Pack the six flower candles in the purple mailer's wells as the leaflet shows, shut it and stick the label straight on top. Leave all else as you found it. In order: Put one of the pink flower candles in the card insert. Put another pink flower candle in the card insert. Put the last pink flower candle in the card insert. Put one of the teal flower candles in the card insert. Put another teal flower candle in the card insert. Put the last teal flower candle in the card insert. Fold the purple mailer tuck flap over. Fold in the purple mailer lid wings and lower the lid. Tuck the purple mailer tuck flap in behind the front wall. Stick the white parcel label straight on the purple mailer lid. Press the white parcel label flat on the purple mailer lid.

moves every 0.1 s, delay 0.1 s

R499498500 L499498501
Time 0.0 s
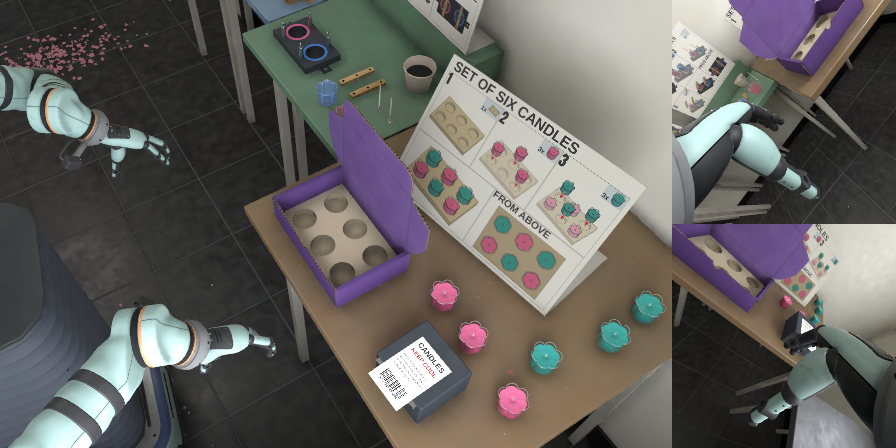C556 R458726342500600500594500534081t513490603i518589604m503590605e398669271 L402734443500600500406500466081t513510603i518411604m503410605e343727489

Rt500506501i500494501m500494500 L505497512
Rt500510501i500490501m500489500 L514494530
Rt500513503i500492502m500494500 L519492542
Rt500502500i500499500m500499500 L521492545
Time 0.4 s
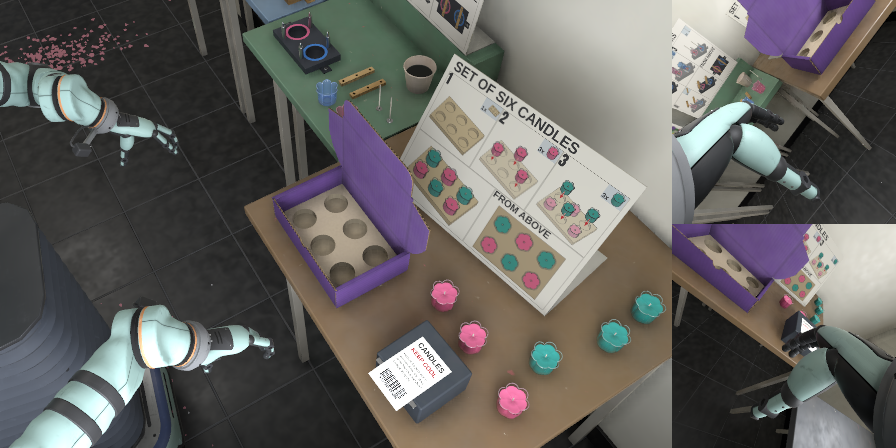C556 R458726342500600500594500534073t513497605i518581606m503582605e398669271 L406733452499600500406499466081t513510603i518411604m503410605e341726492

Rt500502500i500498500m500497500 L521491546
Rt500513500i500491500m500494500 L519490546
Rt500499499i500500499m500498500 L515489545e494492510
Rt500505500i500497500m500497500 L511486545e493492509
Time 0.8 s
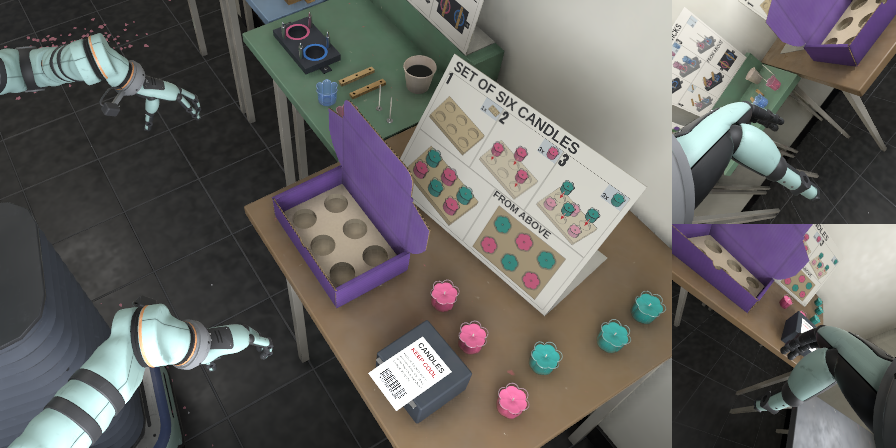C556 R458726342500600500594500534060t513505605i518576606m503578605e398669271 L415730472499600500406499466081t513510603i518411604m503410605e337721498

Rt500494499i500503499m500501500 L506488534500500499500
L501494515
Ri500502500
hold
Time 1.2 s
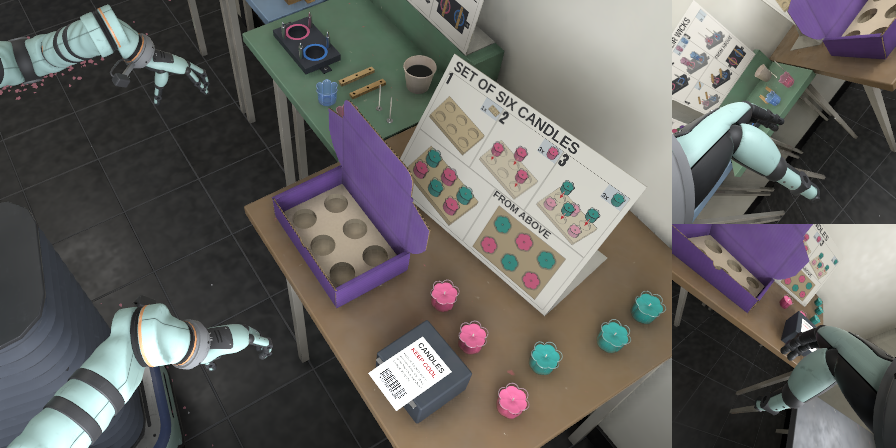C556 R458726342500600500594500534064t513501605i518578605m503578605e398669271 L417726484500600499406500466081t513510603i518411604m503410605e335718501

R499499500
hold
R498498501
R497497501 L498498500
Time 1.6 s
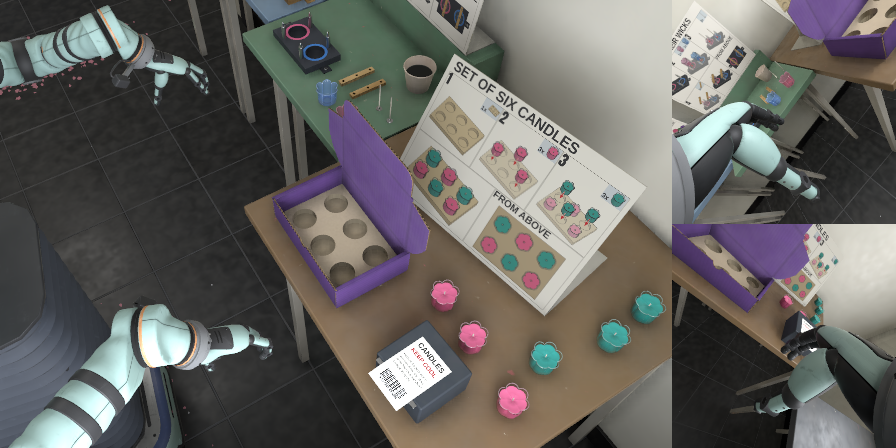C556 R458726342500600500594500534066t513500604i518579606m503579605e398669271 L417726483500600500406500466081t513510603i518411604m503410605e335718501

hold
L498498500
hold
hold
R499497500 L499497500
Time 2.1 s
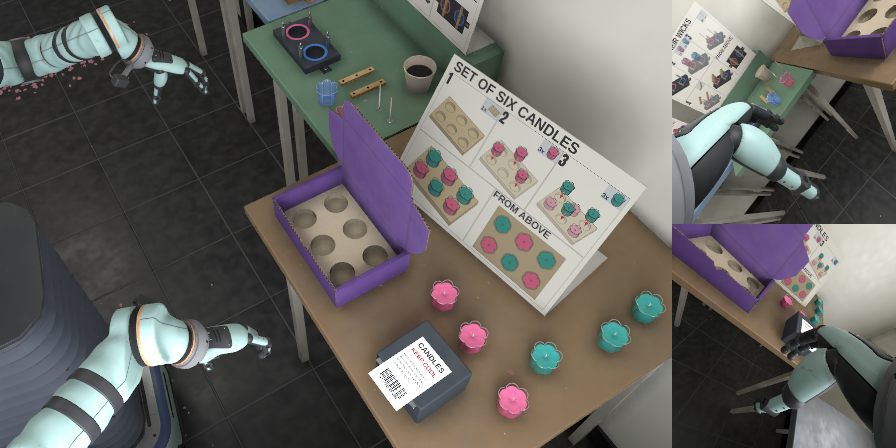C556 R458726342500600500594500534066t513500604i518579606m503579605e398668271 L417726483500600500406500466081t513510603i518411604m503410605e335718501

R499491500e500498500 L499491500e497478511
R498482500500500499500e499493500 L498482500e492456519
R498476500e498489500 L497476500e492447517
R498476500e499488501 L498475500e494449513
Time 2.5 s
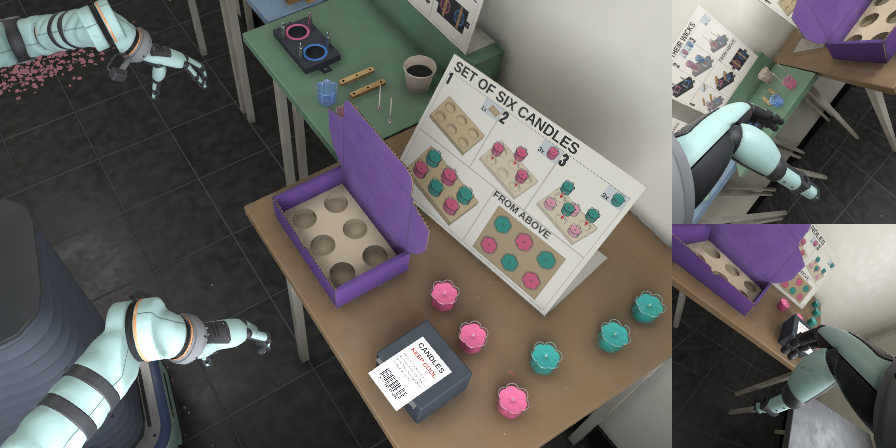C556 R458720342501600500594500534066t513500604i518579606m503579605e398666270 L417721483500600500406500466081t513510603i518411604m503410605e334708506

R498479500e500489501 L499478501e495455509
R500485500e501491501 L500485500e495462506
Re501497502 L500493500e497475504
R500499500500500501500 Le498488503
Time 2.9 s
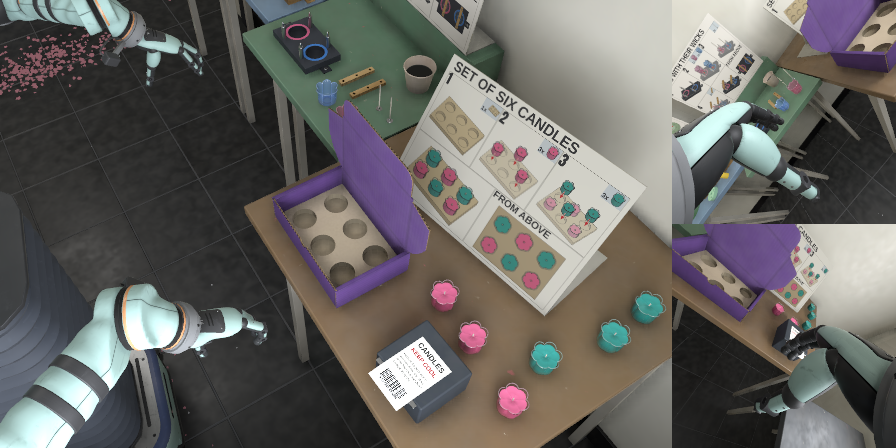C556 R458712342501600500594499534066t513500604i518579606m503579605e397661270 L417713483500600500406500466081t513510603i518411604m503410605e331688510

hold
hold
R498498500
L498498500
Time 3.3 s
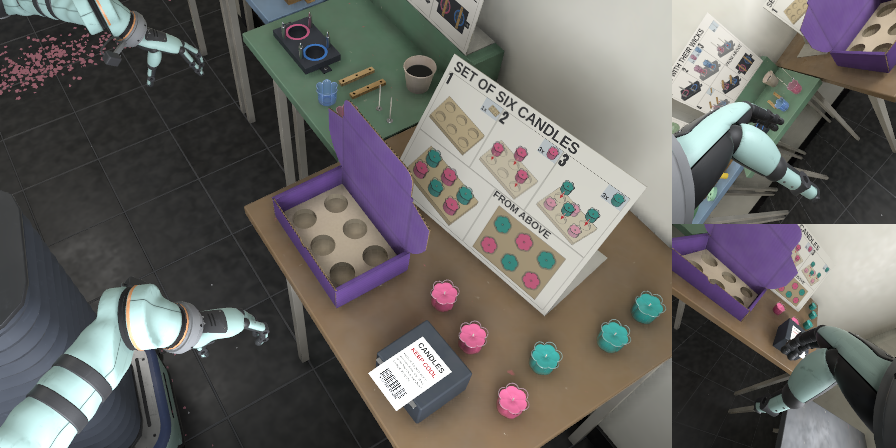C556 R458713342499600500594500534066t513500604i518579606m503579605e397661271 L417713483500600500406500466081t513510603i518411604m503410605e331685511

B502497502
B506491506
B510484512
B514478517
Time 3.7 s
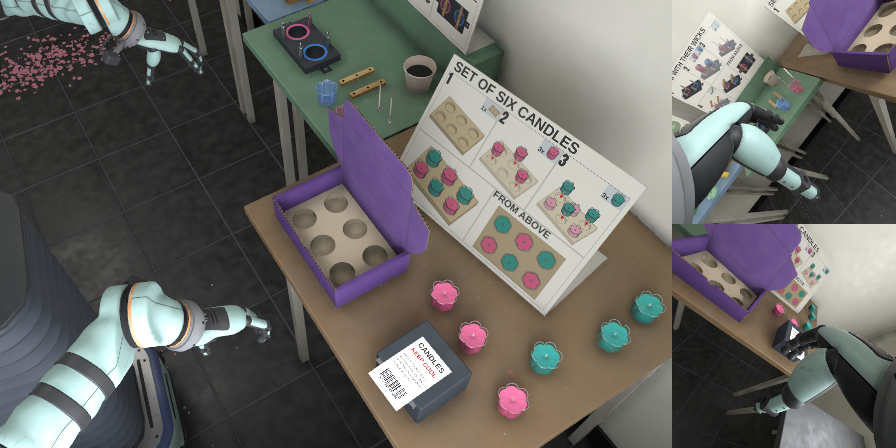C556 R460712343500600500594500535066t513500604i518579606m503579605e400661270 L417713484500600499406500465081t513510603i518411604m503410605e331685510

B519472521
B523466525
B527461528
B530456532
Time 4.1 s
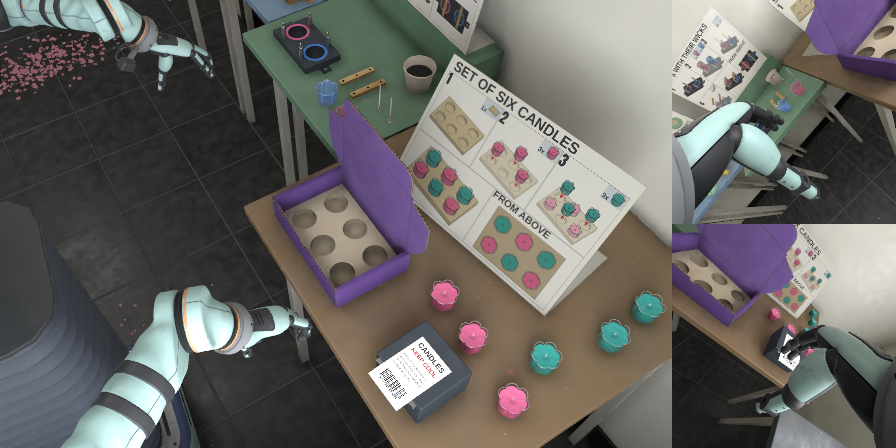C556 R476713343500600500591500542066t513500604i518579606m503579605e418661267 L424713480500600500409500458081t513510603i518411604m503410605e335685501

B533452536
B535449538
B537447540
B539444542
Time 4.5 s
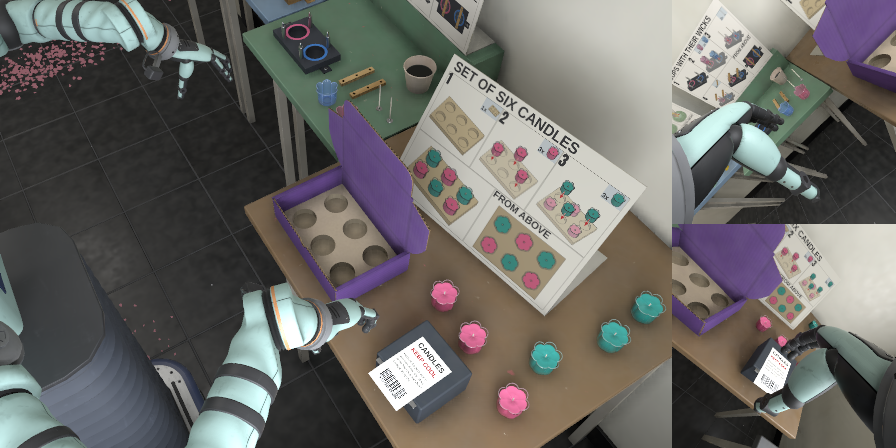C556 R501713346500600500586500552066t513500604i518579606m503579605e451661264 L434713476500600500414500449081t513510603i518411604m503410605e343685488

B540443543
B540443543
B539443542
B539444541
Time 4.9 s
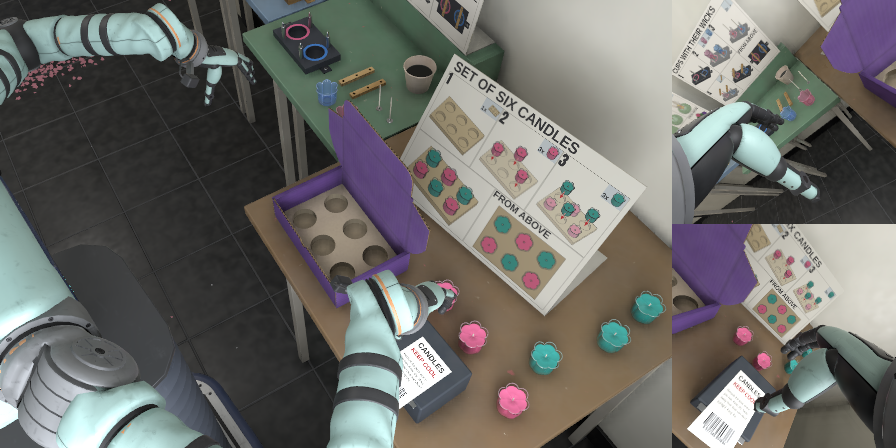C556 R531713353499600500578500562066t513500604i518579606m503579605e491661265 L447713473500600500422500438081t513510603i518411604m503410605e354685473

B537447540
B535449538
B533452535
B530456533
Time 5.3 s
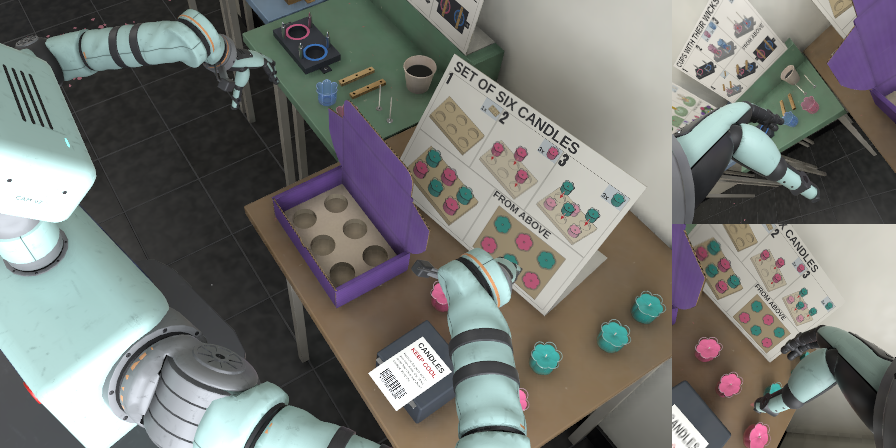C556 R556713362499600500570500571066t513500604i518579606m503579605e528661271 L459713472500600500430500429081t513510603i518411604m503410605e367685460

B527461529
B523467525
B519472521
B514478516
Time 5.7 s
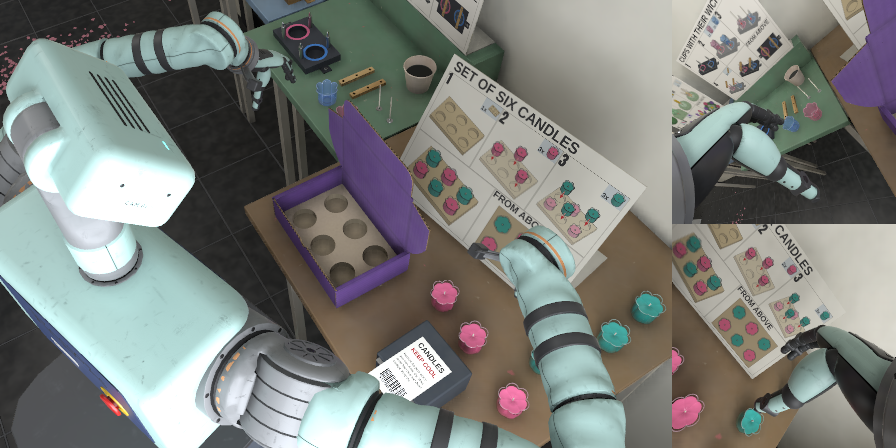C556 R574713371499600500564501577066t513500604i518579606m503579605e555661278 L467713472500600500436500423081t513510603i518411604m503410605e377685452

B510484511
B506491507
hold
hold
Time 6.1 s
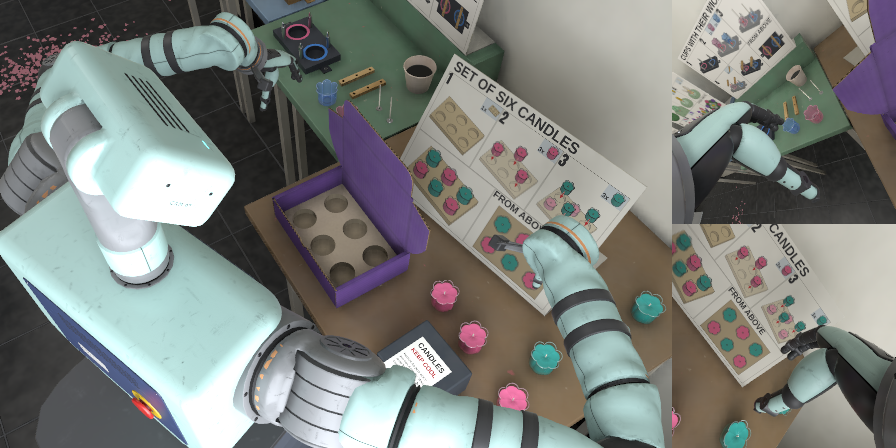C556 R580713375499600500561500579066t513500604i518579606m503579605e566661282 L470713472500600500439500421081t513510603i518411604m503410605e381685449

R483511506502499498500
R471525512503498497500
R469530514504497497500
R470530515505497497500
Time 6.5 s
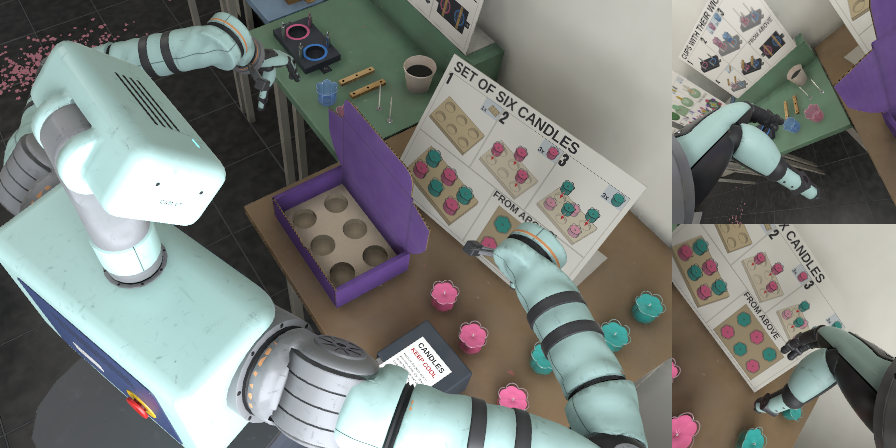C556 R571720378503600503559496580066t513500604i518579606m503579605e567666284 L469713472500600500439500421081t513510603i518411604m503410605e381685449

R468530514504498497500
R466529513504498497500
R465528513504497497500
R464527512504498497500
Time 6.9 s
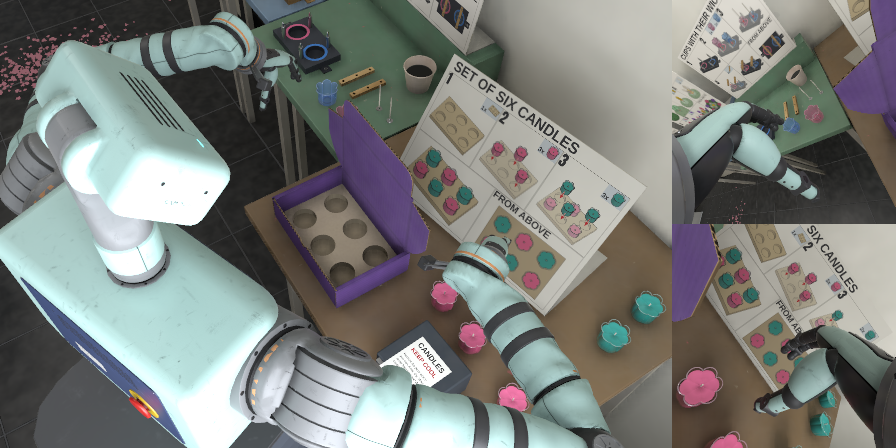C556 R557734385507599509556489582066t513500604i518579606m503579605e566682290 L469713472500600500439500421081t513510603i518411604m503410605e381685449

R464528511504498497500
R467526510503498498500
R480515506502499499500
hold
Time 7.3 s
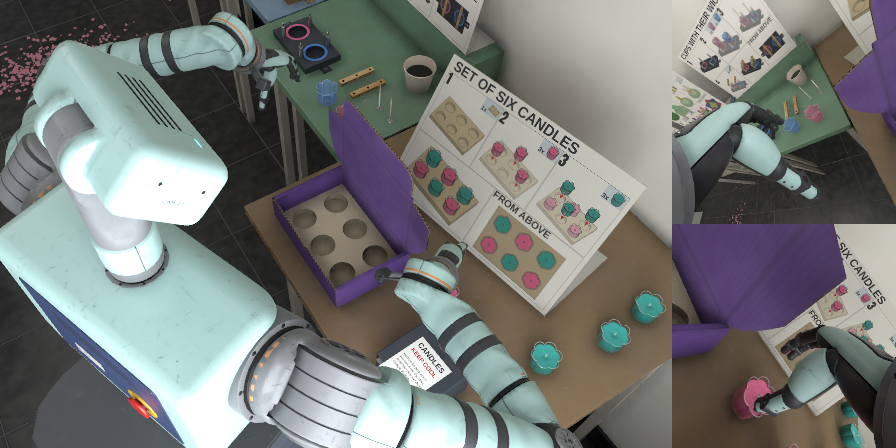C556 R543746390510599514553483583066t513500604i518579606m503579605e560699296 L469713472500600500439500421081t513510603i518411604m503410605e381685449

R499499499
hold
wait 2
R501499499
hold
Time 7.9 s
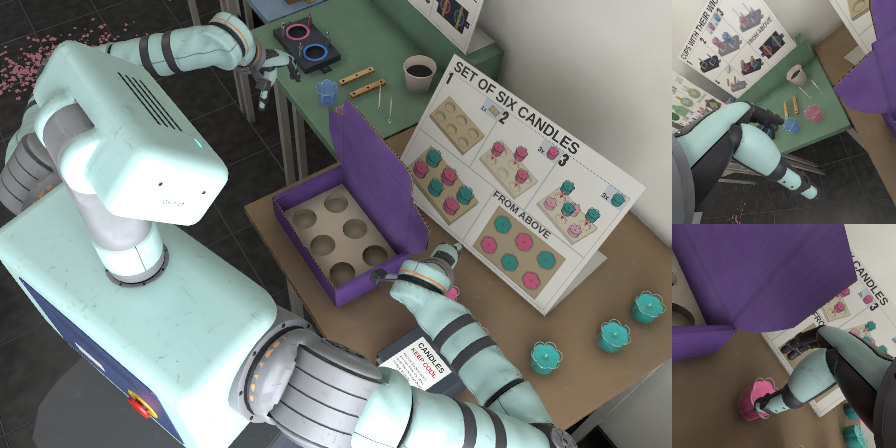C556 R543746390510598515553482583066t513500604i518579606m503579605e559701297 L469713472500600500439500421081t513510603i518411604m503410605e381685449

hold
R500498499
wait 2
R505506492
R509514487
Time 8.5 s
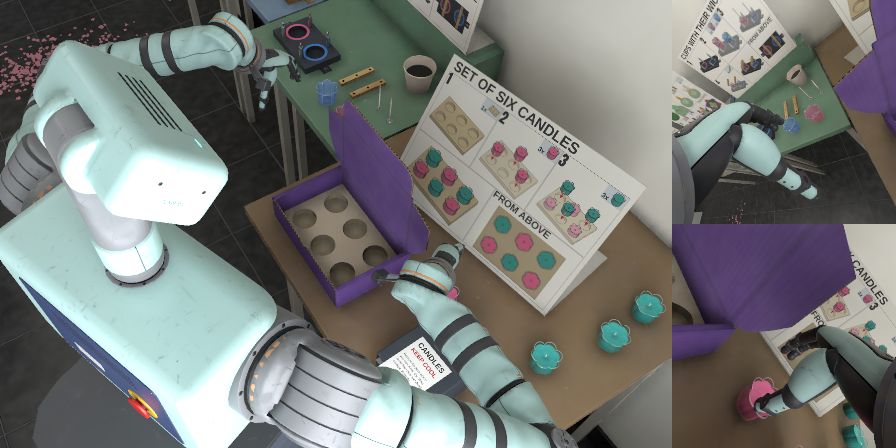C556 R543747389510598515553482583066t513500604i518579606m503579605e560701297 L469713472500600500439500421081t513510603i518411604m503410605e381685449

R506519490e498501492
R502522495e496506498
R500518499e495508501
R499512500
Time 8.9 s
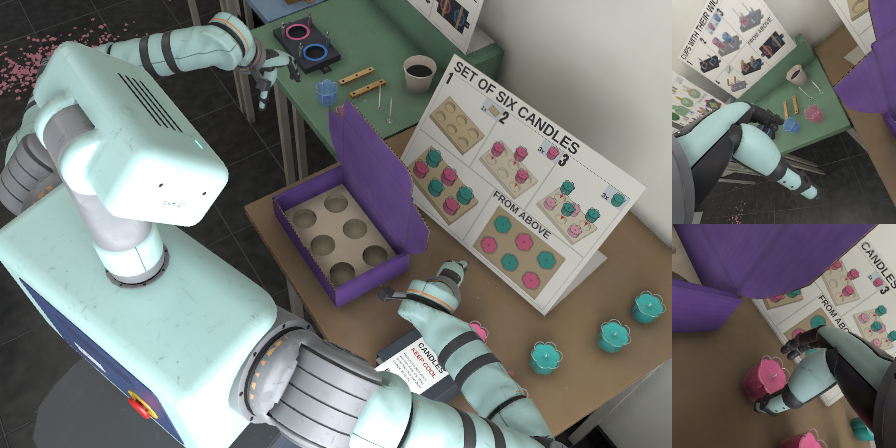C556 R546756386510598515553482583066t513500604i518579606m503579605e559701293 L469713472500600500439500421081t513510603i518411604m503410605e381685449

R499505500
hold
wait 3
R499499499t500506500i500495500m500494500
R499500499t500511500i500490500m500489500
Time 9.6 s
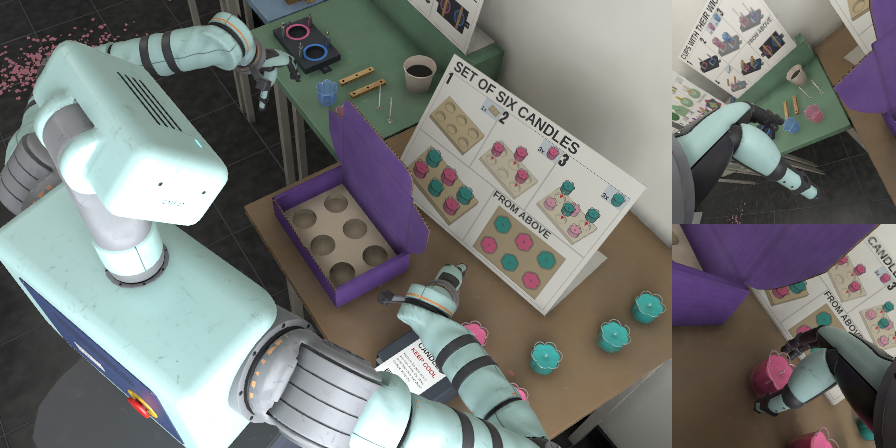C556 R546758386510598515553482583066t513500604i518579606m503579605e558703293 L469713472500600500439500421081t513510603i518411604m503410605e381685449

Rt500512500i500489500m500488500
Rt500511500i500489500m500488500
Rt500510500i500489500
Rt500504500i500498500m500499500
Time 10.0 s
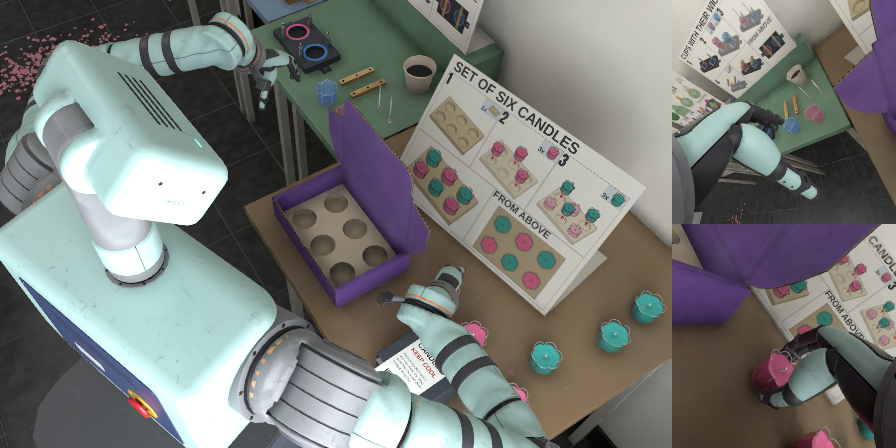C556 R546759386510598515553482583044t513511605i518568606m503567605e557703293 L469713472500600500439500421081t513510603i518411604m503410605e381685449

R500498499t501512498i500495499m500498499
R500496499t501519496i499491498m500496498
R500490500
R499483499500499500500t501519496i499486497m500491498
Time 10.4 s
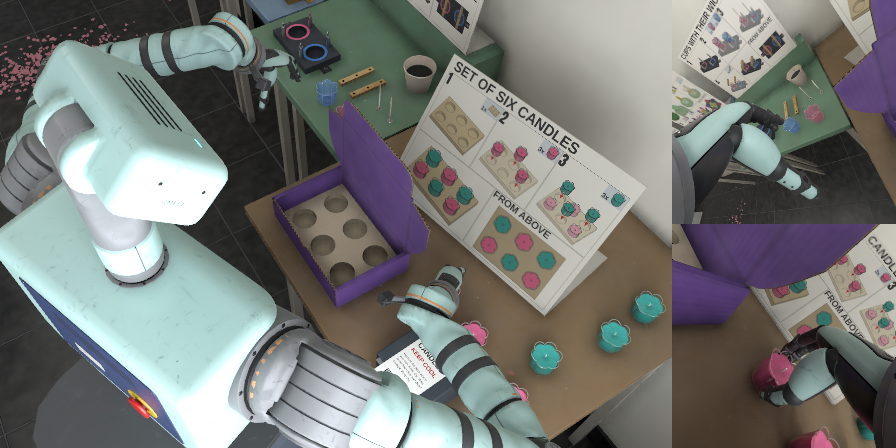C556 R546758386510598515553482583041t513513604i518566605m503566605e558703293 L469713472500600500439500421081t513510603i518411604m503410605e381685449

R494478495500495500500
R488476491500490500500
R483482489500486500500t501520496
R480489488500483500500
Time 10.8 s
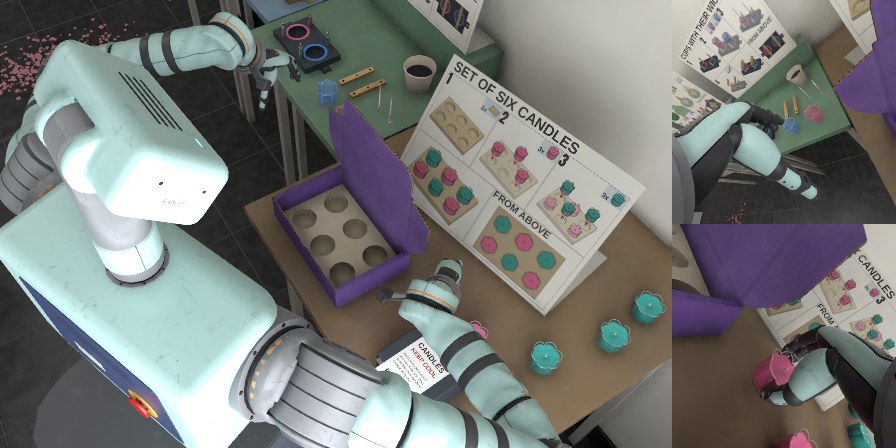C556 R543750384509598515547482587040t513513604i517565605m503565605e560698291 L469713472500600500439500421081t513510603i518411604m503410605e381685449

R479491489500481500500
R479491491500481501500e507479495
R480491493500481501500e507479499
R479490496500481500500
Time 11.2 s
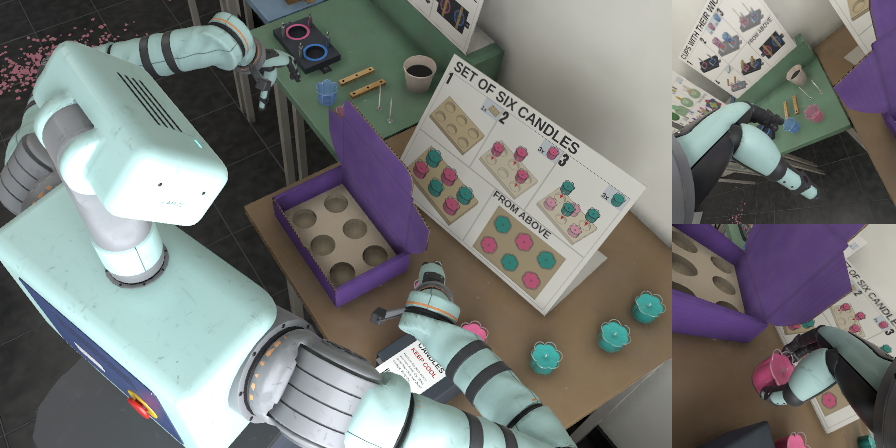C556 R534746380504598517522482596039t513513604i517565605m503565605e563689287 L469713472500600500439500421081t513510603i518411604m503410605e381685449

R479489499500481500500
R479488502500481501500
R478486507500481501500
R477485514500482500500
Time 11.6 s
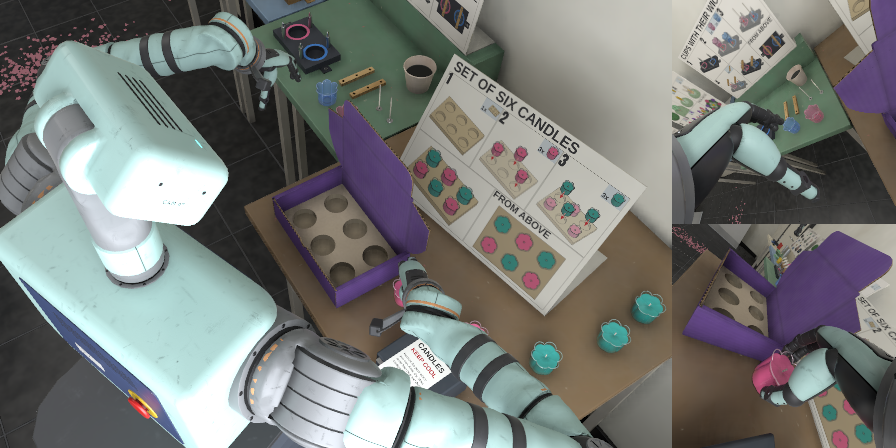C556 R525742379499598518494482598039t513513604i517565605m503565605e565683288 L469713472500600500439500421081t513510603i518411604m503410605e381685449

R475484525499483500500
R474484535499484501500
R477487543500490501500
R480491548
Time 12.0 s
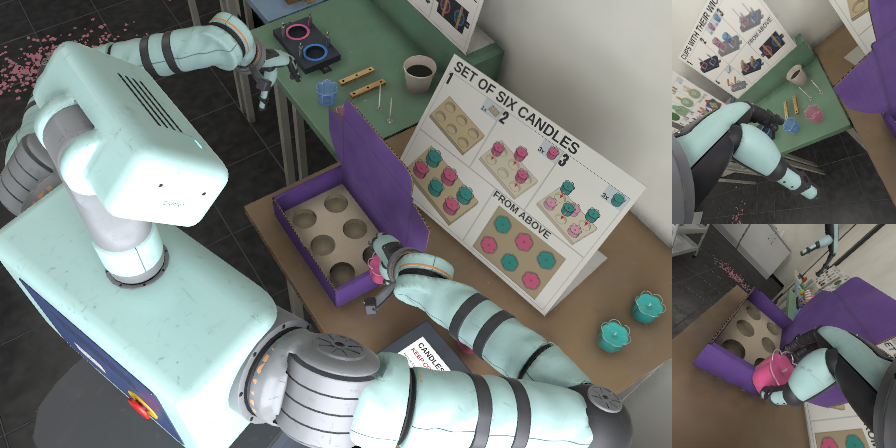C556 R514736390495599516468483593039t513513604i517565605m503565605e568679305 L469713472500600500439500421081t513510603i518411604m503410605e382685449

R481497549500504500500t500520496i500488498e490513554
R483502549501509500500
R485507547501514500500
R487510540501516500500
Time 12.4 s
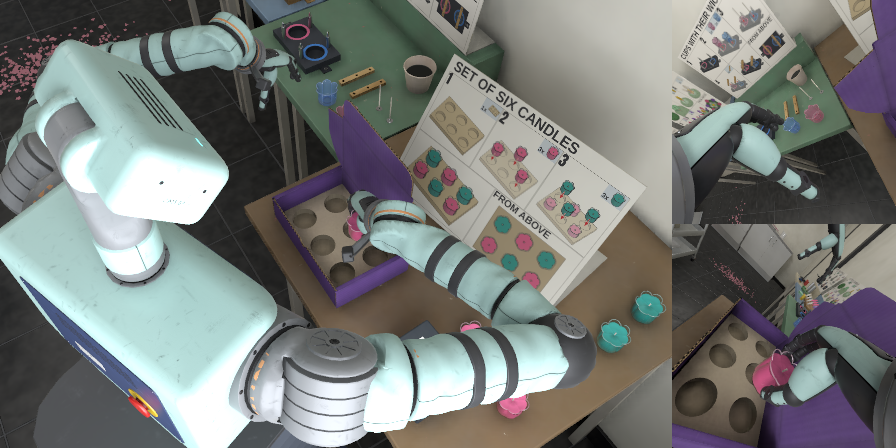C556 R506735412495599516471483594039t513513604i518565605m503565605e564685328 L469713472500600500439500421081t513510603i518411604m503410605e381685449

R492507523501511499500
R498501507
hold
R501499498501501500500
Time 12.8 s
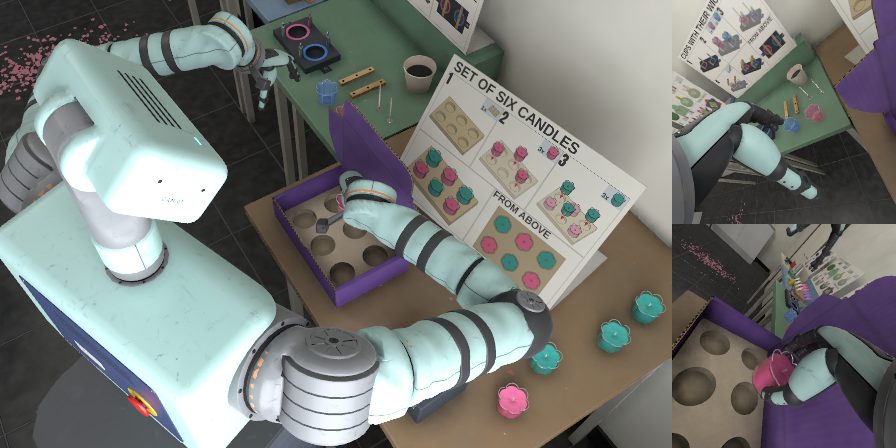C556 R502738423498599516486484598039t512513604i518565605m503565605e557692338 L469713473500600500439500421081t513510603i518411604m503410605e381685449

hold
hold
R504512501
R507526503
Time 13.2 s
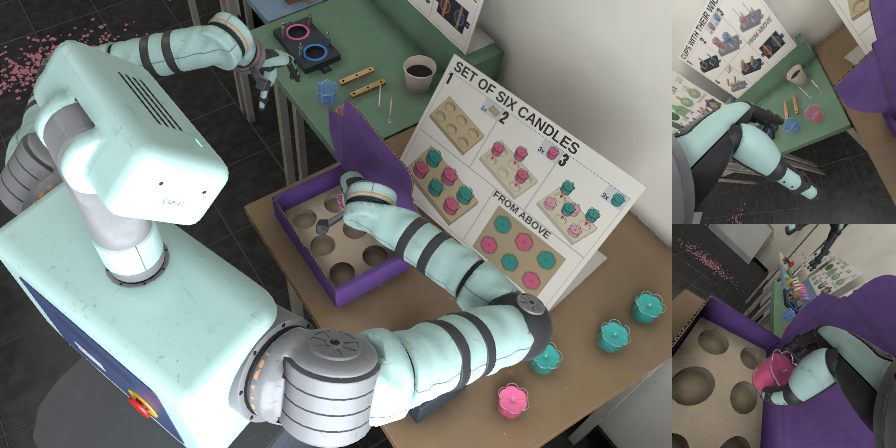C556 R502738423498599517486483598039t512513604i518565605m503565605e557693338 L469713472500600500439500421081t513510603i518411604m503410605e381685449

R505530502
R502529500
R501524499
R501516499
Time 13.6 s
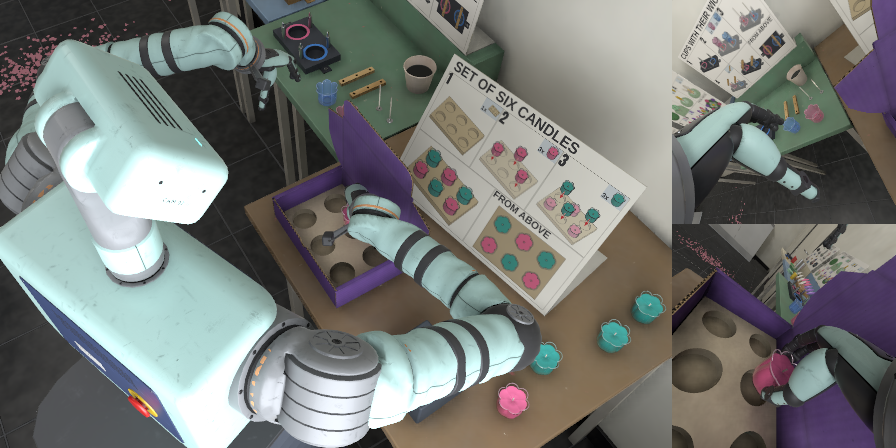C556 R504751425498599517486483598039t512513604i518565605m503565605e554699336 L469713472500600500439500421081t513510603i518411604m503410605e381685449

R502509500
R504505501
hold
hold
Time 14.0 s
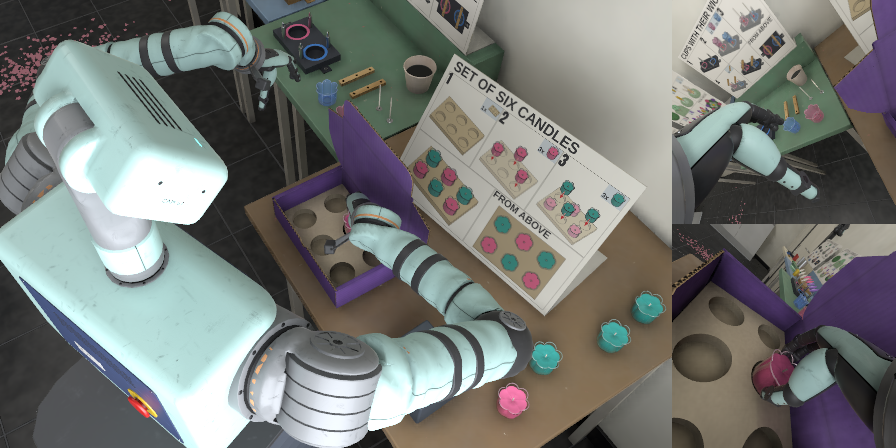C556 R506757425498599517487483598039t512513604i518565605m503565605e552702336 L469713472500600500439500421081t513510603i518411604m503410605e381685449

hold
R500498498t500510498i500494499m501496499
R500498497t501500500i500499500m500499500
R500497498t500499500i500501500m500501500
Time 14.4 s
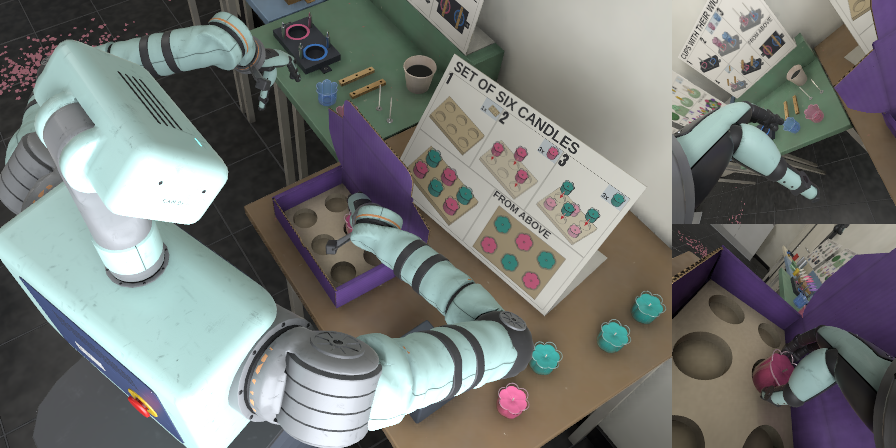C556 R506757425498599517487483598040t512513604i518565605m503565605e552702336 L469713472500600500439500421081t513510603i518411604m503410605e381685449

R500496499t500499500i500502500m500502500
R500493499t500499500i500503500m500503500
R500487498t500498500i500503500m500503500
R500476498t500494500i500506500m500506500e508485504
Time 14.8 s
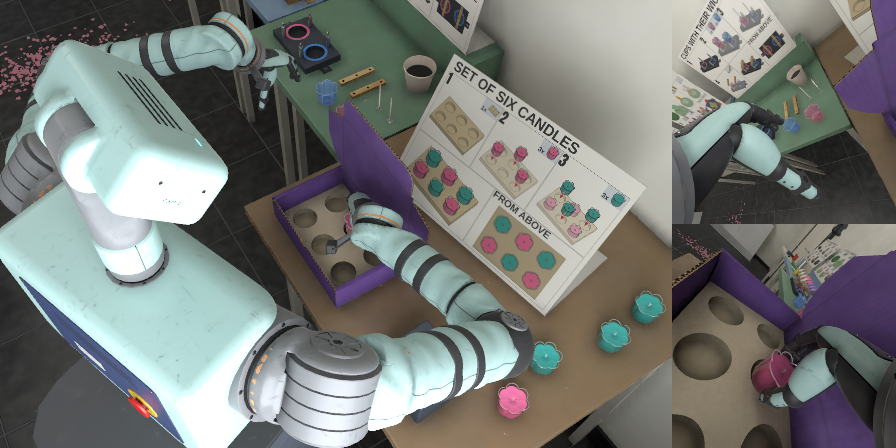C556 R506756425498599517486483598045t513510604i518567605m503567605e553702336 L469713472500600500439500421081t513510603i518411604m503410605e381685449

R499467497e511478504
R497467487500496500500t500497500
R497471474500492500500
R504482461500488501500
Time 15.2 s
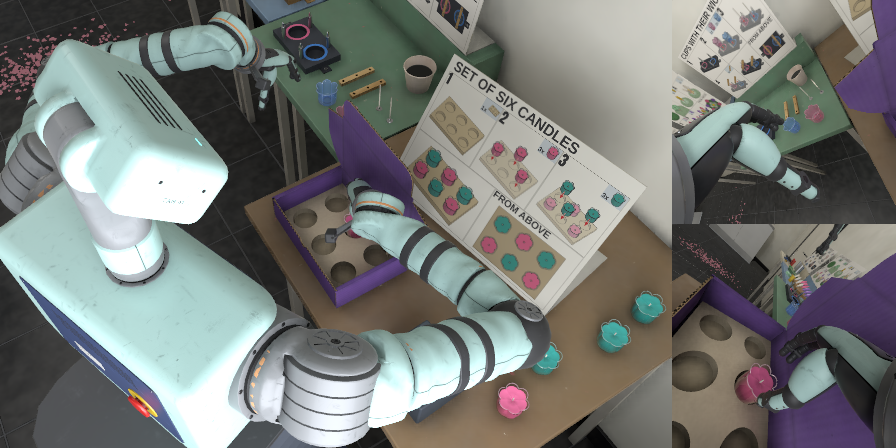C556 R505744423498598517484482597055t512505604i518573605m503573605e557694336 L469713473500600500439500421081t513510603i518411604m503410605e381685449

R513492452500485501500
R519495449499486500500
R522494449499489500500
R524492452499492501500
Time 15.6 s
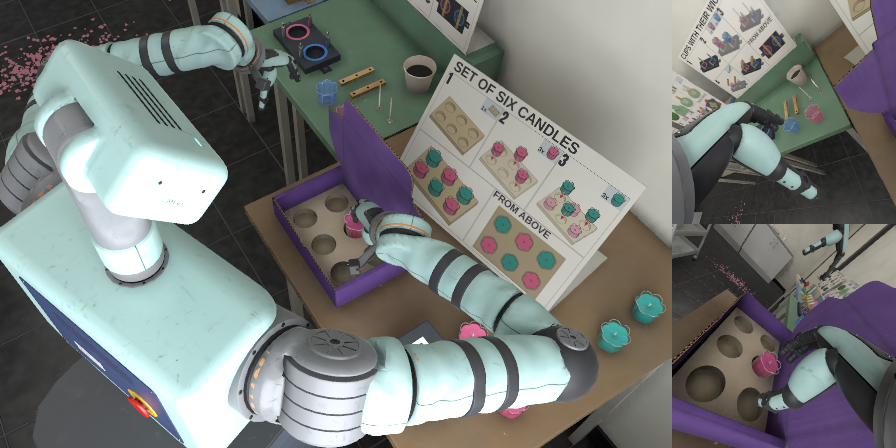C556 R510739404495598517466482592055t512505604i518573605m503573605e566683319 L469713472500600500439500421081t513510603i518411604m503410605e381685449

R526492454499494501500
R529493456499498500500
R533495458499502500500
R537500462500506501500
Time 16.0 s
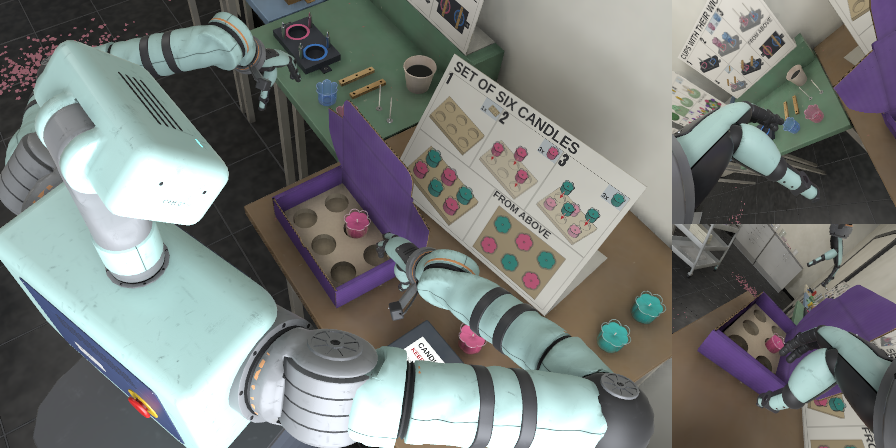C556 R522735384493598516459482589055t512505604i518573605m503573605e570668298 L469713472500600500439500421081t513510603i518411604m503410605e381685449

R541504466500509501500
R543511472499513500500
R543517479499516499500
R542522486499517500500
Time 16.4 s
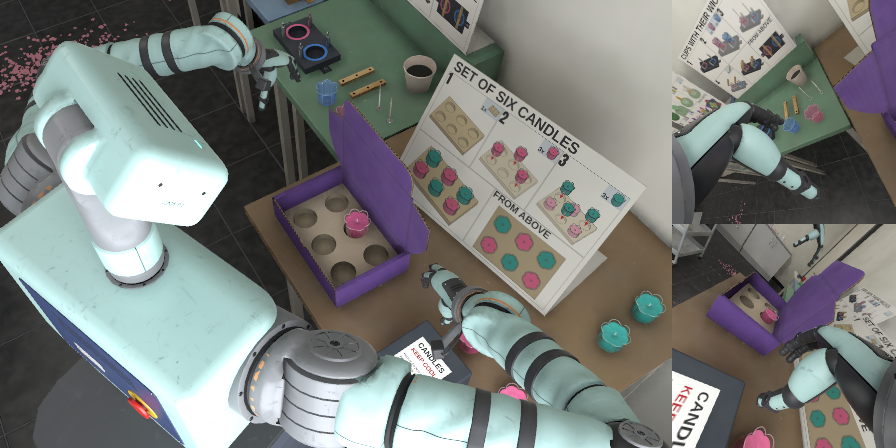C556 R541738370495598517471482594055t512505604i518573605m503573605e566657282 L469713472500600500439500421081t513510603i518411604m503410605e381685449

R538523491500517500500
R523514495500511499500
R508504497
hold
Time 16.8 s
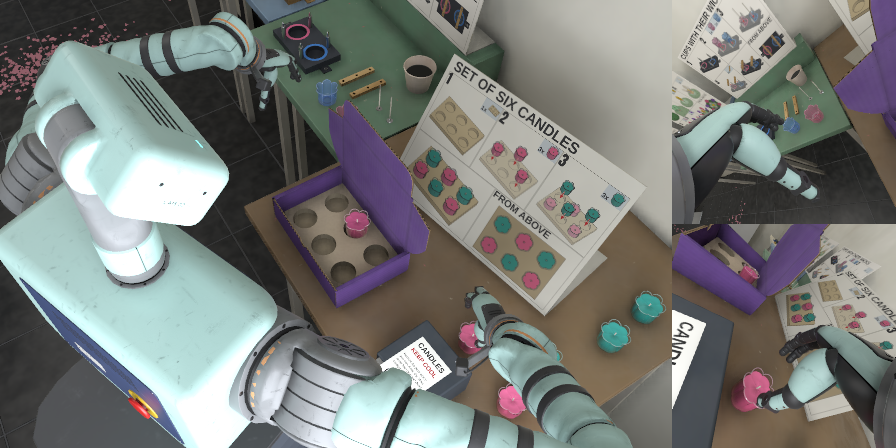C556 R556747365498598517493483598055t512505604i518573605m503573605e564664277 L469713472500600500439500421081t513510603i518411604m503410605e381685449

hold
hold
hold
R498499501
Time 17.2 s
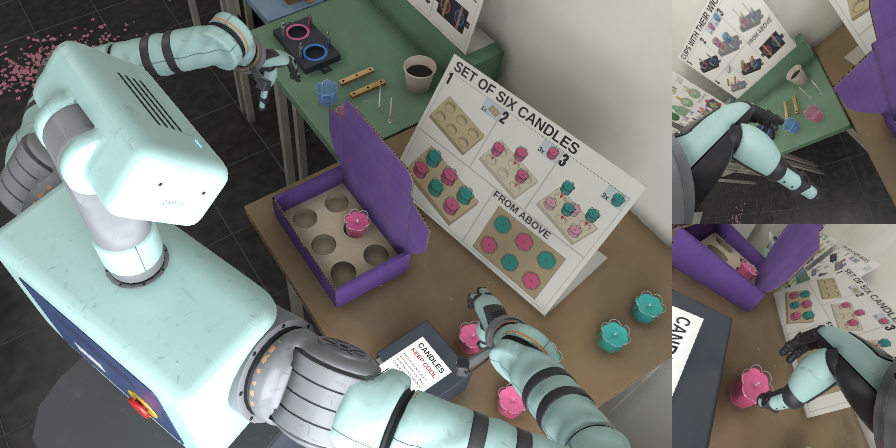C556 R556747365499599517493483598055t512505604i518573605m503573605e564664276 L469713472500600500439500421081t513510603i518411604m503410605e381685449

hold
R498498500
hold
hold
hold
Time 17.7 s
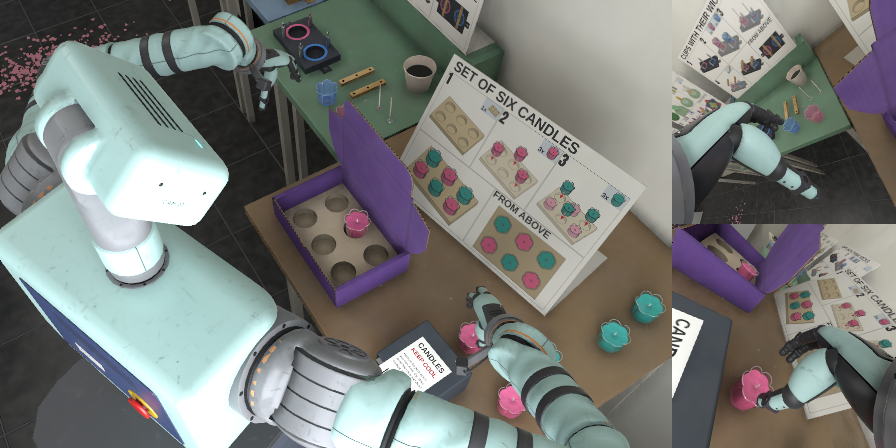C556 R556747366499599517493483598055t512505604i518573605m503573605e564665276 L469713472500600500439500421081t513510603i518411604m503410605e381685449

R498505498t500495500i500505500m500505500
R497512496i500506500m500506500
R497518496
R498522498
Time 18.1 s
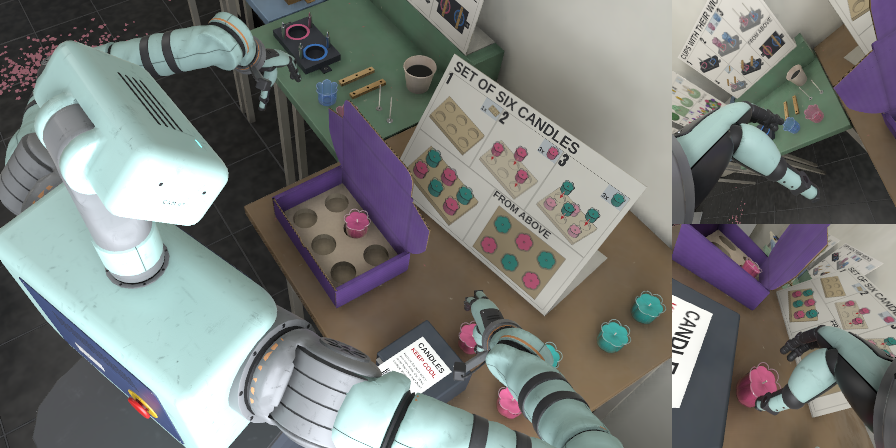C556 R555751365499599517493483598064t512501605i518578605m503577605e564667276 L469713472500600500439500421081t513510603i518411604m503410605e381685449

R499518499
R500512499
R499505500
hold
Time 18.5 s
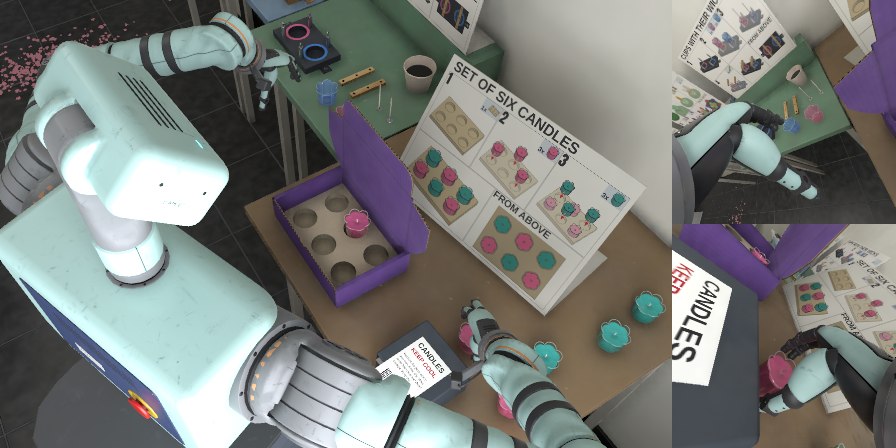C556 R555758365499598517493483598066t512500604i518579605m503579605e563674276 L469713472500600500439500421081t513510603i518411604m503410605e381685449

hold
hold
R499499499t500506500i499493500m500494500
R499500499t500511500i499488500m500489500
Rt500512500i500487500m500488500
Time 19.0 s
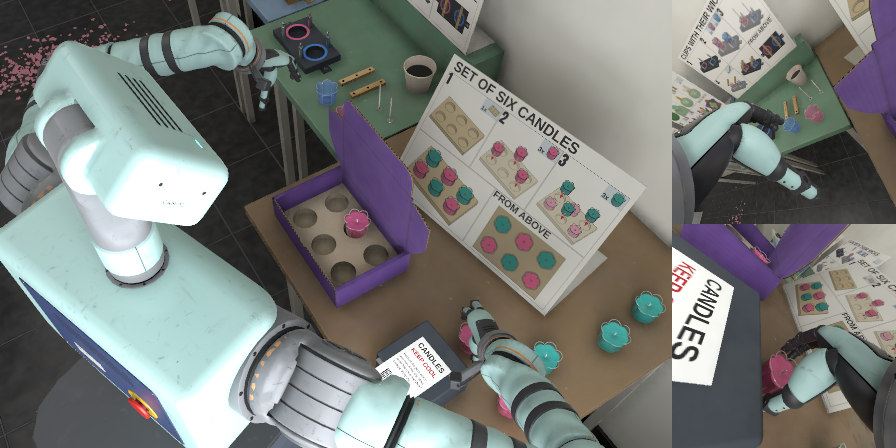C556 R555759365499599517493483598061t512503605i518575605m503576605e563675276 L469713472500600500439500421081t513510603i518411604m503410605e381685449

Rt500511500i500488500m500488500
Rt500510500i500495500m500493500
Rt500499500i500500501m501500500
R500498500t501506499i500497499m500499499
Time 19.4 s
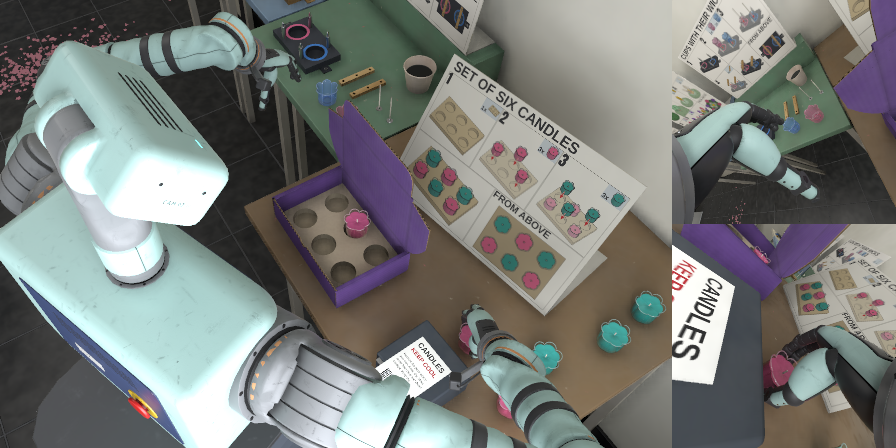C556 R555759365499599517493483598041t512512605i518565605m503566606e563675276 L469713472500600500439500421081t513510603i518411604m503410605e381685449

R500496500t501513498i500491499m500496499
R499490499t501519496i500487497m500494498
R497483499500499500500t501518497m500494499
R491469503500497500500t501520496i499487497m500492498
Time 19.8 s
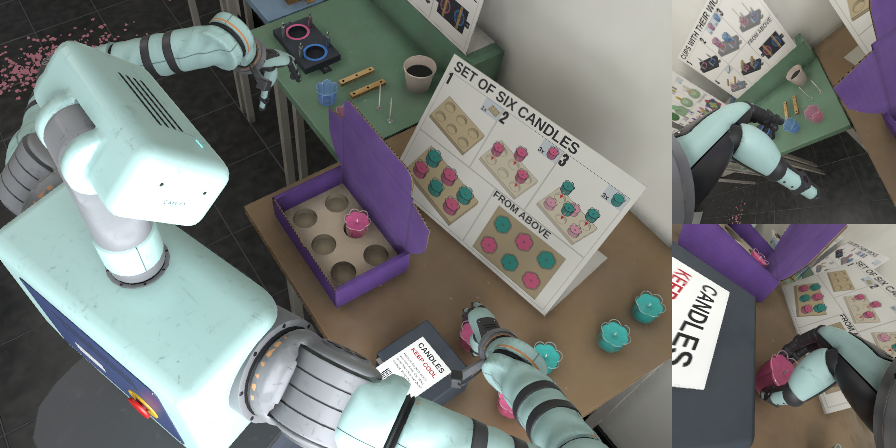C556 R555756365499599517493483598039t513513604i518564605m503566605e563674276 L469713472500600500439500421081t513510603i518411604m503410605e381685449

R483458507500493500500
R474457510500489500500
R467460514500487500500
R463466519500486501500
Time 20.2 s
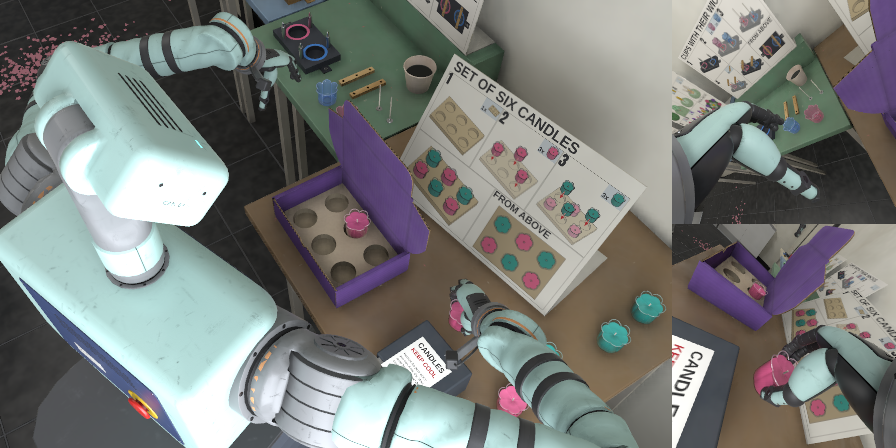C556 R547739368497599517481483597039t513513604i518563605m503565605e565661279 L469713472500600500439500421081t513510603i518411604m503410605e381685449

R459471522500486501500
R458479526500488500500
R457487529500490500500e510513539
R457496530500492501500
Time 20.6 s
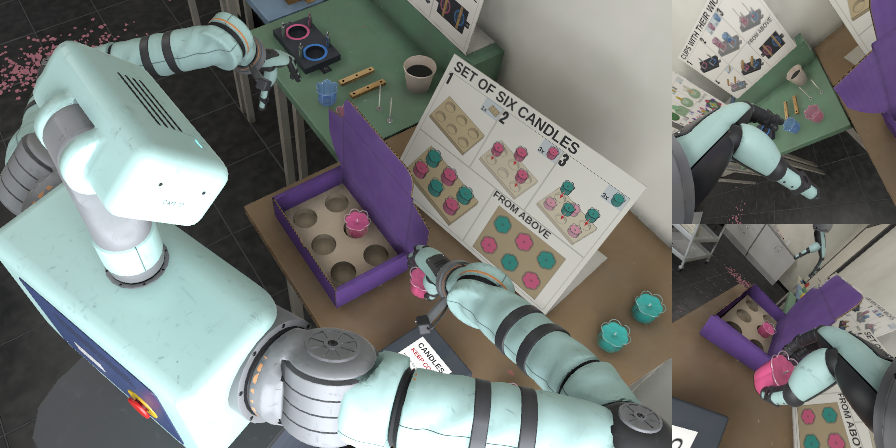C556 R529729378494599516463483591039t513513604i518563605m503565605e568657289 L469713472500600500439500421081t513510603i518411604m503410605e382685449

R458502532501494501500
R461509533
R463513534501501500500
R464516535501504500500
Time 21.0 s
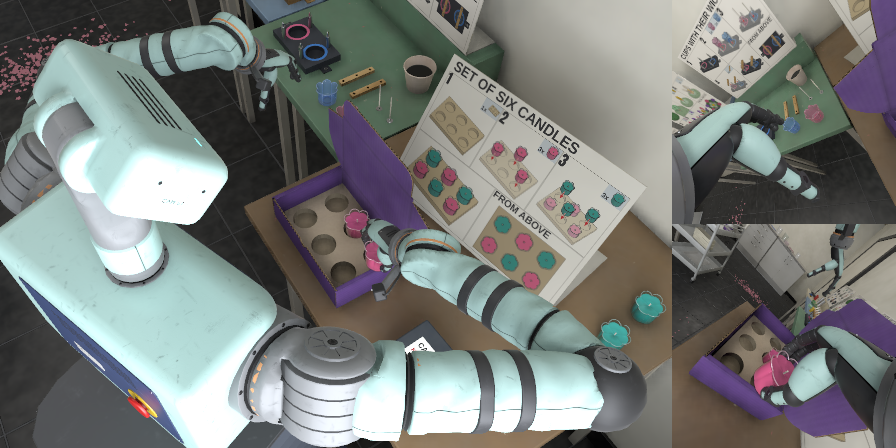C556 R512732393492599515457483588039t513513604i518563605m503565605e570669308 L469713472500600500439500421081t513510603i518411604m503410605e381685449

R466517535501507500500
R467517536501510500500
R468516537501513500500
R470512536501516500500e468535541
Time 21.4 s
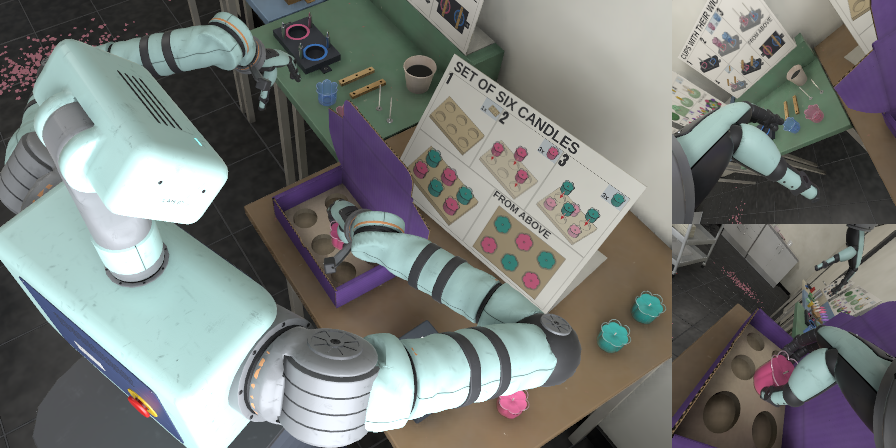C556 R496740409494599516467483593039t513513604i518563605m503565605e562688328 L469713472500600500439500421081t513510603i518411604m503410605e381685449

R472506534501517499500e465529539
R476500531501518499500e464525534
R479494527501519500500e465519530
R482489523501519500500
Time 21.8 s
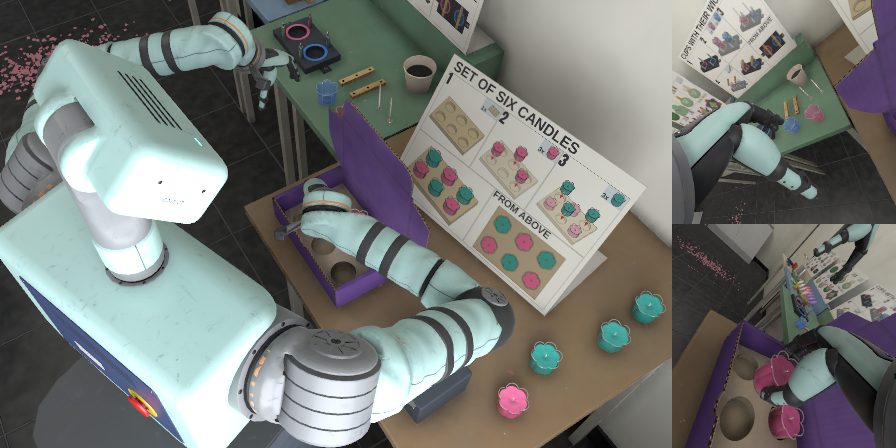C556 R485742424498599517492483598039t513513604i518563605m503565605e547701345 L469713473500600500439500421081t513510603i518411604m503410605e381685449

R486486520501518500500
R492491511500511500500
R498496503500504499500
hold
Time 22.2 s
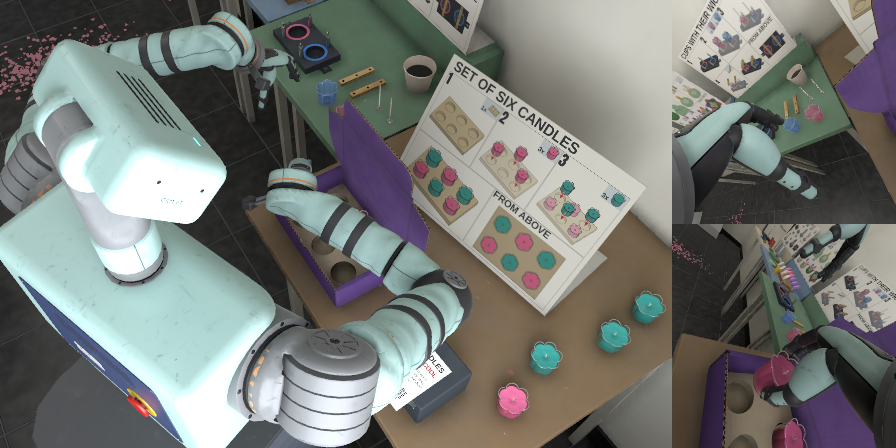C556 R479738431502599517512483598039t513513604i518563605m503565605e535706354 L469713473500600500439500421081t513510603i518411604m503410605e381685449

hold
hold
R500499498
R500499498
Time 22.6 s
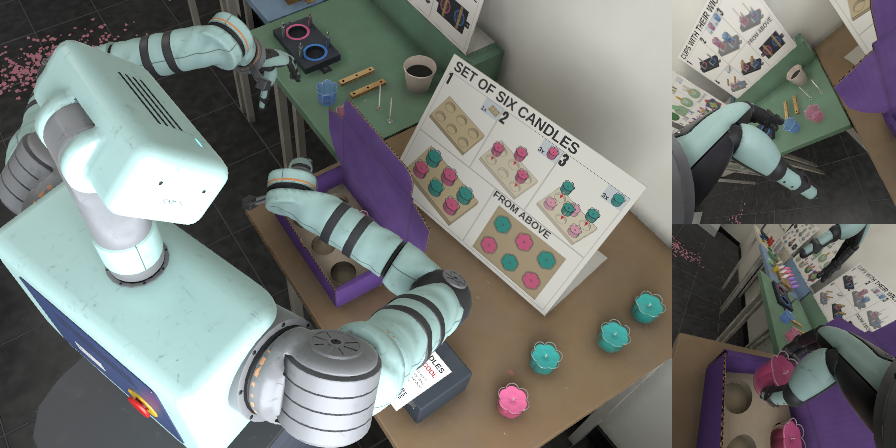C556 R479738431502599517512483598039t513513604i518563605m503565605e534706355 L469713472500600500439500421081t513510603i518411604m503410605e381685449

R501499497
hold
R501499498
hold
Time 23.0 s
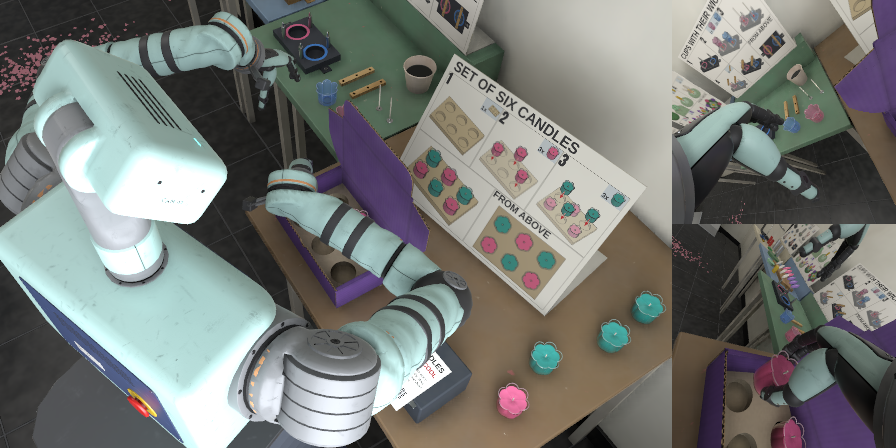C556 R480738431502598517512483598039t513513604i518563605m503565605e535706354 L469713472500600500439500421081t513510603i518411604m503410605e381685449

Rt500520496i500488498m501493499
R499503499
R498514499
R497523499
R498527499e496507496
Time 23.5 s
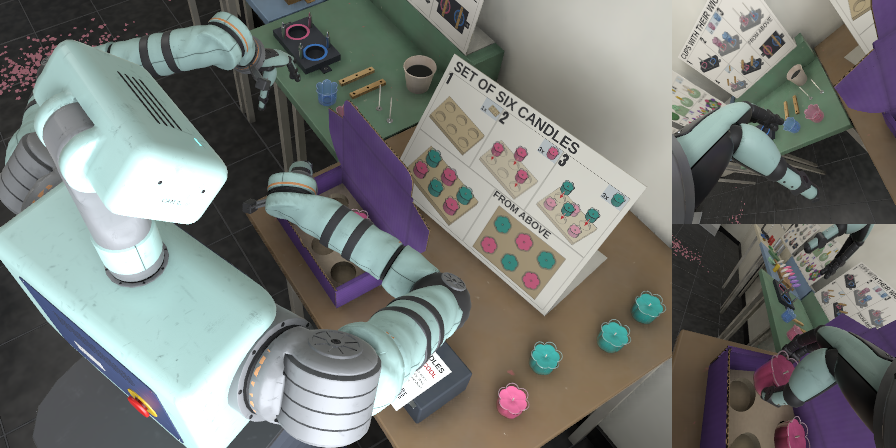C556 R479742431503599517512483598039t512513604i518563605m503565605e534707354 L469713473500600500439500421081t513510603i518411604m503410605e381685449

R499526499e497505496
R500520498e497505497
R500515498
R500513498
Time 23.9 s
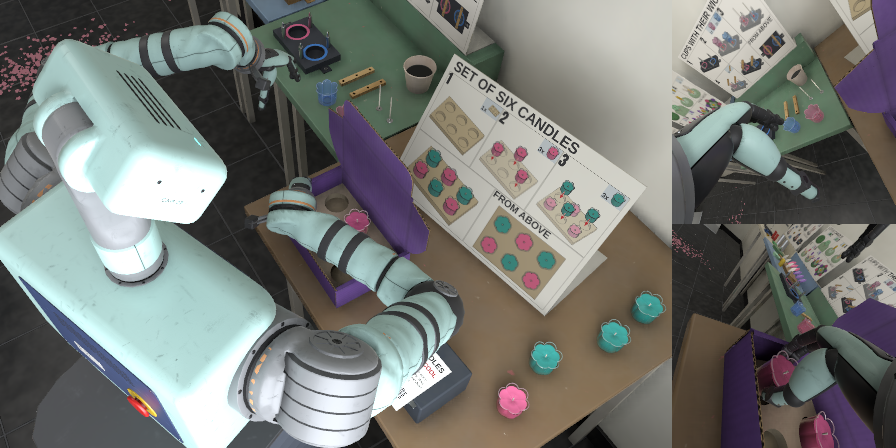C556 R479753431503599517512483598039t512513604i518563605m503565605e532710352 L469713473500600500439500421081t513510603i518411604m503410605e381685449

R501509499
hold
hold
Rt503520496
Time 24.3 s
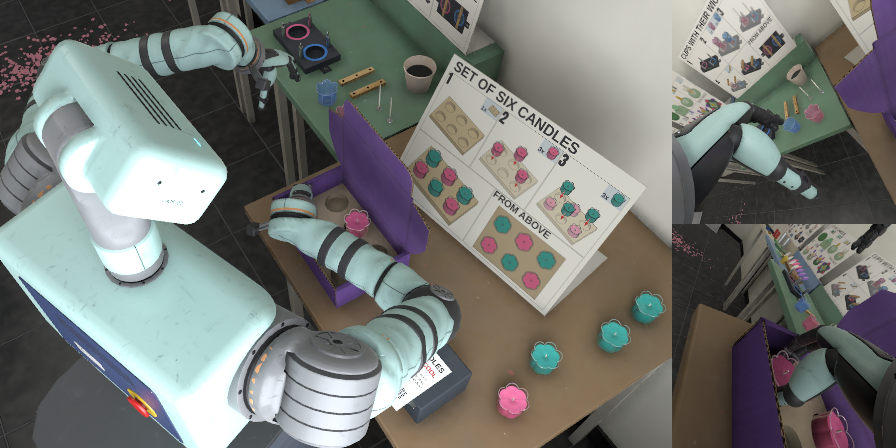C556 R479757431502599517512483598039t511513604i518563605m503565605e531712351 L469713472500600500439500421081t513510603i518411604m503410605e381685449

hold
R500500498t502512498i499492499m500495499
R500499497t500502500i500499500m500499500
Rt500499500i500501500m500501500
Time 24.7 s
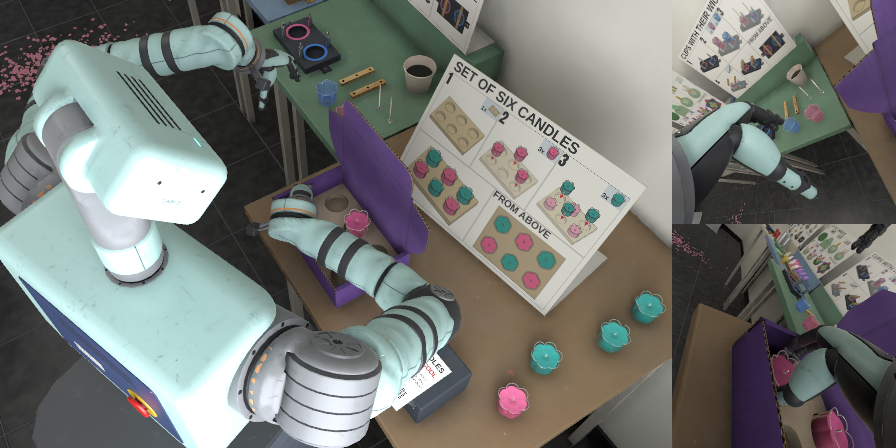C556 R479757431502599517512483598039t512513604i518564605m503565605e531712351 L469713472500600500439500421081t513510603i518411604m503410605e381685449

R500498498t499498500i500501500m500502500
R500496498t499498500i500501500m500502500
R500492498t500497500i500502500m500502500
R500484499t500494500i500507500m500506500
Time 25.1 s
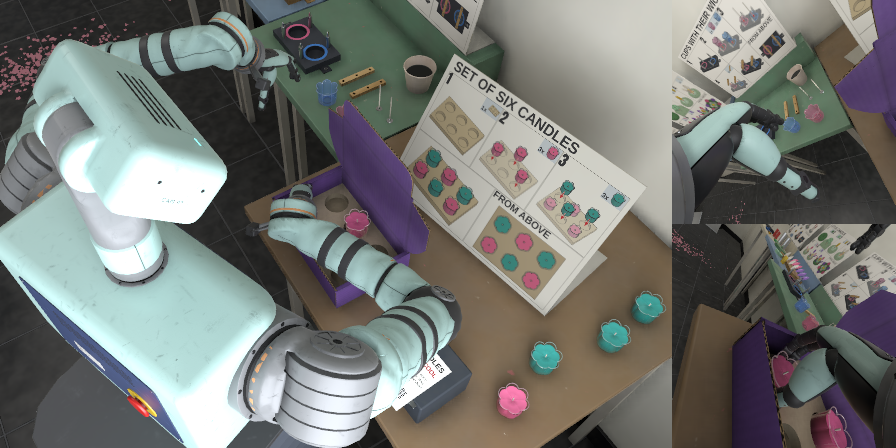C556 R479757431502599517512483598044t511510604i518566605m503568605e531712351 L469713473500600500439500421081t513510603i518411604m503410605e381685449

R500472499t501495500m500505500e505491505
R502465496500499500500e510487505
R505466490500495500500t501499500
R511472482500490500500i499501500
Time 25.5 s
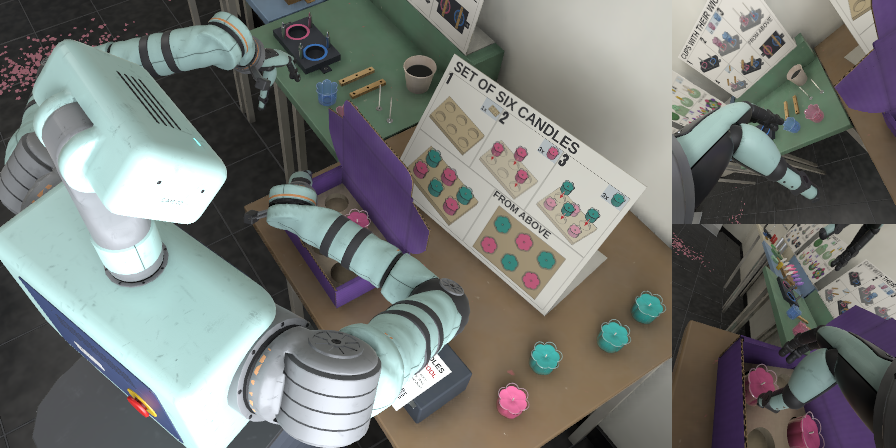C556 R479745430502598517510483598055t512505604i518572605m503573605e534708352 L469713473500600500439500421081t513510603i518411604m503410605e381685449

R520483471500485500500
R527491463500483500500
R532493459500484501500e543475457
R534493457499486501500e539471454
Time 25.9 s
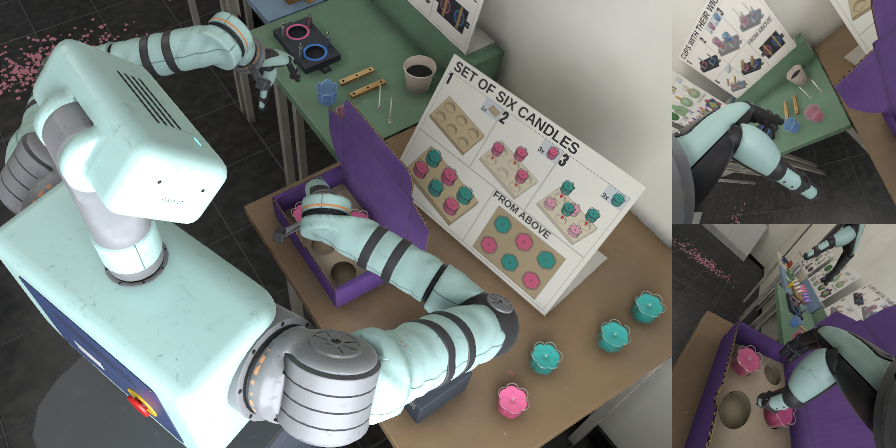C556 R489738417498598518489482598055t513505604i517573605m503573605e549702342 L469713472500600500439500421081t513510603i518411604m503410605e381685449

R534493457499489500500e534470451
R535493458499491500500
R535493460499493500500
R536494460500496500500
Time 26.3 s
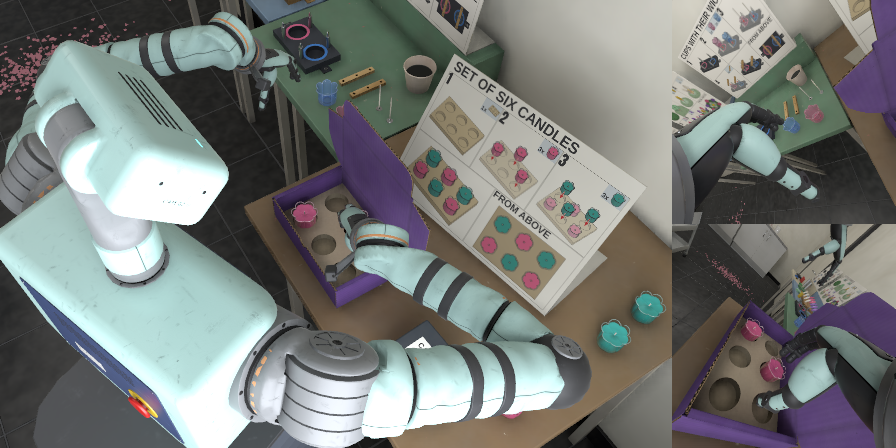C556 R504735399496598517473482595055t513505604i517573605m503573605e564689321 L469713472500600500439500421081t513510603i518411604m503410605e381685449

R537496459500497501500
R537497459
R537497460499500500500
R538499461499502500500
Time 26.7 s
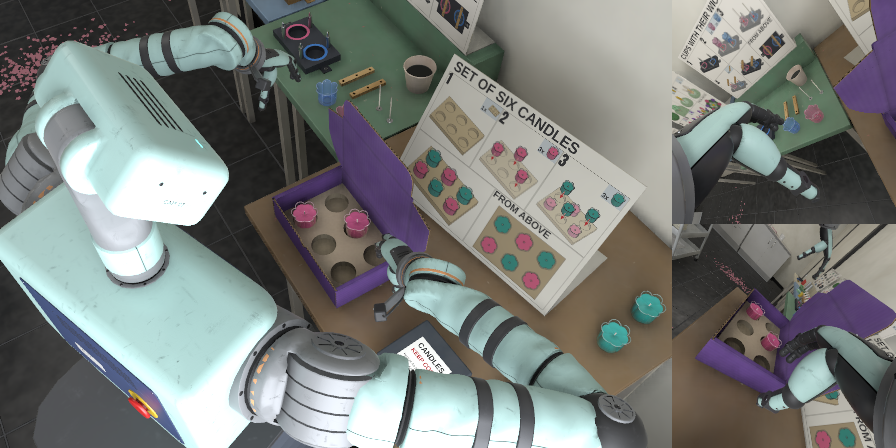C556 R521733382495598517470482594055t513505604i517573605m503573605e569674297 L469713472500600500439500421081t513510603i518411604m503410605e381685449

R538501461499504500500
R538502461499505500500
R537503462500506500500
R537505463500508500500
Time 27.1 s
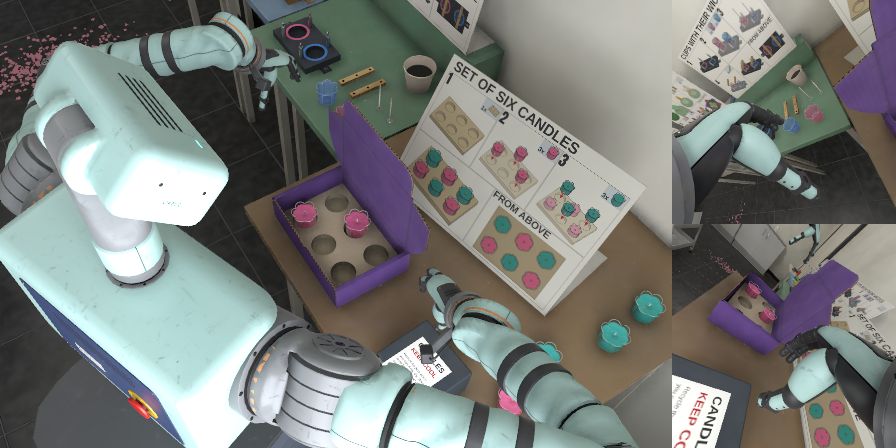C556 R538734365496598517476482595055t513505604i517573605m503573605e565658278 L469713472500600500439500421081t513510603i518411604m503410605e381685449

R537508463499510500500
R537511464499511500500
R536514464500512500500
R536517465500514500500
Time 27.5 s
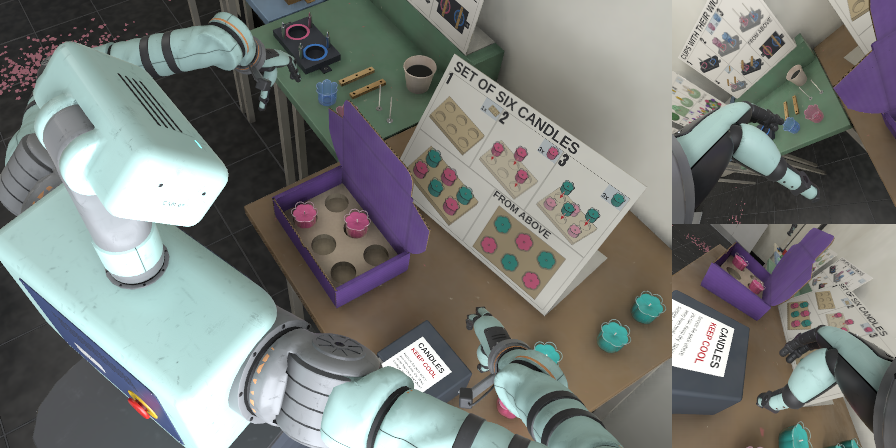C556 R555739350498598518491482598055t513505604i517573605m503573605e559648269 L469713472500600500439500421081t513510603i518411604m503410605e381685449

R535520467499516500500
R530518472499514499500
R516509485500508499500
hold
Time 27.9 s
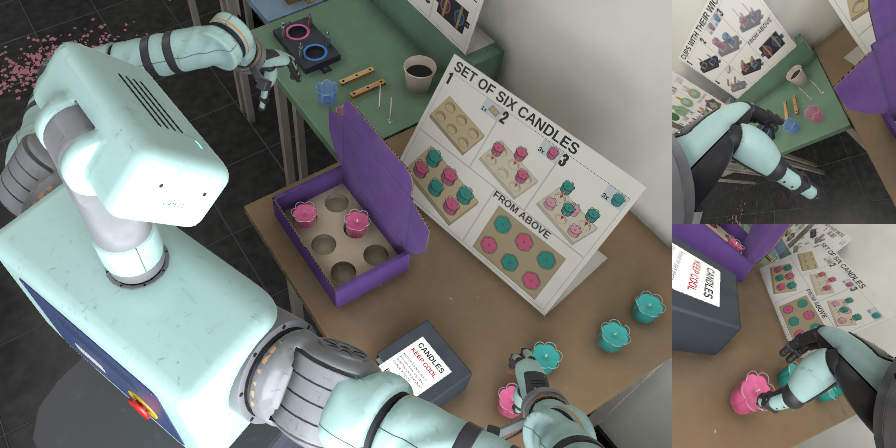C556 R569747337501598518511482598055t513505604i517573605m503573605e557649266 L469713472500600500439500421081t513510603i518411604m503410605e381685449

hold
hold
R499498499
Rt500499500i500502500m500502500
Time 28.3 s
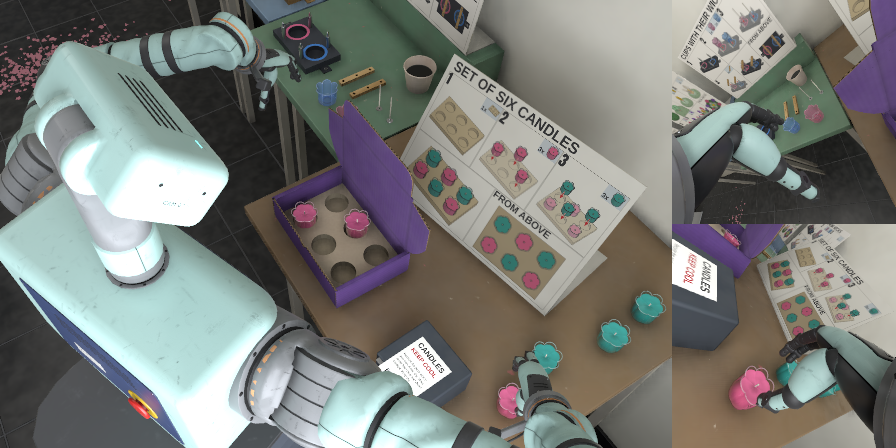C556 R570747337502598518512482598055t513505604i517573605m503573605e557649266 L469713472500600500439500421081t513510603i518411604m503410605e382685449

R497504497t500495500i500506500m500506500
R495510495
R496517496
R498521498t500498500
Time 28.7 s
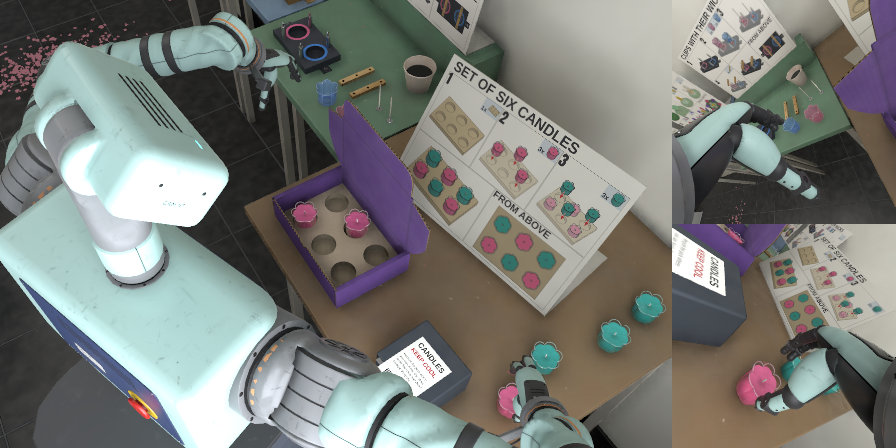C556 R569750336502598518512482598064t512501604i517578606m503578606e557650266 L469713472500600500439500421081t513510603i518411604m503410605e382685449

R499519499
R499513500
R499506499
R499501499
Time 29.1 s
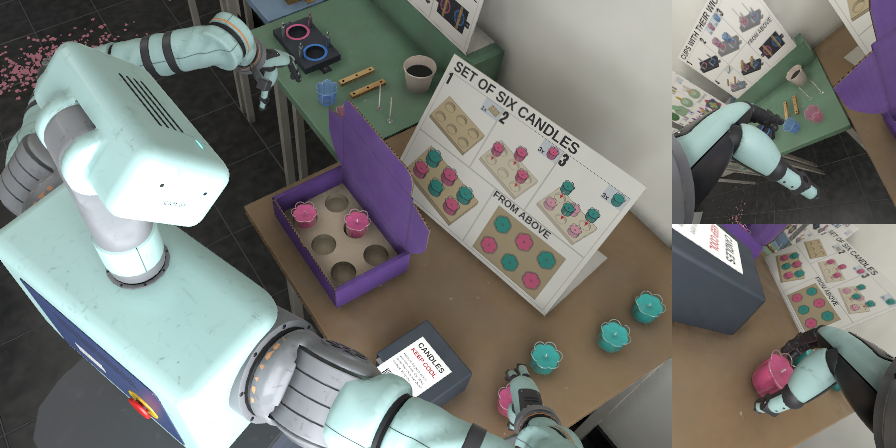C556 R568758335502598518512482598066t512500604i517578605m503579605e559657268 L469713472500600500439500421081t513510603i518411604m503410605e382685449

hold
R499498500
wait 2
R499498500
R499497501
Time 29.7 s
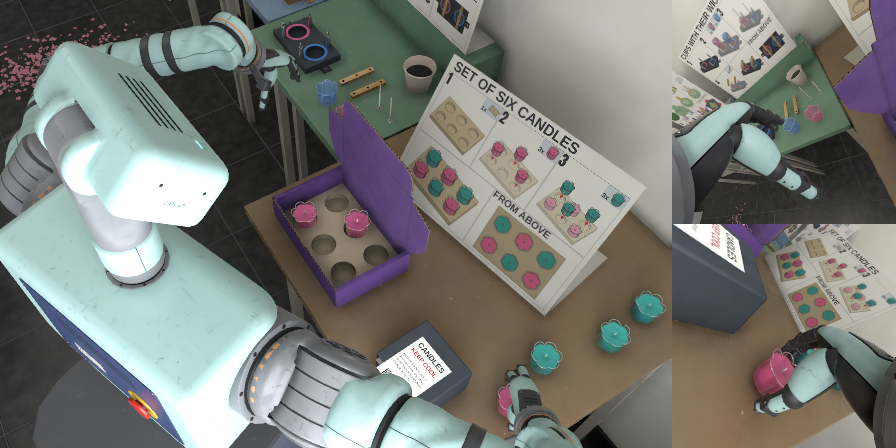C556 R569759335502598518512482598066t512500604i517578605m503579605e559657268 L469713472500600500439500421081t513510603i518411604m503410605e382685449

hold
hold
R499499500t500502500i500499500m500499500
R499500500t500508500i500493500m500493500
Rt500512500i500489500m500488500
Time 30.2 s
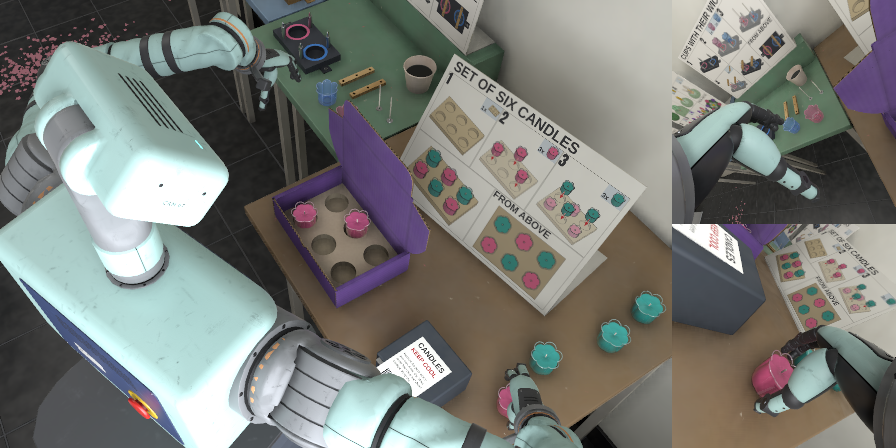C556 R568758336502598518512482598066t512500604i517578605m503579605e560657268 L469713472500600500439500421081t513510603i518411604m503410605e382685449

Rt500512500i500489500m500488500
Rt500511500i500489500m500488500
Rt500501500i500499500m500499500
Rt501506499i500497499m500499499
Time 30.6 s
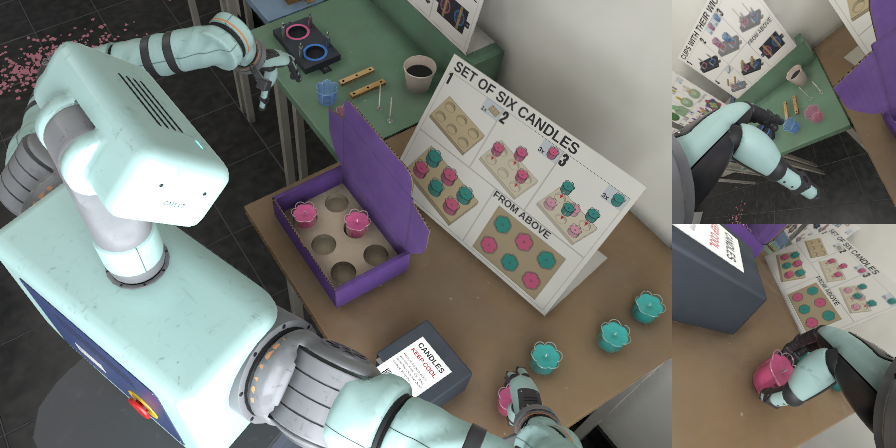C556 R568759336502598518512482598042t513512605i517567606m503566606e560658268 L469713472500600500439500421081t513510603i518411604m503410605e382685449

R499496500t501514498i500493499m500497499
R499490500t501519496i500489498m501494498
R498483501500499500500t501517497
R494478510500495500500t501519496i500487498m501491498
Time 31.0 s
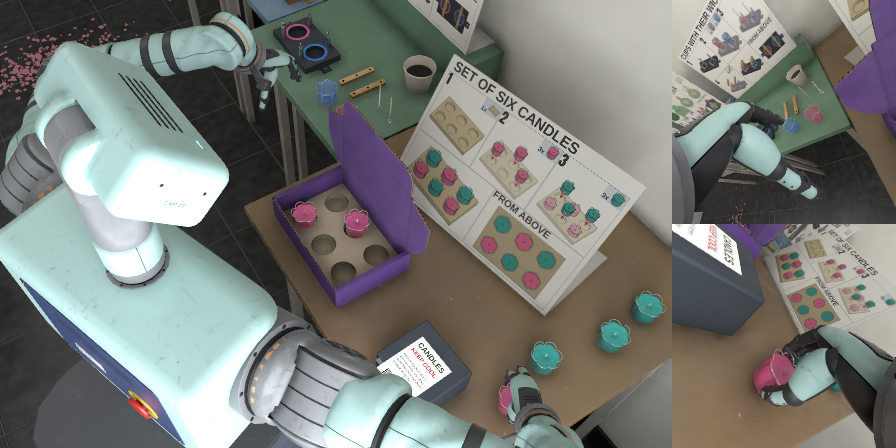C556 R569757336502598518512482598040t513514604i518566605m503567605e559656267 L469713472500600500439500421081t513510603i518411604m503410605e382685449

R490476521500490500500
R488481529500485500500
R487488534500482500500i499488498
R486490533500482500500
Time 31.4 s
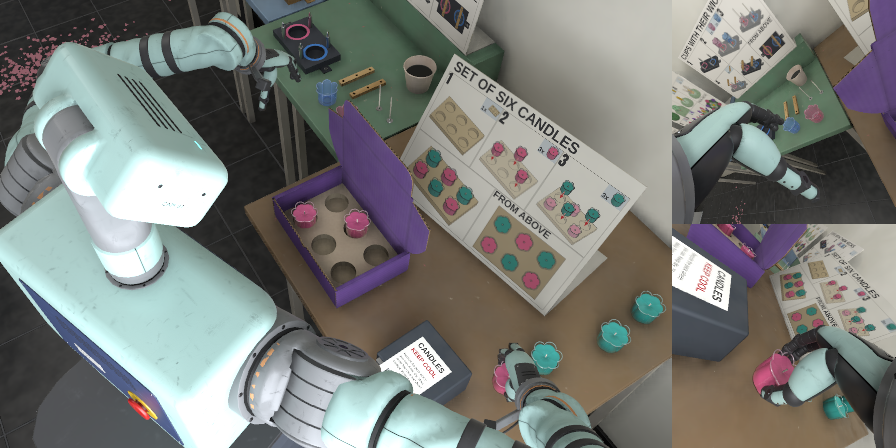C556 R565748344500598518498482598039t513514604i519565605m504566605e560652269 L469713472500600500439500421081t513510603i518411604m503410605e382685449

R487488530500482500500
R486483528500481500500
R483478525500482500500
R474474523500488500500
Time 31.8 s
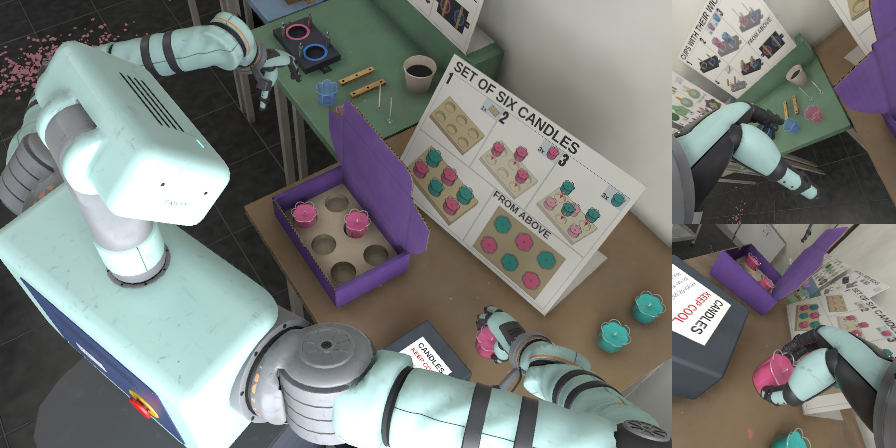C556 R559744358495598517470482594039t513514604i518565605m504566605e565648283 L469713472500600500439500421081t513510603i518411604m503410605e382685449

R463474523500494500500
R457481524500502500500
R453489525500508500500
R453495526500511500500
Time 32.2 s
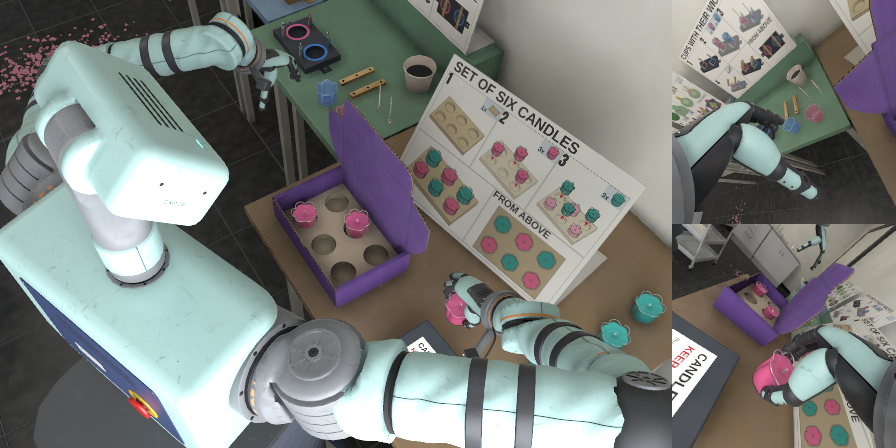C556 R544734368494599516462483591039t513514604i518565605m504566605e566643291 L469713472500600500439500421081t513510603i518411604m503410605e381685449

R454499528500512501500
R455501530501512501500
R455502531501512500500
R455504532501512500500
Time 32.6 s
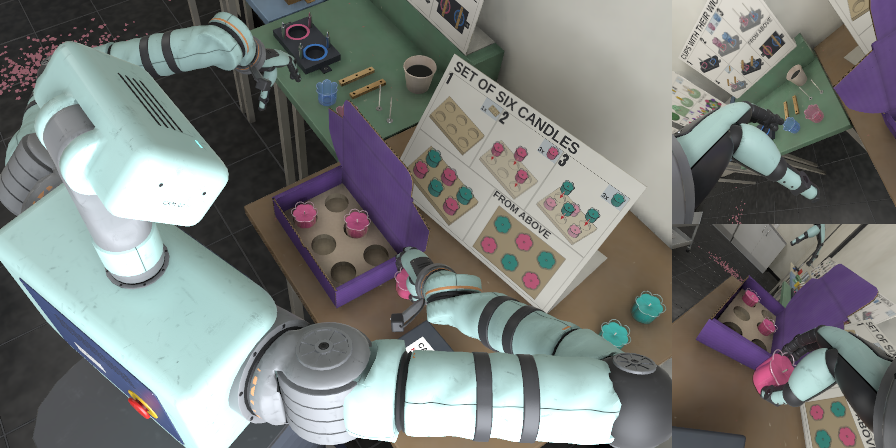C556 R524734380496599516478484596039t513514604i518565605m504566605e570656302 L469713472500600500439500421081t513510603i518411604m503410605e381685449

R456505532501512500500
R456506532501512500500e485542560
R459506530501512500500e478537558
R474503518
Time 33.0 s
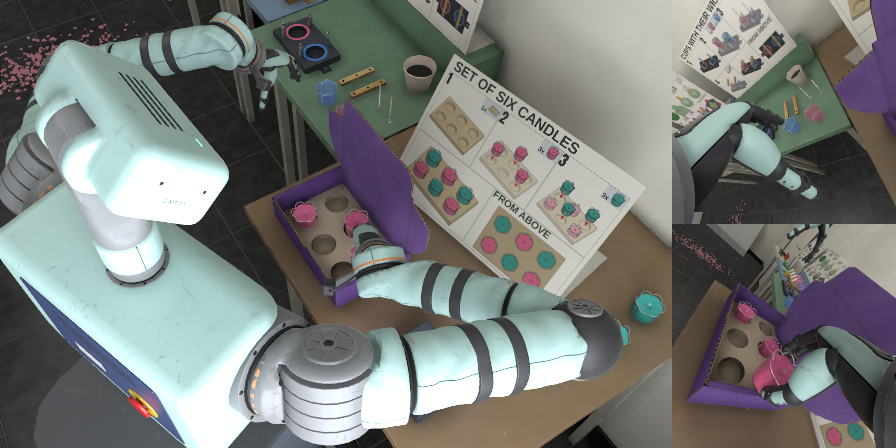C556 R505737395499599516495484599039t513514604i518565605m504566605e567673327 L469713472500600500439500421081t513510603i518411604m503410605e381685449

R491500505501502500500
R499499499501501500500
R501499498
hold
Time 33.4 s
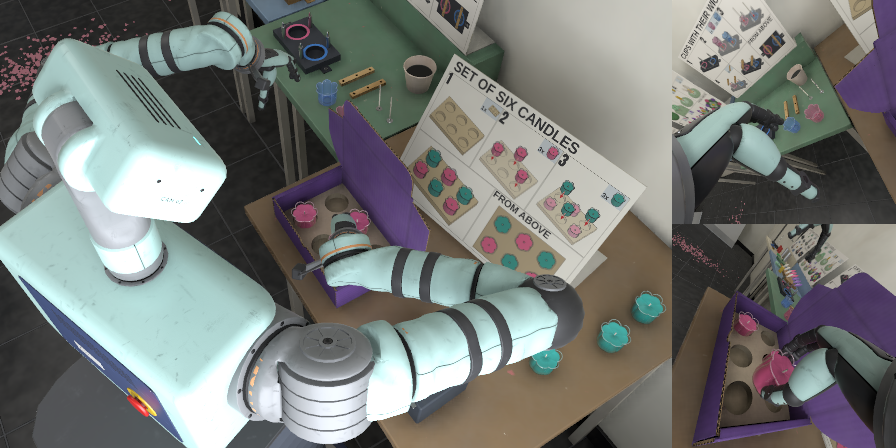C556 R498738400500599517502483599039t513514604i518565605m504566605e563679336 L469713473500600500439500421081t513510603i518411604m503410605e381685449

hold
hold
R500499499
R500500498
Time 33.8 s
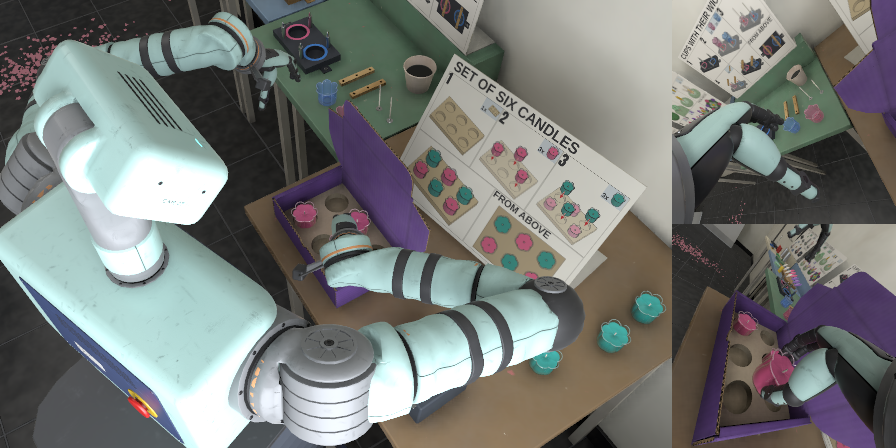C556 R499738400500598517502483598039t513514604i518565605m504566605e563679336 L469713472500600500439500421081t513510603i518411604m503410605e381685449

hold
hold
hold
R499511499
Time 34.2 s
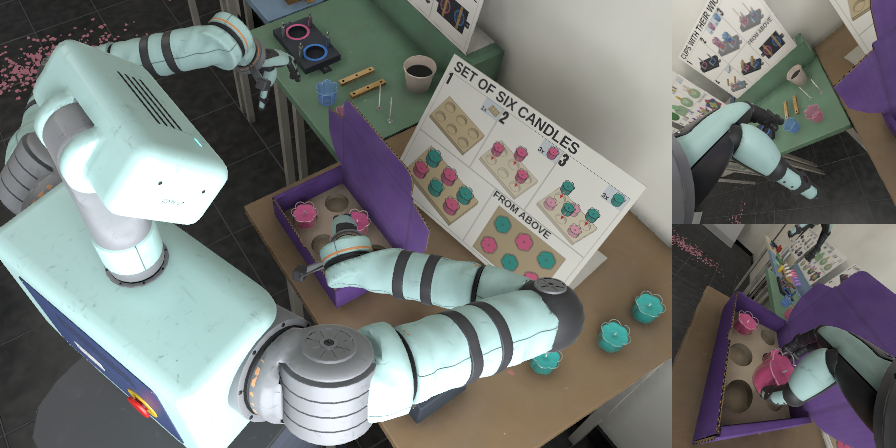C556 R499738399500598517502483598039t513514604i518565605m504566605e563679336 L469713472500600500439500421081t513510603i518411604m503410605e381685449

R499523499
R499527499
R499527499e495517499
R499522498e495512500
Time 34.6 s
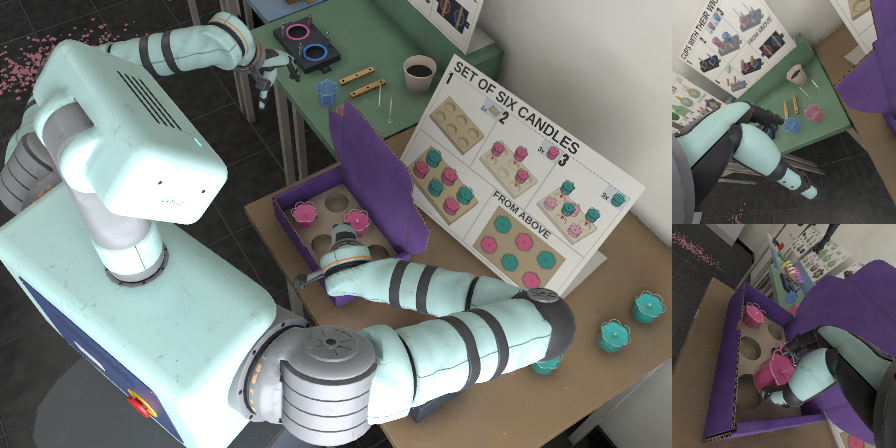C556 R498747400500599517502483598039t513514604i518565605m504566605e561686335 L469713472500600500439500421081t513510603i518411604m503410605e381685449

R499516498
R500512499
R500511499
hold
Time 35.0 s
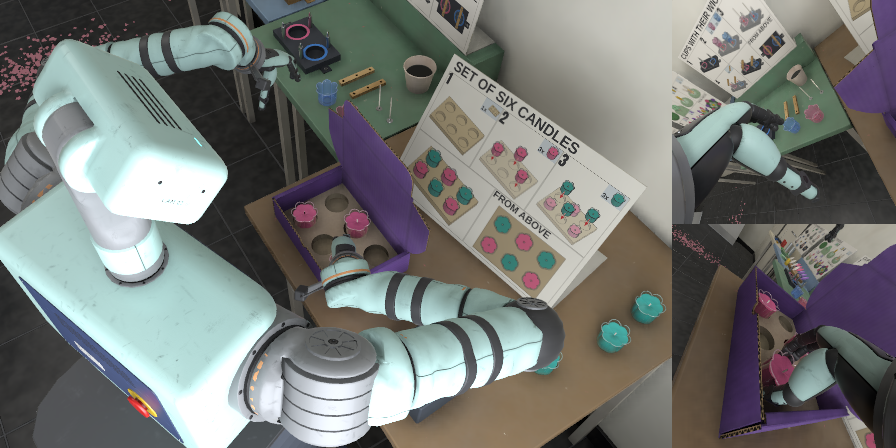C556 R498756400500598517502483598039t513514604i518565605m504566605e559691334 L469713472500600500439500421081t513510603i518411604m503410605e381685449

R500500499
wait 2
R500499498t501510499i499494500m500496500
R500498497t500499500i500499500m500499500
Ri500501500m500501500
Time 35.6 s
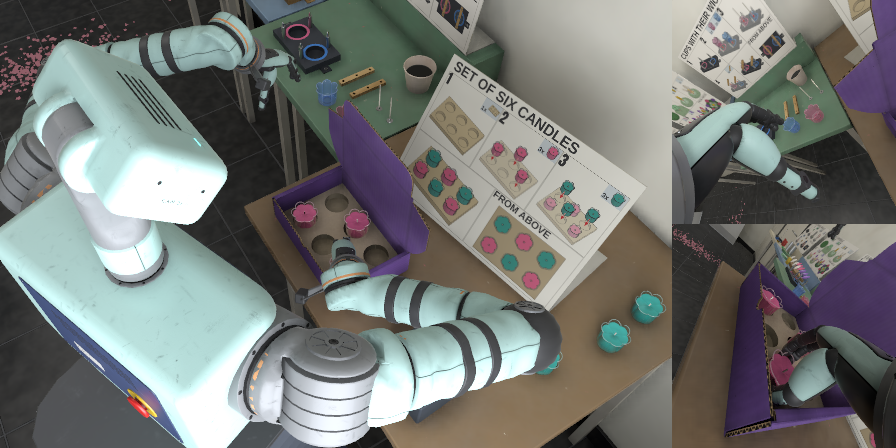C556 R498757399500598517502483598039t513514604i518565605m504566605e559692334 L469713472500600500439500421081t513510603i518411604m503410605e381685449

R500497499t500499500i500501500m500502500
R500493499t500499500i500502500m500503500
R500487499t500498500i500503500m500503500
R500476499t500493500i500506500m500506500
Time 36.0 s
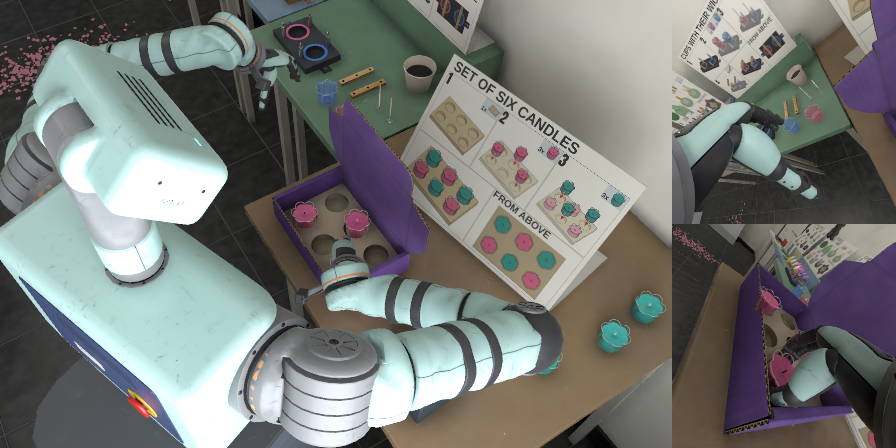C556 R498756399500598517502483598044t513511605i518567605m504568605e559691334 L469713472500600500439500421081t513510603i518411604m503410605e381685449

R501467498t500493500e508477504
R508465491500497500500t500496500m500503500
R519469483500493500500t500499500
R529480475500489500500t500501500
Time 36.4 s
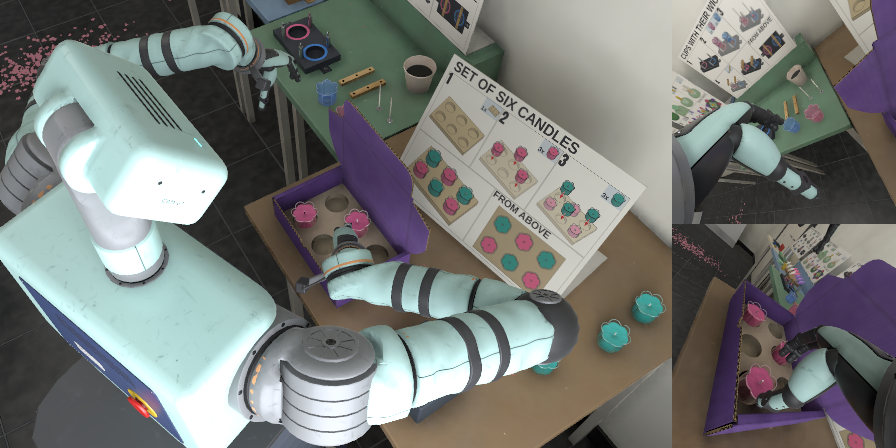C556 R500744398500598517500483598056t513505605i518572605m504573605e563682333 L469713473500600500439500421081t513510603i518411604m503410605e381685449

R537491469500488500500
R541495467500487500500e510462445
R542496468500487500500e504460449
R544496470499488500500
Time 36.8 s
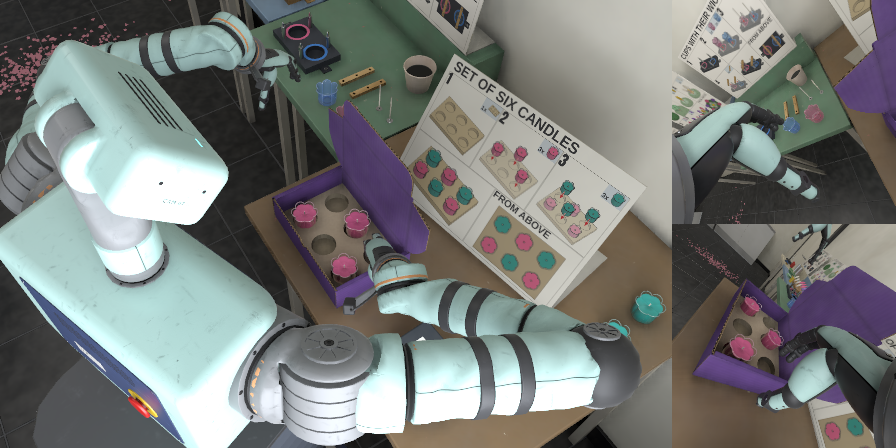C556 R515738386497598518483482597055t513505605i518573605m504573605e570666312 L469713472500600500439500421081t513510603i518411604m503410605e381685449

R544496472499489500500
R545496474500490501500
R546497474499491501500
R547498476499493500500
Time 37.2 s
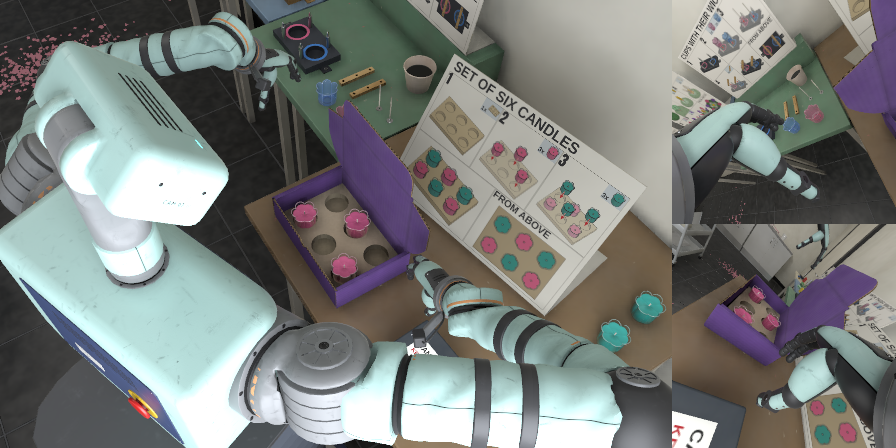C556 R535737374494598517467482593055t513505605i518573605m504573605e569651294 L469713472500600500439500421081t513510603i518411604m503410605e381685449

R548499478499495500500
R549501480
R549503481499500499500e498502490
R548506482500504499500e500511491
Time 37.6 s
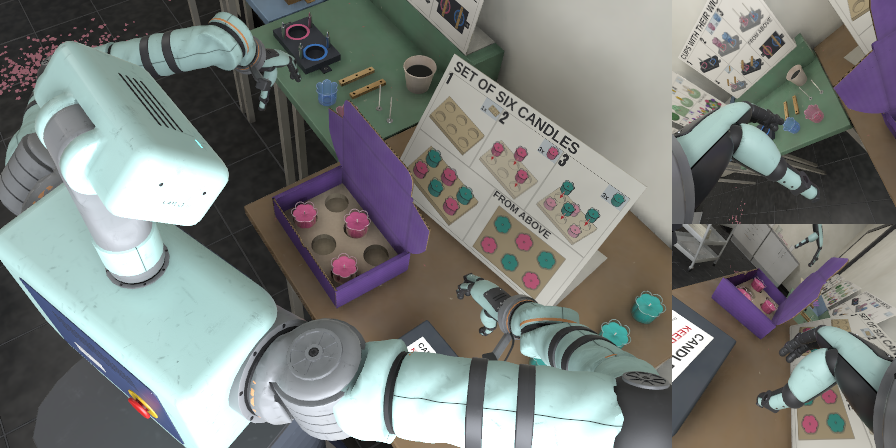C556 R556736365492598516460482590055t513506605i518573605m504573605e566643290 L469713472500600500439500421081t513510603i518411604m503410605e381685449

R547509483500509500500
R543511486500513500500
R536514489499516499500
R528515491499518499500
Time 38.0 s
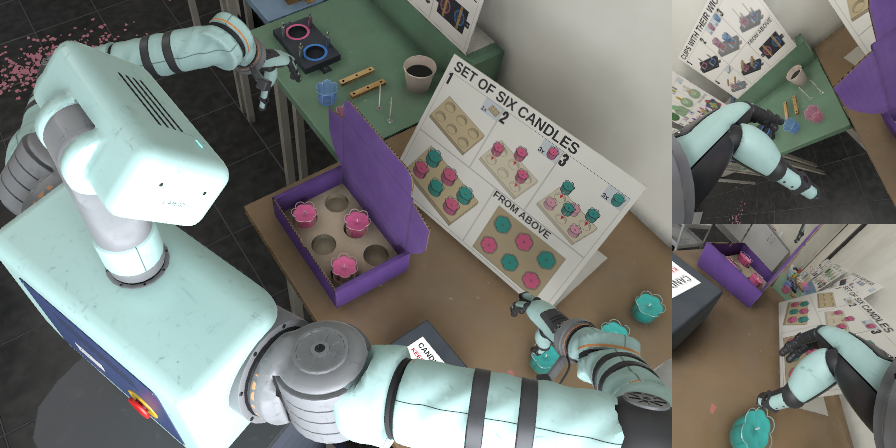C556 R577741358494598517471482594055t513506605i518573605m504573605e566647287 L469713472500600500439500421081t513510603i518411604m503410605e381685449

R519514492500517499500
R509508494500511499500
R502502497
hold
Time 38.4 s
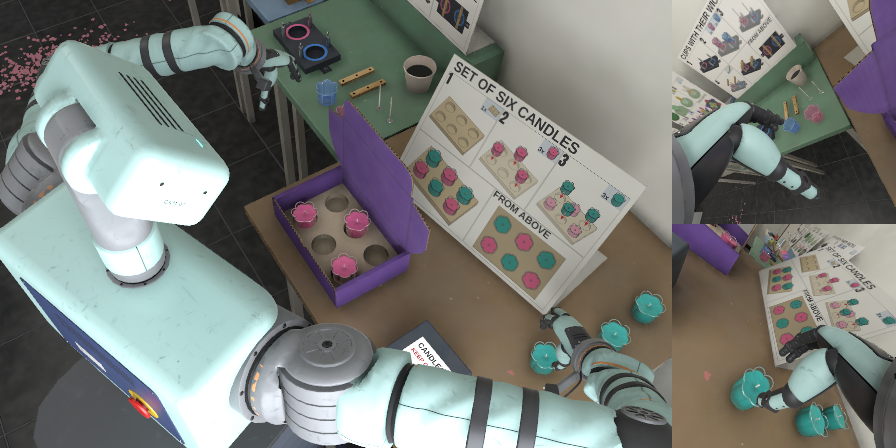C556 R586747355498598517492483598055t513506605i518573605m504573605e567652285 L469713472500600500439500421081t513510603i518411604m503410605e381685449

hold
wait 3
R498498500
hold
hold
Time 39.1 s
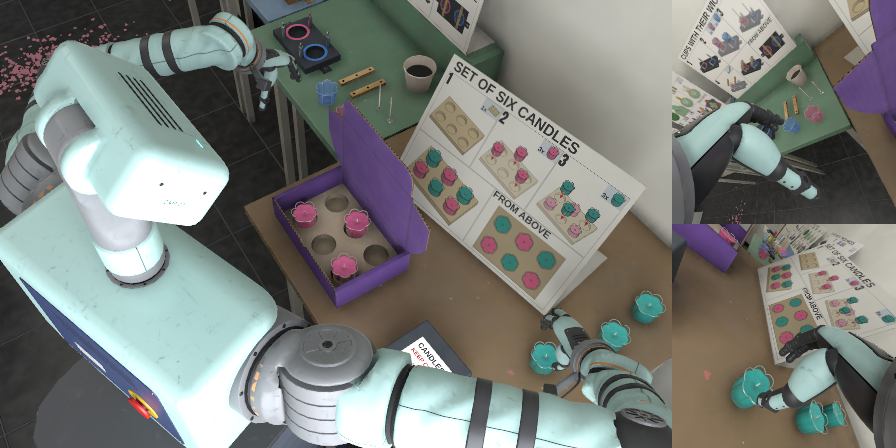C556 R586747355499598517493483598055t513506605i518573605m504573605e567652285 L469713472500600500439500421081t513510603i518411604m503410605e381685449

hold
R498505498t500494500i500506500m500505500
R497512497
R497519497t500495500
R498522498
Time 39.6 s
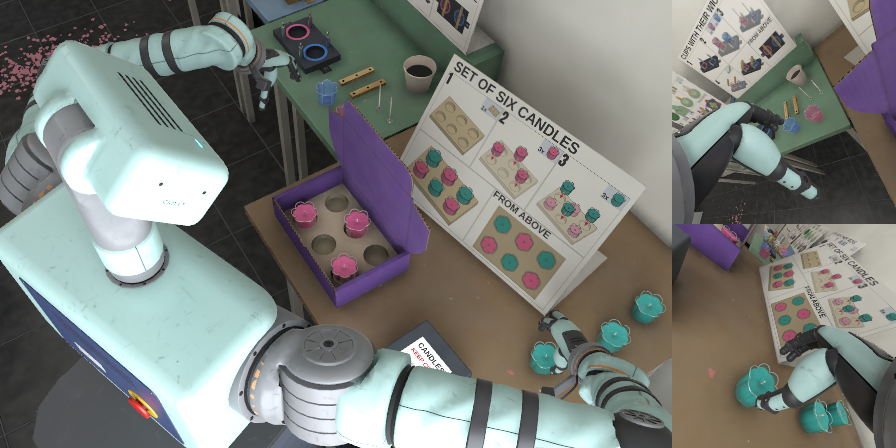C556 R586750355498598517493483598063t513502605i518577606m504577605e567654285 L469713472500600500439500421081t513510603i518411604m503410605e381685449

R499518499m500501500
R499511499
R498504500
R498500500
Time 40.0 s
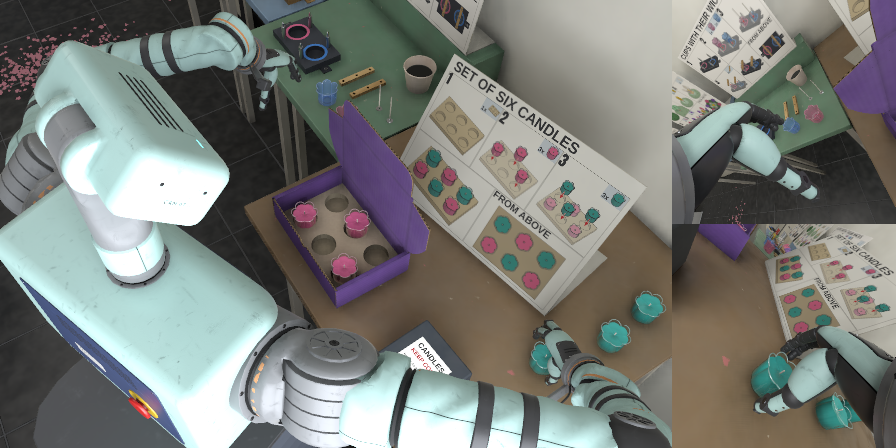C556 R586758355498598517493483598066t513500605i518578605m504578605e568661287 L469713472500600500439500421081t513510603i518411604m503410605e381685449

hold
hold
R499499499t500505500i500495500m500495500
Rt500511500i500489500m500489500
R499499500t500511500i500489500m500488500
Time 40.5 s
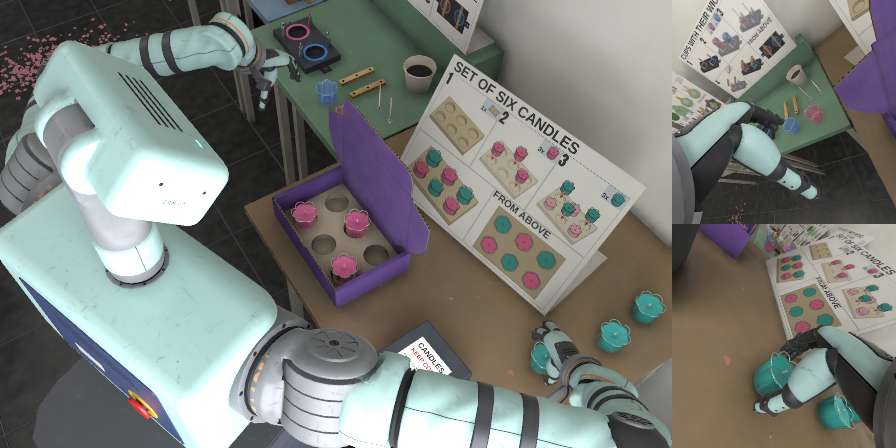C556 R585759355499598517493483598065t513500605i518578606m504578605e568661287 L469713472500600500439500421081t513510603i518411604m503410605e381685449

Rt500511500i500489500m500488500
Rt500510500i500490500
Rt500498500i500495500m500499500
Rt500502499i499498499m500498499
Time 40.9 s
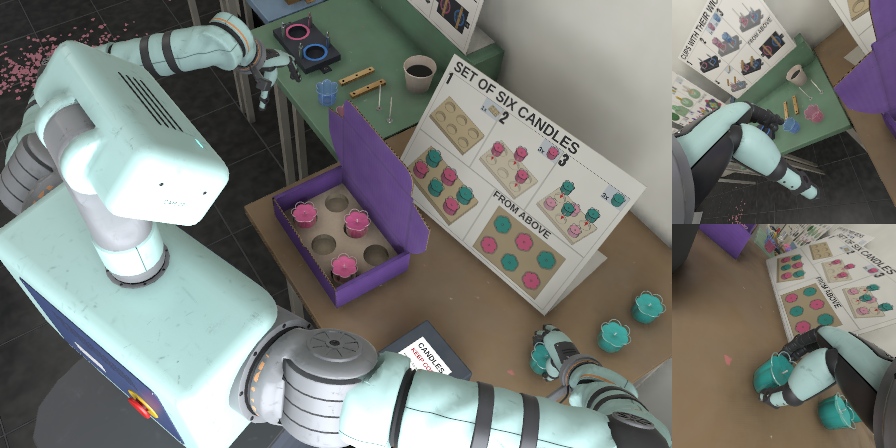C556 R585759355498598517493483598042t513511605i518565606m504566606e568661287 L469713472500600500439500421081t513510603i518411604m503410605e381685449

R500496499t501511499i499495499m500496499
R500490499t501520497i499491498m500494498
R497483500t501521497i500489498m500494498
R487473502500495500500t501520496i500487497m500491498
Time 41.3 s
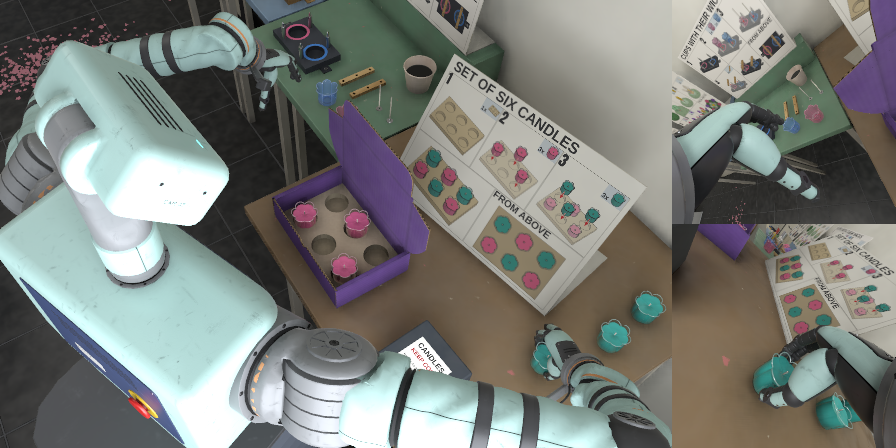C556 R586757355499598517493483598041t513511605i518564605m503565605e568660287 L469713472500600500439500421081t513510603i518411604m503410605e381685449

R475465505500490500500t501514498i500491499m500493499
R464467509500487500500t501516498i499490499
R456473513500485500500t501518497i499489498m500492499
R453477516500484501500t501520496i499488497m501492498
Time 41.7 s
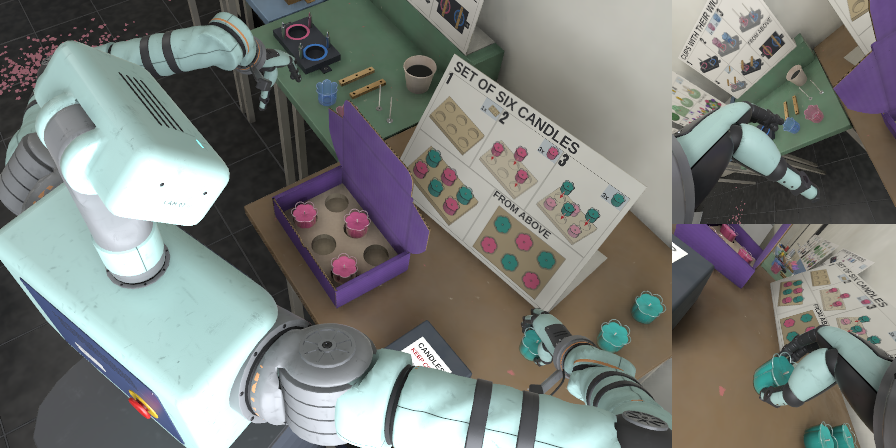C556 R576745357497598517481483597040t513512605i518563605m503565605e566650284 L469713472500600500439500421081t513510603i518411604m503410605e381685449

R453480517500485501500
R453482519500487501500
R453483522500489501500i500489498
R453486524500491500500
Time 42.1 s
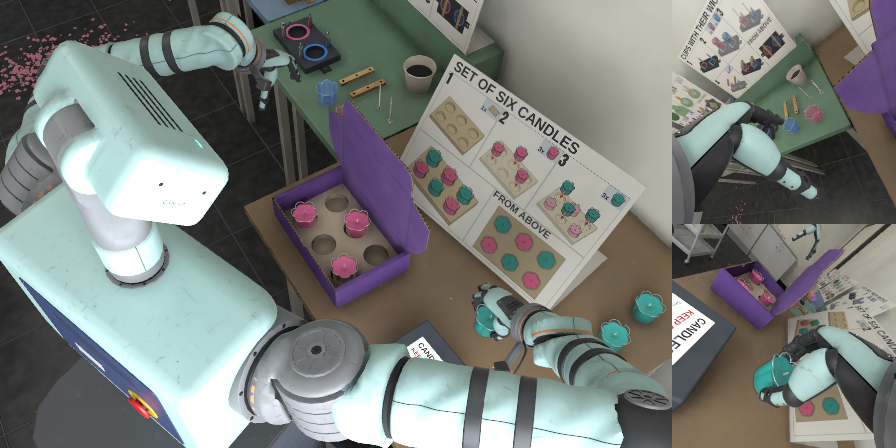C556 R556736364493598516461483590039t513511605i518562605m504564605e566644288 L469713472500600500439500421081t513510603i518411604m503410605e381685449

R454488527500493500500
R456490529500495501500
R457492531
R459495534
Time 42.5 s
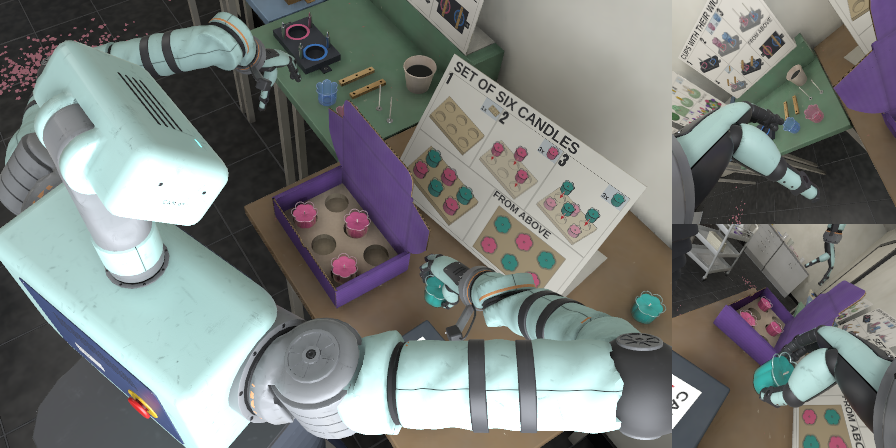C556 R536731376492599515451483586039t513512604i518562605m504564605e568641301 L469713472500600500439500421081t513510603i518411604m503410605e381685449

R461497536501502500500
R463499538501504500500
R466500539501506500500
R468502541501508500500
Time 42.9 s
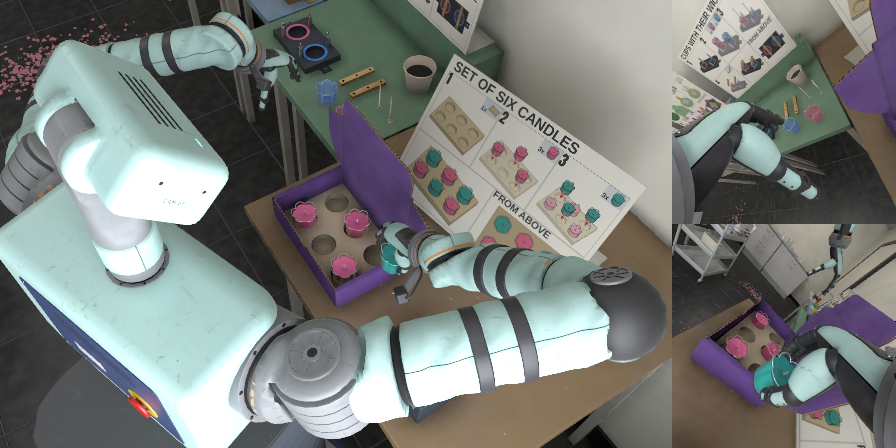C556 R518731392492599515453483587039t513512604i518562605m504564605e568644321 L469713472500600500439500421081t513510603i518411604m503410605e381685449

R470503543501510500500
R473504545501511500500
R475506546501513500500
R477506547501515500500
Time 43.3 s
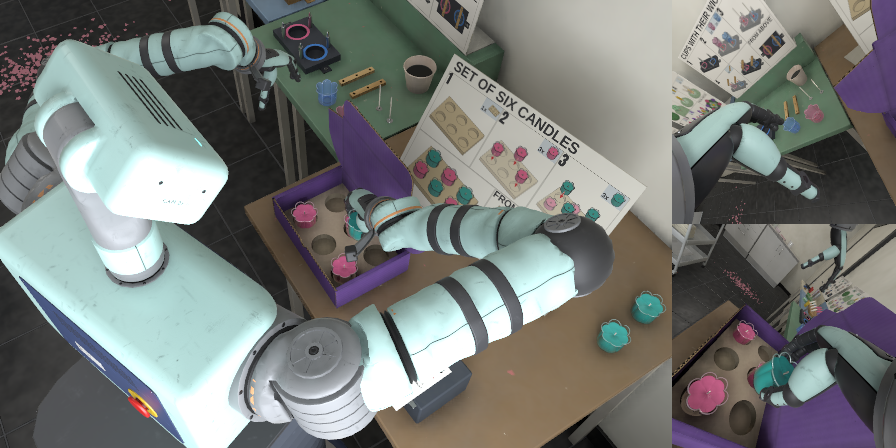C556 R505733411494599515465484592039t513512604i518562605m504564605e561651343 L469713472500600500439500421081t513510603i518411604m503410605e381685449

R480507547501516500500
R482508548501517500500e468519539
R484507545502516500500e467516535
R491503527502510500500
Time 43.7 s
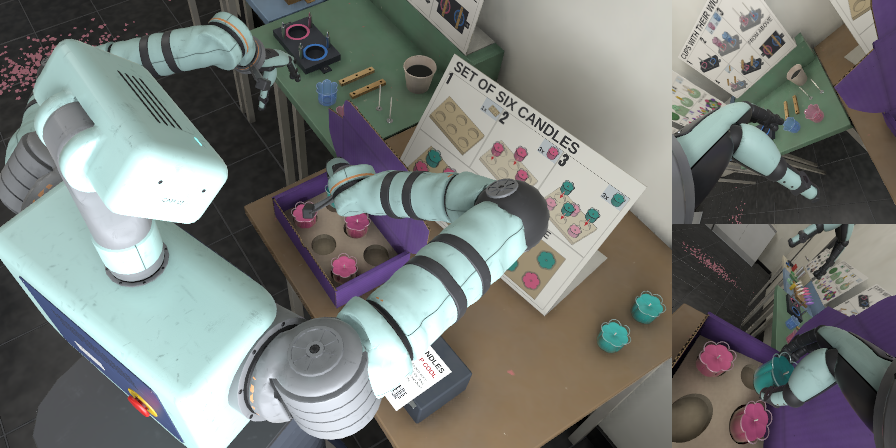C556 R495737432498599516488484598039t513512604i518563605m504564605e548659361 L469713472500600500439500421081t513510603i518411604m503410605e381685449

R498500508501504500500
Rt501517497i499490498m500493498
R502498498t501514498i499492499m500494499
hold
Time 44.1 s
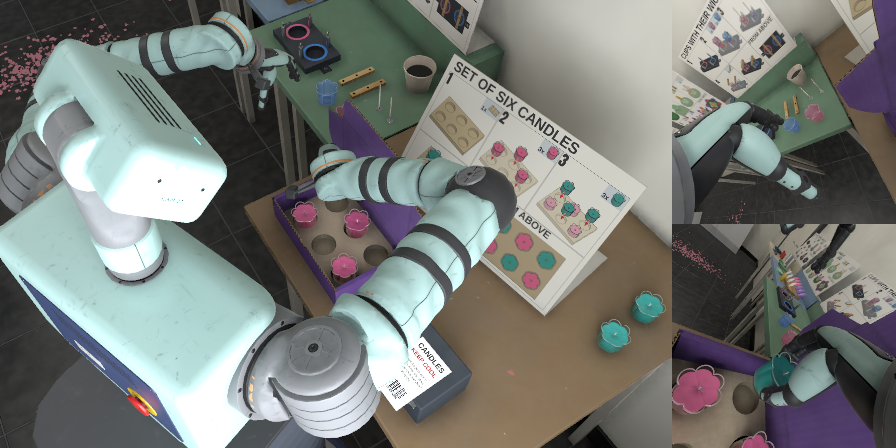C556 R493738439499599517497483599039t513512604i518563605m504564605e543662366 L469713473500600500439500421081t513510603i518411604m503410605e381685449

hold
hold
R501499499
hold
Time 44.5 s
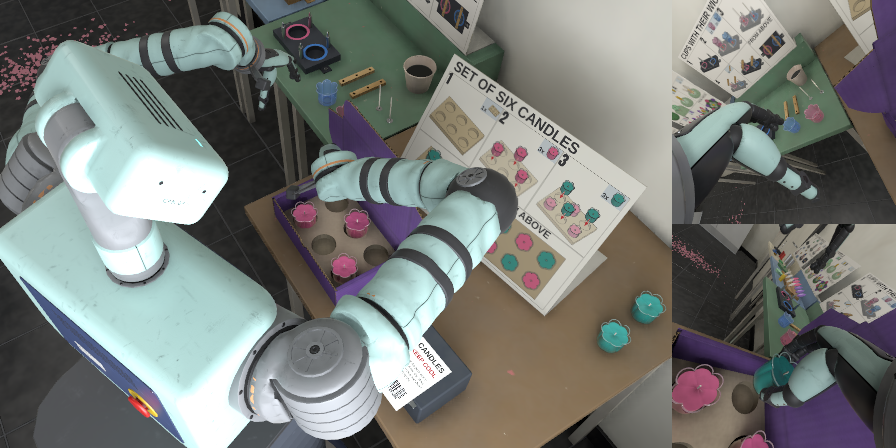C556 R493738439499599517497483598040t513511604i518563605m504565606e543662366 L469713473500600500439500421081t513510603i518411604m503410605e381685449

hold
hold
hold
R503510502
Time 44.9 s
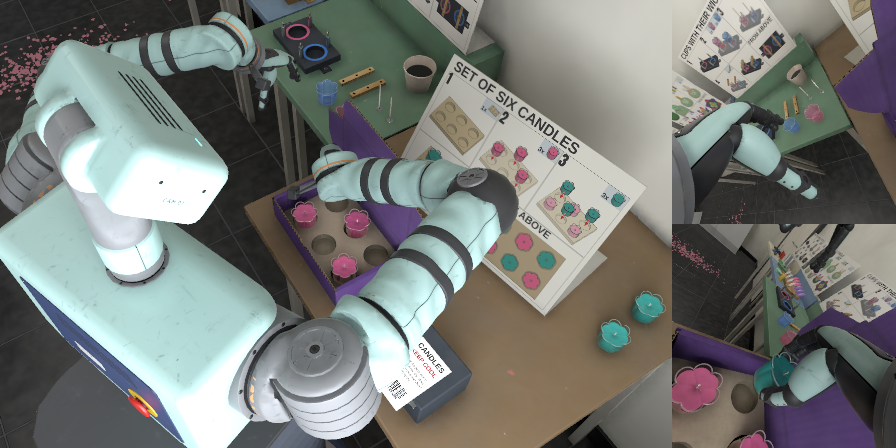C556 R493738439499599517497483598040t513511604i518563605m504565606e543662366 L469713472500600500439500421081t513510603i518411604m503410605e381685449

R505521505
R504526504t501516497
R502527501t502518497i500490498m500493498
R501522499t502520497i500489498m500492498e495519500
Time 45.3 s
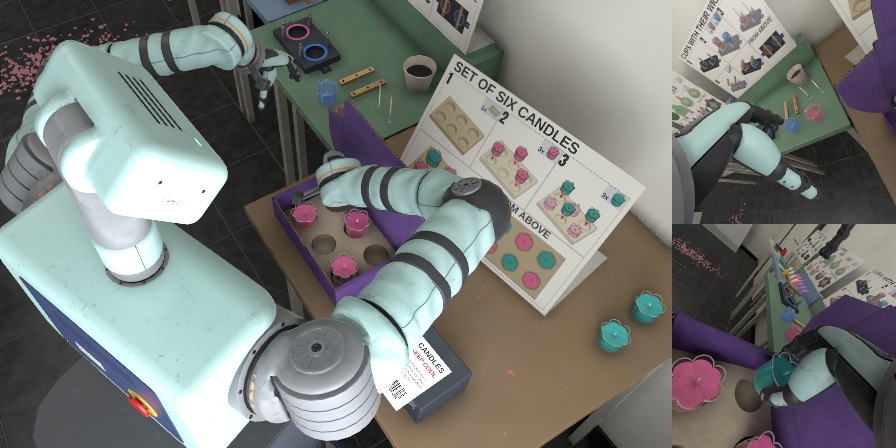C556 R494746441499599517497483599040t513511604i518563605m504565606e542669366 L469713473500600500439500421081t513510603i518411604m503410605e381685449

R500516498t502520496i499488497e495514501
R500513498e496512500
R500511498t501514498i499492498m500494498e496511500
R500505498i500492499
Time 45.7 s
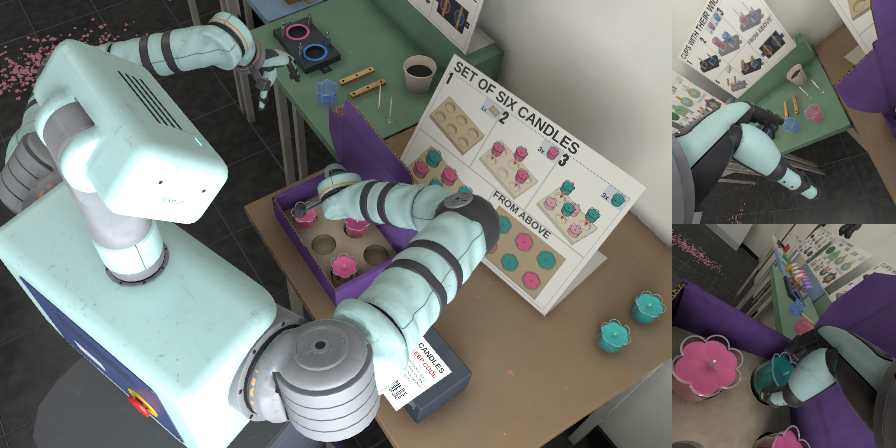C556 R495755441499599517497483598039t513512604i518563605m503564606e540676366 L469713472500600500439500421081t513510603i518411604m503410605e381685449

Rm500494499
R500499499
hold
Rt500511499i500494499m500496499
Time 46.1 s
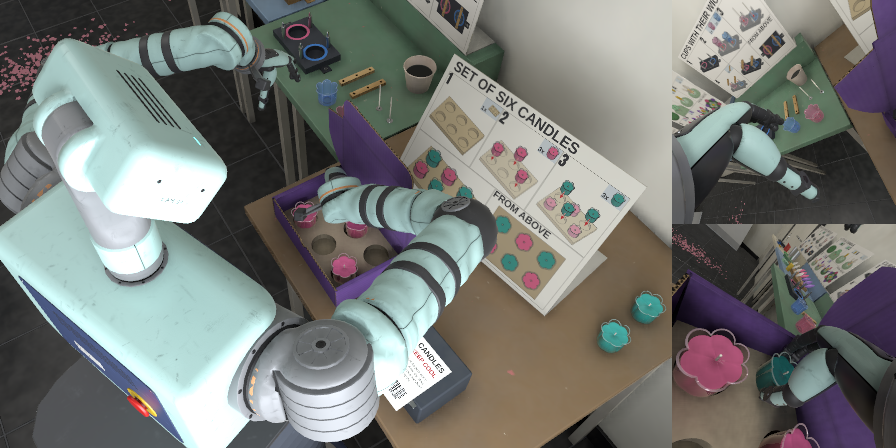C556 R495757441499599517497483598040t513511604i518563605m503564606e540677366 L469713472500600500439500421081t513510603i518411604m503410605e381685449

R500498498t500504500i500498500m500499500
R500498497t500499500i500501500m500501500
R500498497t500499500i500502500m500501500
R500497498t500498500i500502500m500502500
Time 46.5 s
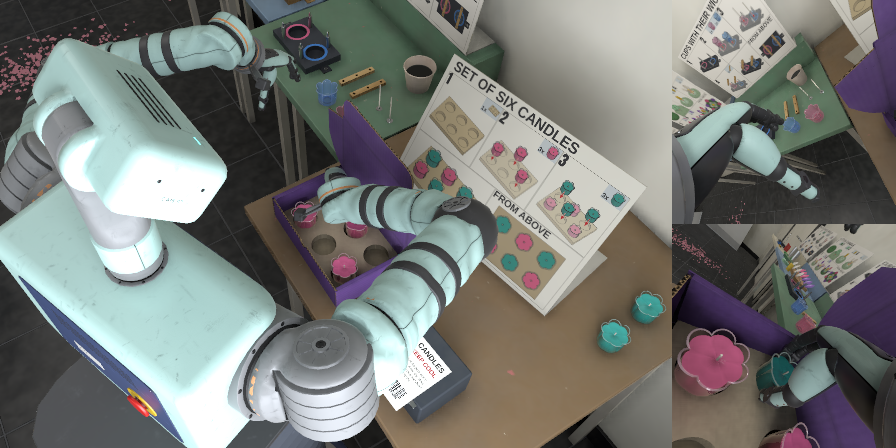C556 R495757441499599517497483598042t513510605i518564606m503566606e540677366 L469713473500600500439500421081t513510603i518411604m503410605e381685449

R500492498t500498500i500502500m500502500
R500486498t500495500i500507500m500506500
R500476499t500495500i500507500m500506500
R500467497t500497500
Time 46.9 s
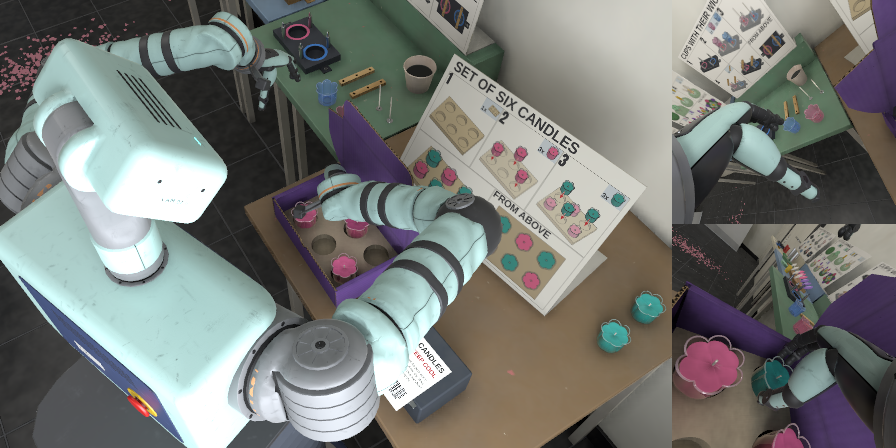C556 R494753441499599517497483598050t513507605i518569606m503570606e541675366 L469713472500600500439500421081t513510603i518411604m503410605e381685449

R498464486500497500500t499500500e511469496
R497466473500493500500t500501500i499501500e516469489
R503474461500489500500e524474478
R512483453500486500500
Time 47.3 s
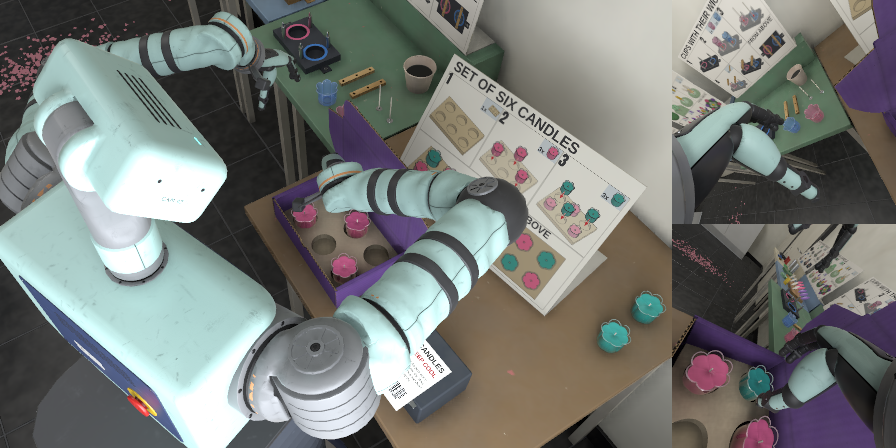C556 R494739433498598518490482598055t513505605i518573606m503573606e546663363 L469713473500600500439500421081t513510603i518411604m503410605e381685449

R518490450499485500500
R520492451499486500500
R522494451499487501500
R524496452499487501500e520485454
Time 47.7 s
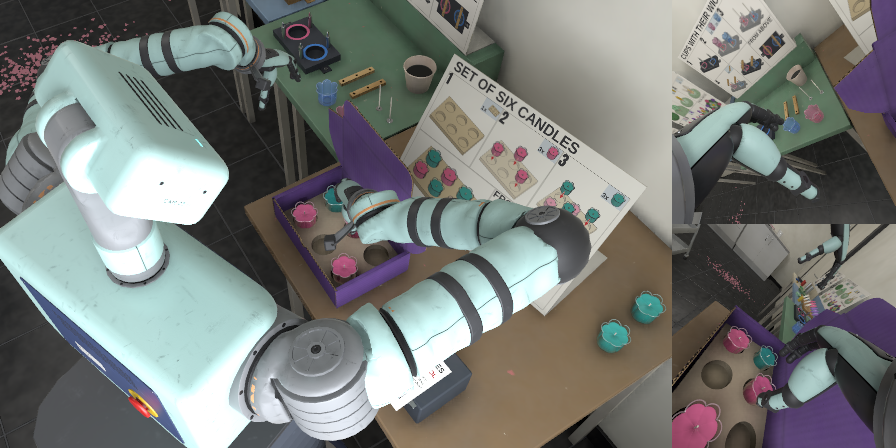C556 R502734412495598517469482593055t513506605i517573606m503573606e560656347 L469713472500600500439500421081t513510603i518411604m503410605e381685449

R527498454499488500500e515484455
R530500455499489500500e511485455
R533503457499491500500
R535504460499492500500
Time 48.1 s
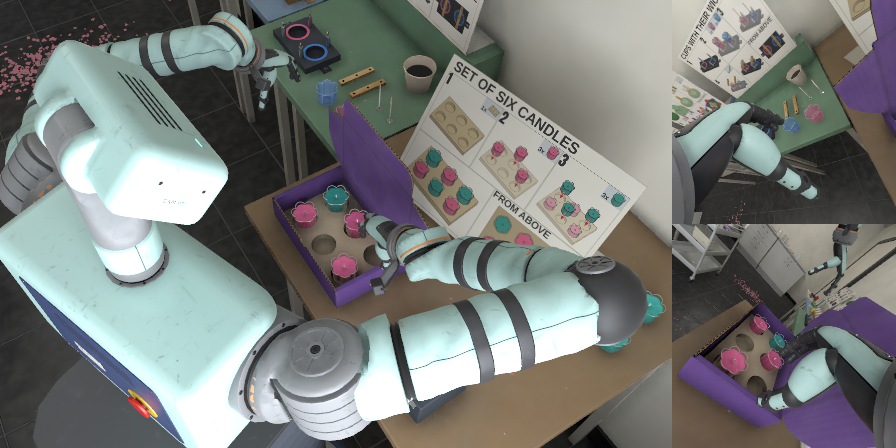C556 R515734393492598516454482587055t513506605i517573606m503573606e568650326 L469713472500600500439500421081t513510603i518411604m503410605e381685449

R537506463499494500500
R540507466499495500500
R542508468
R543509471
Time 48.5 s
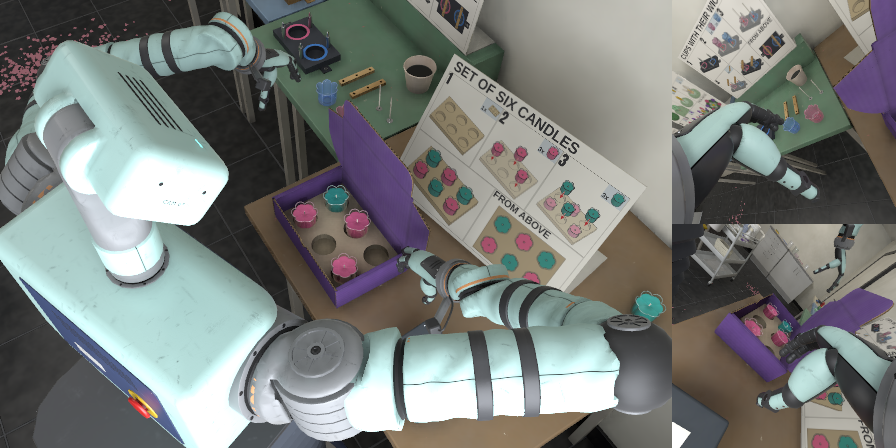C556 R532736378491598515447482583055t513506605i517573606m503573606e569647307 L469713472500600500439500421081t513510603i518411604m503410605e381685449

R545510474499501500500
R547510478499503500500
R548509481500505500500
R548509484500506500500
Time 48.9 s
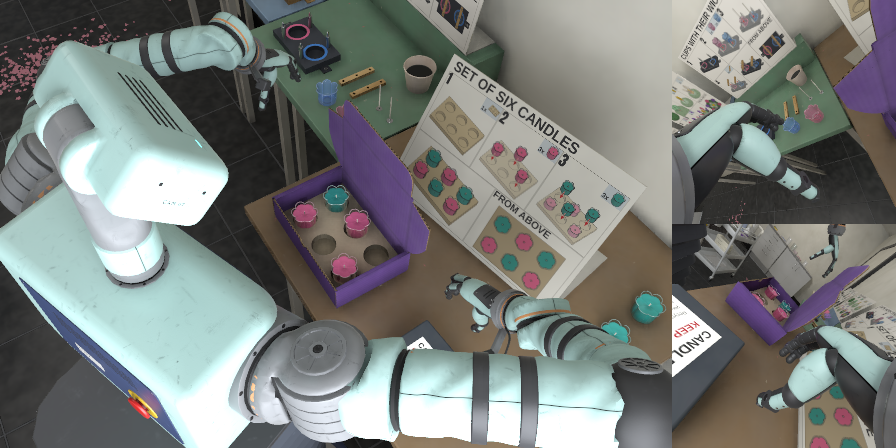C556 R553741368490598515449482584055t513506605i517573606m503573606e568647296 L469713472500600500439500421081t513510603i518411604m503410605e381685449

R548508487499508499500
R549507490500510499500
R550506492500511499500
R550505494500512499500
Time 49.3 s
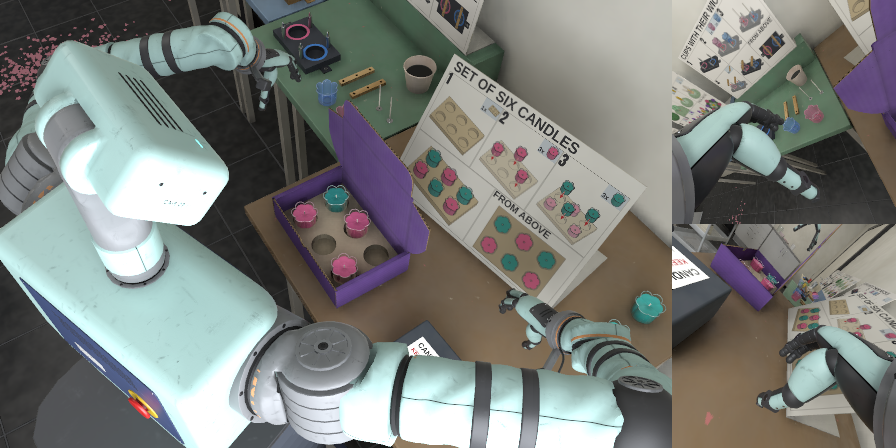C556 R575745363492598516461482590055t513506605i517573606m503573606e568651293 L469713472500600500439500421081t513510603i518411604m503410605e381685449

R550504497500514499500
R550503500500516499500
R550501502500517499500
R550499503500517499500
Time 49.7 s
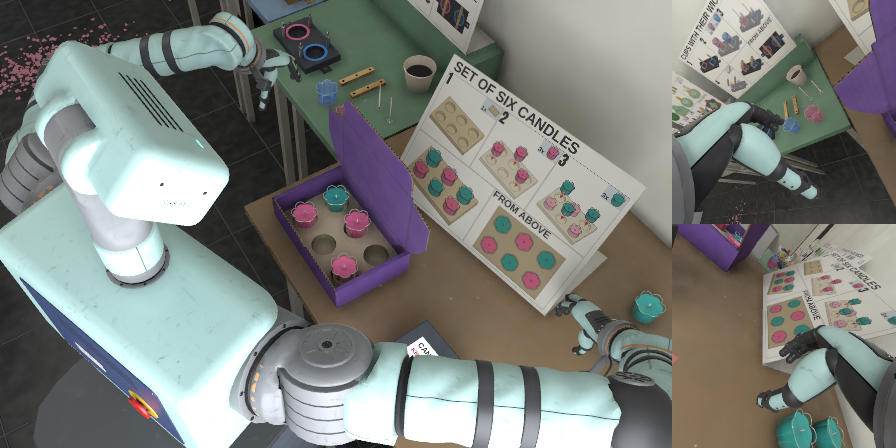C556 R598747362496598517481482597055t513506605i517573606m503573606e569657296 L469713472500600500439500421081t513510603i518411604m503410605e381685449

R548498505500518499500
R543497506500518499500
R526497504500511499500
hold
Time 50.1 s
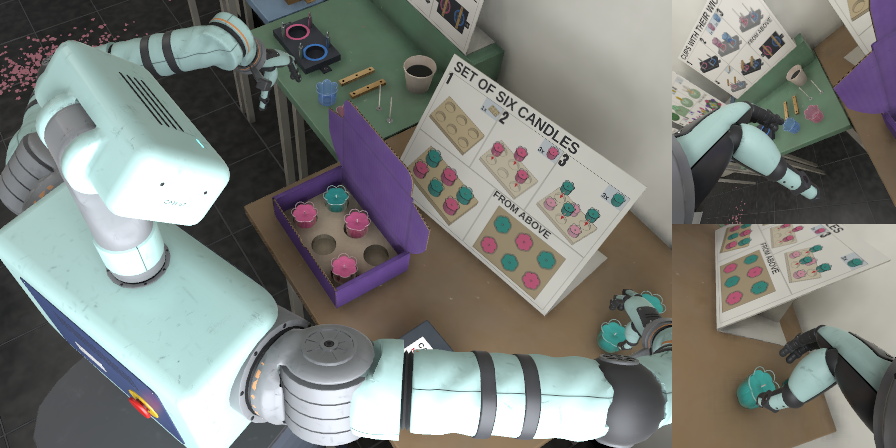C556 R618747365500598518505482598055t513506605i517573606m503573606e570663303 L469713472500600500439500421081t513510603i518411604m503410605e381685449

hold
R498498500500501499500
hold
hold
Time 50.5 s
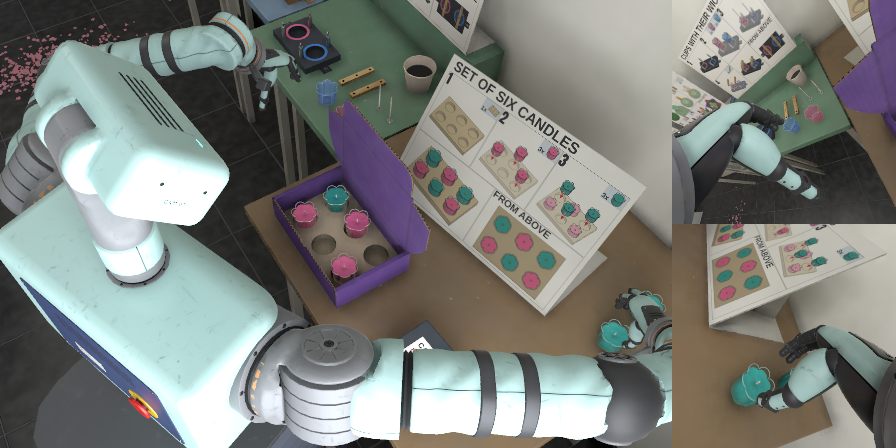C556 R619747365501598518506482598055t513506605i517573606m503573606e570663304 L469713472500600500439500421081t513510603i518411604m503410605e381685449

hold
hold
R498498500
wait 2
R497505499t500497500i500503500m501503500
R495513498t500494500i500506500m501506500
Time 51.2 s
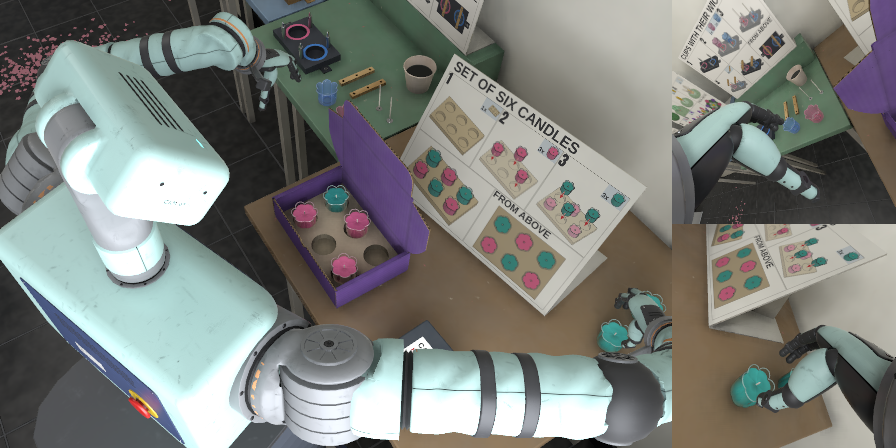C556 R618747365501598518507482598055t513506605i517573606m503573606e570663304 L469713472500600500439500421081t513510603i518411604m503410605e381685449

R496519498t500495500
R498521499
R499517500
R499511500
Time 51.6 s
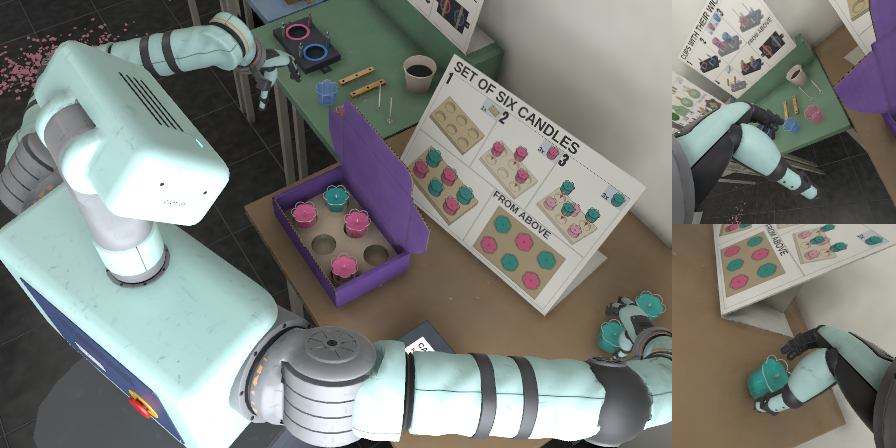C556 R617756365501598518506482598065t513501605i517578606m504578606e570669305 L469713472500600500439500421081t513510603i518411604m503410605e381685449

R498505500
R498500500
hold
hold
Rt500505500i500496500m500495500
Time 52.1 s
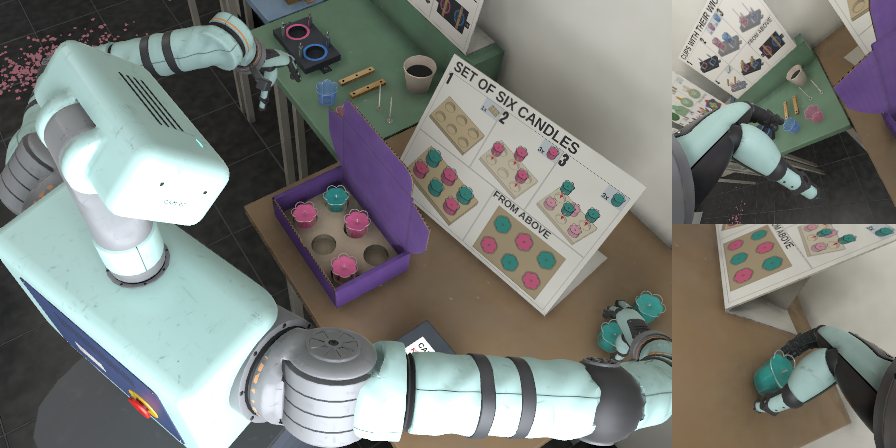C556 R617758365501598518506482598066t513500605i517579606m504579606e570673306 L469713472500600500439500421081t513510603i518411604m503410605e381685449

R499499499t500511500i500491500m500489500
Rt500511500i500490500m500489500
Rt500511500i500490500m500488500
R499498500t500510500i500490500m500494500
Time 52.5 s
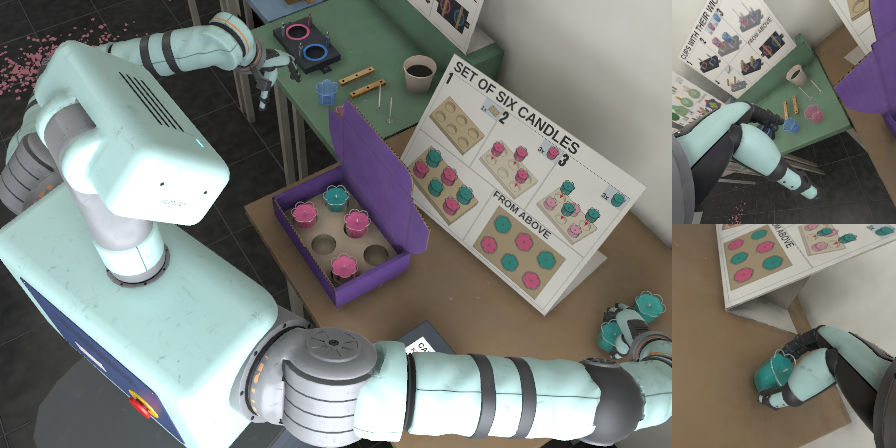C556 R617759365501598518506482598047t513510605i517570606m504569606e570673306 L469713472500600500439500421081t513510603i518411604m503410605e381685449

Rt500501500i500497500m500499500
Rt500505499i500498499m500498498
R499496500t501513498i500494499m500495498
R499489500t501519496i500490498m500493498
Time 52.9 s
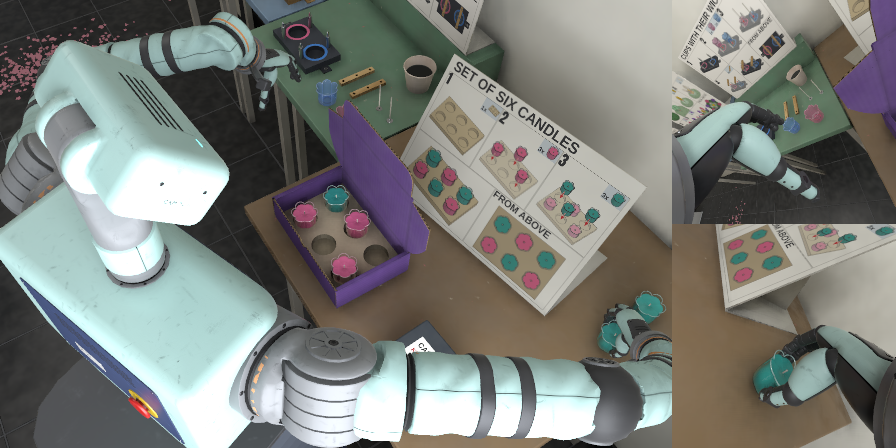C556 R617759365501598518506482598042t513511605i517566605m504566605e570673307 L469713472500600500439500421081t513510603i518411604m503410605e381685449

R496481499500499500500t501518497
R486473498500495500500t501519496i500488498m500490498
R474469497500490500500t501519496
R462471497500485500500
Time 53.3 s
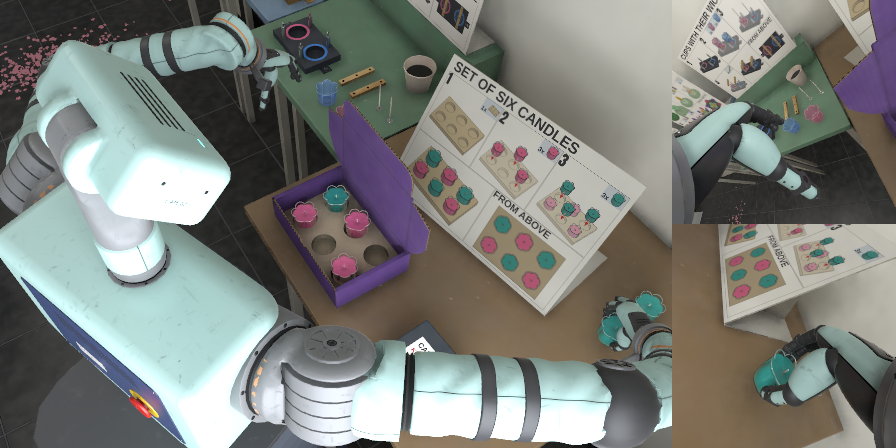C556 R614750364500598518501482598039t513513604i518565605m504566605e570666303 L469713472500600500439500421081t513510603i518411604m503410605e381685449

R453476497500482500500
R448481498500483501500e496475486 Le500501500
R446483500500485501500
R446485501500487501500
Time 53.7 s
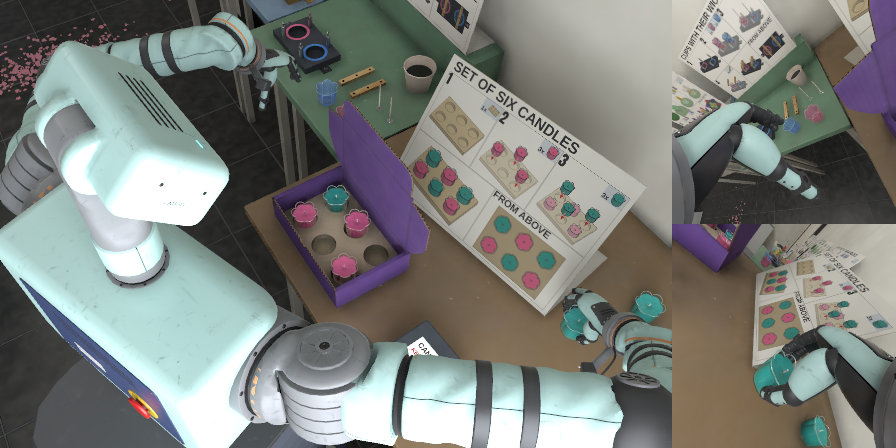C556 R593741363497598517478483596039t513513604i518564605m503565605e569653294 L469713472500600500439500421081t513510603i518411604m503410605e381685449

R445486502500488501500
R445488504500490501500
R445490506499492501500
R445491509500494501500
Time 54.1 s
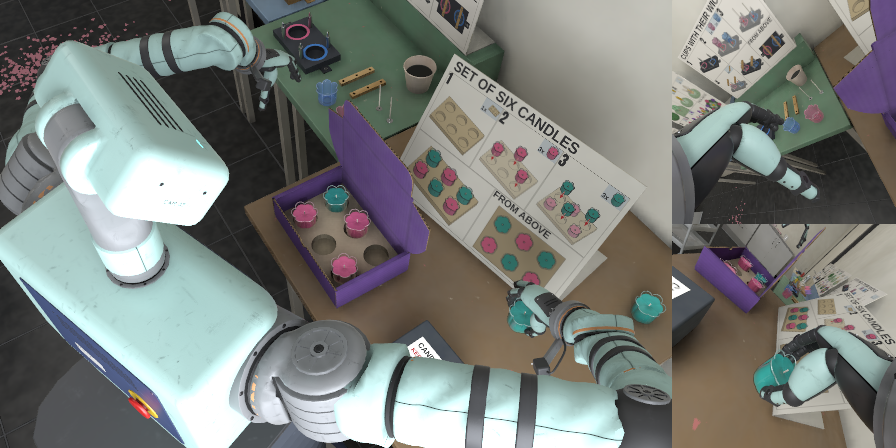C556 R570736364494598516463483591039t513513604i518564605m503565605e566646288 L469713472500600500439500421081t513510603i518411604m503410605e381685449

R445492511500496501500
R446494514
R448496519500500501500
R450497523500503501500
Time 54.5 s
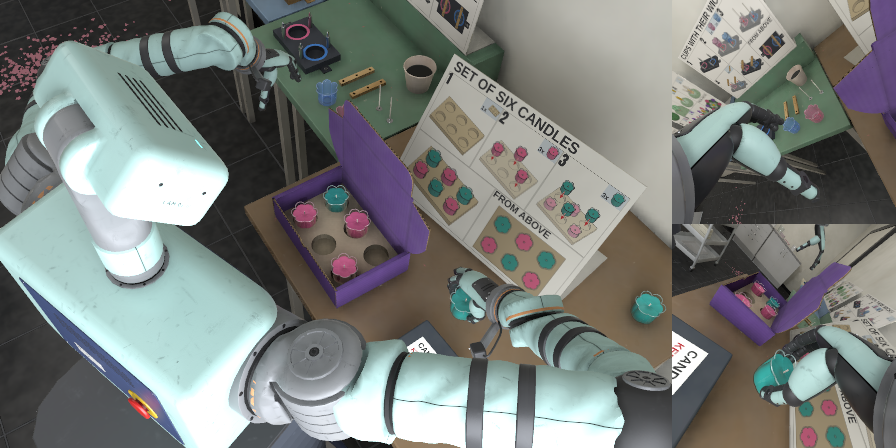C556 R546734370493599516459483590039t513513604i518564605m503565605e566643291 L469713472500600500439500421081t513510603i518411604m503410605e381685449

R452498527500505500500
R456501532501507500500
R460503536501509500500
R465503541501511500500
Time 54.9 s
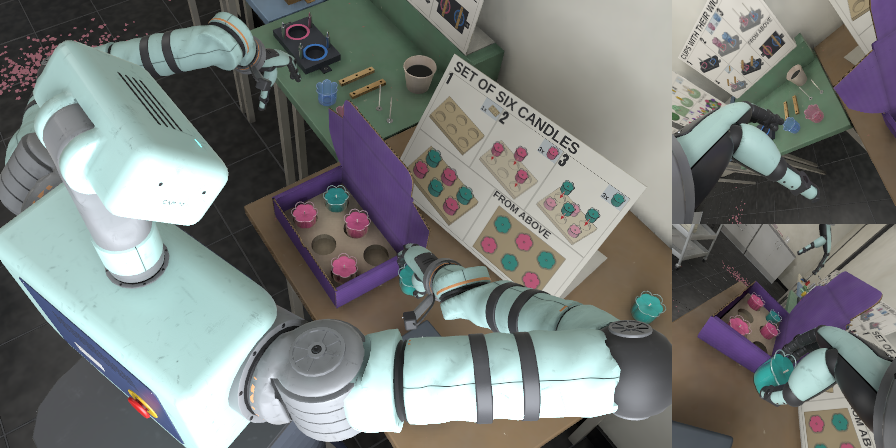C556 R526734383495599516468483593039t513513604i518564605m503565605e569647305 L469713472500600500439500421081t513510603i518411604m503410605e381685449

R470504545501513500500
R475506548501514500500
R481506547501514500500e486520552
R489503529501509500500e489510533
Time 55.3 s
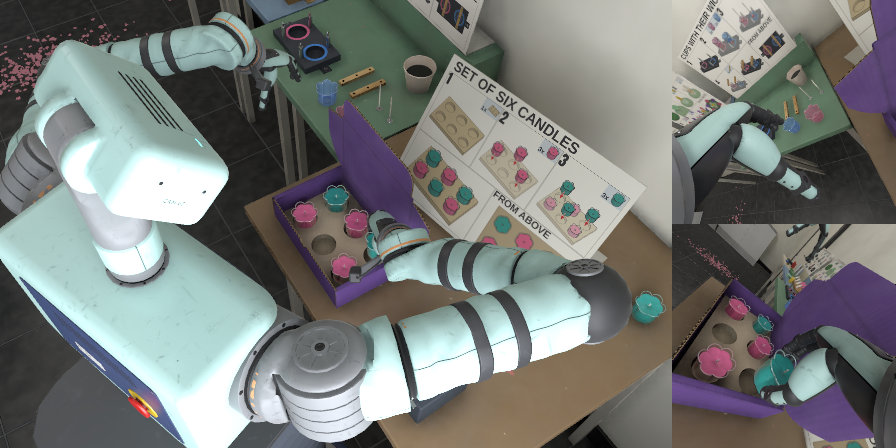C556 R513737403498599516486484598039t513513604i518564605m503565605e567658329 L469713472500600500439500421081t513510603i518411604m503410605e381685449

Re496503511
R500498500501501500500t500517497i499491498m501492499
Rt500514498i499493499m501493499
hold
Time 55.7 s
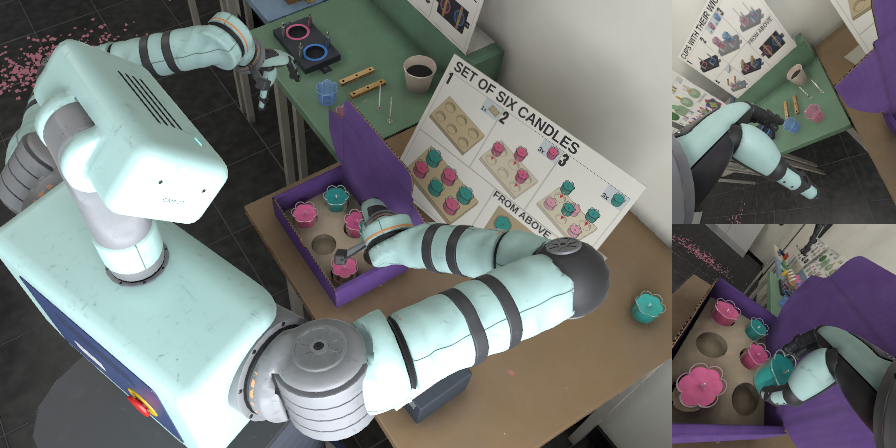C556 R512738408498599517492483598039t513513604i518564605m504565605e564660338 L469713472500600500439500421081t513510603i518411604m503410605e381685449

hold
Rm500493499
R500499499
R501500498
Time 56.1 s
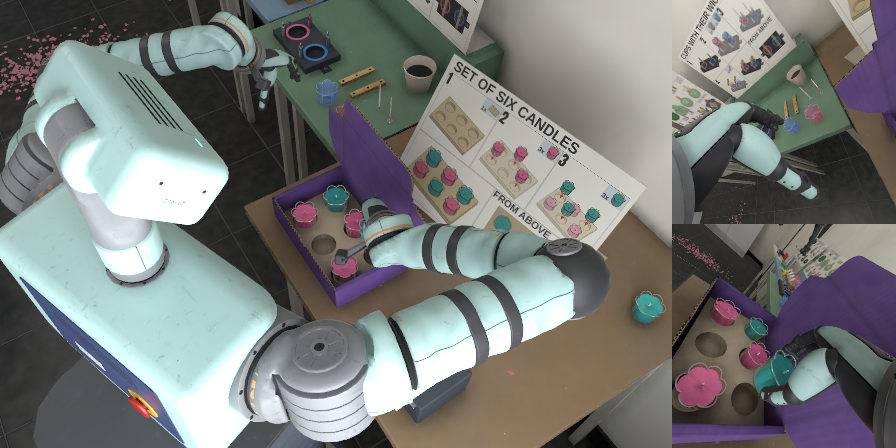C556 R512738408498599517492483598040t513513605i518564605m504565606e564660338 L469713472500600500439500421081t513510603i518411604m503410605e381685449

R501499498
hold
hold
hold
R503510502
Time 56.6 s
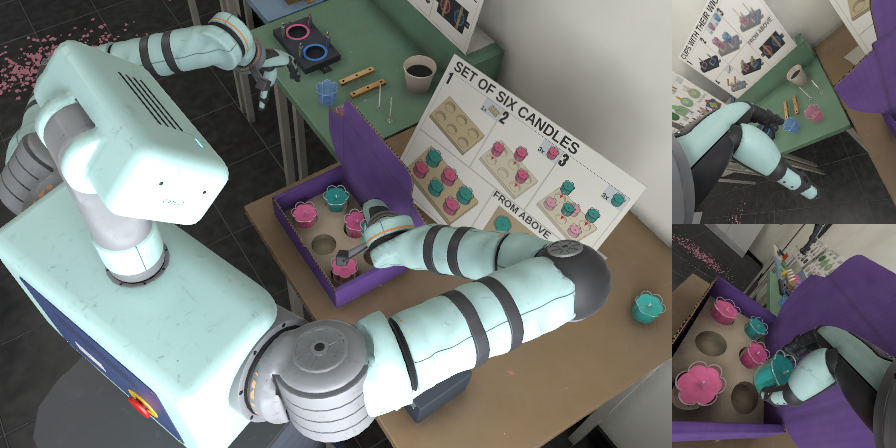C556 R512738408498599517492483598040t513513605i518564605m504565606e564660337 L469713472500600500439500421081t513510603i518411604m503410605e381685449

R507522504
R506527503t501515497i499492499
R502527500t501517497i499491499m500492498
R500522499t501519496i499489498m500491498
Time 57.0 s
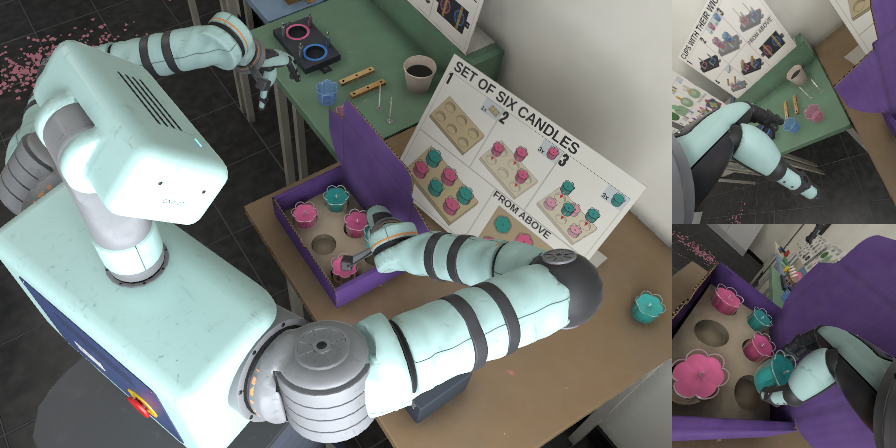C556 R514747409498599517492483598040t513513605i518564605m504565606e564667338 L469713472500600500439500421081t513510603i518411604m503410605e381685449

R500517499t501520496
R500513499t501517497i500491498m500492498e497511502
R499510499t500514498i500493499m500493499e497508502
R499506498e498505501
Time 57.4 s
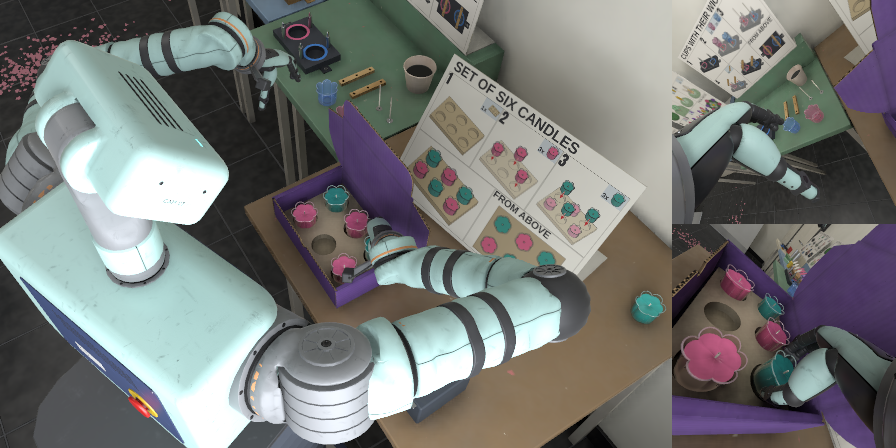C556 R514756409498599517492483598039t513513604i517564605m504565606e563675338 L469713472500600500439500421081t513510603i518411604m503410605e381685449

hold
Rt500515497i500492499m501493498
Rt501517497i500491499m501492498
Rt501514498i500492499m500494498
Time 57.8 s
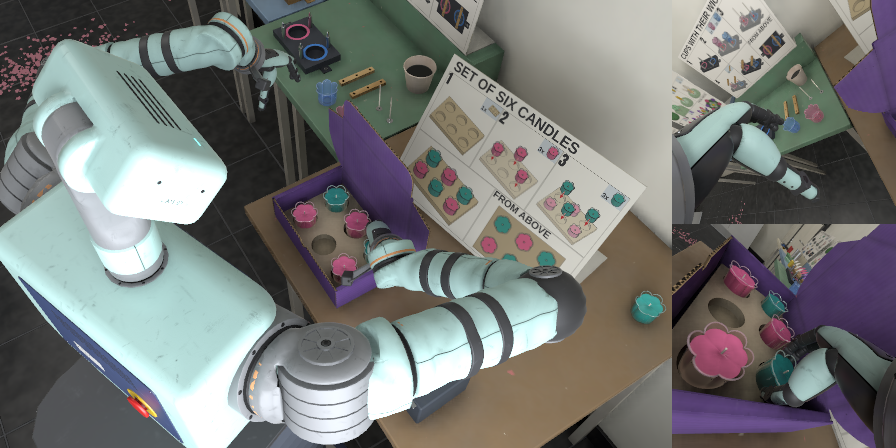C556 R514757409498599517492483598040t513513604i518564605m504565606e563676338 L469713472500600500439500421081t513510603i518411604m503410605e381685449

Rt500505500i500497500m500498500
R500498498t500499500i500501500m499500500
Rt500498500i500501500m500501500
R500497498t500498500i499502500m500502500
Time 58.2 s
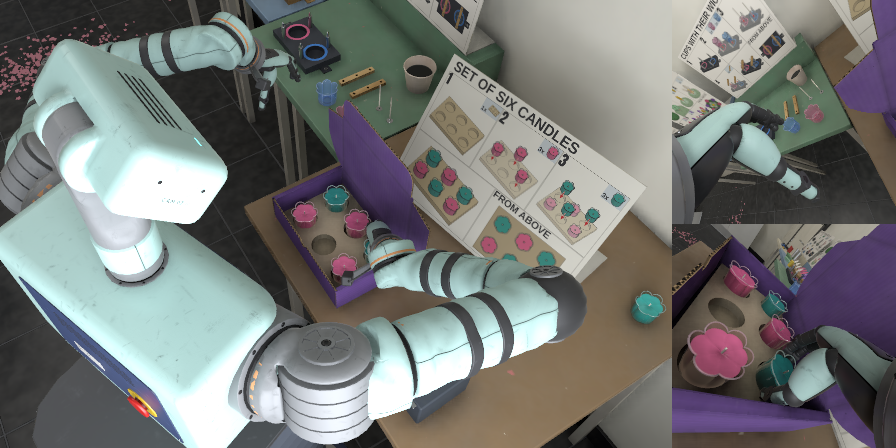C556 R514757409498599517492483598042t513511605i518565606m503566606e563676338 L469713472500600500439500421081t513510603i518411604m503410605e381685449

R500493498t500498500i499503500m500503500
R500487499t500495500i500506500m500506500
R499476499t500493500i500506500
R499467497t500495500
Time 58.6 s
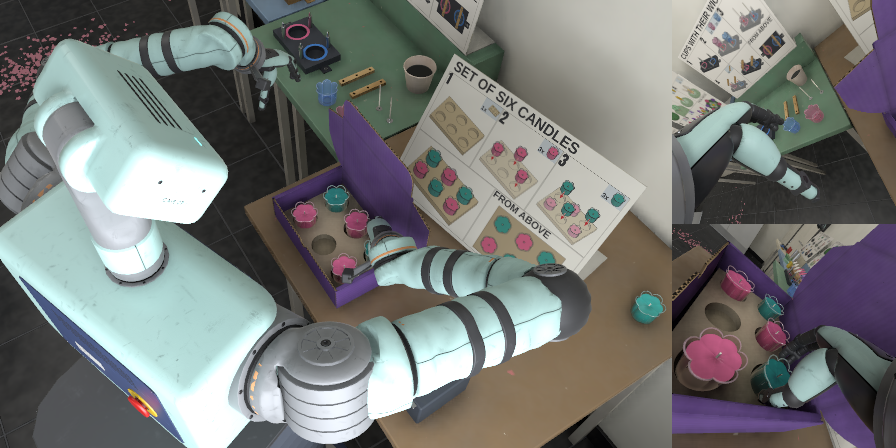C556 R514753409498599517492483598050t513508605i517570606m503571606e563674337 L469713472500600500439500421081t513510603i518411604m503410605e381685449

R499464486500497500500t500498500m500501499e508468489
R500467473500493500500t500501500e509466480
R508478462500489500500
R518488455500487500500
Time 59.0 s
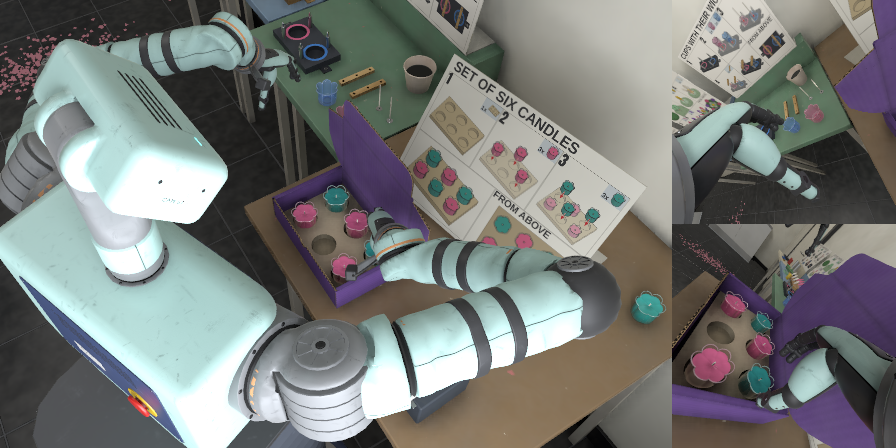C556 R515739401498598518485482597055t513505605i517573606m503573605e566661332 L469713473500600500439500421081t513510603i518411604m503410605e381685449

R525493453500486500500
R529495454499487500500
R532497456499490501500
R534498459499492501500
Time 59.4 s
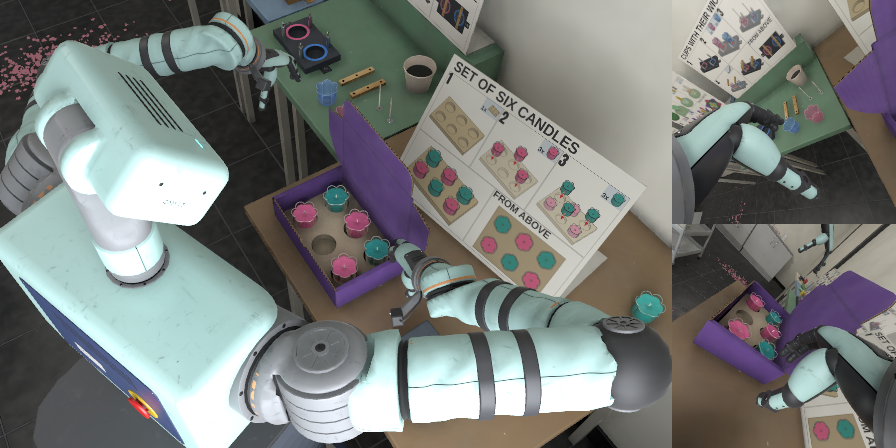C556 R526736381495598517467482593055t513506605i517573606m503573605e570652309 L469713472500600500439500421081t513510603i518411604m503410605e381685449

R538500463499494500500
R542502468
R546504473499501500500
R549505478499504500500
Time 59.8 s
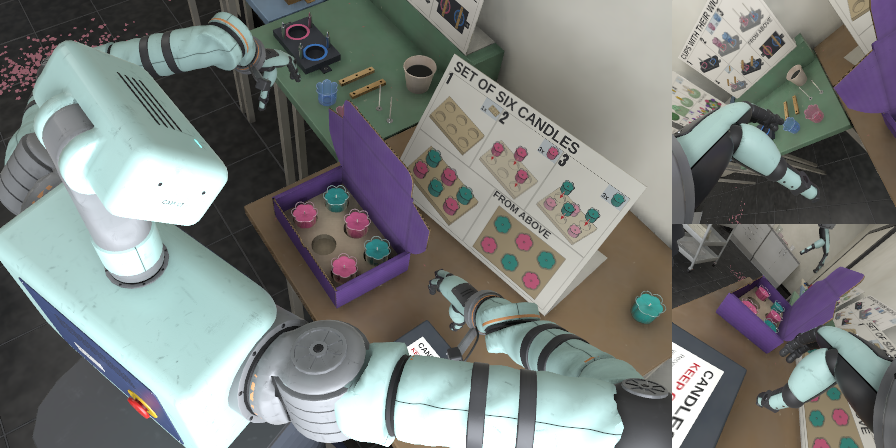C556 R544737367493598516461482590055t513506605i517573606m503573605e567646290 L469713472500600500439500421081t513510603i518411604m503410605e381685449

R550505484500507500500
R550506489500509500500
R550506494499512499500
R551506499499514499500
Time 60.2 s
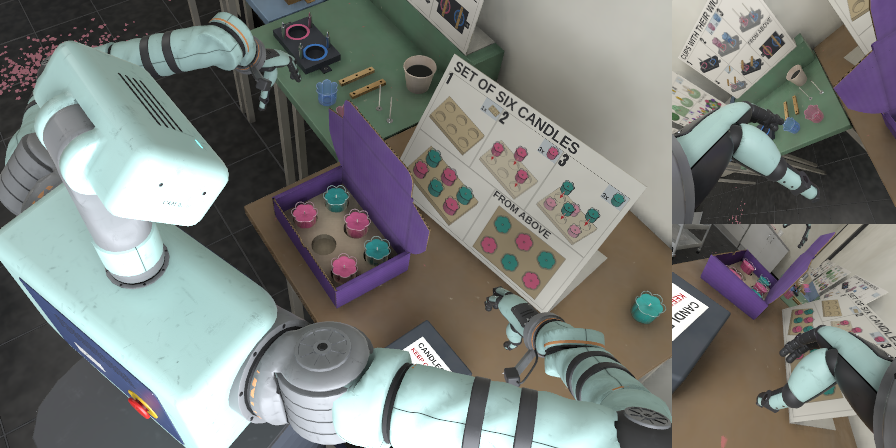C556 R567740361494598517472482594055t513506605i517573606m503573605e565648284 L469713472500600500439500421081t513510603i518411604m503410605e381685449

R551505502500516499500
R550505505500517499500
R549505508500518499500
R548504511500518499500
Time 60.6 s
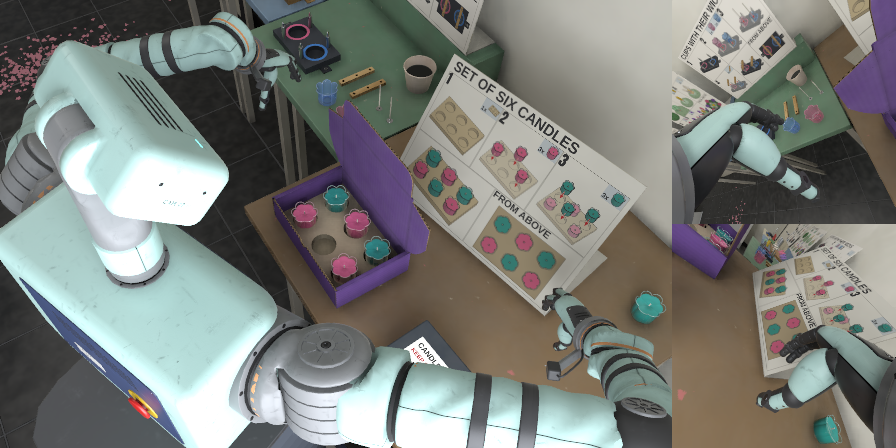C556 R590743363498599517495483598055t513506605i517573606m503573605e567651287 L469713472500600500439500421081t513510603i518411604m503410605e381685449

R547503513500519499500
R545503513500519499500
R543503514500519499500
R543503515500519498500
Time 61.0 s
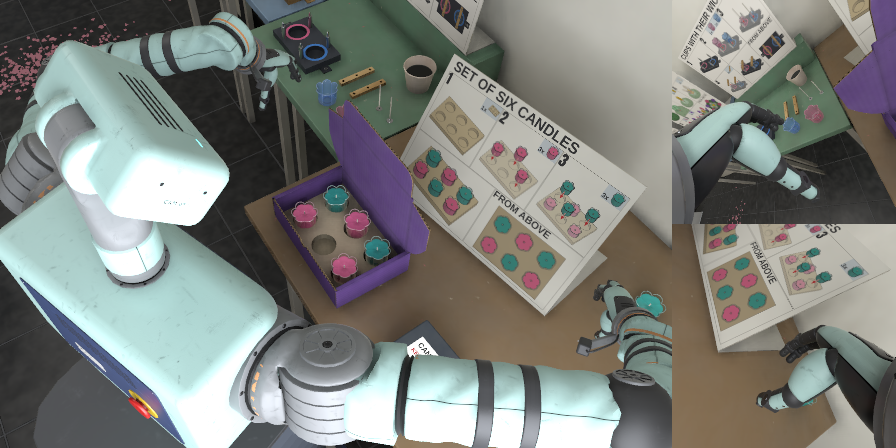C556 R611745369502599517522483596055t513506605i517573606m503573605e570657296 L469713472500600500439500421081t513510603i518411604m503410605e381685449

R542502516500519498500
R541502516500519499500
R540502517499519499500
R536501517499518498500
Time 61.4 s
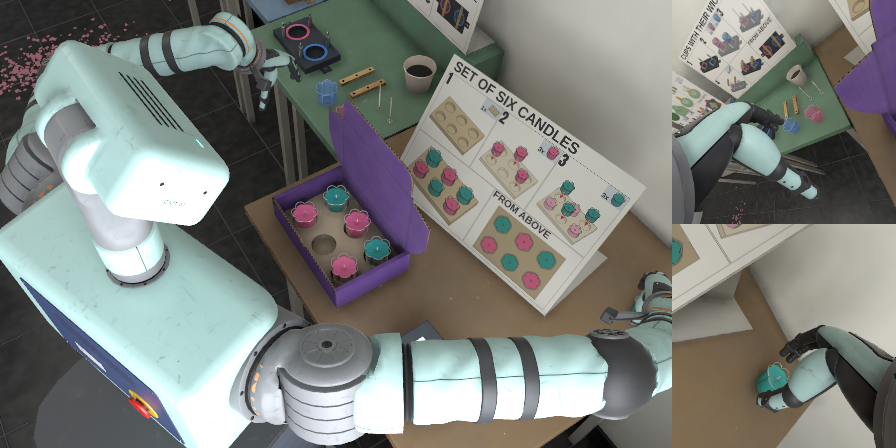C556 R630747375507599515548483586055t513506605i517573606m503573605e570663311 L469713472500600500439500421081t513510603i518411604m503410605e381685449

R521498511500511498500
R506497504
hold
hold
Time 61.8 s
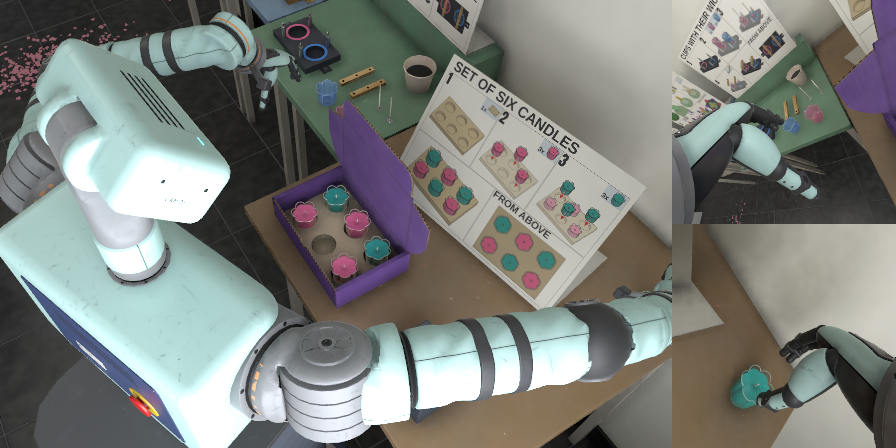C556 R638747380510599514558483579055t513506605i517573606m503573605e569668322 L469713472500600500439500421081t513510603i518411604m503410605e381685449

hold
R499499500
R498503500t500494500i501506500m500506500
R495509499
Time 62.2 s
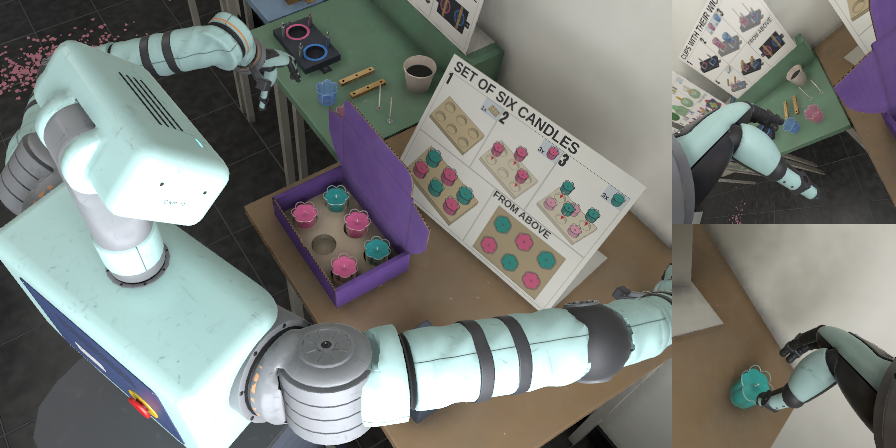C556 R638747380510599514558483579055t513506605i517573606m503573605e569668322 L469713472500600500439500421081t513510603i518411604m503410605e381685449

R495515498
R497520498
R499519499
R498515500
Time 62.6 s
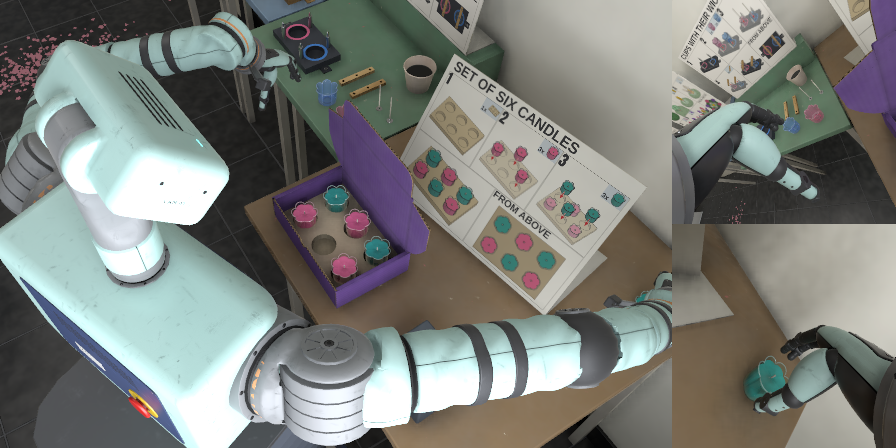C556 R637755379510599514558483579066t513500605i518579606m503578605e568674323 L469713472500600500439500421081t513510603i518411604m503410605e381685449

R498508500
R498502499
hold
hold
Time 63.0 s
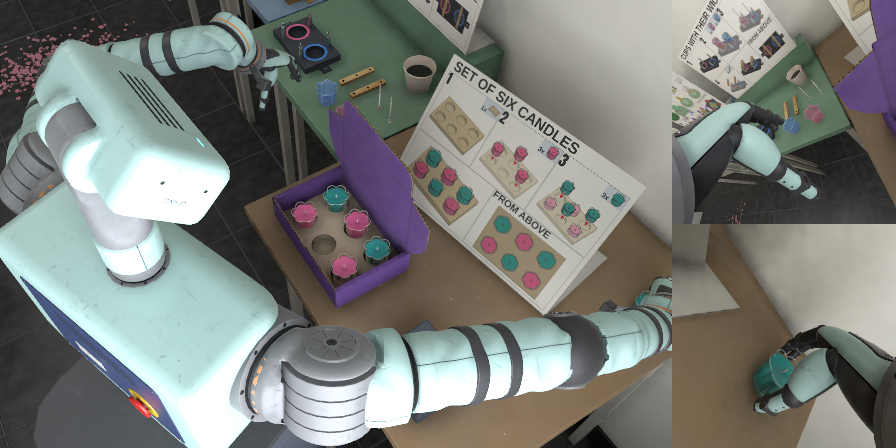C556 R637759379510599514558483579066t513500605i518579606m503579605e566680325 L469713472500600500439500421081t513510603i518411604m503410605e381685449

hold
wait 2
R498497500
hold
R498497499
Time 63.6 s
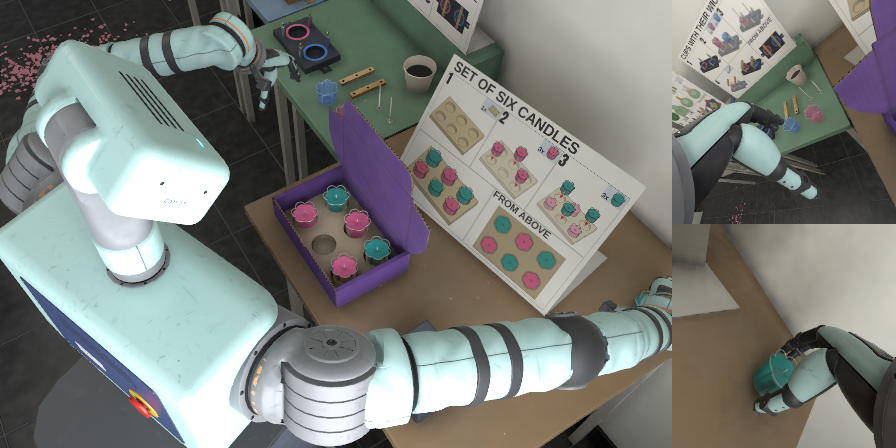C556 R637759379510599514558483579066t513500605i518579606m503579605e566680324 L469713472500600500439500421081t513510603i518411604m503410605e381685449

hold
hold
Rt500502500i500498500m500497500
R498499499t500508500i500493500m500491500
Rt500511500i500489500m500488500
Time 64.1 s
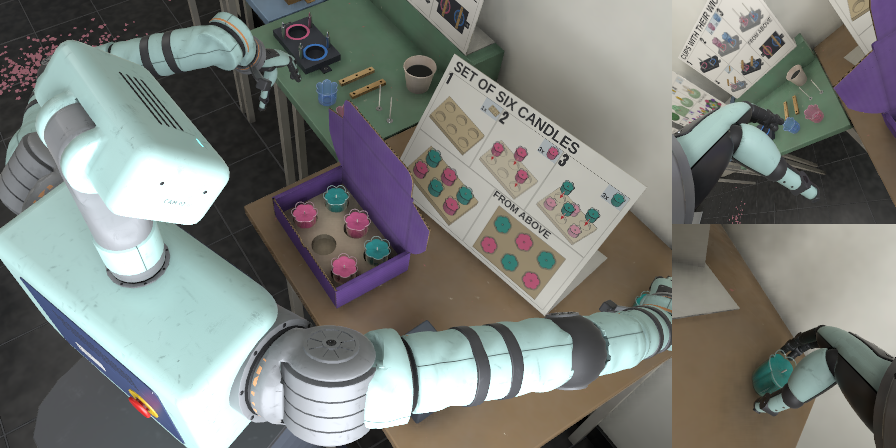C556 R637758379510599514558483579064t513501605i518578606m503577605e566679324 L469713472500600500439500421081t513510603i518411604m503410605e381685449

Rt500511500i500489500m500488500
Rt500510500i500489500m500488500
Rt500510500i500495500m500495500
Rt500498500i500494500m500501500
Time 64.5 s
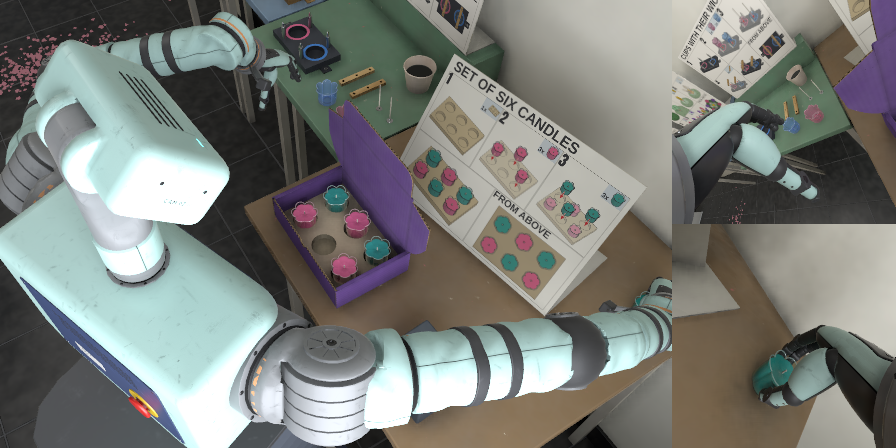C556 R637759379510599514558483579042t513511605i518565606m503565606e566680324 L469713472500600500439500421081t513510603i518411604m503410605e381685449

R499496499t500505499i499496499m500498499
R499492499t500513498i499491498m500494498
R498486499t501521496i499489497m500493498
R496473498500498500500
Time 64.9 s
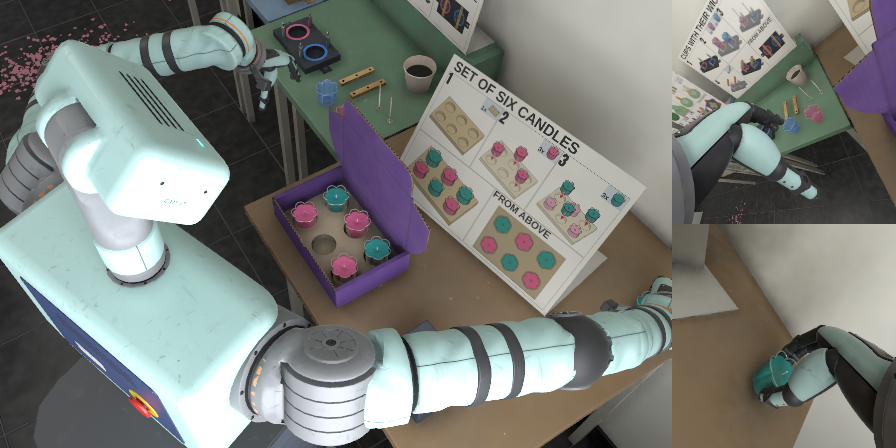C556 R637757379510599514558483579040t513511605i518563605m503564605e567678324 L469713472500600500439500421081t513510603i518411604m503410605e381685449

R493460495500495500500t501515498i500492499m501494499
R486456495500490500500t501516497i500490498
R479459496500486500500t500518497i500489498m501493499
R470464500500487501500t501520496i499488497m500492498
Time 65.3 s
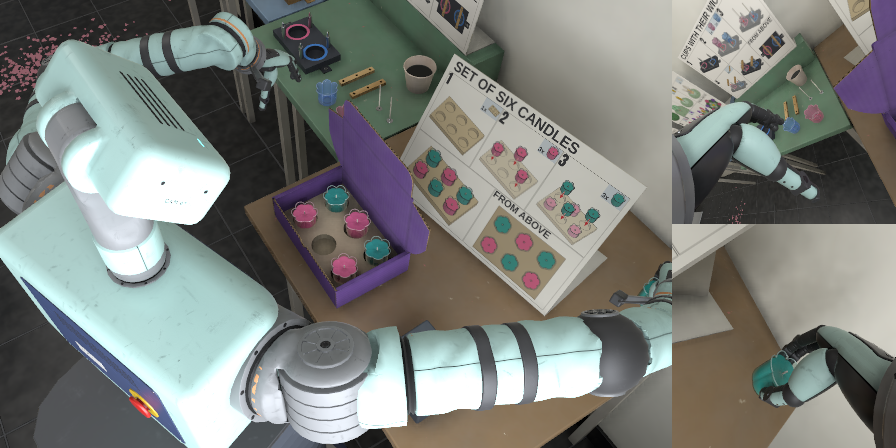C556 R633741378510598515549482585040t513512604i518563605m504564605e570663316 L469713472500600500439500421081t513510603i518411604m503410605e381685449

R463470504500489501500
R459476504500492501500i499488498
R460481501500495501500
R474488500500497501500
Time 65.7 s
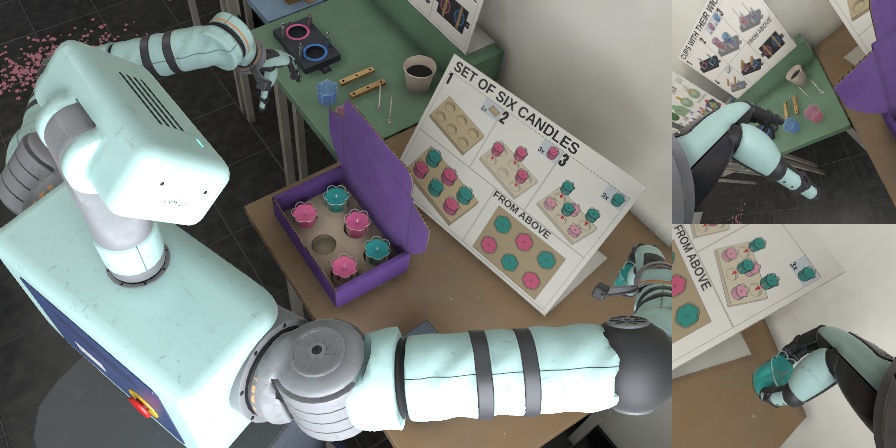C556 R617730379507598516537482591039t513512604i517563605m503564605e569647307 L469713472500600500439500421081t513510603i518411604m503410605e381685449

hold
Rt500517497i500490498m501493499
Rt500514498i500492499m501494499
R499498500
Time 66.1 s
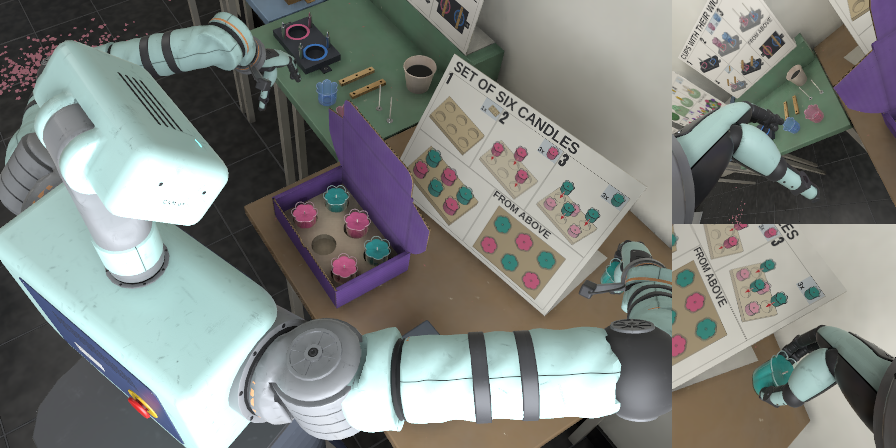C556 R613728379506598516536483592039t513512604i518563605m503564605e568644304 L469713472500600500439500421081t513510603i518411604m503410605e381685449

hold
B499502497
B495512487
B490525472
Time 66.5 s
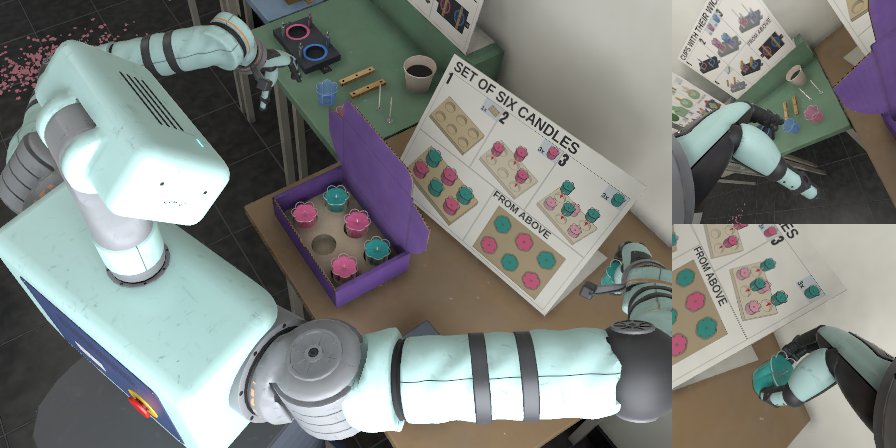C556 R613729378506599516537483591040t513512604i518563605m504564605e568644304 L470713472500600500438500422081t513510603i518411604m503410605e381685449

B485536459
B482546449
B480553442
B479555438
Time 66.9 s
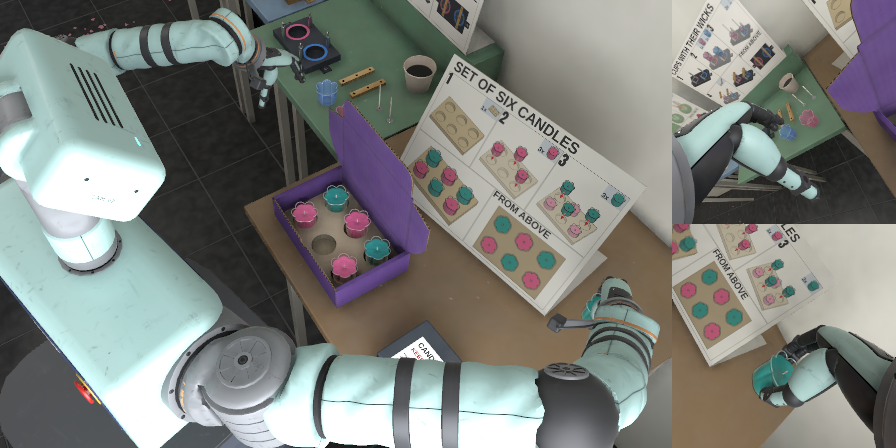C556 R598728360508598515549483586040t513512604i518563605m504564605e548643294 L470713473500600500428500431081t513510603i518411604m503410605e379685460

B479554439
B481550444
B484542453
B487532464
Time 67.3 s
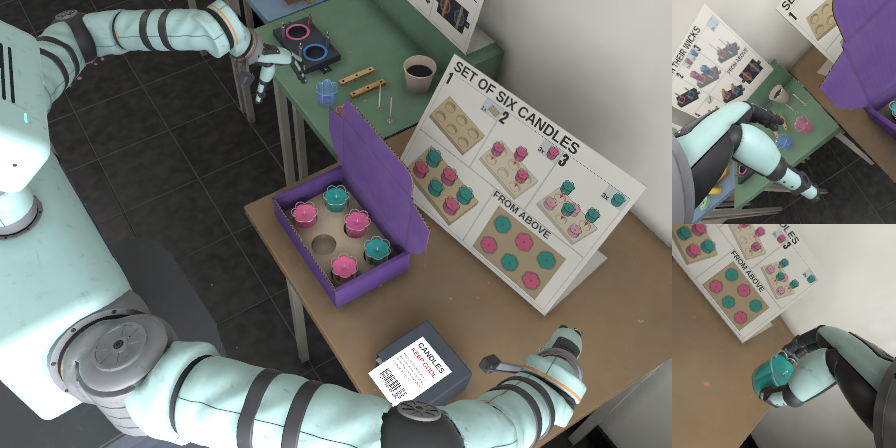C556 R576728340511598513563483576040t513512604i518563605m504564605e515644284 L470713474500600500417500445081t513510603i518411604m503410605e380685478

B492520478
hold
hold
hold
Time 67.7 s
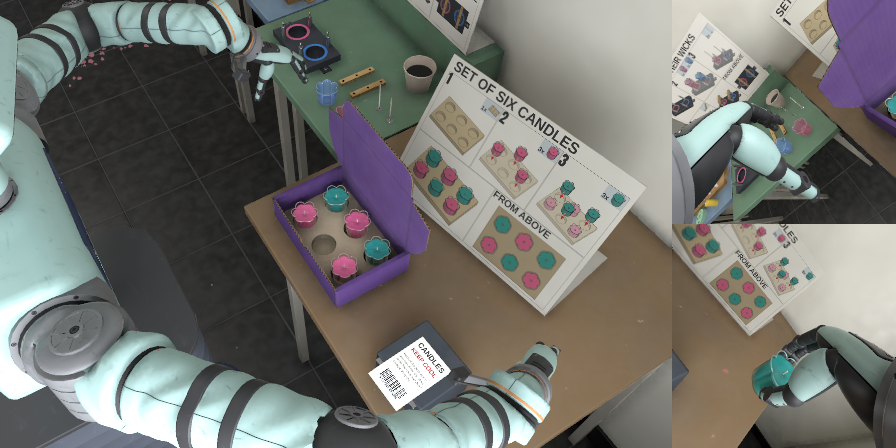C556 R569727335512598513567483572040t513512604i518563605m504564605e501644282 L470713475500600499414500449081t513510603i518411604m503410605e381685485

hold
hold
hold
hold
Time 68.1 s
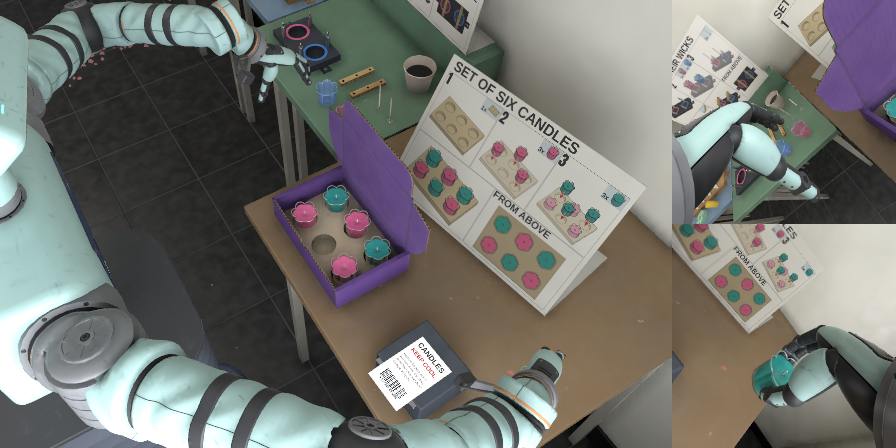C556 R570728334511599513567483572040t513512604i518563605m504564605e501644281 L471713474500600500414500449081t513510603i518411604m503410605e381685485

hold
hold
hold
R484500516500499500500
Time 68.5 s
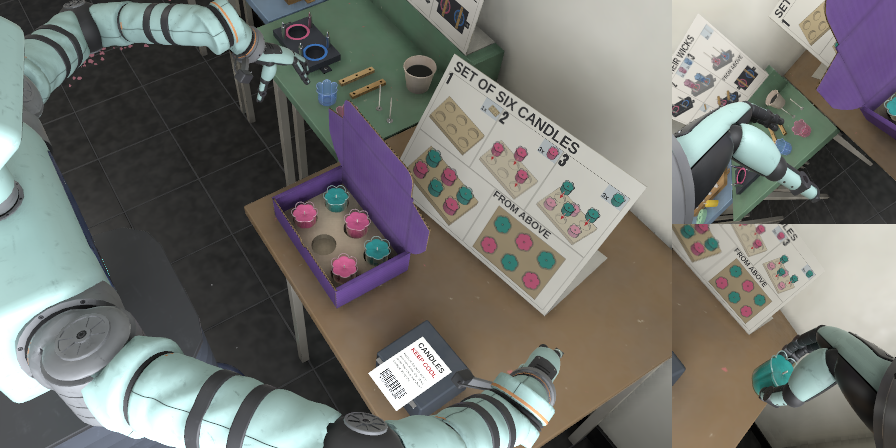C556 R570728335512599513567483572040t513512604i518563605m504564605e501644281 L471713474500600500414500449081t513510603i518411604m503410605e381685485

R468500532
R463500538500498500500t500515498i500491498
R463501538500497500500t500517497i500490498m500493498
R463502538500497500500t500519497i500488498m500492498
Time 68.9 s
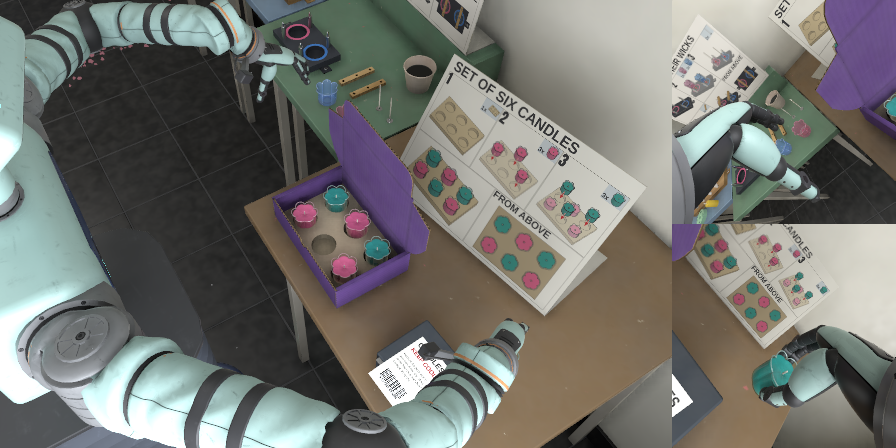C556 R557729348511598513565483574040t513511604i518563605m504564605e501642282 L471713474500600500414500449081t513510603i518411604m503410605e381685485

R463502537500496500500t501520496
R463502535500495500500
R463502535501494501500
R462502535501492501500e508505520
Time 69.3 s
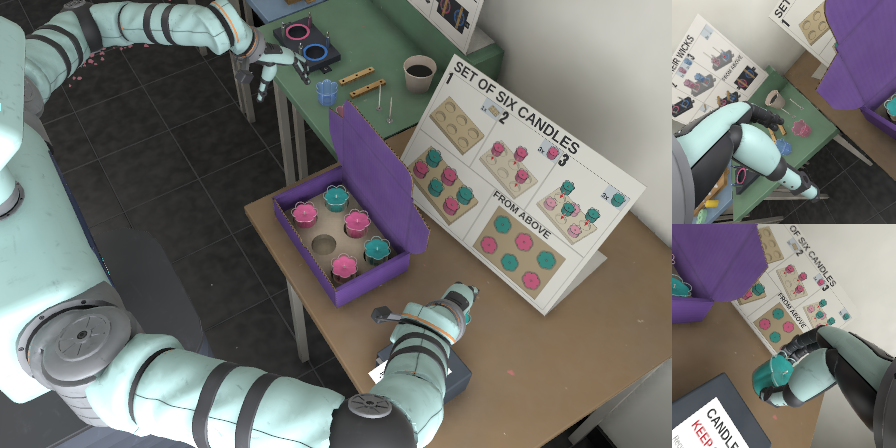C556 R541731364511599513561483578039t513512604i519562606m503564605e503643286 L471713474500600500414500449081t513510603i518411604m503410605e381685485

R461502535500490500500e508504522
R462502534500488500500e507503522
R462502534500486500500e507504523
R462503534501484500500e507507526
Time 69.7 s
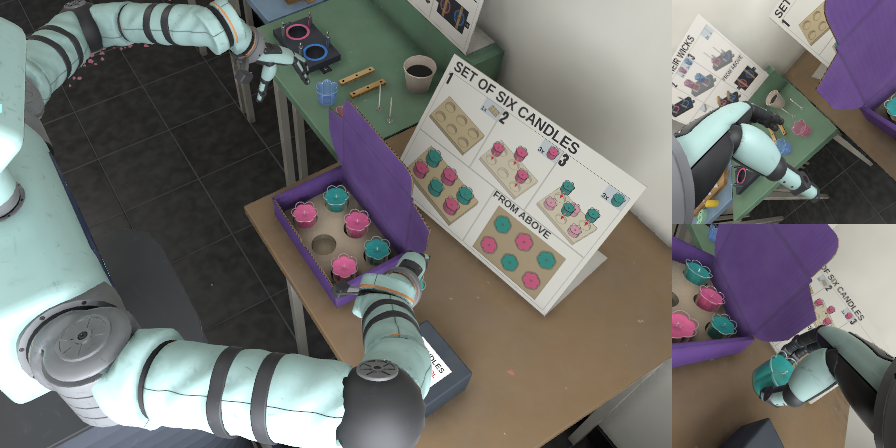C556 R524733379508599515547483587039t513512604i519562606m503564605e506645295 L471714474500600500414500449081t513510603i518411604m503410605e381685485

R463502535501483500500t501518497i499490498
R464505535500483501500t501520496i499488497
R465505536500483501500
R466505538501484500500t502520496
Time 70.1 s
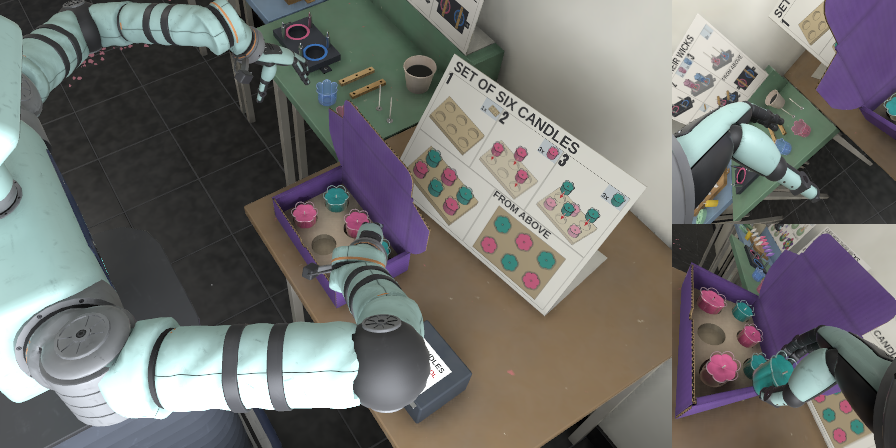C556 R508735395504599516524483596039t513512604i519562605m503564605e509648308 L471713474500600500414500449081t513510603i518411604m503410605e380685485

R467505538501486500500
R467504538500487500500
R469504535500488500500e494504541
R481502521501493500500e495504527
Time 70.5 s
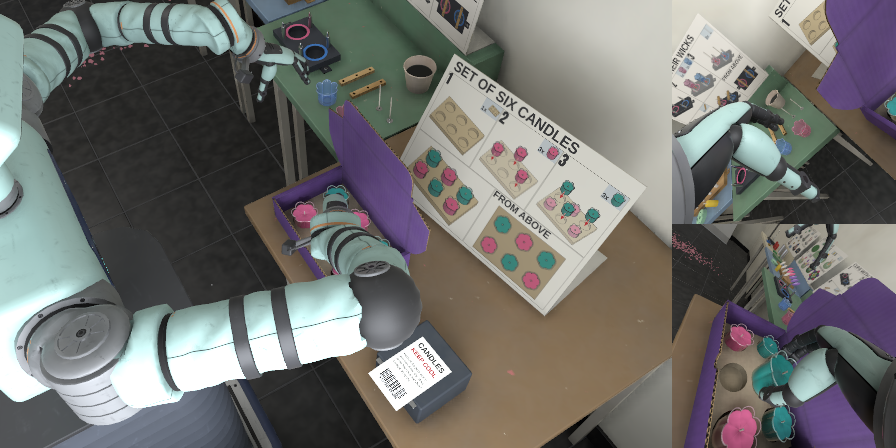C556 R493738412500599517503483599039t514512604i519562605m503564605e508651325 L471713474500600500414500449081t513510603i518411604m503410605e381685485

R494499506e498500509
Rt500517497i499491498m500493498e500501500
Rt500514498i499493498m500494498
Ri499492499m500494499
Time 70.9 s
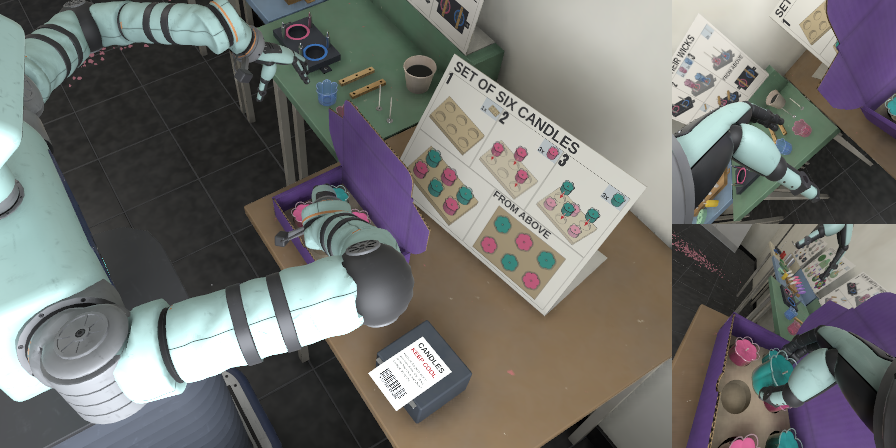C556 R490738416500598518499482598039t514512604i519563605m503564605e507651332 L471713474500600500414500449081t513510603i518411604m503410605e381685485

hold
R499499499
hold
R499499498
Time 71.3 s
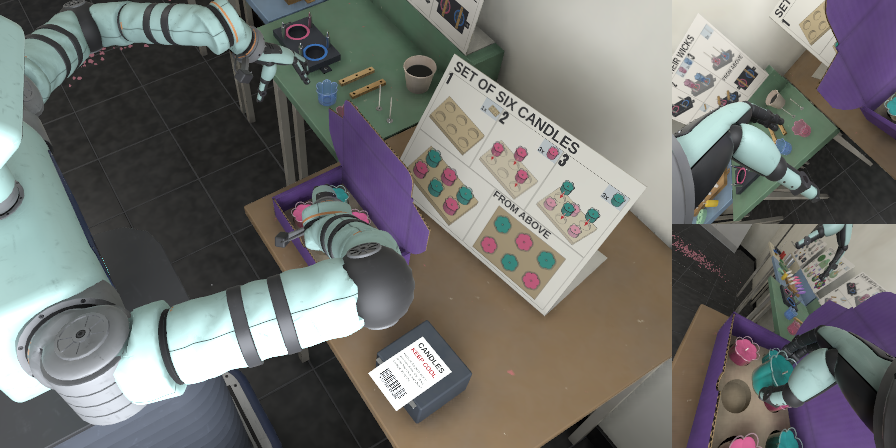C556 R490738416499598518499482598040t514511604i518563606m503564605e507651331 L471713474500600500414500449081t513510603i518411604m503410605e381685485

hold
R499499498
hold
hold
R498510499
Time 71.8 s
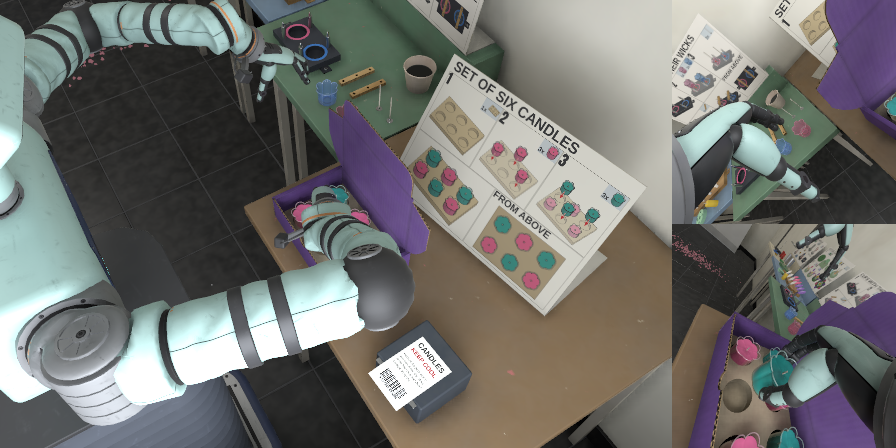C556 R490739415499598518499482598040t514511604i518563606m503564605e507652331 L471713474500600500414500449081t513510603i518411604m503410605e381685485

R496522500
R497527500
R499527499t500516498i499491498m500493498
R499522498t500518497i499489498
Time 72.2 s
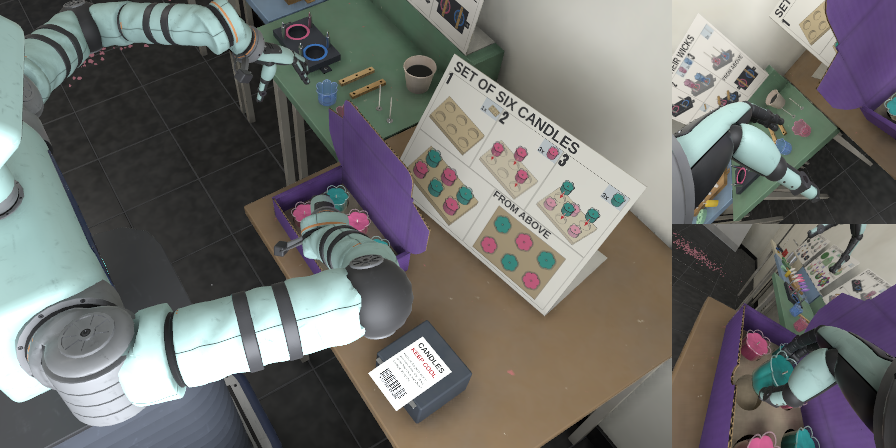C556 R489747416499598517499483598040t514511604i518563606m503564606e507660332 L471713474500600500414500449081t513510603i518411604m503410605e381685485

R499516498t500520496i499488497m501492497
R498512499t500518497i500490498m501493498
R499510499t500514498i500492499m501494499
R499505499i500493499m500495499
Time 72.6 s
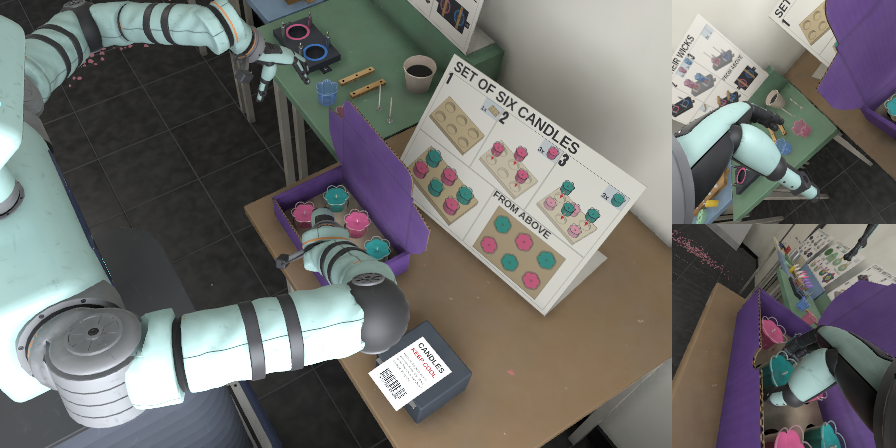C556 R489756416499598518499482598039t513511604i518562605m503563605e507669332 L471713474500600500414500449081t513510603i518411604m503410605e381685485

hold
R500500499t500517497i499491498m500493498
Rt501518497i499489498
Rt500514498i500492498m501494498 L500498499500501500500t500498501i500502501m500503500
R500500498t500505500i500497500m500498500 L503497497501507498500t500492501i500508501m500508500
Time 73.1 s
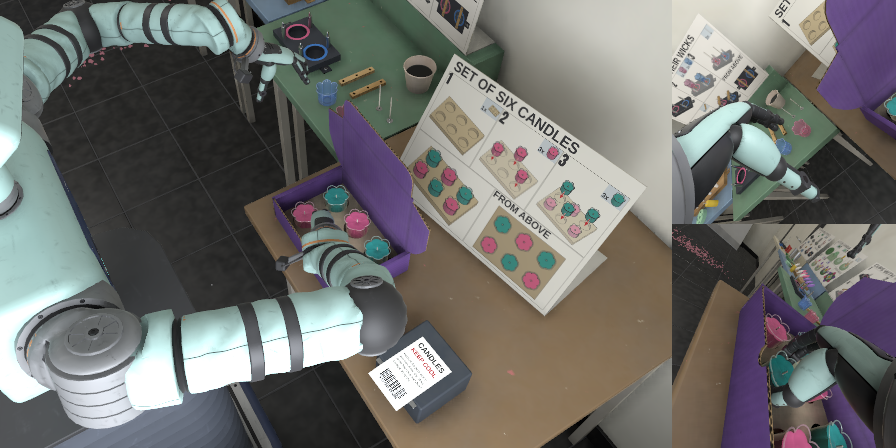C556 R489757416499598517499483598039t513511604i518562605m503564605e507670332 L471713474500600500414500449081t513510603i518411604m503410605e381685485

R500499497t500499500i500501500m500501500 L506496496502514497500t500489501i500511501m500512500
R500499497t500498500i500501500m500501500 L507496495502517496500t500488500i500512500m500512500
R500498497t500498500i500502500m500502500 L507495495502517496500t500496501i500501500m500501500
R500493498t500497500i500502500m500502500 L506495495502517496500t500482500i500510501m500505500
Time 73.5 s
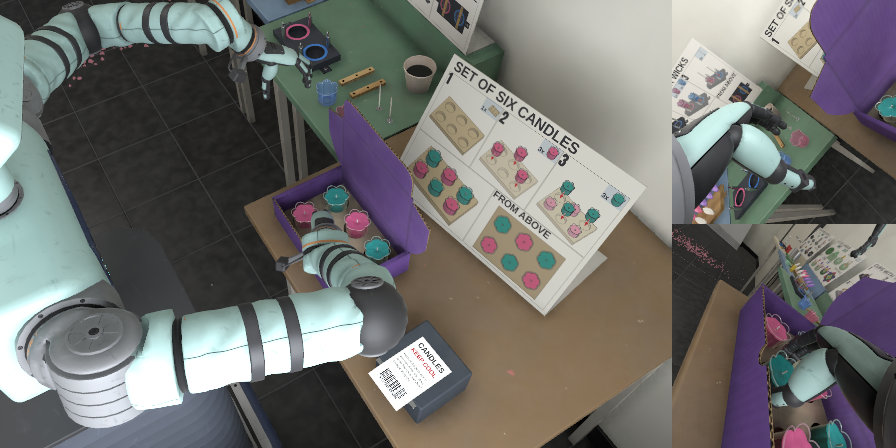C556 R489757415499598517499483598042t513511604i518565606m503566605e507670331 L473712473504600501406504465066t513500605i518422605m503422605e380686485

R500487499t500494500i500507500m500506500 L506496495502518496500t500496500i500504500m500504500
R499476499t500494500i500508500m500506500 L506496495502518496500t500487499i500509500
R501466498500499500500t500496500 L505496496502517496500t500504499i500496499m500501500
R508461494501496499500t499500500 L505496497502517496500i500498500m500501500
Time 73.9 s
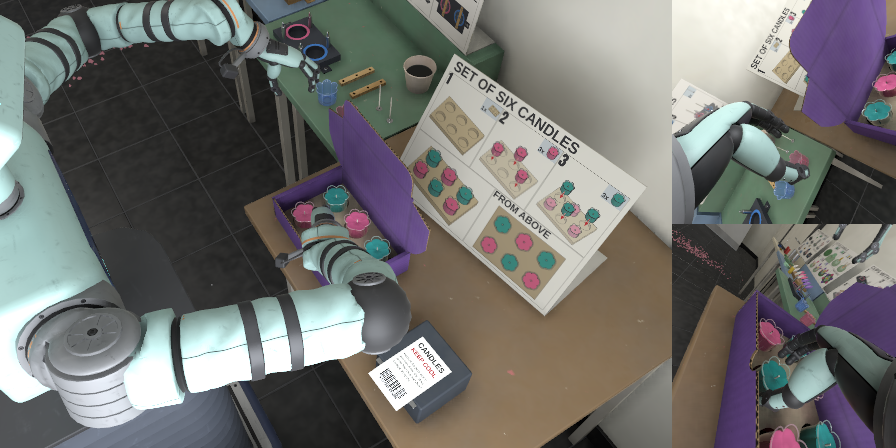C556 R489752415500598518499482598052t513506604i518570606m503570605e507665331 L477711472510599503401510492050t513490605i518429606m503426605e379687484

R516460489503492499500i499500500 L505496496502517495500
R525466483504488498500 L505496495502517495500
R532472478506485497500t500501500 L505496496502517496500
R534476477507484497500 L505496496502517496500t500501500
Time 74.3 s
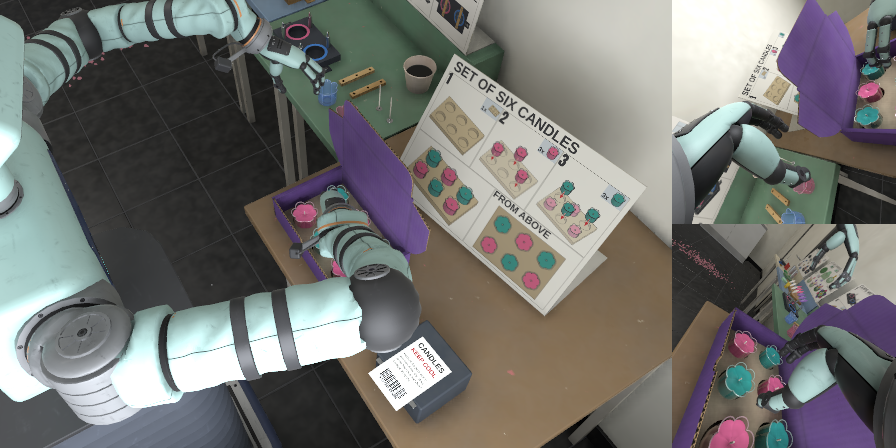C556 R496736411500598521488479597055t512505604i518573606m503572605e509651323 L479710471517598502403517518054t513493604i518427606m504427605e379689484

R533478477506483496500 L505496496502517495500
R530478478506483495500e500503475 L504496497502517495500
R528478480507484495500e500507479 L503496498502517495500
R526480482507484495500 L503497497502517495500
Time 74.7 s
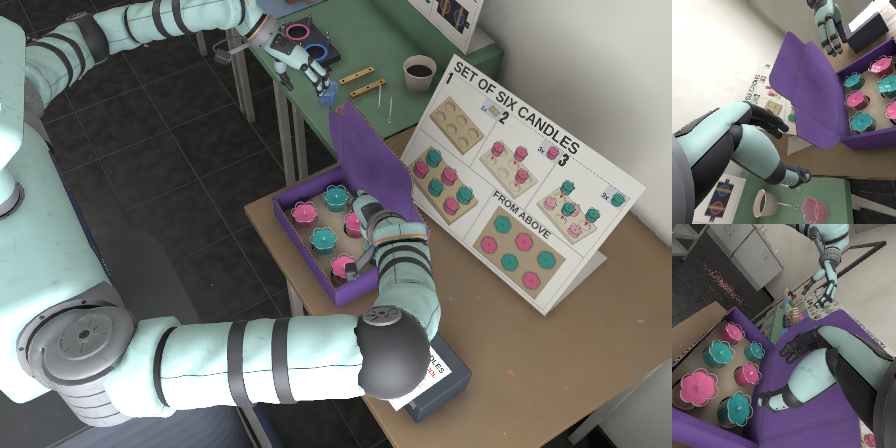C556 R510726402499595531462471588055t512505604i517573606m503572605e509650310 L482709469525597500413522543055t513494604i518427606m504427605e381690483

R524480484507484494500 L504497497502517495500
R521484486506485494500 L504499497502517495500
R519483488506485493500 L504497497502516494500
R518485491507485493500 L504497498502516494500
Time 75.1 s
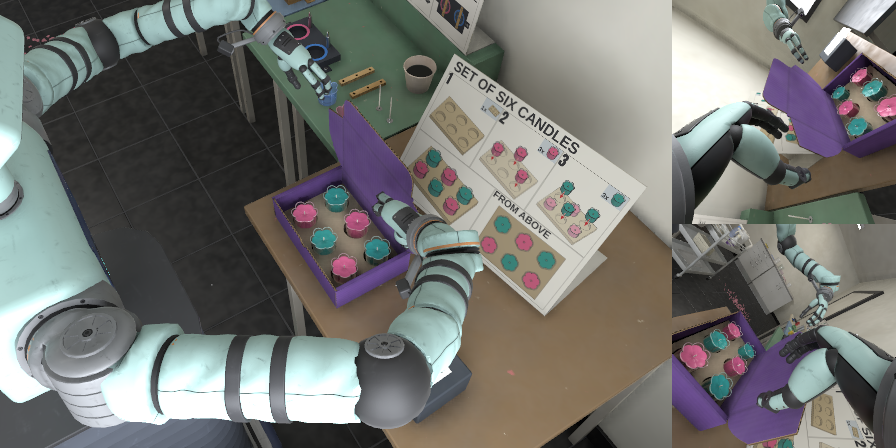C556 R521717396499591541440467573055t512506604i517573606m503572605e509652304 L484708468531595495429527565055t513494604i518427606m504427605e386692481

R516486494507485493500 L504497497503517495500
R514487497507486492500 L504498497503517494500
R513488500507486491500 L504498497502516494500
R512490505507486491500 L504498496502516494500
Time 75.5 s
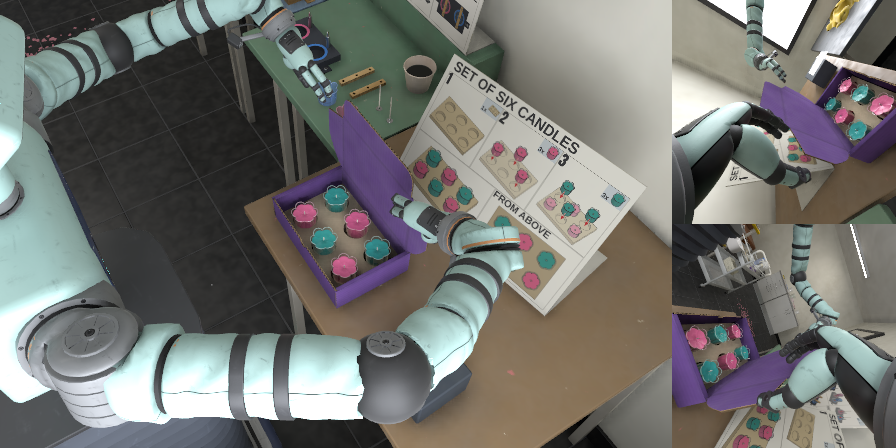C556 R529711393498586550422468553055t512506604i517573606m503572605e509654307 L487708467538592490451529582055t513494604i518427606m504427605e392693479

R510492507506488491500 L504498497503516493500
R505495505503493494500 L505498496502516493500
R501498501501498498500 L505499495502516493500
L505499495503515493500
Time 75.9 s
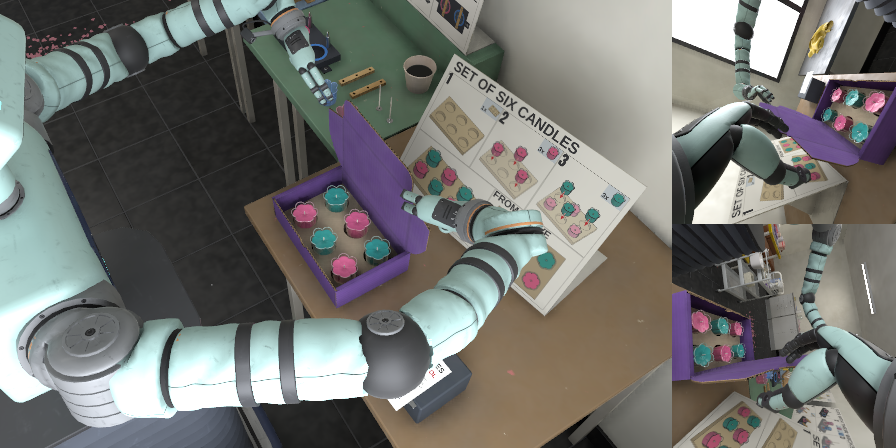C556 R533708396499582557411474536055t512506604i517573606m503572605e510655313 L489707466544588482476531592055t513494604i518427606m504427605e399692477

L506499494503515493500
R498498499 L507499494503515492500
L507500494503514492500
L504500496502509495500
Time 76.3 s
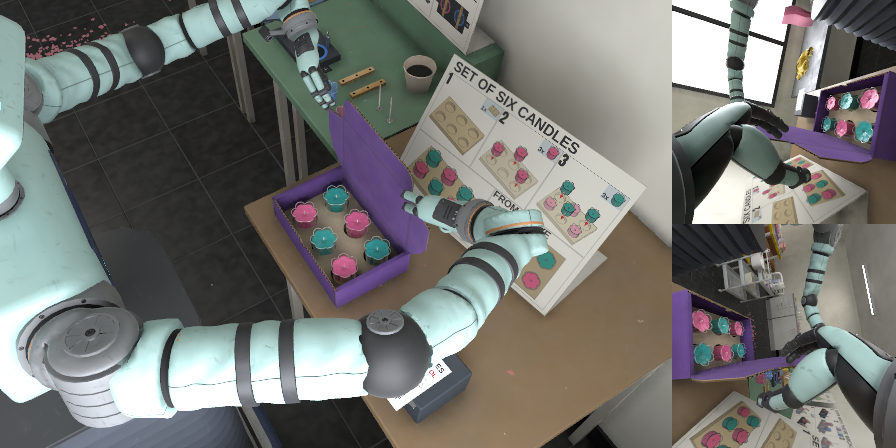C556 R534708396499582557410474536055t512506604i517573606m503572605e510655313 L493708464549584475502528596055t513494604i518427606m504427605e408690474

hold
hold
hold
hold
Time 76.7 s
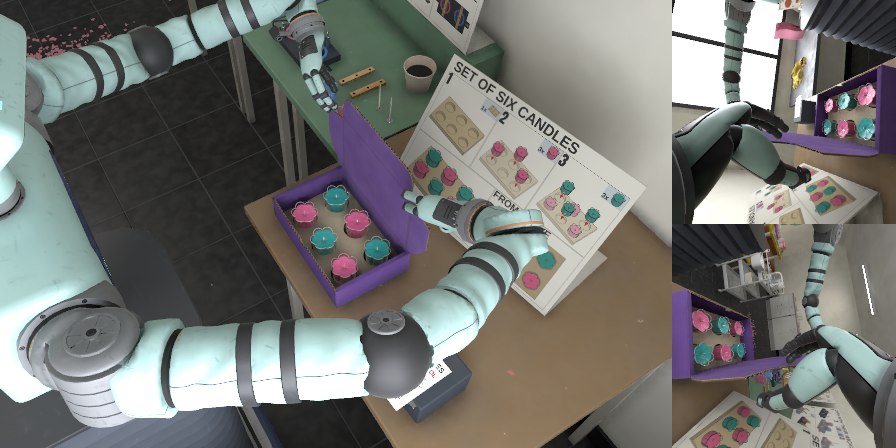C556 R534708396499582557411474536055t512506604i517573606m503572605e510655313 L494708463550582472511526596055t513494604i518427606m504427605e411690473

hold
hold
hold
R496508504 L502508495
R494518509 L504518491
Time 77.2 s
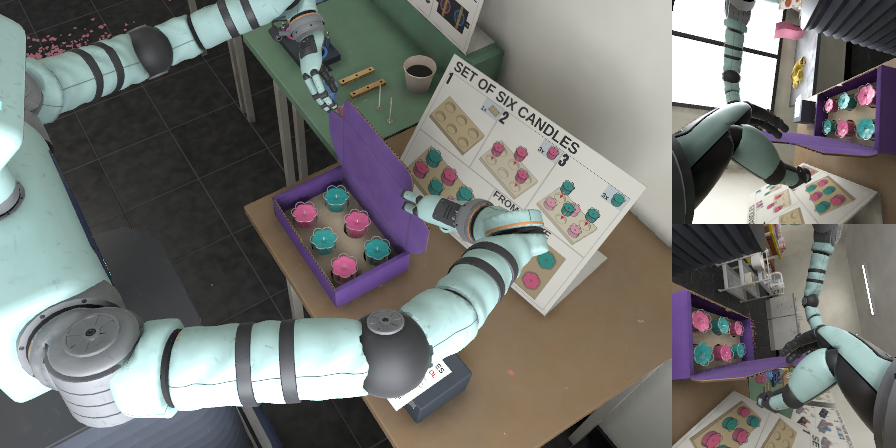C556 R533709396499582557411474536055t512506604i517573606m503572605e510655313 L494708463550582472511526596055t513494604i518427606m504427605e411689473

R494520510500501500500 L505521490499499500500
R494517509500503502500 L505519490498498501500
R495508505500508506500 L502509492496493503500
R495500501500513508500 L499500495493487505500
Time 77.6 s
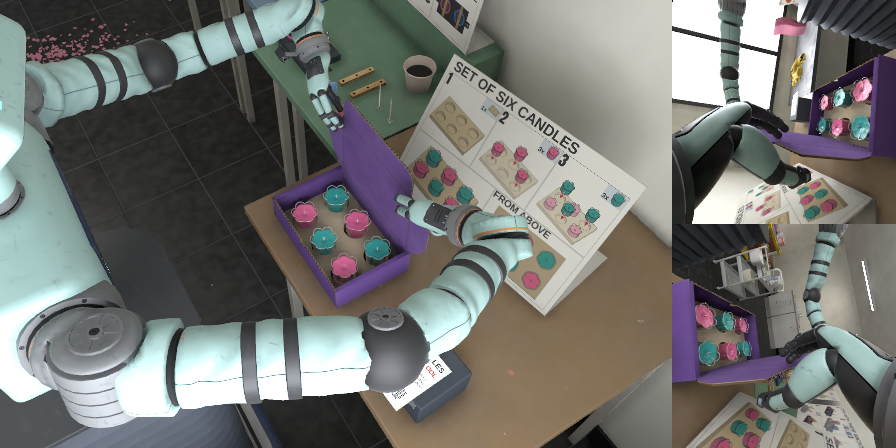C556 R531717401499582557413471539055t512506604i517573606m503572605e510661317 L497717459550582471508529596055t513494604i518427606m504427605e412694469

R494496498500515510500 L496497497491485505500
R494496497500515510500 L495497497491485505500
R495497497500515510500 L495497497491484505500
R495497497501515511500 L495497497490484505500
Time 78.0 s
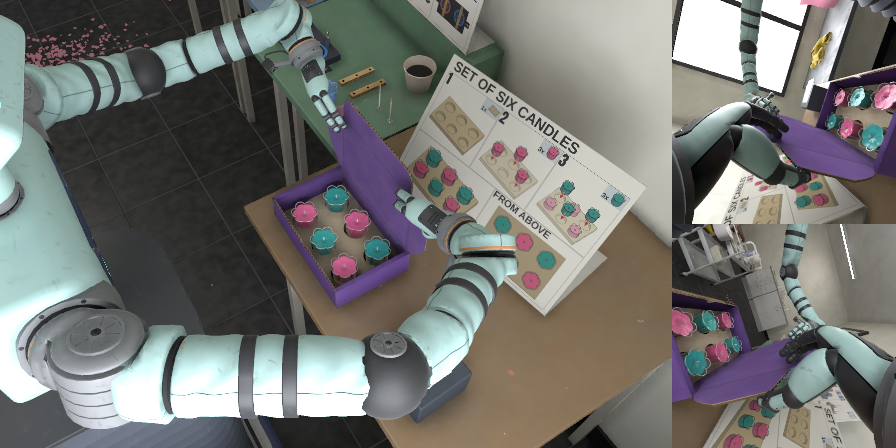C556 R530717400500582557429460558055t512506604i517573606m503573605e510661310 L496717457549582472484540590055t513494604i518427606m504427605e406699470

R494497498501515511500 L495498496490485505500
R493498498500515511500 L495498495491485505500
R492499499500515510500 L495499494491485505500
R492499500501515510500t504501501 L496500493490484505500t503500501
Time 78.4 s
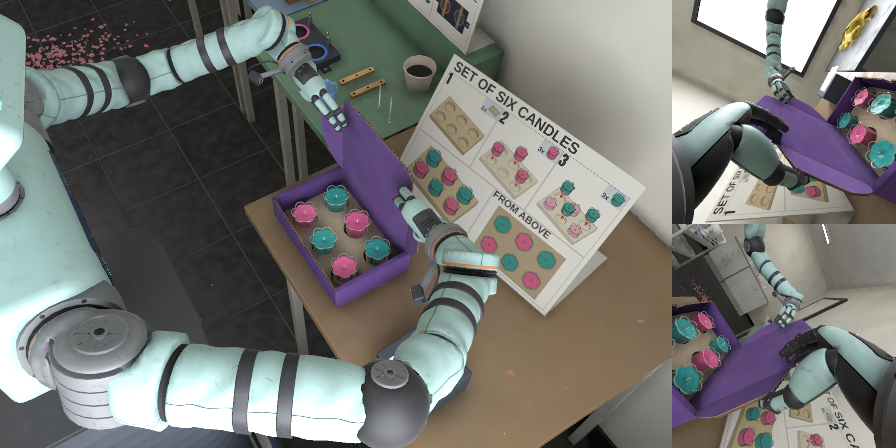C556 R527716400499582557451450572055t510505604i517573606m504573605e509662302 L494717456549582472460550577055t510495604i518427606m504427605e397705471

R491500501501515511500m500501500 L496500492490484505500m498500500
R490501503500516511500t505501501 L497501491491485505500t505499501
R490503505500516511500i500501500m500501500 L499503489491485505500m499500500
R489504508501515510500t503508500i500496500m500498500 L501504486490484505500t504490500i500504500m500502500
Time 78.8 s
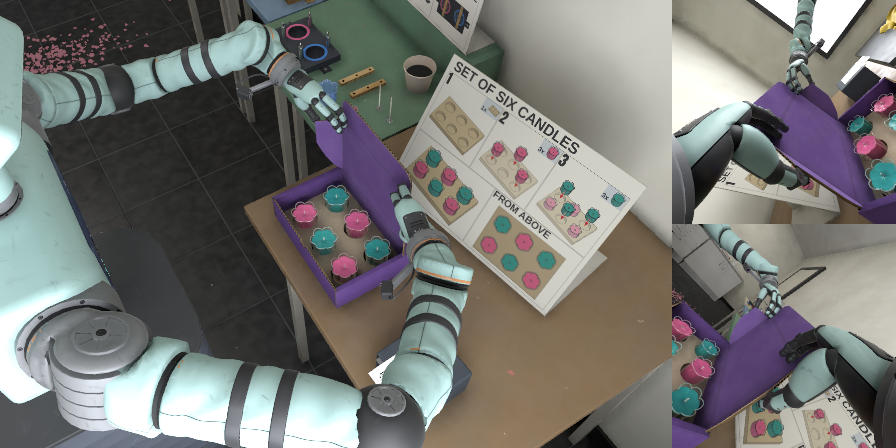C556 R524717400499582557478444580055t510505605i517573606m504572605e508663296 L493717452550582472440556558055t510495605i518427606m503428605e390709470

R487504513501514510500t503515499i500491500m500495500 L505506482491485505500t503481498i500511499m500505499
R486505516500513509500t503520498i500488499m500493499 L507506481492487504500t504474496i500515499m500508499
R491503511500508505500t502496500i500504500m500502500 L505503487495492502500t502484498i500508499m500505499
R496500504501503502500t502490500 L502500494t501513500i500491500m500494501
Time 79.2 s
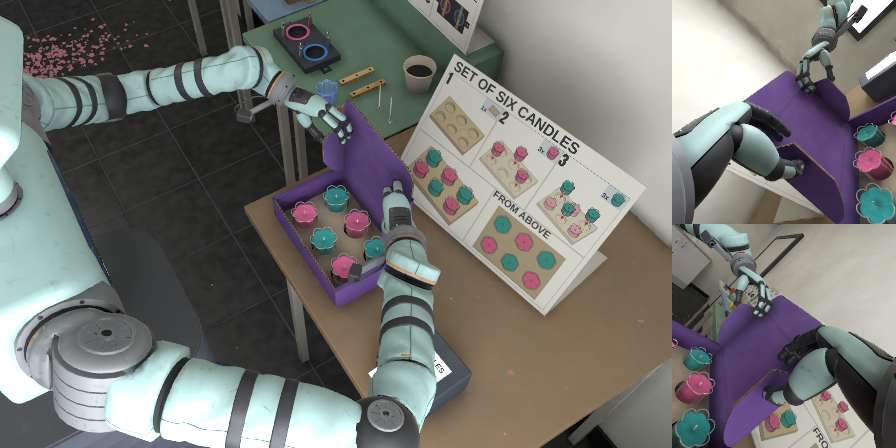C556 R519719405499582557503443582036t511517604i517563605m504567605e507669295 L495719446550582472427557536031t512480603i518439605m504434604e386713468

Rt502485500 Lt501521501m500492501
Rt502490499 Lt501522500
Lt501515499
Lm500498500
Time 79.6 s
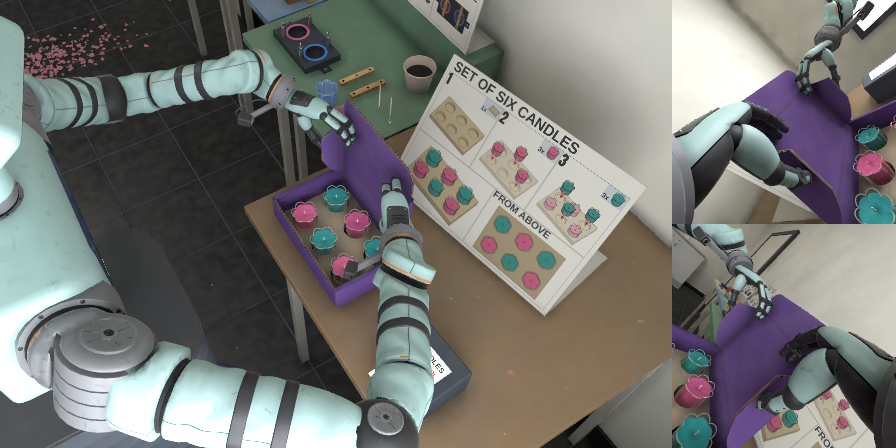C556 R519719406499582557504443582058t512502604i517573606m504572605e507671295 L496719445550582472426557536058t512498604i518428605m504428605e386713468

Rt502500500 Lt502503500
Rt503502501 Lt502499500
Rt502503501 Lt502496501
R502497494t502502501i500502500m500502500 L496497505t501497500i500497500m499495500
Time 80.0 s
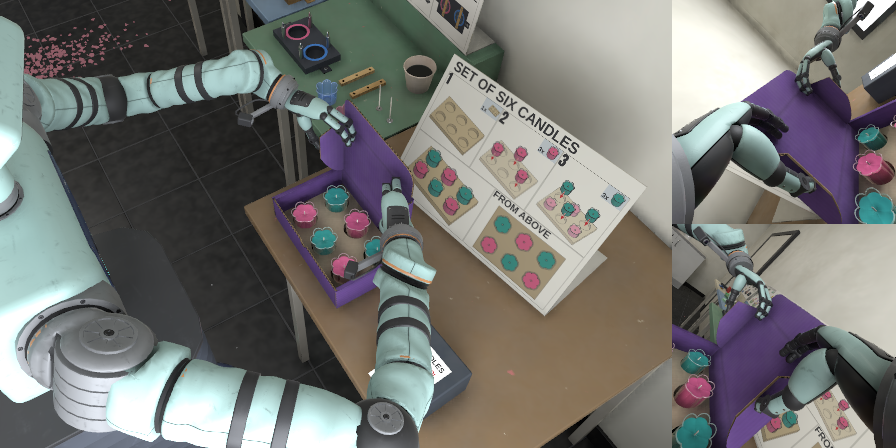C556 R519719406499582557504443582060t513501604i517573606m504572605e507671295 L496720445550582472426557536063t513503604i518428605m504428605e387713467

R508494484 L491494514499500501500t501496501
R511491478t502502500 L487492520t501496501i500498500m499496500
R511489476 L486491522t501496501
R506483482501505500500t500502500 L489491520500496499500t500493501i500504500m500502500
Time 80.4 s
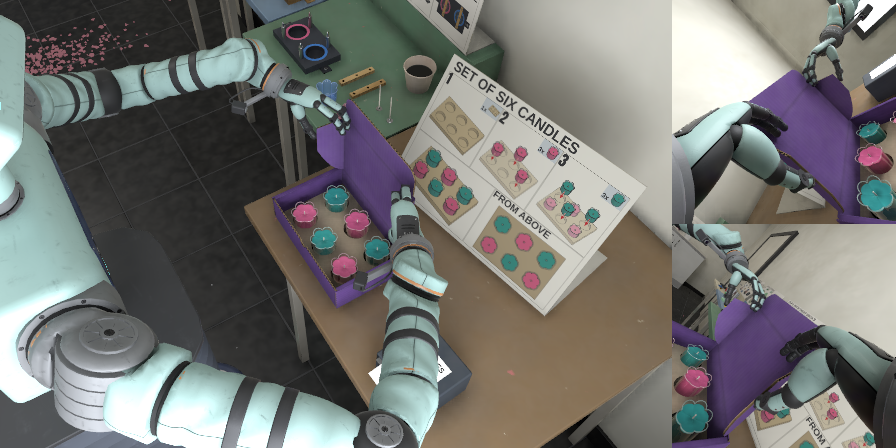C556 R523717399499582557504443582059t514503605i517575606m504574605e507668290 L492717451549582471426557535063t514499604i518425605m503423605e384711470

R497475491502512499500t499501500 L494491517500490497500t500486500i500509500m501506500
R490471498504516497500 L497492514500486496500t500478498i500514499m501509499
R488470502504518497500t499500500 L499492511501484495500t499503499i500496500m501500500
R489472507504519497500t499500500 L501494509501484496500m500497500e495512491
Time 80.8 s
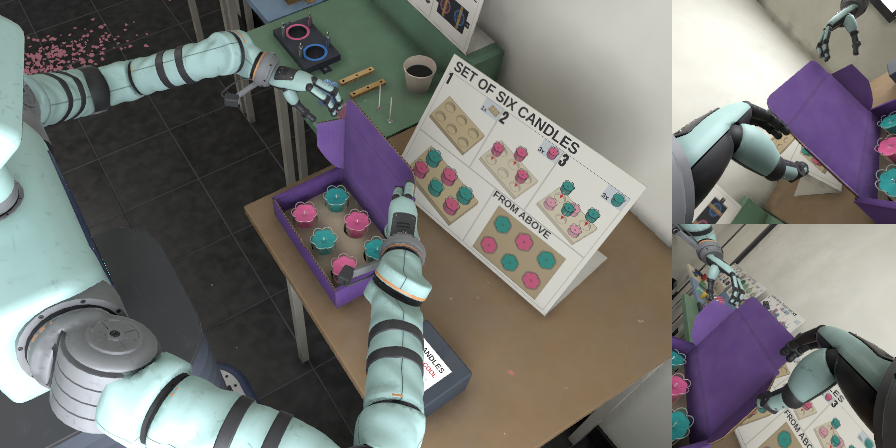C556 R522707396512579559518439578058t513504604i517575606m504574605e503669282 L490714459557580480424560523039t514483604i518435605m504429605e378711471

R490476514504518497500 L504497508501484499500
R492480520504519497500 L506502507501485503500
R493484526503519498500 L509505505501485507500t500502500i500499500
R493487530503519498500 L510507503501485509500
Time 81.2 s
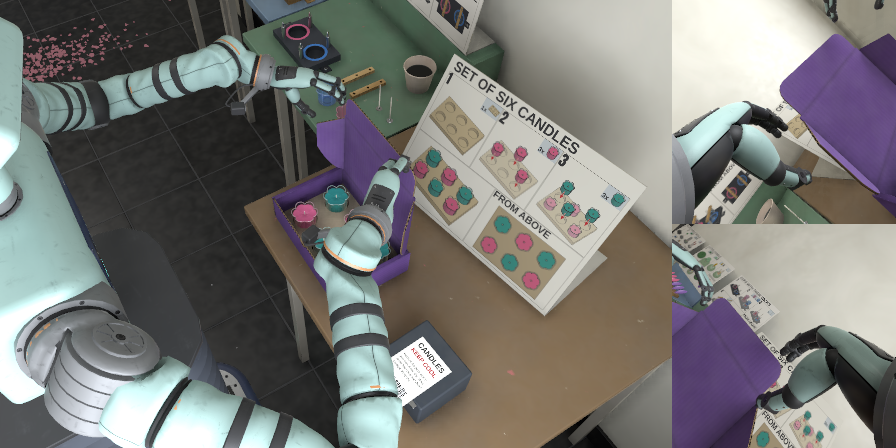C556 R519697402532576557536435567058t513504604i517575606m504574605e503681286 L492715463559581495419559506059t513496604i518425605m504425605e378716467

R492489531503519497500 L510508503501485510500
R491490533502519497500 L507506502501488508500
R491492534502519498500
R491496537502519498500 L499499499
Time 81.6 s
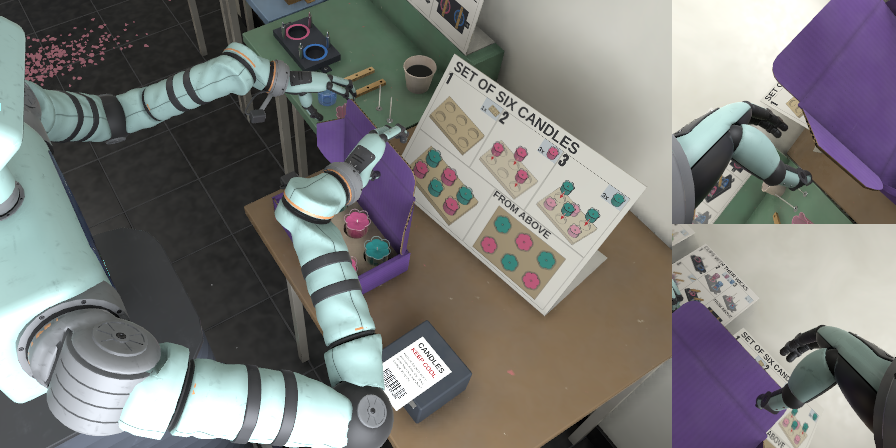C556 R517693416548573548552432552058t513504604i517575606m504574605e502694309 L496718465548587505413549490059t513496604i518425605m504425605e386720461

R490501541501519498500
R491503533501515498500e480509553
R494501515e491501525
R498499502
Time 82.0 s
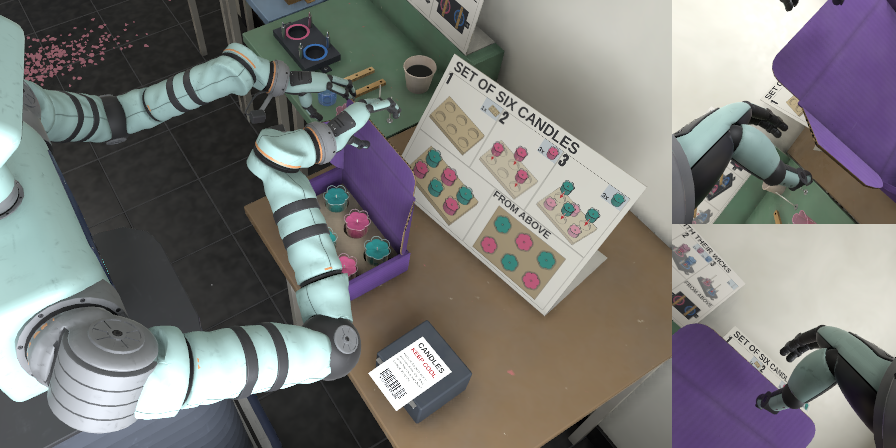C556 R514694430560571536561430537058t513504604i517575606m504574605e493702335 L495718465548587506413549490059t513496604i518425605m504425605e387720461

R500498498500500499500
hold
hold
R499505500t500506500i500497500m500494500
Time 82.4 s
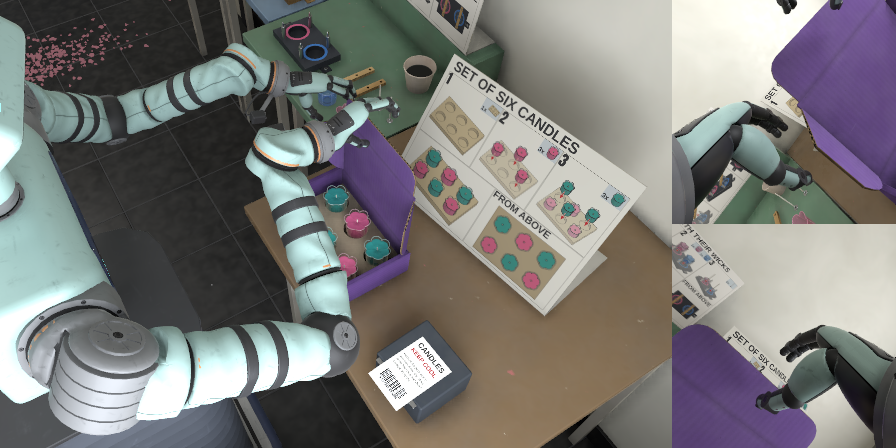C556 R514694430561571536560429537058t513504604i517575606m504574605e493702337 L496718465548587506413549490059t513496604i518425605m504425605e387720461

R500512501t500511500i500491500m500489500
R501514500t500512500i500490500m500488500
R500513498t500511500i500490500m500488500
R500507498t500510500i500489500m500488500
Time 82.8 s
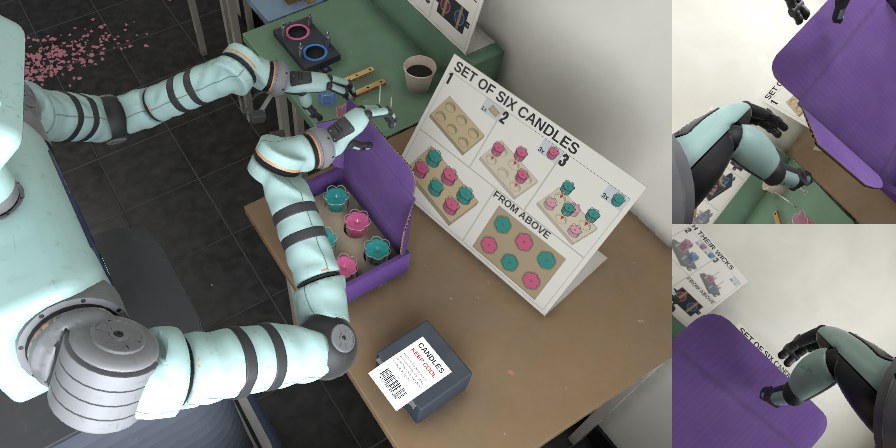C556 R514699431561571536560429537039t513514605i517566606m504564605e492703336 L496718465548587506413549490059t513496604i518425605m504425605e387720461

Rt500510500i500487500m500490500
Rt500509500i500493500m500495500
Rt500504500i500494500m500497500
Rt500503500i500497499
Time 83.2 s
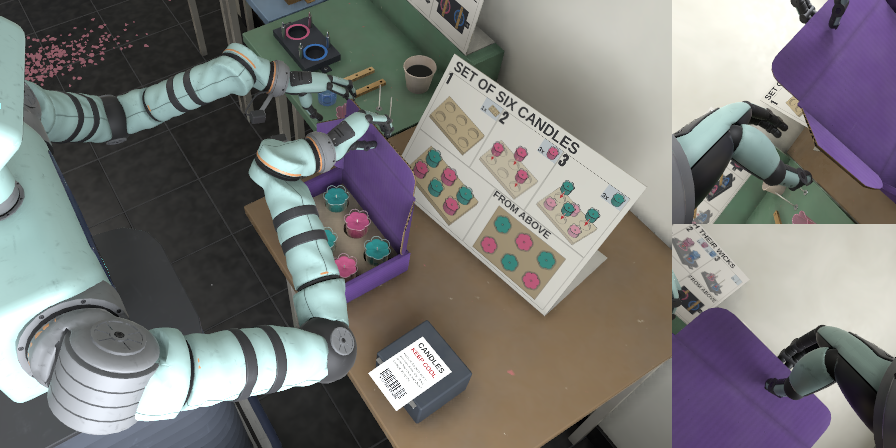C556 R514700431561571536560429537017t513525605i517555606m504553605e492704335 L496718465548587506413549490059t513496604i518425605m504425605e387720461

Rt500506498i500492498m500496499
Rt500503500i500495500m500497500
Rt500504500i500496500m500495500
Rt500498500i500502500m500496500
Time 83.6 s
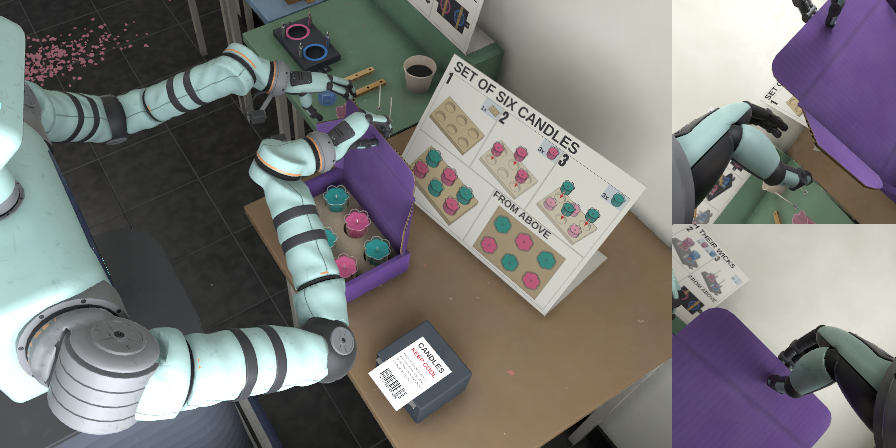C556 R514700431561571536560429537009t513528604i517549605m504550605e492704336 L496718465548587506413549490059t513496604i518425605m504425605e387720461

Rt500498500m500495500
Rm500495500
Rm500495500
Rt501513496i500492498m500497498
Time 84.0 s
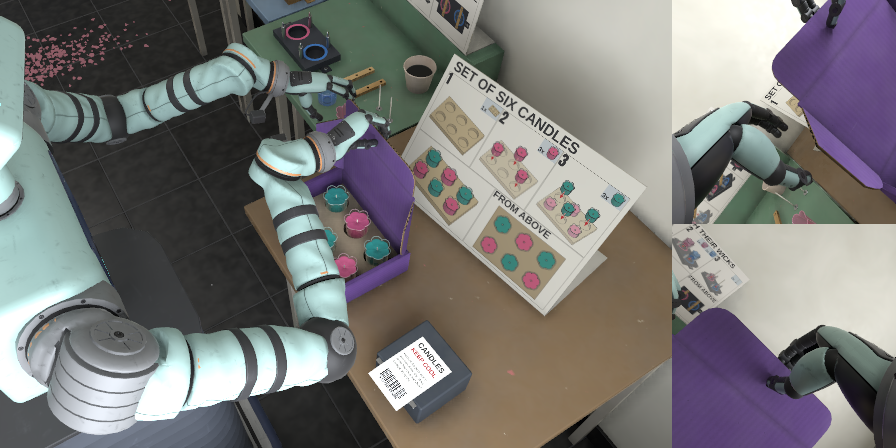C556 R514700431561571536560429537009t513526604i517551605m504545606e492704336 L496718465548587506413549490059t513496604i518425605m504425605e387720461

Rt503528488i499483493m500493495
Rt505537479i499476488m500489492
Rt505533481i499481489
Ri500482490m500487492
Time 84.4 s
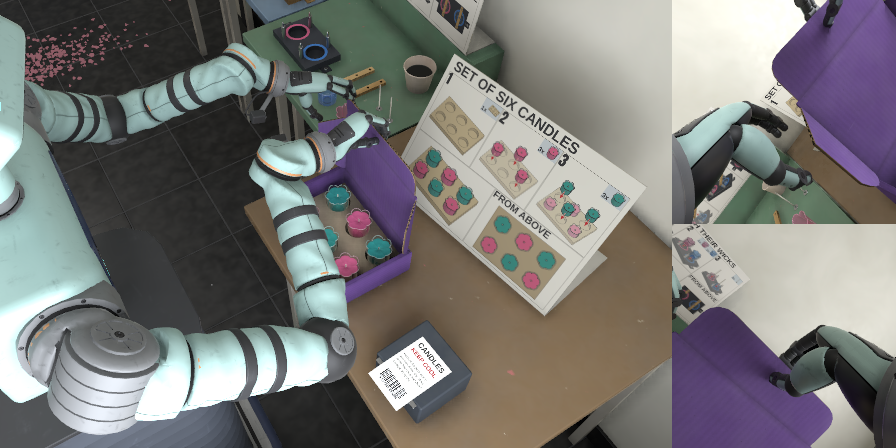C556 R514701431561571536561429537000t513533603i517545603m506544605e492704335 L496718465548587506413549490059t513496604i518425605m504425605e387720461

R498498498502500498500
R497499497505500492500
R496501496507500487500e501501493
R495502496508500485500e501502493
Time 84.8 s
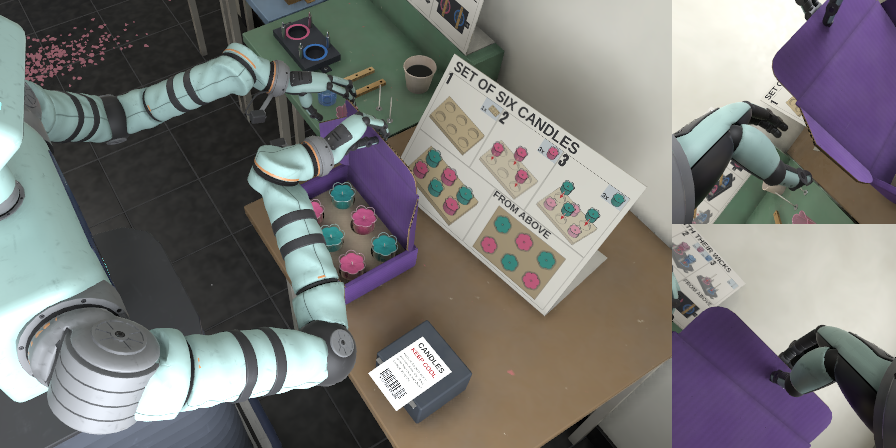C556 R514701430566564539555423533000t513533603i517545603m503544605e492705335 L496718465548587506413549490059t513496604i518425605m504425605e387720461

R495503496509500485500e499504495
R495504496509500485500
R494505496509500485500
R491507495509500485500
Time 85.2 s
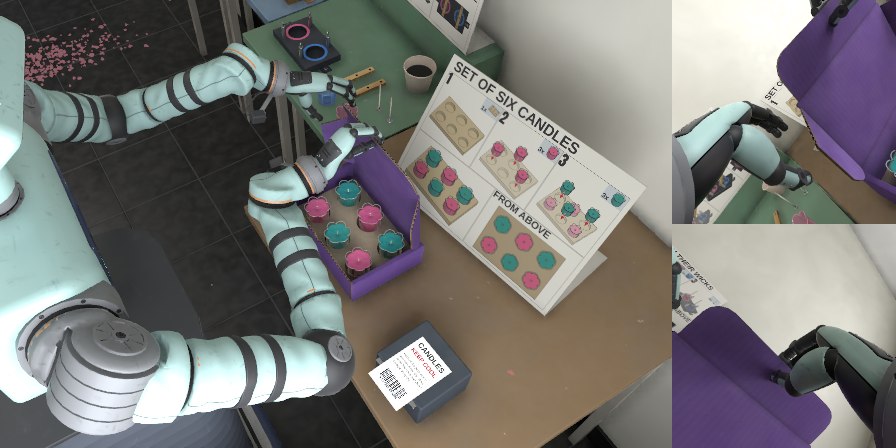C556 R512702429578543546537410522000t513534602i517546603m503545605e491707332 L496718465548587506413549490059t513496604i518425605m504425605e387720461

R489509493508500485500
R489512493507500487500t505529483i499480489m502486491
R490515494506500489500
R492518495505500491500t504527484i499479489m502484490
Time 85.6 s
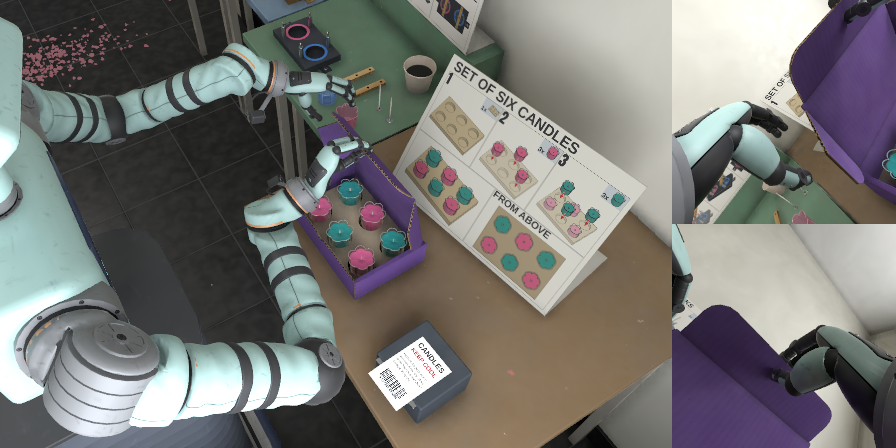C556 R507705426584521550518402511000t513536602i517546604m502545605e488711330 L495718465548587506413549490059t513496604i518425605m504425605e387720461

R494520496504500493500e492508502
R497521498503500494500t504524486
R500519500502500496500
R501512500501500499500t504526485
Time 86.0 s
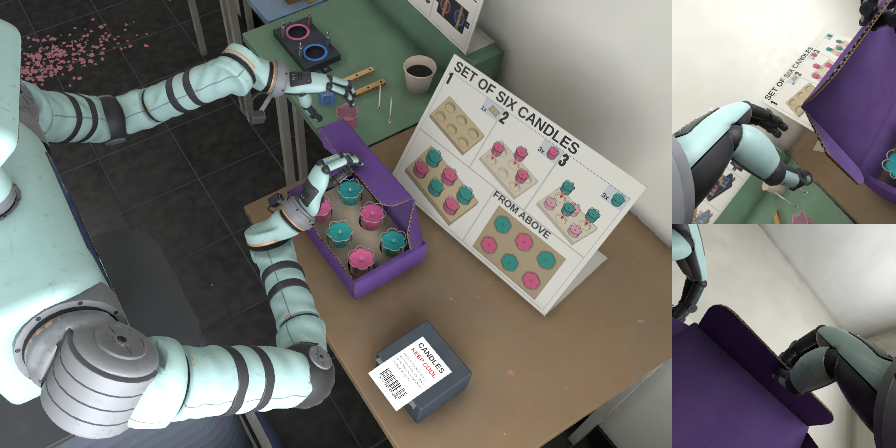C556 R505712425586508551506400505000t513535602i517545603m503545604e485715331 L495718465548587506413549490059t513496604i518425605m504425605e387720461

Rt505528483i499482490m501486492
hold
R500501500
R500501500498500503500t502520490i499489495m500491495
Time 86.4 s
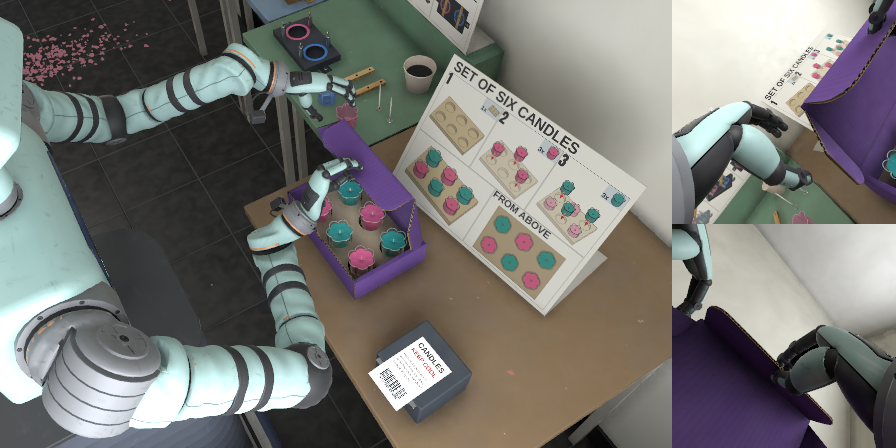C556 R505714425585506552505400504000t513534603i518543603m504544604e483716331 L496718465548587506413549490059t513496604i518425605m504425605e387720461

R499500499495499509500t500505498i500497499m500498499
R497499497492498514500t500499500i500501500m500501500
R489500492491498515500t500499500i501502500m500501500
R486500485491498515500t500499500i500502500m500502500e504500482
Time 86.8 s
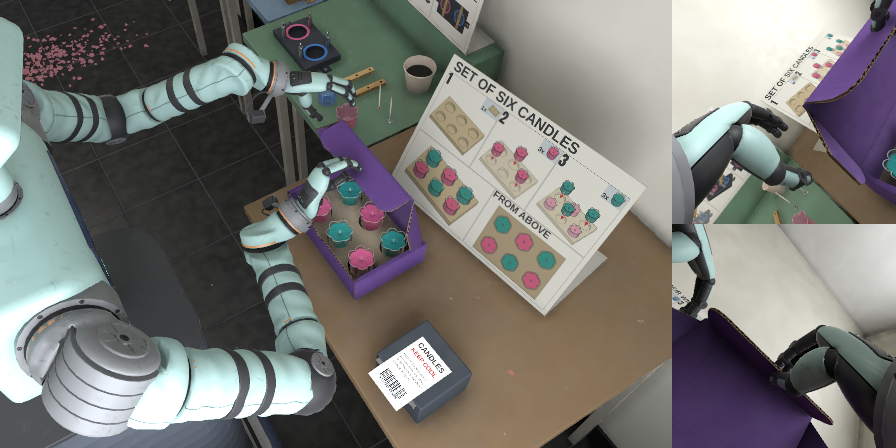C556 R503714424582522552518402512001t513532603i517545603m504546605e485716328 L496718465548587506413549490059t513496604i518425605m504425605e387720461

R495497476490496514500t500498500i500501500m500501500e512493472
R508493469490493513500t500492500i500507500m500507499e521483461
R522489464490491512500t500486501i500516501m500513499e528470451
R532486461490489511500t500482501i500524500m500520499e531455446
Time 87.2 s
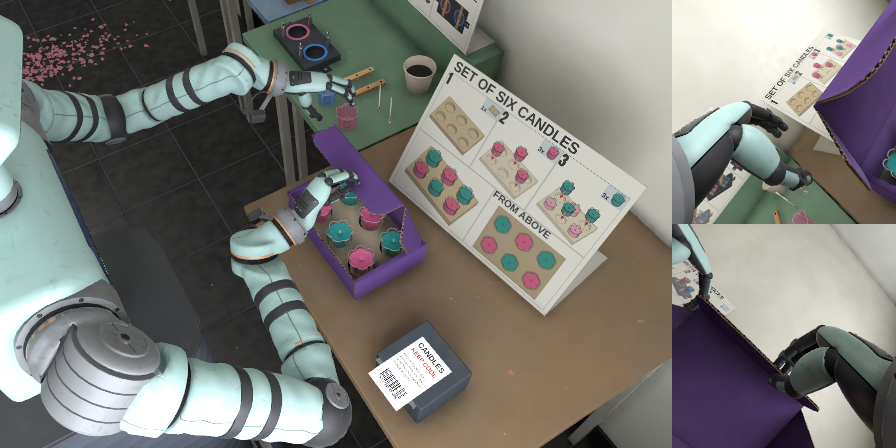C556 R503713413571546553535411529011t513528603i518552604m503552605e490712316 L495718465548587506413549490059t513496604i518425605m504425605e387720461

R535485461491488511500t500480501i500529499m501524499e527444444
R534485464491488511500t500483501i500522499m501525498e519439447
R532487468490488511500t500489500i500507500m501519497e510438455
R533493475490489511500i500496501m500503501e504445466
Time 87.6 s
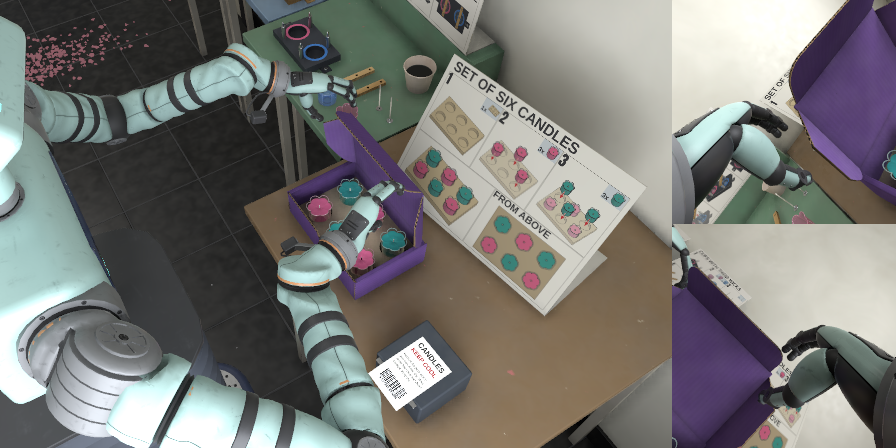C556 R518708397552564556542423549062t513507605i518582604m504580603e502689292 L496718465548587506413548490059t513496604i518425605m504425605e387720461

R537505487489491510500i500493501m499494502e504458486
R538517499490492508500m499491503
R534523511496495504500
R525523517501497500500
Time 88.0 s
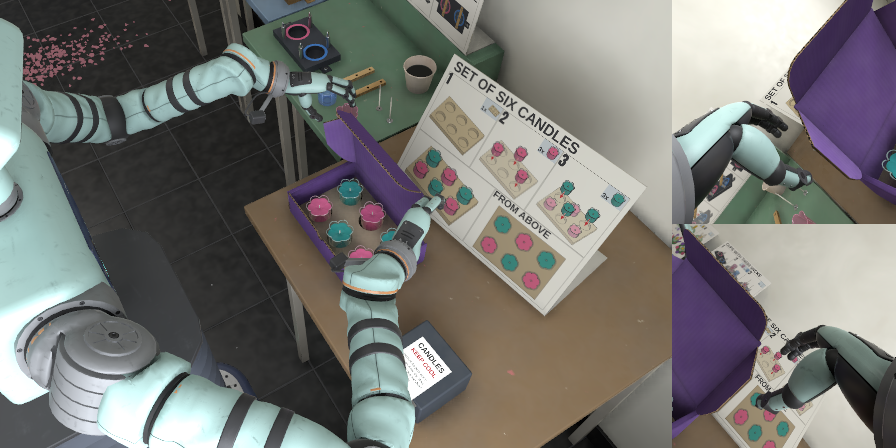C556 R534713394536578552543437564060t513504605i518576605m503577605e504672284 L496718465548587506413549490059t513496604i518425605m504425605e387720461

R511513511
R501503503501500499500m500499500
hold
hold
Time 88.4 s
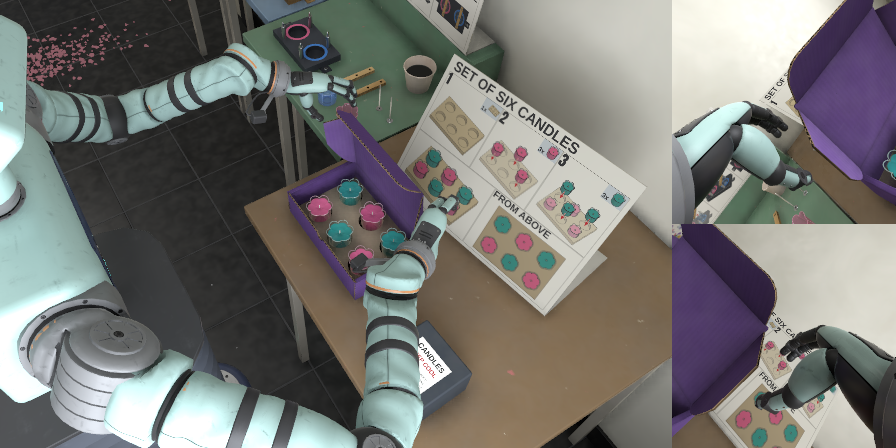C556 R539719398535577554542436564059t513504604i518575605m503576605e505678289 L496718465548587506413548490059t513496604i518425605m504425605e387720461

hold
hold
R499499501
R499499501
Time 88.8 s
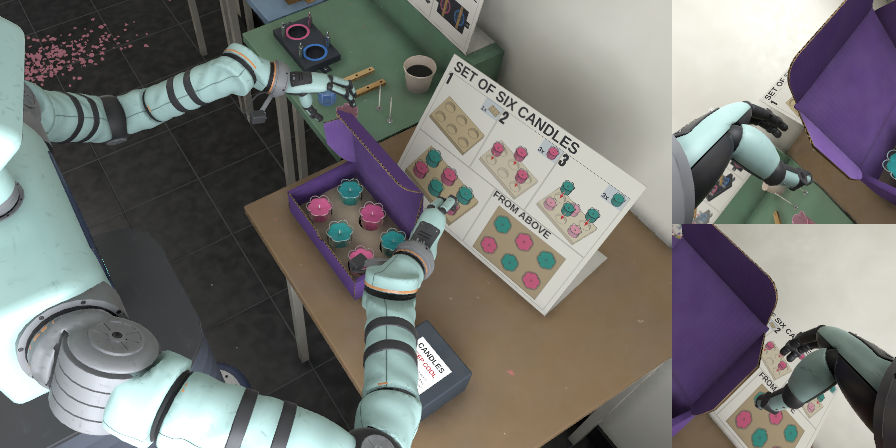C556 R539719398535576554542435564059t513504604i518575605m503575605e505678289 L496718465548587506413548490059t513496604i518425605m504425605e387720461

hold
hold
R502498506495500503500 L506499502500498495500
R504497512492501506500 L512500502501497490500
R499497514494501504500 L512501496501498493500
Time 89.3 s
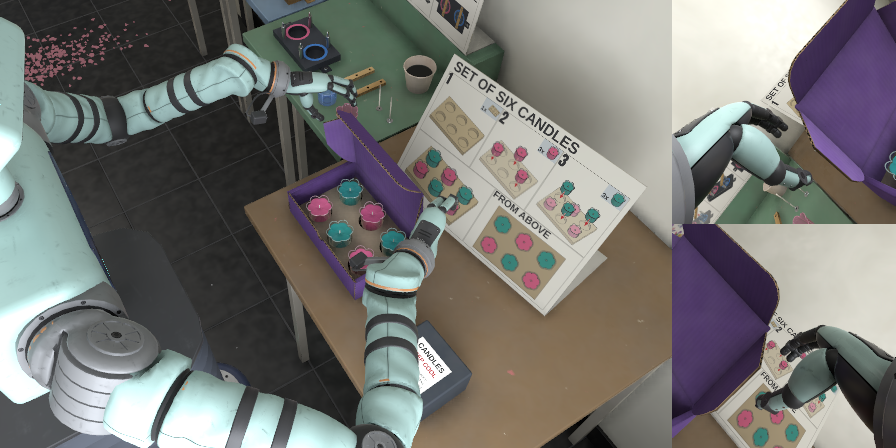C556 R540719399534578552543438566059t513504604i518575605m503575605e506676291 L497718465551586506415551489059t513496604i518425605m504425605e387721460

R491499514 L509501487
R487499513 L506499483
R485499512e502500512 L504498482
R485498512499497501500 L503499481500503501500
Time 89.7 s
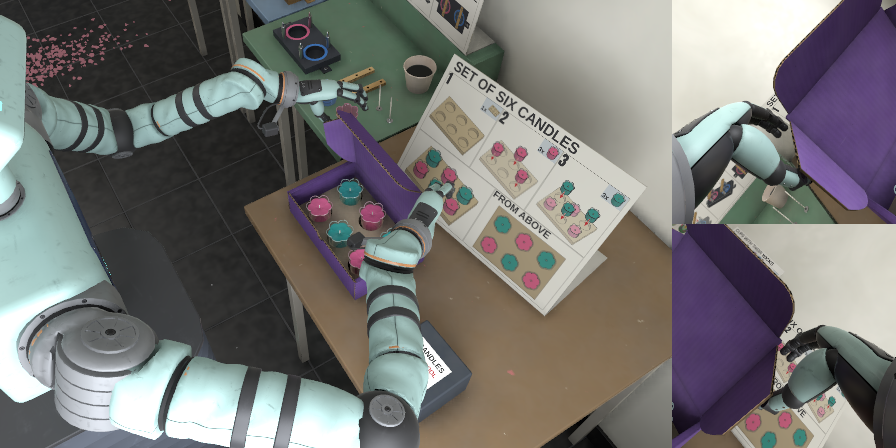C556 R537719405532582547546443569059t513504604i518575605m503575605e508673298 L502719461556583508418556488059t513496604i518425605m504425605e391724454

R485499512498494501500 L502500481500506502500
R484503506497490501500 L497503484500510502500
R482506500497486502500 L492506485500514503500
R481509496498485502500t503501500 L487509486500516503500
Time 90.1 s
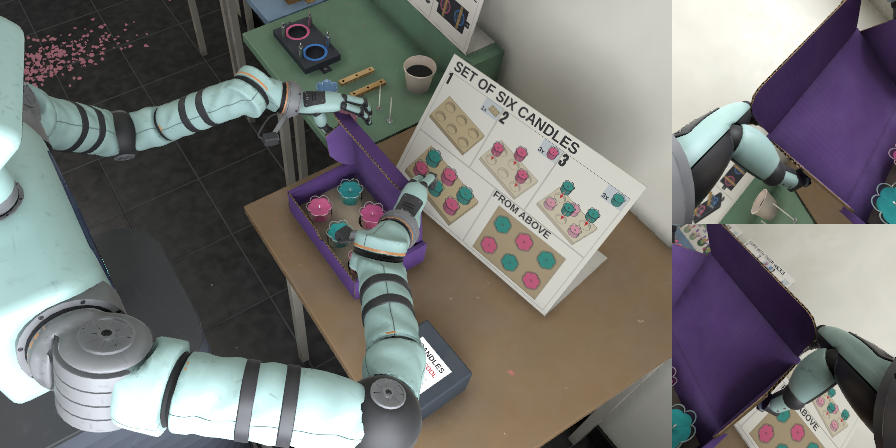C556 R531720409526584547540446574060t511503604i518575605m503575605e508671301 L503720453554584503416554496059t511497604i518425605m504425605e392723455

R481511493498485501500 L484511486500516502500t503500501
R482514493496486502500t504501501 L486513487500514504500t504500501
R484516495494488502500t505501501 L488516490500512507500e497491512
R487518496493491502500 L490519492500509507500t504499500
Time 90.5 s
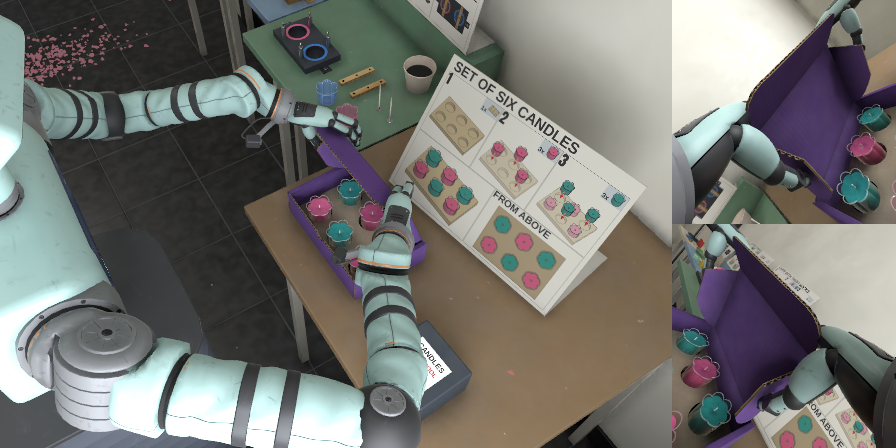C556 R522725407514587548523450584060t511503604i518575605m503575605e508670299 L497725447549587492415550516060t511497605i518425605m504425605e386718463

R489520497494494502500 L492520492501506506500
R492521497496497501500 L494521494501503505500t503499500
R494522498496499501500 L495522496501501504500t502498500i500501500
R497519500493500502500t501501500i500497501 L498519498502500506500
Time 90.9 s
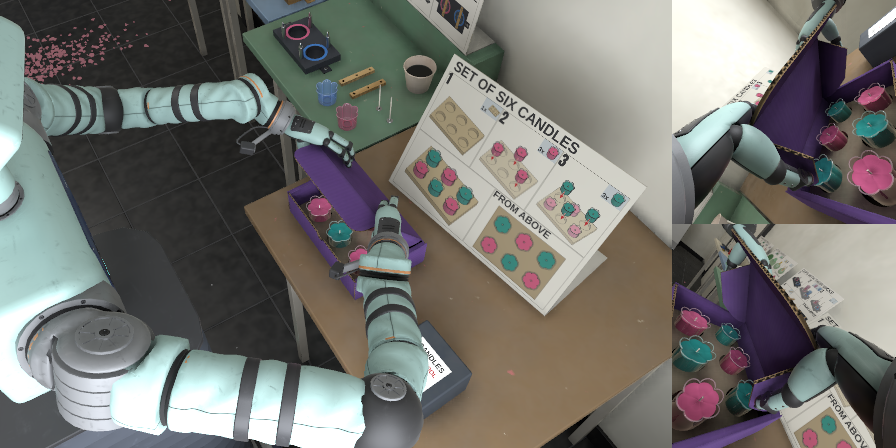C556 R518735405507591541515458590061t514503605i518576605m503575605e509670301 L493735444540591489412542525061t514498604i518424605m504425605e385717464

R499516502490500502500t499508500i500493501m500497500 L501515499503500510500i500502500
R501514504486500503500t499515499i500486500m500494499 L504514500504500514500
R503514507483500504500t500512500i501486501m500495500 L508514501505500516500t500497500i502508501
R504514507486500503500t501504500i502487501m501495500 L508513500504500514500t501496501i502512502
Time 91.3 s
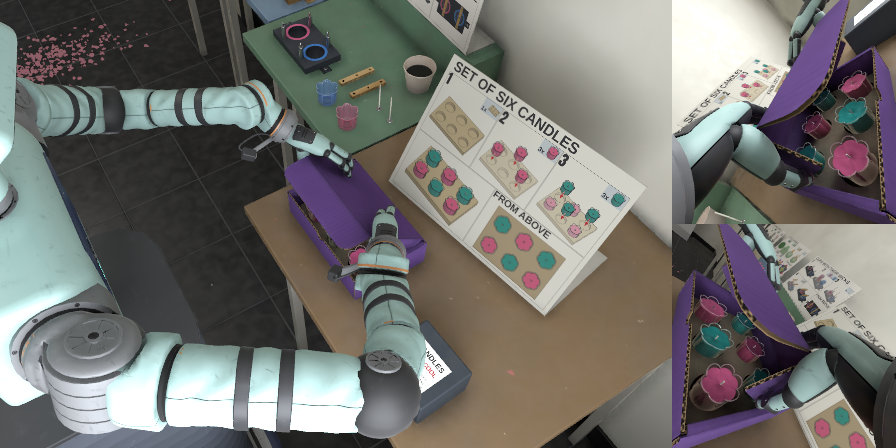C556 R517740404506595531515468594062t512505604i515582604m503577605e510666309 L492740443530595492409531526067t514498604i516417603m503421605e388716464

Rt502501501 L508512499i502515503m501506501
Rt501504500i501493500m500497500 Lt501495501i501509501m500502500
Rt501508500i500493500m500496500
Rt501508500i500495500m500497500 Lt501493500
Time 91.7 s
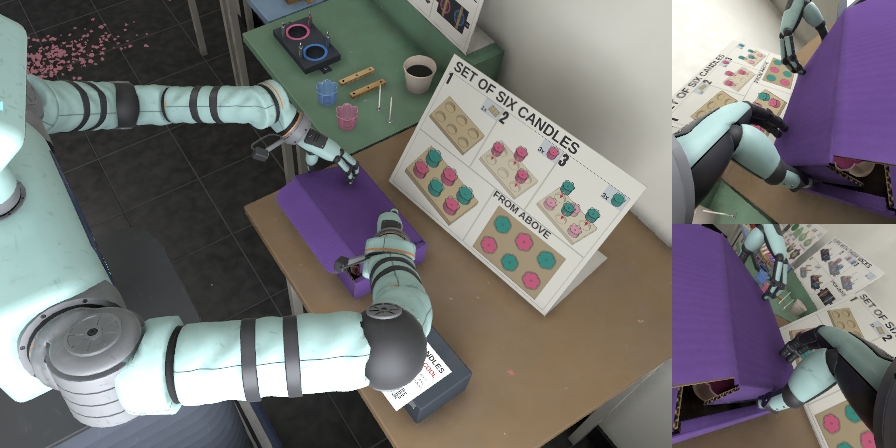C556 R519744406503598521516479596055t512504605i518571605m503572605e510660317 L495744444519598494406520527061t513500604i518427606m504425605e393714465

Rt501506500i500496500m500499500 Lt501492500m500499500
Rt501504500i500497500m500501500 Li500504500
Rt502503500 Lt501493500
Rt502502500i501498500 Li500504500
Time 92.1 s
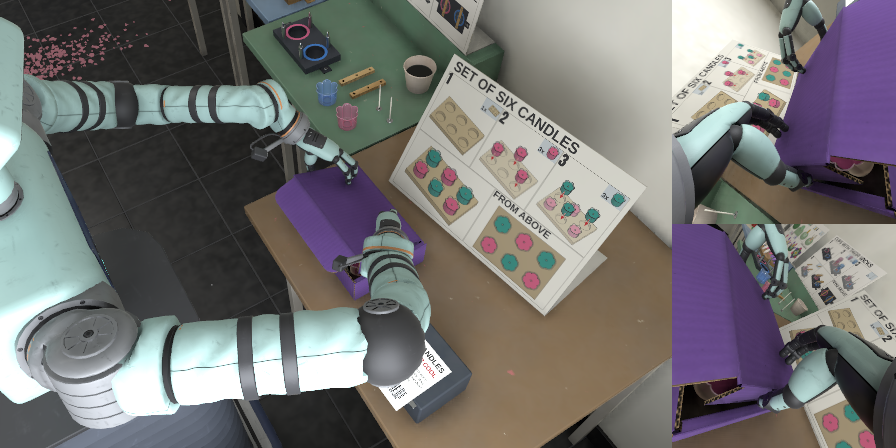C556 R518744405503598520516480597052t511505605i517571605m503569605e510659318 L494744444519598495406519527060t513498604i518426605m503425605e393714465

Rm500501500 Li500503500
Rt502502500 Lt501493500
Ri500499500
Lt501493501i500502501
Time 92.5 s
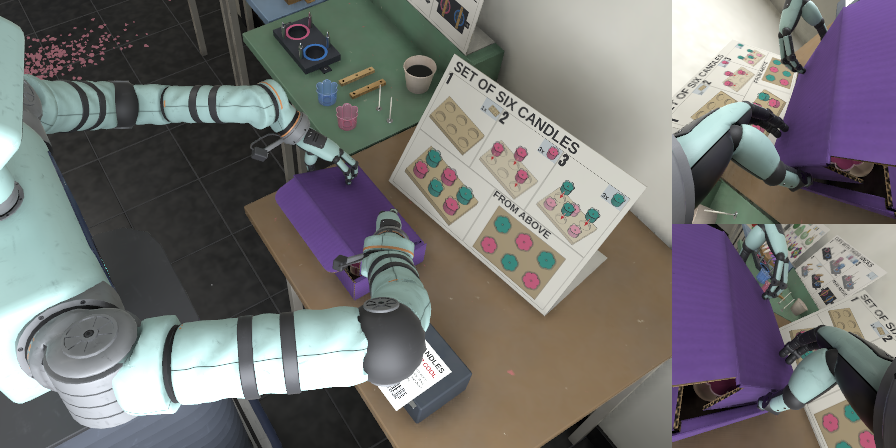C556 R518744406503598520516480597055t511504604i518571605m503570605e510658318 L494744444518598495406519527059t512497604i518427605m503425605e393714465

Lt501493501
Li499502501
R499497498501500500500t502503500m500501500 Lt502497501i499497500m500496500
R502493493504500500500t502501500i501502500m500503500 Lt502504501i499490499m500490500
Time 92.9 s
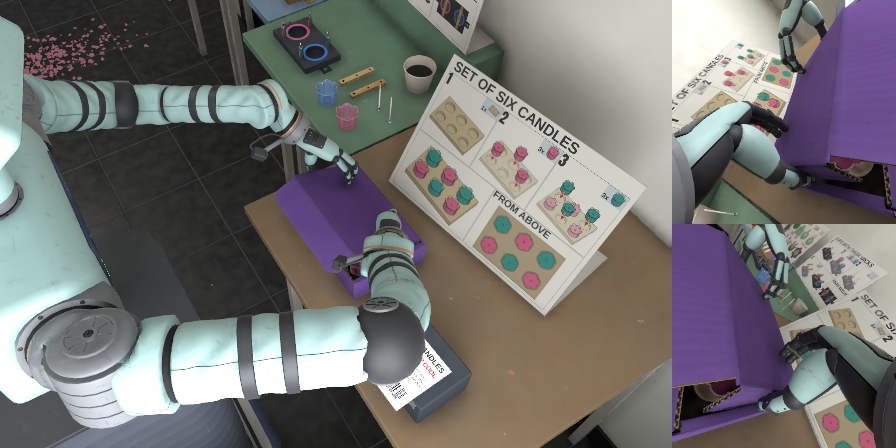C556 R518744405503598520516480597055t510503604i517571605m503571605e510658318 L494744444518598495406519527059t512497605i518426606m503425605e393714465

R502485488507502499500t502499500i500504500m500505500 Lt502511499i500485498m500486500
R497474484508505498500i500506500m500505500 Lt502512498i500485497
R490463482508509497500t501498500e497491465 Lt502511497i501492498
R484455482508512497500 Lt501508497
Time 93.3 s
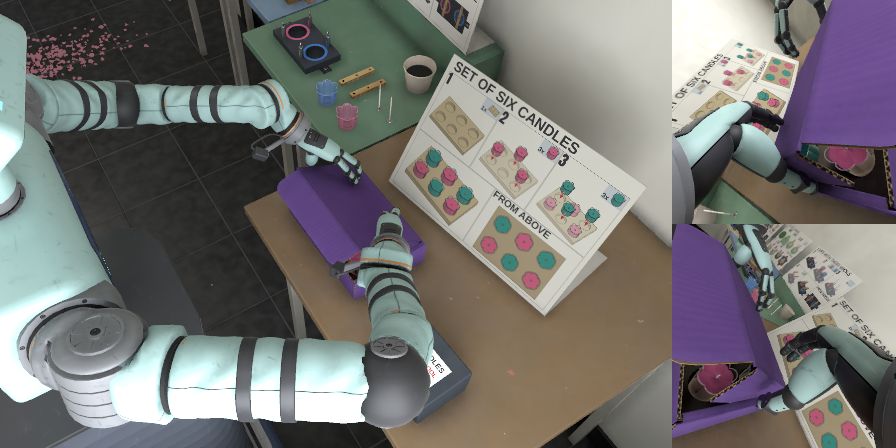C556 R518736400506596529521470593060t512503604i518575605m503575605e510660307 L494744444518598495405519527081t514507604i517410604m503411605e393714465

R480455489508513498500 Lt500506497i501501500
R475464505506514498500
R472476522503514499500 L501498503500502500500t502500500
R470489537501513500500e507505547 L507497511499507499500t500498502i500501501
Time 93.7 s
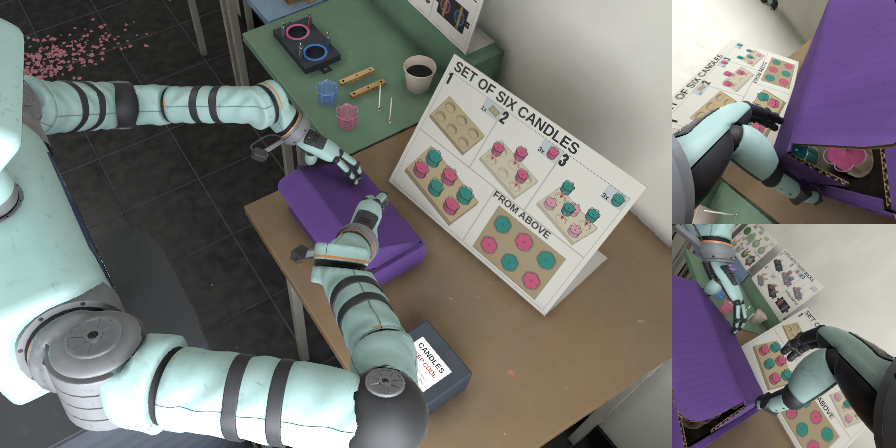C556 R509719399516592536538460584061t513503604i517576605m503576605e508655297 L494744443518598495406519527081t514514601i518410604m503410605e393714465

R469497545499513501500e504509563 L513497518499511499500t500497502
R469499547499513500500e498514567 L516499519500511500500t498498501
R468498547499512500500e491514568 L517502516501510501500
R468498546499512500500e484513567 L519508512502508503500
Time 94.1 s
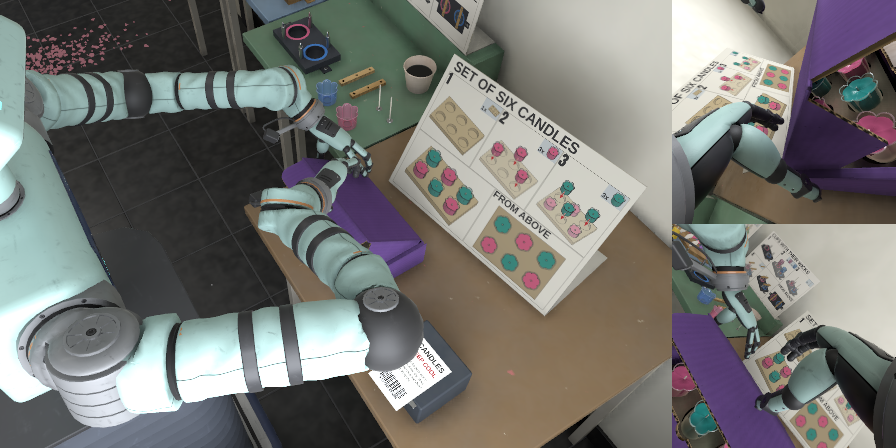C556 R496717418522592531554462575061t513503604i517576605m503576605e509659322 L500744451517598492411519541081t514511603i518411604m503410605e399709467

R473498537499511500500e482511555 L518512508503506503500
R485498519 L511513503502504502500
L504514498
R499498499 L500513496501500501500
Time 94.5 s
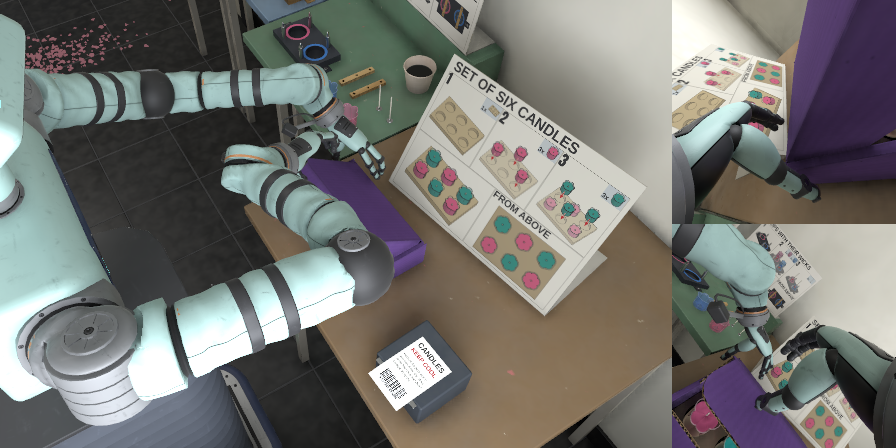C556 R487717431525593527563463569061t513503604i517576605m503576605e503663344 L506750454513599492414515549081t514511603i518411604m503410605e410706463

L497511496
hold
L498501499
L499500499
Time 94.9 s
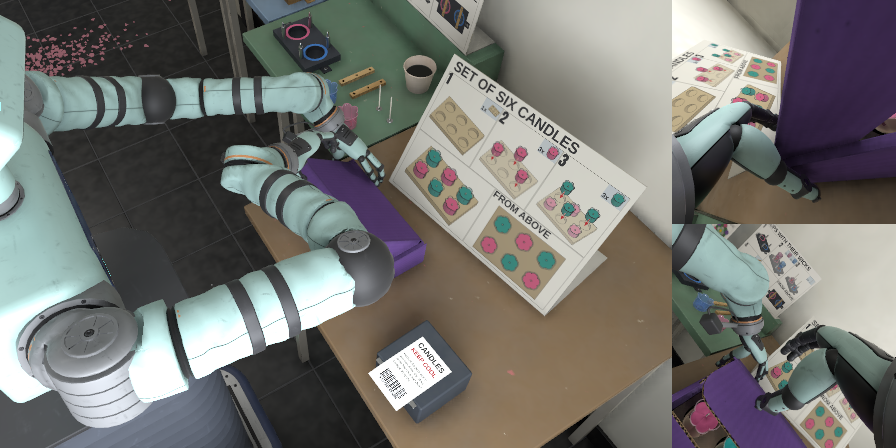C556 R487717431525593527562463569061t513503604i517576605m503576605e503663344 L506754453512599493414514549081t513511603i517410604m503410605e410707461

hold
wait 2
R499498497 Li501502501
hold
R500498498
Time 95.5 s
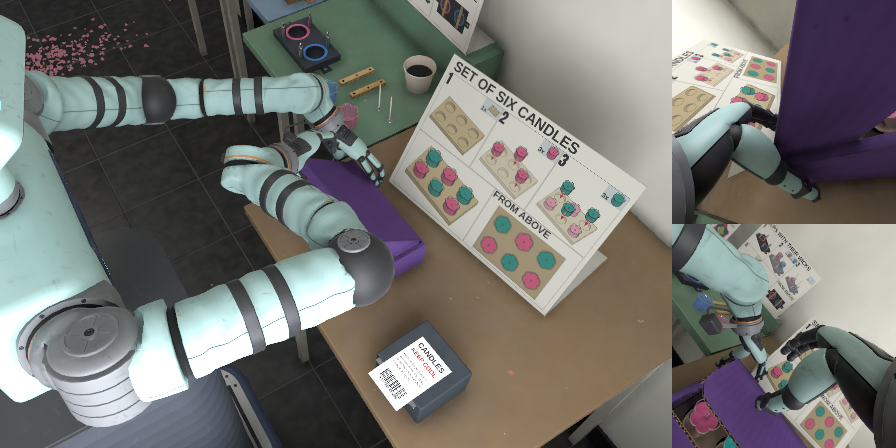C556 R487717431525593527562463569061t513503604i517576605m503576605e503663344 L506754453512599493414514549081t513511603i517410604m503410605e410708461

hold
hold
Li501502501
hold
Li502502501
hold
hold
Li501502501
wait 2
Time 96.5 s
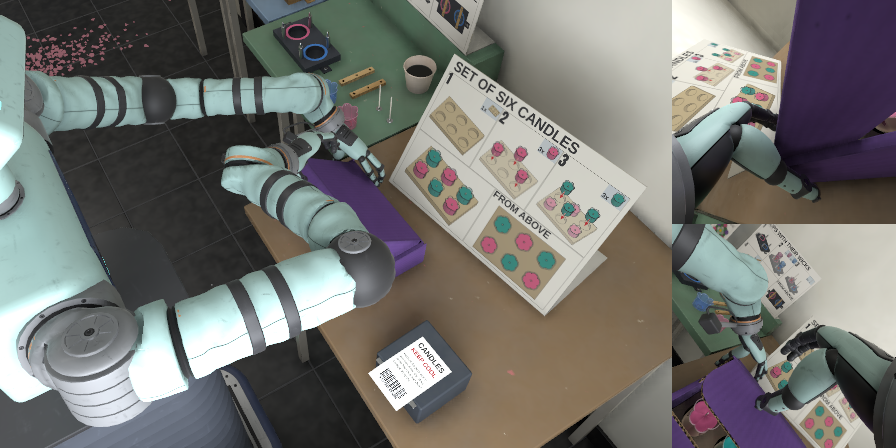C556 R487717431525593527562463569061t513503604i517576605m503576605e503663344 L506754453512599493414514549081t513511603i518411604m503410605e410708461

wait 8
Li499500500
hold
hold
hold
Li501500500
Li501499500
hold
hold
hold
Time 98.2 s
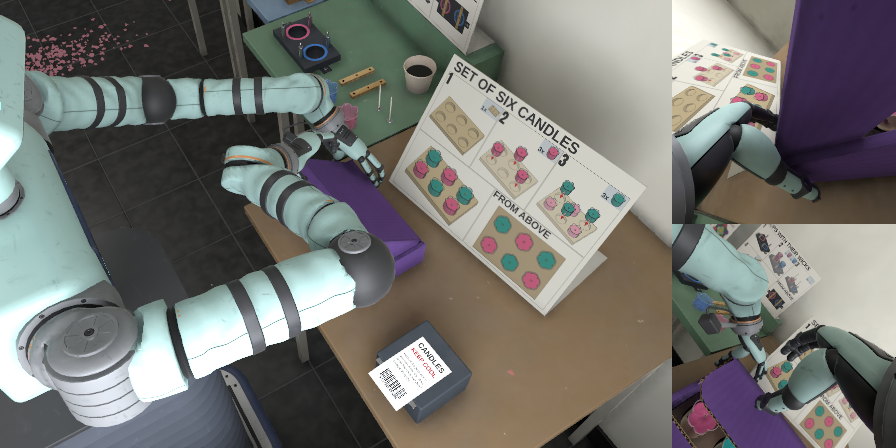C556 R487717431525593527562463569061t513503604i517576605m503576605e503663344 L506754453512599493414514549081t513511603i518411604m503410605e410708461

hold
hold
hold
hold
hold
hold
hold
hold
hold
hold
hold
hold
hold
hold
Li499500500
hold
hold
hold
Li501500500
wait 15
R493503494
R487507491
R488510492
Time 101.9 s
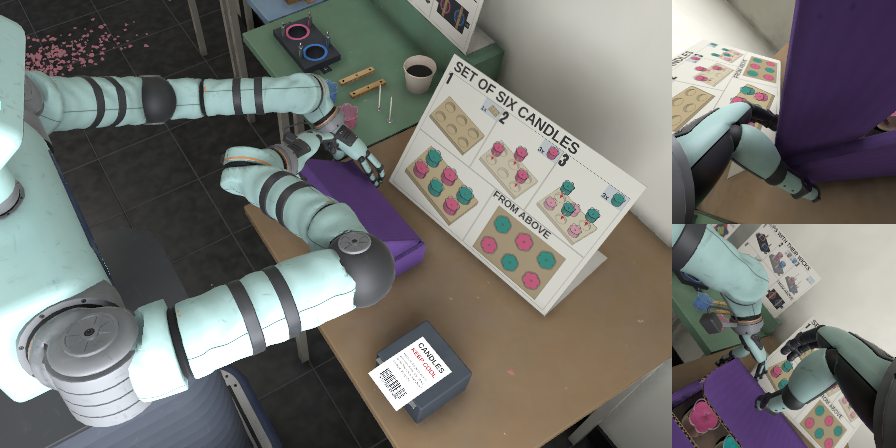C556 R486718430525593527562463569061t513503604i517576605m503576605e503664343 L506754453512599493414514549081t513511603i518411604m503410605e410708461

R493513495
R497514497e499508501
R500515499e498507502
R502515501
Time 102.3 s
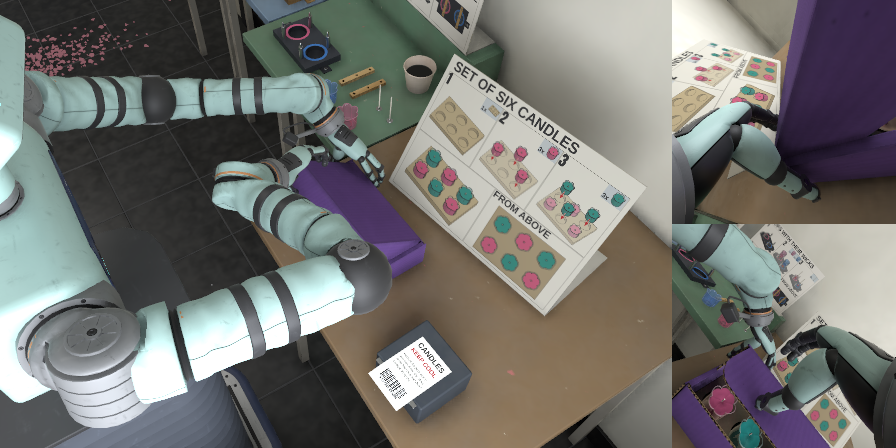C556 R483724428525593527562463569061t513503604i517576605m503576605e502669344 L506754453512599493414514549081t513511603i518411604m503410605e410708461

R503514501
R504514501t499501501
R505514502
R506513503
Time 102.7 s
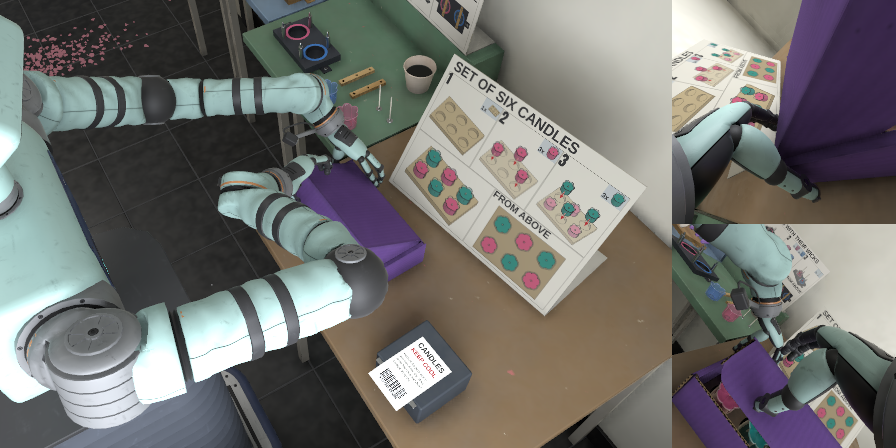C556 R484731428525593527562463569064t514500604i517576605m503576605e501673344 L506754453512599493414514549081t513511603i518411604m503410605e410707461

R508513504t498505500
R510512505e498503503
R510509505t498508501
R507505503t497509501
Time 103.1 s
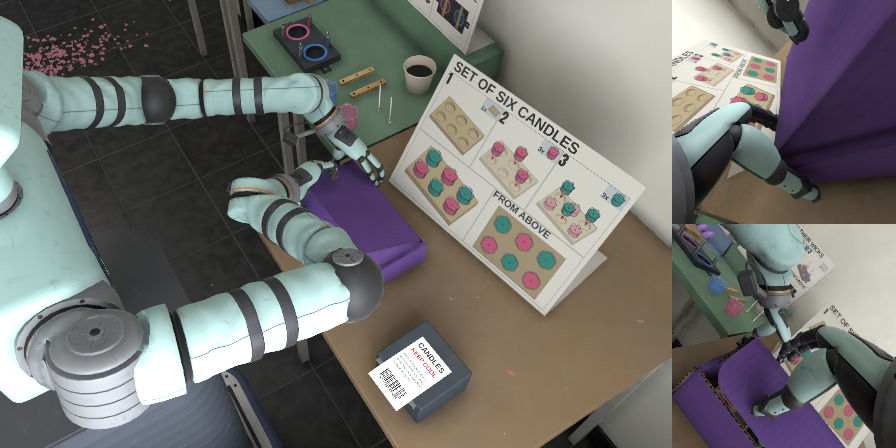C556 R487737430525593527563464569067t514497604i517576605m503576605e500675345 L506754453512599493414514549081t513511603i517411604m503410605e410707461

Rt497509501
Rt497510501
hold
Rt497510500
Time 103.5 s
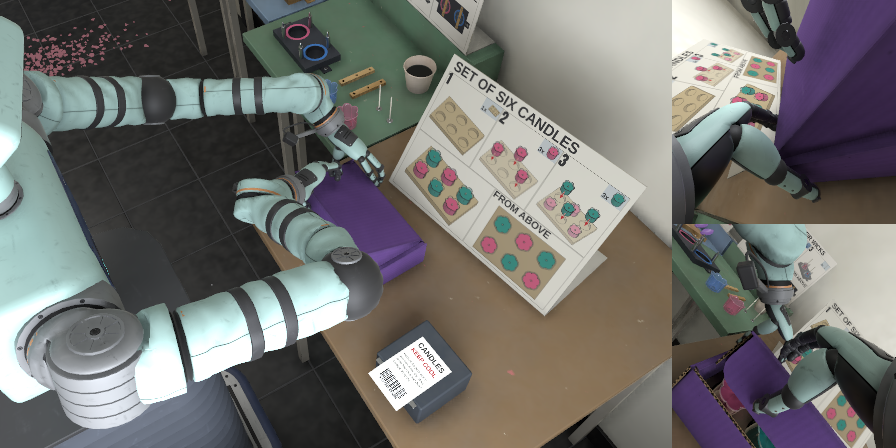C556 R489738431525593527563463569065t513499604i517576605m503576605e500676345 L506754453512599493414514549081t513511603i517411604m503410605e410707461

hold
Rt497509500
Li502500500
hold
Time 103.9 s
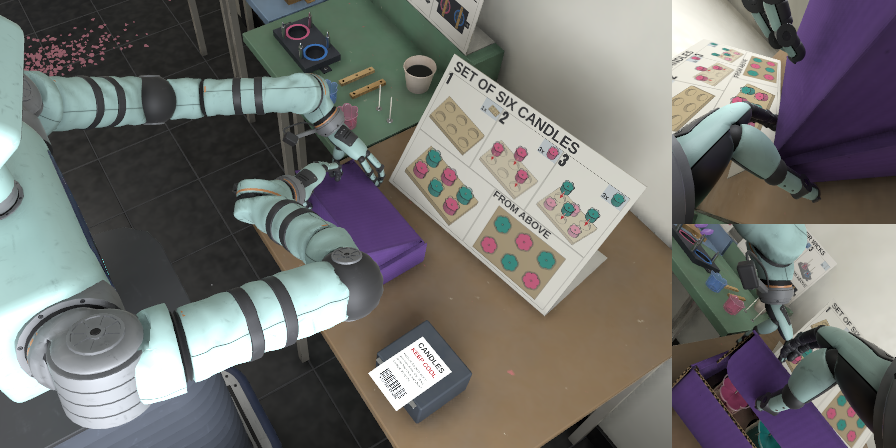C556 R489738431525593527563463569061t513503604i517576605m503576605e500676345 L506754453512599493414514549081t513511603i517410604m503410605e410707461

hold
hold
Li502501500
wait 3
Rt498506500
hold
Li503500500
hold
Rt498505501
hold
hold
Rt498505500
Li502500499
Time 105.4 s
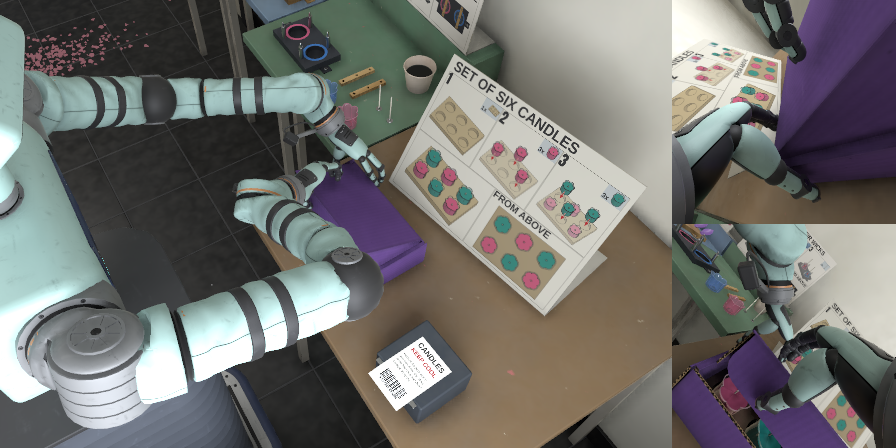C556 R489738431525593527563463569061t512503605i517576605m503576605e500676345 L506754453512599493414514548081t513511603i518411604m503410605e410707461

Rt498504500
hold
Li502500499
Rt499504500 Li502500499
R499503499499500501500 Li502500499
R498510498497500502500 Li502499499
R496512498494499505500 Li502499499
R495510497491499509500t499503500
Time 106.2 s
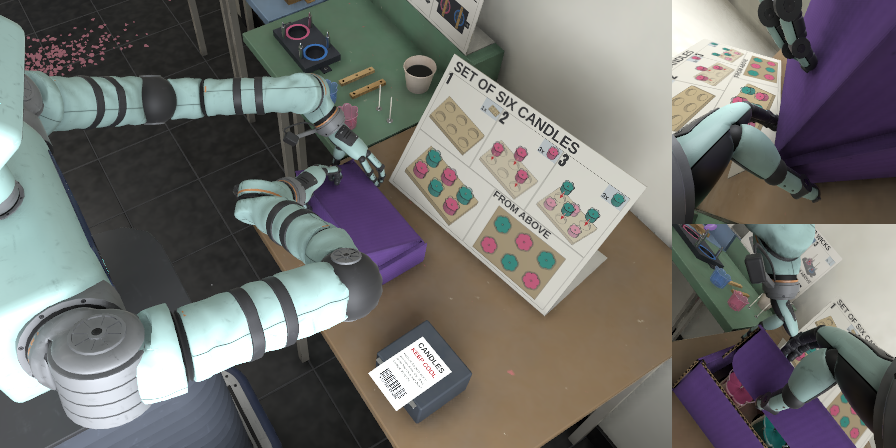C556 R488741431522595524563468570061t513503605i517577605m503577605e500677346 L506754453512599493414514548081t513511603i518411604m503410605e410707461

R495506497492500508500t499503500 Li502498498
Ri501499501e499494505 Li502498498
Ri501498501 Li502497498
Rm501497501 Li502497498
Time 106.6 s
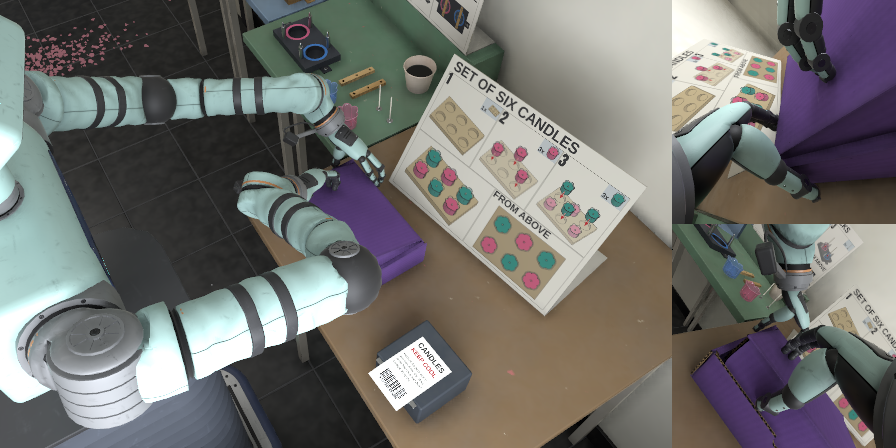C556 R487744430515598516565478572064t512502604i517578605m503579605e500675347 L506754453512599493414514549081t513511603i518411604m503410605e410707461

Rm501496501 Li502497498
Ri501497501 Li502497498
Rm501495500 Li502497498
Li502497498
R498502499498500502500t500501500i500499500m500497500 Li502497498
R495505498494500506500 Li502497498
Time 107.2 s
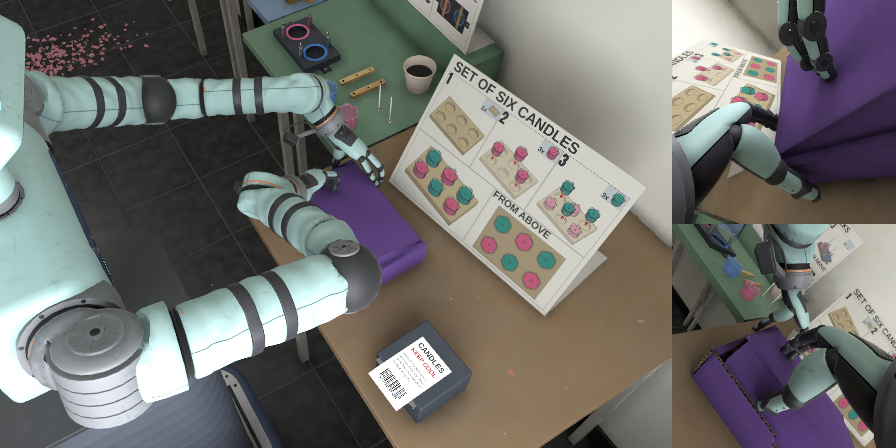C556 R487744430514598516566479572063t512502604i518577606m504578605e499674347 L506754453512599493414514549081t513511603i518410604m503410605e410708461

R493508498492499508500 Li501497498
R494509498493499507500t500500501 Li501496497
R496508497496500504500t500498500i500500499
R497505497498500502500i500501500
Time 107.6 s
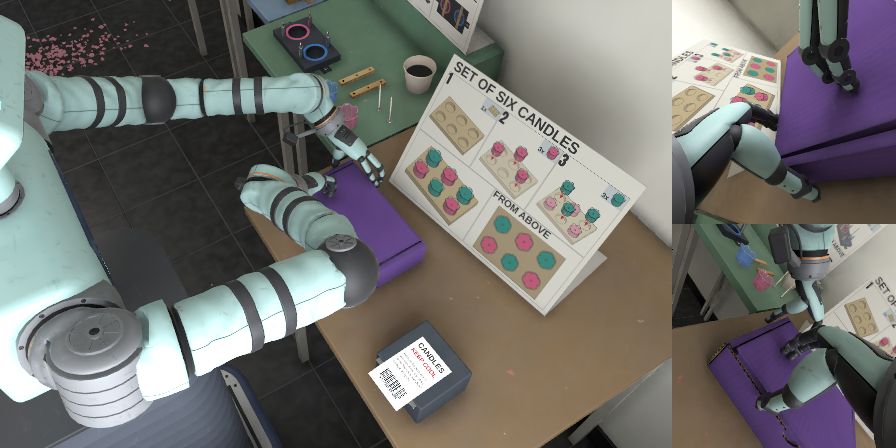C556 R485748429506600506567491574062t512503605i518577606m503578605e499674349 L506754453512599493414514549081t513511603i519410604m503410605e410708461

R499501498
Li500497498
Li500497498
Rm501497501 Li500497498
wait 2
R499500499
hold
Rm500498500 Li500496497
Li500496497
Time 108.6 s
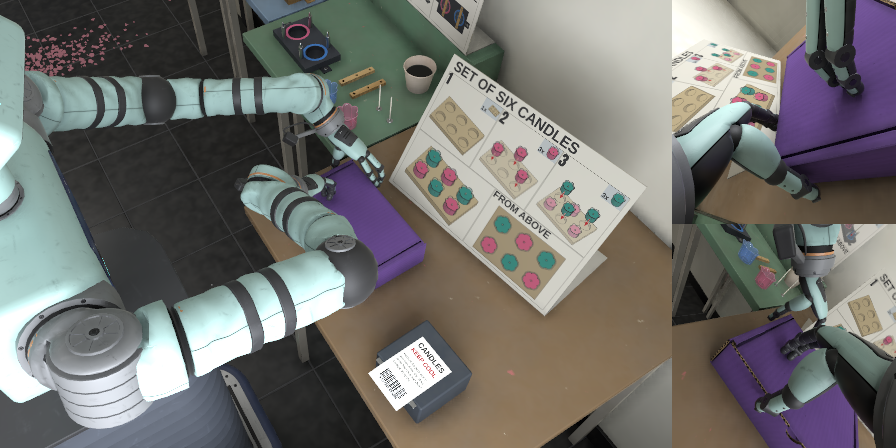C556 R484748429505600505567493574065t512501604i518578606m503578605e498674349 L506754453512599493414514549081t513511603i518409603m503410605e410708461

Li500496497
Li500497498
Li500501500
hold
Li500501500
hold
hold
Li501498499
hold
hold
Li501497499
hold
hold
Li501498499
Li501498499
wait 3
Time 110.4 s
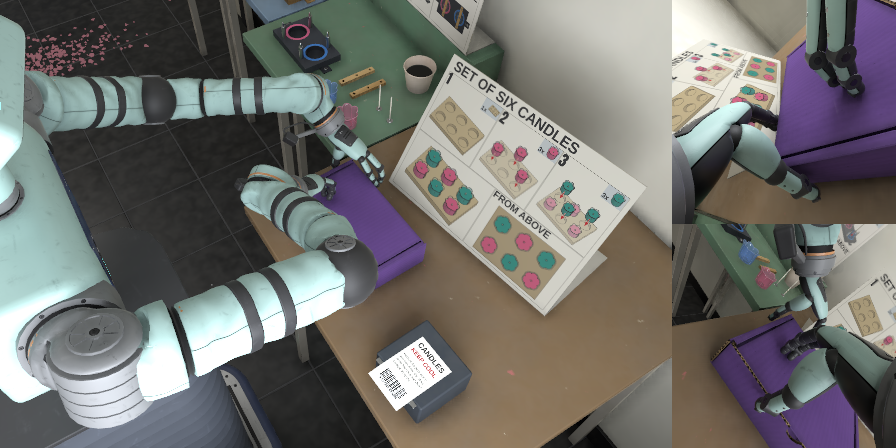C556 R484748429505600505567493574065t512501604i518578606m504578605e498674349 L506754453512599493414514549081t513511603i518411604m503410605e410708461

hold
Rm501499500
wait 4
Rm500498501
hold
Li501497498
hold
Li501497498
Li501497498
Li501497498
Li501497498
Li501497498
Li501496497
Rt501501500
R505489495501498499500t501507500i500495500m500493500 Li501496497
R513475489503496498500t500512500i500490500m500488500 Li501496497
R523474480506493495500t500512500i500490500m500488500e517482469
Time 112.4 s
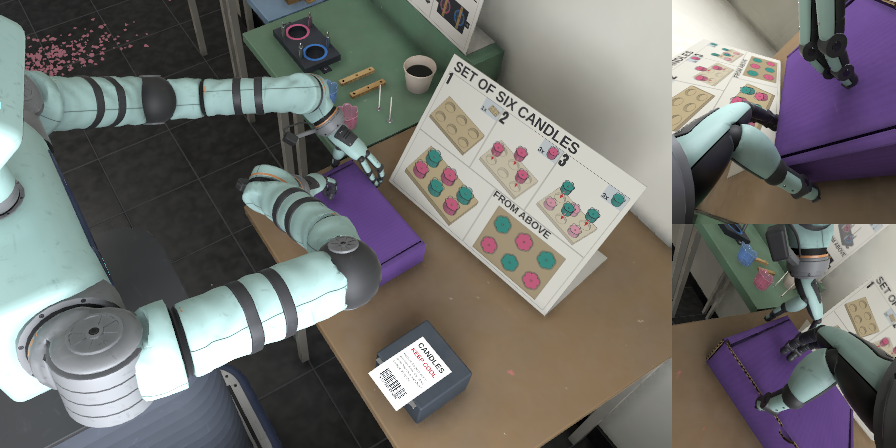C556 R486745428506600507565491575058t513504604i518575606m503574606e499673348 L506754454512599493414514549081t513511603i518410604m503410605e410708461

R533483469509490492500t500511500i500490500m500490500e519489453
R535488460511490492500t500504500i500496500e518496440
R531488455513492492500t500503500i500495500e513500434
R525488453513494492500t500500499 Li500496497
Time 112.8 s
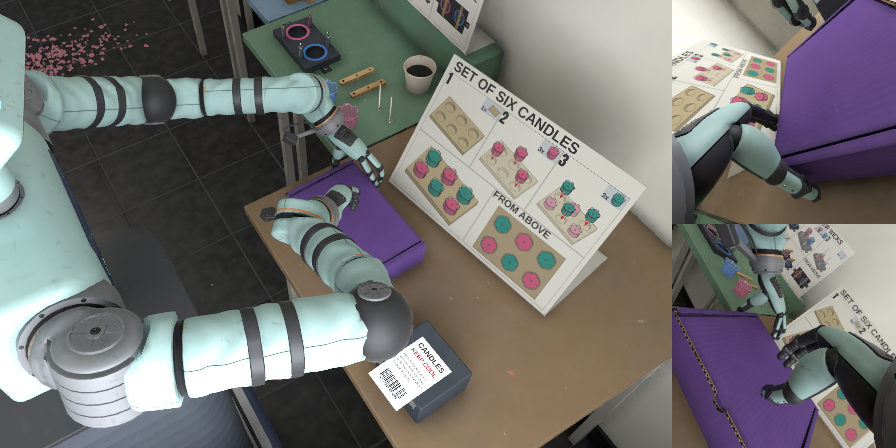C556 R500738415515596523553473581036t513515605i518565606m503563605e508668328 L506754453512599493414514549081t513511603i518410604m503410605e410708461

R520487451513496492500t501511498i500490498m500495499
R514487448513498491500t500501500i500498500m500499500e492507433
R509488447513501491500e486507437 Li500498498
R505492446513503492500m500502500e481508440 Li500499499
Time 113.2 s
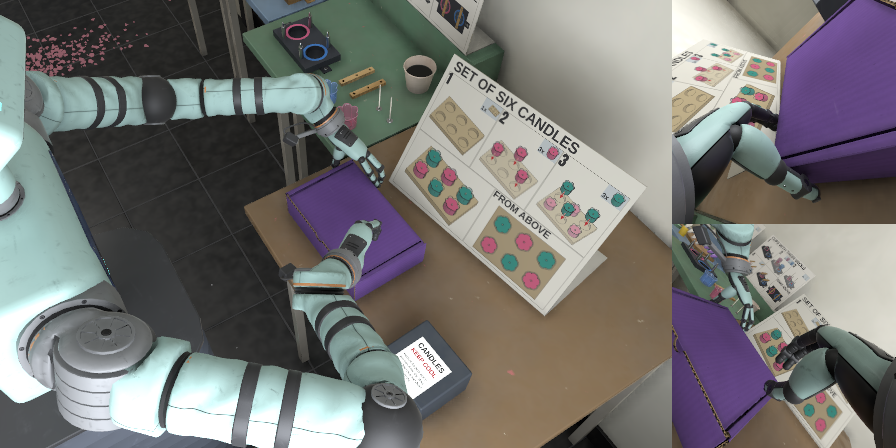C556 R509732394525587542544452576027t513520604i518559605m503560605e508670298 L506754453512599493414514549081t513511603i518409603m503410605e410708461

R502495446512505492500e477508445 Li500501500
R498498446512507492500e474509451
R496501446512509492500e474507458
R493506447511510492500
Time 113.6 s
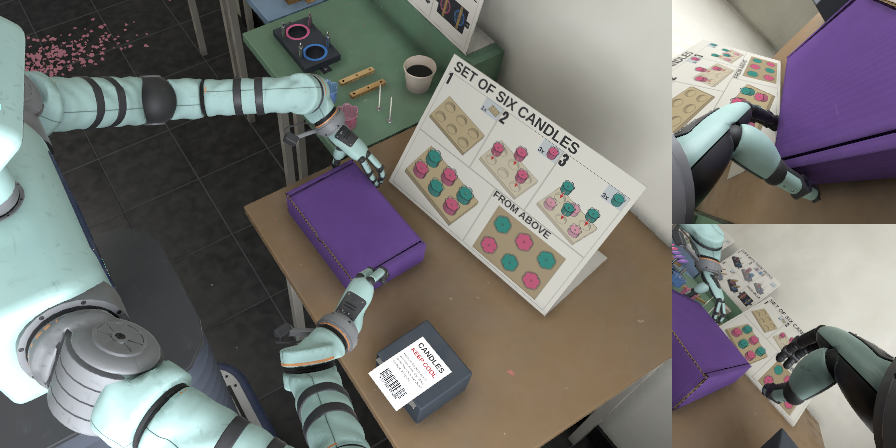C556 R511730370538575553543434561032t513517604i518561606m503562605e499673273 L506754453512599493414514549081t513511603i517412605m503410605e410707461

R492510448510511491500
R490515450509513491500
R490519452509514491500
R490523454508515491500e480527489
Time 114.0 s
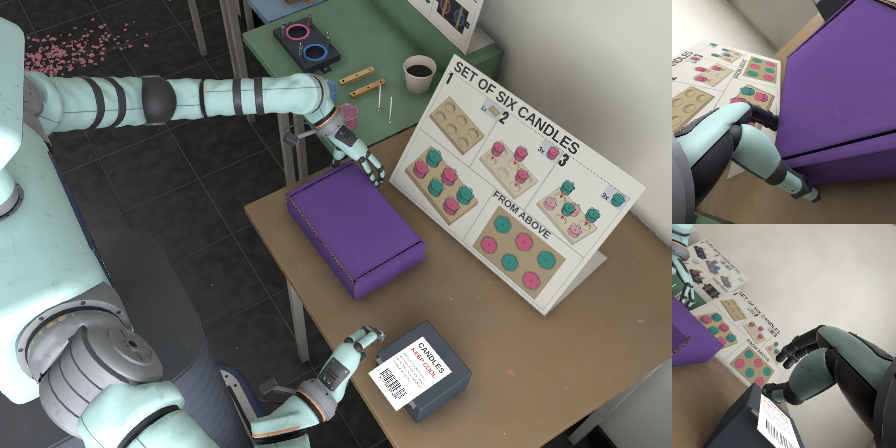C556 R508735347557562555544421543032t513517604i518561606m503562605e488677260 L506754453512599493414514549081t513511603i517412605m503410605e410707461

R489526455507515491500e480530492 Li501497499
R491519469505511493500
R495507487
R498500498
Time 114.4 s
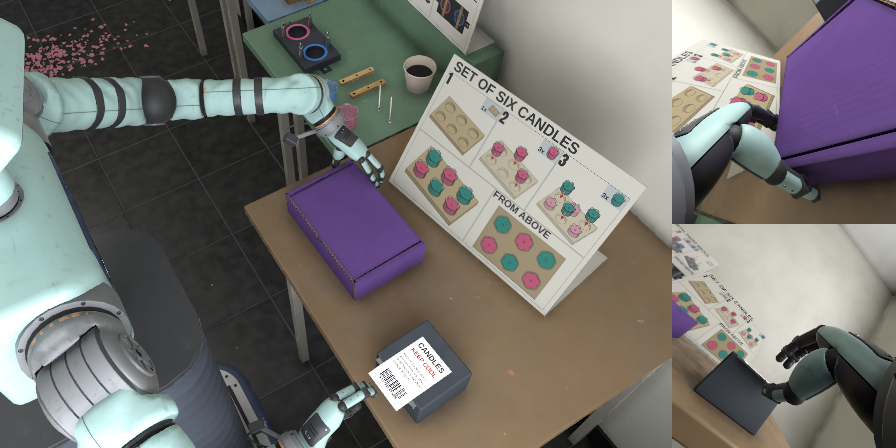C556 R506744331571550549541413528032t513517604i518561606m503562605e480688255 L506754453512599493414514549081t513511603i518410604m503410605e410708461

hold
hold
Li500501500
hold
R498499501
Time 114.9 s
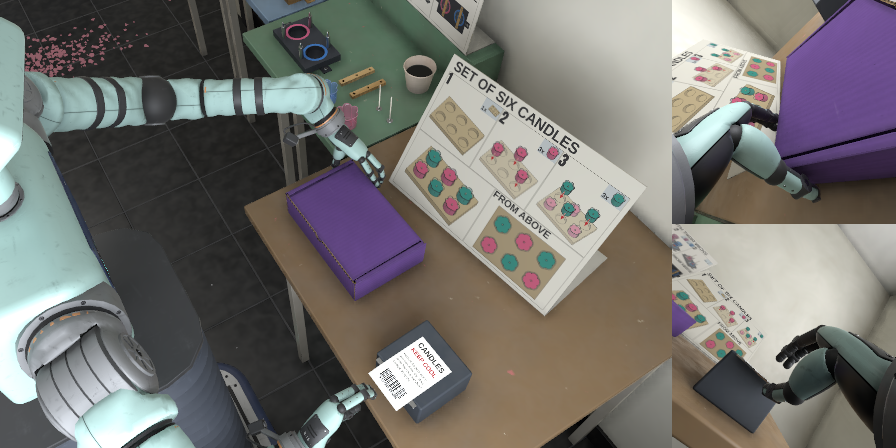C556 R506744331572550549541413528032t513517604i518561606m503562605e479689255 L506754453512599493414514549081t513511603i518410604m503410605e410708461

hold
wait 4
Li500497499
hold
hold
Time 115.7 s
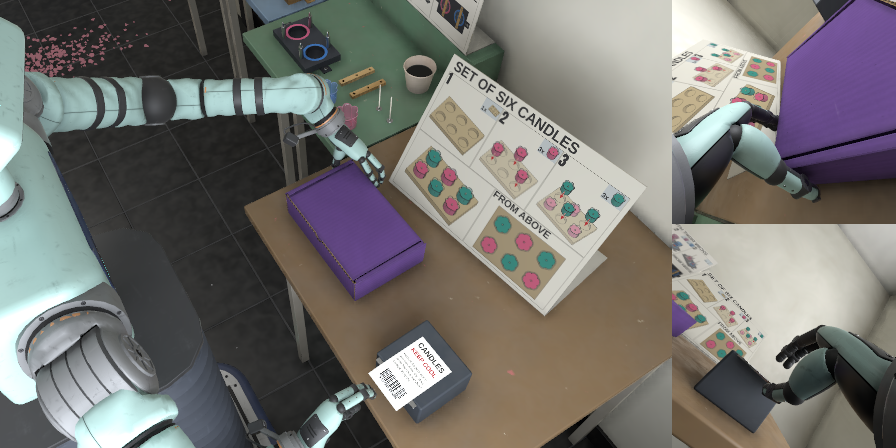C556 R506744331572550549541413528032t513517604i518561606m503562605e479689255 L506754453512599493414514549081t513511603i518412605m503410605e410708461

hold
Li500501500
hold
hold
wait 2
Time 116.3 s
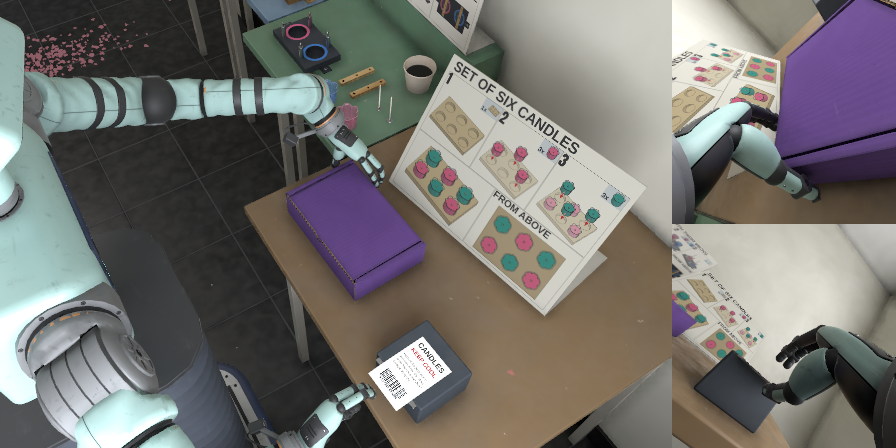C556 R506744331572550549541413528032t513517604i518561606m503562605e479689255 L506754453512599493414514549081t513511603i517411604m503410605e410708461

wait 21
R506503506t500504500i500494499m500496500
R514507510t500506500m500495500
R514505510i500494500
R512502509t500505500i500496500m500495500
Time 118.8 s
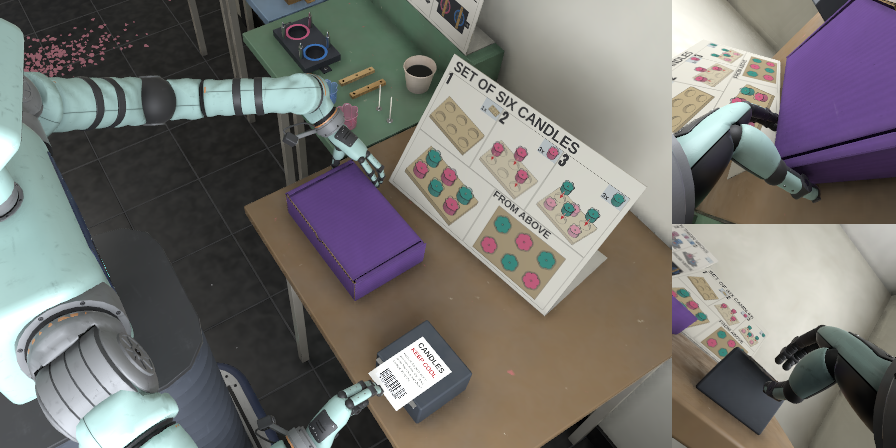C556 R510746334572550549541413528024t513520604i518556605m503558605e480691257 L506754453512599493414514549081t513511603i517411604m503410605e410708461

R511500507t500504500i500496500m500495500
R508498507t500504500i500495500m500495500
R504498504t500504500i500495500m500495500
Rt500504500i500495500m500495500
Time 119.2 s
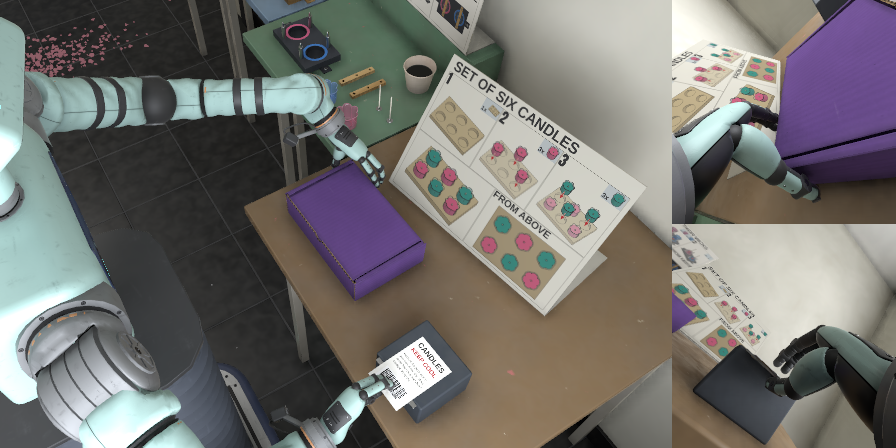C556 R514747338572550549541413528015t513525604i518552605m503553605e482692259 L506754453512599493414514549081t513511603i517411604m503410605e410708461

R499498500t500504500i500495500m500495500
Rt500504500i500495500m500495500
Rt500504500i500495500m500495500
Rt500505500i500495500m500495500
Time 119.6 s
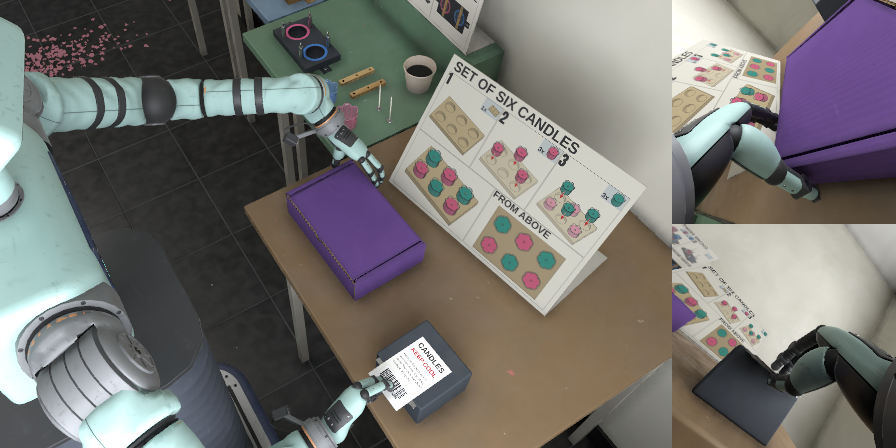C556 R515747338572550549541413528004t513530604i518546606m503547605e482692260 L506754453512599493414514549081t513511603i517411604m503410605e410708461

Rt500505500m500496500
Rt500505498i499496498m500499499 L498494501
Rt502519491i498487493m500494496 L498485502
Rt504532482i498479488m501490493 L498478503
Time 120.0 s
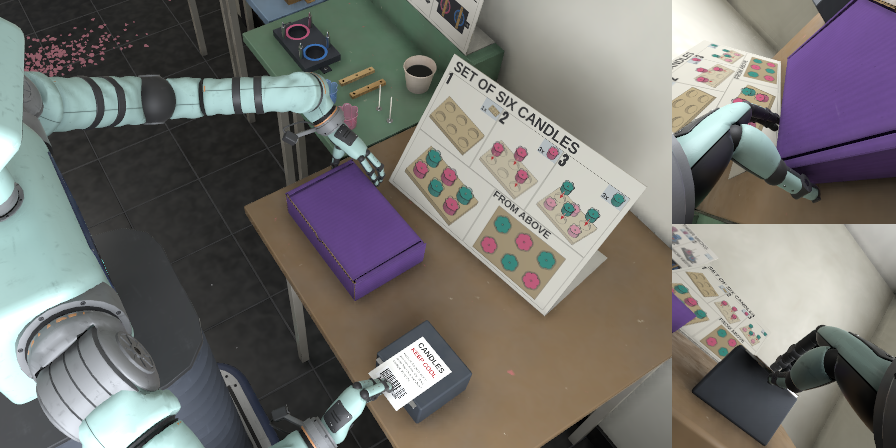C556 R514747338572550549541413528000t513532605i518544606m503544606e482692260 L506753453512599493414514549081t513511603i517411604m503410605e410707461

Rt505534478i499475485m501487492 L497475503500499499500
R499497500t505533479 L497477502499500498500
R499491500t505532480 L496481502496501494500
R500484501e505487498 L494485501494501489500
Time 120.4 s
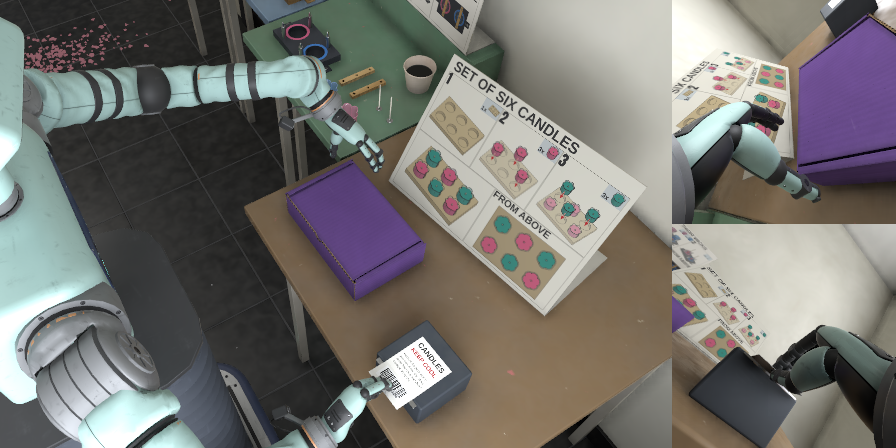C556 R515746338572549549541413528000t513535603i517542605m504544605e482692260 L505743454515599492414517549081t513511603i517411604m503410605e408705465

R500477501 L493487500492501487500
R500470501 L492488499491502486500
R501463502 L491490499491502485500
R502459504 L492490499491502485500
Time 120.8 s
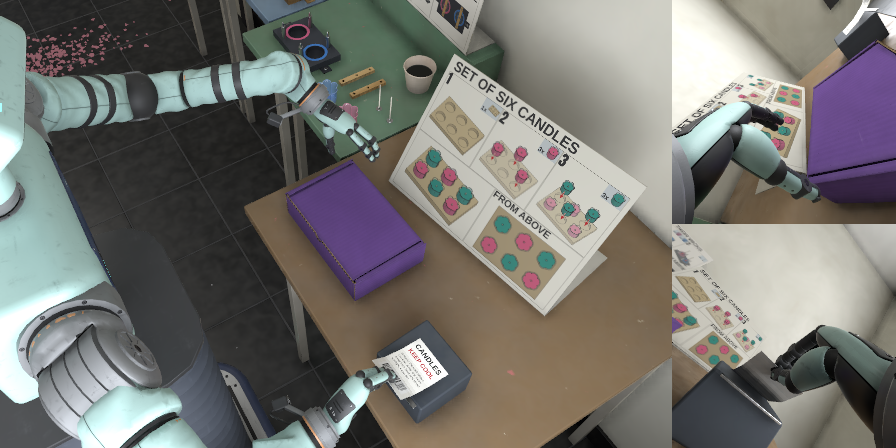C556 R516735338572550548541413528000t513536603i517543605m504543604e484684258 L503738454533592480421539547081t513511603i517411604m503410605e401710465

R503459507t504529482i498475485e504472496 L493490499491502486500
R501465516e507483503 L494492499492501488500
R496479532500500499500e512508514 L497496500
R492492545500500498500e516530525 L499499500499500498500
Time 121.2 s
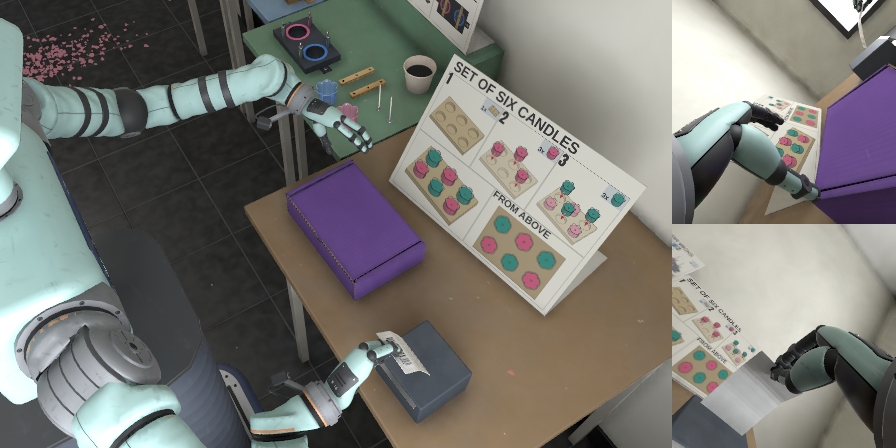C556 R516720344572550548541413528000t513536603i517543605m504543604e485674256 L501734453549581470431558543081t513511603i517411604m503410605e395716462

R490497550500499498500e516538533
R489498550500499498500e515537537
R489499550500499498500e513535540
R489499550500499498500e510532544 L498498500
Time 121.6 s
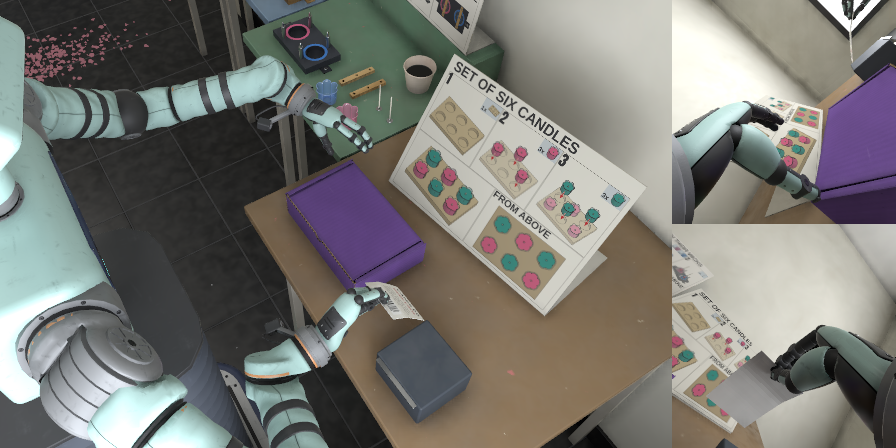C556 R512719366573548548539412529000t513536603i517542605m504543604e492689270 L502734453550581469431559543081t513511603i517411604m503410605e395717461

R489499549e507529546
R489499549499500499500e505525547
R489499550499500498500e503522549
R490499550500499498500e500518549
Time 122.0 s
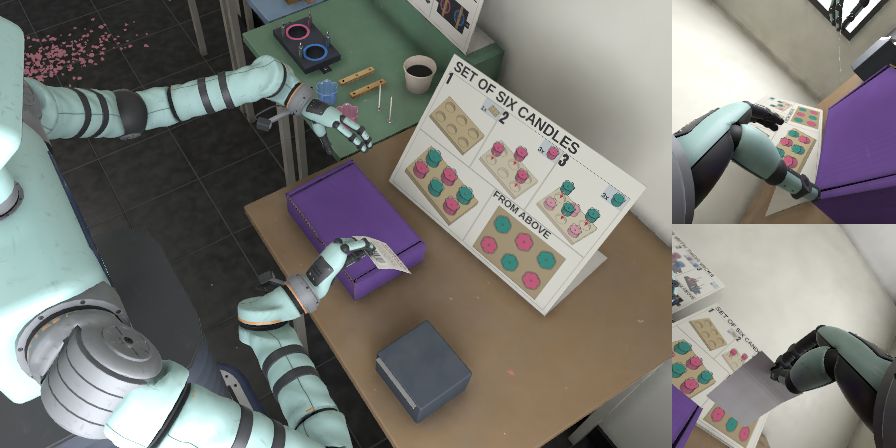C556 R508719388574547548536412529000t513536603i517543605m504543604e495702290 L501734453550581469431559543081t513511603i517411604m503410605e395717461

R490500549e498514549
R489500549500499499500e496510549
R489500549500499498500e493508549
R491502543e492505542
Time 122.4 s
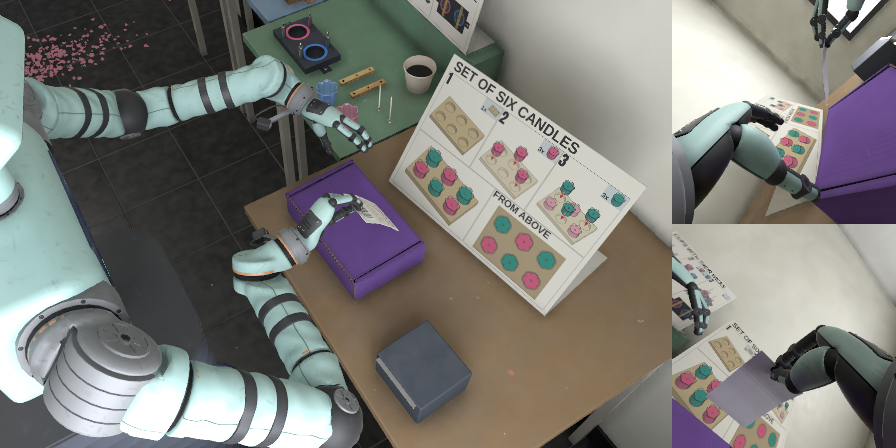C556 R503719411575545548534411529000t513536603i517543605m504543604e493709312 L501734453550581469431559543081t513511603i517411604m503410605e395717461

R494510529
R496512515500499500500
R498507504
hold
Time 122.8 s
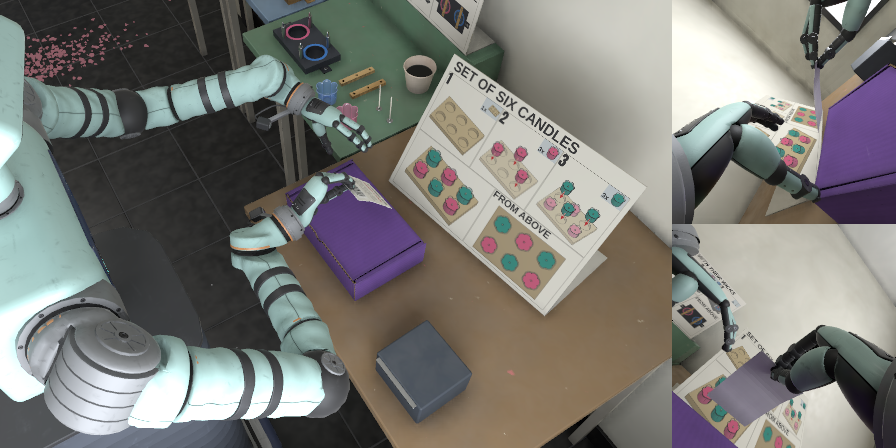C556 R500723422575544549533410530000t513536603i517543605m504543604e489712326 L501734454550581469431559543081t513511603i517411604m503410605e395717461

hold
Rt503528483i497475484
hold
hold
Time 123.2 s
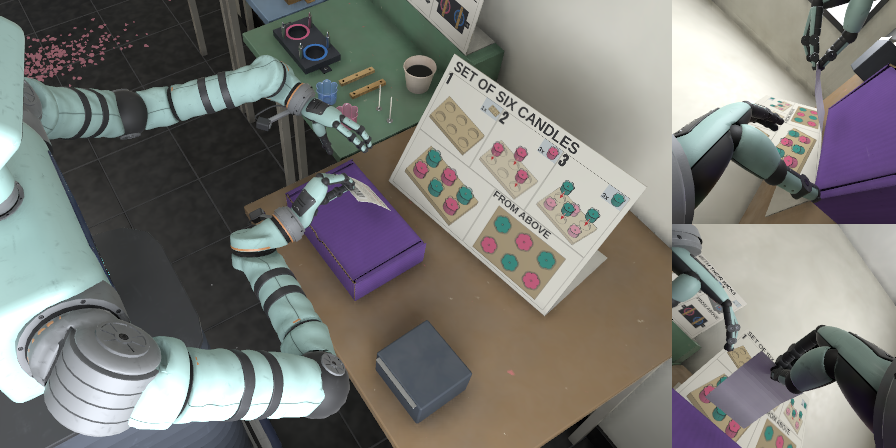C556 R501724422575544549533410530000t513536603i518542605m504543604e489712326 L501734453550581469431559543081t513511603i517411604m503410605e395717461

R500499499
hold
R500498498
hold
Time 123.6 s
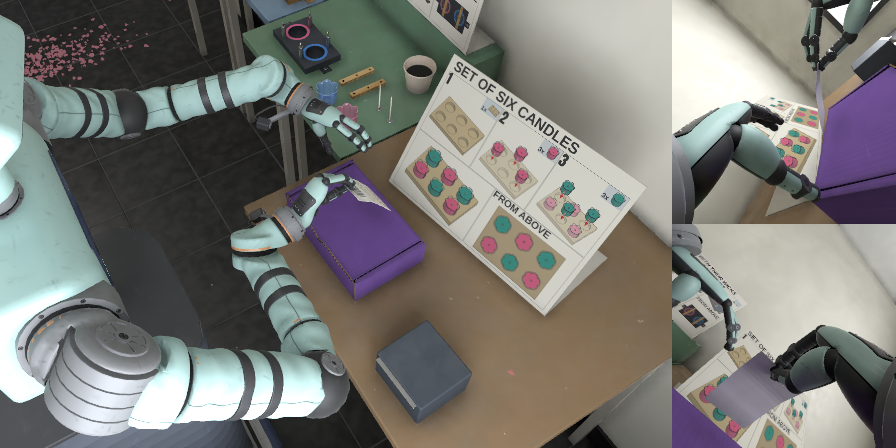C556 R501724422575544549533410530000t513536603i518542605m504543604e489712326 L501734453550581469431559543081t513511603i517411604m503410605e395717461

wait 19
Rt503527484m500487492
hold
hold
hold
hold
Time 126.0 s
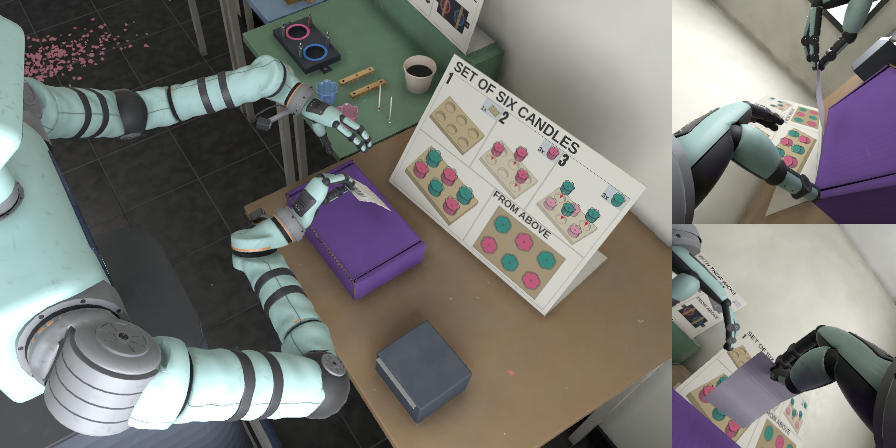C556 R501724422575544549533410530000t513536603i518542605m505543604e489712325 L501734453550581469431559543081t513511603i517411604m503410605e395717461

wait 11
R500506500502502501500 L504499492
R499512501504503502500 L509499485
R497514499 L512499483
R495515497501501501500 L511500482
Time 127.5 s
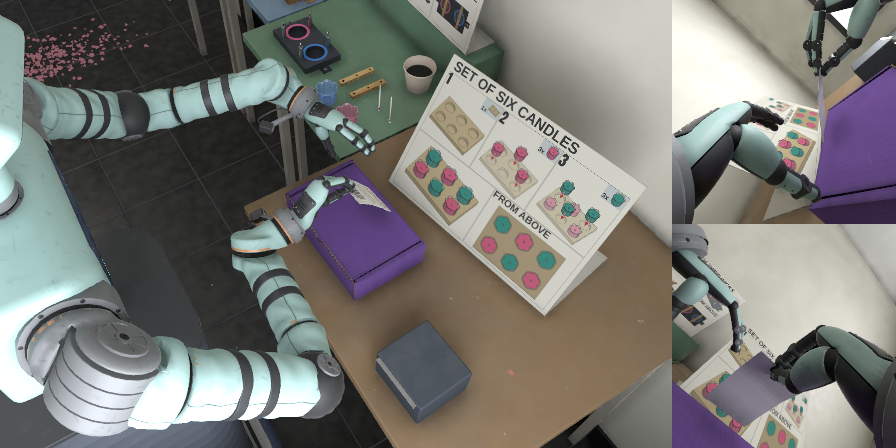C556 R501727422576544549535410526000t513536603i518542605m505543604e487714326 L504734451550581469431559543081t513511603i517411604m503410605e396717460

R494514495 L511500482499500500500
R492513494e495504499 L511499482
R491513494 L512499480
R491513494 L513500479
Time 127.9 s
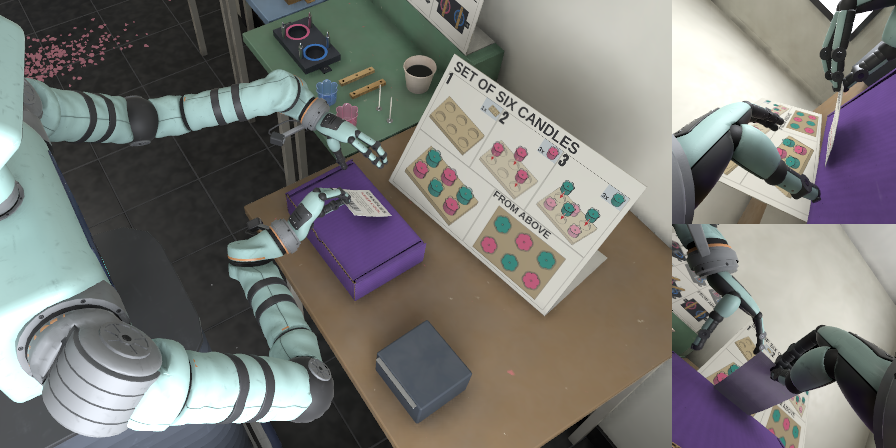C556 R498734421576544548536410525000t513536603i518542605m505543604e484717326 L509735443550581468431559543081t513511603i517411604m503410605e401717457

R492514495t503527485i497475483m500486491 L515500477
R493515495 L516500475
R494515495 L516501474
R494513496m501488492 L515501475
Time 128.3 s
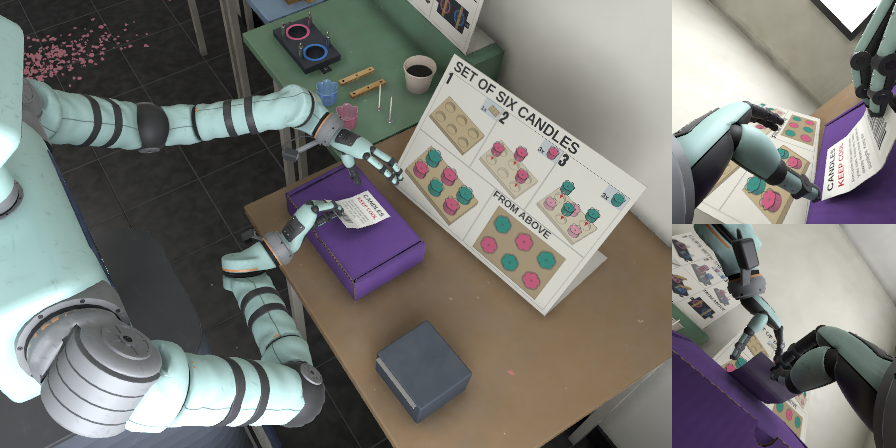C556 R495740419576544548536410525000t513536603i518542605m503542604e480721325 L516736433550581468431559542081t513511603i517411604m503410605e407717452

R496508497 L511504480
L507507487
L503508493
L500508497
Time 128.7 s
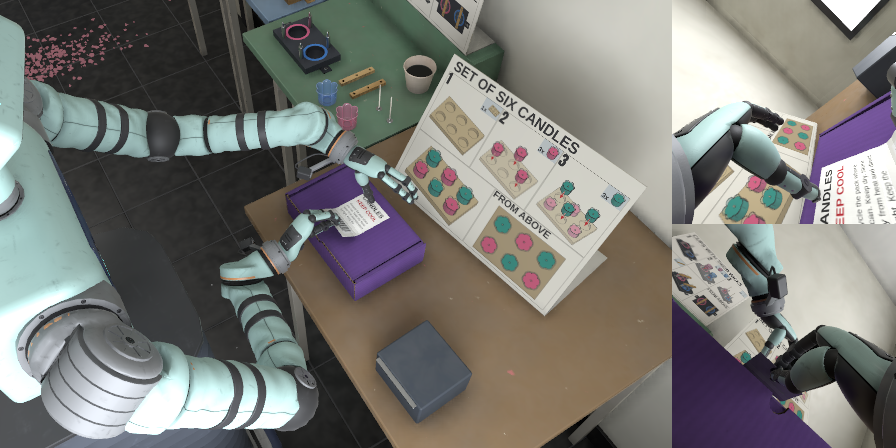C556 R494745418576544548536410525000t513535603i518542605m504542604e478722325 L522738425550581468431559542081t513511603i517411604m503410605e413717447

L499505500
hold
Lt499500500
Lt499501500
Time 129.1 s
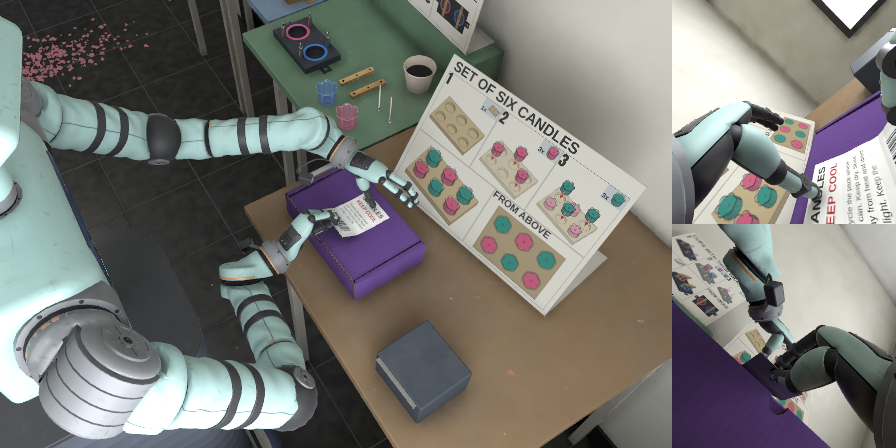C556 R494745418576544548536410525000t513535603i518541605m504542604e478722325 L522740425550581469431559543081t514510603i517411604m503410605e413717446

hold
hold
L499501499t498501499
hold
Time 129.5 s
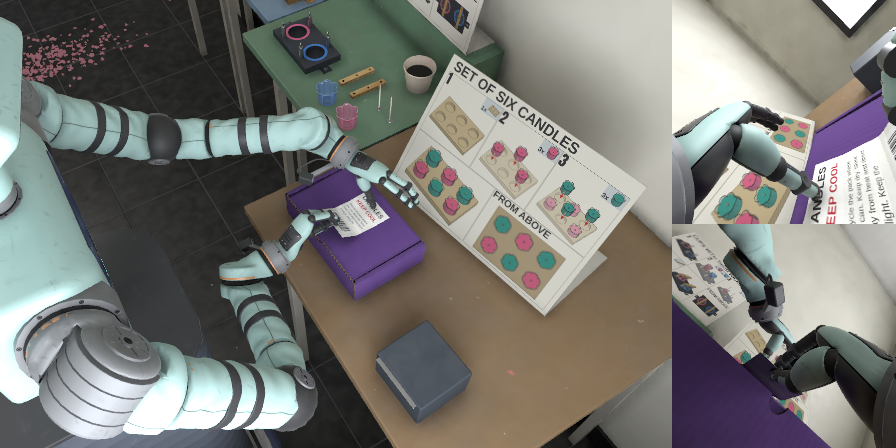C556 R494745418576544548536410525000t513535603i518541604m504542604e478722325 L522740425549581469431558543081t514510604i517411604m503410605e414717446

R499498500t501516493i499487493m500494496 Lt498501499
R500496500t501500500i500499500m500499500
R501495500t500499500i500501500m500501500 Lt498501499
R501495501t500498500i501501500m500502500
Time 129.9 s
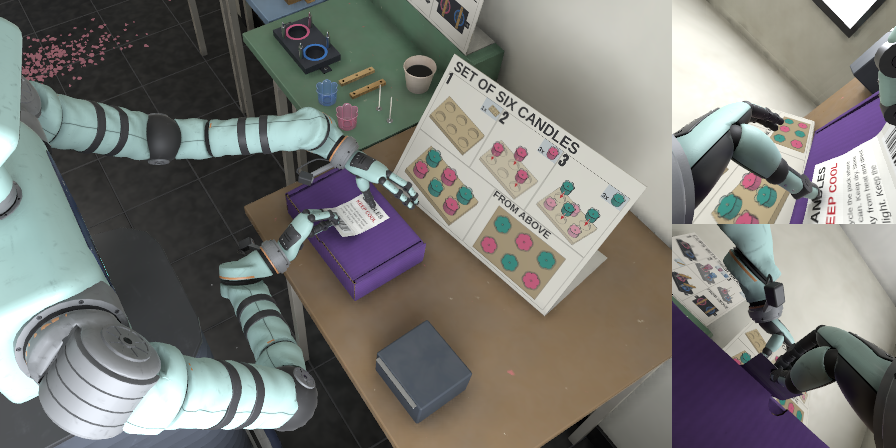C556 R494744418576544548536410525000t513535603i517542605m503543604e478722325 L522740425549581469431558543081t513510603i517411604m503410605e413717446

R501495501t500498500i500502500
R501495501t500497500i500503500m500503500 Lt498499500
R502495501t500490500i500510500m500509500e505496502 Lt498498500
R502495500t500483500i500516500m500515501 Lt498497501
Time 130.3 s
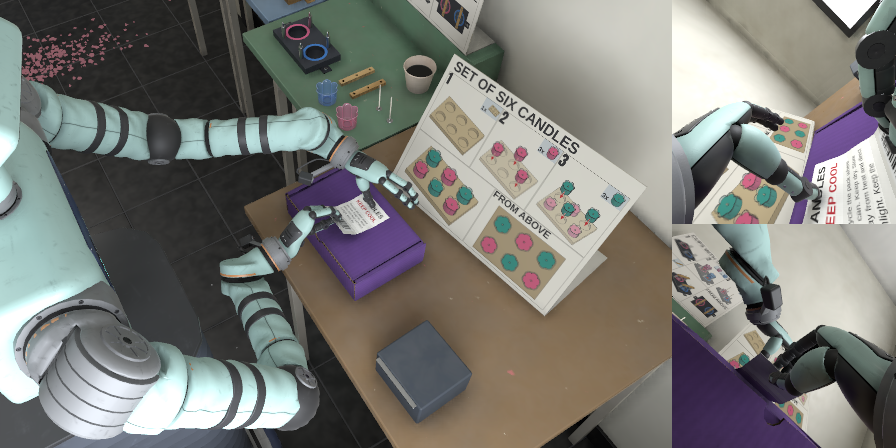C556 R494742418576544548536410525000t513532604i517544605m503545604e479722325 L522740425549581469431558543081t513511602i517411604m503410605e413717446

R501495500t500478500i500517500m500516501 Lt498496501
R501495500t500480500m500512501 Lt498495501
R501496500t500485499 Lt498495501
Lt499496501
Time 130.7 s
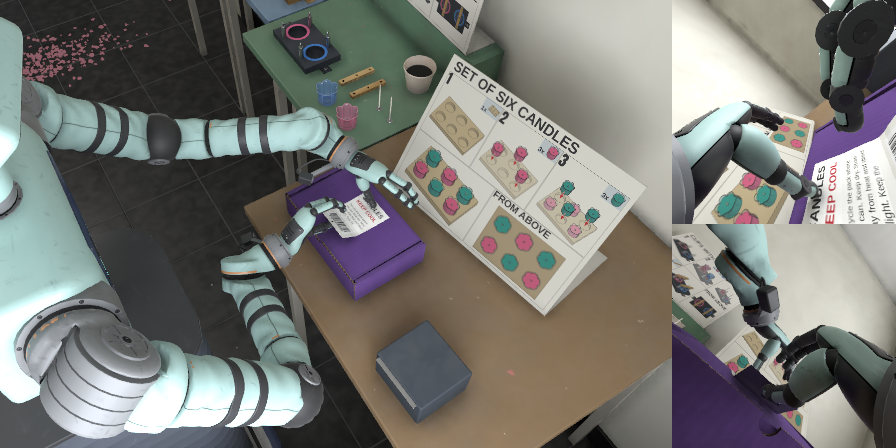C556 R495741419576544548536410525037t513512604i518561605m503561605e480720325 L522741425549581469431558543081t513507603i517411604m503410605e413717446

R499500499t500497500 Lt499499500
R497502498t499501501
R496502497t499504501 Lt500502499
R495501497t499504501
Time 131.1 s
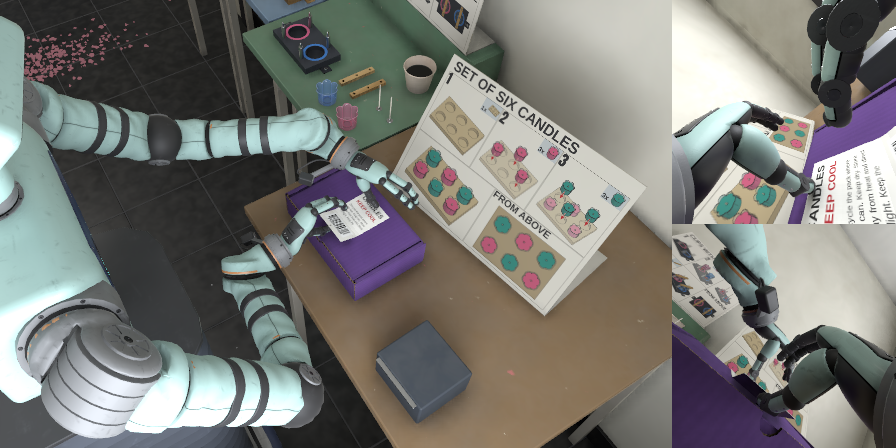C556 R495741419576544548536410525046t513505604i518563605m503564605e480721325 L522741425550581469431559543081t512504604i517411604m503410605e413718445

R495500497t499504500
Rt499504500
Rt499504500 Lt501502500
hold
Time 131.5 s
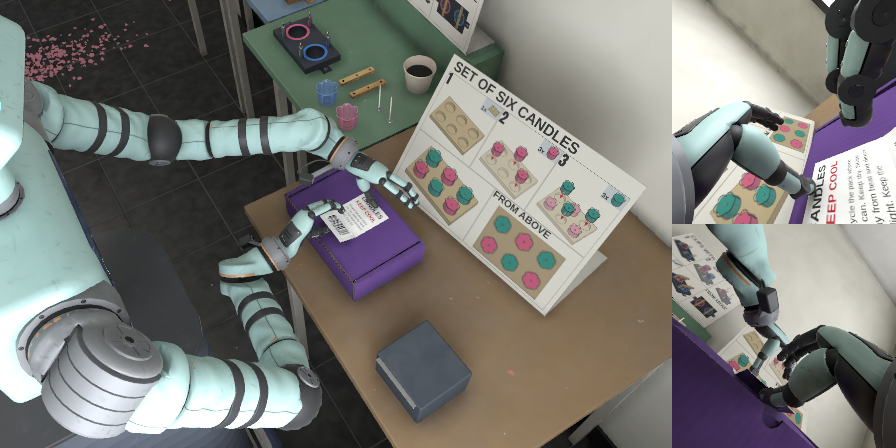C556 R494742418576544548536410525040t513511604i518563605m503564605e479721325 L522741425550581469431559543081t512505603i517411604m503410605e413718445

Rt499503500
R499499499
hold
R498499498t500502500 Lt502502499
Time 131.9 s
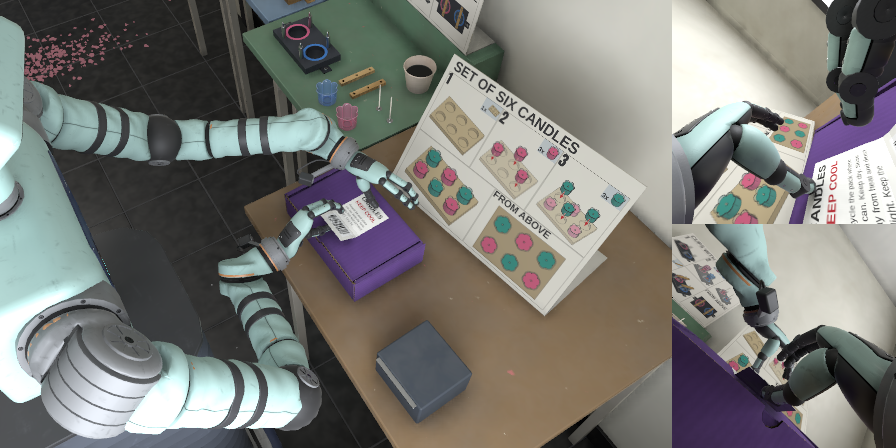C556 R494742418576544548536410525037t512514605i518563605m503564605e479722325 L522741425550581469431559543081t512504603i517411604m503410605e413718445

R497498498
Rt500501500
R499499499 Lt502501500
hold
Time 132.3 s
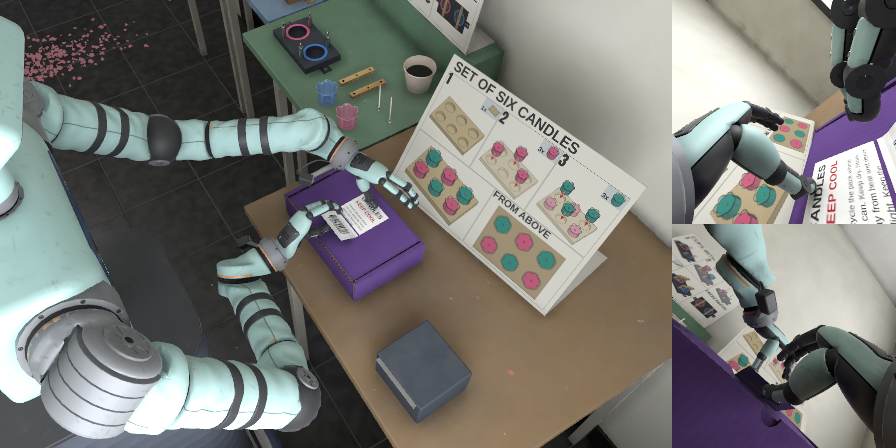C556 R493742417576544548536410525036t512515605i518563605m503564605e479722324 L522741425550581469431559543081t513505603i517411604m503410605e413718445

hold
Lt501501500
hold
hold
hold
hold
Lt500501500
hold
hold
hold
hold
hold
hold
hold
hold
hold
hold
hold
Lt499501500
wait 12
R498499498
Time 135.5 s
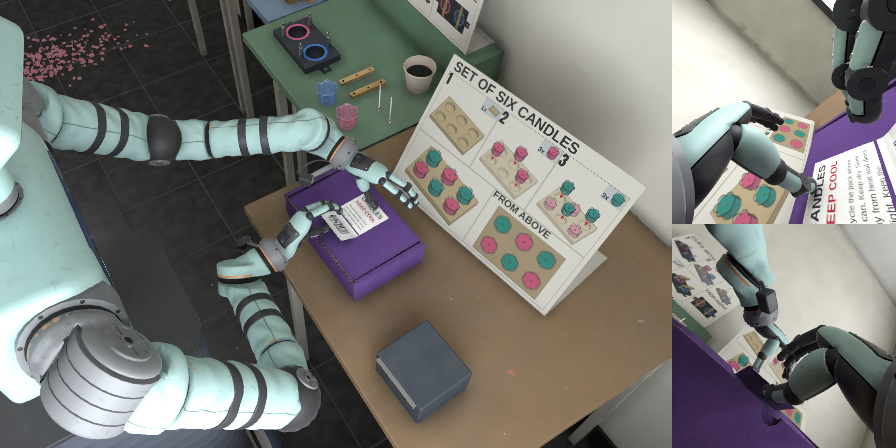C556 R493742417576544548536410525036t512515605i518563605m503564605e479722324 L522741425550581469431559543081t514505604i517411604m503410605e413718445

R496499497
R495498497
R495498497
hold
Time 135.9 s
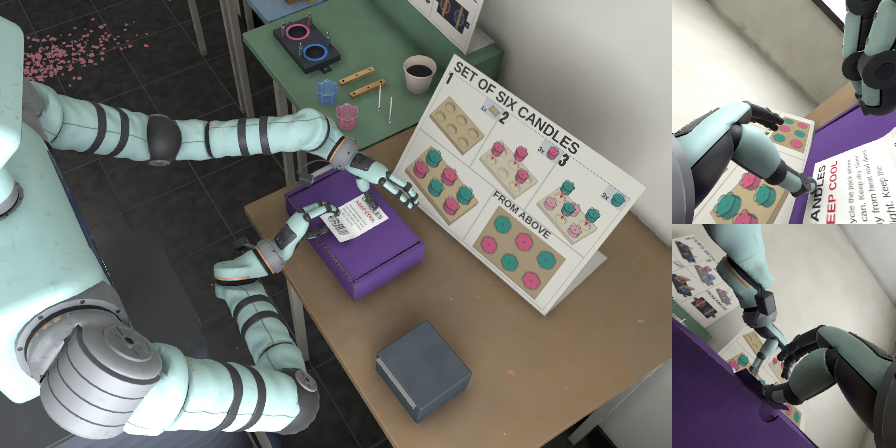C556 R492742416576544548536410525036t512515605i518563605m503564605e478722324 L522741425550581469431559543081t514505604i517411604m503410605e413718445

hold
hold
hold
hold
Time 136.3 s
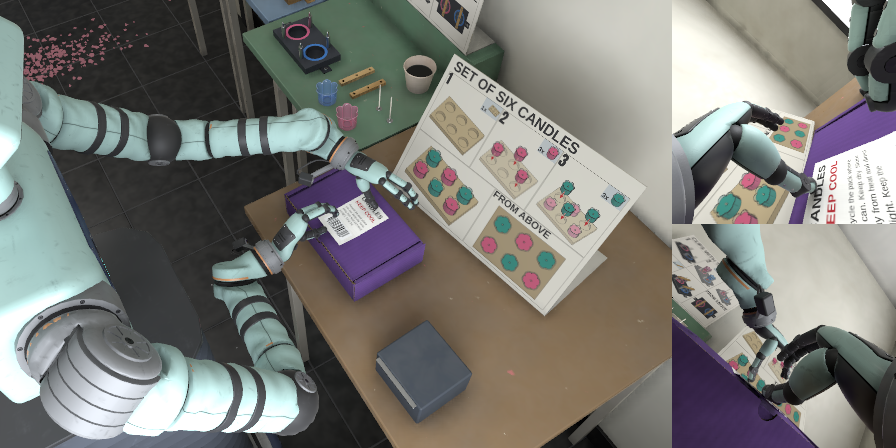C556 R491742416576544548536410525036t512515605i518563605m503564605e478723323 L522741425550581469431559543081t514505604i517411604m503410605e413718445

R499499499
hold
hold
hold
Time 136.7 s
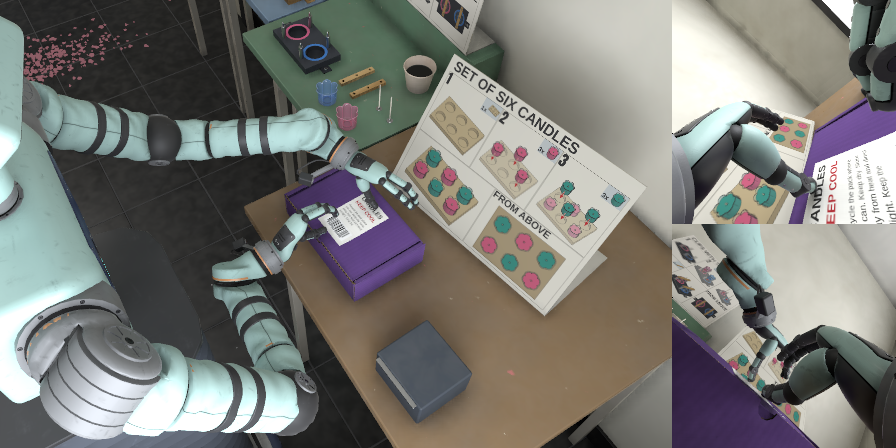C556 R491742416576544548536410525036t512515605i518563605m503564605e478723323 L522741425550581469431559543081t514505604i517411604m503410605e413718445

hold
hold
R500496493500497501500
R501493487500494503500
R507493482498490505500e526480476
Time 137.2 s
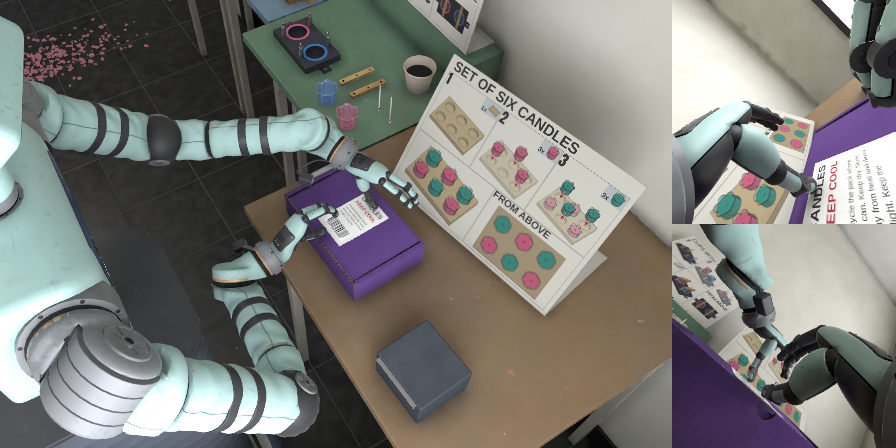C556 R491742415575545550536411526036t512515605i518563605m503564605e479722321 L522741425550581468431559542081t514504604i517411604m503410605e413718445

R514494479495487506500e535469471 Lt498501499
R517495479494485507500e535462470
R518496481493484506500
R519498483493484506500 Lt499501500
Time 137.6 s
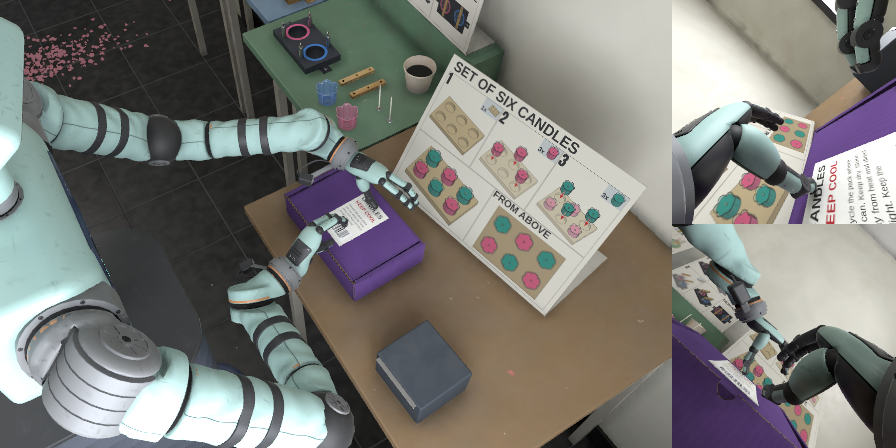C556 R496740407560554559538416538036t512515605i517563605m503564605e493710310 L522741425550581469431559542081t513505603i517411604m503410605e413718445

R519499484493484506500
R518500485493484505500
R516503486494486505500e513464488 L497499499500499500500t500501500
R510508491496492503500 L488501495501494500500
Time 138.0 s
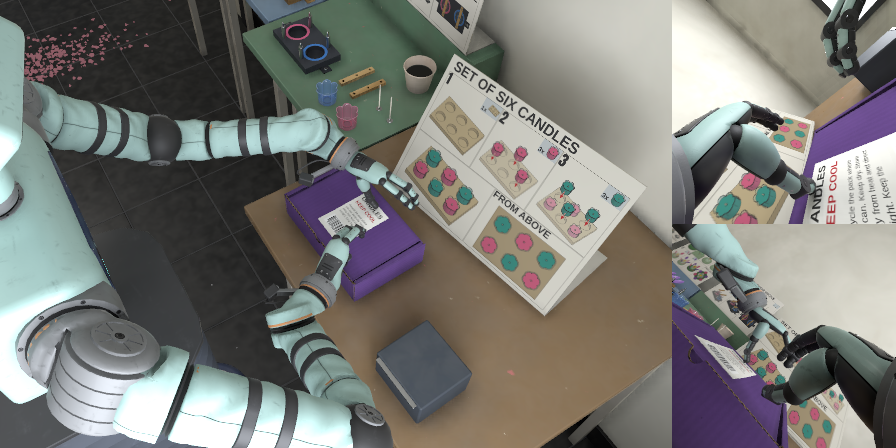C556 R504740400540565565533424556036t512515605i517563605m503564605e503692300 L522741425550581469431559543081t513505603i517411604m503410605e413718445

R503512497498497501500 L478501489501488500500
R499508499 L472501486500485499500
L472501485499485499500t502503499
Rt501497500 L473501485499485499500t503503499e468528467
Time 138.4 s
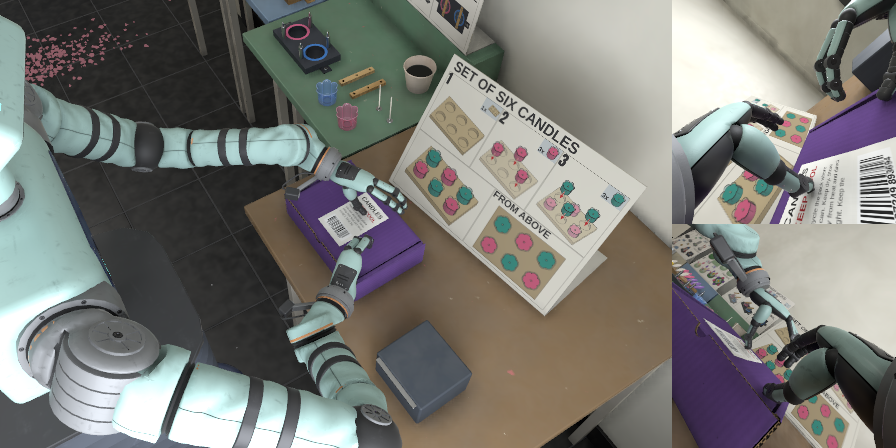C556 R507745398533568565531427561033t512518604i517563605m503564605e504688298 L515741421554581478425558532080t511503603i517411604m503410605e402725445

Rt501496500 L474501488499485499500e470525464
Rt501495500 L476501498500488500500t503503500e473516478
Rt501494501 L480501508500492500500e479507497
L491501515e491498513
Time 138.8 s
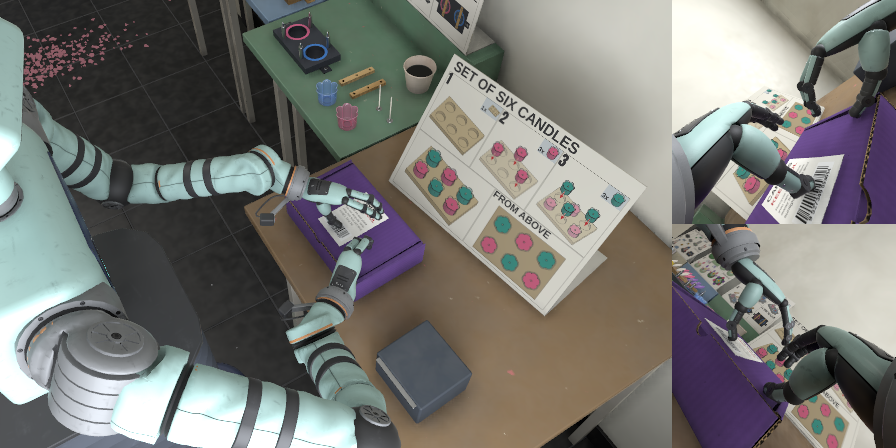C556 R506745398533568565531427561033t513518604i517563605m503564605e504688299 L504742417558581488421559516079t514502603i517411604m503410605e389735432

Rt500494501 L504500519500501500500e504491524
Rt500493501 L515500519500504500500e515485529
L521500517500505500500t497503499
R500500501 L524500516500505500500
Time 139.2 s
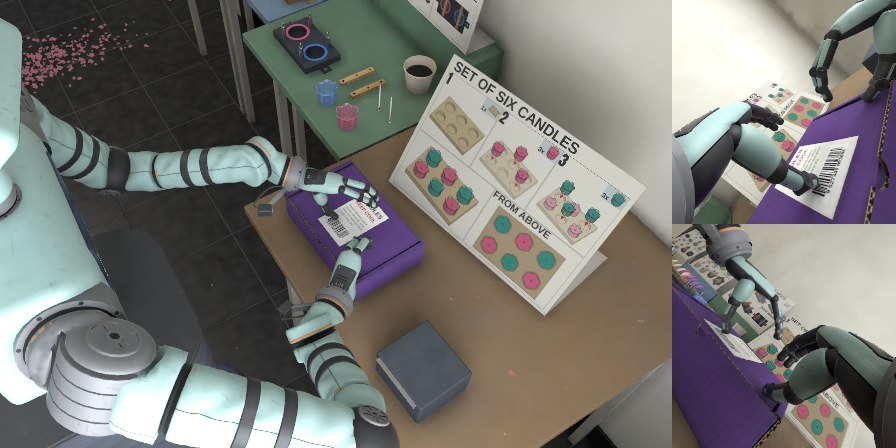C556 R506744398533568565531427561034t512517604i517563605m503564605e504688299 L505742424558581488421559515080t517503603i517411604m503410605e390731441

Rt501493500 L525500515500505499500t496502499
Rt501492500 L524500515501505499500t495502500
L524500514501505500500t495502500
L522500502t494502500
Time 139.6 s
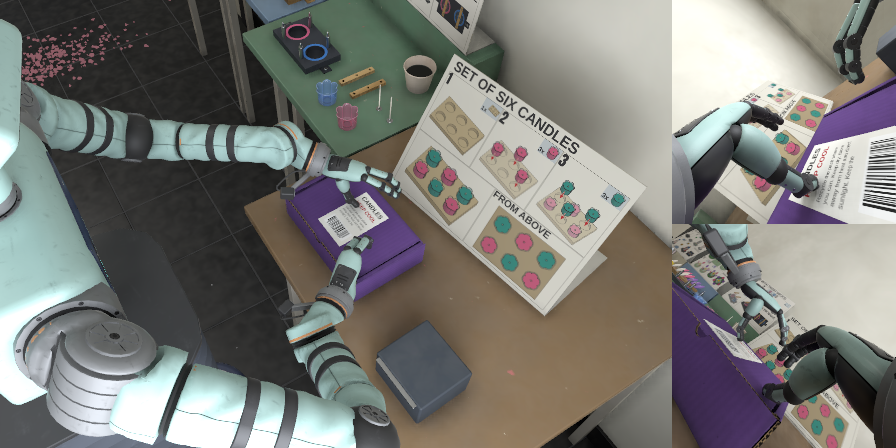C556 R506744398533568565531427561035t513517604i517563605m503564605e504688299 L515741430557581484422559521080t517503603i517411604m503410605e401721453

Rt501492501 L519500488
L516501479
Rt501492501 L513501476
L503502476500498499500
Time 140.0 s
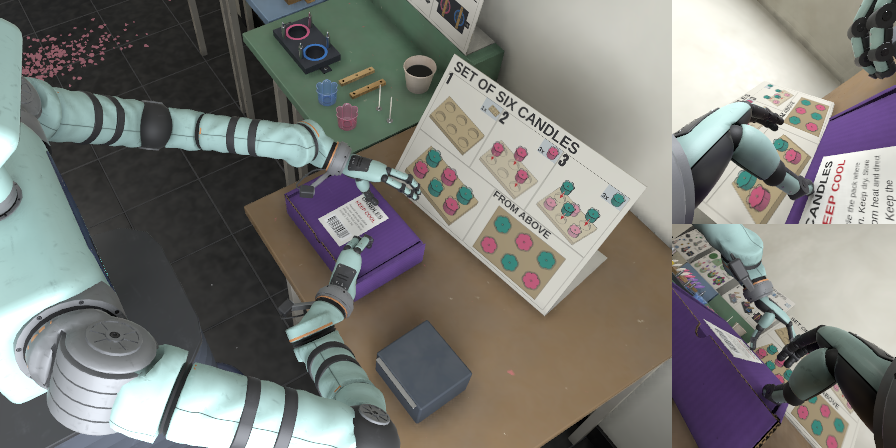C556 R506744398533568565531427561035t512516604i517563605m503564605e504688299 L524741427556581483422558524081t510504603i517411604m503410605e410716452

L492502478500496499500t503502500
Rt501491501 L482502481500495499500t505503500
L476501484499494499500t506504500
L474501486500493499500t507504500
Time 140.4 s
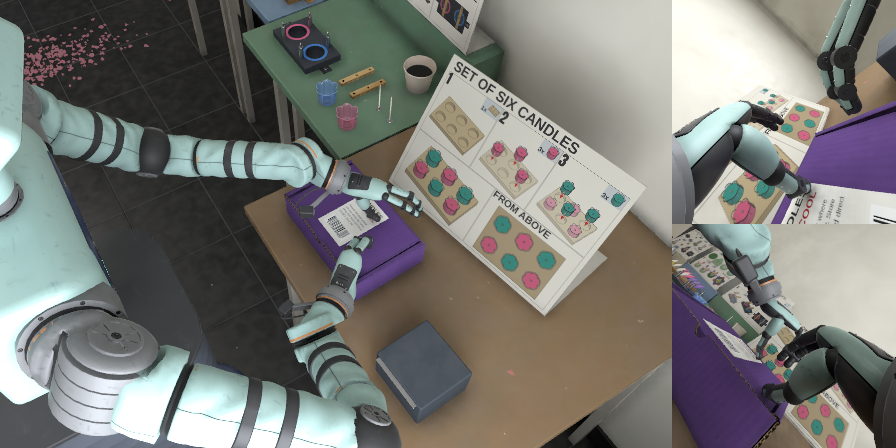C556 R507744398533568565531427561035t513516604i517563605m503564605e504688299 L522742417557581485421558520079t509502603i517411604m503410605e407724441

Rt501490500 L475501487500493499500t506504500e475519476
L475501487500494500500e476514482
L476501487500494500500e478512482
L485501492
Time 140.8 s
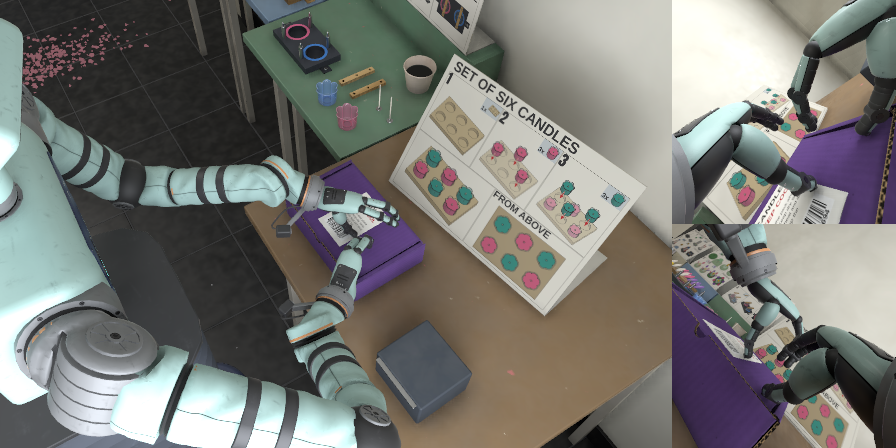C556 R507744398533568565531427561035t513516605i517563605m503564605e504688299 L511742411558581491420559513080t515503604i517411604m503410605e396733430

hold
Rt501490500
Lt501504499
hold
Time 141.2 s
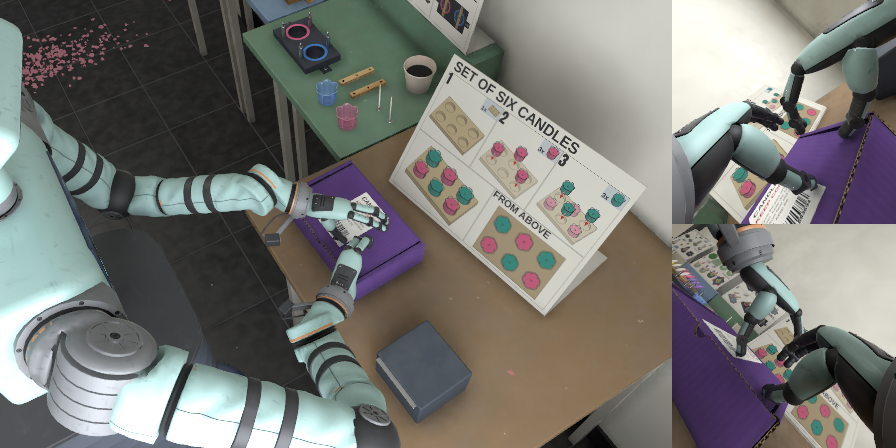C556 R507744398533568565531427561035t513516604i517563605m503564605e504688299 L508742409558581493420559510079t515502604i517411604m503410605e393735427

Rt500489501
Lt500504499
hold
L499500500
hold
Lt500503499
hold
Lt499503499
Lt499503500
hold
Rt500488500 Lt499503500
hold
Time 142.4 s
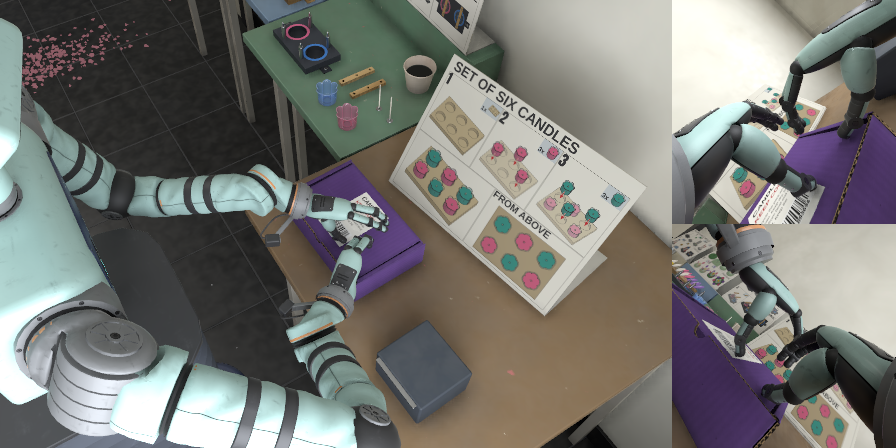C556 R507744398533568565531427561036t513515604i517563605m503564605e504688299 L507742409558581493420559510080t514503603i517411604m503410605e393735427

hold
hold
Lt498503499
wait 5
Rt500488500
hold
Lt498503500
hold
hold
hold
hold
Rt500487500 Lt497503499
hold
hold
hold
hold
Rt499487500
hold
L497500502
L492500504
Rt500488500 L488500508e489500514
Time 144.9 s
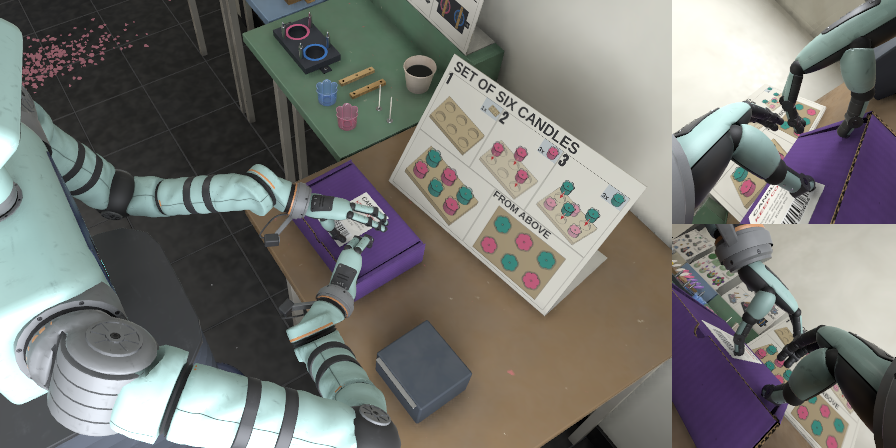C556 R507744398533568565531427561036t513515604i517563605m503564605e504688299 L507742410558581493420559510079t513502603i517411604m503410605e392735427

L487500513t499503499e489498522
L487500517t500504499e489497522
L488500519
L488499519
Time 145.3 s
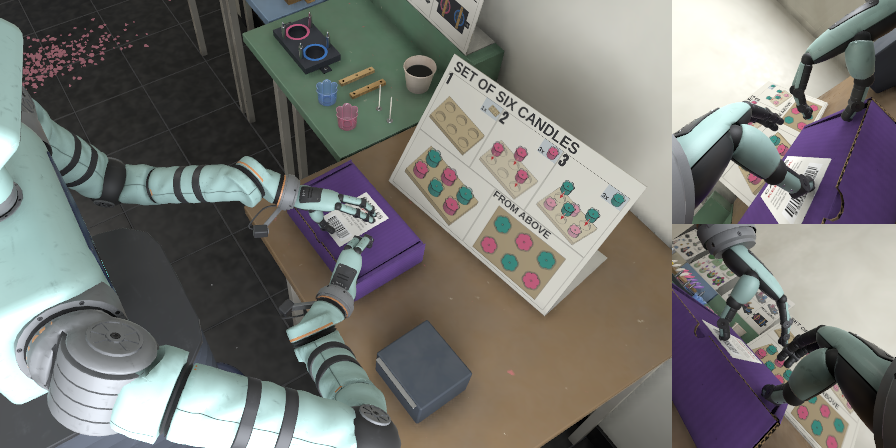C556 R507744398533568565531427561036t513515604i517563605m503564605e504688299 L501742415558581493420559510080t513503603i517411604m503410605e387735434

L488500518t500503500
L491500515
L495500508
hold
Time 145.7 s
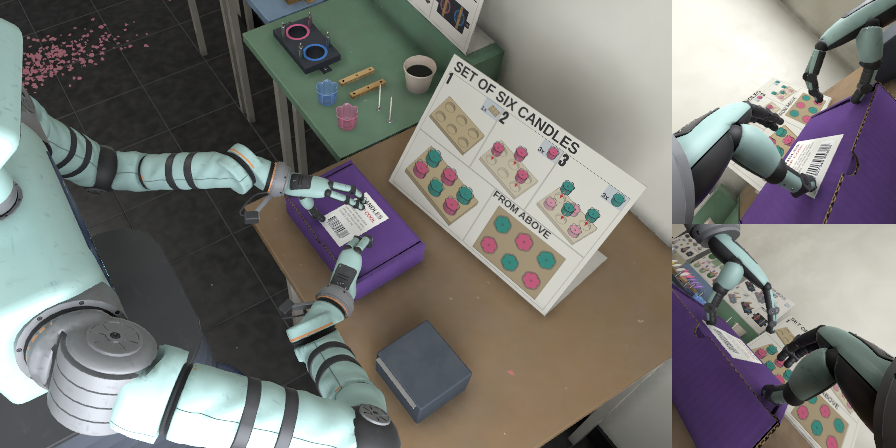C556 R507744398533568565531427561036t513515604i517563605m503564605e504688299 L497742422558581493420559510080t514503603i517411604m503410605e382733441

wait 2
Rt500489501
hold
R499495499t500482500i500506501m500506500 L499493501
R499482498t500475498i500512500m500511500 L497480502
R499471491t500474496i500512500m500512500e504478488 L490472508t499505500
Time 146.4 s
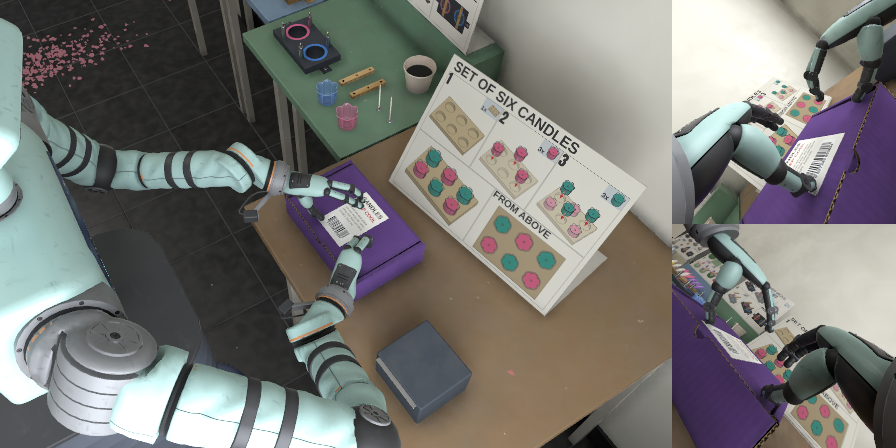C556 R506743398533568565531427561040t513512605i518564605m503565605e504687298 L497741422558581493420559510081t514504603i517411604m503410605e382733442

R498464477t500492499e502470476 L476473519t499505500
R497463465t500506501e497467464 L464477528
R497464460t500511502e492466459 L460480532t500502500
R498471468t500509501e490473467 L461480533
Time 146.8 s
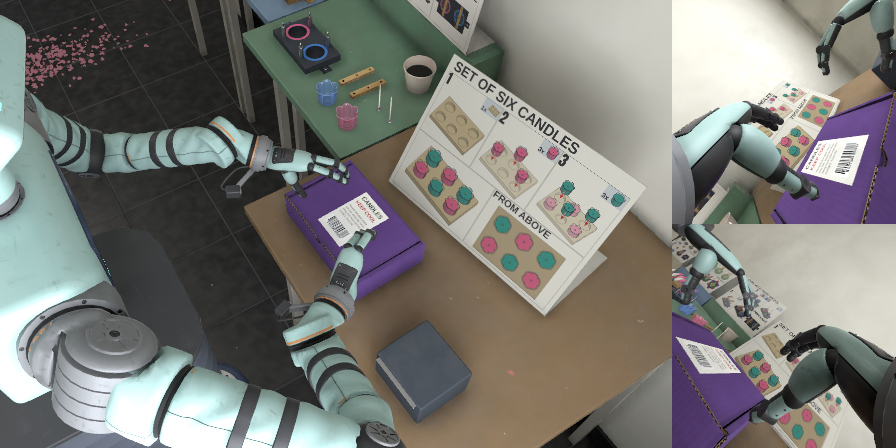C556 R507730388533569565531427561071t513493603i518576605m503576605e505675288 L488730430558581493420559510081t513510603i517411604m503410605e374729450

R499485484e494486484 L462481533
L469485527
L485493514
hold
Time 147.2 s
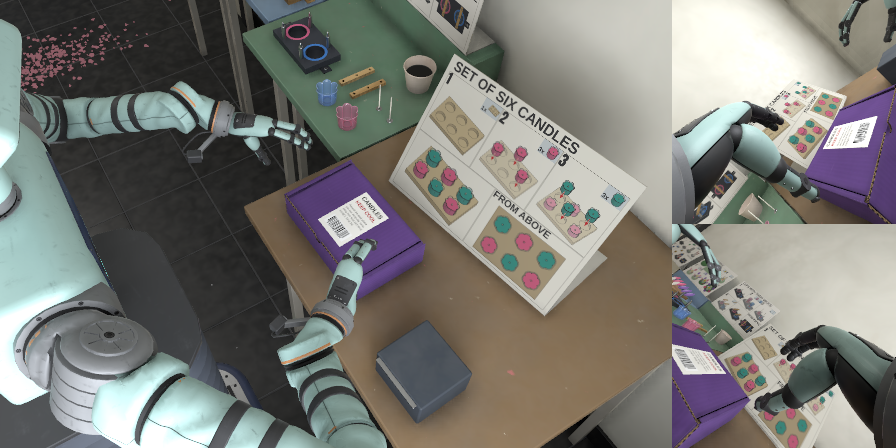C556 R506722380533568565531427561062t513502605i518576605m503576605e502668279 L471723443559581493420559510081t513511603i517411604m503410605e358719462

L499498500
hold
hold
hold
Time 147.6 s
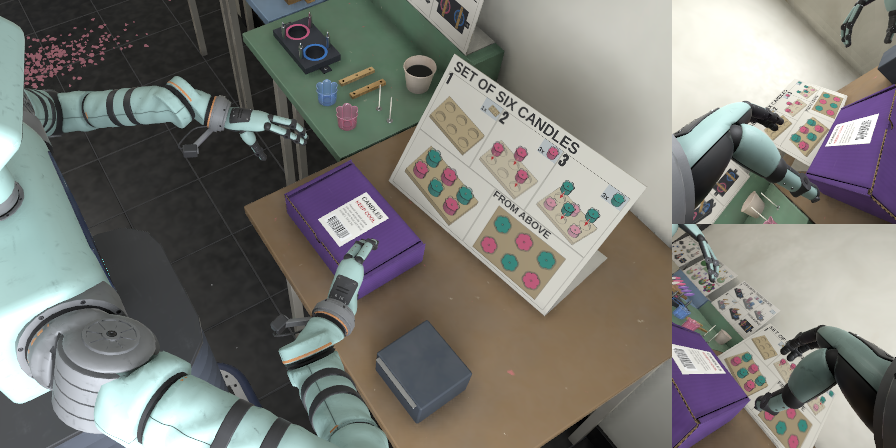C556 R506722380533568565531427561062t513502605i518576605m503576605e502668279 L471722444558581493420559510081t513511603i517411604m503410605e357718463

hold
hold
hold
R499498500
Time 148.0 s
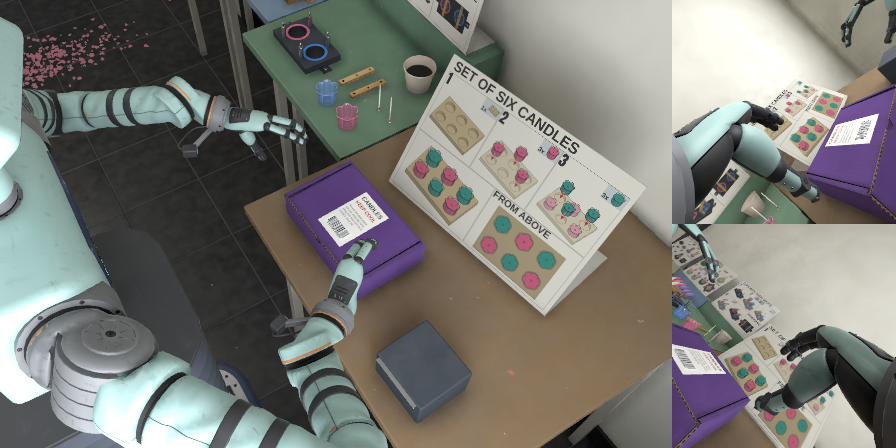C556 R506722380533568565531427561062t513502605i518576605m503576605e502668279 L471722444558581493420559510081t513511603i517411604m503410605e357718463

L499499499
hold
R499499500
hold
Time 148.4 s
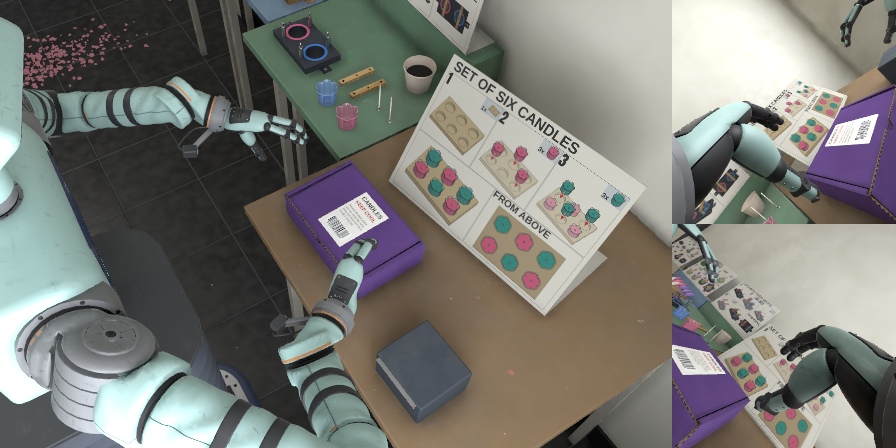C556 R506722380533568565531427561062t513502605i518576605m503576605e502668279 L471722444558581493420559510081t513511603i517411604m503410605e357718463

hold
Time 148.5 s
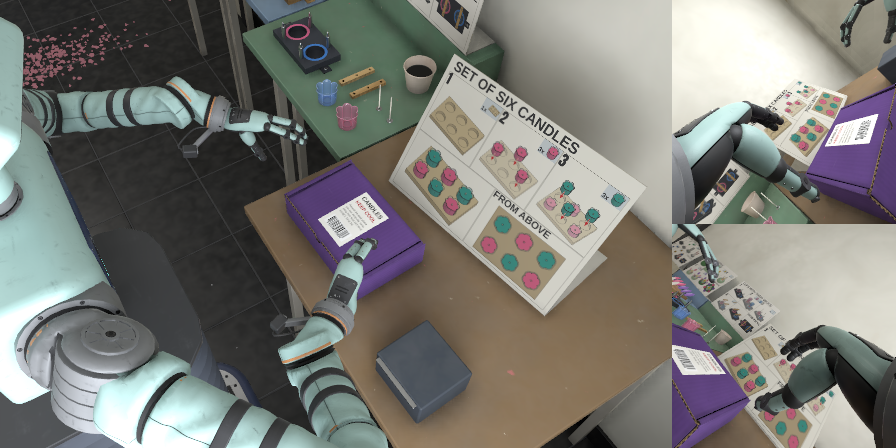C556 R506722380533568565531427561062t513502605i518576605m503576605e502668279 L471722444558581493420559510081t513511603i517411604m503410605e357718463

hold
hold
hold
hold
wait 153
done
